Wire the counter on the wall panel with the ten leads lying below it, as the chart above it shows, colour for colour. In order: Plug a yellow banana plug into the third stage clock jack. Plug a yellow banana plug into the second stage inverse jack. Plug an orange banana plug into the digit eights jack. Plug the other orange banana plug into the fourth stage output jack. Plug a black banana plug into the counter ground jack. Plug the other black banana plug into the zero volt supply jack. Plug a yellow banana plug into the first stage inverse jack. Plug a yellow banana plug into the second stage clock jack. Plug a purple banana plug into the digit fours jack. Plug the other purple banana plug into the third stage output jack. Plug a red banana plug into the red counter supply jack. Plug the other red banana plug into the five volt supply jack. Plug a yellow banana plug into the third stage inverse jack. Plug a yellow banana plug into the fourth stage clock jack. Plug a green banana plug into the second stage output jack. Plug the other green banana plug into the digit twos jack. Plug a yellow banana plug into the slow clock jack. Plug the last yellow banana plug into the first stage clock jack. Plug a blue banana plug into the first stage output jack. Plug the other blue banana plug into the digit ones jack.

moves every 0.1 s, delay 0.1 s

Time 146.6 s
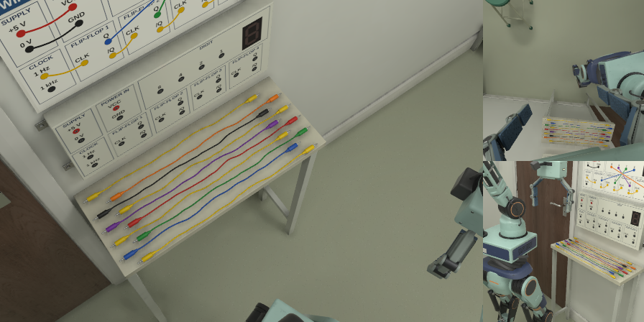C565 R583712316499600500446499416138e552653236

hold
B496503500
B487509500
B474517500
B463524500
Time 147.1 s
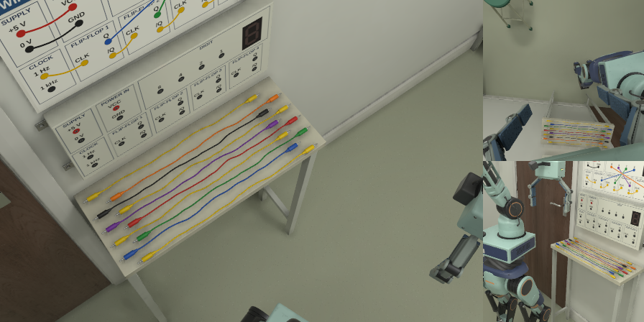C565 R586712311499600499446499416138e554653230

B457529500
B456530500
B459528500
B466523500
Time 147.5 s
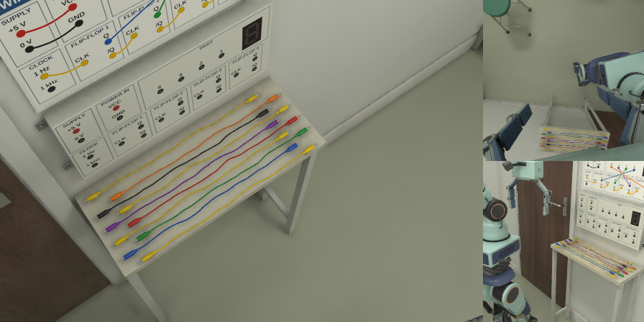C565 R595712290499600500446499416138e563653210

B477516500
B490507500
hold
hold
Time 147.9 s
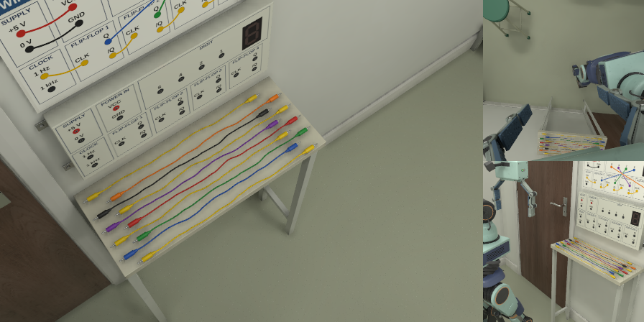C565 R598712283499600500446499416138e566653202

R504504523506498496500 B499501500
R508507544512496492500
R508507555513494490500
R506505558514494489500
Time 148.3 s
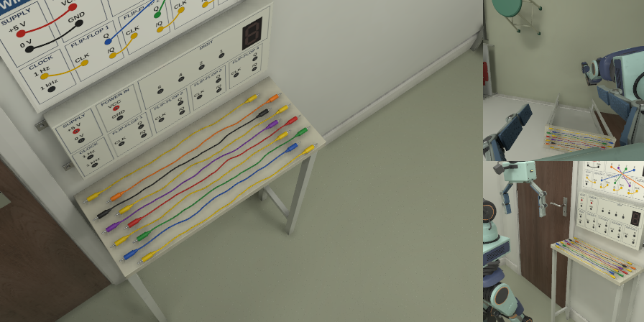C565 R600714298508599513451515414138e568652206

R504503557514494489500
R503501556515493489500
R501501556515492489500
R499500557514491488500
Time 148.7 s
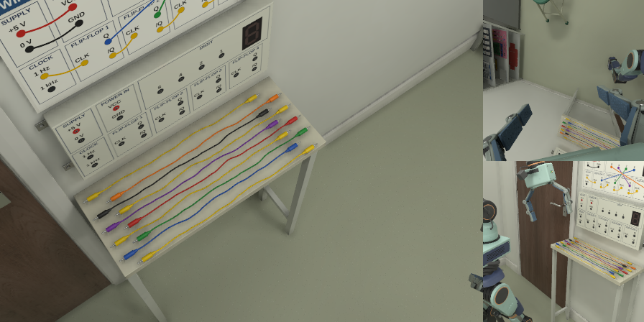C565 R601715322520592534463539416138e568650213

R496498556514490487500
R492497554513490487500
R490496551513490488500
R488496549512489488500e492493519
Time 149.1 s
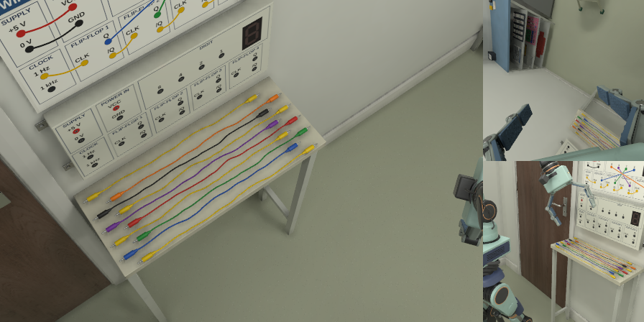C565 R597714345529580553483559421138e565647222

R485496547512488488500e494494520
R481497545511488488500e486492522
R478497542510488487500e470488527
R476498539509488487500
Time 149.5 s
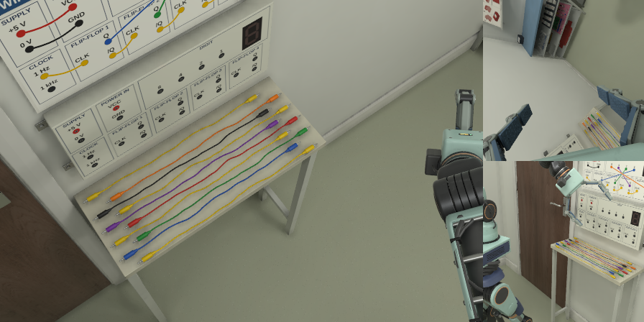C565 R590713364531565570508571430138e558643231

R477499533508489489500
R479502527507490491500
R479502525506489490500
R474501526506488488500e429503541
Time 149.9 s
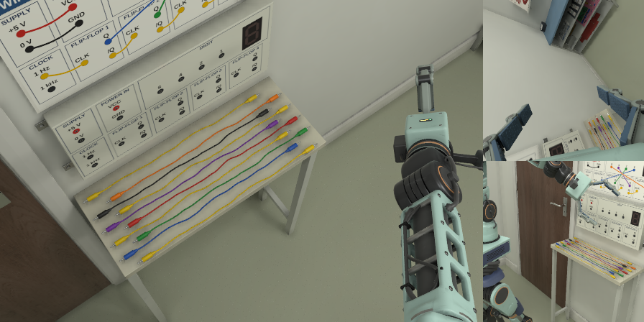C565 R580713376528552581530575441138e534639245

R471502526507488488460e428511543
R468504525507487487460
R467507522506486487460
R465508519505486487460
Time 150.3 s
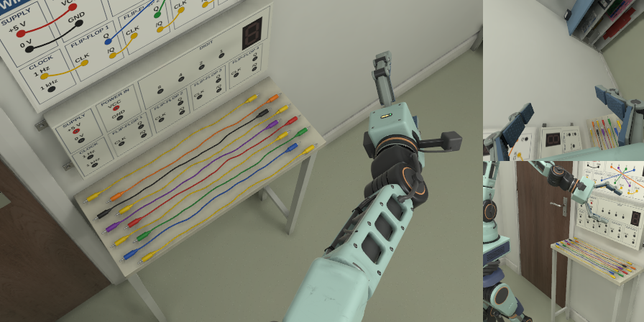C565 R566715387520539590554573457120e506646262

R464509516505487488460
R463512513504486488460
R462513511504485487460
R463514508504486488460
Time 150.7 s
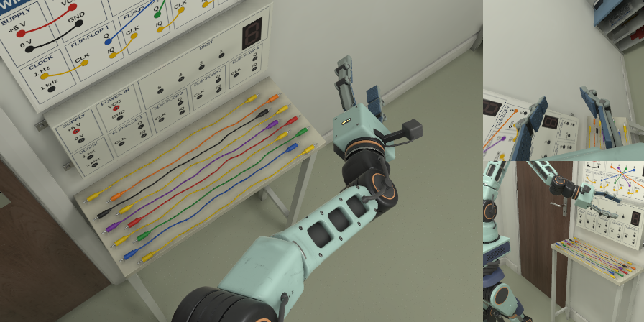C565 R551720392507530595573563475063e492655271

R463517505503486488464
R463518502502485488500
R464519500502485488500
R464521497502485488500
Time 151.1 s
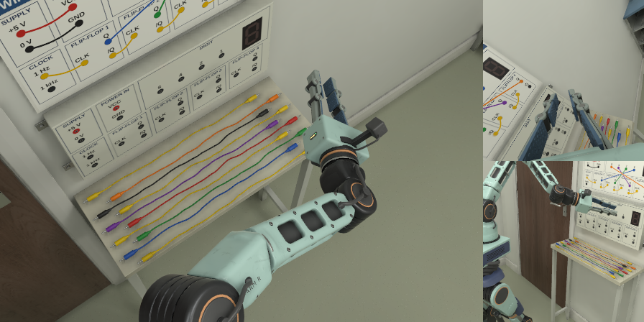C565 R535727393492526596587549494027e483663277

R465523495502485488500
R466524492501485488500
R468524490501485488500
R467526487500485488500
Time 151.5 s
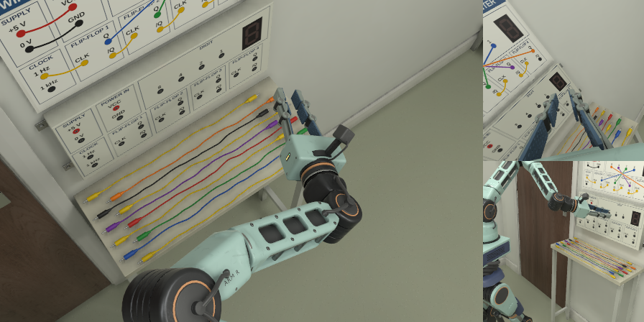C565 R520737389475526593594532516027e477672281

R470527485500485488500
R471527483500484488500e487521508
R473528482499484489500
R474530479499484489500
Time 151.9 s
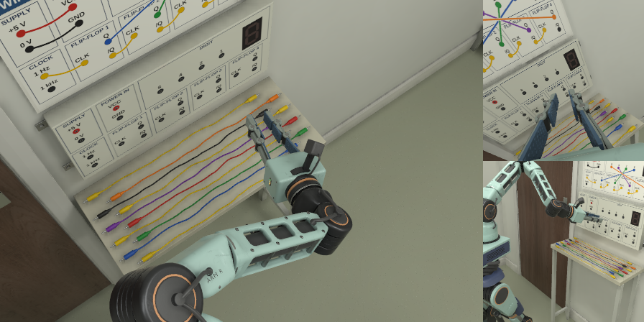C565 R507749382460532586592515537027e471680283

R476530477499485489500
R478530476498485489500
R481527477498486490500
R490515487499492494500
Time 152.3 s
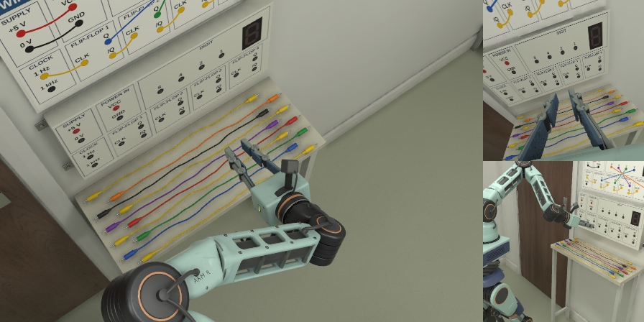C565 R498762372449541575583501556027e467688285

hold
R501500500
hold
R501502503499501500493
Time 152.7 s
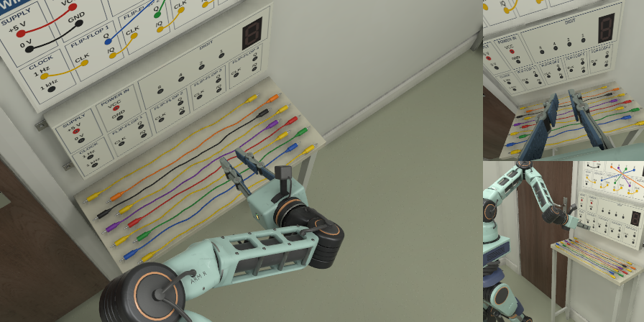C565 R498763371448542574582500558027e466689285

R505509510499504500500
R510517518498508500500
R514525525498512500500
R515529530497516500500
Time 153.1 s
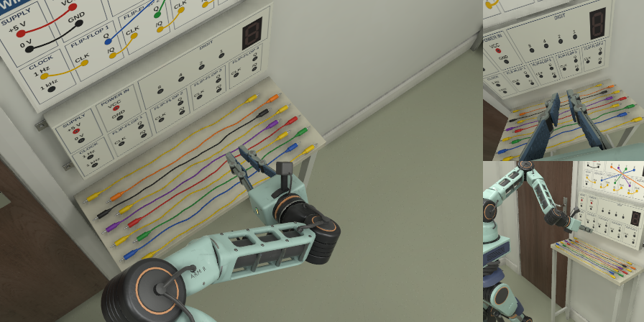C565 R501769378456544578587501549020e466693288

R516530532496518499500
R515528532497518499500
R513528531497519499500
R510527532496519500500
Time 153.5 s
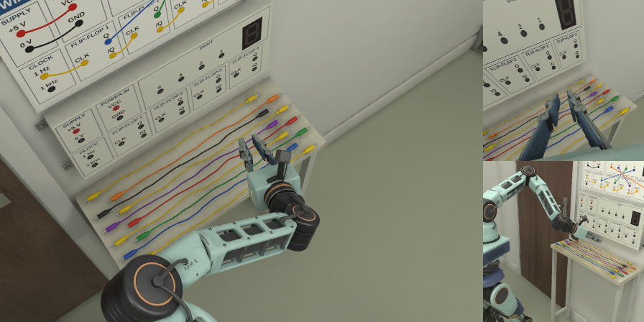C565 R507782392477548585597503524020e464700289

R507526534496519500500
R505525535497519499500
R500524536497519499500
R497523539496518499500
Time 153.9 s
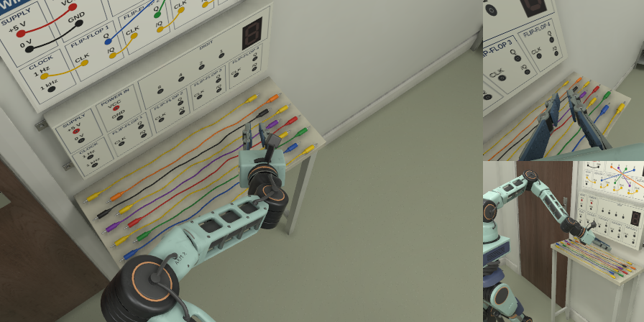C565 R509793407501553585600503497020e463707291

R495523542496518499500
R494524542497518499500
R492523540497516500500
R492520534498513500500
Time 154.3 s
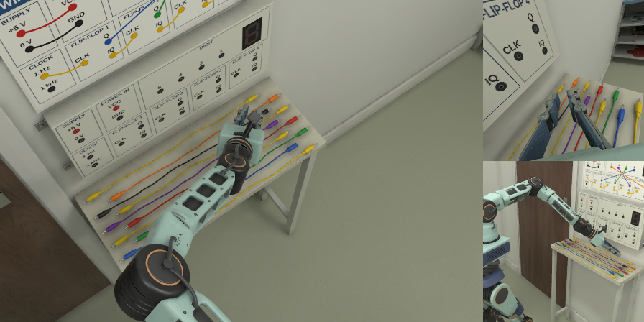C565 R505803425522557579596501472020e468715300

R495515526499508500500
R496512517
R499505508
R500501502
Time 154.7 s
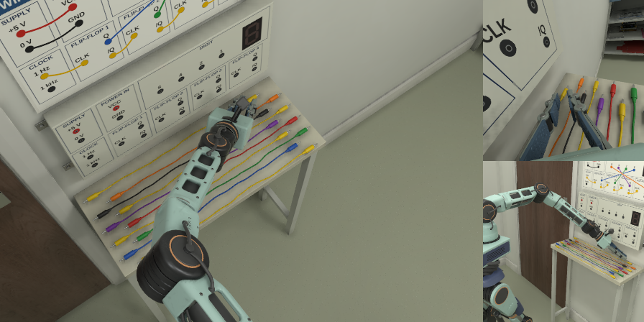C565 R504808433528558577594501465020e473721305

hold
R500500501500500500500
R500500501
hold
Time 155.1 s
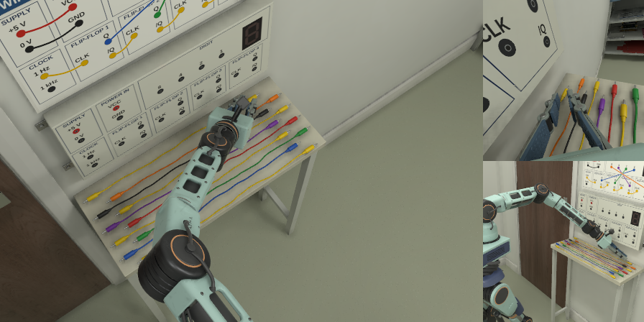C565 R504808433528558577594501465020e473721305

R501501501502500499500
R504503507508500497500
R504506513512500496500
R501509513509500497500
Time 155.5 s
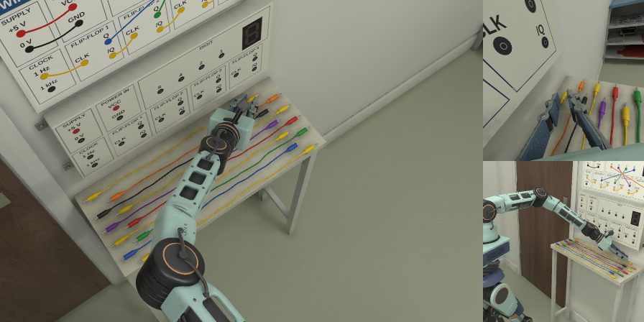C565 R505809436530550582594501465020e469734302

R501510510
R502509506
R502508502
R501505499
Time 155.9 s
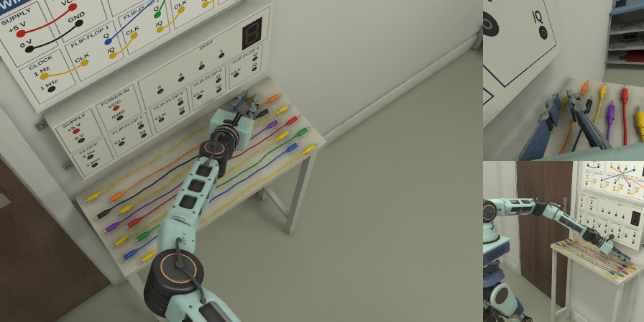C565 R506814438530546583594501465020e471742303

R501501499
R501500498
R502502499498500500500
R503506502491500503500
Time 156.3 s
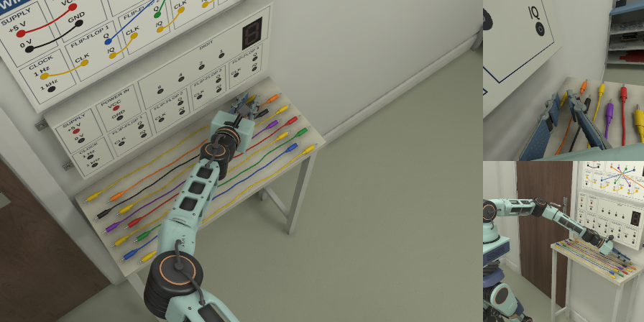C565 R506814438530547583594501465020e471741303

R503506506488500505500
R501502506492500504500
R499502503
R499502501
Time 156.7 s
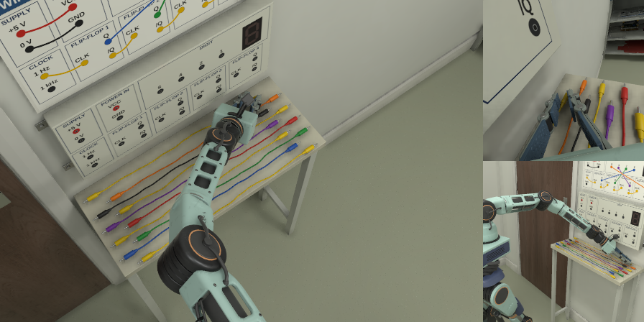C565 R507815439529557577594501465020e479730311

hold
R499502501500499501480
hold
hold
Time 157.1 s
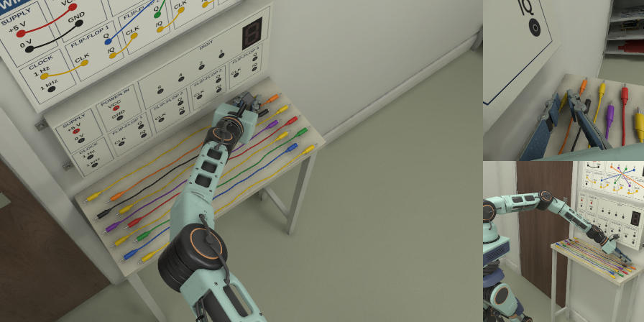C565 R507815440528558577594501465014e479730311

R499502500500500500500
hold
hold
hold
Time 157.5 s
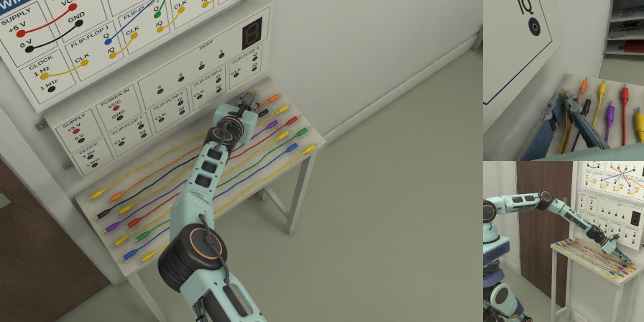C565 R507815440528557577594501465010e479730311

hold
R501490496500498500500
R504478490500495500500
R508467483500490500500
R510465477499485500500
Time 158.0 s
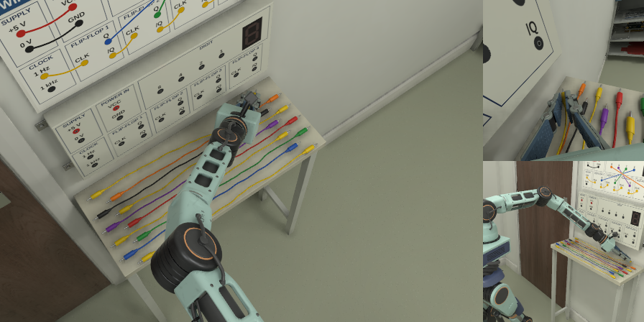C565 R508807436521557579596501473010e476720308

R510466473499482500500e506448493
R508468472500481500500
R504470473500480500500
R500471473499480500500
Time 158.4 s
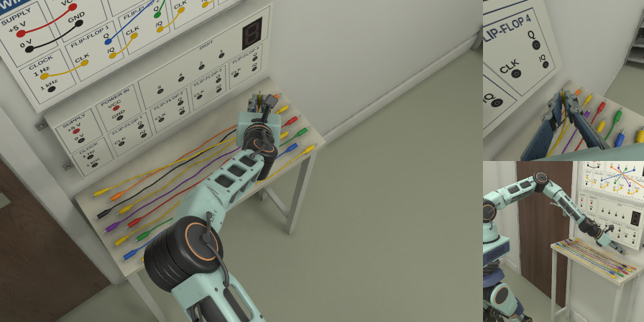C565 R512793424499557582600501501010e479700305

R496473474499480500500
R492475475500480501500
R485477475500480501500
R479479476499480500500
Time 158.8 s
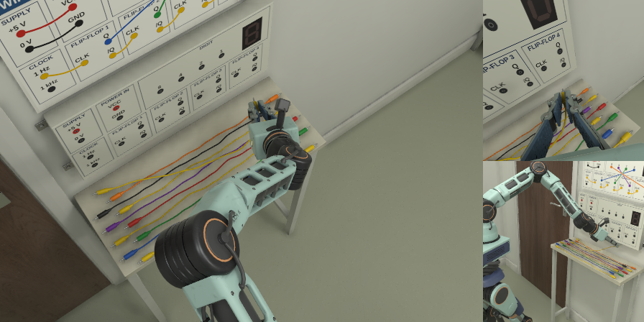C565 R508782412475557578596502529010e485687302

R472481480499480500500
R466484485500481500500
R462488493500485500500
R460491501500489500500
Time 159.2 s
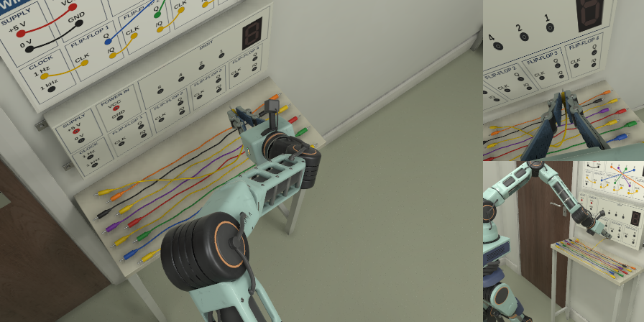C565 R494775405456557569585501553010e487681299

R468495508500494500500
R479498511
R490499508
hold
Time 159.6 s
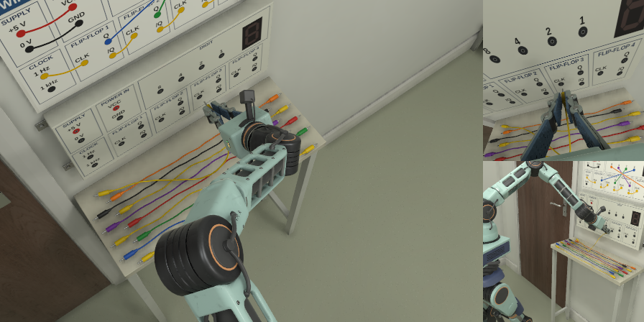C565 R484774409452558566582501558010e485682299

hold
hold
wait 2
R501500501
hold
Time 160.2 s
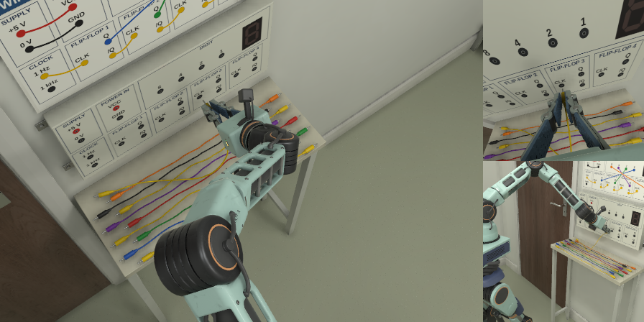C565 R484774409452557566582501558010e485682299

hold
hold
R497501502
R494501505
R493501508
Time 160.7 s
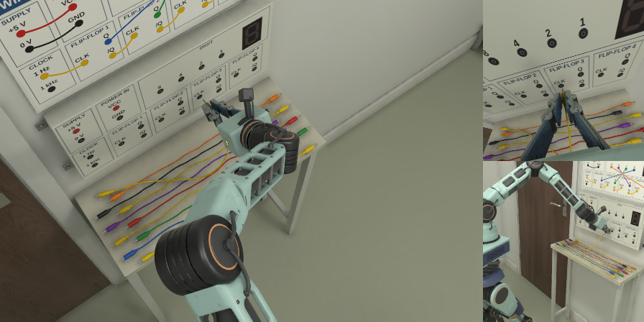C565 R484774409452558566582502558010e485683299

R493500509
R494500510
R493499511
R493499511
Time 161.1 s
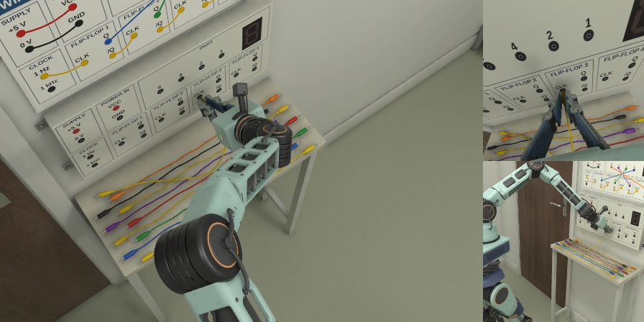C565 R481774413452558566582501558010e485685300

R492499511
R493499509
R494499508
R497500503
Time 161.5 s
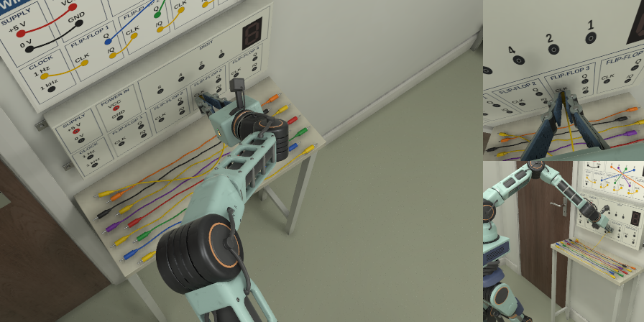C565 R480774414453559565582502558010e485685301

R501500498
R502500497
hold
hold
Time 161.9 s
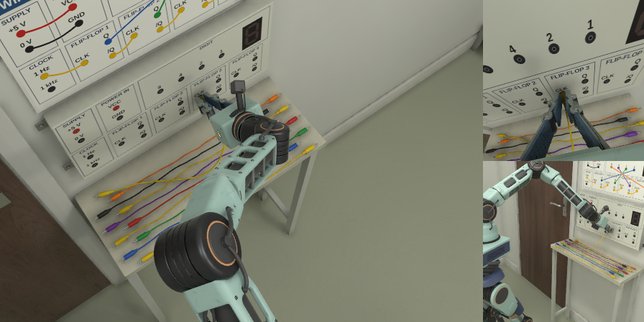C565 R480774414452557567582501558010e485685301

R500499499
hold
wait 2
R500500500
hold
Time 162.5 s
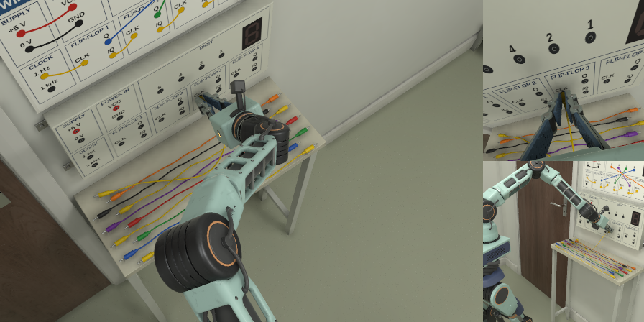C565 R480774414452558566582501558010e485685300

hold
hold
R500500500500500500510
hold
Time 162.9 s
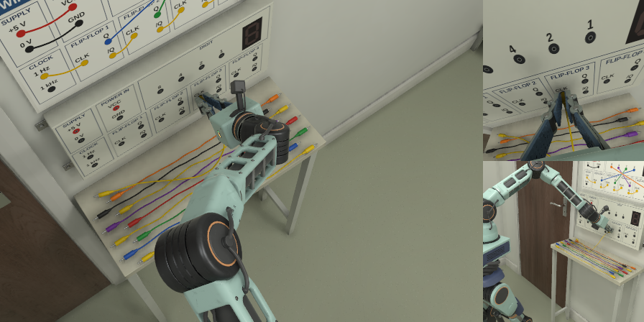C565 R480774414452557566582501558011e485685301

hold
hold
R500500499
R503497493
R508492483
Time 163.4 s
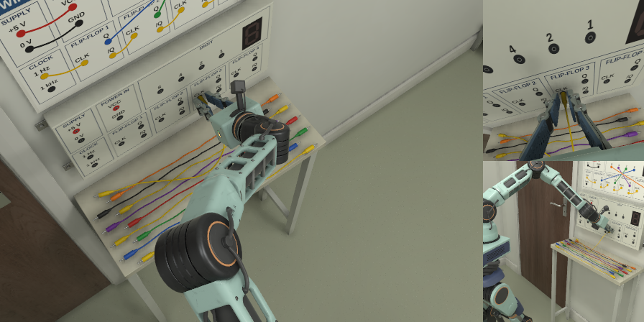C565 R481774413452558566582501558020e485684300

R508487472500498500500
R504485463500495500500
R495489457500491500500
R485495454500487500500
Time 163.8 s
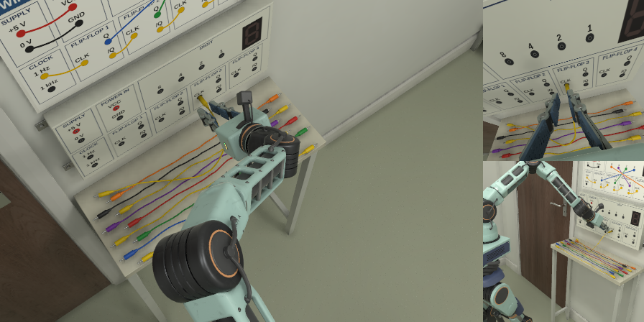C565 R483769400449557564579501561020e486674293

R477505457500484500500
R471515460499482500500
R468523466499482500500
R465528471499481500500
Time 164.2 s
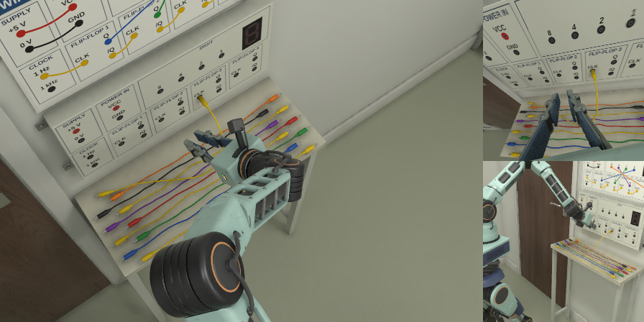C565 R473772382436557551563501578020e485674291

R464530476500481500500
R464531480500482500500e488527514
R463531486500482501500e487531514
R461532491499482500500
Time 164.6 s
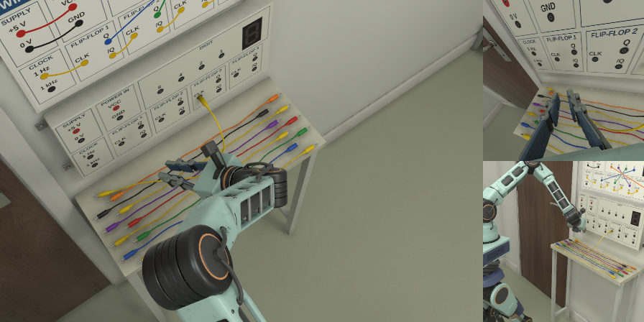C565 R458785372425558532540501592020e480685296

R461532498499483500500
R461530505500485500500
R463529509500487500500
R466526512500488500500
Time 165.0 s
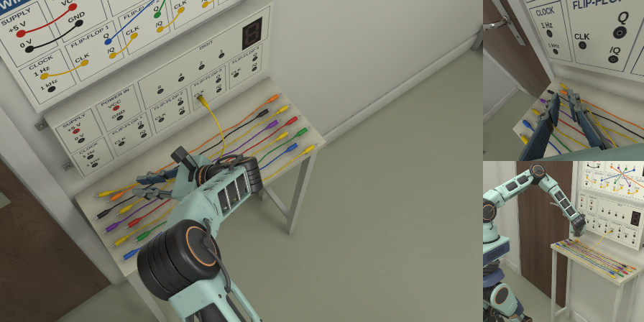C565 R441799372419558512516502599020e477701303

R474521512501492500500
R480517508
R488510505
hold
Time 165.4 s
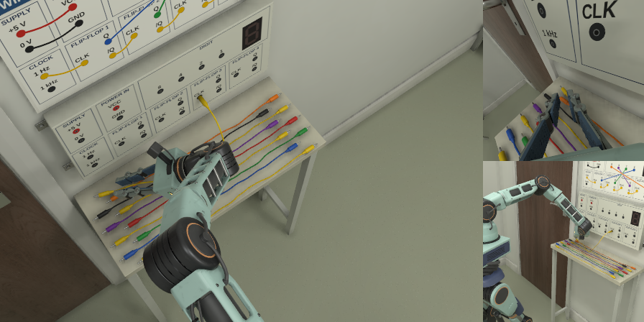C565 R430807375418558504505501600020e477711306

R500500501
hold
hold
hold
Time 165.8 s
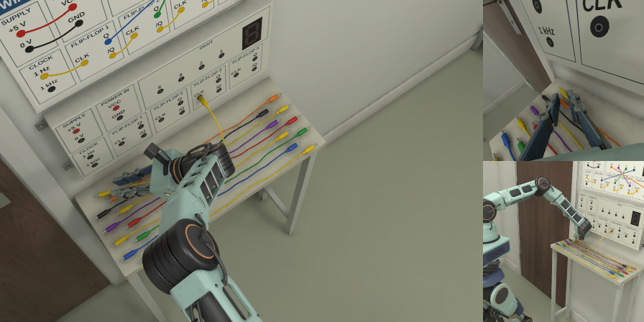C565 R429808376418558505506501600020e476711306

R491501501
R482503502
R480507501
R485510500
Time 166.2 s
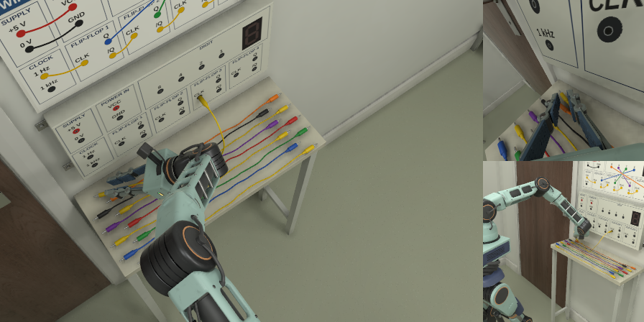C565 R424809376418558504506501600020e475713306

R491511500
R495510501
R498507506
R498503509
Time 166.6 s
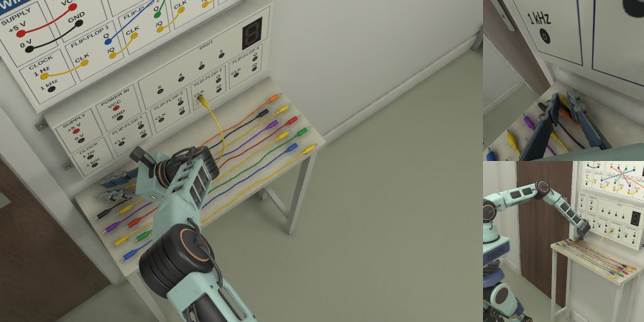C565 R421813377418558505506501600020e475717306

R498504507
R500506503
R501506500
R500502500
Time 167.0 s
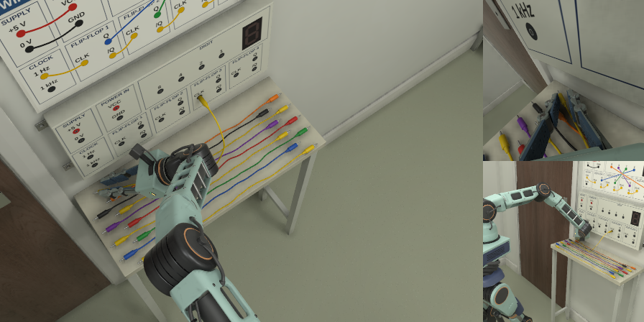C565 R420815379418558505506501600020e476719307

hold
hold
R500501500499500500480
hold
hold
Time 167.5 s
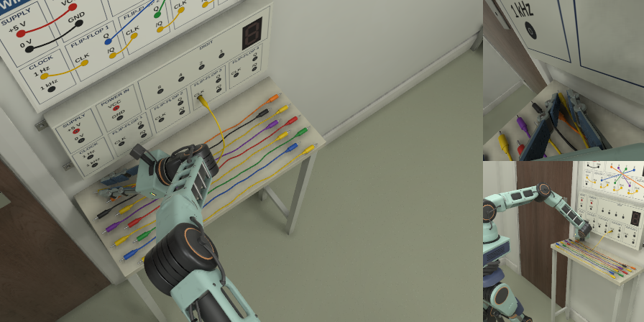C565 R420815379418557504506501600014e476719308

hold
hold
hold
hold
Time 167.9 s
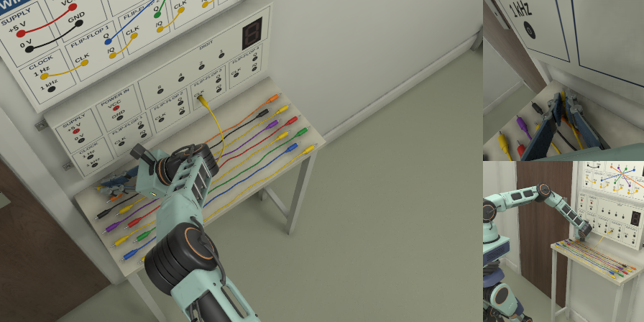C565 R420815379418557504506501600010e476719308

hold
R504490497500501500500
R511478495500503500500
R519467491500508500500
R526465486500513500500
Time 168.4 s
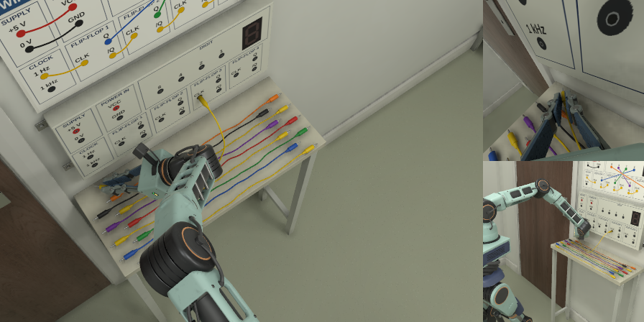C565 R425807377419557510513501599010e474709304

R530464485500516500500
R533465488500518500500e497453474
R535469496499518500500
R536473503499518500500
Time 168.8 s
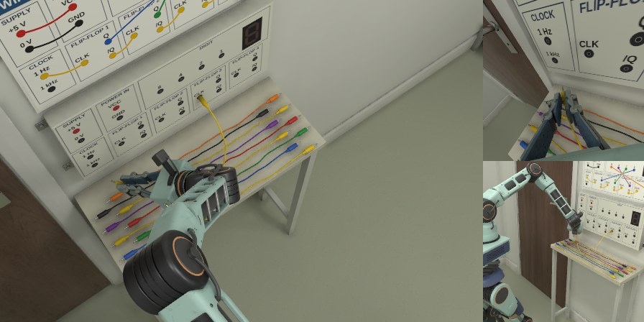C565 R439792372424557531538501593010e474688294

R538477510500519499500
R538481515500519499500
R539485519500519500500
R540488522500519500500
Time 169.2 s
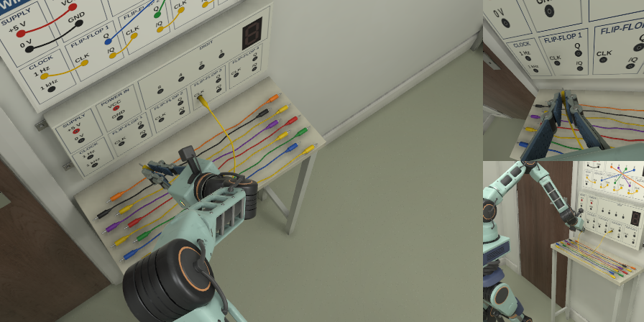C565 R456784378435557550562501578010e477679289

R541489527500519500500
R540491531500518500500
R534494535500513500500
R525496535500508499500
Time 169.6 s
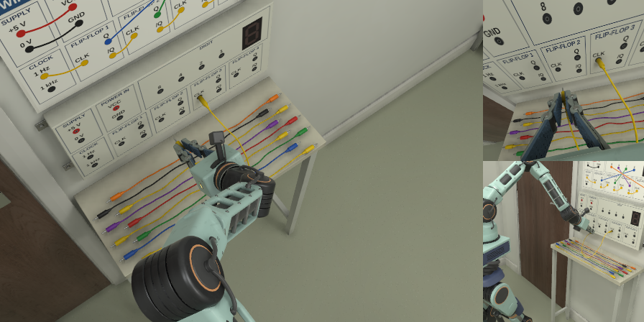C565 R472780391449557564579502561010e480677291

R512498529500504499500
R502498521
R497499511
R499500504
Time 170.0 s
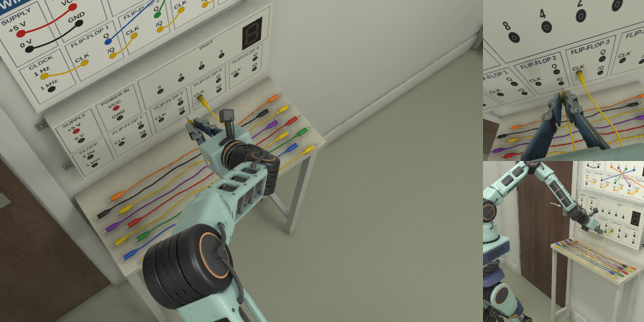C565 R475779401452558566582501558010e482680295

hold
hold
hold
hold
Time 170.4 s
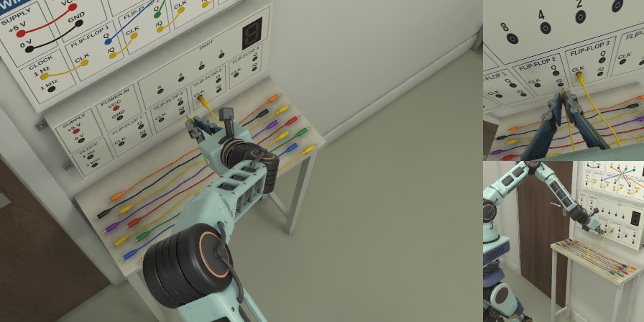C565 R475779401452558566582501558010e482680295

R499500499
hold
hold
hold
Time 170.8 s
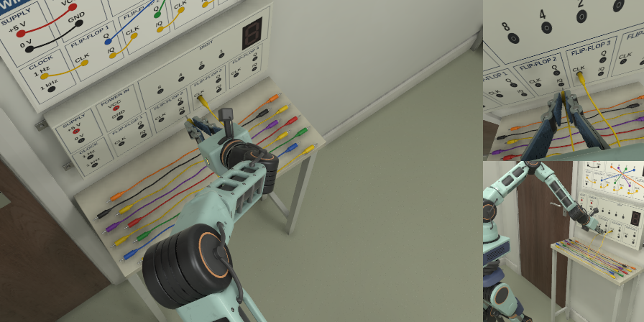C565 R474779401452558566581501558010e482680295

R497500503
R495500506
R494500508
R494500509
R493500510
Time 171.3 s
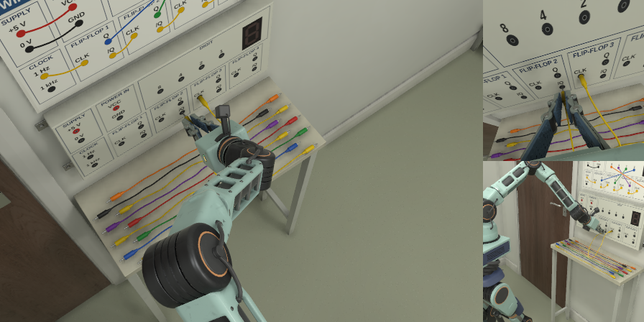C565 R472779403452558566581501558010e482681296

R493500511
R492499511
R492499512
R493499510
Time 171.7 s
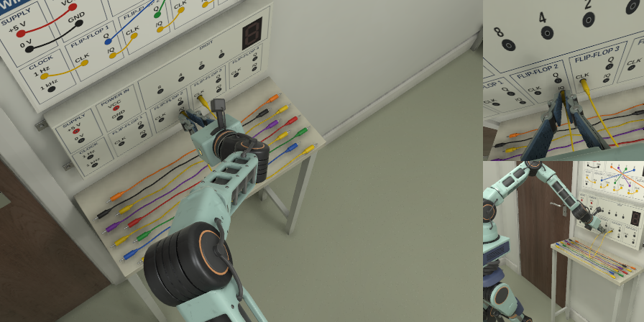C565 R471779406453559565581501558010e482682296

R493499509
R497500504
R501500499
R501500498
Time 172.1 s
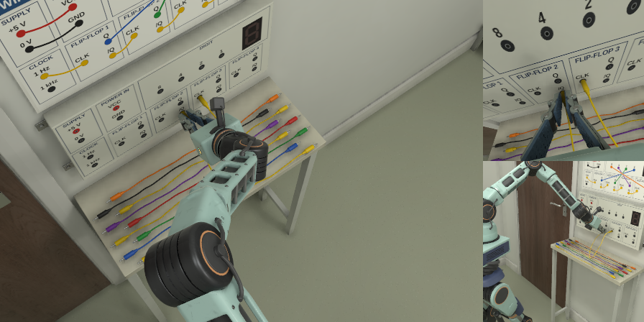C565 R471779406452559566582501558010e482682296

hold
hold
R501500498500500500510
hold
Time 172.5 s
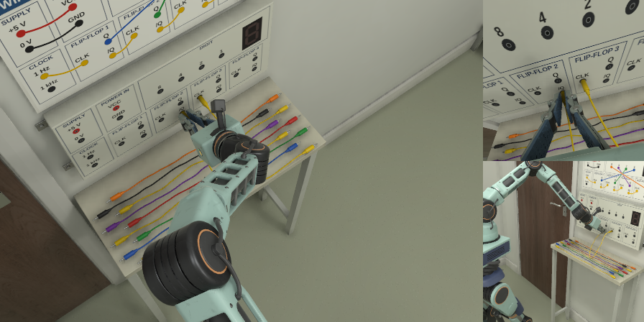C565 R471779406452558566582501558010e481682296

hold
hold
R502497495
R507493486
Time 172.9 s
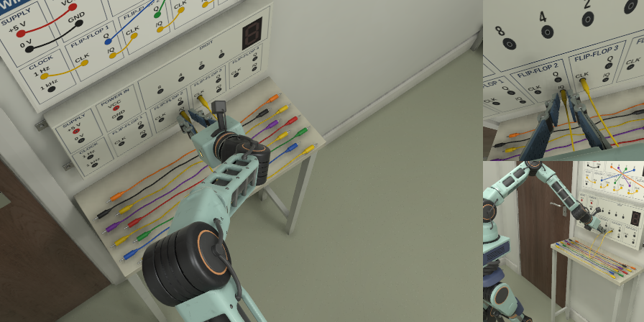C565 R471779405452558566582501558020e482681296

R509489474500497500500
R507486464500492500500
R502488459500487500500
R495494458500483501500
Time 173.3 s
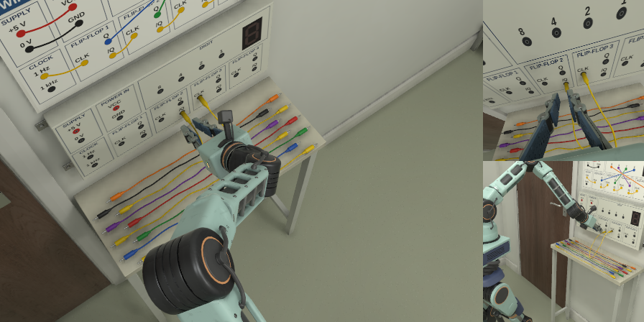C565 R475774393448558563577501564020e484673290

R488503462499482501500
R483512467499481500500
R480517472500481500505
R478521478500481500500
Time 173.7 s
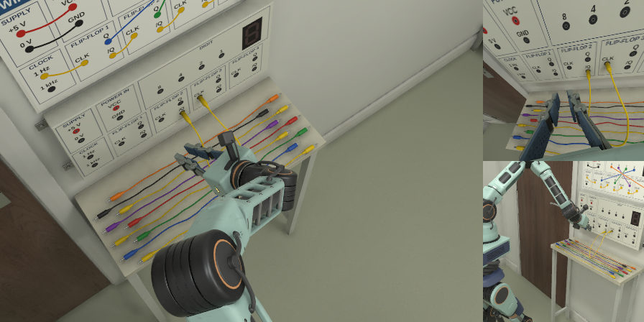C565 R470776377433557547558501582020e486674292

R476523482499481500500
R475525486499481500500
R475525491500481500500
R473526495500482500500e493533517
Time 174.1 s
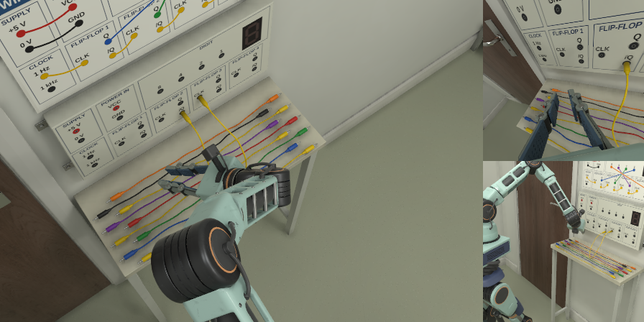C565 R459786370423558526533501594025e484684299

R471527501500482500500
R469527506500482500500
R470526511500483501500
R471526513500484501500
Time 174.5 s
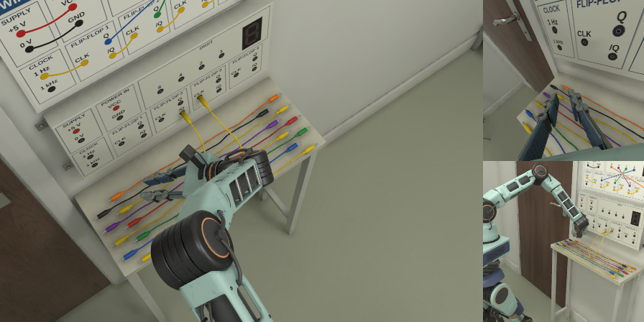C565 R446798371419558504506501600025e482701308

R475524513500488500500
R481519510501494500500
R489512506501499500500
R496505503
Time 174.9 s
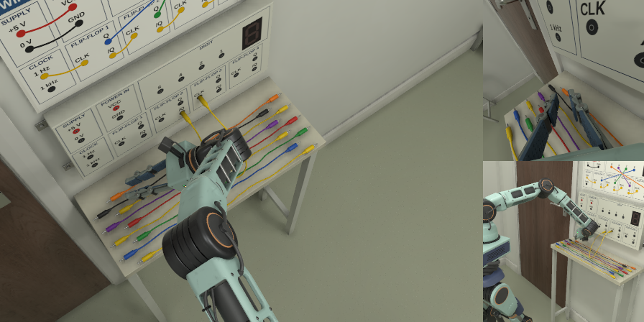C565 R436807375419557491490501600025e484714312

hold
hold
hold
hold
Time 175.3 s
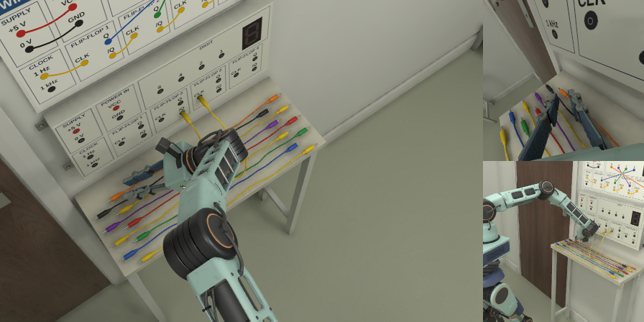C565 R436808375419558492491501600025e483714312

hold
R500499501
hold
R500500501
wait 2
R491502499
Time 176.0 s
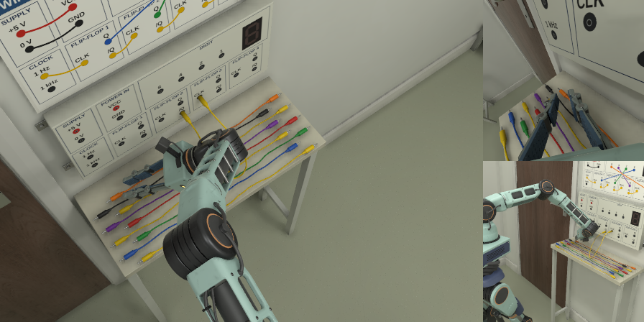C565 R436808376419558492491501600025e484714312

R482504499
R480507498
R486510499
R492511499
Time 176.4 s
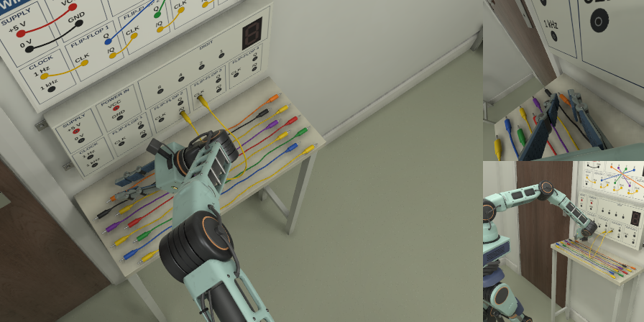C565 R430810375419558492491501600025e481717311

R496510500
R496507503
R495504506
R497504505
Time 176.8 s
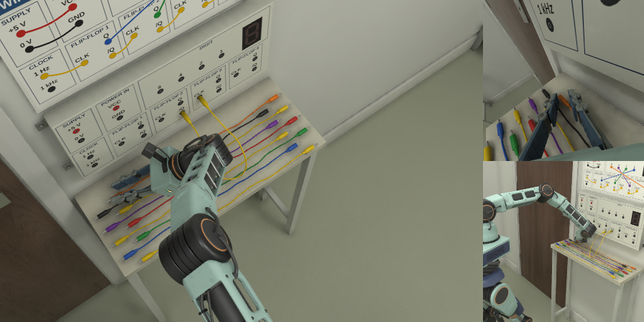C565 R427813376419558492491501600025e482720312

R500506502
hold
hold
R500502500500500500475
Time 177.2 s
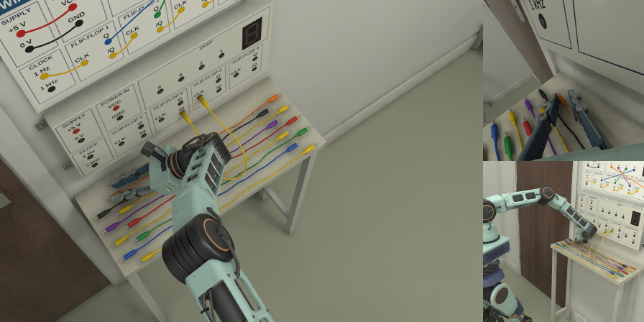C565 R427815377418557492491501600025e482722312

hold
hold
hold
hold
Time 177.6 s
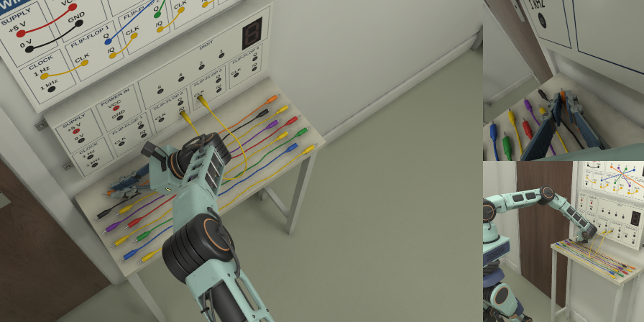C565 R427815377418557492491501600010e482722313

hold
hold
hold
R503489498
R507475495500503499500
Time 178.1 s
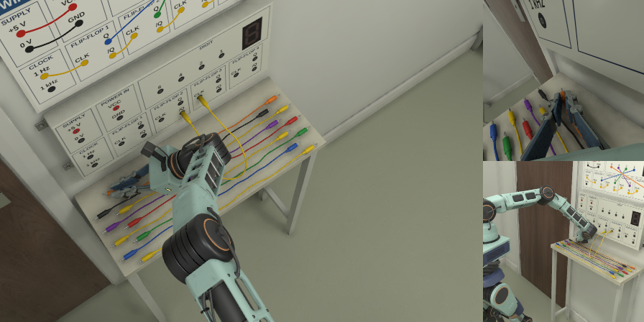C565 R427815377418557492491501600010e482721312

R511461491500508500500
R514455486500513500500
R517452486499517500500
R518450487499518500500e493440465
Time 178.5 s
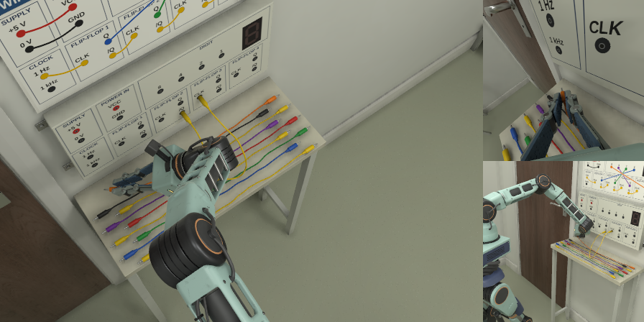C565 R432798373418557505506500600010e478696302

R519451490499518499500
R518453494500519499500
R519453497500520500500
R519454500500519500500
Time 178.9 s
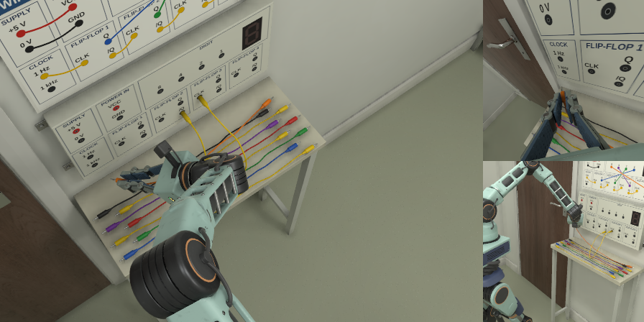C565 R441777369423558528534501594010e479674286

R520455503500519500500
R521456505500520500500
R524458509500520500500
R528460514499520500500
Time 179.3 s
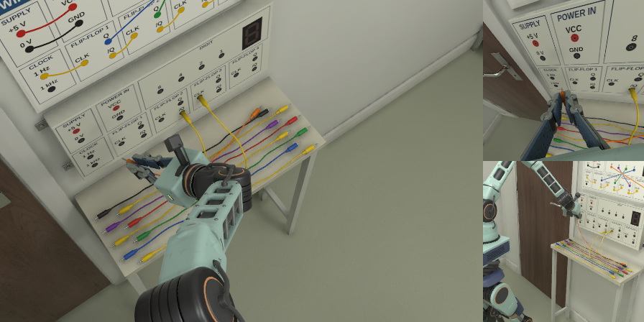C565 R450758370434557549560501580010e487657270

R533470523499519500500
R536480533500518500500
R530491540501512500500
R520498541501506500500e491515522
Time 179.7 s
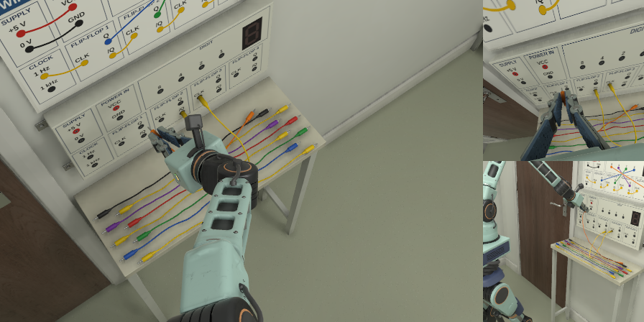C565 R464746382449558564579502561010e492654269

R508501534500503500500
R499501523
R496500511
hold
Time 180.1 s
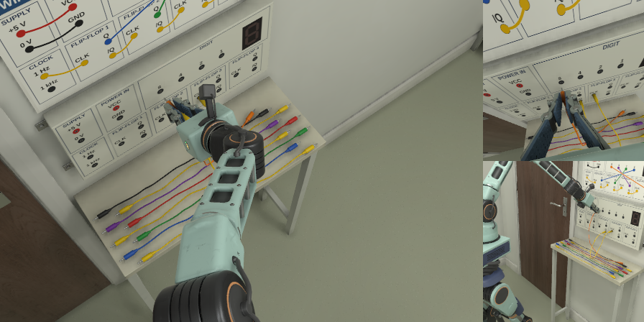C565 R467747395452558566582502558010e489659275

hold
hold
hold
hold
R497500503
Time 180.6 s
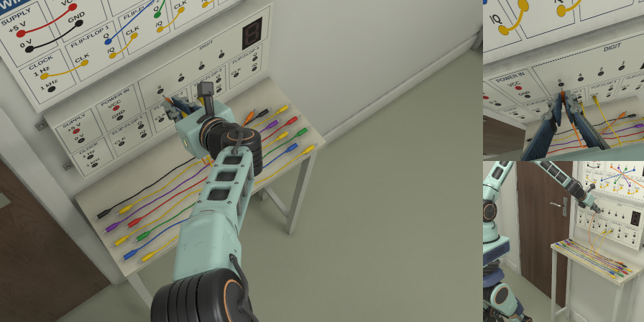C565 R466747395452558566582502558010e489659275

R495499506
R494500508
R494500509
R493500510
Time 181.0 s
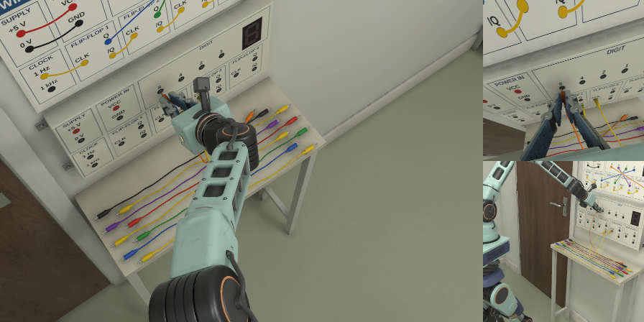C565 R464746398452558566582502558010e487661277

R491500510
R491500511
R490500513
hold
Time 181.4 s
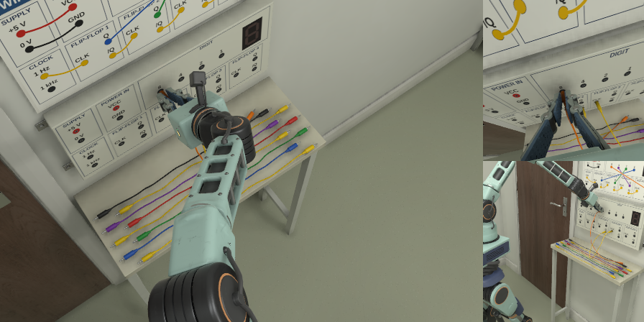C565 R462747400452559565582502558010e487663279

R493499508
R497499503
R501500498
R501500497
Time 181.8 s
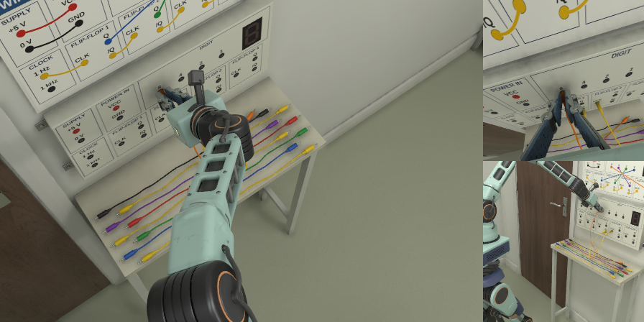C565 R462747400452558566582502558010e487662278

hold
hold
R500499499
hold
hold
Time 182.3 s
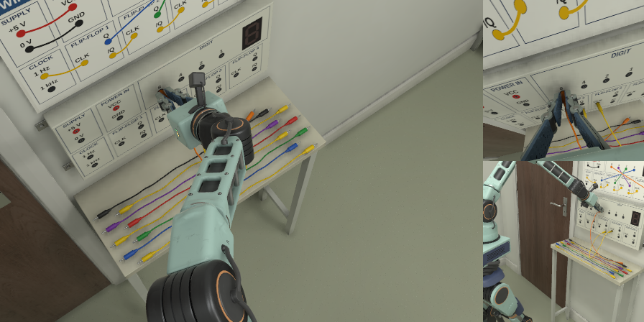C565 R462747400452558566582502558010e487662278

hold
R500500500
hold
hold
hold
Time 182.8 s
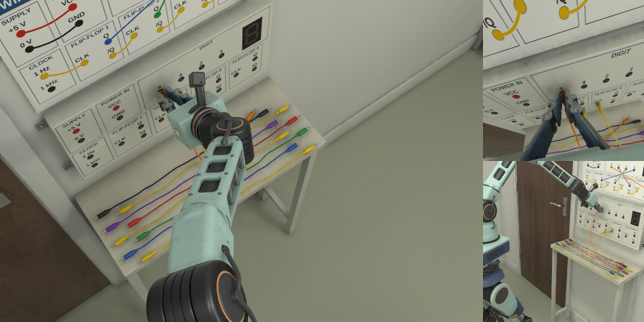C565 R462747400452558566582502558010e487662278

R500500499500500500510
hold
hold
hold
R502499499
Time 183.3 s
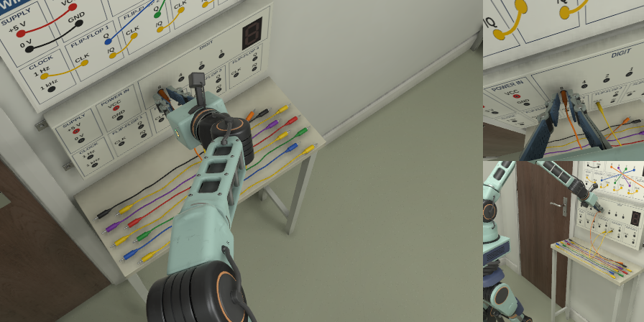C565 R462747400452558566582502558020e487662278

R509495491
R519491484
R532489482500501500500
R540495486500502500500
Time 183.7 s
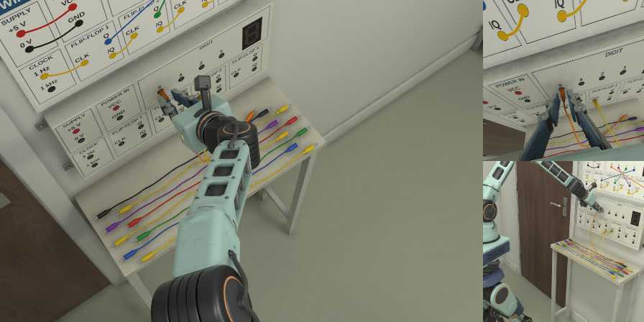C565 R468744395452557566582502558020e491657274

R545509494500504500500
R543523501500505500500
R539534506500506499500
R533538510500506500513
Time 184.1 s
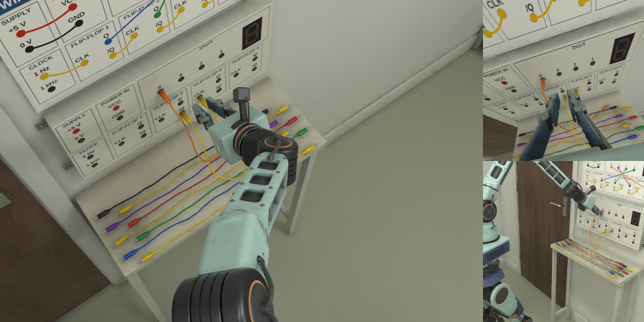C565 R487750394456557569585501552020e494659279

R530541512500507500500
R528543513500507500500
R525544514500507500500e489535531
R523545515500507500500
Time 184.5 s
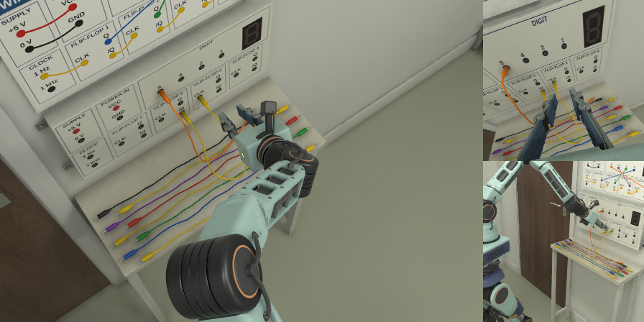C565 R499767399463557573590502544033e490672293

R521545517500507499500
R520544518500507499500
R516545521500507500500
R511544523500506500500
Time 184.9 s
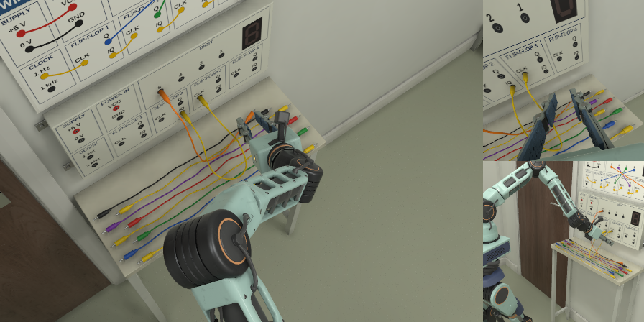C565 R508787407471558576594501535033e488689305

R505541523500505500500
R500537521500505500500
R497528515
R497520509
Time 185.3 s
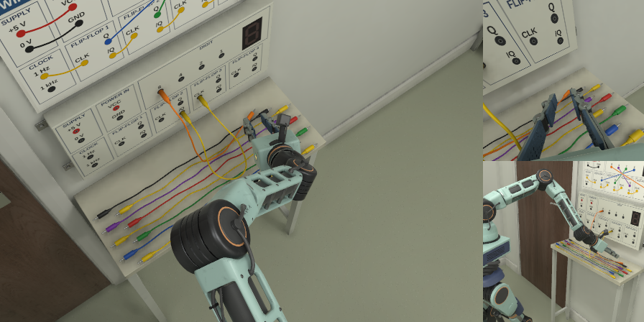C565 R510804416476558578596502528033e488704312

R498510504
hold
hold
hold
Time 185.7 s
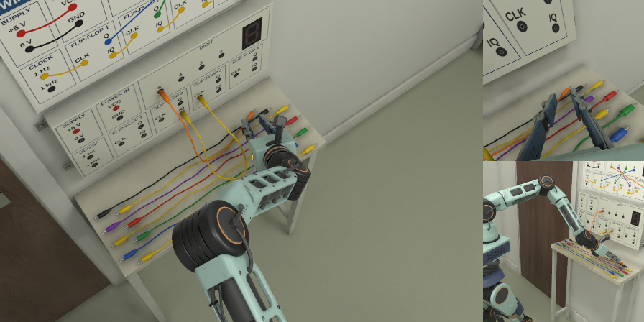C565 R509808418477558578596502528033e488707313

hold
R499500502
R497501510
R495503517
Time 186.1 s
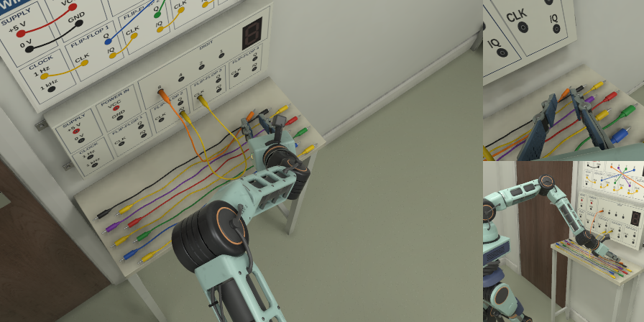C565 R508808420476558578596502528033e488707313

R495507518
R496510514
R498511509
R498510505
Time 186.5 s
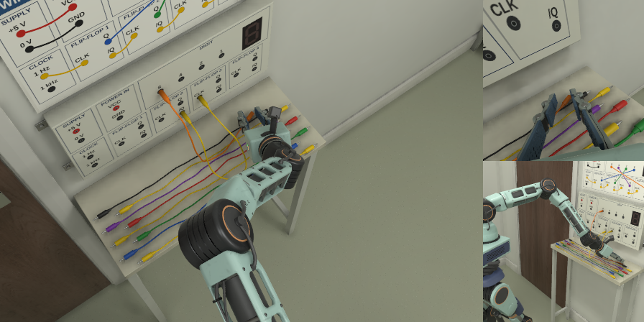C565 R506812426476558578596502528033e490712316

R495507504
R491504505
R493506504
R497508501
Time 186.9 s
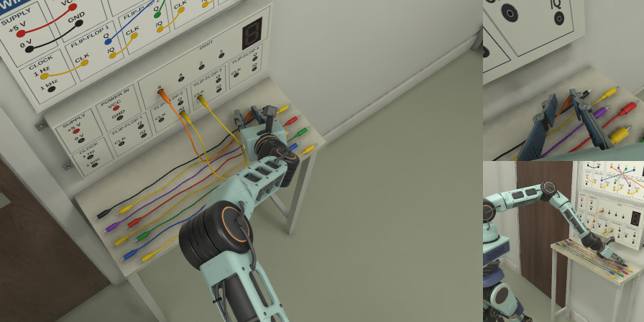C565 R504814428477557578596501527033e489715316

R499507500
hold
hold
R499503500499500500467
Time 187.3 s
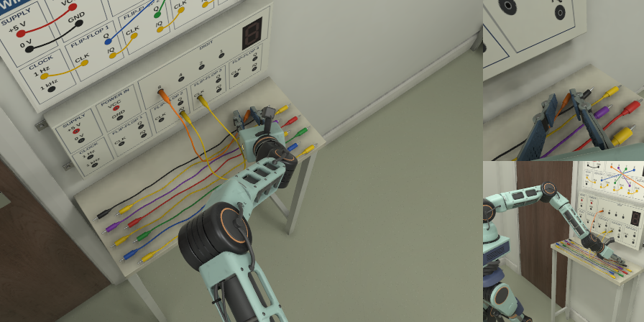C565 R504815428477557579596501527033e489716316

hold
hold
hold
R499503500
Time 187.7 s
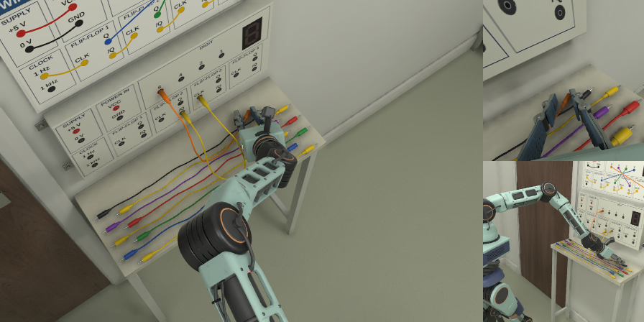C565 R504815428477557579596501527022e489716316

hold
hold
hold
hold
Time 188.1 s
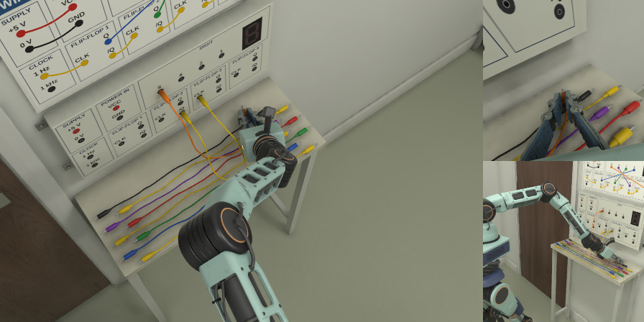C565 R504815428477558579596501527010e489716316

hold
R503492499500499500500
R509482498500498500500
R519472498500495500500
R526468496499492500500
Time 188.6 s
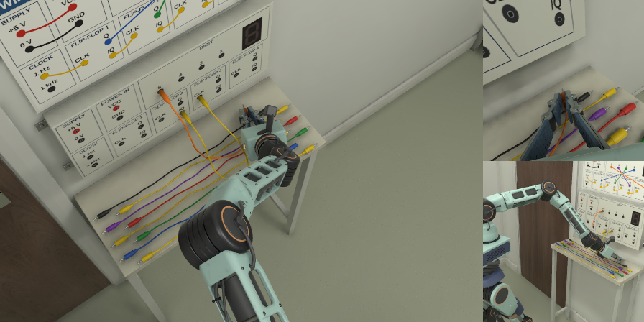C565 R506810427475557578596501529010e492711316

R529464495500490501500
R527462494500489501500
R522458494500489500500
R514454494500489500500
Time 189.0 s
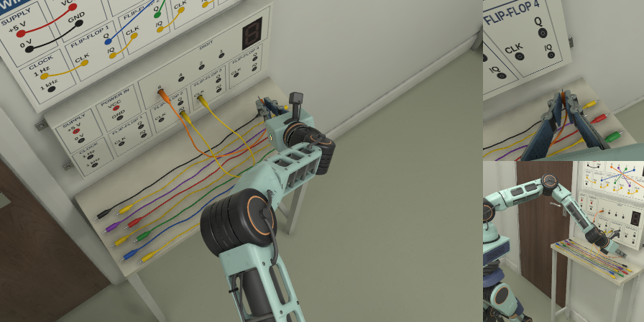C565 R518794426464557574590501543010e502700318

R506452496500489500500
R501453500500490500500
R496461509500493500500
R492472517500496500500
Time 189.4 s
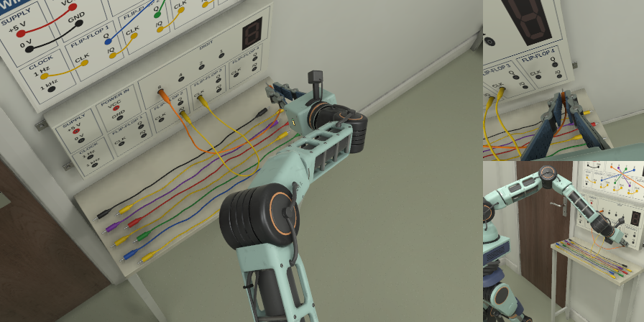C565 R520774425454558568583501556010e507691316

R490485519500498500500
R491494515
R494499509
hold
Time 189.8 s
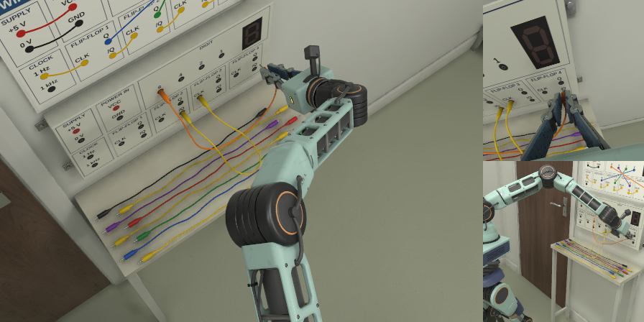C565 R517768432452558566581501558010e508693317

hold
hold
R497499503
R495499506
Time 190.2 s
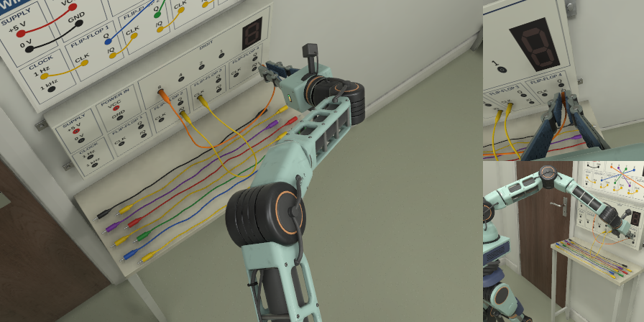C565 R516768432452558566582501558010e508693317

R494500508
R494500509
R493500510
R492499510
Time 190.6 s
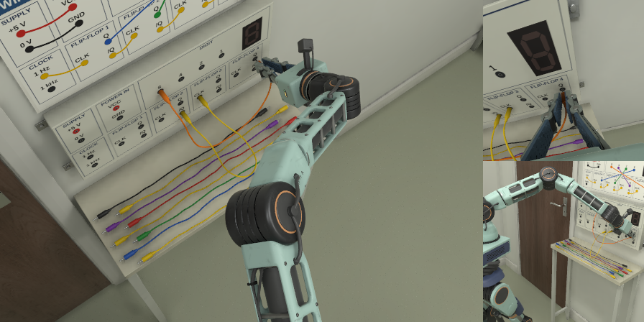C565 R514768435452558566581501558010e508696318

R492499510
R491499512
R492499510
R494499508
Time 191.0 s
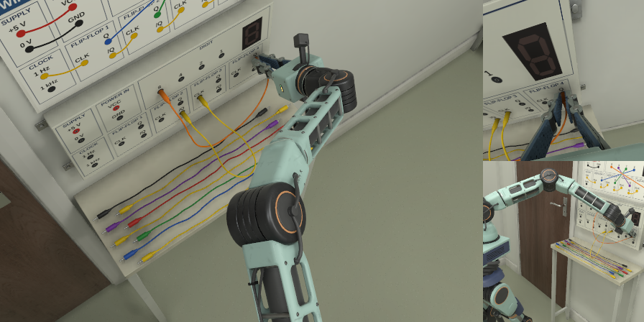C565 R512768437453559565581501558010e509697318

R497499503
R501499498
R501499497
R501499497
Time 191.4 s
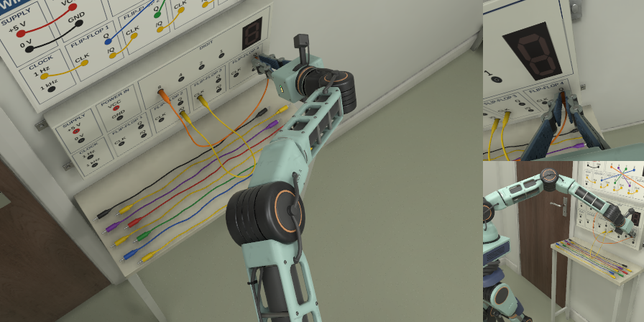C565 R512768437452558566582501558010e508696318

hold
hold
R500499499500500500500
hold
hold
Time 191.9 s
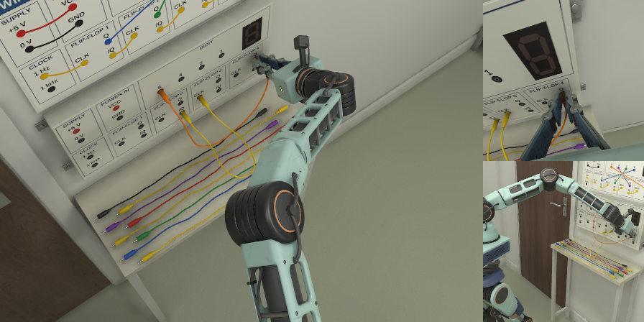C565 R512768437453557567582501557010e508696318

hold
R500500500
hold
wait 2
R500500500500500500510
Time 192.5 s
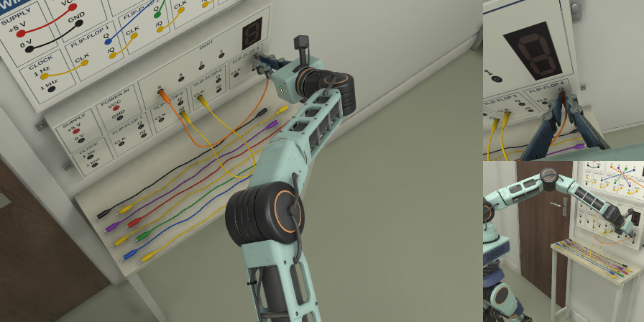C565 R512768437453557567582501558010e508696318

hold
hold
hold
R502498497
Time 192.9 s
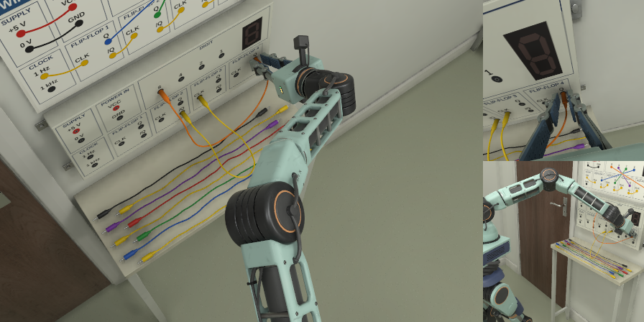C565 R512768437453557567582501558020e508696318

R507493488
R513487478
R517481469500504500500
R519482464499509500513
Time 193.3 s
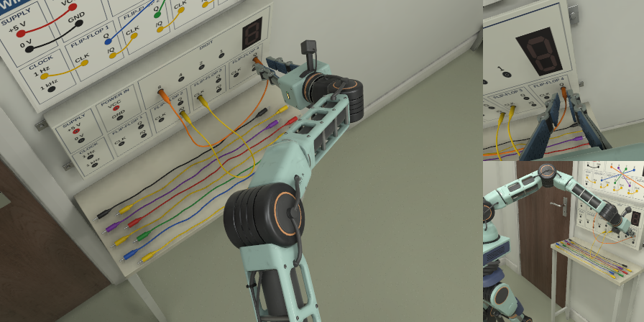C565 R518764429454557568583501555020e507688313

R516497460499513500500
R513518461500516500500
R508537470500517500500
R504548479499518500500e471514497
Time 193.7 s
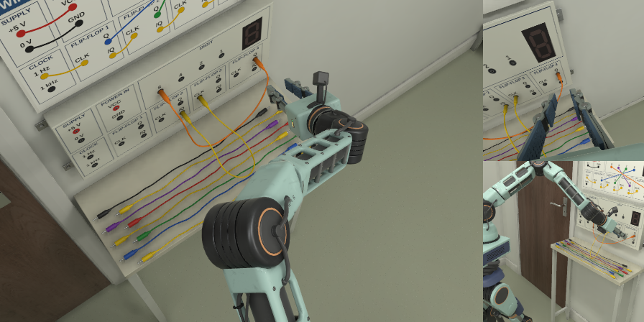C565 R524769413470557577593501535033e498679305

R501553489499518500500
R498553497499518499500
R495551507499518499500
R490548515500517500500
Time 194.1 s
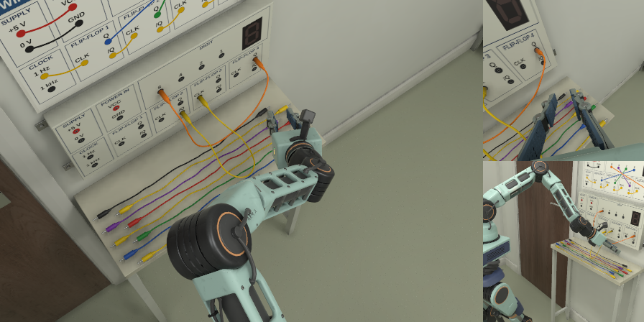C565 R523791411491558581600501510033e485693306

R484542521500515500500
R480534522500512500500
R481523518500508500500
R484514512
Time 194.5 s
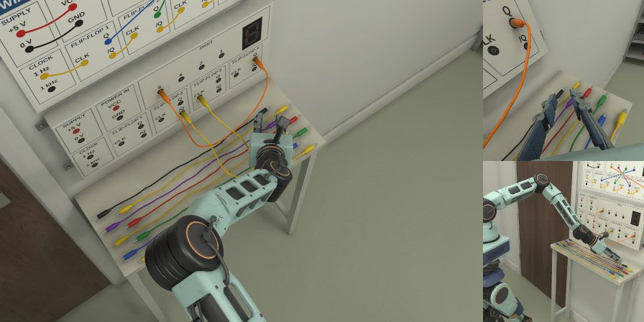C565 R516807419506558581600502492033e477709306

R491506506
hold
R499500500500500500500
R499499500
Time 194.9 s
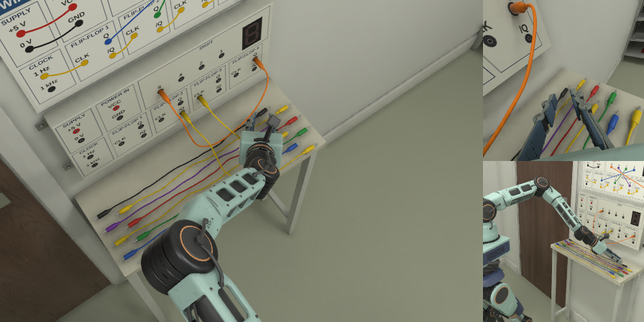C565 R514808421507558581600502491033e476711306

hold
hold
R500500502
R501501510
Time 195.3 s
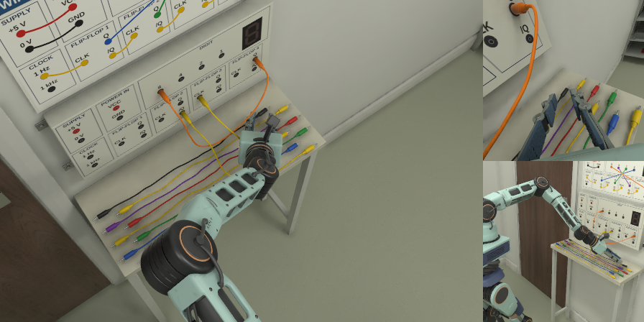C565 R513808421507558581600502491033e476711306

R501504518
R502508520
R501509516
R501510510
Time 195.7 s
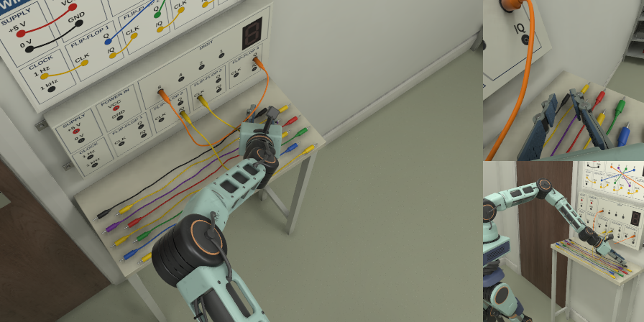C565 R514811429507558581600502491033e480715310

R499510505
R498507503
R498504502
R499503502
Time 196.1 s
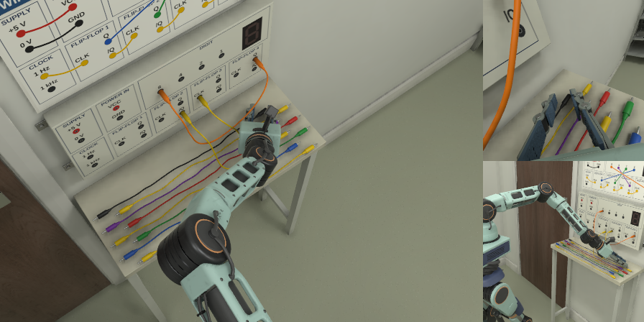C565 R513814430507558581600502491033e481718311

R500506501
hold
hold
R500503499500500500467
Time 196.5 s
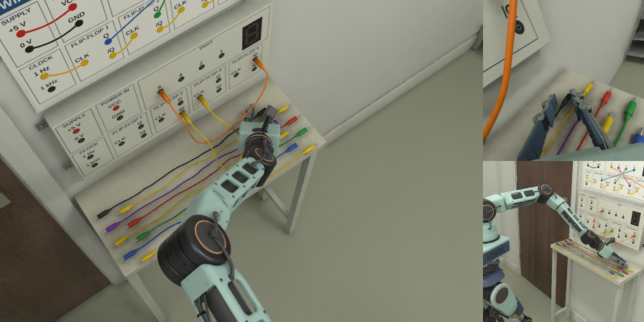C565 R513815431507558581600501491033e481720311

hold
hold
hold
R499502500
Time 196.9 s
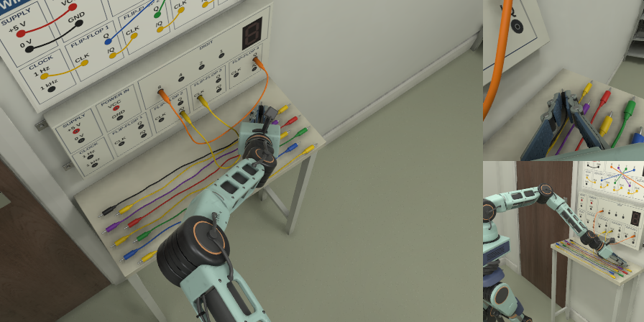C565 R513815430507557582600501491010e480720311

hold
hold
hold
R504492495
R510482487
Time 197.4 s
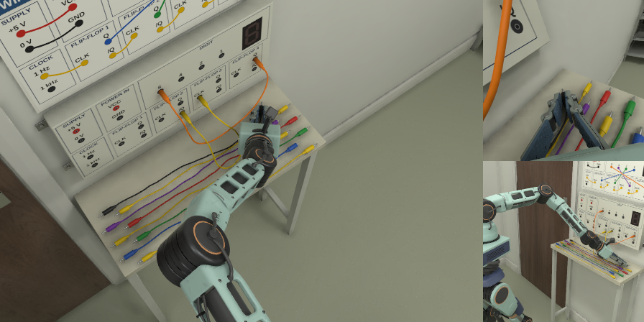C565 R513815430507558582600501491010e480719311

R517474476
R520475465e496466489
R516480456500498500500
R509485449500496500500
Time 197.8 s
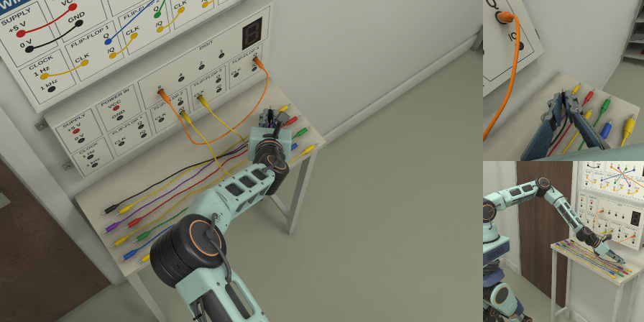C565 R521805418506558582600502491010e478706306

R498491447500495500500
R488497448499493500500
R480501450499492499500
R474503450500492500500
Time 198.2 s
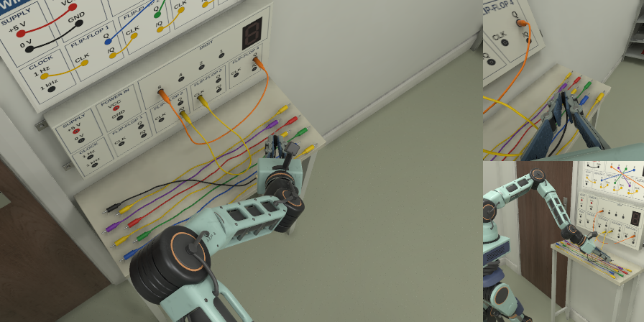C565 R520802396499558581600501500010e470700297

R470505453500491500500e480498478
R467505455500491500500e481498477
R464505457500491500500e480499475
R461503458500490500500
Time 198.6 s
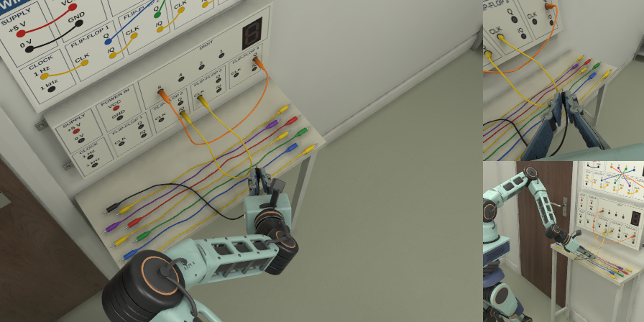C565 R507803375489558581599501513010e461699286

R460501461500490500500
R459498463500490501500
R456493467500490500500
R454487471500490500500e493478464
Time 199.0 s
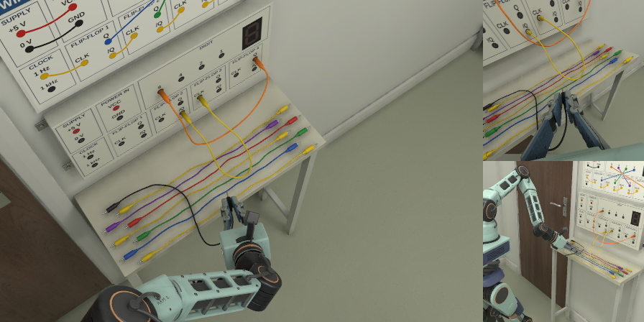C565 R490803358477558578596501527010e454697271

R456477480500490500500
R458468490500490501500
R463460501499490500500
R469456509500491500500
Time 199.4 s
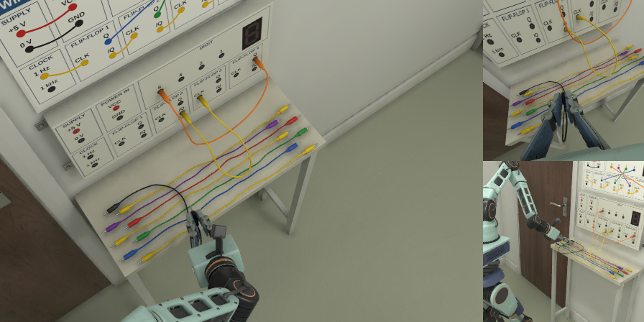C565 R472792350466558574591501541010e458680258

R474454516500492500500
R478454520500492501500
R480454524500492501500
R482455527500492500500
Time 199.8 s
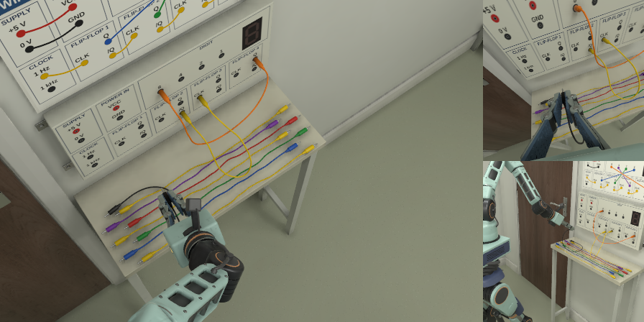C565 R460772357457558569586502552010e473663256

R483457530500494500500
R483460532
R481468533501499500500
R480477533501499500500
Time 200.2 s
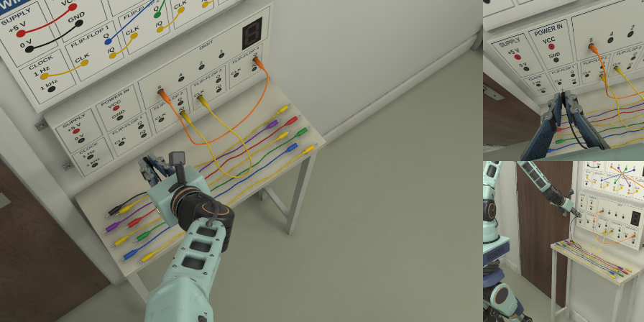C565 R452754370452558566582502557010e484655259

R483488528
R488496520
R493499509
R497500502
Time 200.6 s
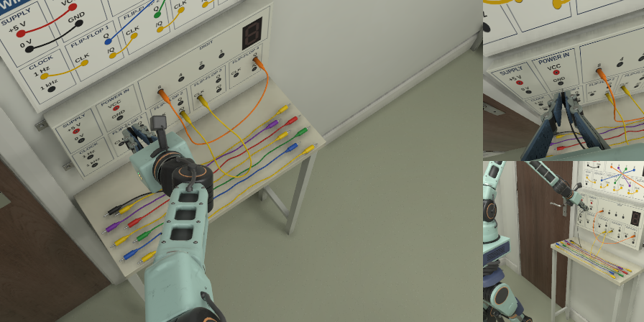C565 R446749381452558566581501558010e484657264

hold
hold
hold
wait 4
R497500503
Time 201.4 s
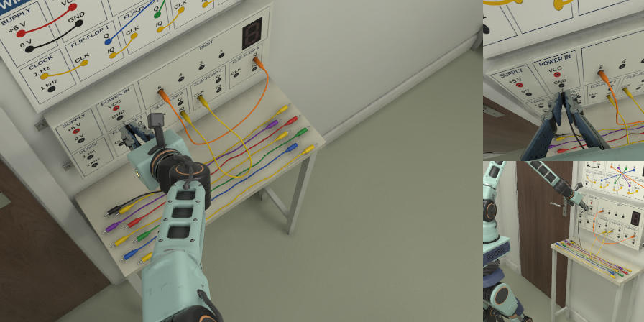C565 R445749381452558566581501558010e483657264

R495500506
R494500508
R494500509
R493500510
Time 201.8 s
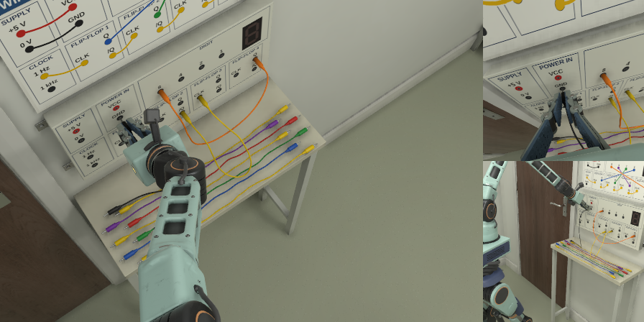C565 R443749384452558566582501558010e482659266

R492500511
R492500511
R491500513500500501500
R491500512
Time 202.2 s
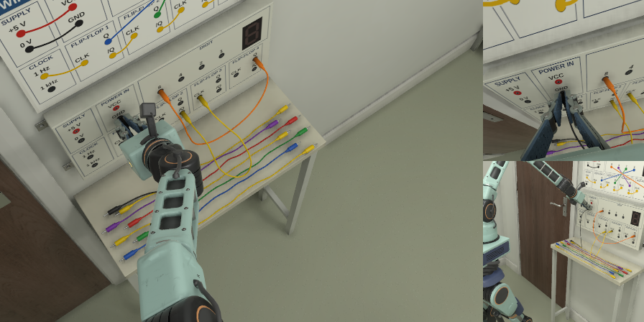C565 R442749386453559565581501558010e482660268

R494500508
R497500503
R501500498
R501500497
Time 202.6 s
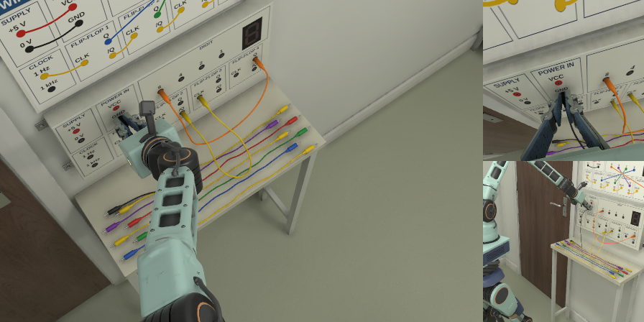C565 R442749386452558566581502558010e482659267

hold
R501500498
hold
R500500500500500500500
hold
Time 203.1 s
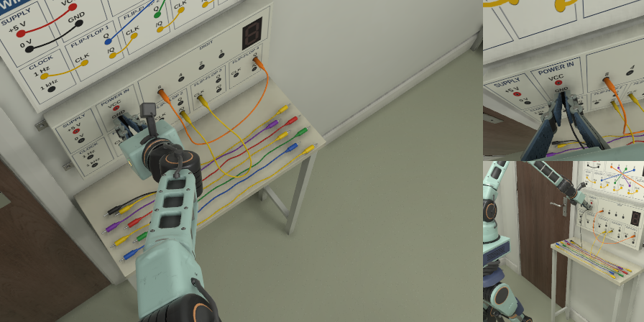C565 R442749386452558566582502558010e482660267

hold
hold
R500500499500500500510
hold
hold
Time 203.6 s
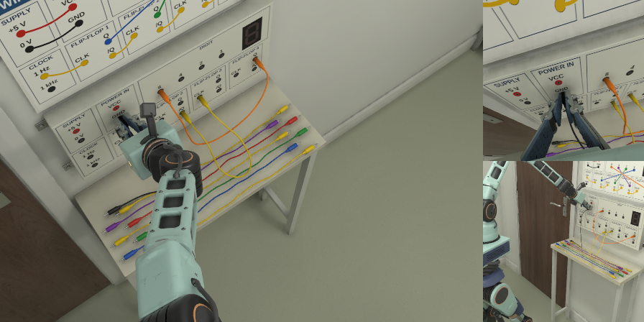C565 R442749386452558566582501558014e482660267

hold
R501499500
R506496492
R513493481
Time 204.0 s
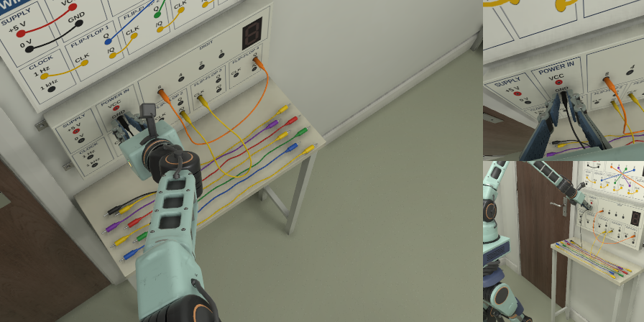C565 R442749385452558566582501558020e483658266

R519490470500497500500
R523489462500494500500
R525495458500490500500
R524504455500487500500
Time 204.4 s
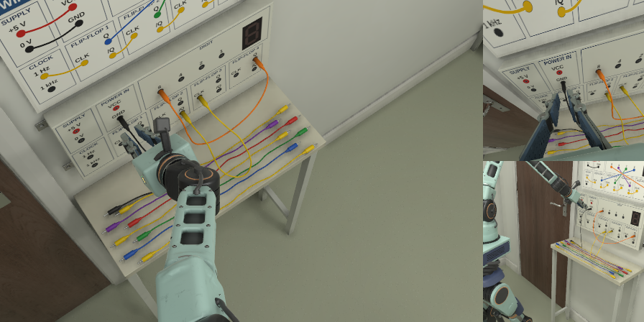C565 R451745372448557564578501562020e494650258

R519520459499484500500
R512535466499483499507
R503547477499482499500
R498553485499482500500
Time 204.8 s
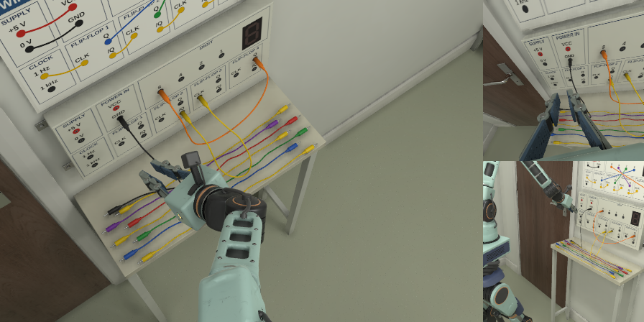C565 R458755356436558550562501578023e493652264

R494554493499482500500
R490554498500482500500
R486552502500482500500e478552548
R483550506500483500500
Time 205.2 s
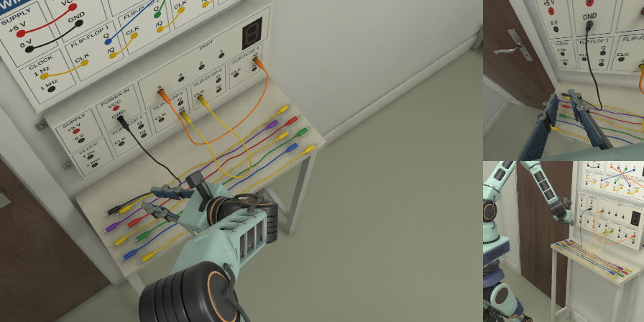C565 R455778353425558531539501592027e481672286

R479547511500483500500
R475543516500485500500
R473537518500487500500
R473532519500489500500
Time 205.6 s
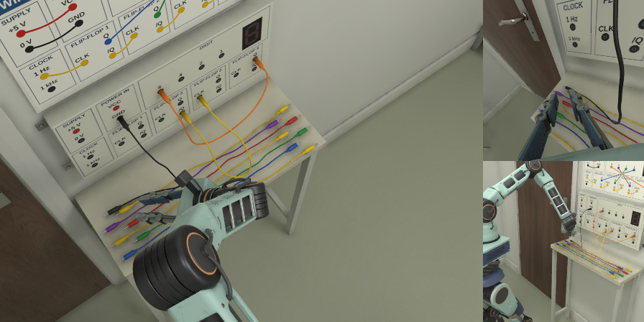C565 R445798359419558512515501599027e477693300

R478525516500493500500
R484518511
R490509507501500499500
hold
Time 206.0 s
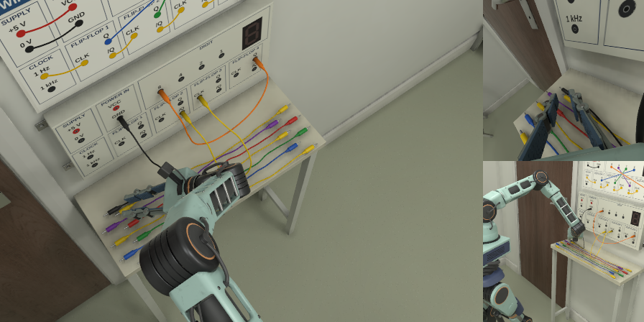C565 R436808364418557503506502600027e476704304

hold
hold
hold
hold
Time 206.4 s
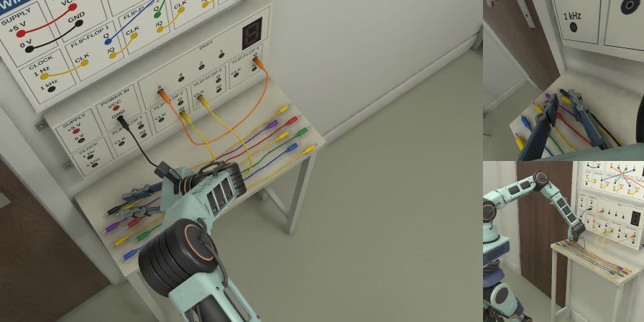C565 R436808365419558504506501600027e476704304

hold
R500500501
hold
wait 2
R491501501
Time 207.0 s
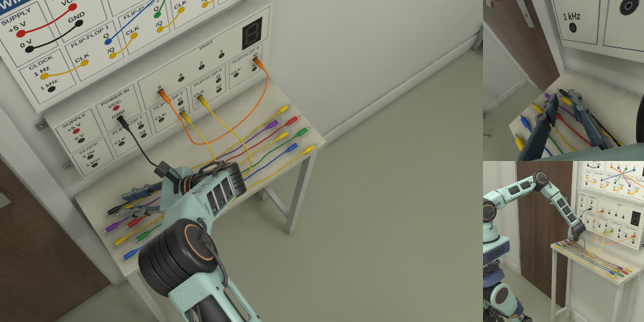C565 R436808365419558504506501600027e476704304

R483504502
R481508502
R486510503
R491510502
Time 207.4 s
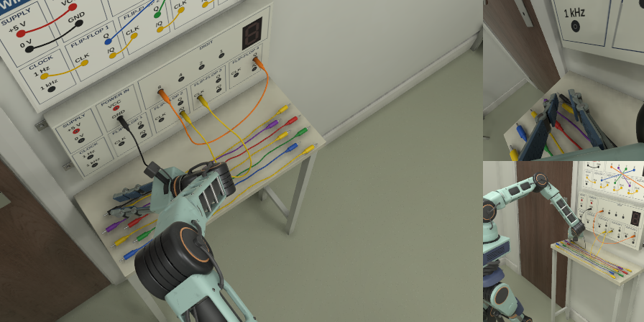C565 R429811366419558504506501600027e474707303

R496510502
R495506507
R493503513
R495505510
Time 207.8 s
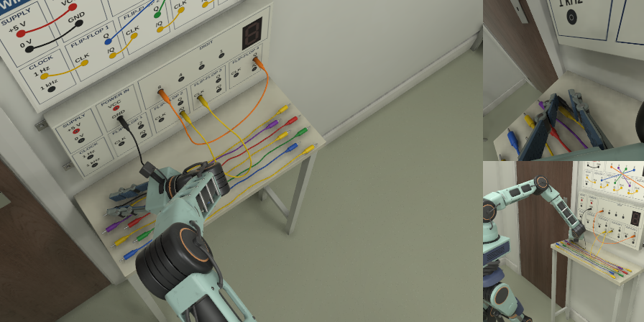C565 R426814369419558504506501600027e474711305

R498506503
R500504500
hold
hold
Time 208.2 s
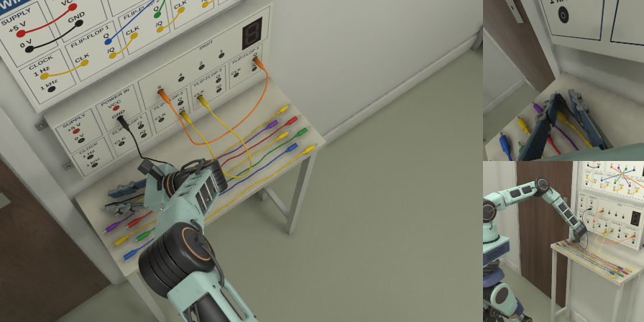C565 R426815370418558504506501600027e475712305

hold
R500503499500500500473
hold
hold
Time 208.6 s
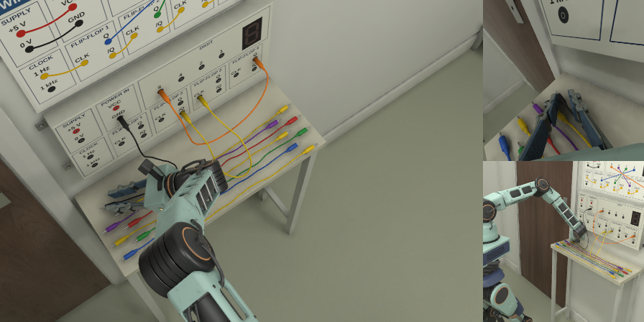C565 R426815370418557505506500600015e475712306

hold
hold
hold
hold
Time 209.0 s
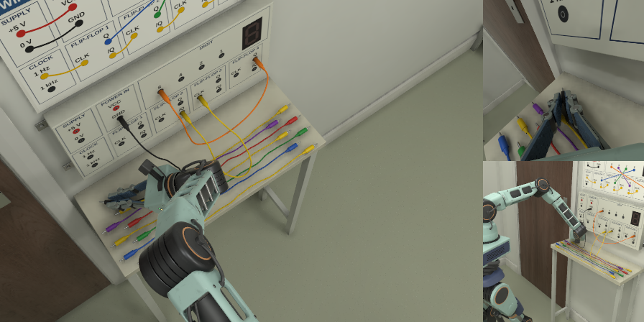C565 R426815370418557505506501600010e475712306

hold
R502491495499501499500
R505480490499504499500
R506468485500509500500
R506464481500514500500e489453470
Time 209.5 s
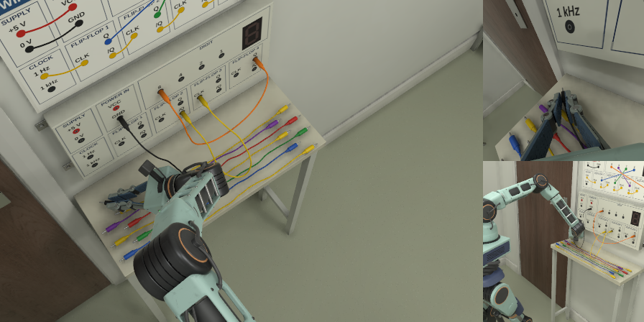C565 R428808366419558510513501599010e473702301

R505461481500516500500
R504460486500517500500
R504461492500518500500
R502462495500518500500
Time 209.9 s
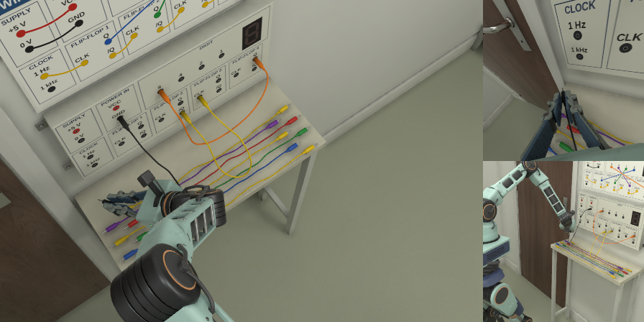C565 R430791359424557531539501592010e471681285

R501462497500518499500
R501461499500518499500
R501460501500518500500
R501459503500519500500
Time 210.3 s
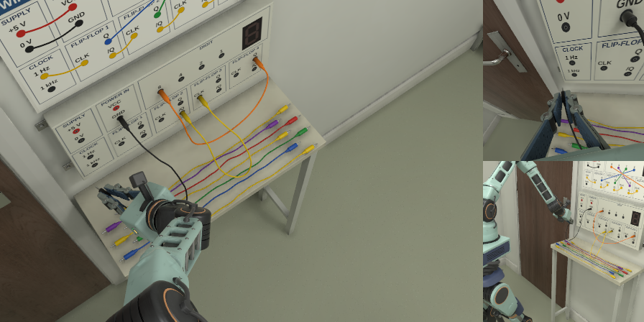C565 R431774359436558550562501579010e475665268

R501458503500518500500
R500457505500517500500
R498458510500514500500
R495465515500509500500
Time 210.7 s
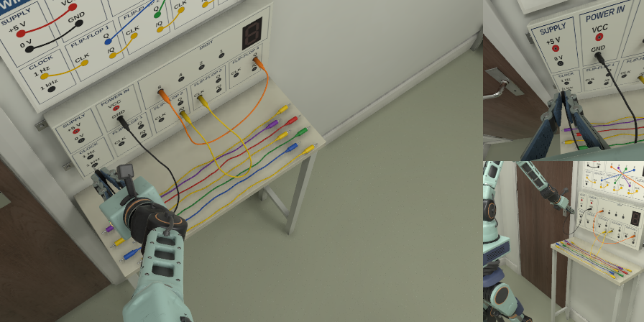C565 R431756361450558564579501561010e483655255

R493478517
R492490516501501500500
R494496510
hold
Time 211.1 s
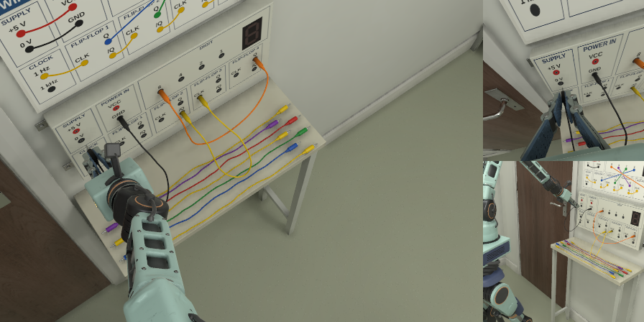C565 R428749367452558566581501558010e486654257

hold
hold
hold
hold
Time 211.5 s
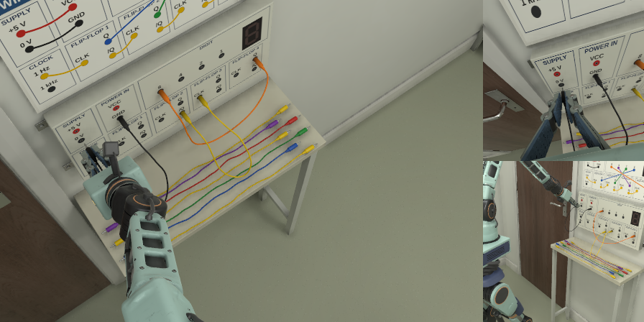C565 R428749367452558566581501558010e485654257

hold
R498501503
R495501506
R494501508
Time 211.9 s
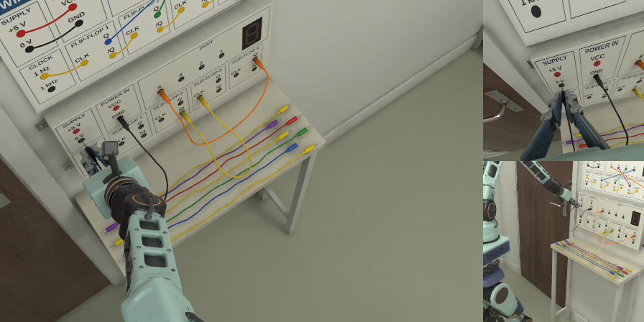C565 R427749368452558566581501558010e485654258

R494500509
R493500510
R493499511
R493499511500500501500
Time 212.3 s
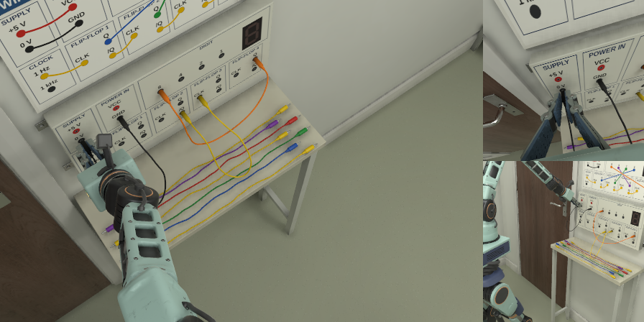C565 R424749371452558566581501558010e484656261

R492499511
R493499510
R493500509
R497500504
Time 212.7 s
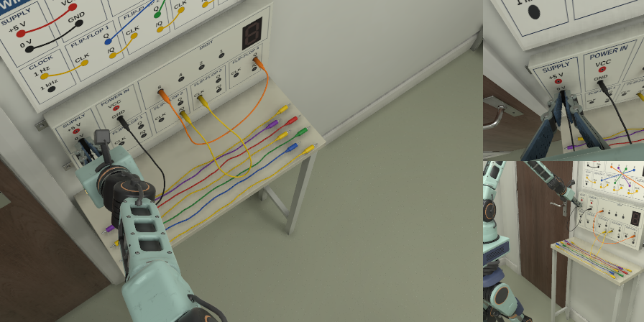C565 R424749372453559565581501558010e486656263

R501500499
R501500498
hold
hold
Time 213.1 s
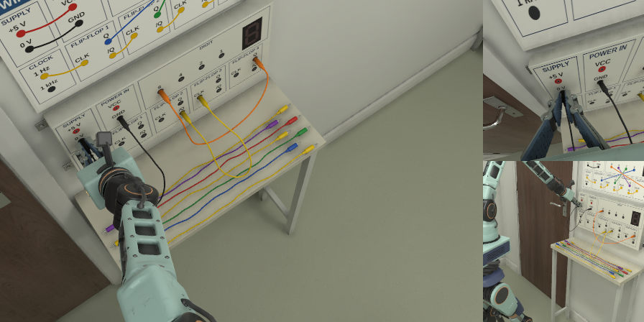C565 R424749372452558566581501558010e484656261

R501500499500500500510
hold
hold
hold
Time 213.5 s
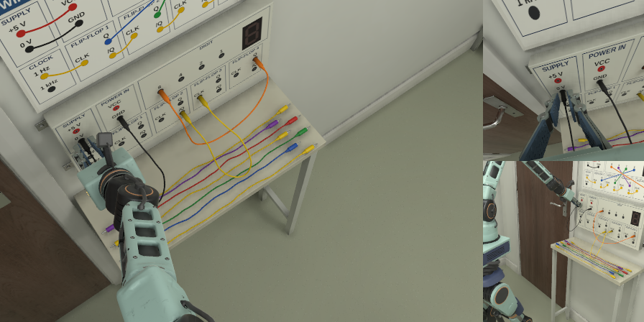C565 R424749371452557566581501558020e484656260

R504498495
R510494487
R519489478500499500500
R528487472500496500500
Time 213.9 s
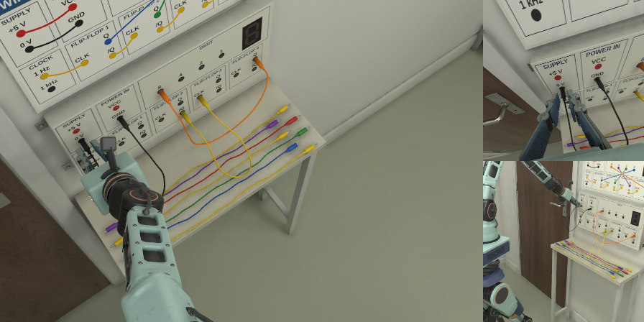C565 R429747366451557566581501559020e488652256

R536492470500492500500
R541501469499488499500
R541513473499485499500
R538526477500483500500
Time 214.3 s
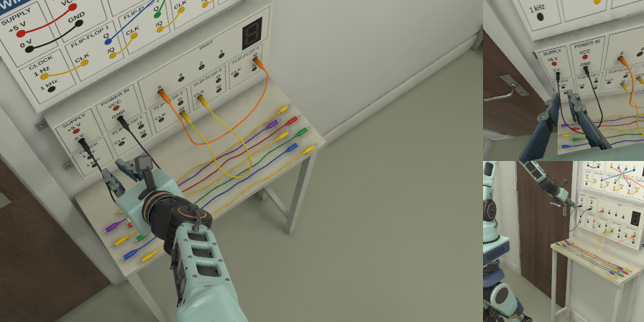C565 R446747354442558557571501571020e503645254

R533536482499482500500
R530543487499481500500
R526547492499481500505
R522550495499481500500
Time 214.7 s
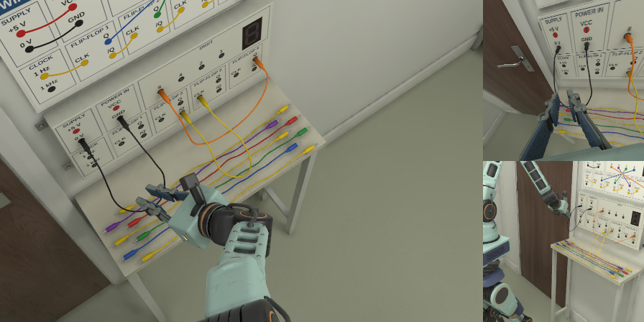C565 R459764348428557540549501587020e496653271

R516550500499481500500
R511551504500481500500
R502551510500482500500
R493547517500483500500
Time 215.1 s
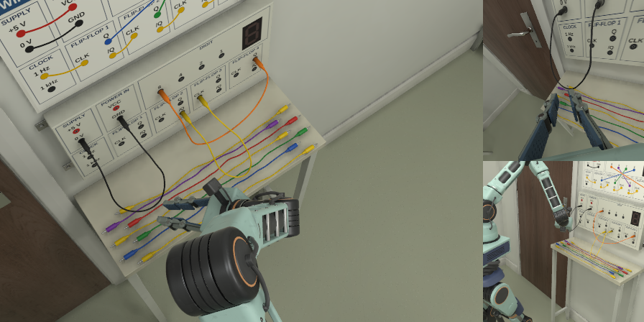C565 R463786350420557518523501597025e490674296

R483542522500483500500
R474535526500484500500
R469528527500486499500
R467523525501488499500
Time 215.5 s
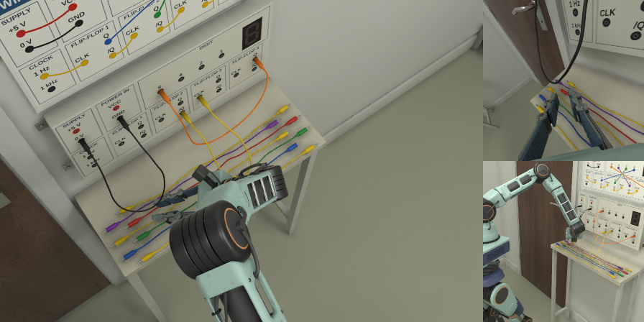C565 R453802361418558497498502600025e488696309

R471518521501492500500
R477513515501497500500
R484507509
hold
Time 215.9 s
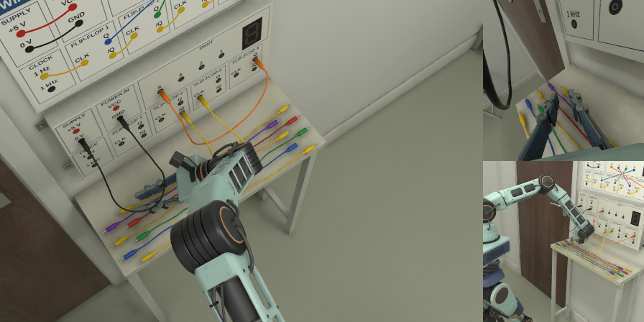C565 R442808367419558490489502599025e487706312

R498499501
hold
hold
R491502500
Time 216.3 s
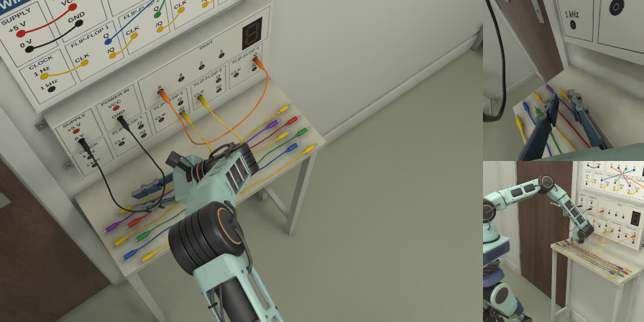C565 R442808367419558491490501600025e486706312

R483504500
R482508499
R487510499
R492510500
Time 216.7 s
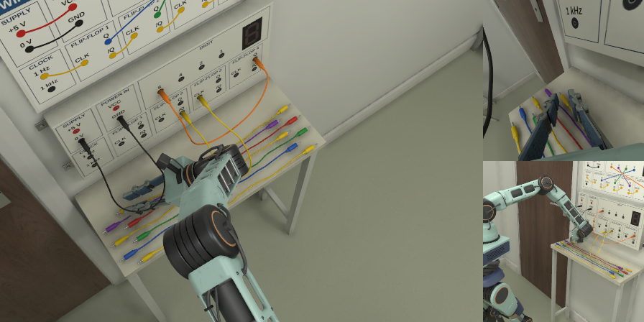C565 R435811367419558491490501600025e484709311

R496509501
R497507504
R497504507
R497504506
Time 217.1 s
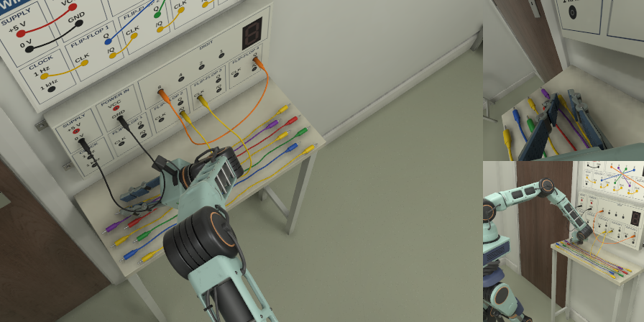C565 R434814368419558491490501600025e484712312

R499506502
R500505500
hold
hold
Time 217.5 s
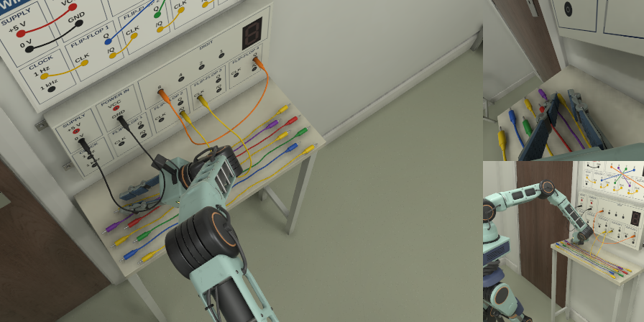C565 R433815369418557492490501600025e484713313

R500502500500500499475
hold
hold
hold
hold
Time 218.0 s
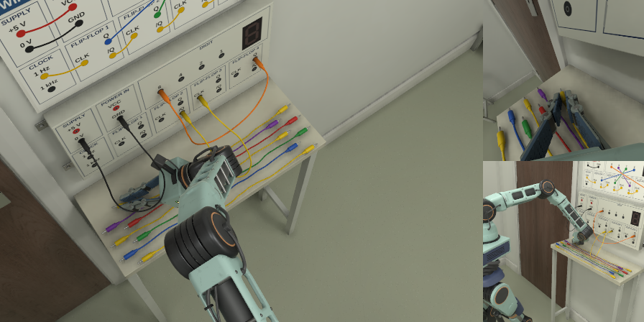C565 R433815369419558492491501600010e484713312

hold
hold
hold
R506491501499502500500
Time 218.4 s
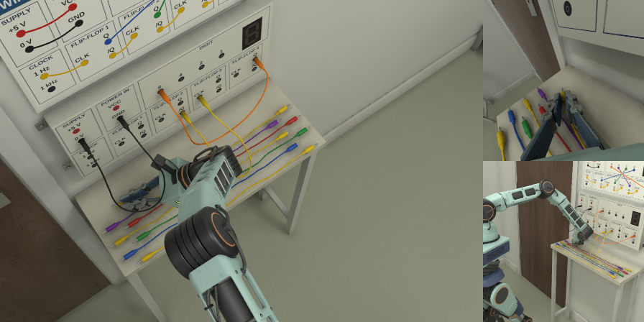C565 R433815369419558492491501600010e484713312

R513480502498505501500
R522473504496510502500
R529474504494514503500
R532477501493517504500
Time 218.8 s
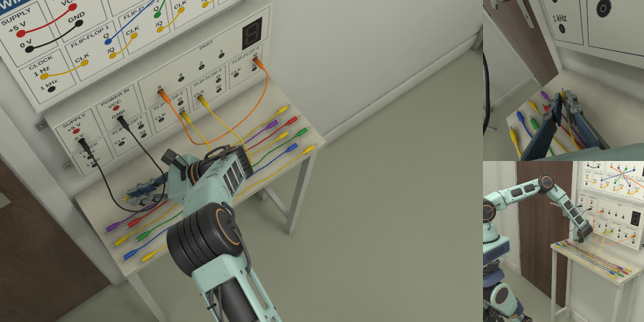C565 R442805371417556501505506600010e487703311

R530481497492517504500
R529484492492517503500e507476493
R529486489493517503500
R527485487493517504500
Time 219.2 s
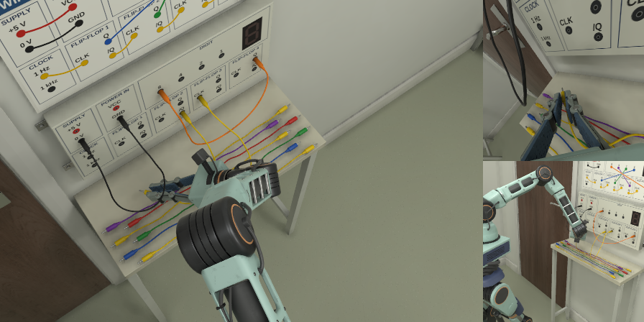C565 R455798368416552517531518594010e491691308

R526484490493517504500
R524481496493517503500
R522479502492517503500
R516477511492517503500
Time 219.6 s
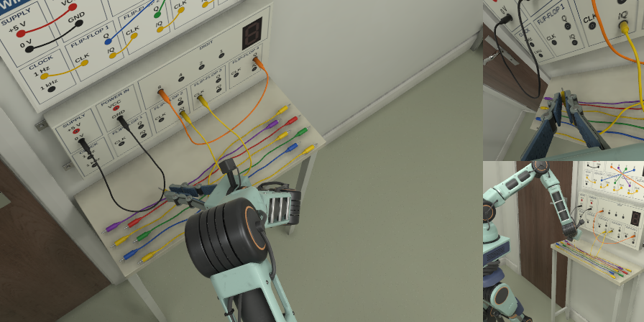C565 R466790366421551533552530580010e495680304

R509477520493517503500
R497481527493517503500
R487486531493517503500
R479490532495514503500
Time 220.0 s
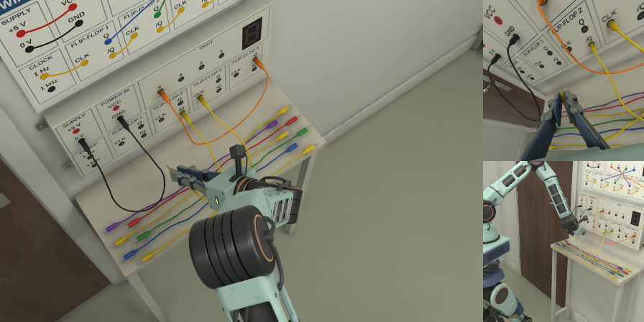C565 R466782376428552547569540561010e496673298

R474492529497510502500
R476495523498506501500
R481498515
R489500507
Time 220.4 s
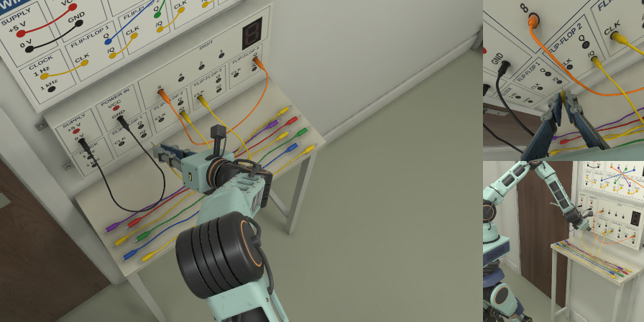C565 R456779386432552552573544552010e492674297

hold
hold
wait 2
R498500503
R495500507
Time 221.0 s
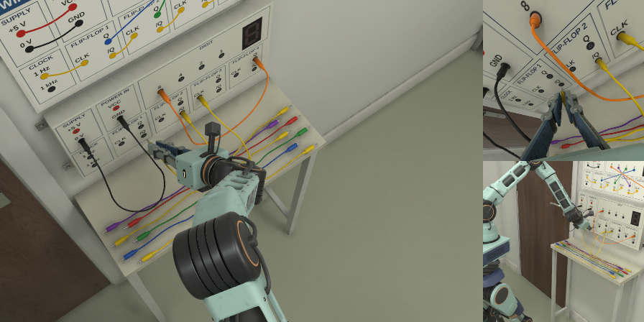C565 R455780387432552552573544552010e491675297

R494500509
R494500509
R494500510
R493500511
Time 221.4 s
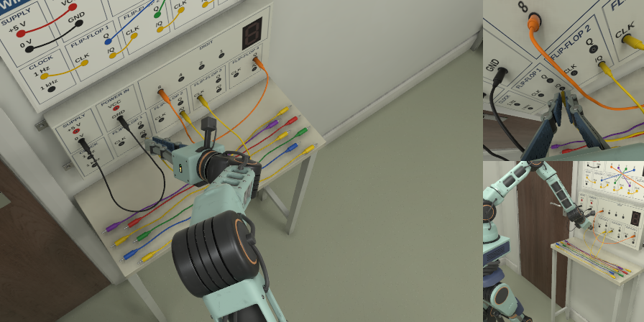C565 R452779390432552551573544552010e491676298

R492500512
R491499513501501500500
R492499512
R495499509
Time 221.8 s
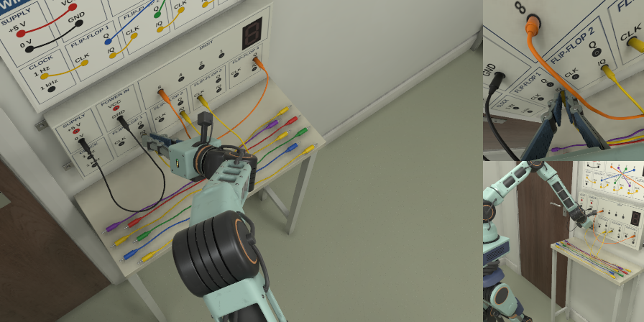C565 R451780392432554550573543552010e491677299

R498500504
R501500499
R502500498
R502500498
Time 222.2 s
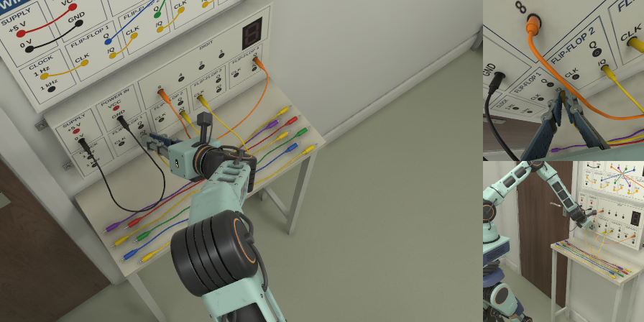C565 R451780392432552552573543552010e490677298

hold
hold
R500500500
hold
hold
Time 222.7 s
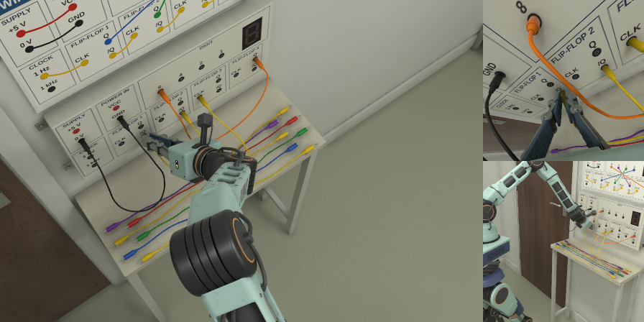C565 R451780392432552552573543552010e490677298

hold
R501500499500500500510
hold
hold
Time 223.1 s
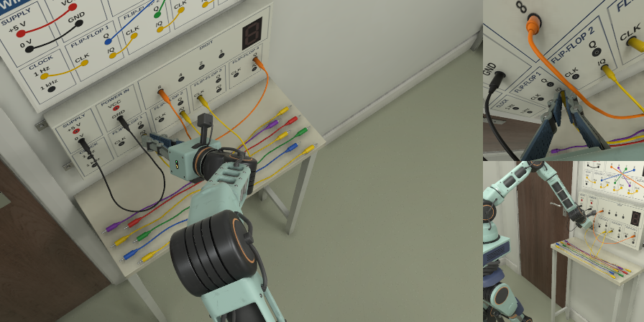C565 R451780391432552552574543552019e490677298

hold
R503498497
R511494489
R521488481
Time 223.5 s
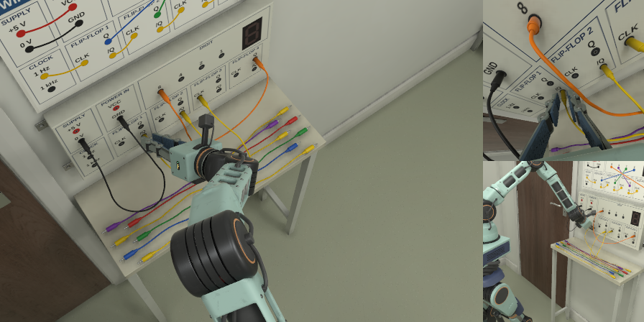C565 R453779389432552552574543552020e491675297

R530483475500502499500
R536481473501505497500
R542482475501508495500
R547487482501510494500
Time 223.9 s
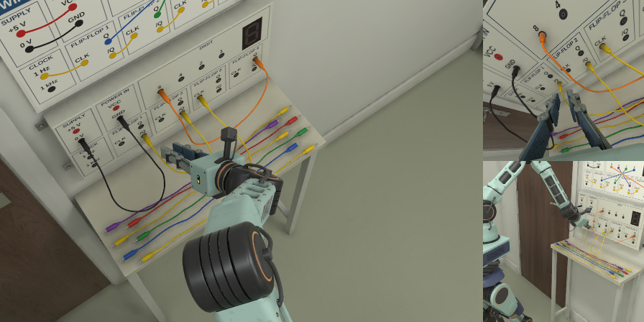C565 R468771379438554557579540547020e497663288

R552495493501512494500
R553504504501513493500
R553511514501514492500
R550516521501514492510
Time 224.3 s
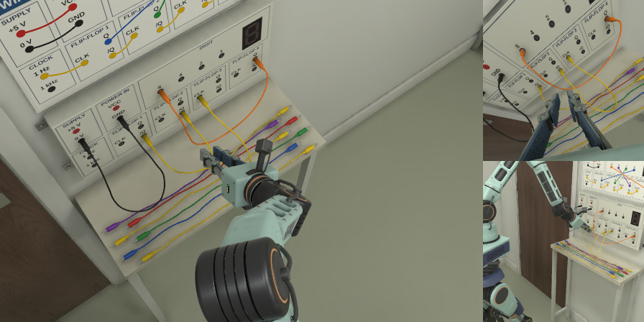C565 R491772380456558569590530532020e499660286

R546519525501514492500
R544521528502515491500
R541523530502515491500
R537525532502514492500
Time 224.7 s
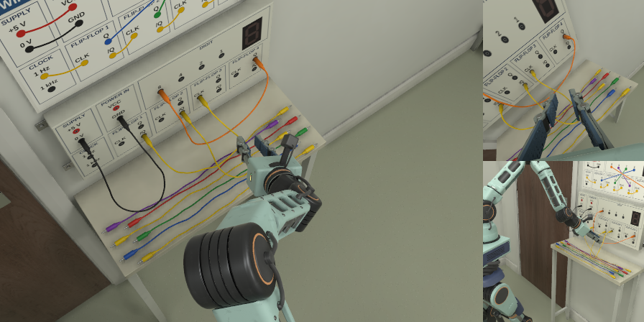C565 R510781392478560577597518513030e494670294

R534527534502514492500
R531530536502514492500
R524532537502513492500
R518534537502512493500
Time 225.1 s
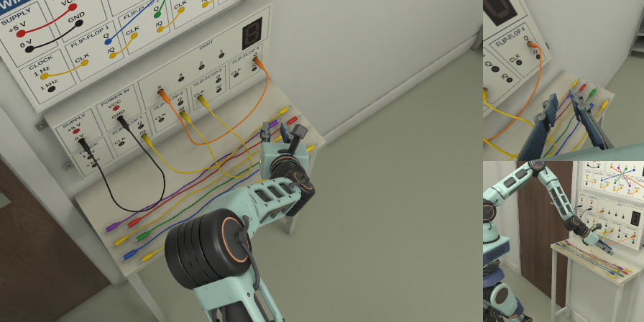C565 R523793407500560580600507494030e486688303

R510534535501511494500
R505531531501508496500
R502524524501504498500
R502516515501502499500
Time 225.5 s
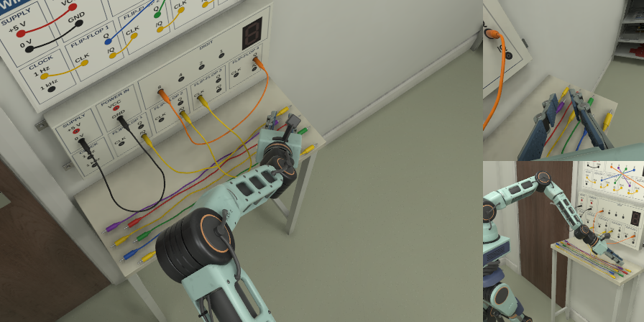C565 R526806421513558580599502483030e482706309

R500508507
R499502502
hold
hold
R500501509
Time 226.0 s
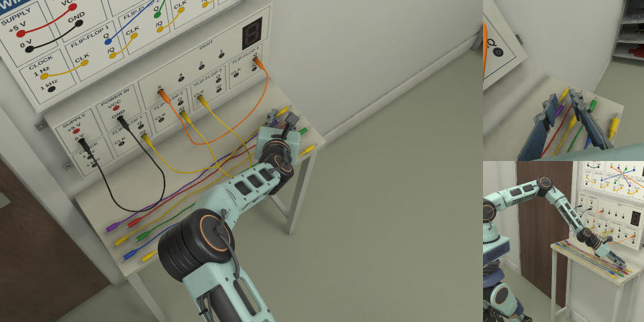C565 R526808422514558580598501482030e482709310

R502503517
R502508519
R502510514
R500510508
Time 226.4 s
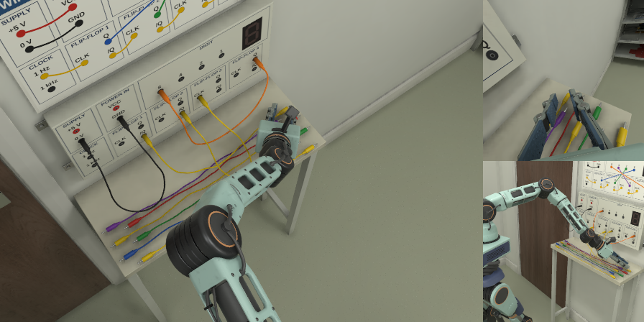C565 R527810429514558580598501482030e486714314

R500509505
R495507508
R491503512
R492504509
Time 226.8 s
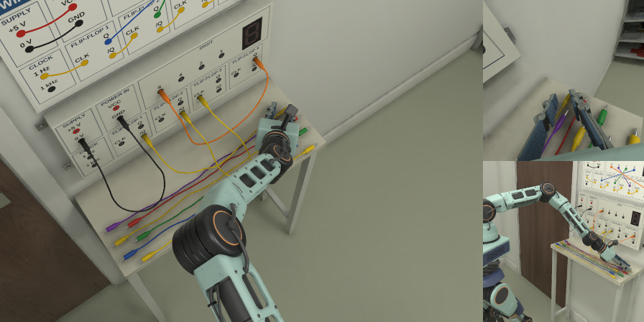C565 R525814432514558580598501482030e487718315

R497506503
R500505500
R500503500500500500470
hold
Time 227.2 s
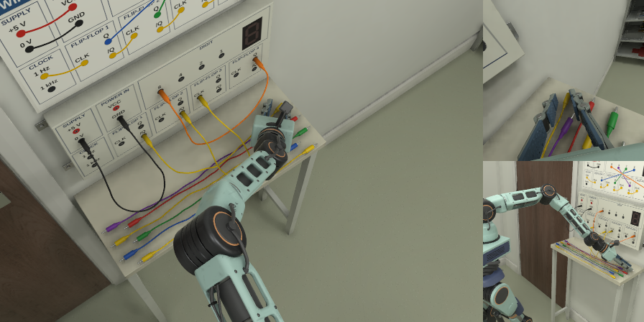C565 R524815434514557581598501482030e487720315

hold
hold
hold
hold
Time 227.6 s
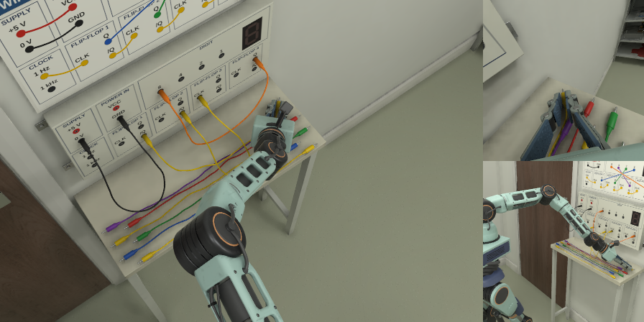C565 R524815434514557581598501482010e487720315

hold
hold
R502491495
R505479488500499500500
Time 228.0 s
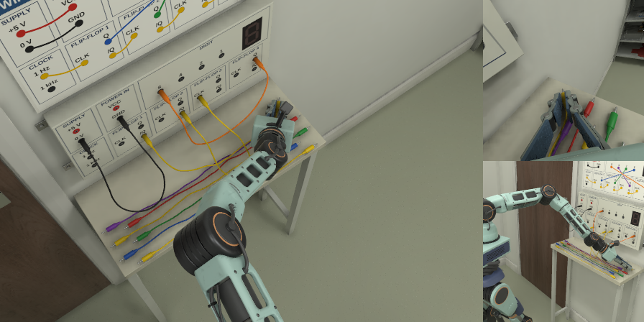C565 R524814433514558581598501482010e486719315

R510468478500496498500e500463493
R511466470500492496500e498460489
R503464465501490495500e492460483
R492463463501490494500
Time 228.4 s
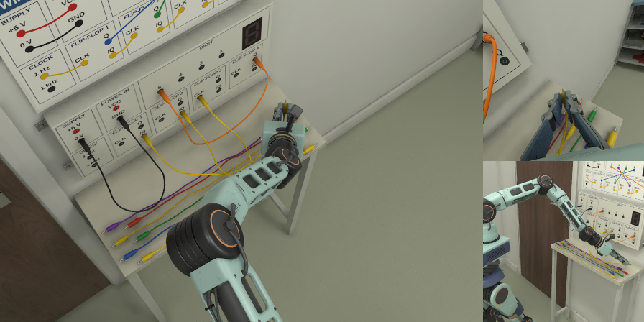C565 R528800421508556582600497492010e485702310

R482464463501489493500
R475467464501488493500
R470471464502487493500
R467474465502487493500e481476467
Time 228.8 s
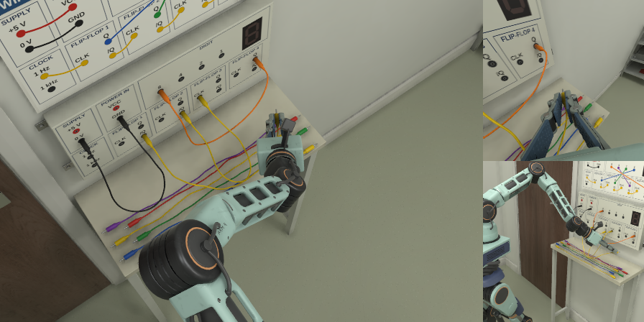C565 R518786405499554584599487509010e476689297

R465476465502487492500e483477466
R463478465501487492500e483479464
R460480465501486492500e483481462
R459482467502486493500e486483462
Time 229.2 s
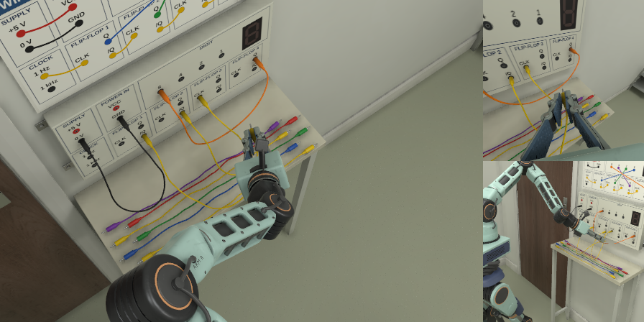C565 R503776389489553584593475528010e469680281

R458483468502487493500
R455485470502487493500
R451488477501488493500
R449492485501488494500
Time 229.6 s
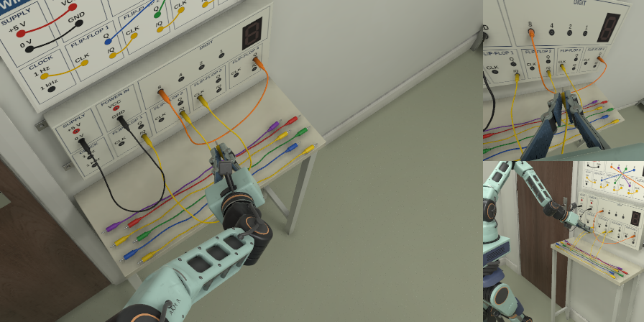C565 R484770376479552583583465543010e464675263

R451500503501489494500
R456508520501491495500
R466513532
R478512535e497518524
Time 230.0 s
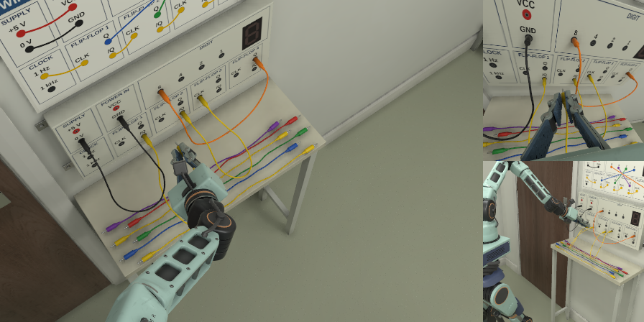C565 R465772382473553580575459553010e460680262

R489508530e501512523
R495504523
R499501512
R500500504
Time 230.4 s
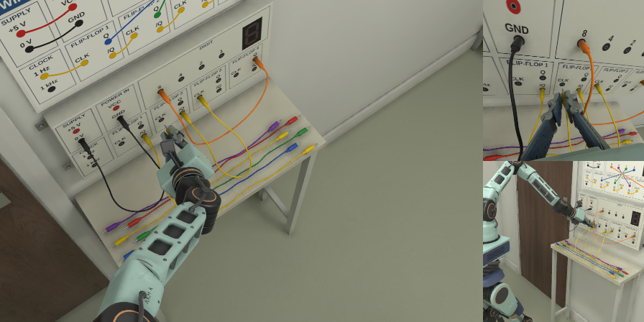C565 R462774392472553580575459553010e460683270

hold
hold
hold
R498500504
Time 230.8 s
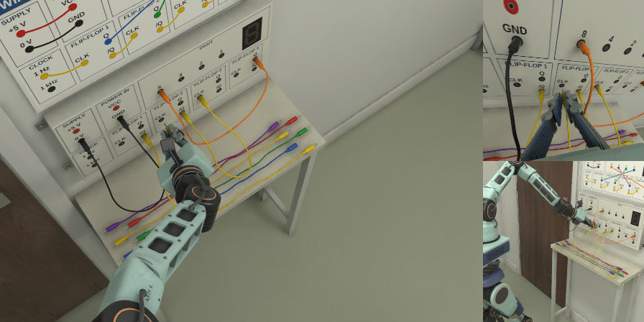C565 R462774392472553580575459553010e460684270

R496500507
R495501509
R494500509
R493500510
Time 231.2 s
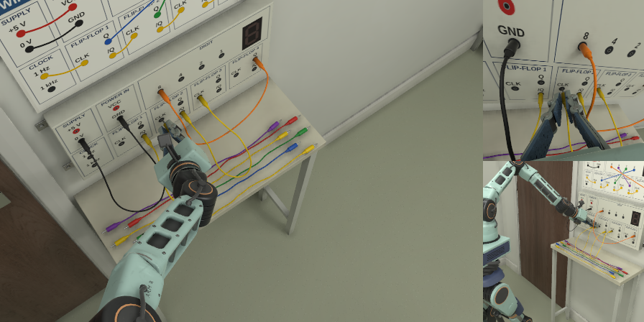C565 R460775395472553580575459553010e461684272

R492499512
R492499511
R490498513
R490498513502499501500
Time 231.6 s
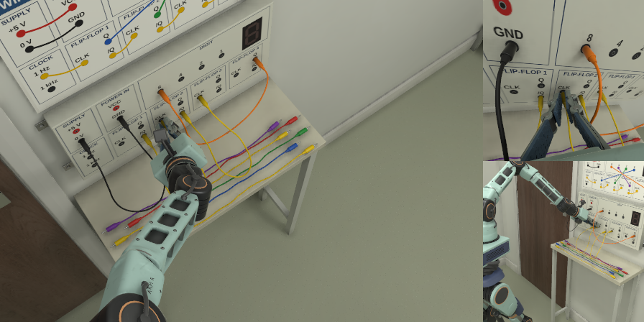C565 R458774397474554580575459553010e462684273

R493499510
R498499503
R501499498
R502499497
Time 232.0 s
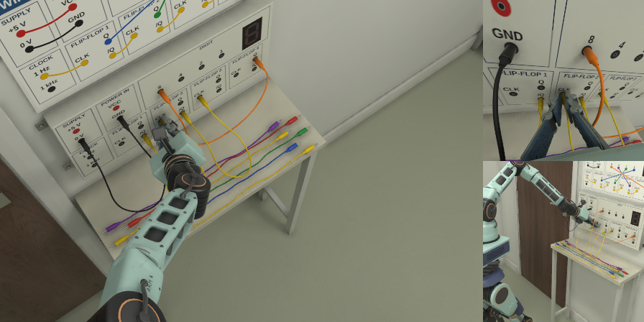C565 R458775398473553580574459553010e461685273

hold
hold
R500499499
hold
hold
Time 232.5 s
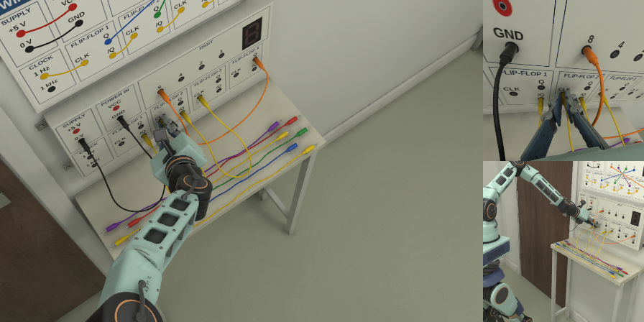C565 R458775398472553580574459553010e460686273

hold
R500500500
hold
hold
hold
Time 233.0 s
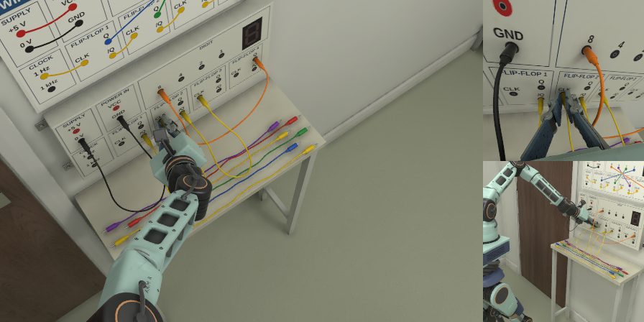C565 R458775398472553580574459553010e460686273

R500500500500500500510
hold
hold
hold
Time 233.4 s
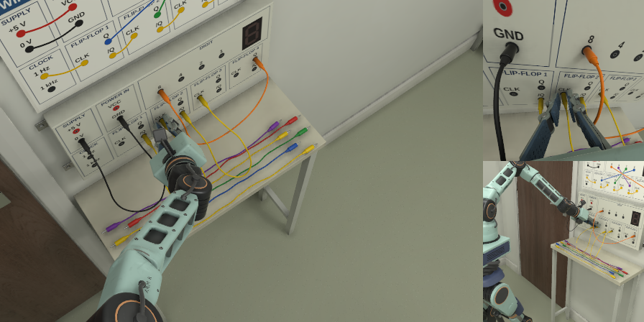C565 R458775398472553580574459553020e460686273

R501499497
R505494487
R510489477500499500500
R513483468499497501500
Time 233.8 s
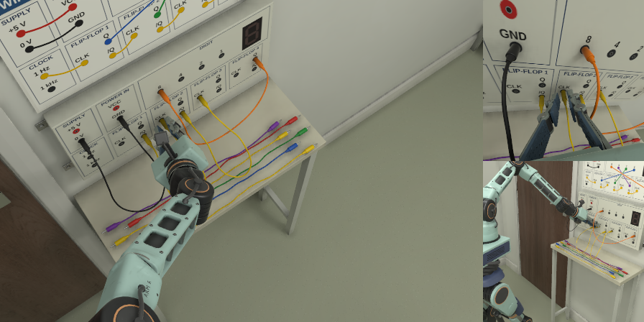C565 R460772392472553580574459553020e461683269

R516480463498495502500
R517479459496491502500
R518480456494488503500
R518484454493486503500
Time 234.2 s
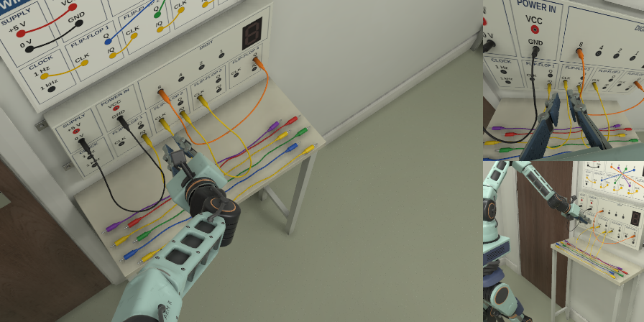C565 R468764375461555574568464563020e471666263

R516493454493484504500
R509509456493483504500
R501525462492483504507
R492537473492483504500
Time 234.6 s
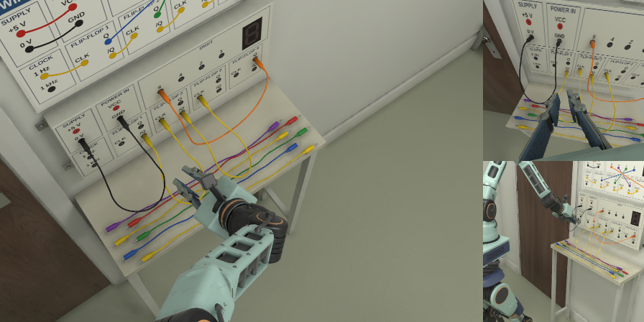C565 R472766357443559557553474581022e482660267

R487544483492483504500
R481546491492483504500
R477544496492484504500
R471542499493484504500
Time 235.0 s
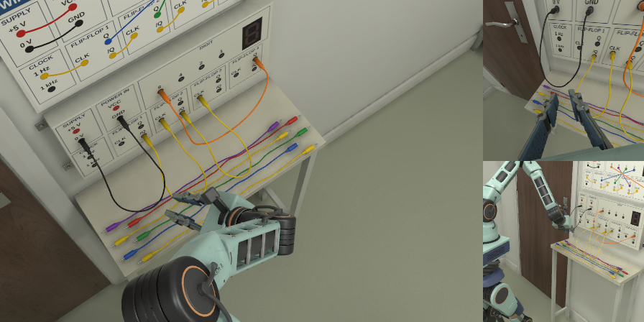C565 R465785352428561534533486593027e477675286

R465537502493484504500
R459532504493484503500
R458526506494486503500
R460523506495488503500
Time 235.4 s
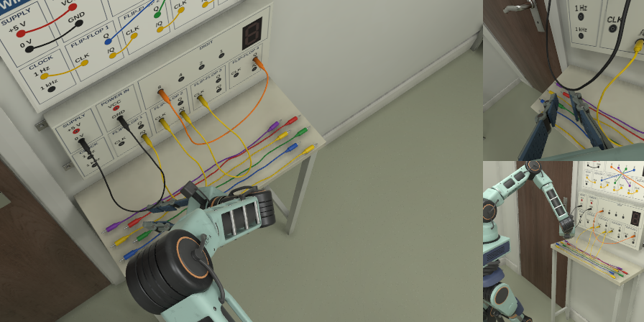C565 R448799353420559510510498599027e475692297

R465521505496491502500
R475518503498495501500
R484514501
R492507501
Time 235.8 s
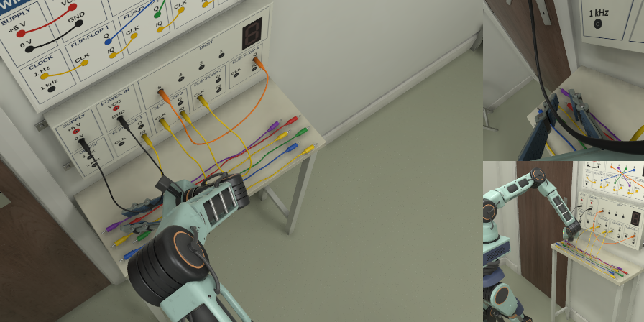C565 R436807355418558500501502600027e473701300

hold
hold
R499500501
R491502501
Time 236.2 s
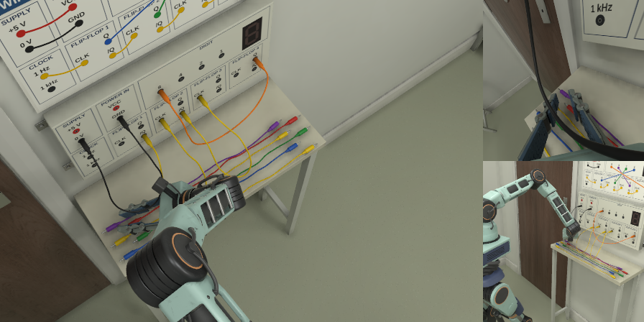C565 R435808355418558500501501600027e472702300

R484504502
R483507502
R486509502
R492511501
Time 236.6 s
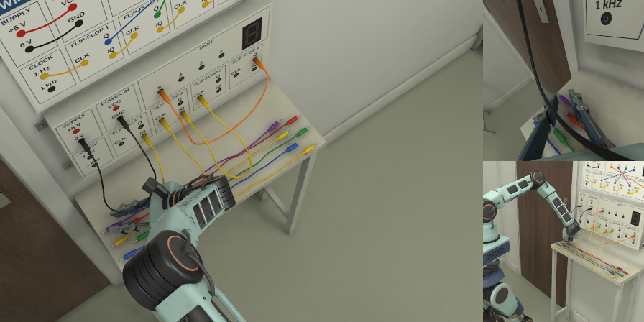C565 R429811355418558500501502600027e471704299

R496510502
R495506507
R493503512
R495504509
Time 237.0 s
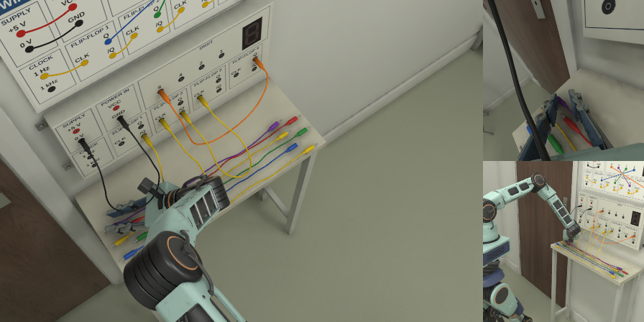C565 R426814358418558500501502600027e471708301

R498506504
R500505500
R500503500
hold
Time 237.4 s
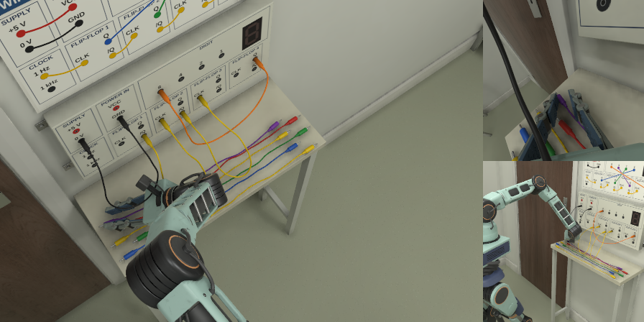C565 R425815359418557500501501600027e471710301

R500502500500500500473
hold
hold
hold
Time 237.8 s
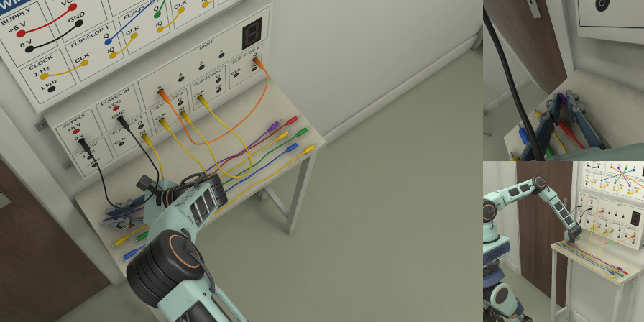C565 R425815359418557501501501600010e471710301

R500501499500500499500
hold
hold
hold
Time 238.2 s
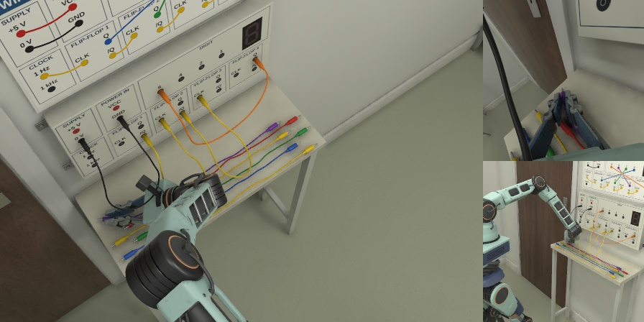C565 R425815359418557501502501600010e471710301

R505491495e497493495
R511481490
R520474484500503500500
R530475480500506500500
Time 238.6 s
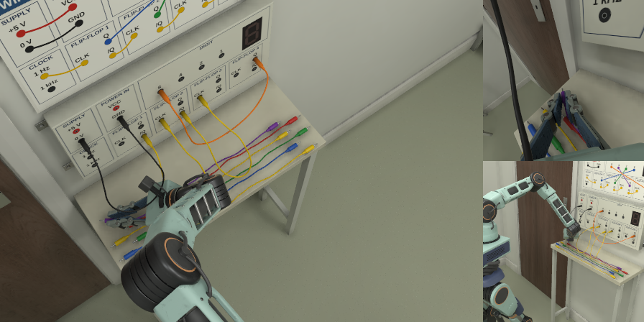C565 R430808355419558503504501600010e470702298

R540482483499509500500
R548488491499510501500
R552495501500510501500
R553500509500511500500
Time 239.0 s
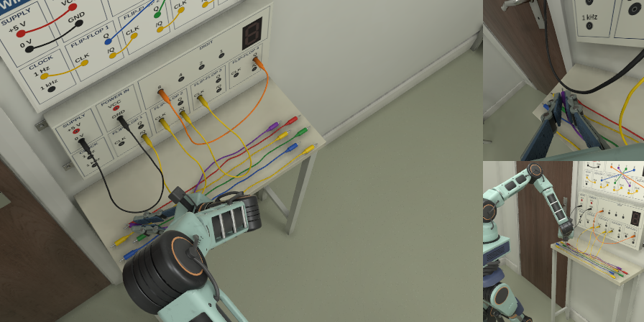C565 R450803351419557515518501598010e475693298

R552502515499512500500
R552503519500513500500
R550501522500513500500
R548497523500513500500e517503513
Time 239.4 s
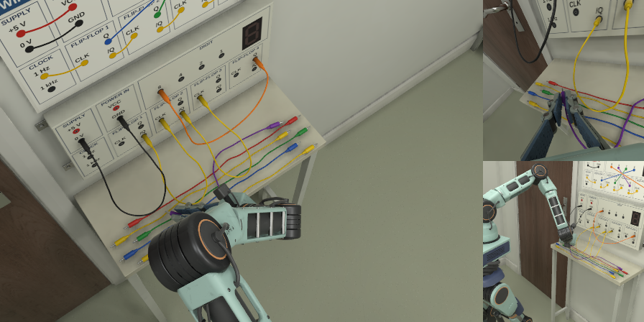C565 R472804359423557529536501593010e483694305

R546490524500514499500
R542482525500514499500
R534470523500514500500
R525460520500513500500
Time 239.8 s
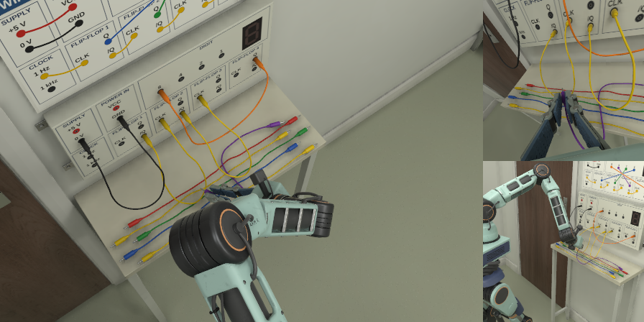C565 R490796370431558544554501584010e490690307

R514452516500513500500
R505449514500513500500
R497448513500512500500
R492449514500512499500
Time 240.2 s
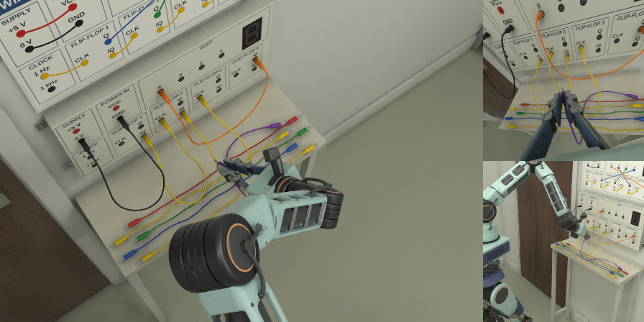C565 R493774377440558556569502572010e490672294

R488452518500511499500
R485455522500510500500e496476466
R482460529501509500500
R480467534501507500500
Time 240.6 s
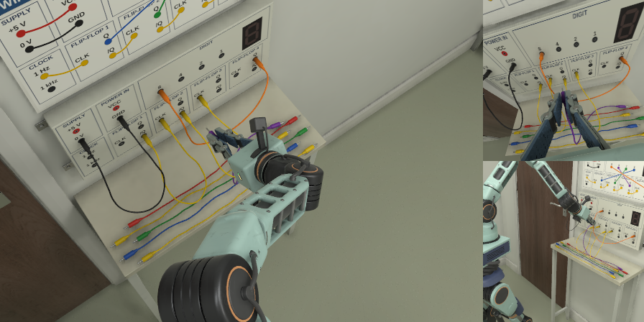C565 R487755386450558564580501561010e489661279

R479476536
R481484535
R484492528
R488497520
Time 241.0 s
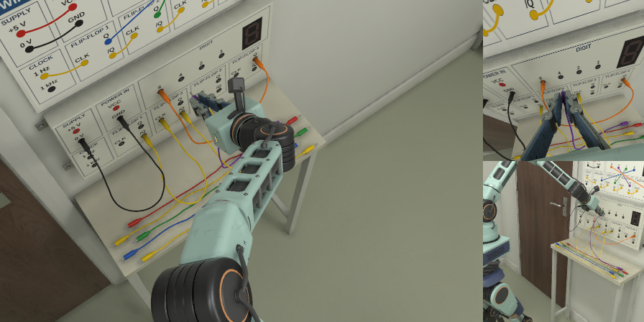C565 R478747400452558566581501558010e488663281

R494499509
hold
R500500500
hold
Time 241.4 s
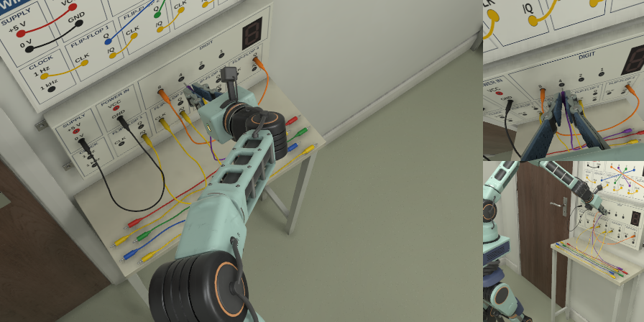C565 R476746402452557566581501558010e487665282

hold
hold
R498500503
R496501506
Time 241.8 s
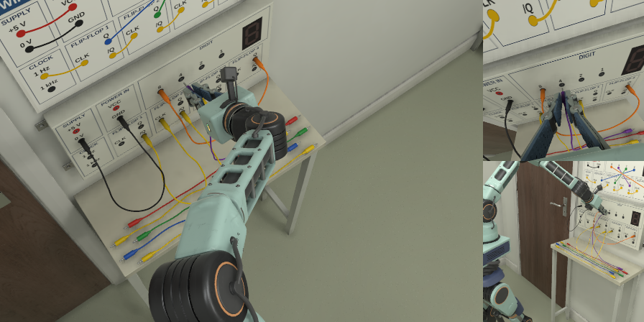C565 R476746403452557566581501558010e487665283

R495501509
R494500510
R493500510
R493500510
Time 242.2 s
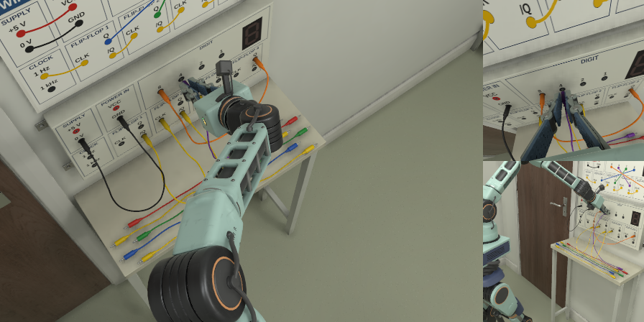C565 R474747407452558566581501558010e486667285

R492500511
R492500512
R493500510
R494500509
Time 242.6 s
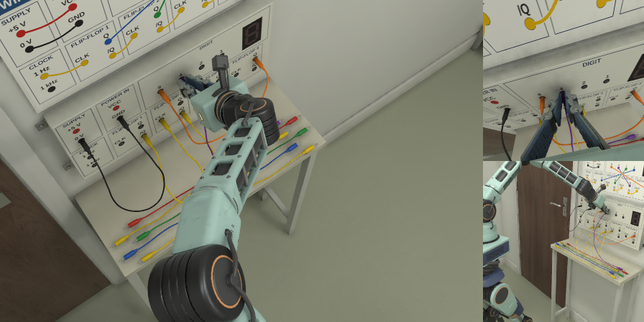C565 R473746408452559565581501558010e486668286

R497500504
R501500499
R502500498
R501500498
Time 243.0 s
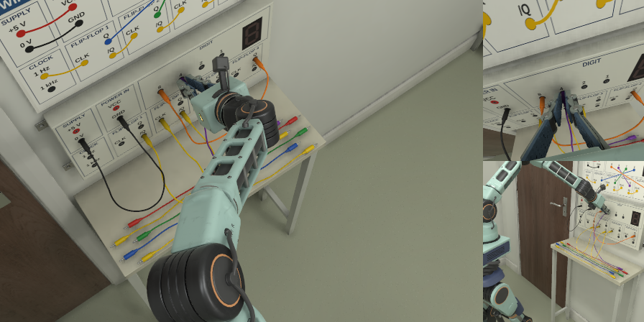C565 R473747408452557566581501558010e486667285

hold
hold
R501500498500500500510
hold
hold
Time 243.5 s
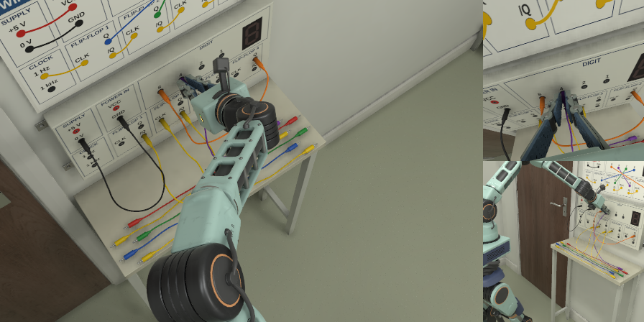C565 R473747407452557566581501558014e486667285

R500500500
R504498496
R511494488
R520491481500501500500e506486486
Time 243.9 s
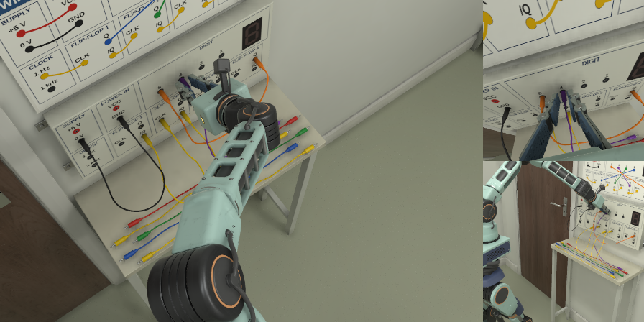C565 R474746406452557566581501558020e487665283

R530491477500503500500e508484484
R537499478499506500500
R541511483499509500500
R540525490500511500500
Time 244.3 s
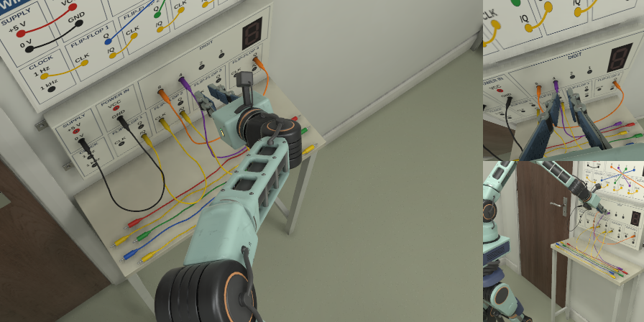C565 R488744397456557569585501553020e491660278

R536535496500512500500
R532541501500513500513
R528543504500513500500
R526545505499513499500e480533522
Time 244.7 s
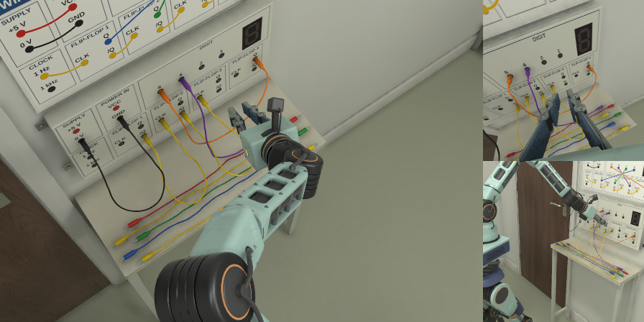C565 R503760396469557576593502536022e486668286

R524545506499514499500
R522546508500514500500
R521546510500513500500
R519546512500513500500
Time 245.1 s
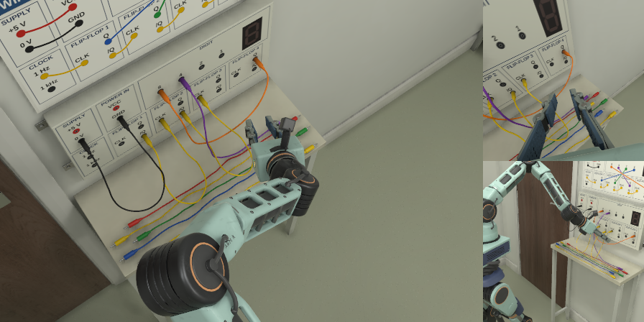C565 R514779399485558580598502517033e478684295

R516546515500512500500
R513543517500511499500
R510540520500510499500
R505532518500507500500
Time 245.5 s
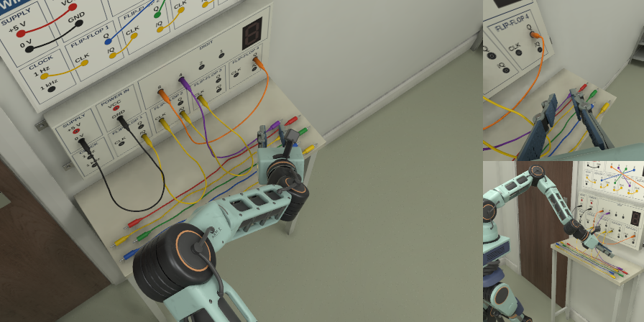C565 R520799406499558581600501500033e475703302

R503524513
R502514508
R500506503
hold
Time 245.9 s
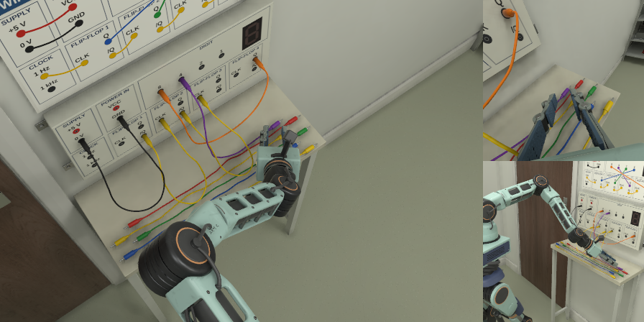C565 R522808411503558581600502496033e475710305

hold
hold
R501501510
R501503519
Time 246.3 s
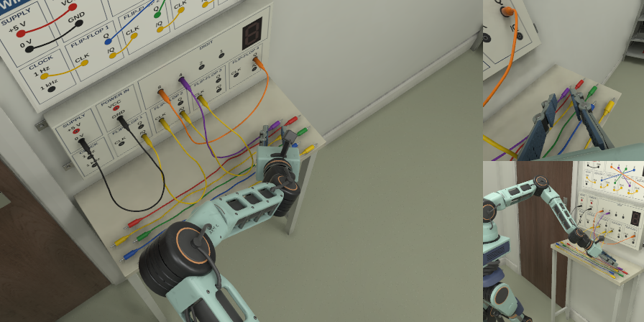C565 R521808412503558581600501496033e476711306

R501507520
R500509515
R500510509
R500510505
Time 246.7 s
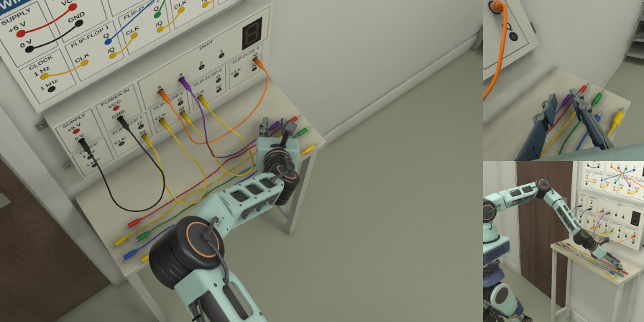C565 R522811419503558581600501496033e479715309

R497507506
R494504508
R495504506
R498506502
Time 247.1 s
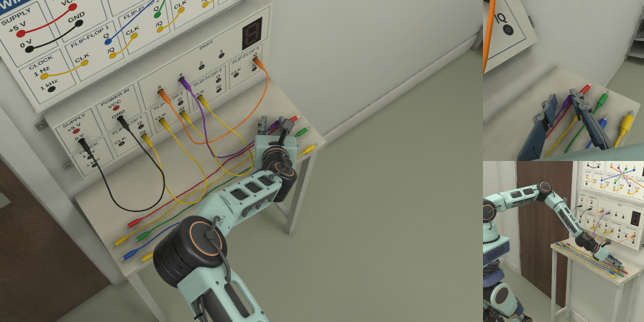C565 R520814422503558581600501496033e479718310

R499505500
hold
hold
hold
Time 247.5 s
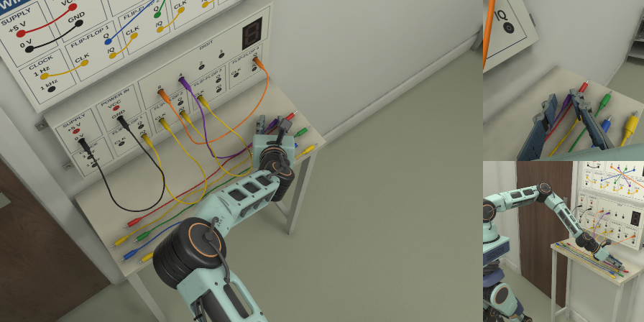C565 R520814422503557582600501496033e479718310

R500504500500500500467
hold
R499504500499500501500
R497504500
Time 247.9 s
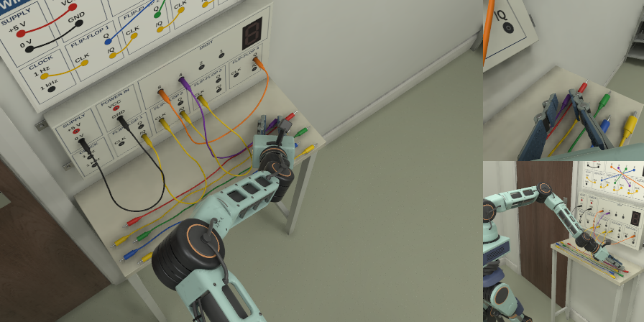C565 R521814422504557582600500495020e479719310

hold
hold
hold
hold
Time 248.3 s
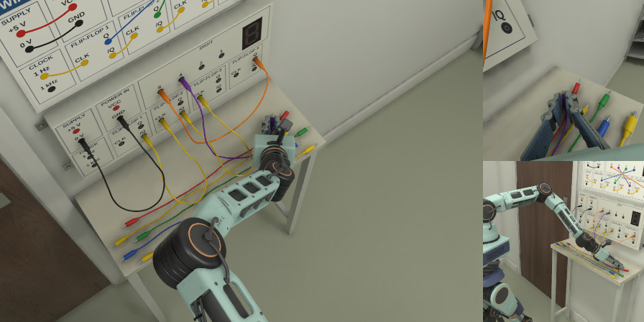C565 R520814422504557582600501495010e479719310

R500493499
R502480499499497501500e508476501
R508465500500494500500e516465503
R513458500500491500500
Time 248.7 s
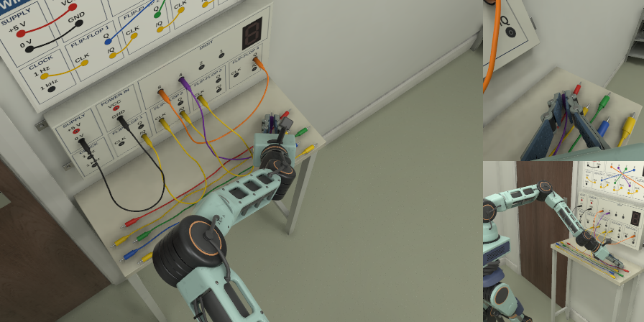C565 R521809422501558582600501498010e482711310

R513454500500488500500
R513451500500486500500
R511450498500485500500
R507449496500484501500
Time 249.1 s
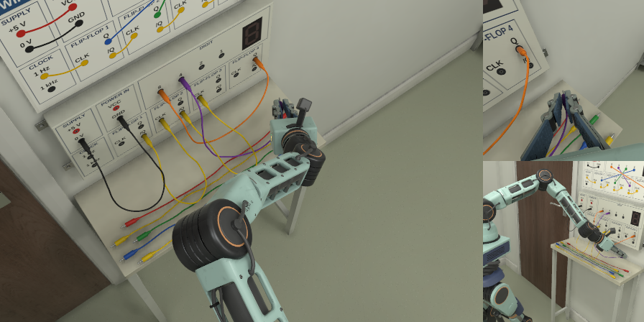C565 R527789422487557581599501516010e493694311

R499450492499484501500
R490453490499484500500
R476462488500484500500
R463475487500485500500
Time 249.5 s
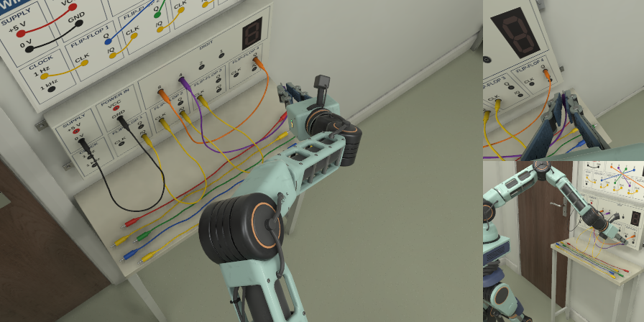C565 R525768419468558575592501538010e500681307

R454491489500486500500
R451504492500487500500
R455510498500491501500
R461511504500495500500
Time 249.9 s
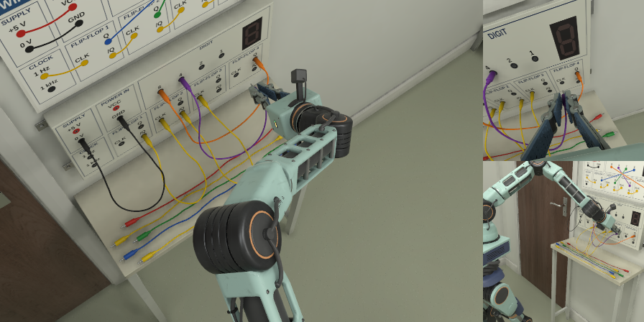C565 R505765414454558567583501556010e496679304

R472507508
R482504510
R492501507
hold
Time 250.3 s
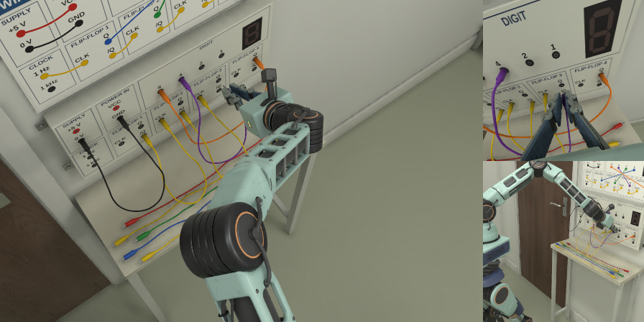C565 R495768417452558566581501558010e493682304

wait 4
R501500500
hold
hold
hold
R498501503
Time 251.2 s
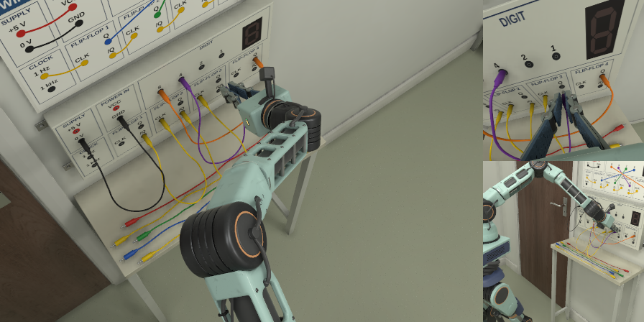C565 R495768417452558566582501558010e493682304

R495501507
R494500509
R494500509
R493500510
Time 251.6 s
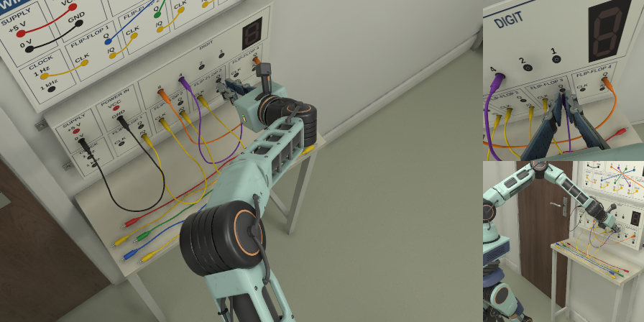C565 R492768420452558566582501558010e493684305

R493500511
R493500511
R492500512
R493500509
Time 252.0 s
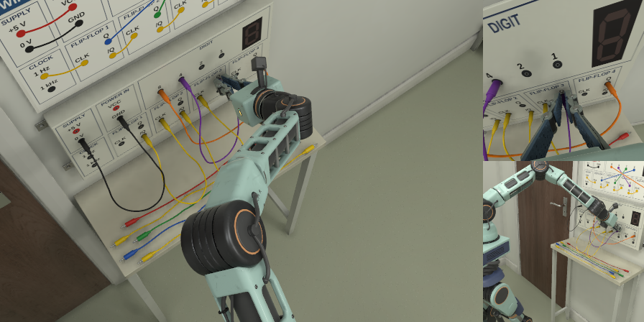C565 R491768423452559565581502558010e493686306

R494500508
R498500503
R501500498
R502500497502500501500
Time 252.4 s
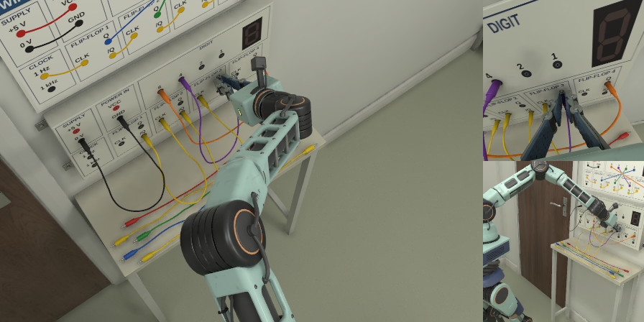C565 R491768422452558566582501558010e493685306

hold
hold
R500499500500500500500
hold
hold
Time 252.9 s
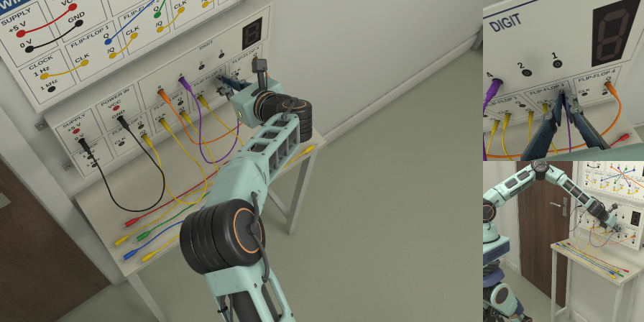C565 R491768422452557566582501558010e493685306

hold
R501500499500500500510
hold
R500500499
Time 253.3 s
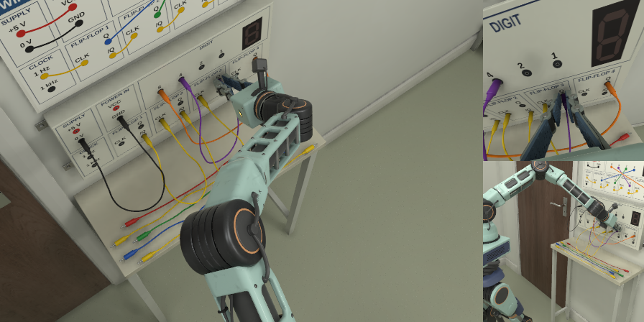C565 R491768422452557566582501558020e493685306

hold
R500500499
R506497493
R514492484
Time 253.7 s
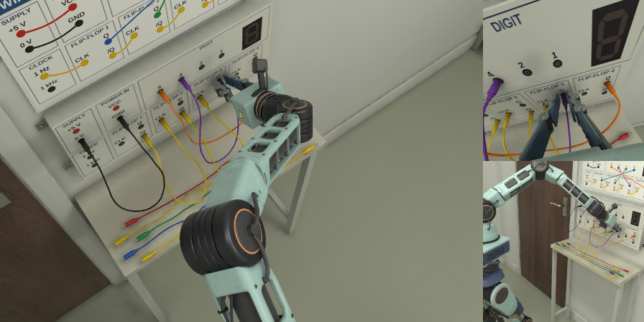C565 R492767421452557566582501558020e493684305

R524487477500504500500
R532486474500508500507
R538496476500513500500
R541511481499516500500
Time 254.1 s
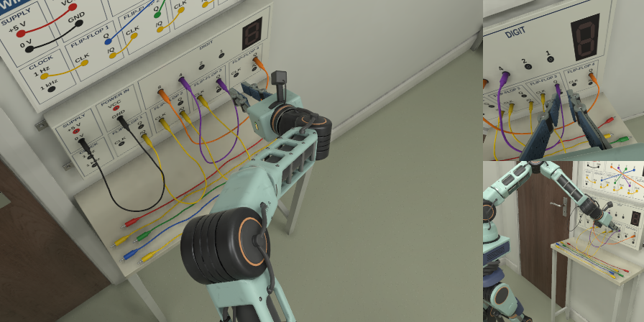C565 R505763411460557572588501548027e494675299

R539526488499517500500
R534536494500518500500
R527542499500518500500
R523544503500518499500
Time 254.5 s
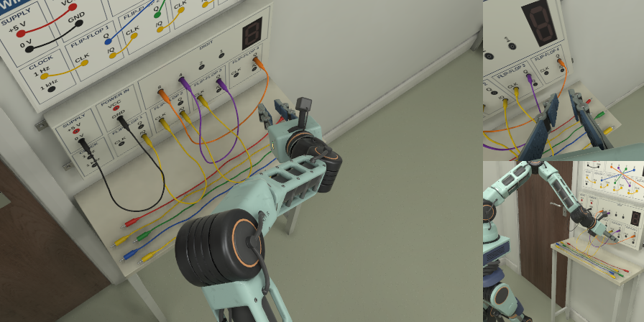C565 R520777408479557579597502524027e491681302

R520546508500518499500
R516548512500518500500
R510544516500517500500
R505540518500514500500
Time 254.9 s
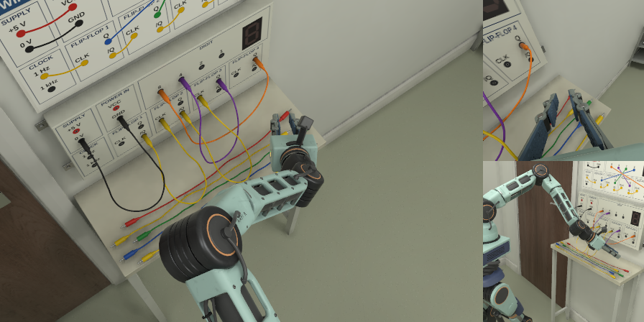C565 R527797413501558582600502498027e483698307

R501532516500509500500
R501524512500505500500
R500513507
hold
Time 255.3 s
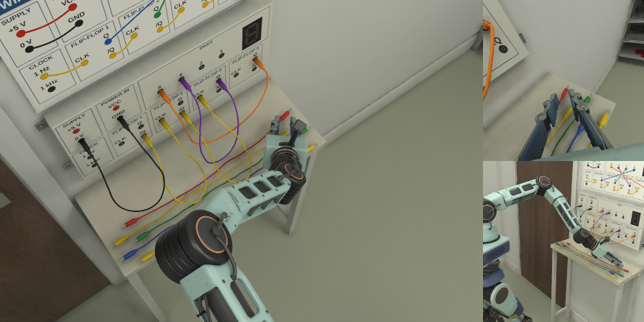C565 R528808418508558581599502489027e481710310

hold
hold
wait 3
R499499501
hold
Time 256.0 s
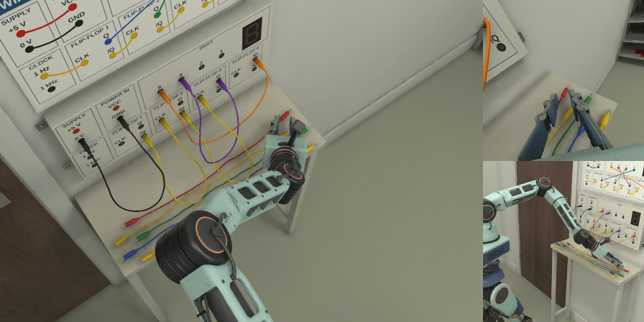C565 R528808418508558581599502489027e481710310

hold
hold
R501502510
R502504519
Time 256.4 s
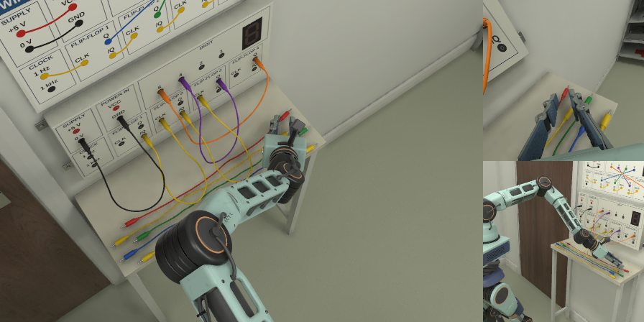C565 R527808420508558581599502489027e482710310

R503508519
R502510514
R501511509
R500511505
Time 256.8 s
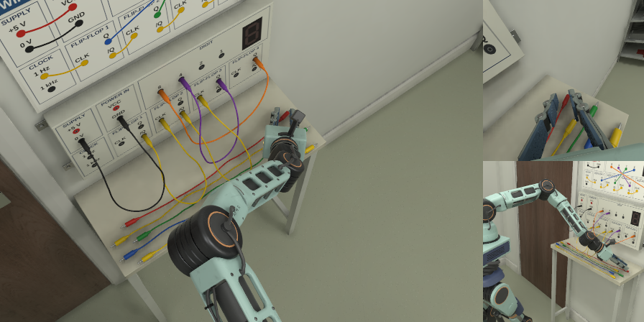C565 R528812427508558581599502489027e486715314

R497507504
R495503505
R496504503
R499507501
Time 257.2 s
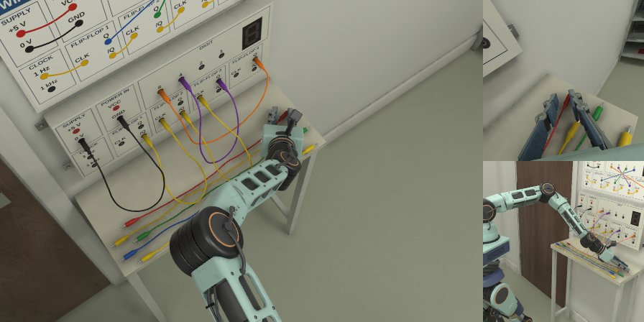C565 R527814428508558581599502489027e485718314

hold
hold
R500503500
R500503500499500500473
hold
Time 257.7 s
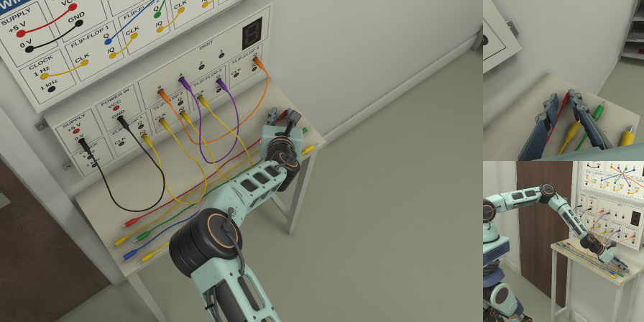C565 R527815428508558581599501489027e485719314

R500503500500500500500
hold
hold
hold
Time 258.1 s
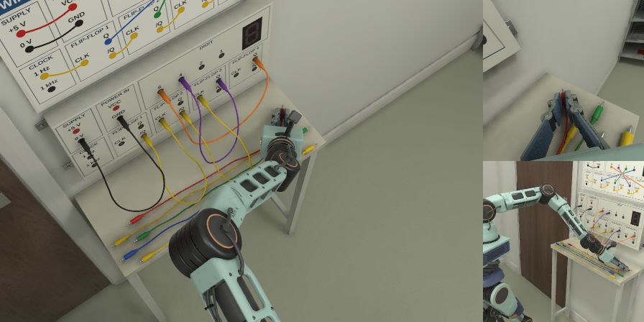C565 R527815428509557582599501489010e485719314

hold
hold
R502493492
R506483483
R512475471
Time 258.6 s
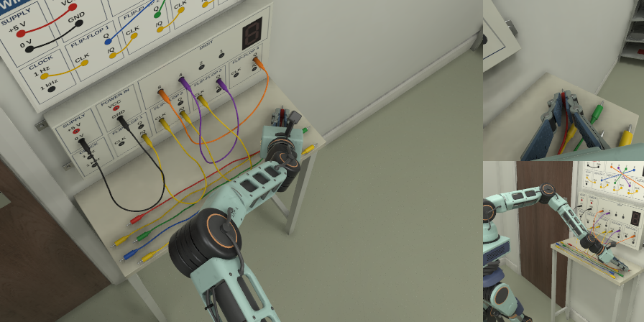C565 R528813426508557581599501489010e484715313

R515476460
R513480452
R508484448
R500488446
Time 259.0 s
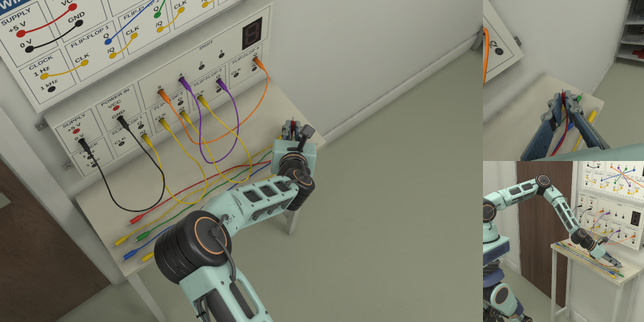C565 R533804408508558581599502489010e478704306

R491492446e480483477
R481497449e475489473
R472502452
R465505456
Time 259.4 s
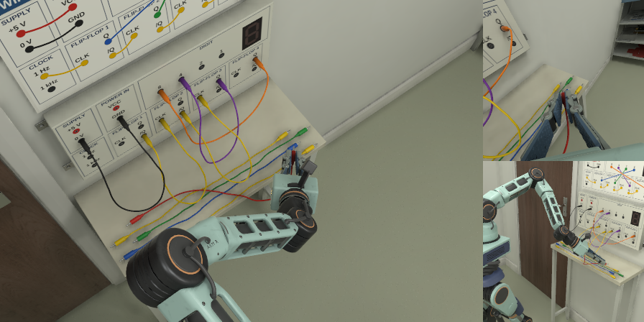C565 R529801385508558581599502489010e468700294

R460507460
R457507464500497500500
R454506467500495500500e476499460
R452503469500492500500
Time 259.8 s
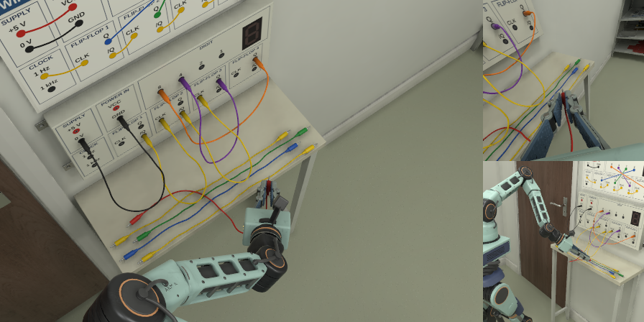C565 R512804368506557582600501492010e455700276

R450500472500489500500
R449493475500487500500
R450486479500487500500
R453474485500487500500e506466471
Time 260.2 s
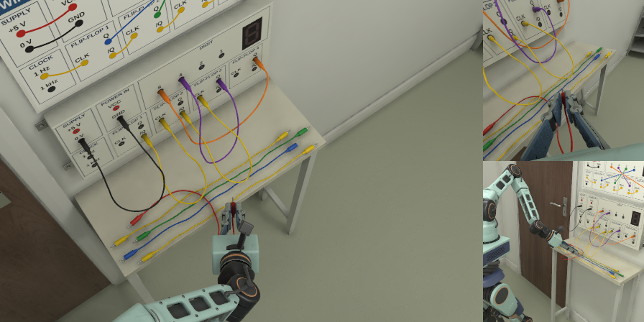C565 R491802356493557582600501507010e450696259

R459464490500486500500e516455479
R467456497499486501500e526449486
R473451502500486501500e535446490
R479448507500486500500e543445495
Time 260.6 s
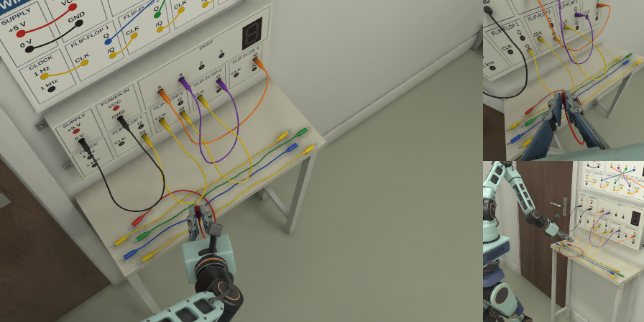C565 R474786352477558578596501527010e461674251

R483446510500486500500e550447497
R485446514500487501500e555451499
R486448516500488501500e558458501
R485449519500488500500
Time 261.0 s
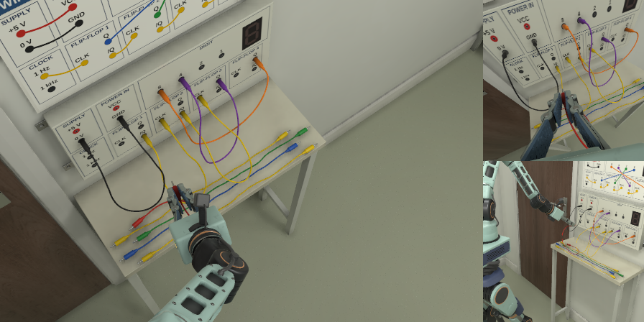C565 R467763356462558572589502546010e484653251

R484451523500489500500
R479457528500492500500
R474466531501496500500
R469479533501498500500
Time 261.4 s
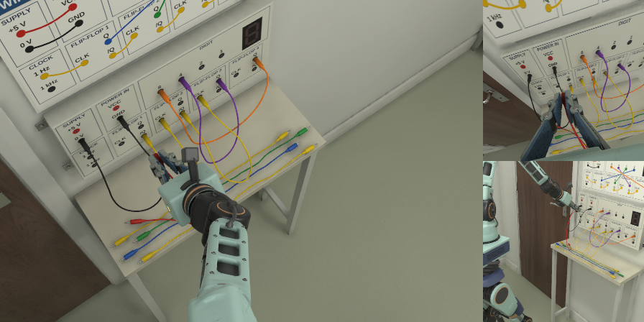C565 R458743367453558566582502557010e499646254

R469490532
R476498526
R483501519
R491501509
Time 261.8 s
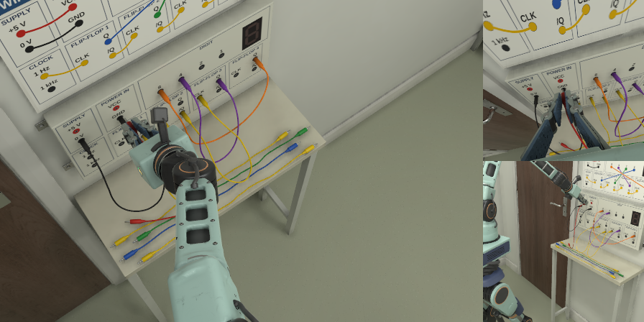C565 R447739379452558566581501558010e492651261

R497501503
hold
hold
hold
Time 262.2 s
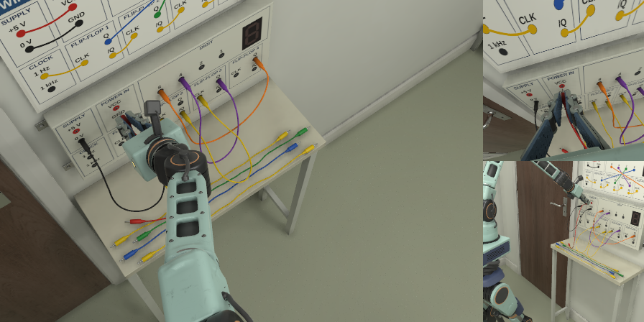C565 R445739381452557566581501558010e491652261

hold
hold
R500501499
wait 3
R499500504
R497500507
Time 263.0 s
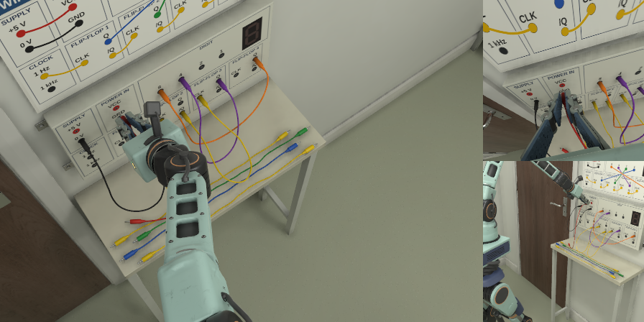C565 R445739381452557566581501558010e491652262

R495500509
R494500509
R493500510
R493500511
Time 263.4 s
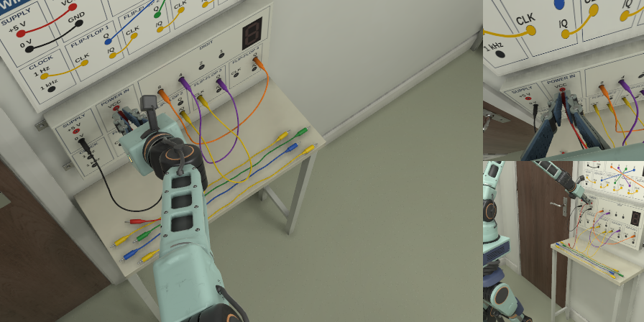C565 R443739384452558566581501558010e489654264

R492500511
R492499512
R493499510
R495499508
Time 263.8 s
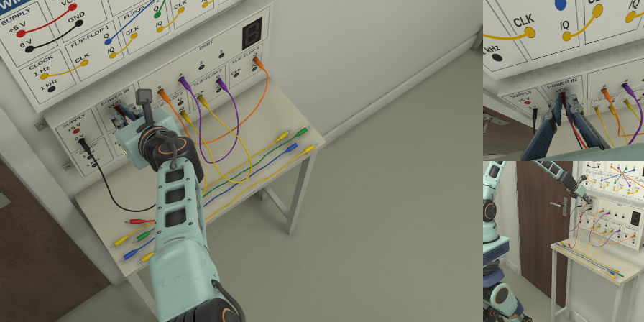C565 R442739386452559565581501558010e489655266

R498500503
R502500498
R502500497
hold
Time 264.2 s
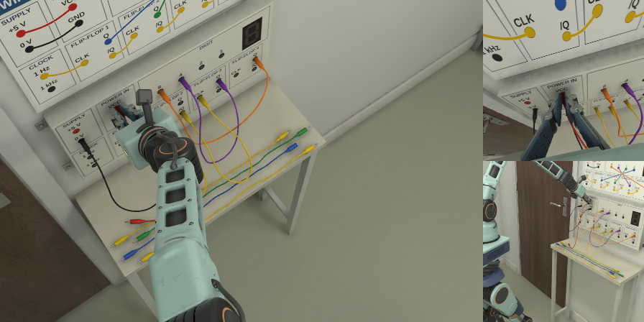C565 R442739386452557566581501558010e489654265

hold
R500499499500500500500
hold
hold
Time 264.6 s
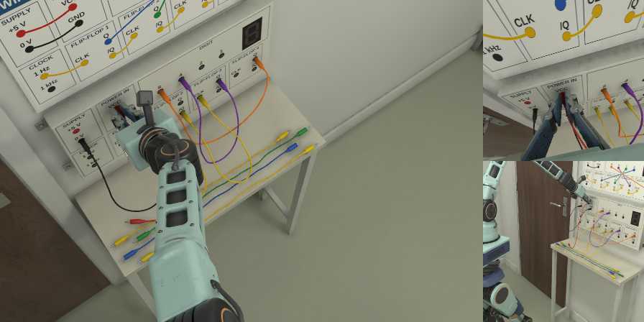C565 R442739386452557566581501558010e489654265

R501499499
R500500500
hold
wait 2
R500500500500500500510
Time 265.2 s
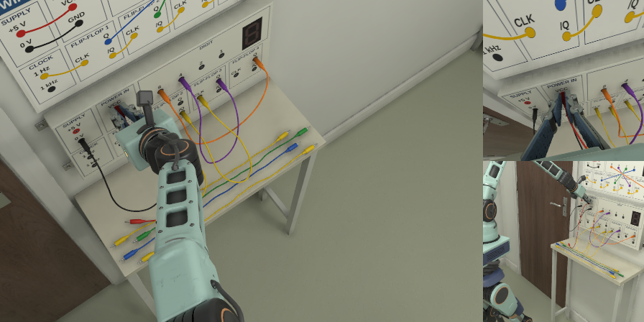C565 R442739386452557566581501558010e489654265

hold
hold
hold
R502499497
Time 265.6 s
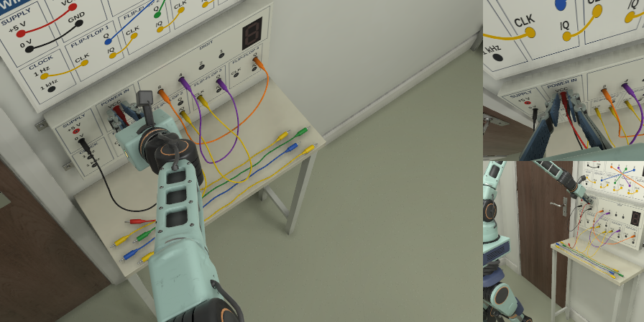C565 R442739386452557566581501558020e488654265

R508494487499500500500
R514490476
R519490466500499500500
R522496459500497500500
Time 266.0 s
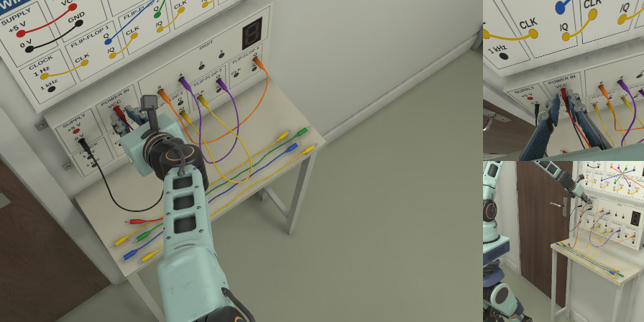C565 R446736379452557566581502558020e496648258

R521510458500495500500
R519525460500494500500
R515539465500493499500
R512545471500493499507
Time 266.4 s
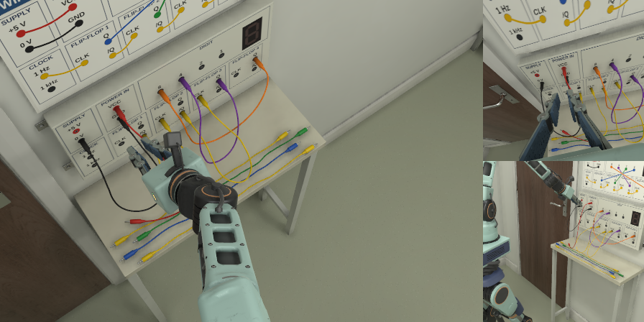C565 R455743361447557563577501564020e502645253

R510549475499493500500
R509550478499493500500
R506552480499493500500
R504553482500493500500
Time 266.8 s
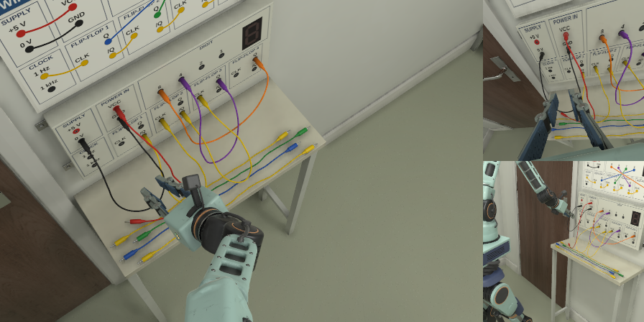C565 R460763351441557557570501572027e487654263

R502554485500492500500e459545537
R498553489499492500500
R491552496499493500500
R485549503500494500500
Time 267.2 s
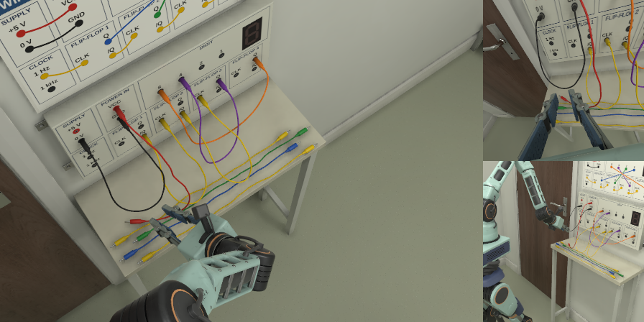C565 R460787345435558549561502579027e471675278

R479544510500495499500
R478536514500496499500
R481527513500497500500
R487519509
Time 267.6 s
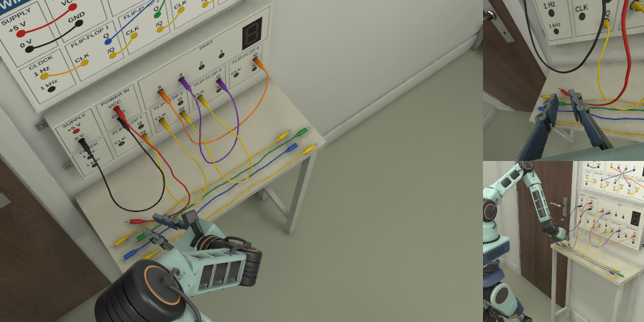C565 R451805350432558545555501583027e465691286

R494509504
hold
hold
hold
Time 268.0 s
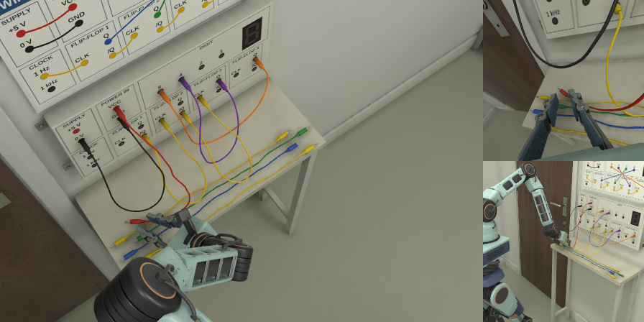C565 R448808351431557544555501583027e464694286

hold
R500500501
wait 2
R499500501
R492502506
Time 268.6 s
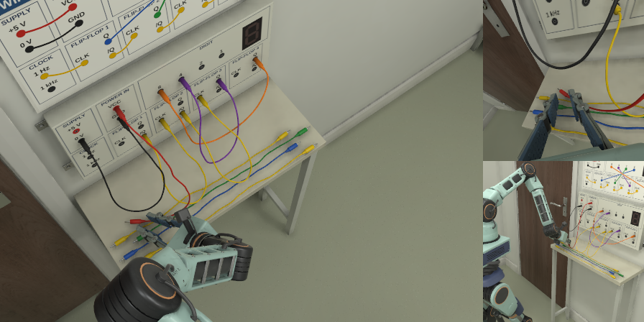C565 R448808352431558544555501583027e464694286

R484505512
R483510513
R488514509
R494515505
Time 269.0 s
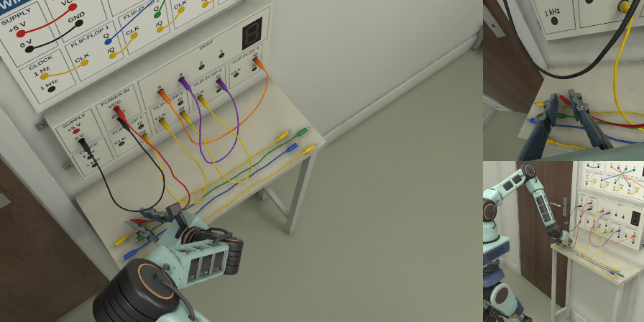C565 R442811356431558544555501584027e463698287

R497513502
hold
R500502500
R500502500499500500473
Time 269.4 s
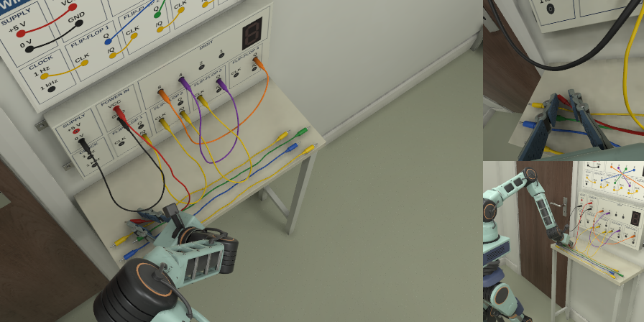C565 R441815357431557545555501583027e462701288

hold
hold
hold
hold
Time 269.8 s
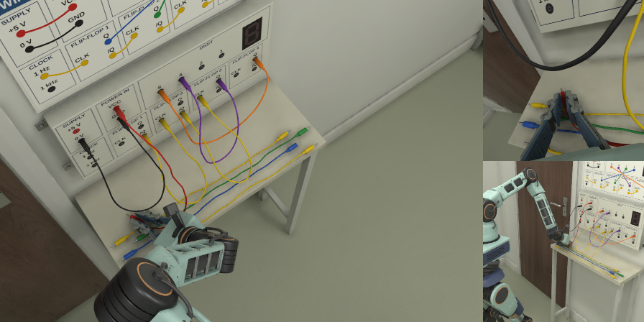C565 R441815357431557545555502583010e462701288

hold
hold
hold
hold
R499489495500500499500
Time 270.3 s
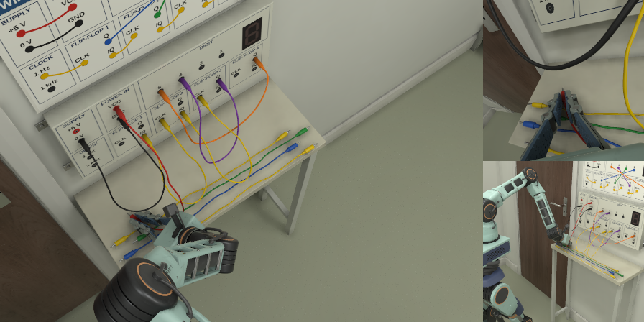C565 R441815357431557544555502583010e462701288

R496477490500501499500
R489466482500503500500
R481463476500505501500
R474461476500507500500
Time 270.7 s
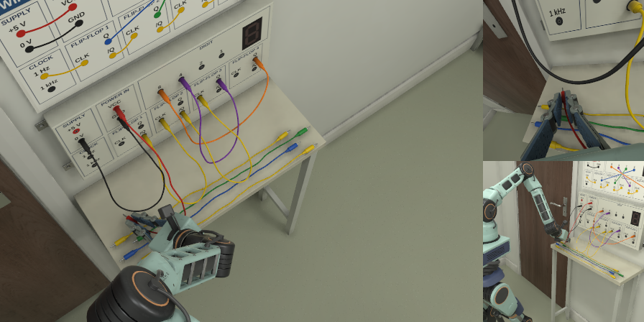C565 R438805351433558546558502582010e462687277

R471459481500508500500
R475454491500508500500
R482449500501508500500e524457467
R490445506500508500500
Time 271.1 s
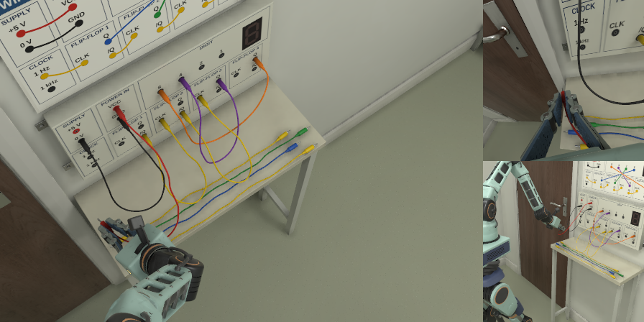C565 R428786344439558554567501574010e468668259

R496445509500508500500
R500444513500509500500
R502446515501508500500
R505448519501508500500
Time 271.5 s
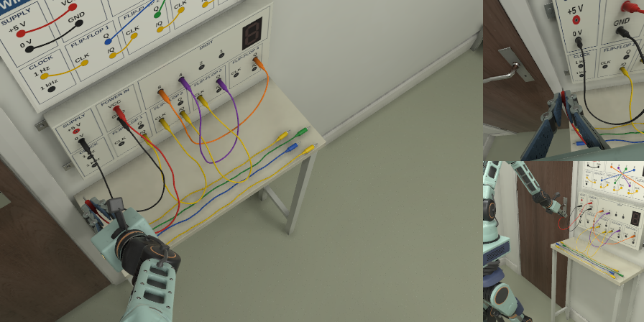C565 R426762348446558561576501565010e484653251

R507451524500507501500
R507459529500505501500
R506469533
R501482529500501500500
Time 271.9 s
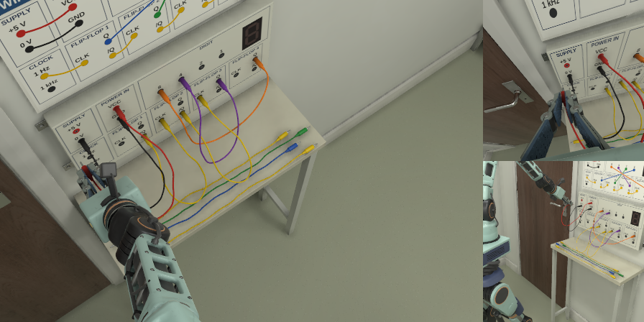C565 R429743359451558566581502559010e496648254

R497491522
R496497512
hold
hold
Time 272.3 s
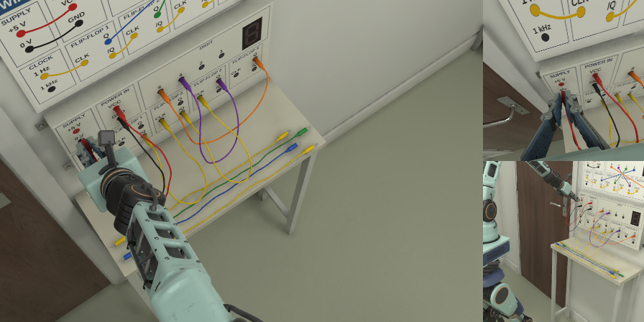C565 R428739367452558566581502558010e497648259

hold
hold
hold
R500501499
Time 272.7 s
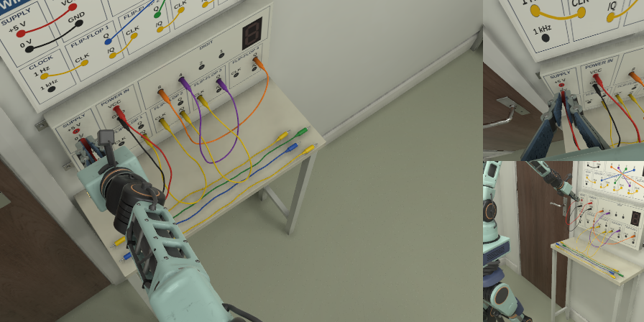C565 R428739367452558566581502558010e497648258

hold
R499501499
hold
R500500500
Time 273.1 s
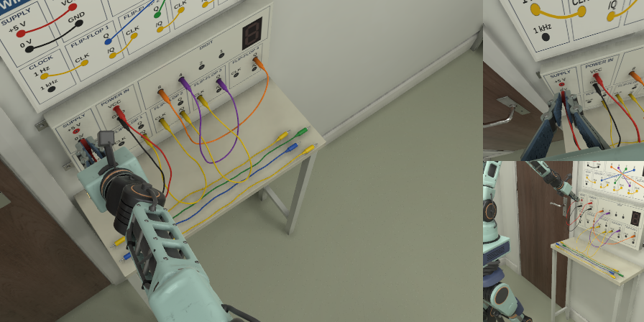C565 R427739366452558566581502558010e497648258

hold
hold
R499500504
R497499507
R495500509
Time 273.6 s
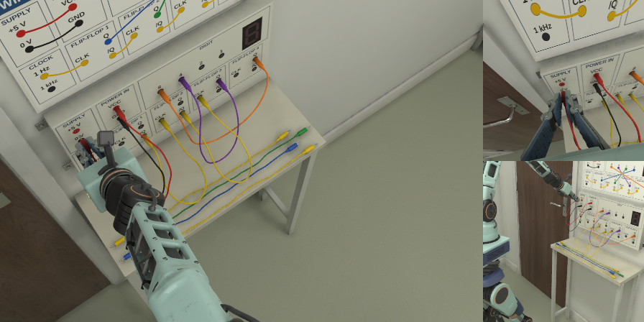C565 R427739367452558566581502558010e497649260

R494500510
R493500510
R493500511
R492500513
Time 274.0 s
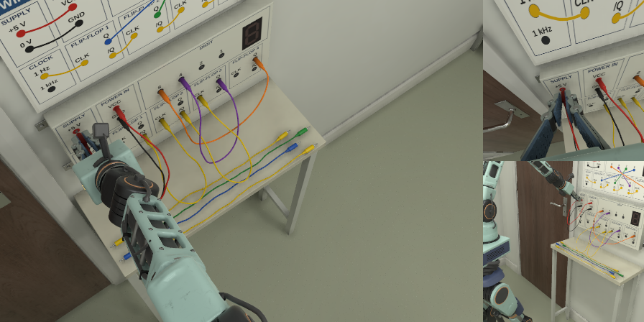C565 R425739371452558566581501558010e496650263

R492499514
R492499513
R495499509
R498499504
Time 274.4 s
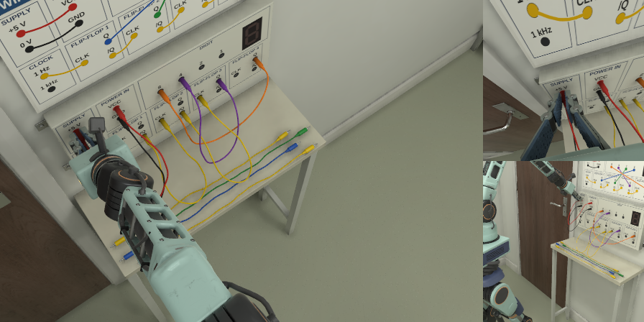C565 R424739372453559565581501558010e497650266

R502499499
R503499498
hold
R502499498
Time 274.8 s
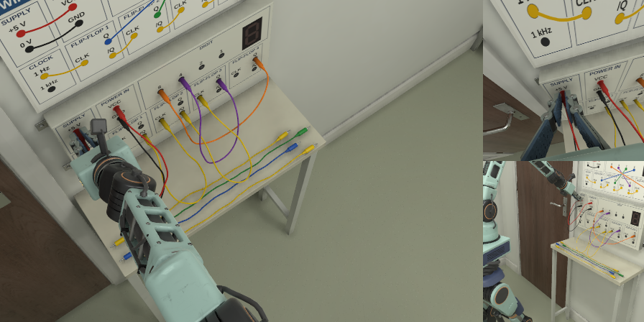C565 R424739372452558566581502558010e496650263

hold
hold
R501499499
hold
hold
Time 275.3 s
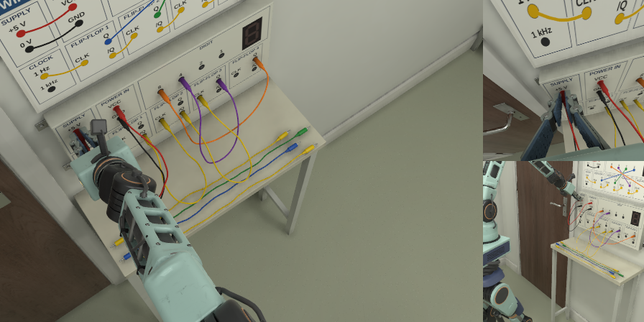C565 R424739372452558566581502558010e495650263

hold
R500500500
hold
hold
hold
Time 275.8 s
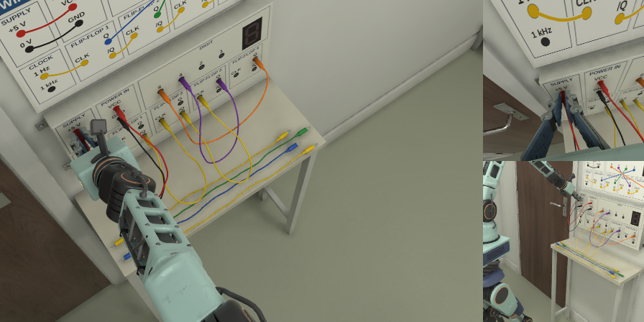C565 R424739372452558566581502558010e495650263

R500500500500500500510
hold
hold
hold
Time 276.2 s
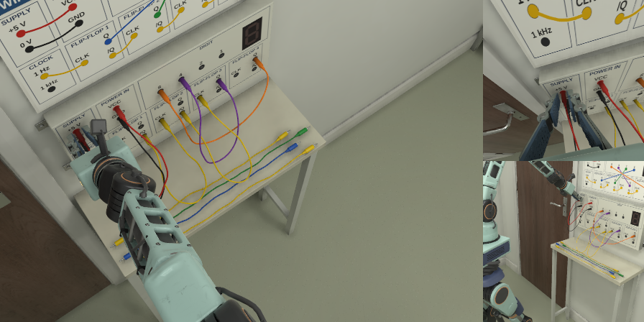C565 R424739372452558566581502558020e495650263

hold
R504497493
R511493482
R516490470500498500500
R520492462500496500500
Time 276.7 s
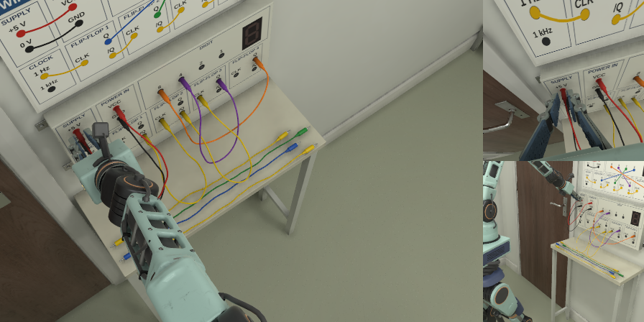C565 R427737367451558566581502558020e499647257

R522501458500493500500
R521514457500490499500
R519528462500488499500
R516539469500487500513
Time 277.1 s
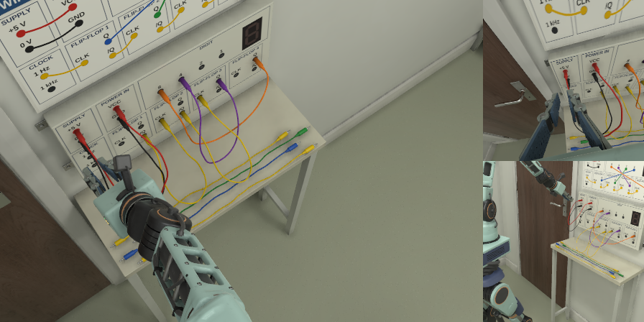C565 R437740349444557560574501568020e508643250

R513547474499486500500
R511550479499485500500
R509551483499485500500
R508552487499485499500
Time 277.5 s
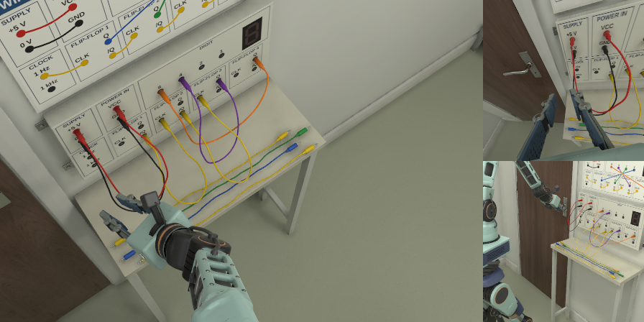C565 R442760339433557547558501581033e497649260

R506553490500485499500
R504553494500486500500
R502553499500487500500
R499552505500487500500
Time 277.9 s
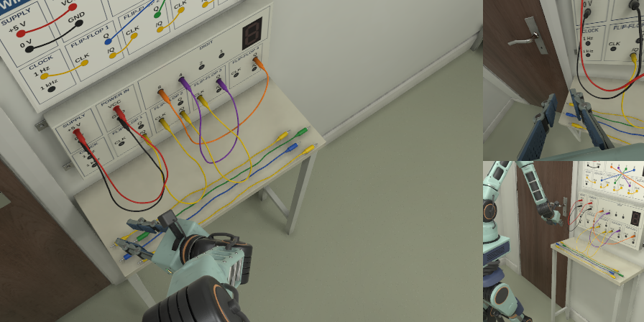C565 R445783336425558532539501592033e482667280

R496548512500488500500
R494543517499490500500
R494535516500493500500
R495525512500497500500
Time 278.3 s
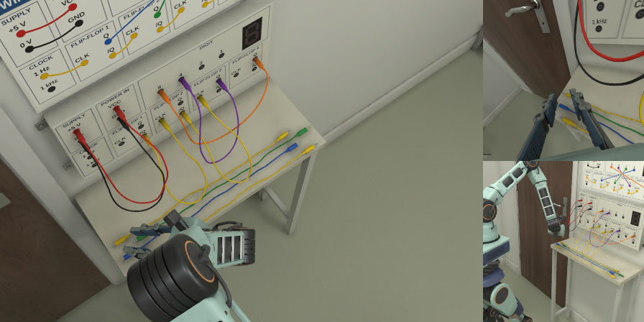C565 R442803341420558518523502597033e476687295

R497515506
R499506502
hold
hold
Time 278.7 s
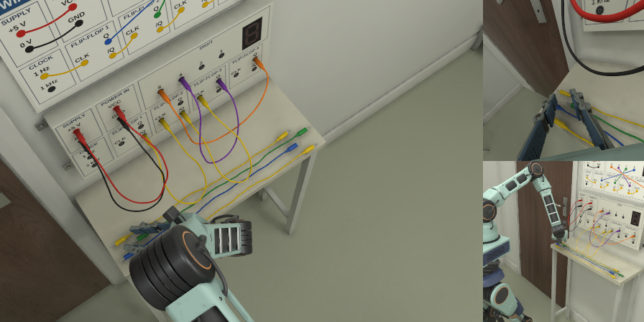C565 R441808344420558517522502598033e476691297

hold
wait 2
R500499501
hold
hold
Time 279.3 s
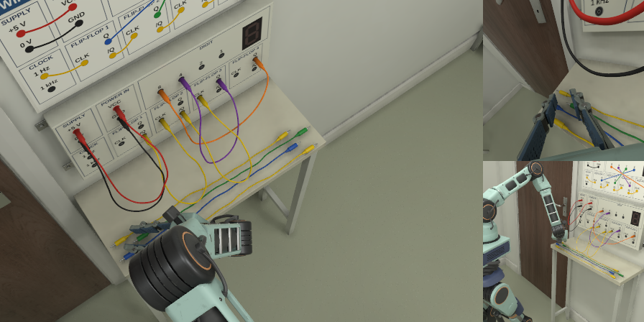C565 R441808344420558517522502598033e476690297

R499500501
R491501503
R484504505
R482507505
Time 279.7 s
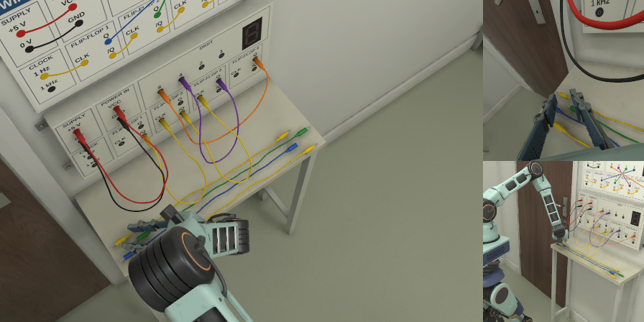C565 R438809345420558517522502598033e475691296

R486510504
R492511503
R496510503
R495506508
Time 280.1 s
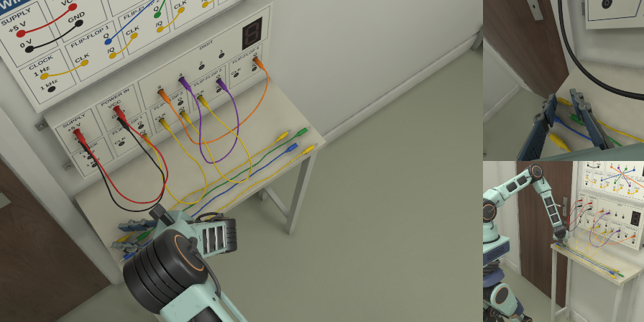C565 R433813346420558517522502598033e473695297

R491503513
R494505509
R498507503
hold
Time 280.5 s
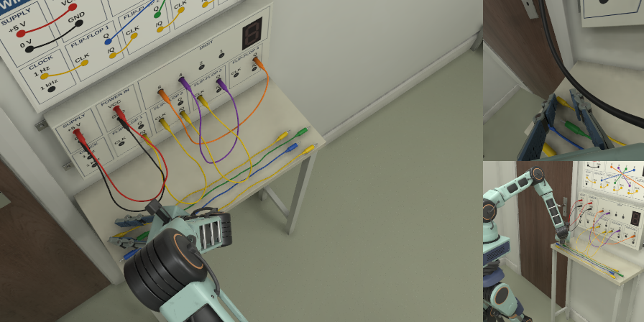C565 R431815350420558517522502598033e473698298

hold
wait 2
R500502500500500499467
hold
hold
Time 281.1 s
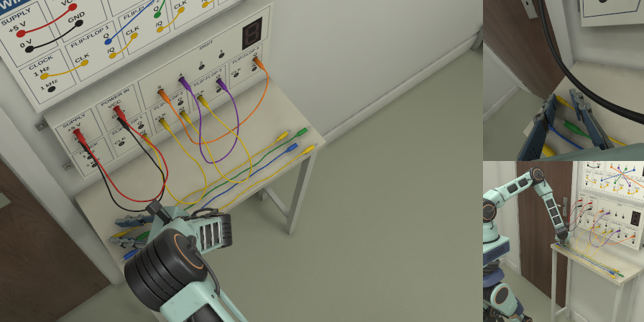C565 R431815350420558518522501597030e472698298

hold
hold
hold
hold
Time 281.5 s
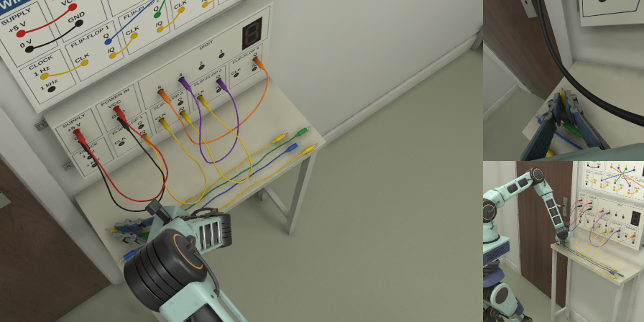C565 R431815350420558518522501597010e472698298

hold
R503490495
R510478492499500501500
R523471491497501502500
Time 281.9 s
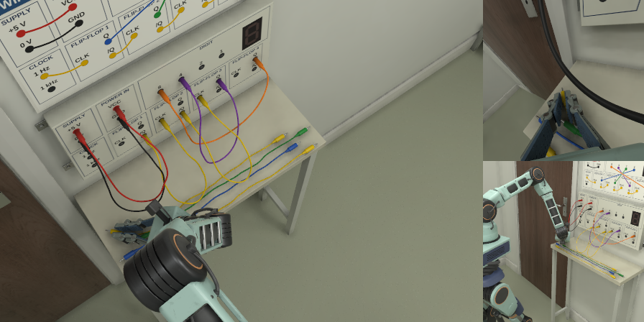C565 R432812349420558518522501597010e473694297

R537473490495503504500
R547481494493504506500
R554489500491505507500
R556497506490506507500
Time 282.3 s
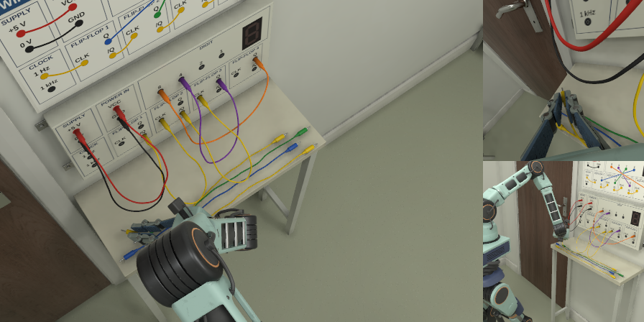C565 R449803346418555518527510596010e483688302

R555501509490506507500
R555503512490507507500
R556504514489507507500
R554505515489507508500
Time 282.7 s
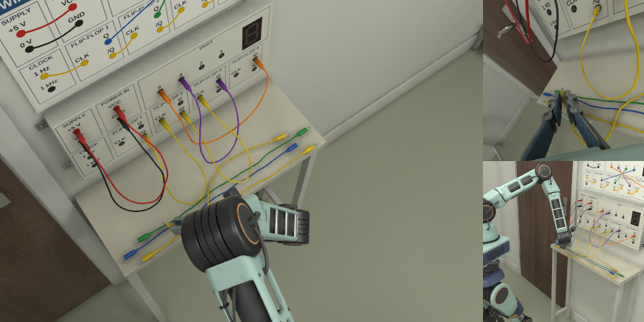C565 R473803351415549518535528590010e499694314

R554504516489507508500
R553503517489508508500
R553503518489508507500
R553502519489508507500
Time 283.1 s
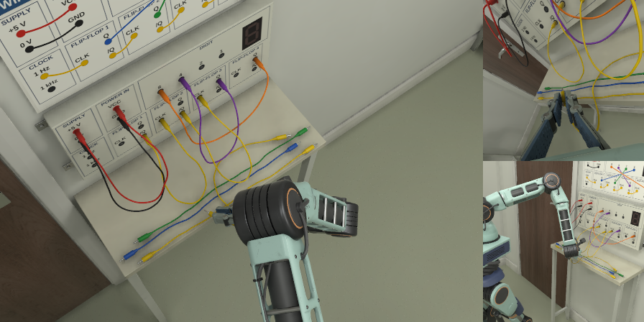C565 R496805359411542519540547579010e517704323

R552499520489508507500e538519508
R550494522489509508500e540516505
R547489524489509508500e547507500
R541479527489508508500e542498496
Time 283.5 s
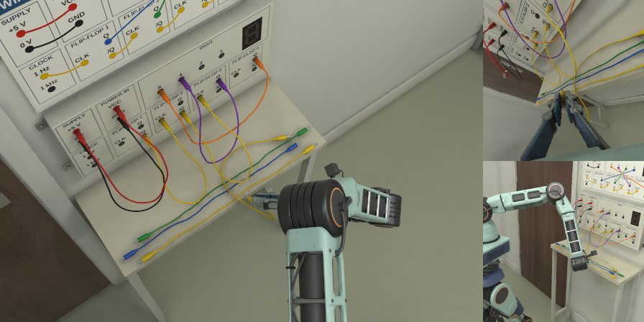C565 R518803369410536523542564564010e536710325

R532467529489508507500
R514459529489508507500
R500455530489508508500
R488456531490508508500
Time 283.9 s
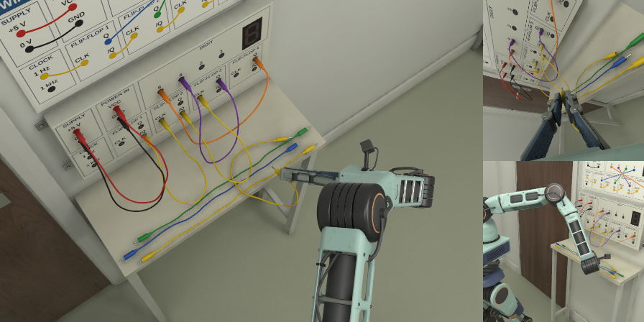C565 R528788381409530528540578547010e543704323

R480462533490508507500
R474473538490507507500
R471486543491506506500
R470502545494505505500
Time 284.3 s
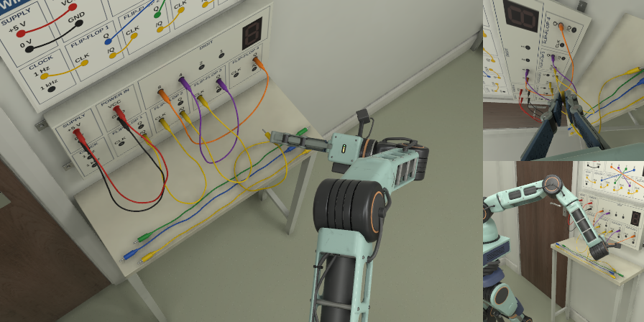C565 R519774397409526533536588530010e539700322

R471513544496505503500
R472518539
R471518533
R475514521
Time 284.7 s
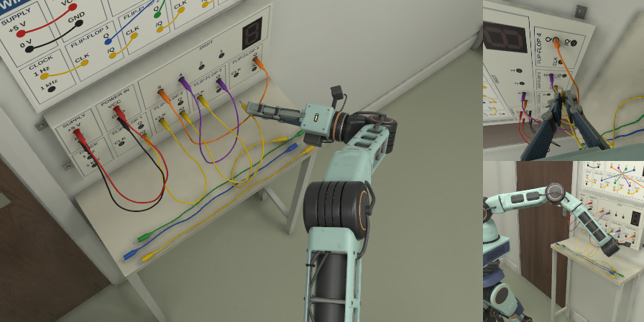C565 R506778414410524535534591524010e536712326

R479509511
R489504505
R496502501500500500500
R500501500
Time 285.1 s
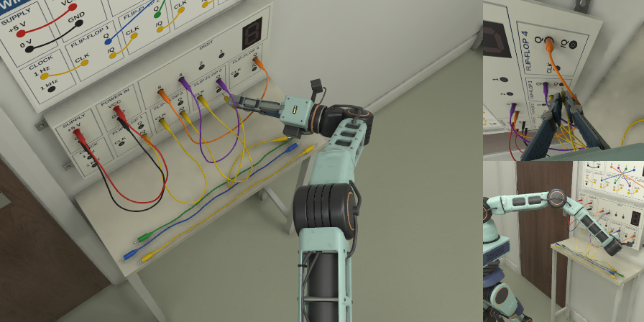C565 R498781419410524537534591524010e534715326

hold
hold
R498501503
R495501506
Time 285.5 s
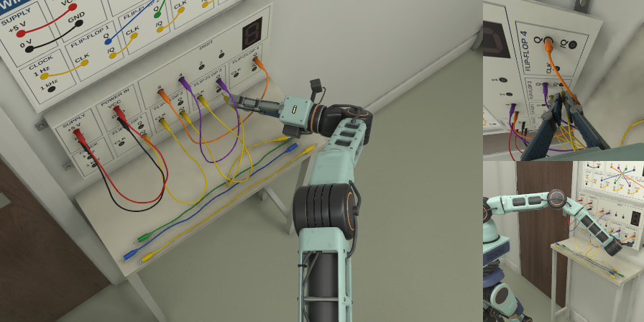C565 R498781419410524536534591524010e534716326

R494501508
R494500509
R494499510
R493500511
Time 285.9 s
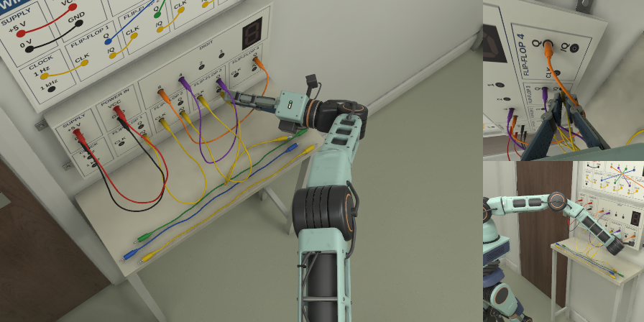C565 R495781422410524536534591524010e534719327

R493500511
R493500511
R494500510
R494500509
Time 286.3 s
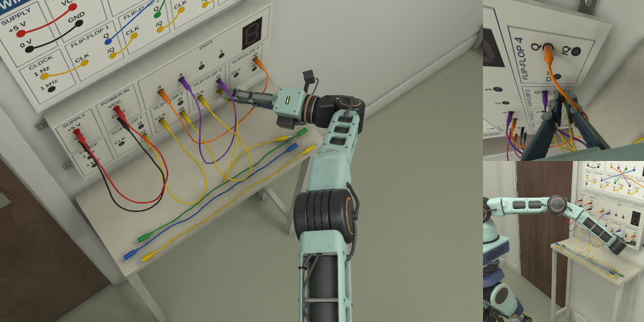C565 R495781424409524534533591524010e534722327

R498500504
R501500499
R501500498
R501500498
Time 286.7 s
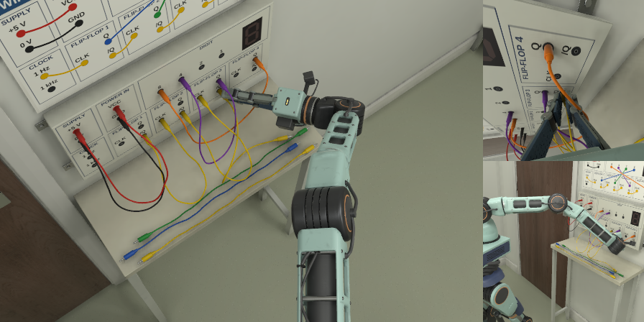C565 R495781423410524536534591524010e533719327

hold
hold
R501500498500500500510
hold
hold
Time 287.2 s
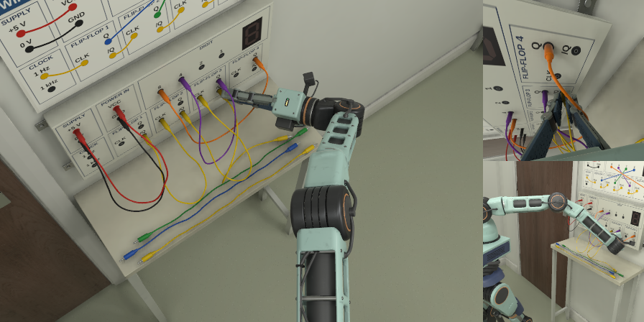C565 R495781423410524537534591524010e533719327

hold
hold
hold
R506498498
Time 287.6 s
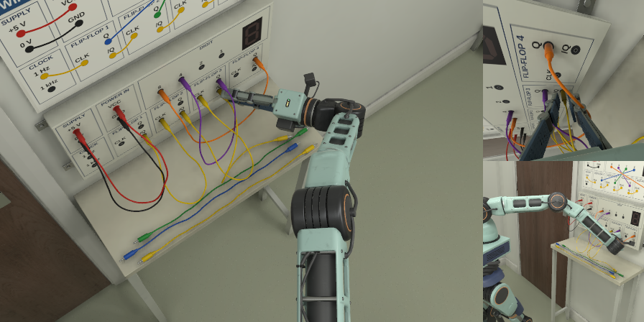C565 R495781423410524537534591524020e533719327

R515493492
R525485486500501498500
R530476481500504495500
R530471479500507491500
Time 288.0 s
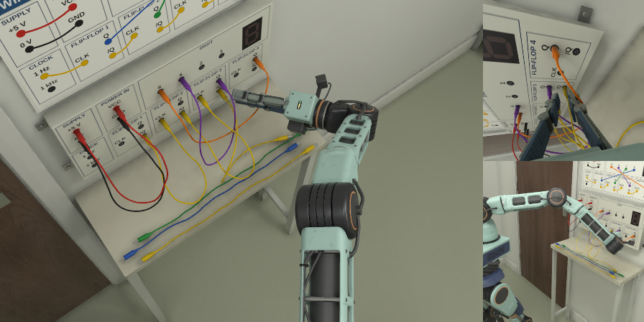C565 R505776418412527539537590523020e534708325

R529470477501510487500
R526473476501511485500
R525477476500511484500
R525484475500511484500
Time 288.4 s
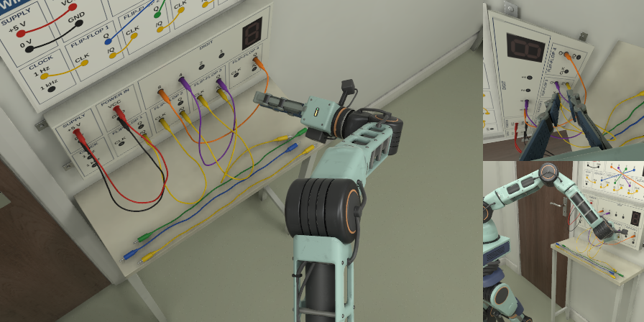C565 R517764408427542553558580516020e526682314

R525492474501512485500
R523500474501512485500
R521508475500512484500
R518515477500512484500
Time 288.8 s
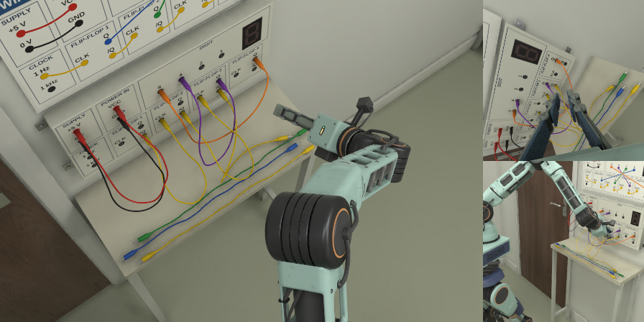C565 R527763397449555566576564505020e519667302

R515521479500512485500
R513525483500512485513
R510529486500512484500
R507532491501512484500e463512500
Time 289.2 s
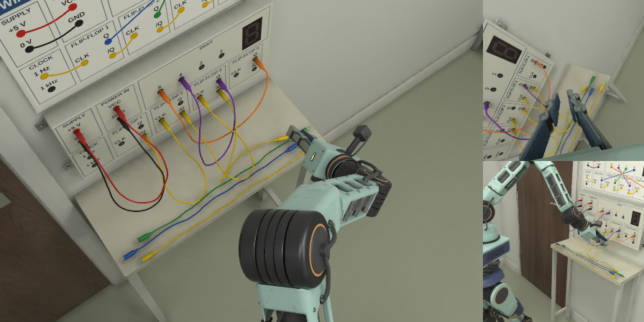C565 R533774389475563573588546491028e509664296

R504535496501512485500e455523505
R501536502500512485500e448533506
R497536508500513484500e442542503
R492535515501513484500
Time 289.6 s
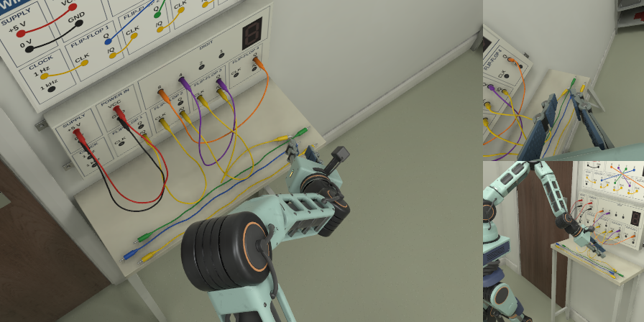C565 R534789389503565576593525475033e488678298

R487534520501512485500
R482532524502512485500
R477530526502512485500
R475525522501509489500
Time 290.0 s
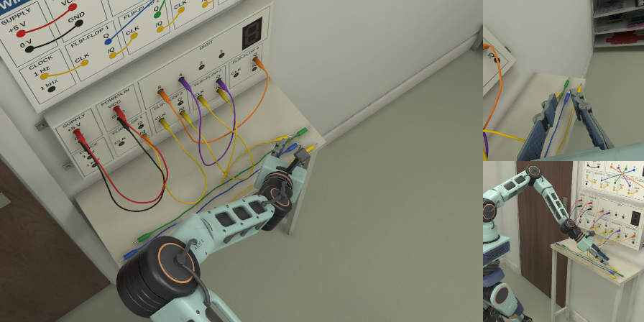C565 R528802398530560574591505459033e465705293

R478519518
R487511512501501498500
R494505505
hold
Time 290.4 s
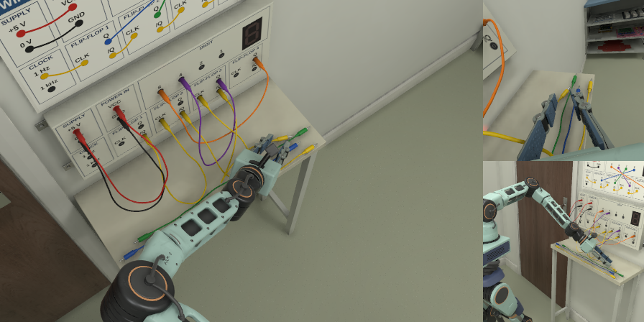C565 R521808403536558573589501455033e460716290

hold
R500500501
R502501506
R506503513
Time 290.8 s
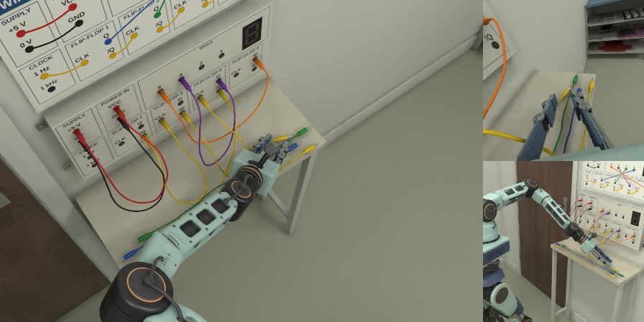C565 R521808404536557574589501455033e460716291

R508506517
R507509516
R505511511
R503512506
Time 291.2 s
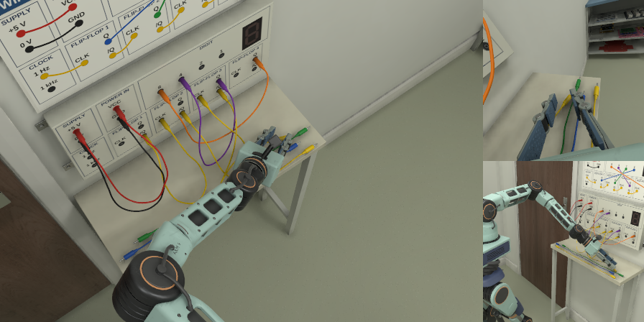C565 R524812410536558573589501455033e464720297

R499508507
R497504512
R497503514
R498506507
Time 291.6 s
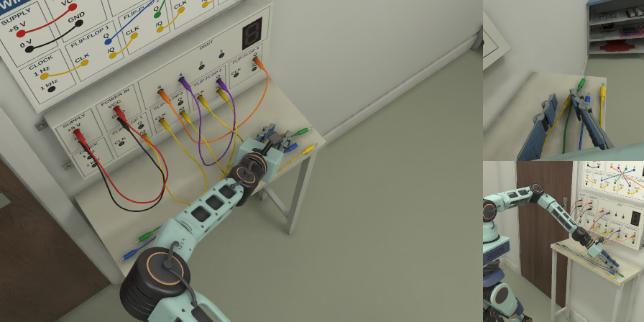C565 R523814415536557573589501455033e466723299

R499506502
hold
hold
R500505500499500501467
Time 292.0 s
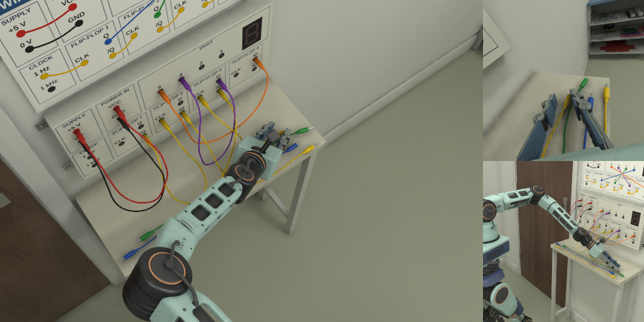C565 R523814415536557574589501455033e466725299

hold
R499505500
hold
hold
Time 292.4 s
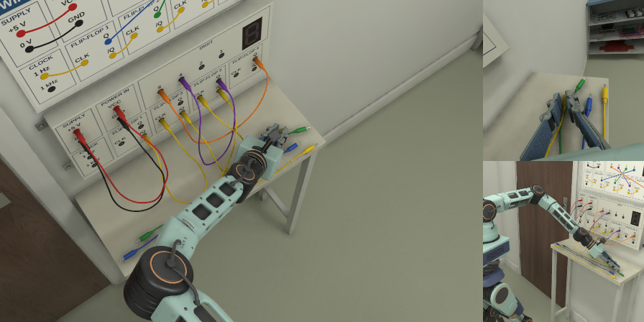C565 R524815415537557573589500455010e466725300

hold
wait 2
R500501501500500500500
hold
hold
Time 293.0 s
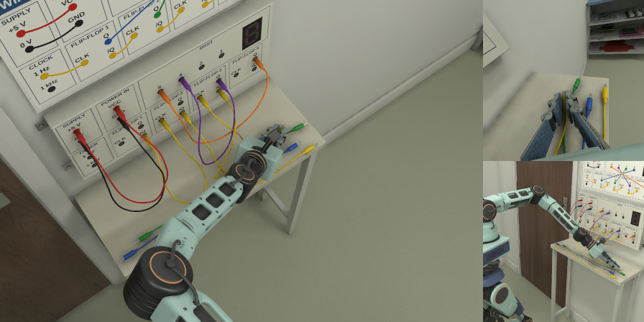C565 R524815415537557573589500455010e466725299

hold
R500500500500500500500
hold
hold
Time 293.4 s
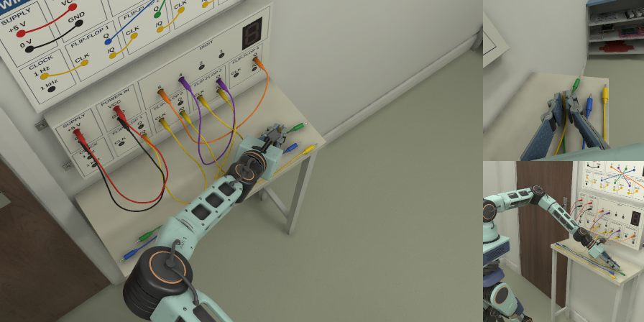C565 R524814415537557573589500455010e466725299

hold
R500501500500500500510
R500501500500500500506
hold
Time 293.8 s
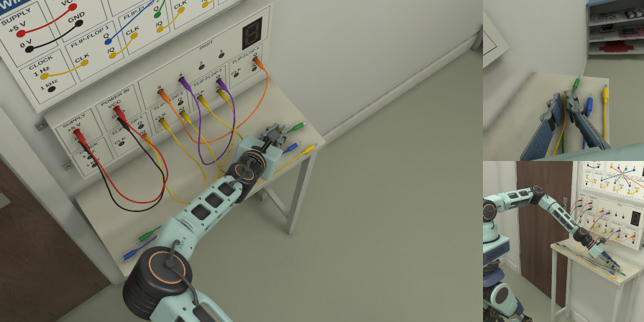C565 R524814415537557573589500455019e466725299

hold
hold
R498505498500500501500
R496508496500499502500
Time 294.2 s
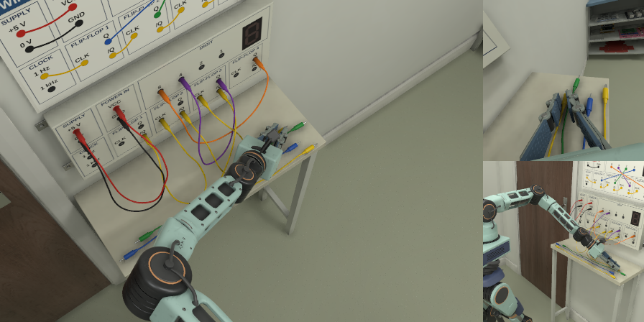C565 R524815415537557574589501455016e466725299

hold
R497507497499500501484
hold
R497507497
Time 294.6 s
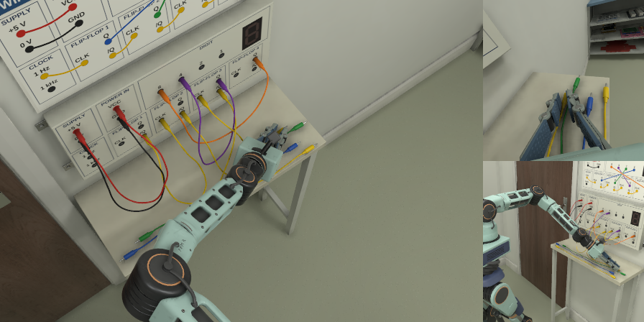C565 R524815415537556574589501455011e465726299

hold
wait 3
R495507498
hold
hold
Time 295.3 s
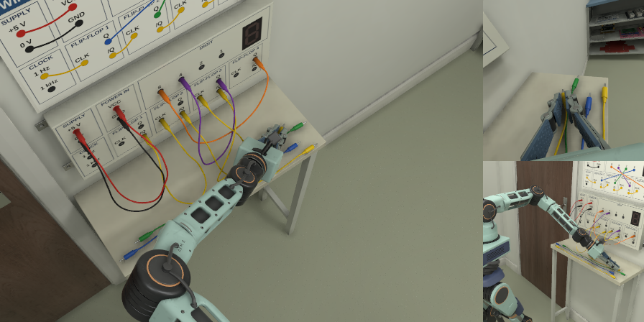C565 R524815415537556574589501455010e465726298

R497495496498498501500
R498482494498495501500
R502468490499489501500
R504464485500484501500
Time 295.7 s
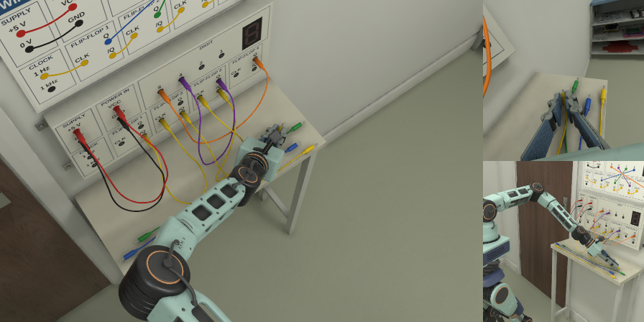C565 R524808412530557576593501463010e466716298

R503465483500482500500
R501466485500481500500
R498466488500481500500e522458502
R496467491500481500500
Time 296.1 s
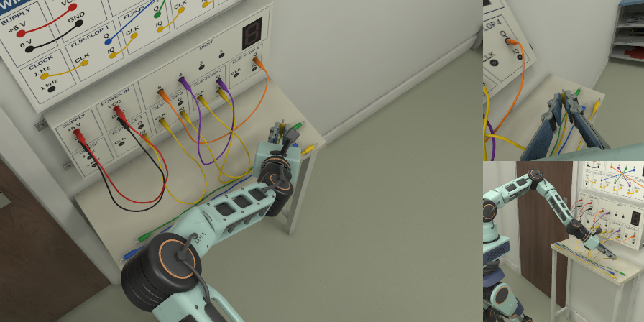C565 R524793406508557582599501489010e473697298

R493468494500481500500
R492469497500481500500
R490469499500481500500
R489468501499481500500
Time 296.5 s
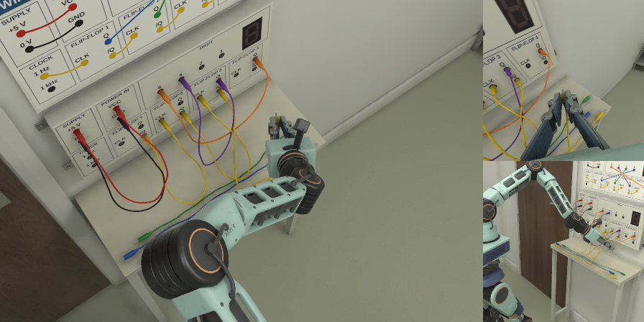C565 R521779404486557581599501517010e483684299

R486470505499480500500
R483474510500480501500
R479485518500481501500
R477497526500482500500
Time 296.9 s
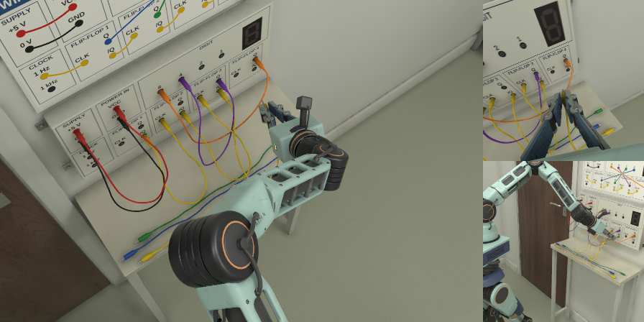C565 R514769408463558573590502544010e492679302

R479508531500486500500
R483513532501490500500
R489511528501495501500
R494506522
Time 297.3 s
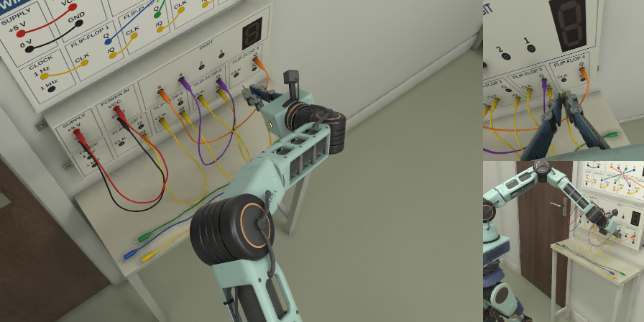C565 R506773421452558566581502558010e497690311

R498502512
hold
hold
hold
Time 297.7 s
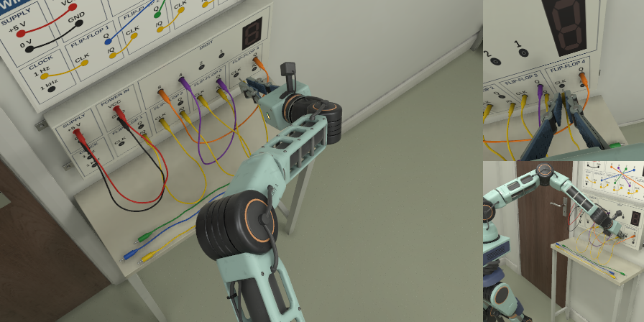C565 R505773424452557566581502558010e498692312

R498501503
R495501507
R494501509
R494500510
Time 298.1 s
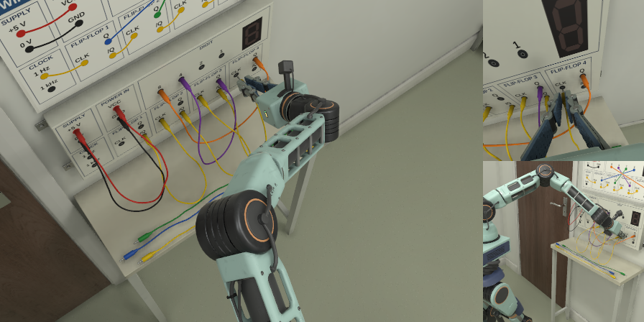C565 R503773426452557566581502558010e498693313

R494500510
R493500511
R492500511
R492500511
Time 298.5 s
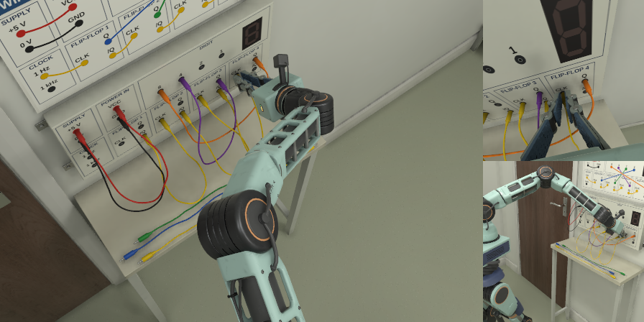C565 R502773429452558566581502558010e498695314

R493499509
hold
R497500503
R501500498
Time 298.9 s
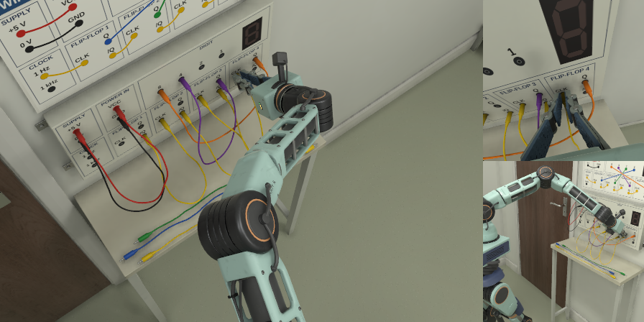C565 R502773429452558566582502558010e498695314

R501500498
R501500498
hold
hold
R501500498500500500510
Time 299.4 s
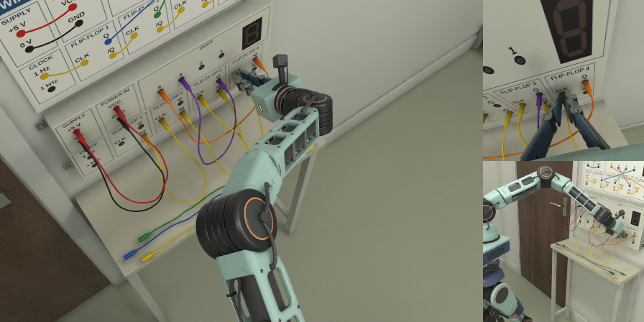C565 R502773429452557567582502558010e498694313

hold
hold
hold
R502498495
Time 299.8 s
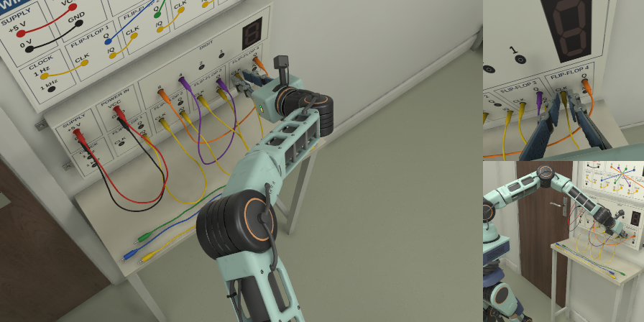C565 R502773429452557567582502558020e498694313

R507492484
R510485472500499500500
R510481462500496500500
R505483454500493500500
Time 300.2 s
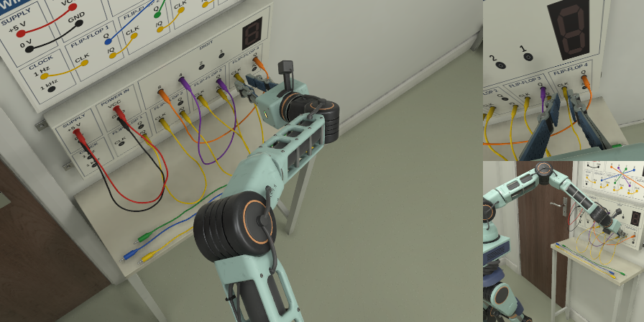C565 R505769420451557566581501558020e497685309

R499487448499489500500
R490495447499486500500e498482486
R482505448499484500500
R475513451499484500500
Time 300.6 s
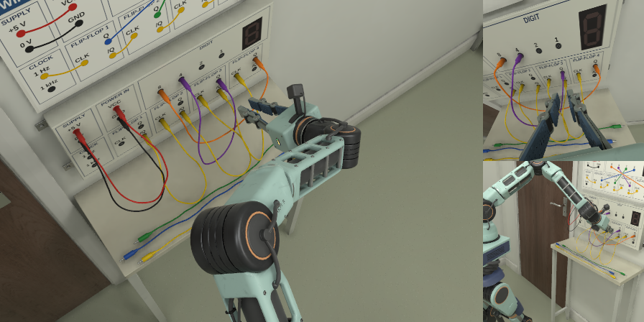C565 R504765398442557558571501571020e496677302

R471518454500483500500
R469522457500482500507
R468525459499482500500
R467526462499482500500e489514504
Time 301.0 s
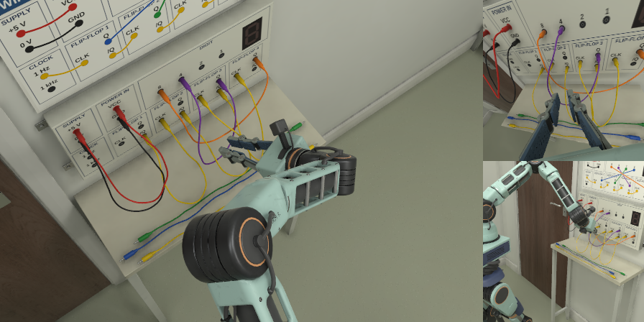C565 R492773379430557542552500586023e494677301

R466528463499482500500e486517505
R466529465499483500500
R465529467500484500500
R464531469500484500500
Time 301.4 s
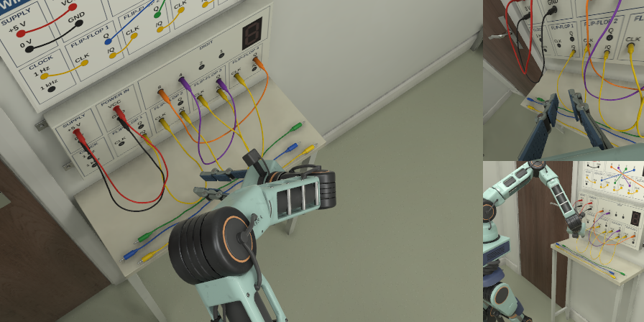C565 R478785363422558523528501596027e488685303

R464533473499485500500
R465534478499486500500
R467533485500488500500
R472529489500492500500e486524502
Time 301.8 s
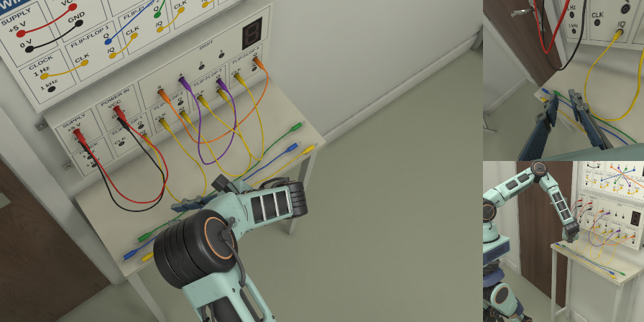C565 R463800352419558505507501600027e481695304

R480522492e488518499
R488514494
R495506498
hold
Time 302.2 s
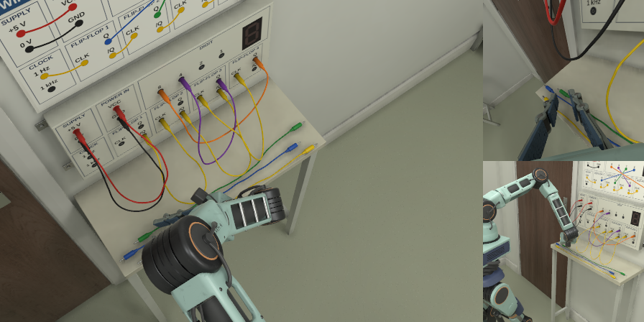C565 R455808348418558501502501600027e478700304

hold
R491501501
R482503502
R480507502
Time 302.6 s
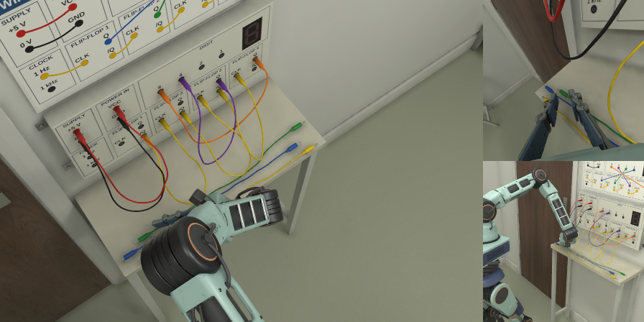C565 R452808349418558501502501600027e476700303

R485510502
R492510501
R496510501
R496507505
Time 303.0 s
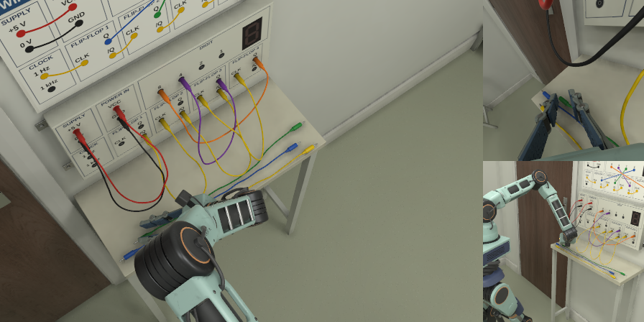C565 R447812349418558501502501600027e475703303

R495504509
R496504506
R499506502
hold
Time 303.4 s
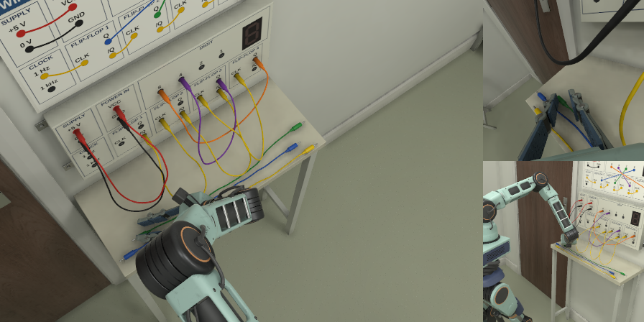C565 R445815351418558501502501600027e475706304

hold
R500502500
hold
R500502500500500500473
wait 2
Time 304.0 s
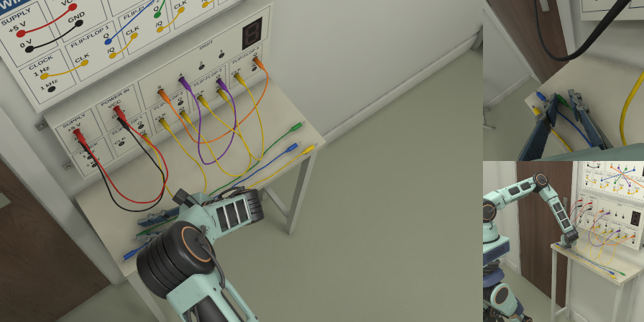C565 R445815352418557502502501600024e475706304

hold
hold
hold
hold
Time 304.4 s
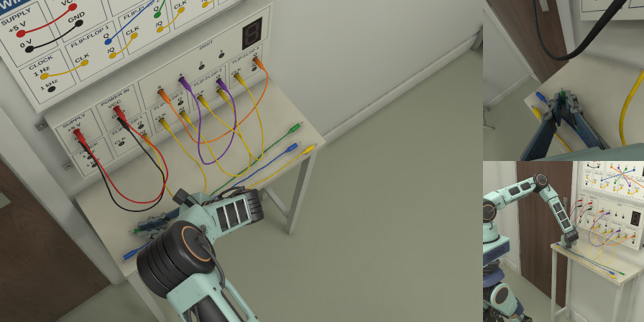C565 R445815352418557502502501600010e475706304

hold
R504489496
R510478493499500500500
R522471491496504502500
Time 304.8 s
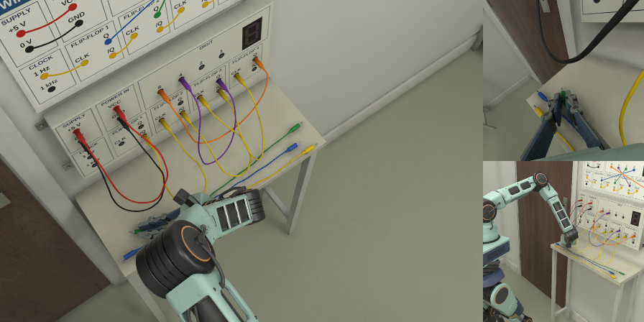C565 R447811350418558502503501600010e476702303

R535473491493508504500
R547481497491511505500
R551492505490511506500
R553500513489512507500e533514526
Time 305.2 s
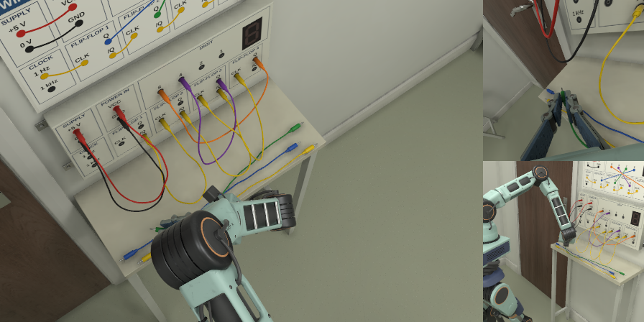C565 R465803349415553508517514598010e485696308

R553504518488513507500
R550503522489514506500
R549499524489514506500
R546492525489514506500
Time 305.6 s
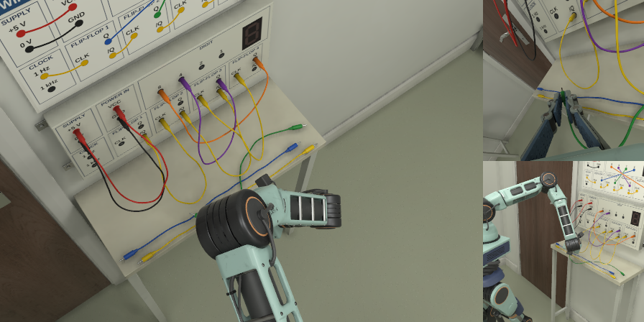C565 R487803359413547516534533588010e501703318

R541484526489515506500
R532473526489515506500
R524464526489515506500
R512458528489514506500
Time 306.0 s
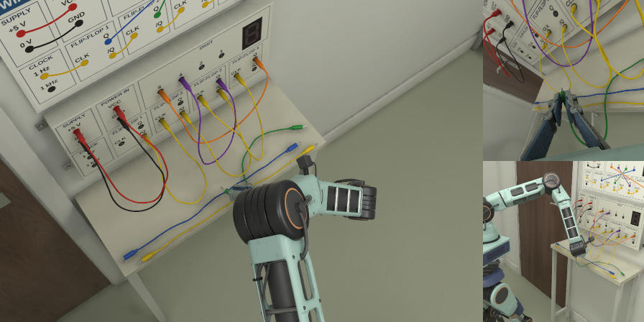C565 R502792370414543527548550572010e512698320

R500456529489514506500e498472488
R488460532489514506500
R478466535489514506500
R470475538490512506500
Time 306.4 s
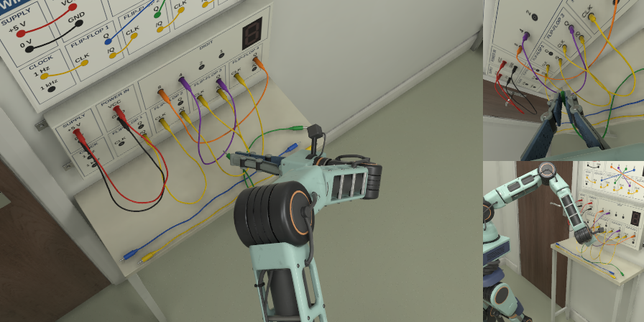C565 R497775384417541538555565552010e510686314

R465483538492511505500
R464490535495507503500
R465495530
R472499522
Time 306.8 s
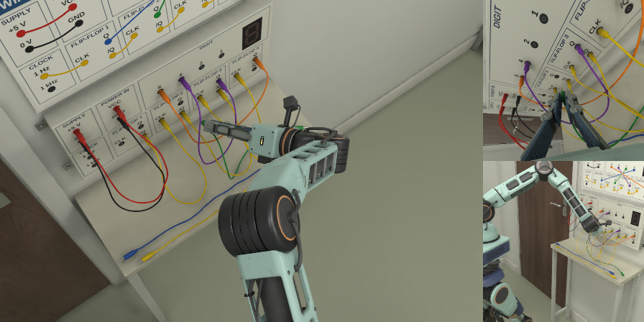C565 R482770399419540542557572540010e505685312

R479500514
R489500506
hold
hold
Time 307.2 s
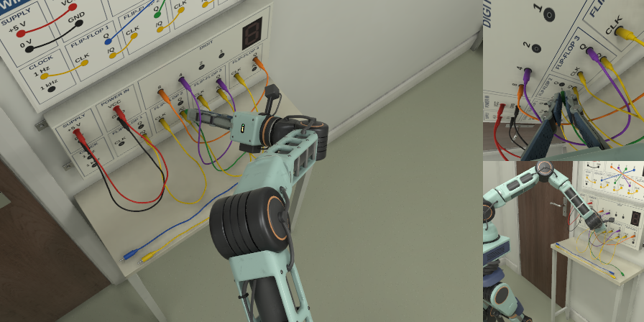C565 R476770402419540543557572540010e502687311

hold
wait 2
R498501504
R496501507
R495501509
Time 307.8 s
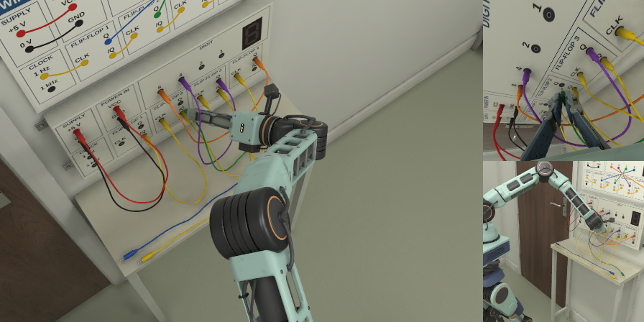C565 R476770404419540543557572540010e503688312

R494501509
R493500510
R492500510
R492500511
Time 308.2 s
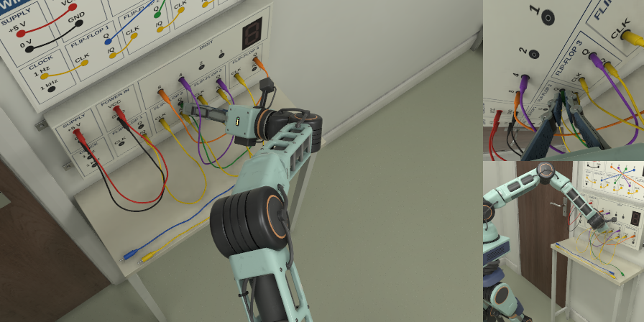C565 R473770407419541542557572540010e502690313

R492500511
R493500510
R494500509
R497500504
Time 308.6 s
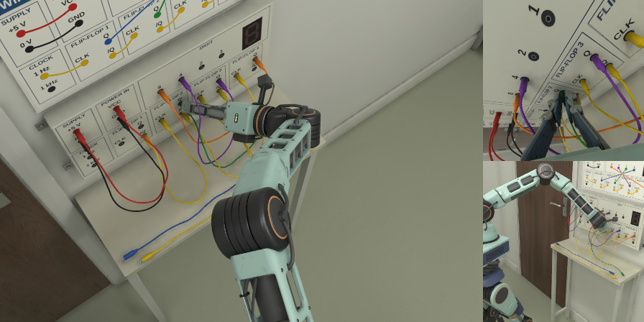C565 R473770408419541541557572540010e503691314

R500500499
R501500498
hold
hold
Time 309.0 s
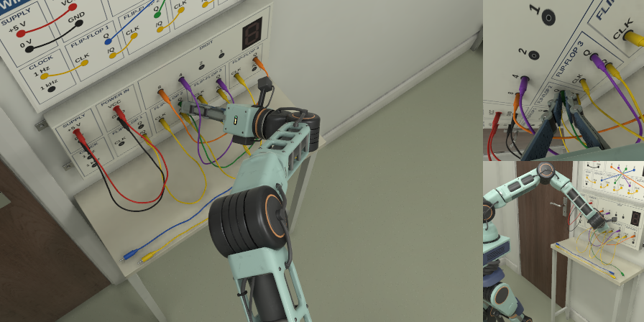C565 R473770407419540543557572540010e502689313

R501500499
hold
hold
hold
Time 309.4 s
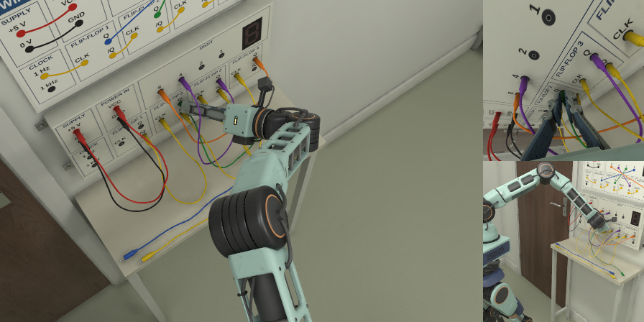C565 R473770407419540543557572540010e502689313

hold
hold
hold
hold
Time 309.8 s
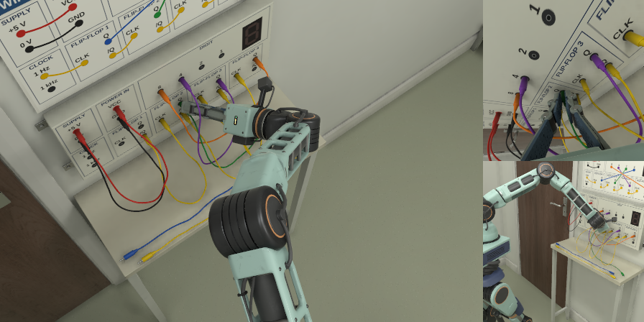C565 R473770407419540543557572540010e502689313

R501500498500500500510
hold
hold
hold
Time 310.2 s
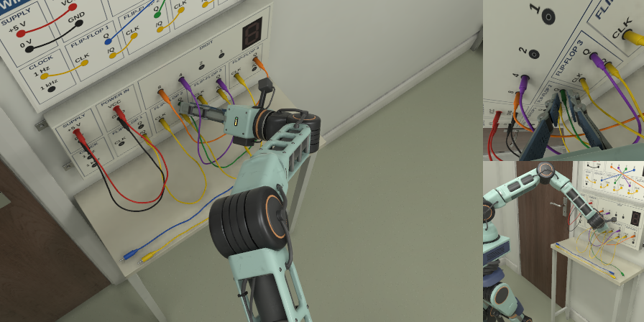C565 R473770407419540543557572540020e502689313

hold
R508497497
R518494492
R531490489500503497500e504487494
R540488488500507494500
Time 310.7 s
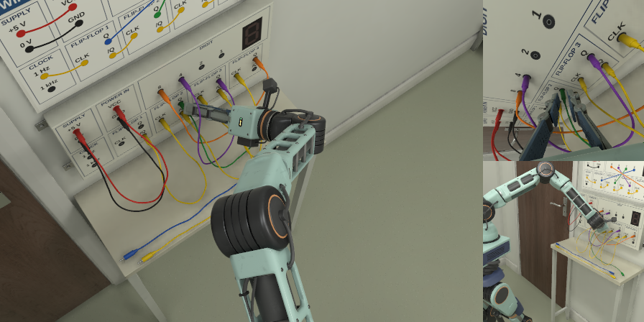C565 R479768405419540543557571540020e504686311

R542488489501511491500
R541492491501513489500
R540499493501515487500
R538505495500515487500
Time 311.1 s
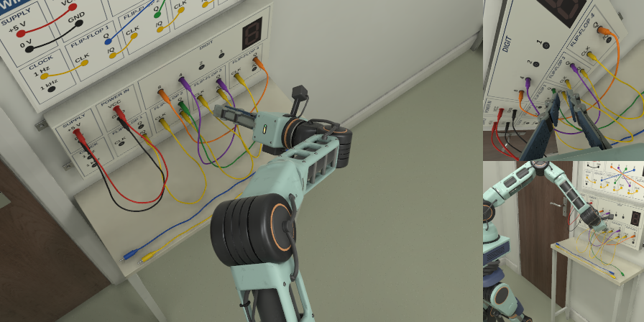C565 R497764401434550557573562530020e502675303

R534510496500515487500
R531515498501515487505
R529519497501516487500
R526522498501516487500e475508493
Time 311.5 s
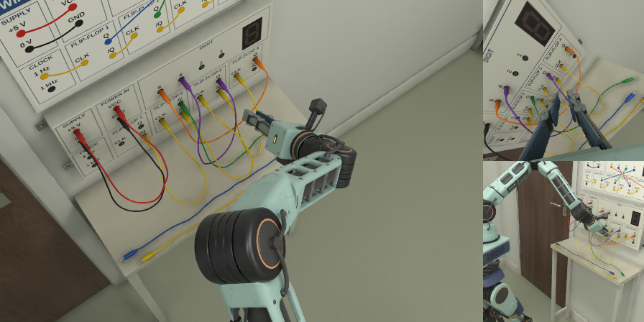C565 R511769400459559570588546512024e496672298

R525525499501516487500e470514495
R523527500500515487500e469520497
R522528501500515487500
R520529502501516487500
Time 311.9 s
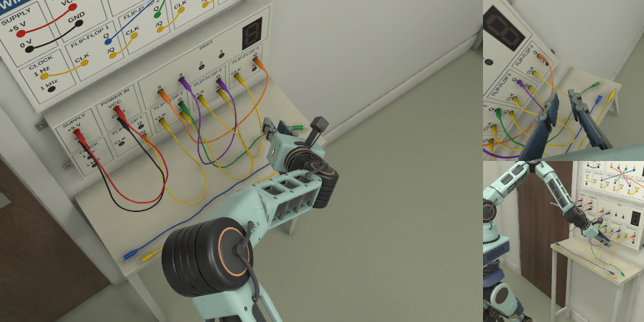C565 R522780399487563576595529492025e484681297

R519532504501516487500
R518535507501516487500
R515537512501515487500
R512538516501514488500
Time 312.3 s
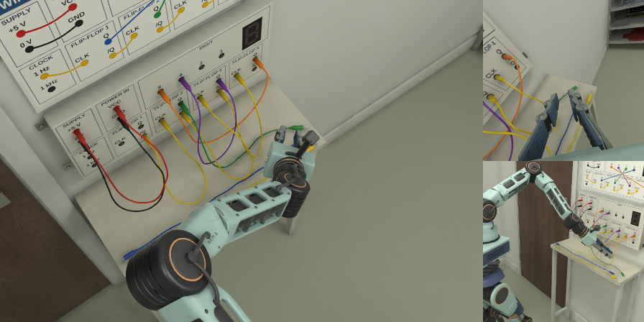C565 R531794401517562577595511470025e469701296

R510535515501511491500
R507529512501506495500
R504518508501503498500
hold
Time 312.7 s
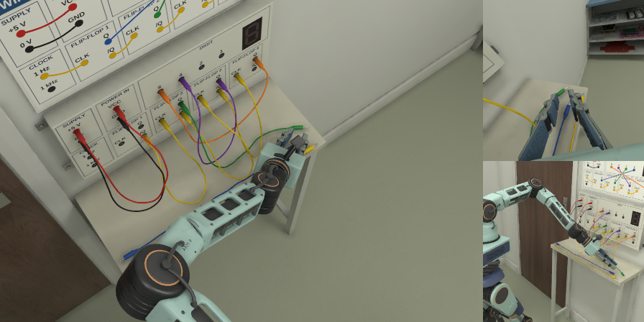C565 R534807407534558574590501457025e465719298

hold
hold
hold
hold
R500501509500507500508
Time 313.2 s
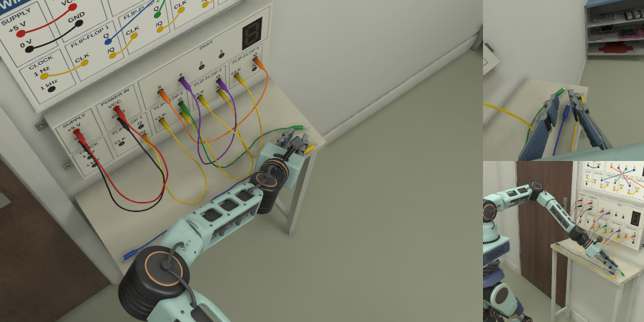C565 R535808408534558574590502457025e465719298

R501503517500514500500
R500504521500517500500
R501505519500516500500
R501509517500510500500
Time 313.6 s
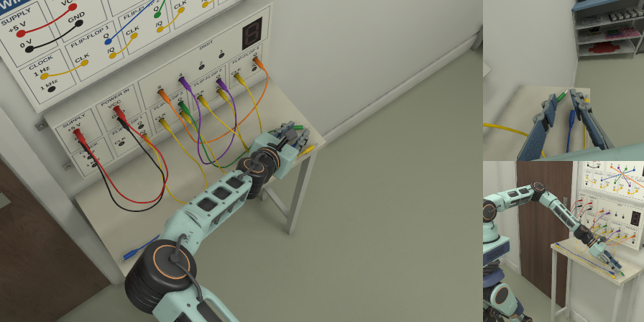C565 R534809415548558566580501440033e470721303

R501514514
R501515509
R500512504
R500507500
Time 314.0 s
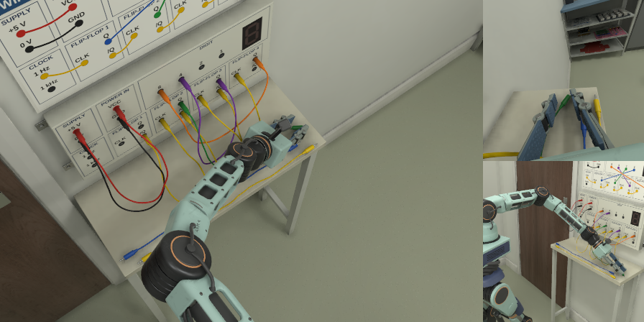C565 R535815420552558563576501435033e473727306

hold
hold
hold
R500503500499500500467
hold
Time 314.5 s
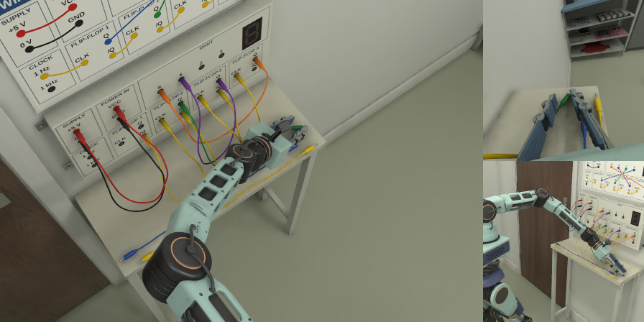C565 R535815420552557563576501436033e473727306

hold
R499503500
hold
hold
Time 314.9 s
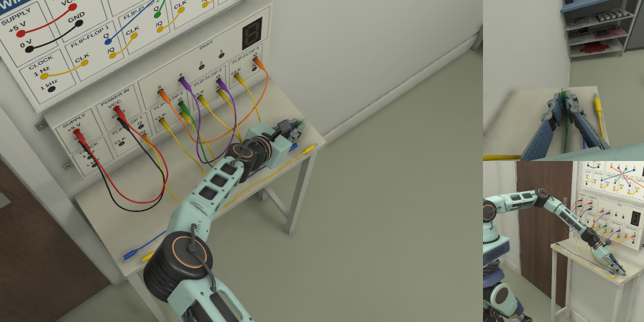C565 R535815420553557562576500435010e474727306

hold
hold
hold
R501490499500499501500
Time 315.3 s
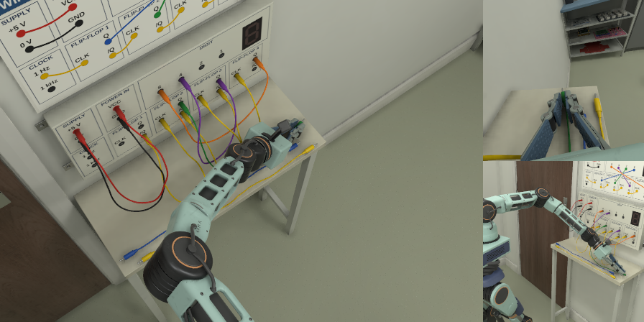C565 R535815420553557563576500435010e474727306

R503476499500497501500
R507459500500492500500
R509452501500486500500
R504451503500482500500
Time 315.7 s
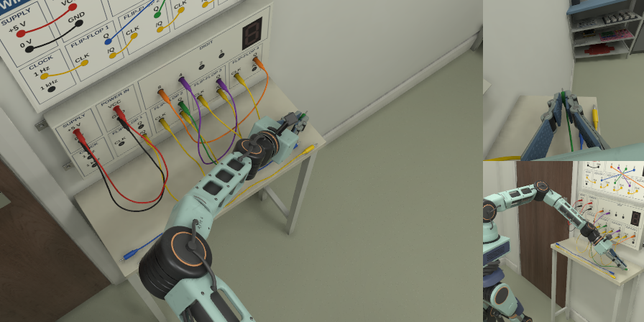C565 R537800420544558569584501445010e475712305

R498452505500481500500
R492454507500481500500
R488456507500481500500e528450495
R485459506500481500500
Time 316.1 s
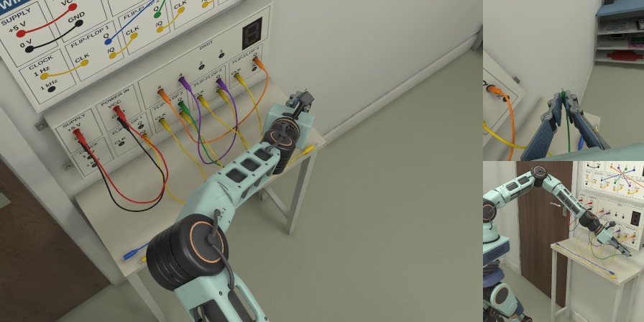C565 R534780422523557578596501471010e483691303

R484461506500481500500
R482462506500480501500
R481463504499480501500
R480463502500480501500
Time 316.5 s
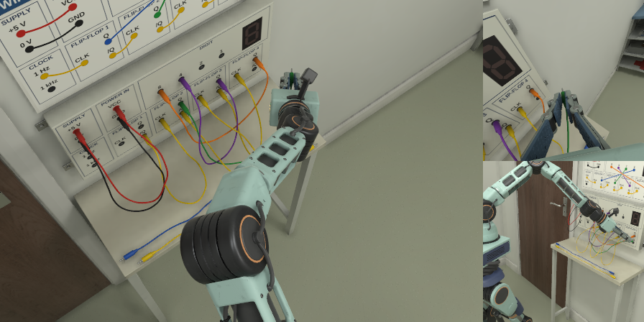C565 R527764424500558582600501499010e498674300

R479463500500480501500
R477465496500481500500
R475467491500481500500
R471472483500480500500
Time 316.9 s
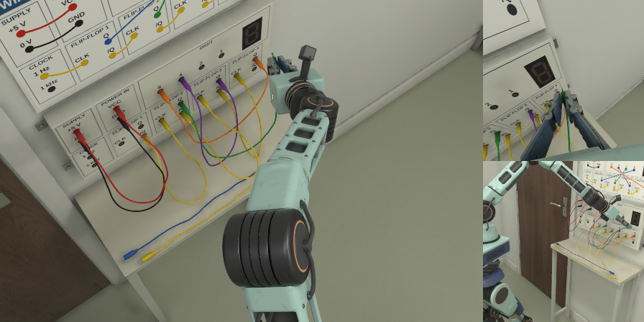C565 R517748422476557579596501528010e509664295

R469480476499480500500
R464491471499481500500
R458500471500482501500
R456508480500488501500
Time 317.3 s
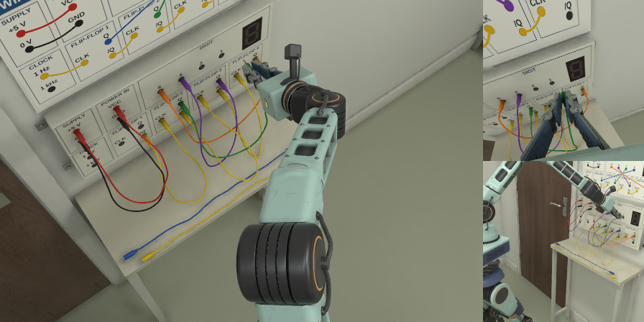C565 R502743410455557569584501554010e511659290

R458511491500495500500
R467510502
R479506508500499500500
R491502507
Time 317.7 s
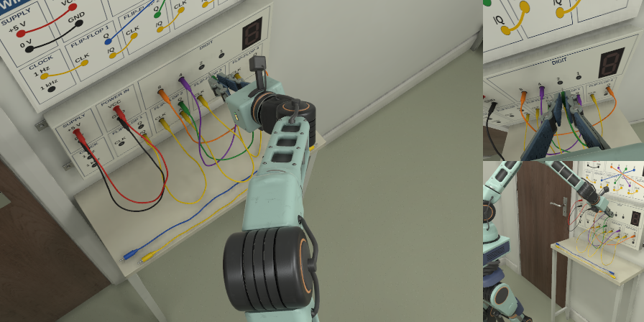C565 R488746409452557567582501558010e507660290

hold
hold
hold
hold
R498500504
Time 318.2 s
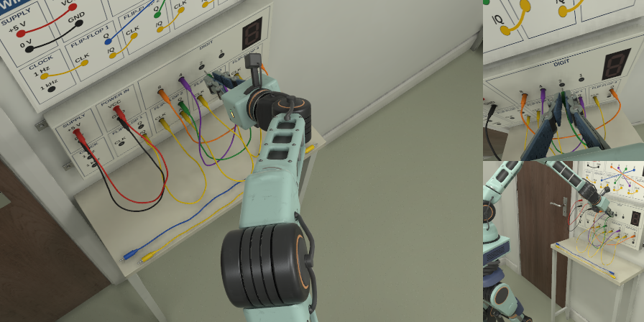C565 R487746410452557566581501558010e506660290

R496501507
R495501509
R494501510
R493500510
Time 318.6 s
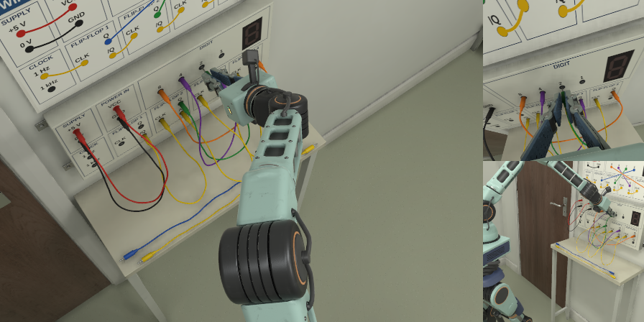C565 R485746413452557566581501558010e505663292

R493500510
R492500511
R491500513
hold
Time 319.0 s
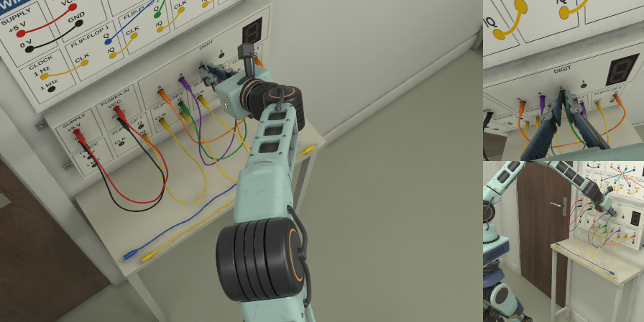C565 R483746415452558566581501558010e504664294

hold
R498500503
R501500498
R502500498
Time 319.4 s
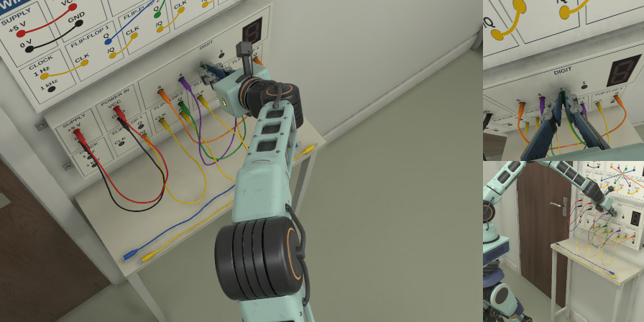C565 R483746415452558566581501558010e505664293

R502500498
hold
hold
R500500500
hold
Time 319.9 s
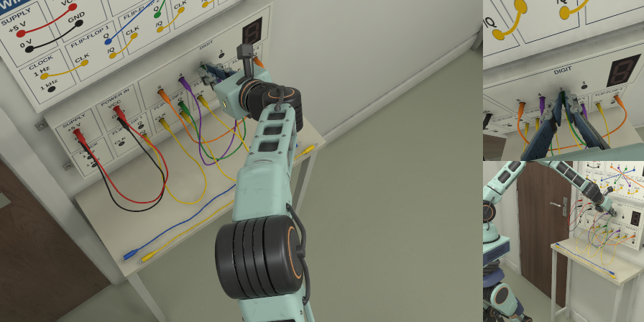C565 R483747415452557566581501558010e505664293

hold
hold
R501500499500500500510
hold
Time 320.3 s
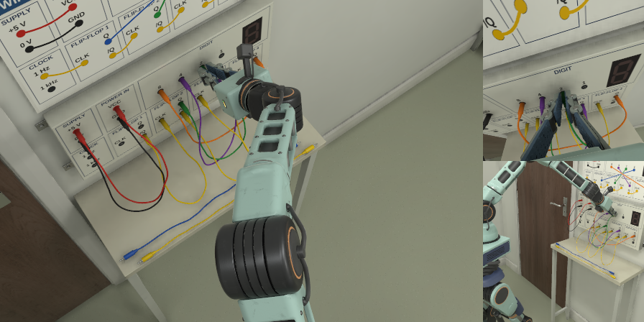C565 R483747415452557566581501558010e505664293

hold
R500499500
R501498496
R506495484
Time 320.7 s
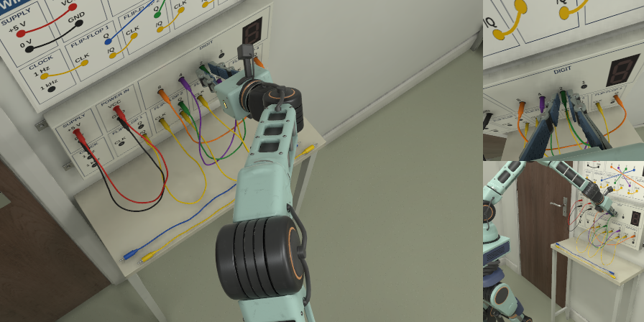C565 R484746415452557566581501558020e505663293

R510492470500499500500
R508491458500496500500
R503497451499491500500
R497507447499486500500
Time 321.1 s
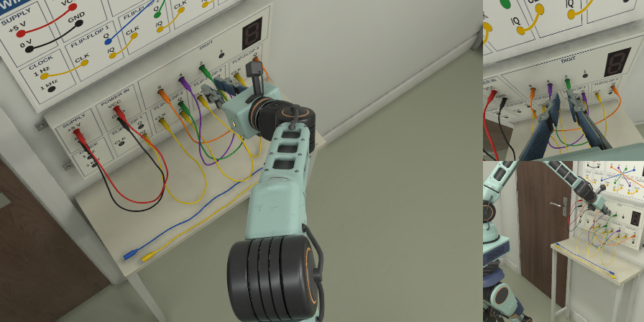C565 R487744398448557563578501563020e510654283

R493517448499482500500
R489525452500480500500
R487531456500480500500
R486534461499480500500
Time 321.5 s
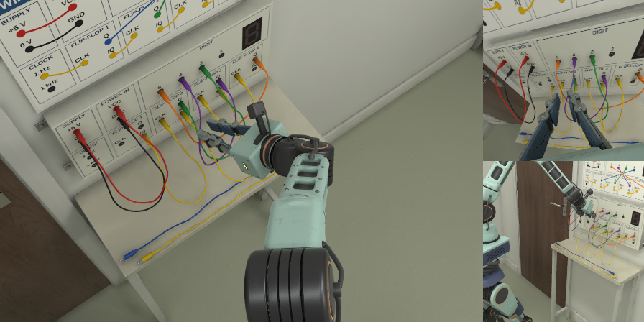C565 R484753377433557548559500581020e513653283

R485535464499479500500
R485536467499479500500
R485536468499480500500
R484537470499480500500
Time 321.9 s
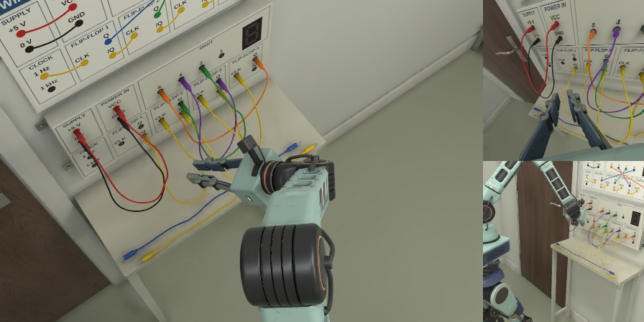C565 R478768363422558526532501595020e511661293

R483538470500480500500
R482539472500480500500
R481540472500481500500
R478543473500481500500
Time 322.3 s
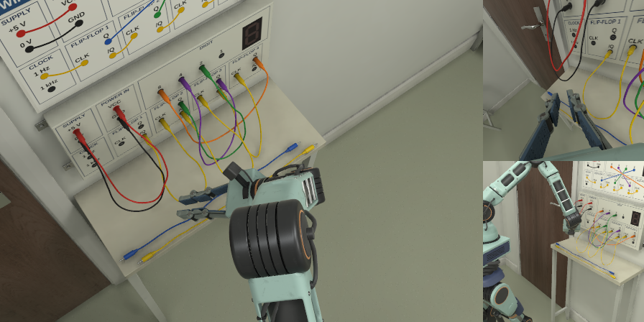C565 R470785350418558502503501600020e507673303

R477543476500482500500
R476541481500484500500
R479536485500488499500e482532513
R483529489500493499500
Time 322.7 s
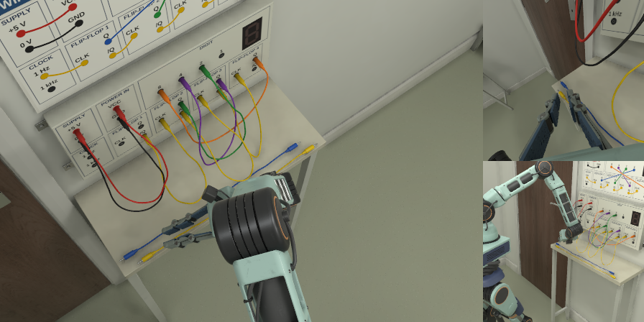C565 R460803341420558482479501598020e500688311

R489519493
hold
R499502500
hold
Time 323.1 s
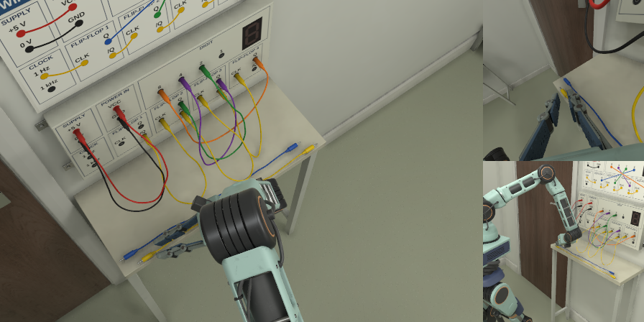C565 R458808339421558481477501597020e498691312

hold
R490502498
R481505496
R480511496
R486514498
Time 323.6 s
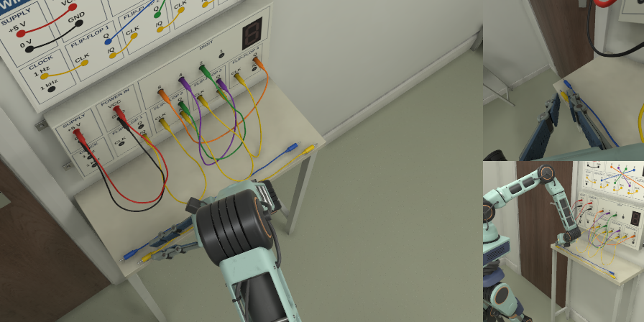C565 R452810338421558481477501597020e495693312

R492514499
R497512500
R500507500
hold
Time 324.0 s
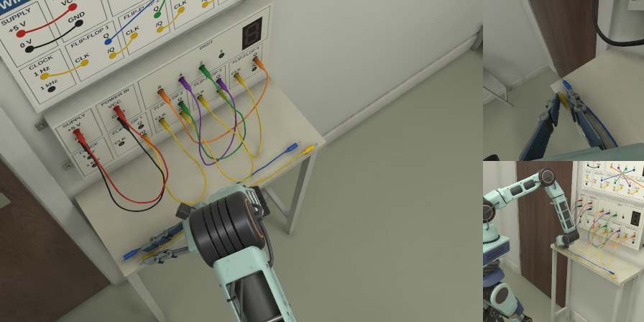C565 R449815338421558481477501597020e494697313

hold
hold
R500502500500500500480
hold
hold
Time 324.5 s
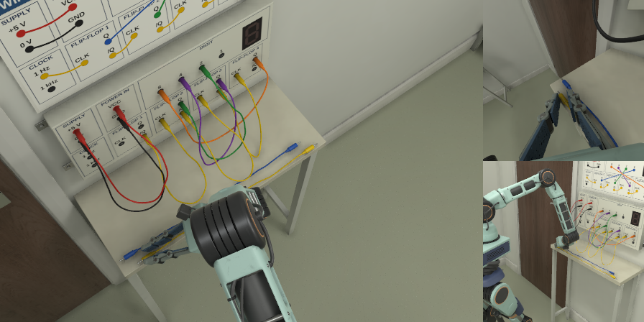C565 R449815338420557481477500597014e495697313

R501501499499500499500
hold
hold
R500501499
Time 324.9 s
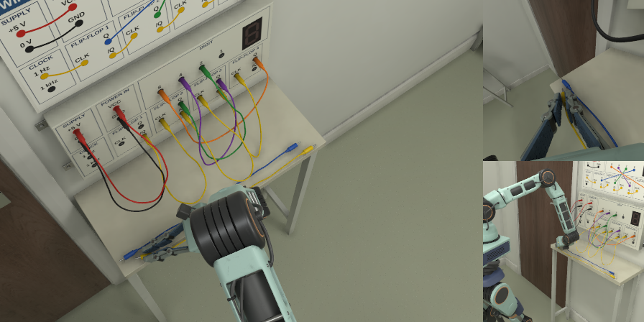C565 R449815338421558481477501597010e494697313

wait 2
R500490498502501499500
R500479496505503498500
R498472496510506496500
R496474495513508495500
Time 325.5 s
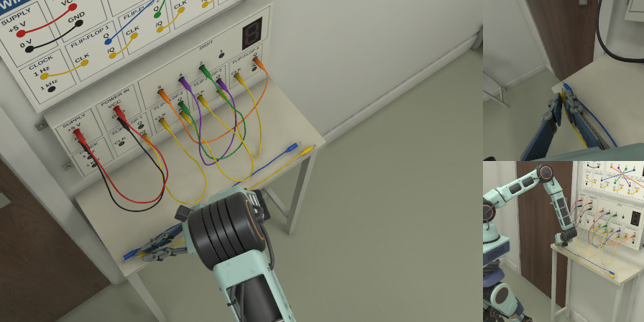C565 R449808336422561490482494598010e494686307

R496480495512508495500
R497486495509507495500e470482467
R497489497508506496500e447497459
R493487497510506496500e440504450
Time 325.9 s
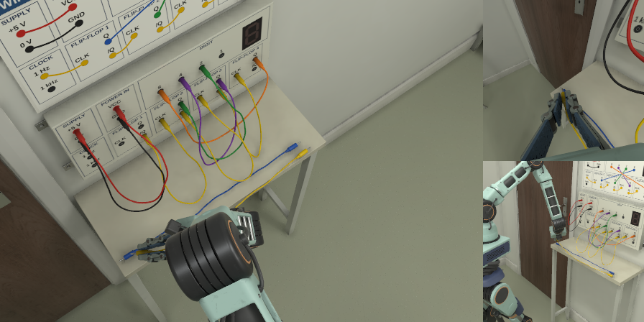C565 R448801334426567508492480598010e482677292

R492483498513508495500e443504440
R491481499515509495500e449504433
R489482500516510494500e459504432
R489483501516510494500e468505433
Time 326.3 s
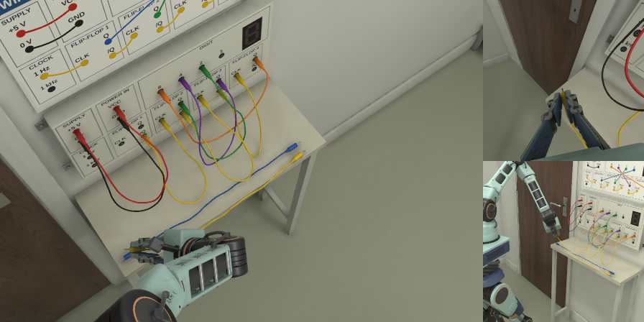C565 R445794333433568531502460592010e462678265

R488484502516510494500e475508433
R488486503516510494500e477515432
R488487505516511494500e478527429
R487487506516511494500e479539425
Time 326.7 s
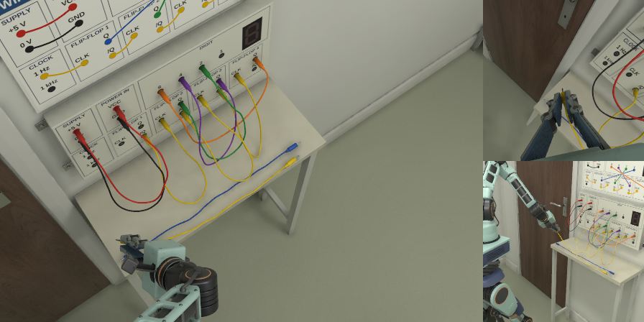C565 R440787335446563555510440579010e453684236

R486489506516510494500e483549426
R486489507516510494500e489558430
R486490508516510494500e496563438
R486491508516510494500e501564447
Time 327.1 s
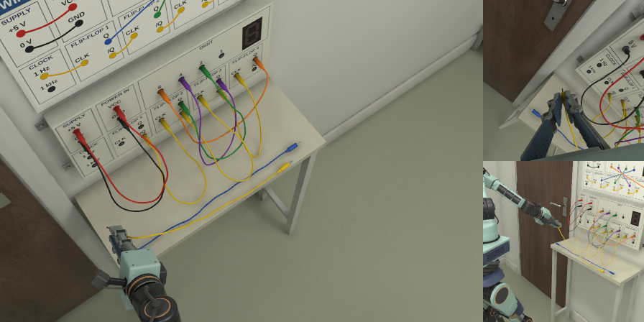C565 R435782337461553575515423562010e449706207

R486491510516510494500e505565458
R486492511516510494500e506559470
R486492512516510494500
R487492514516510494500
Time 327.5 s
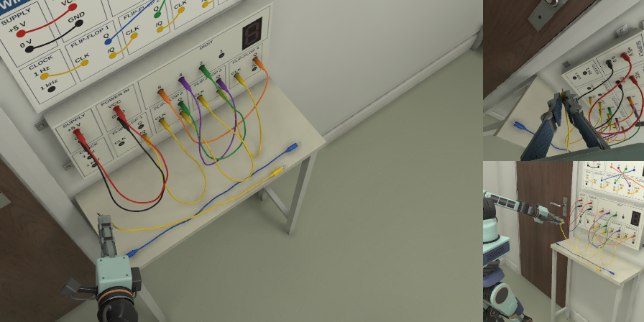C565 R428777342477535591516409539010e452729194

R488494516516510494500
R490493519516510494500
R492495522515510494500
R495495526513508495500
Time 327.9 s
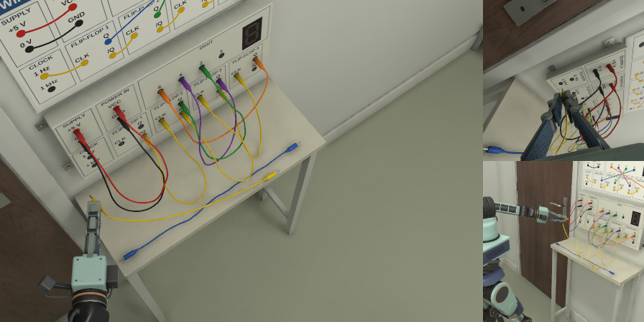C565 R424775350494514599512402515010e452745198

R499494532509505496500
R503495533504502498500
R505497528
R504499518
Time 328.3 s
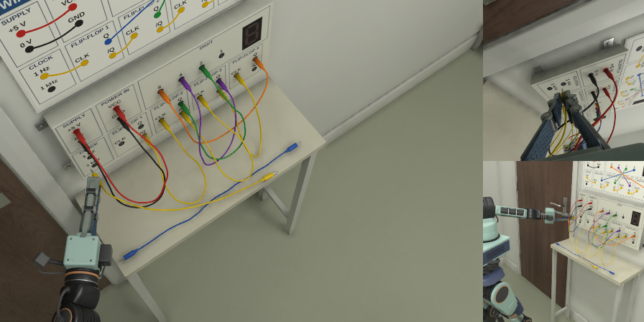C565 R424773363500506600509401506010e448752210

R502499508
hold
hold
hold
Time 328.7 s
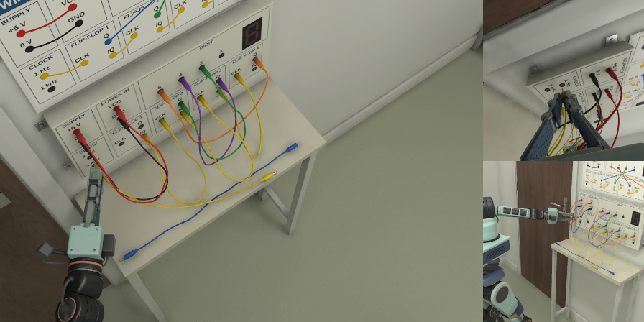C565 R424772365499506600509401506010e448752212

R500500500
R498500503501500500500
R496499506
R494499509
R494500509
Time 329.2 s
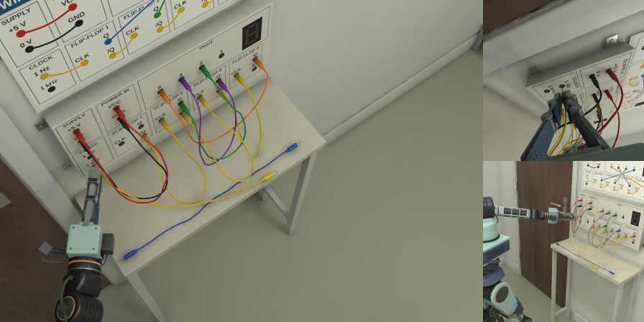C565 R423772366499505600509401505010e447752214

R493501510
R492500510
R492500510
R492500510
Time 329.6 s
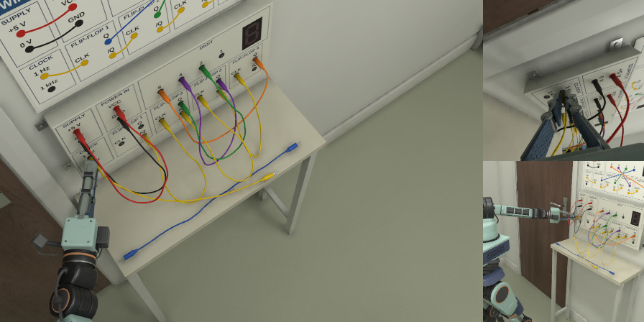C565 R421772370500505600509401505010e446751218

R493500509
R493500508500498500500
R497500503
R501500499
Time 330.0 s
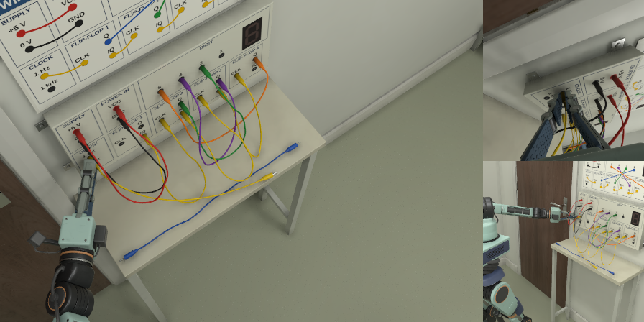C565 R420772370501506600509401506010e446750218

R502500498
hold
hold
R501500498500501500510
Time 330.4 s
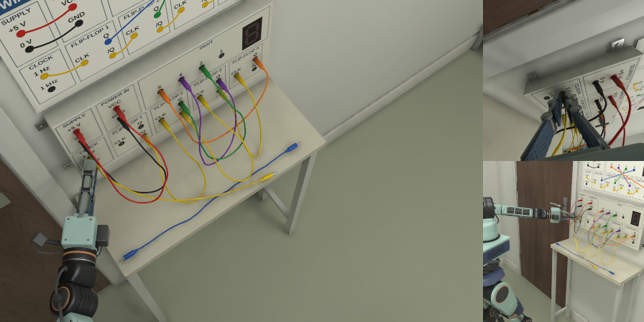C565 R421772370499506600509401506010e446752217

hold
R501500498500500500500
hold
R500500498
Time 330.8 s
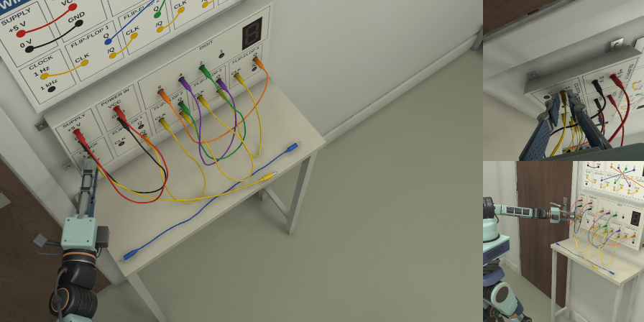C565 R421772369499506600509401506020e447752217

R499499488
R499499476
R501498463500501502500
R504498456499503505500
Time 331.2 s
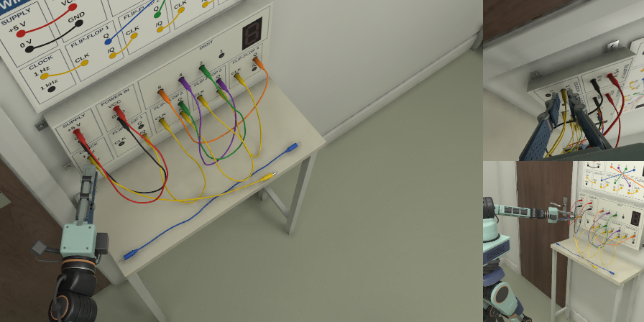C565 R421772362499506600509401506020e449750208

R511500454498505510500e511486462
R520502458498507514500
R531506469498509516500
R538508480497509517500
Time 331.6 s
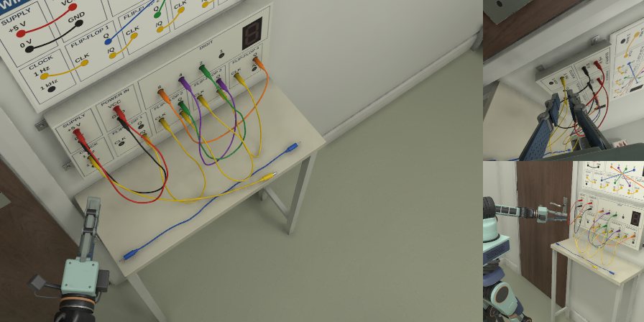C565 R428772344505509599525404507020e454745193

R540510491497509517500
R540509498497509517500
R540510503497509517500
R540510505497508517500
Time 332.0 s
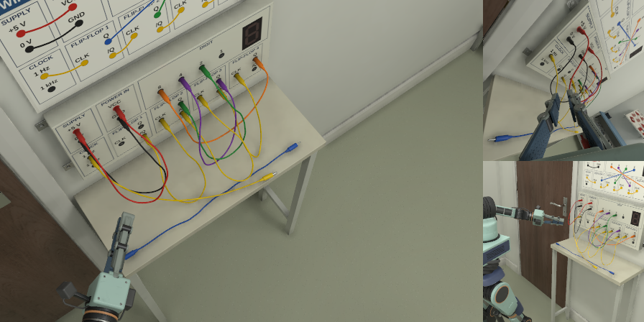C565 R445776340515516598550414507020e455741190

R539510506497508516500
R538510507497508516500
R537510509497509517500
R538510510497509517500
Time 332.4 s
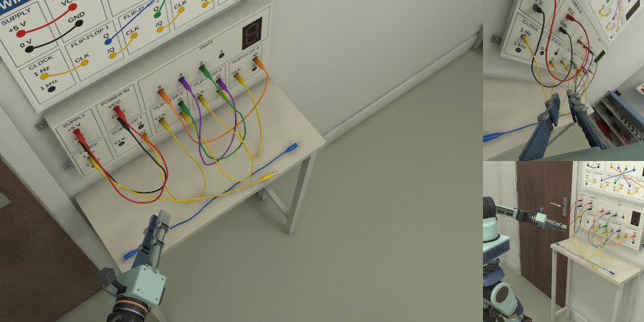C565 R462781344520525595570429504020e452736195

R537510510497508516500
R536510510498508516513
R537511512498508516500
R538512513497508517500
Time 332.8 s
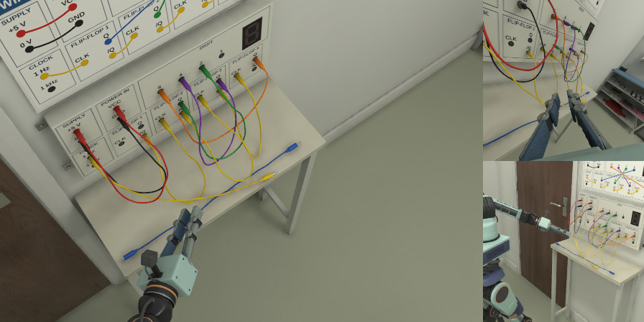C565 R477785349524534591585448497021e446729206

R538512514497508517500e489470550
R538513514497508516500
R538515516497508516500
R538517518497508517500
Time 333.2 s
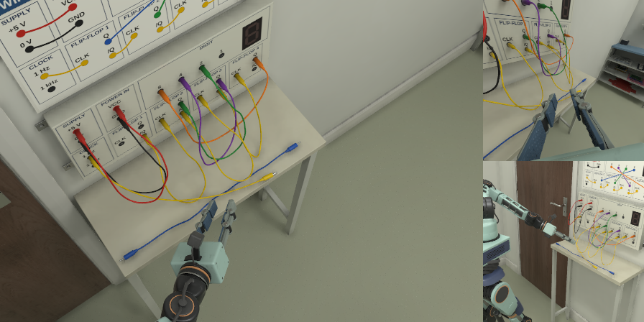C565 R494791355525545586595470488033e442717229

R538519522497508517500
R535522525497507516500
R527524528497507515500
R520524528497506513500
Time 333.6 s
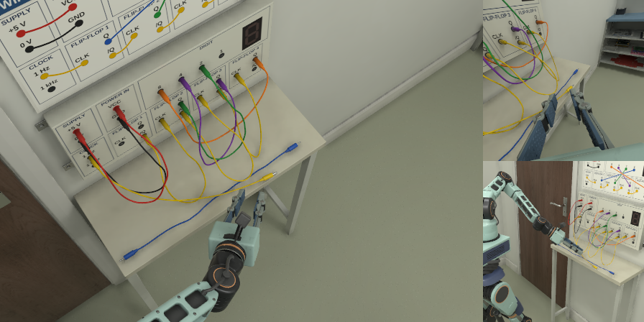C565 R509800366523554581597493477033e446709261

R513520524498503507500
R507516518
R502509508500500500500
hold
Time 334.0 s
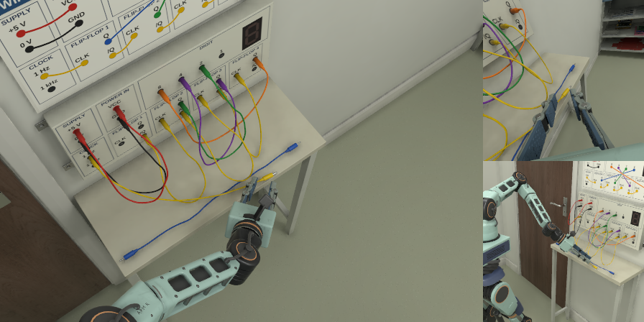C565 R513808375521558579596501473033e450711274

hold
R500500500
R500500502
R503502510
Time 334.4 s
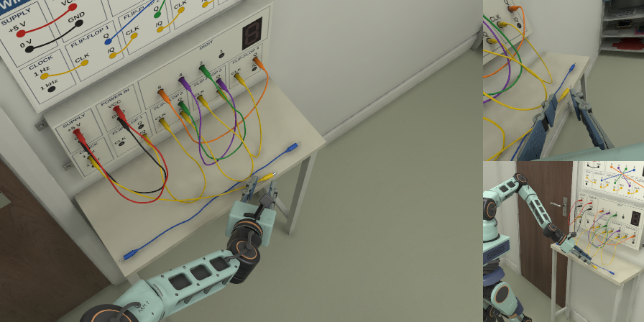C565 R513808375521558579596502473033e450711274

R506505518
R507511520
R505514515
R502514508
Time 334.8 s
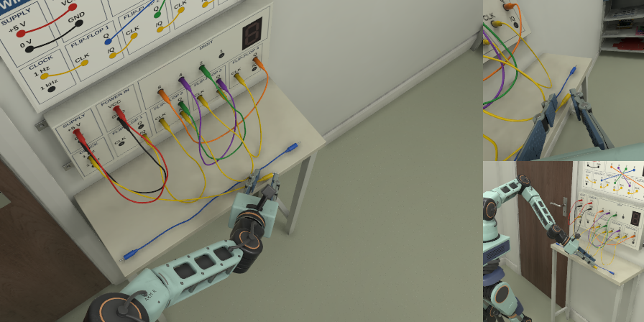C565 R515811382521558579596501473033e453716280

R501512503
R501507500
hold
R500502500499500500467
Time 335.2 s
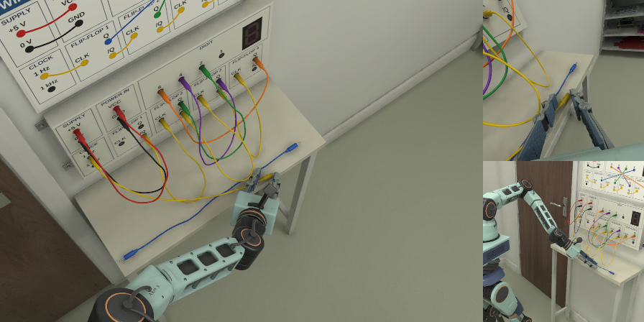C565 R516815384521557579596502473033e453719281

hold
hold
hold
hold
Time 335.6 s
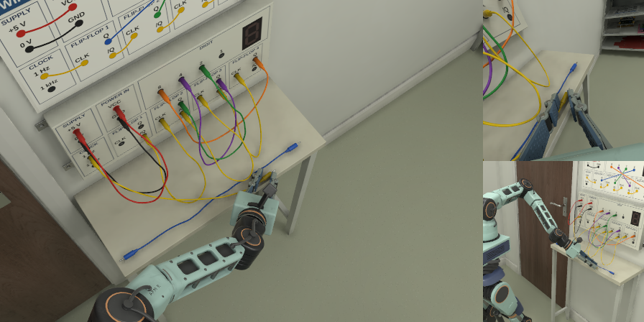C565 R516815384521558579596501473011e453719281

hold
hold
hold
hold
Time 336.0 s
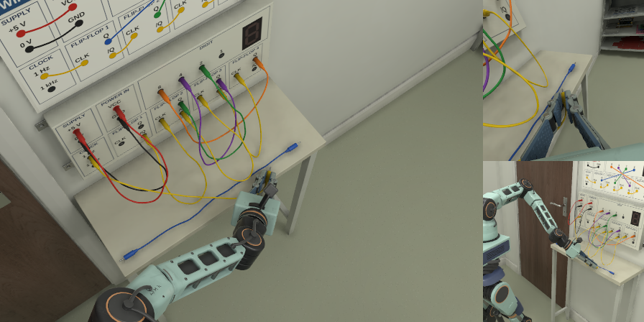C565 R516815384522558579596501473010e453719281

hold
hold
R499489497
R499476492500499500500
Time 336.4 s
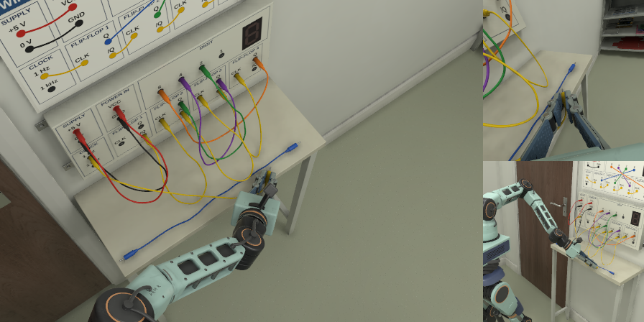C565 R516815383521558579596501473010e453717281

R499462486501496498500
R495454483501493496500
R487451484501491495500e500459473
R479451486501489495500e501458467
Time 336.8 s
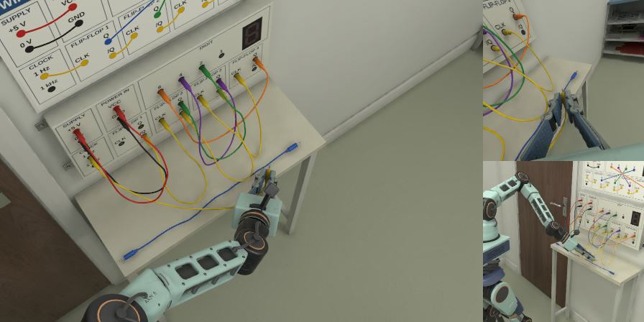C565 R515798377518557581598498480010e452702272

R473452487501488494500e501461462
R470452488501488493500e503463461
R468455489502488493500e505466460
R466456488502487494500e509467459
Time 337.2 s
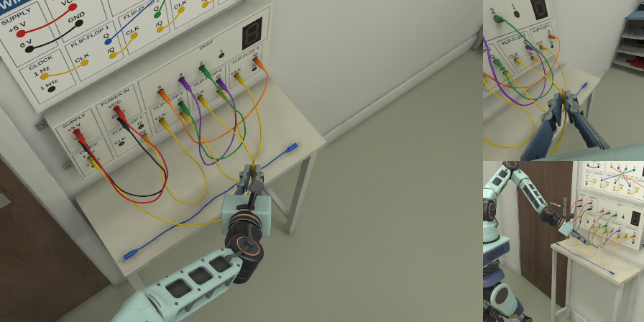C565 R503778371508555583599489498010e455685256

R465458487502487494500e512469459
R463460486501487493500e515470459
R461463484501487493500e516473458
R459466481502486493500e518477458
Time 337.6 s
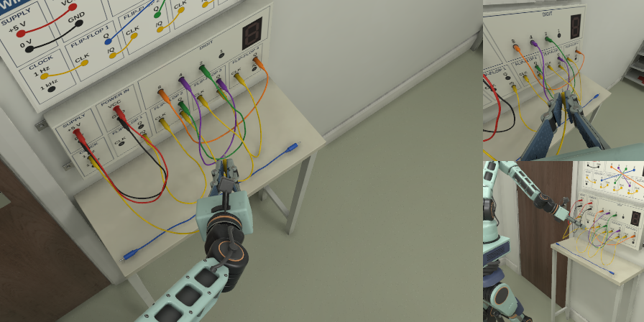C565 R488760365497553585596479517010e462671238

R457472479502486493500
R454479479501487493500
R450491483501487494500
R449505491502488494500
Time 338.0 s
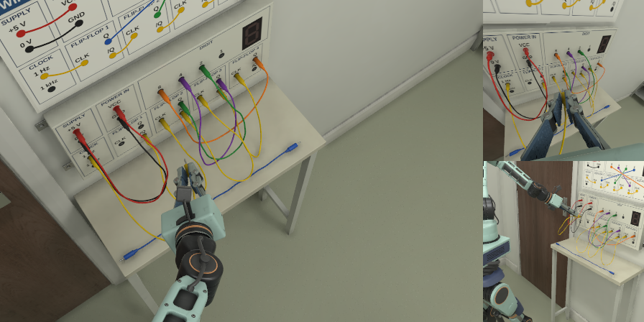C565 R469749355485552584589469535010e469666223

R456521506502488494500
R463533520501488495500
R472539530500490496500
R478538534500492497500
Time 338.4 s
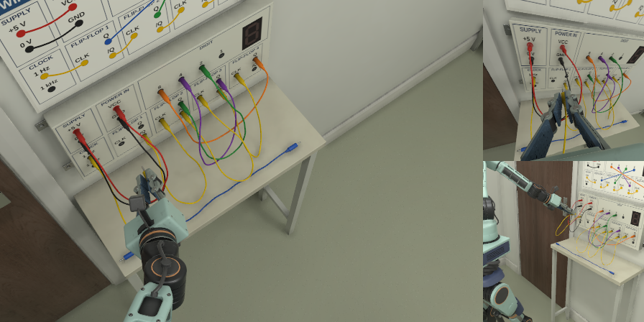C565 R451759359475552582579461548010e456680229

R482534534500495498500
R485530532
R487520526
R491512520
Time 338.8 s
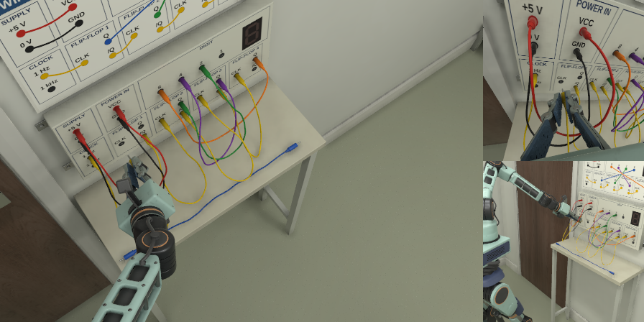C565 R442773373472552580574459553010e449693242

R496505511
hold
hold
R499499504
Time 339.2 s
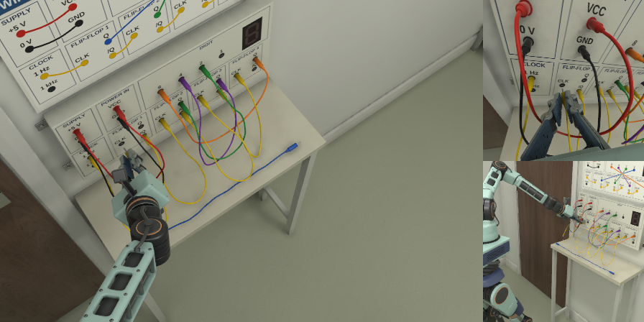C565 R441775377472552581574459553010e448694245

R497499508e504495509
R495500509e504495510
R494499509e502498509
R493499510e501500508
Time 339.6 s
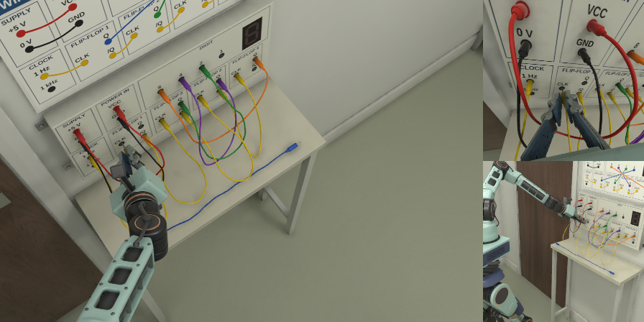C565 R439774380472552580575459553010e449693249

R493499511e501501508
R492499512e501502508
R491499513e500504508
R491499512e498506505
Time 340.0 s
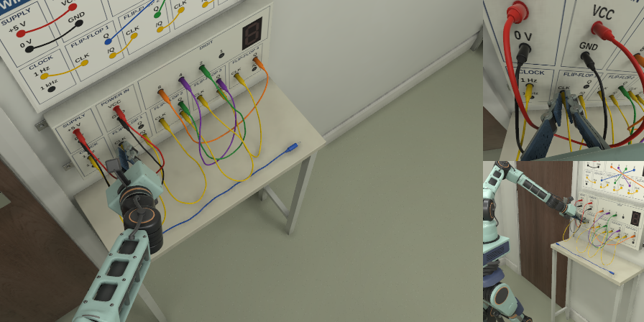C565 R437774382473553580574459553010e450692252

R494498508e497507502
R498499503e496507497
R501499498e496506494
R502499498e497505495
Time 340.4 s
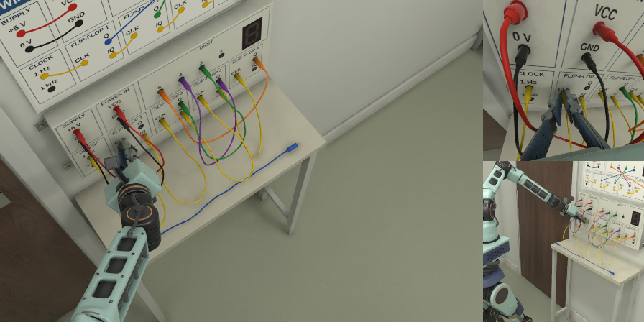C565 R437774382472553580575459553010e450693251

R502499498e499502497
Re500500498
hold
R500499499
hold
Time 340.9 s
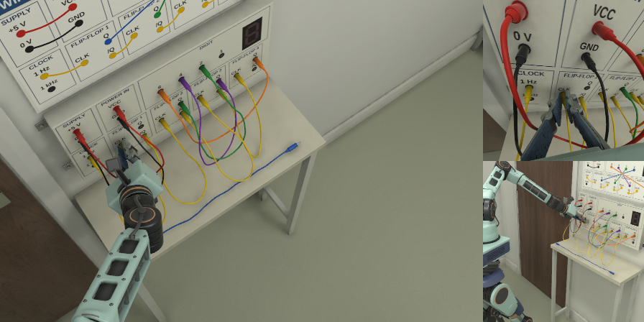C565 R437774382472552580574459553010e449693250

hold
hold
R500500500
hold
hold
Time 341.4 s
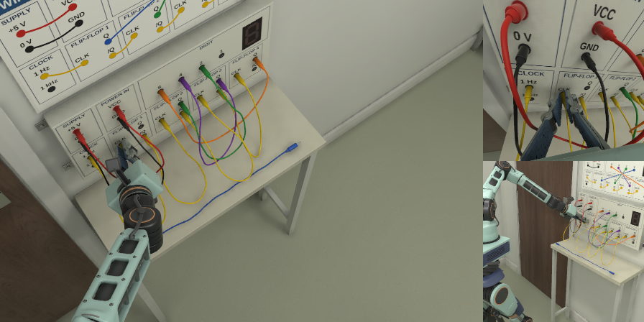C565 R437774382472552581575459553010e449693250

hold
R500500500500500500510
hold
hold
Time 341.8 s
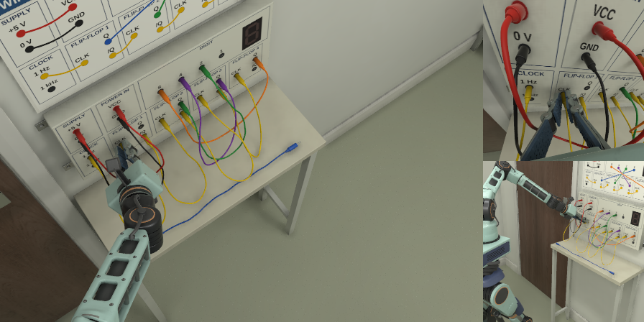C565 R437774382472552581575459553019e449693250

hold
R500500499
R502496492
R506491482
R509484471499499500500
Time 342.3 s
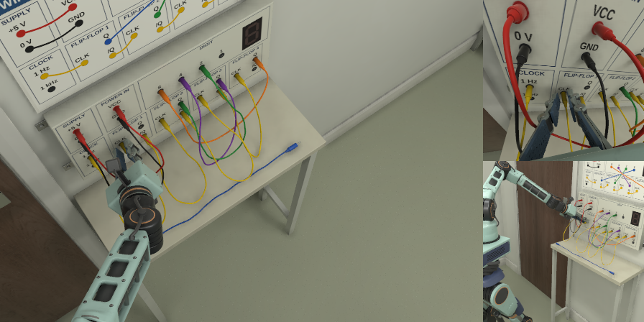C565 R438773380472552580574459553020e450691247

R509479464498496501500
R510475459497492501500
R511474457495487501500
R511475457494484502500
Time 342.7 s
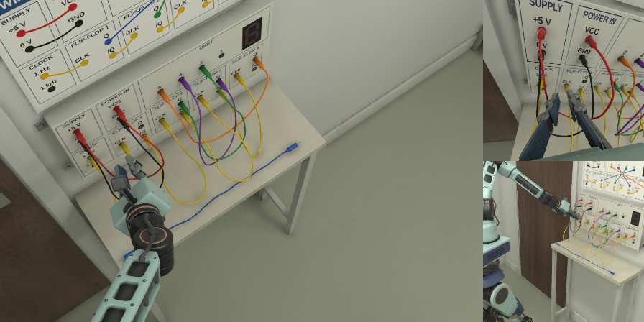C565 R442764364465554576570461560020e459675237

R512478458493482503500
R512481459493482503500
R513484460493482502500
R514491461493482502500
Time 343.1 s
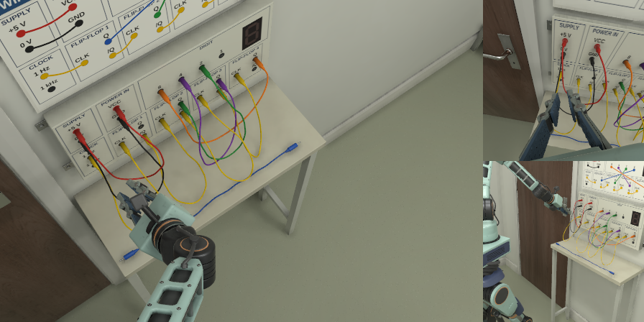C565 R448755346445559559554470579020e479656238

R516498462493482502500
R517509465493482502500
R517519469493482503500
R514529476493482503500
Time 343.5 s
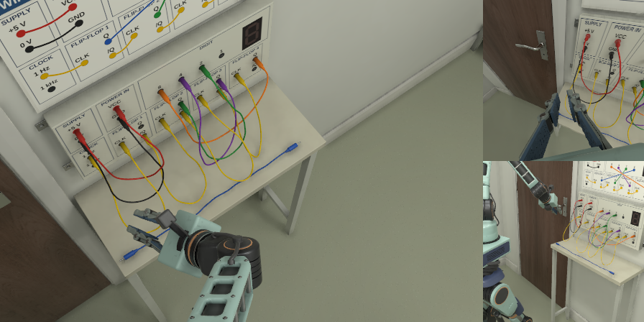C565 R455756331431562538532479593020e488651247

R510536484493482502500
R505541490492482502500
R501545495492482502500
R496546502493482503500e480553560
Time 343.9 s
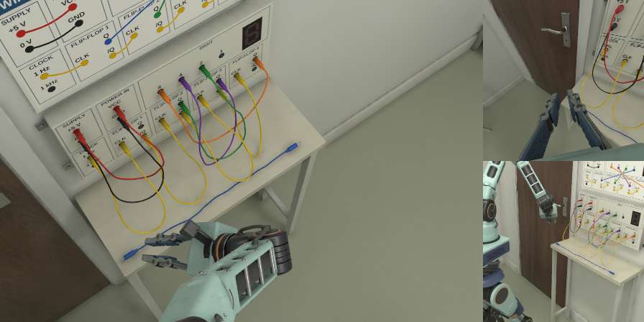C565 R458772324422562512507490599020e477666272

R491547507493483503500e484557553
R488548512494484502500e490556546
R486546518495486502500e495554540
R485541523497491501500
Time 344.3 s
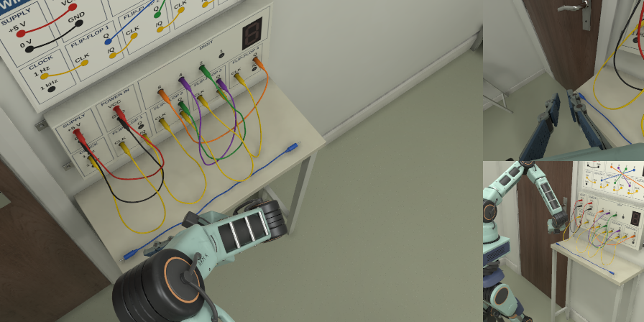C565 R454792328420559486482499598020e472690293

R485536526499496500500
R488527524
R491519520
R494510514
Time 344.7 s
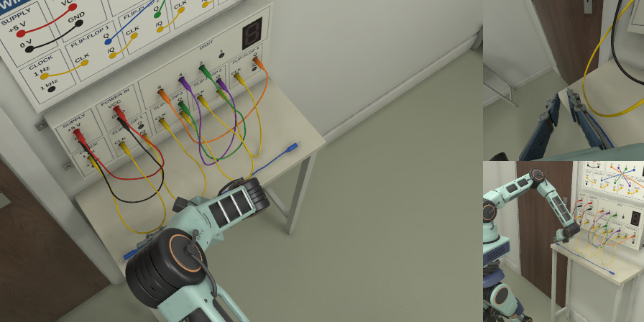C565 R448806338421557478475502597020e473704301

R498504506
hold
hold
R498500500
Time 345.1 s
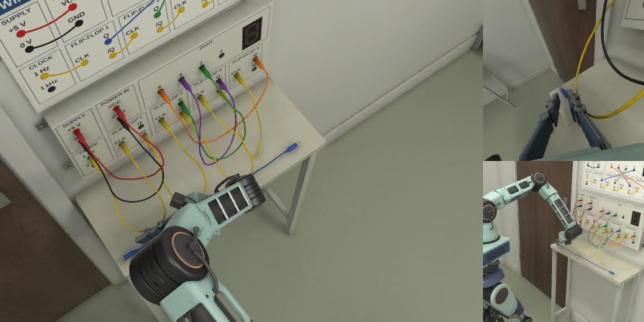C565 R447808341421558479476501597020e473705301

R489502499
R481505497
R481510496
R486514497
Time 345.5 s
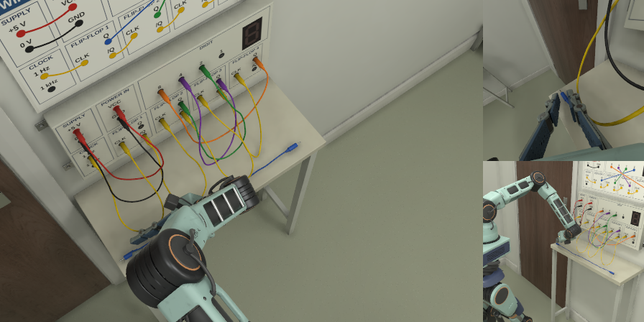C565 R441810340421558480476501597020e471706300

R492515498
R497513500
R500507500
hold
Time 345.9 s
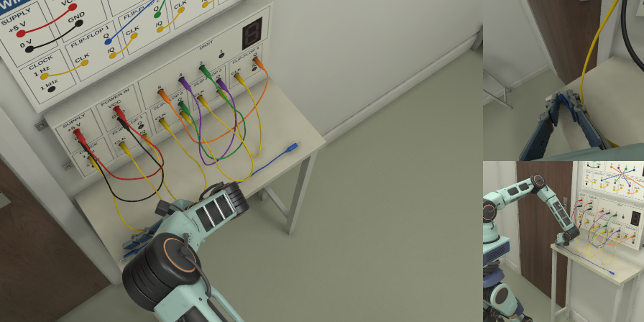C565 R439815339421558480476501597020e470709300

hold
hold
R500502500500500500480
hold
hold
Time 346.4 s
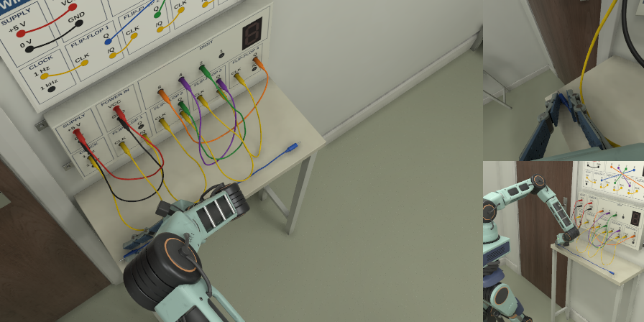C565 R438815339420557480476500597013e470709300

hold
hold
hold
hold
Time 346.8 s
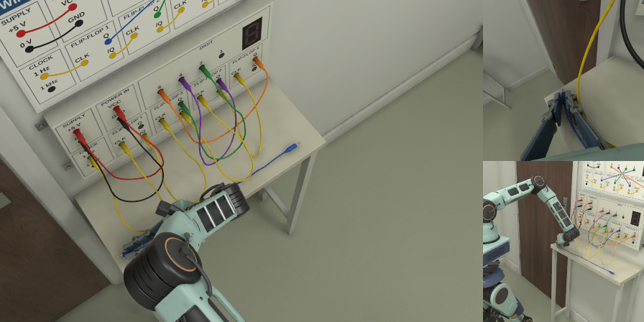C565 R438815339421557480476500597010e470709300

hold
R504489495
R510478492499501500500
R522471490496506501500e504477495
R534472490492510503500
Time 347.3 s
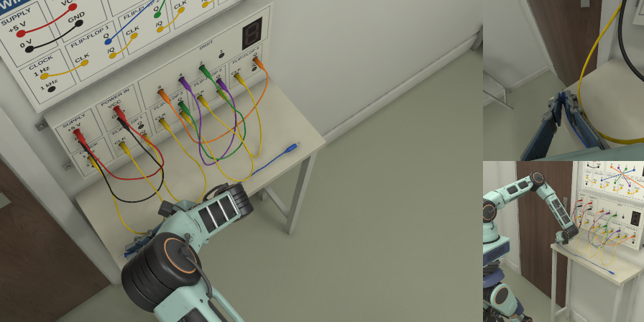C565 R443808336420557482480503598010e471702298

R542482500490513504500
R548492513489514504500
R547499523489515505500
R543500527489515505500
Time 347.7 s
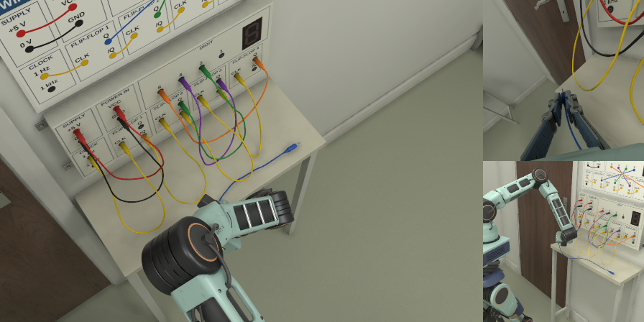C565 R463803341414550492501517599010e482701307

R539499529489515504500
R536495530489516504500e528507517
R531488530490516504500e524501512
R526480529490516504500
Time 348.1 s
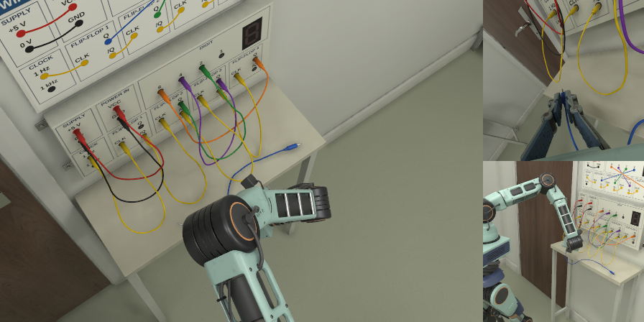C565 R478800354410544504521534592010e494704315

R520471527490516504500
R514465522489516504500
R507460519489515504500
R501458517490515504500
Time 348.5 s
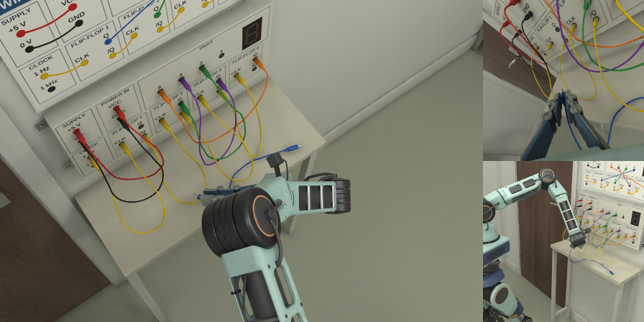C565 R484786364411541519539550578010e500693314

R495457516490515504500
R491457515490515504500e493464475
R484459518490515504500e490467472
R475465522490516505500
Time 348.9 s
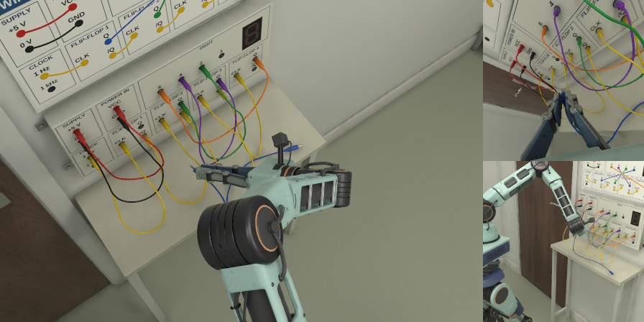C565 R480768371414540532551563559010e498678303

R466483527490515505500
R460502529491513504500
R460515528495508502500
R464519523
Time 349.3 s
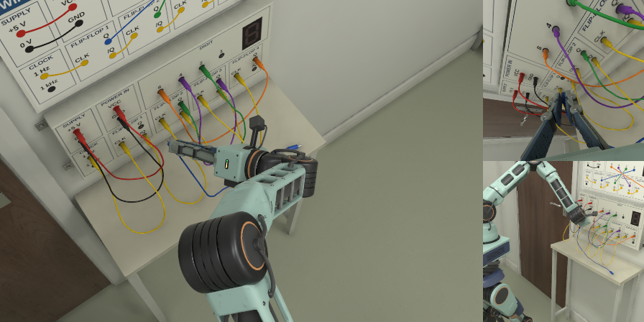C565 R464765383419540542556572541010e492676298

R473515516
R480509511
R489504506
hold
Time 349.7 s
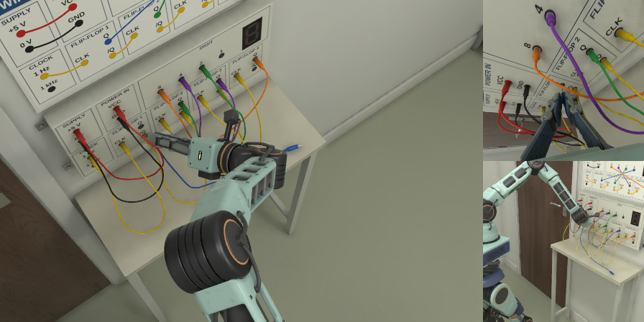C565 R455770388419540543557572540010e488680300

hold
hold
hold
R499501503
R497502506
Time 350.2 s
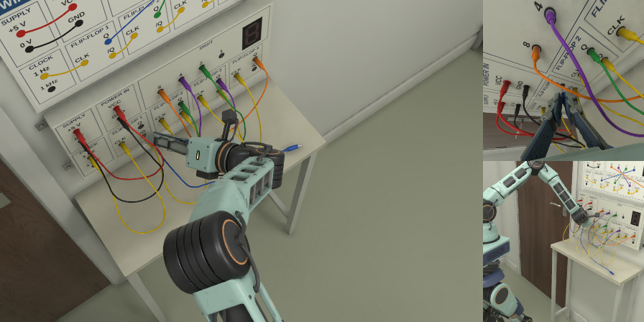C565 R455770388419540543557572541010e488681300

R495502508
R494500510
R494499511
R494499511
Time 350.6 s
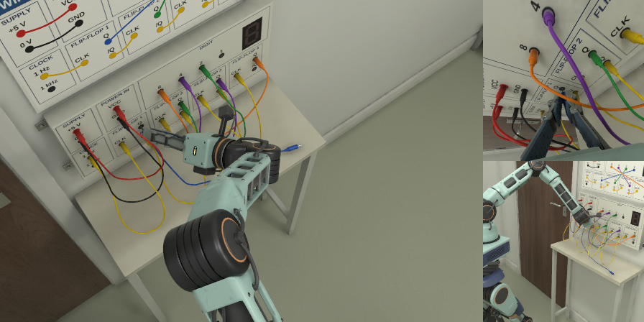C565 R453770391419540542557572541010e488683301

R493500512500501500500
R492500513
R493500512
R495500508
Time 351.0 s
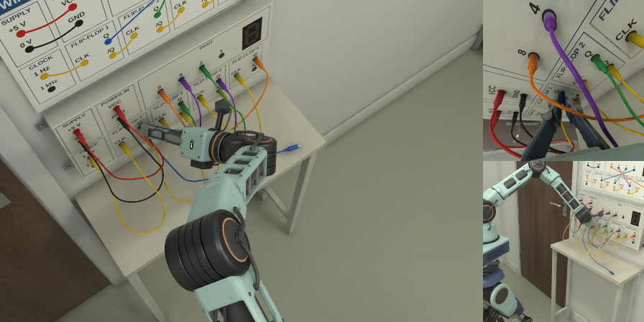C565 R451770393419541541557572540010e488684302

R499500503
R502500498e496498496
R502500497
hold
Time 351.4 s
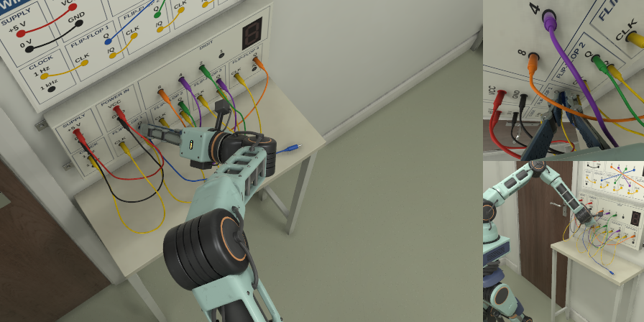C565 R451770393419540543557572540010e487683301

R502500498
hold
hold
R500499500500500500500
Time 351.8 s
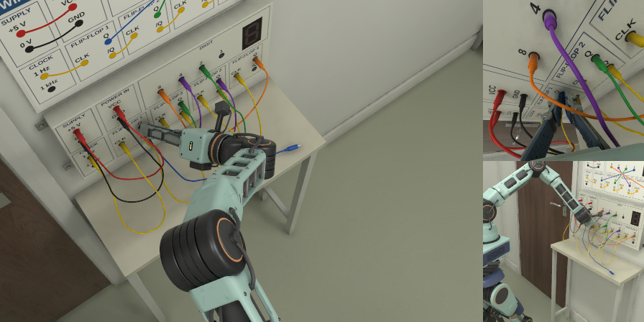C565 R451770393419540543557572540010e487683301

hold
hold
hold
R501500499500500500510
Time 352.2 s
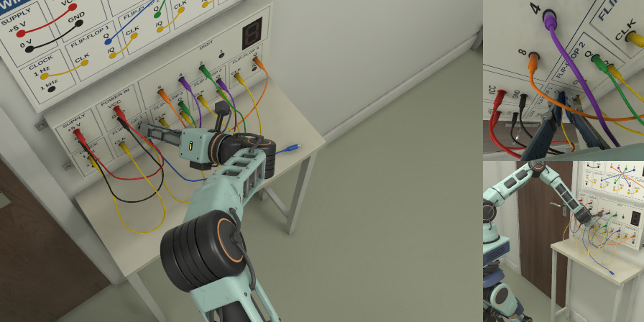C565 R451770393419540543557572540010e487683301

hold
hold
R500500500
R501499499
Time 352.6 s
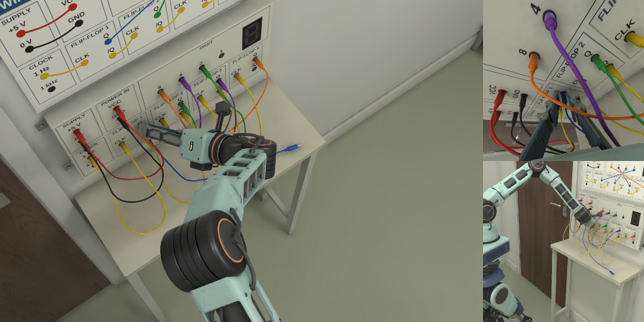C565 R452770393419540543557572540020e487683301

R509495492
R519490485
R527483479500502498500
R532479475500504496500
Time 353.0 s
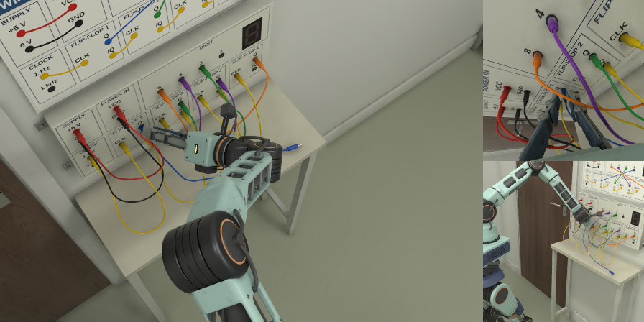C565 R457767389420541543558571540020e489677298

R536478473501508493500
R541482476501511490500
R544490481501513489500
R546499486500514488500e502479472
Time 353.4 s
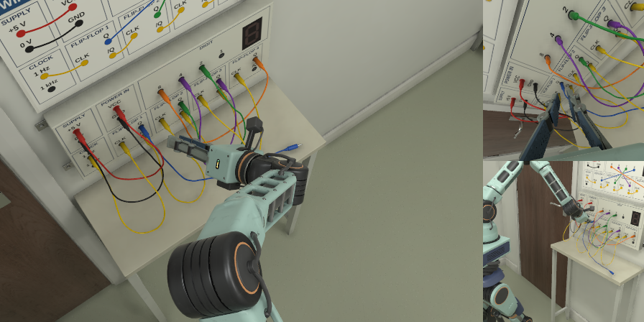C565 R474758378431548554570564533020e493662283

R545509493500514487500
R542515498501514487500
R539520502501514487500
R536523504501514488513
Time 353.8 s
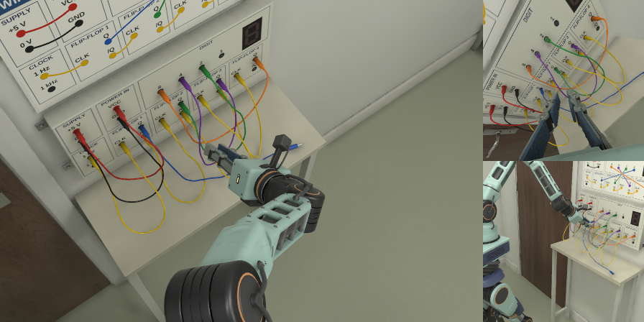C565 R493763376454558567585549517020e490660278

R534526506501514488500
R532527507501515487500
R531528509501515487500
R530530511502514487500
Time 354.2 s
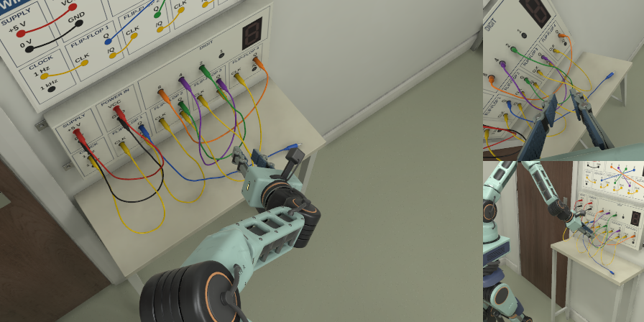C565 R507774379480563575595532499033e479669280

R529532513502514488500
R528534515501515488500
R526537518501515488500
R524540521501514488500
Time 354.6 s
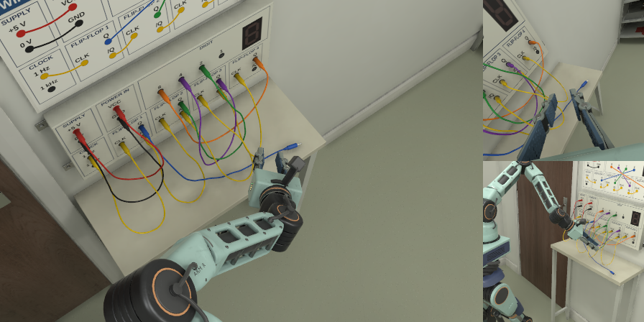C565 R520788385507562578596516479033e465690285

R518539522501512489500
R513537521501511491500
R509530516501507494500
R507522511
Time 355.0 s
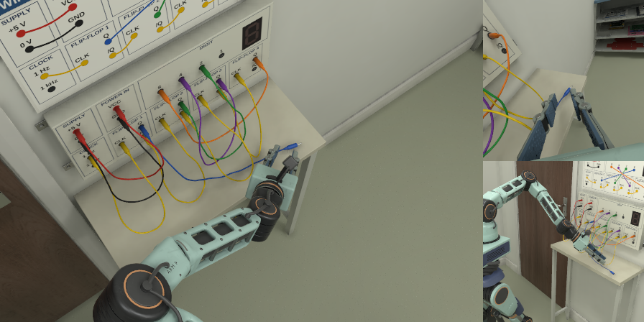C565 R527804394529558576593502463033e459713288

R504512506
hold
hold
hold
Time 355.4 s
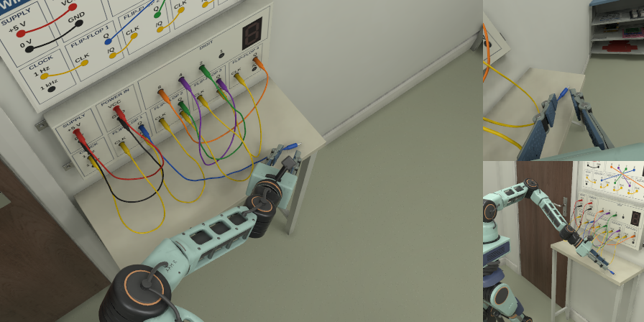C565 R528808396530558576593501462033e459717290

R504502511
R507505521
R508511522
R506514516
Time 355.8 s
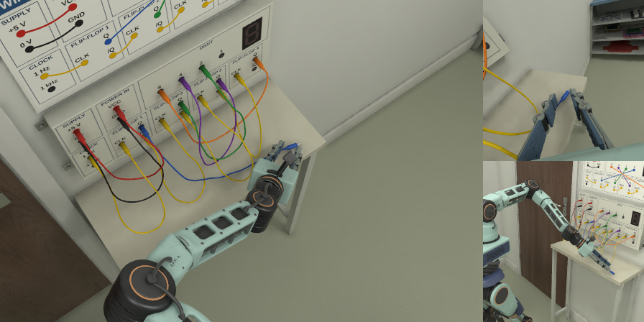C565 R530809402530558576593501462033e463720295

R503514509
R501513504
R500508501
hold
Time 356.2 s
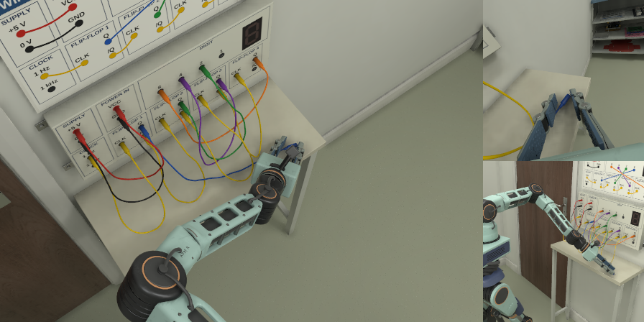C565 R531815405530558576593501462033e464725297

R500503499500500501467
hold
hold
hold
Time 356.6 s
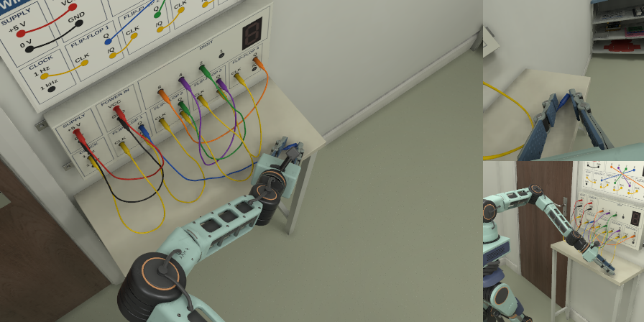C565 R532815405530557576592502462021e464725297

R498502501
hold
hold
hold
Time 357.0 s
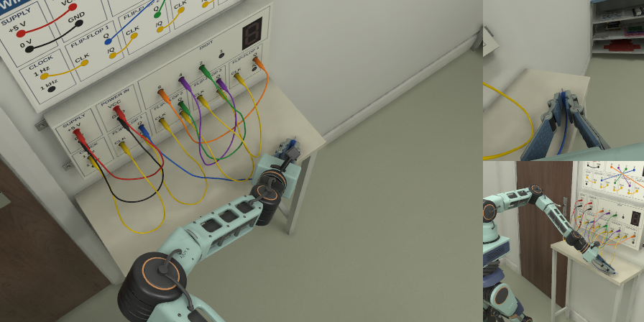C565 R532815405530557576592502462010e464725297

hold
hold
hold
R498490501499498500500
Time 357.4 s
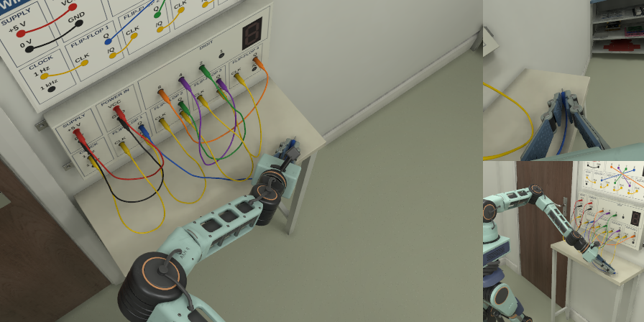C565 R532815405530557576592502462010e464725297

R498476503499497500500
R499462507500492500500
R499455512500487500500
R497453516500483500500
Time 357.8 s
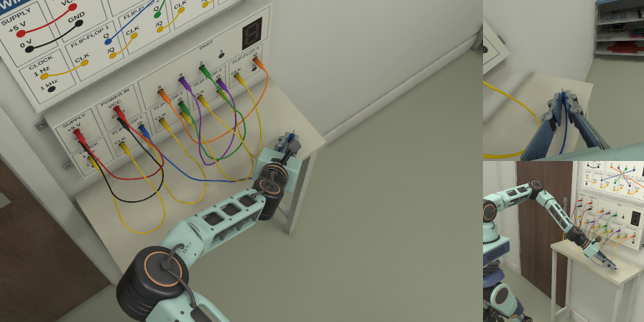C565 R531804407524558578595501470010e468711299

R495454517500482500500
R493456517500481500500
R492457516500481501500
R491458515500481501500
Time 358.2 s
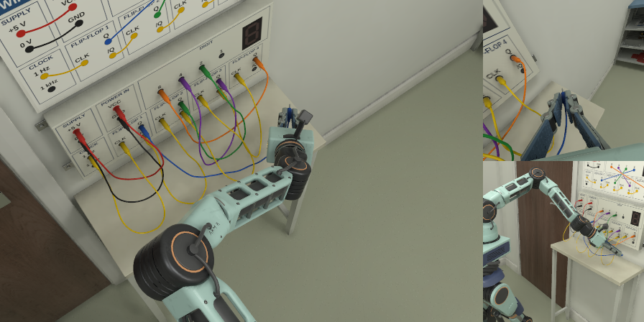C565 R528784415502558582600501497010e480694302

R489459513500481500500
R488459512500481500500
R487458510500481500500
R484458506500481501500
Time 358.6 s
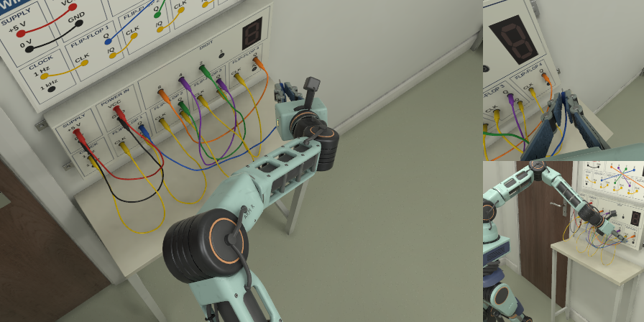C565 R523766420479558579597501525010e491683304

R479459501500481501500
R472464490500481500500
R466472482501483500500
R460483485501488500500
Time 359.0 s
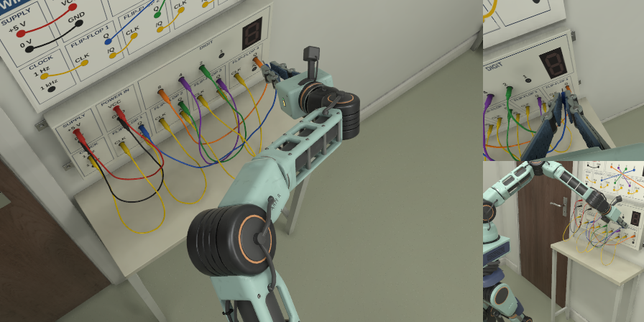C565 R513749418458558570586501550010e496676301

R461494495500493500500
R469500505
R481501510
R491500508
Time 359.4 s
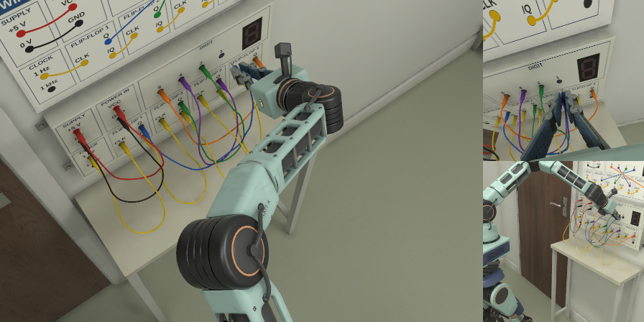C565 R499746416452558566581501558010e493675298

hold
hold
hold
hold
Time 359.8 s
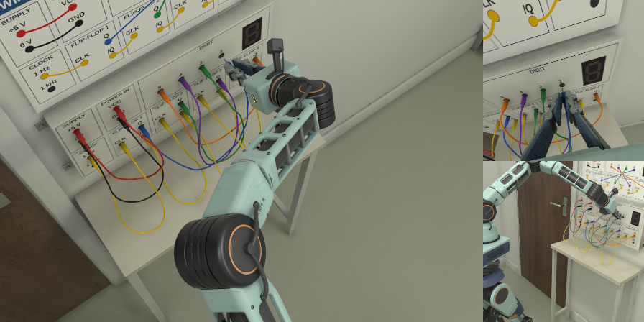C565 R497746418452557566582501558010e492676298

hold
R498501503
R497501507
R495501509
R494500509
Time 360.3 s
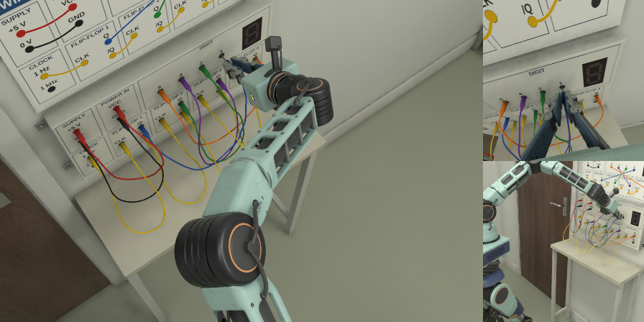C565 R496746420452557566581501558010e492677300

R493500510
R492500511
R491500512
R491500513
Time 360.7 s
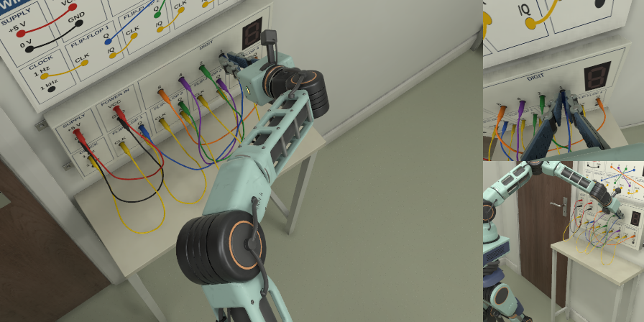C565 R494746423452559566581501558010e493679301

R492500511
hold
R498500503
R501500498
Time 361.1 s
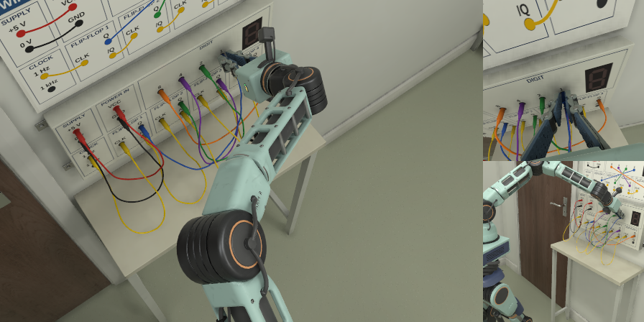C565 R494746423452558566581501558010e492679301

R502500497
hold
hold
R500499499500500500500
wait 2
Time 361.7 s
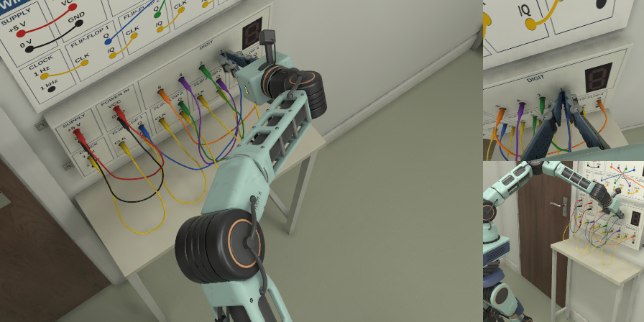C565 R494746423452557567582501558010e492679301

hold
R500500500
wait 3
R500500499500500500510
hold
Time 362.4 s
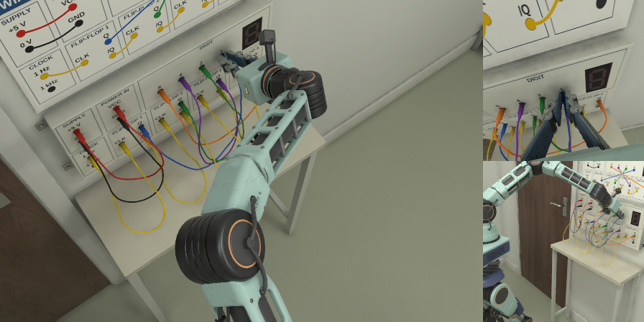C565 R494746423452557567582501558010e492679301

hold
hold
hold
R504496495
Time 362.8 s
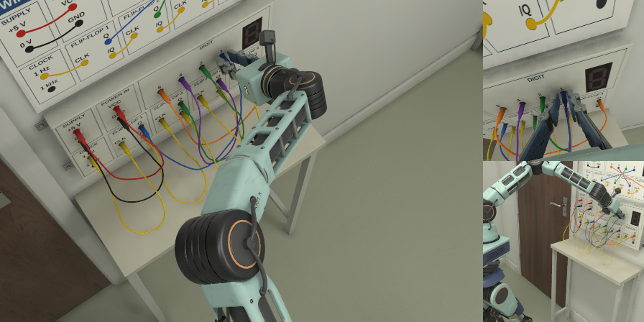C565 R494746423452557567582501558020e492678301

R509491486
R515482478
R518476473
R522479468
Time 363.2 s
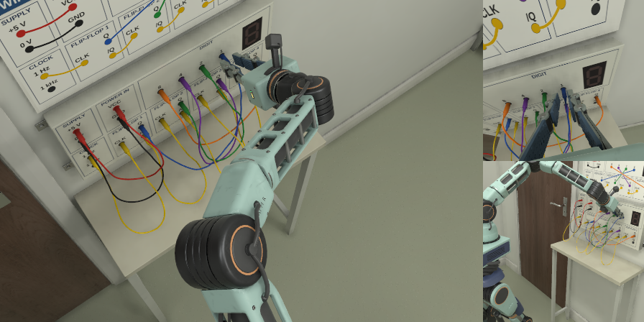C565 R499741416452557567582501558020e494671295

R525487463
R527499460
R527509460499499500530e508486487
R527515460e508490491
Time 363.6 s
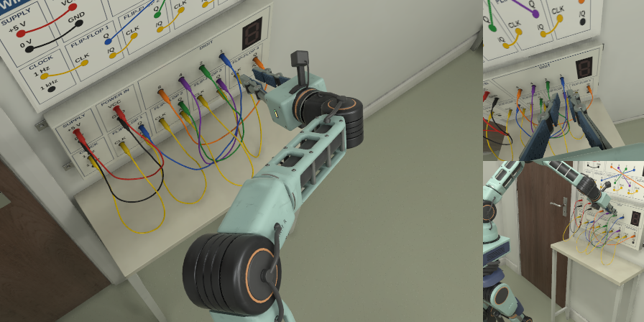C565 R510737400452557567582501558020e498662287

R527516460e509490493
R527514461499500500500e511491495
R525513465e511493496
R519511472e509496498
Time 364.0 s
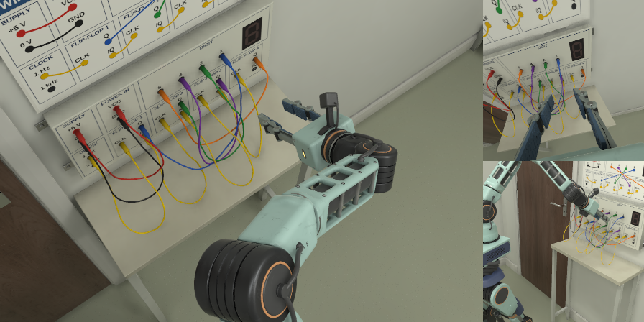C565 R522744384452557567582501558050e502658284

R515508479
R509505487
hold
hold
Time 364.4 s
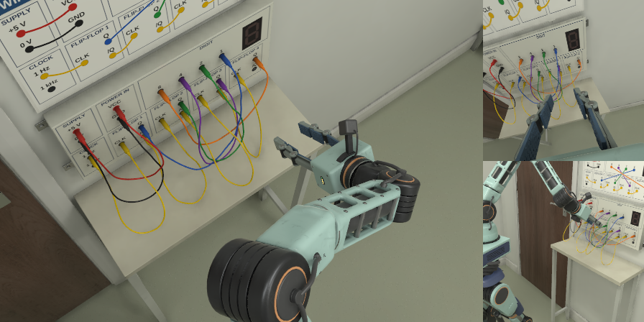C565 R527747376452557566582501558050e504657284

hold
hold
hold
hold
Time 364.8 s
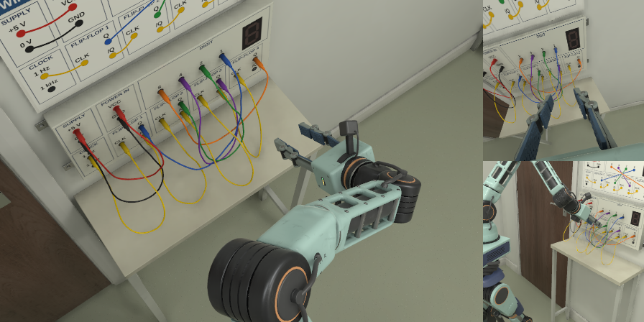C565 R527747376452558566582501558050e504657284

hold
hold
hold
hold
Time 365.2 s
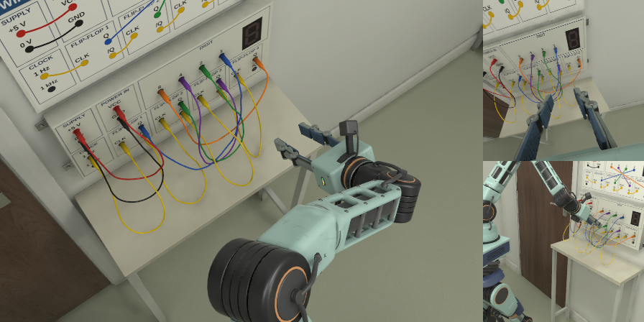C565 R527747376452558566582501558050e504657284

hold
hold
hold
hold
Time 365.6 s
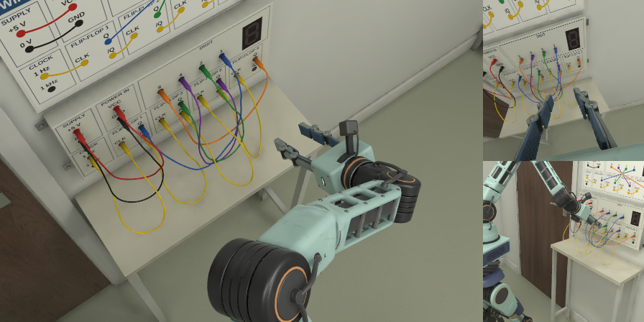C565 R527747376452558566582501558050e504657284

done
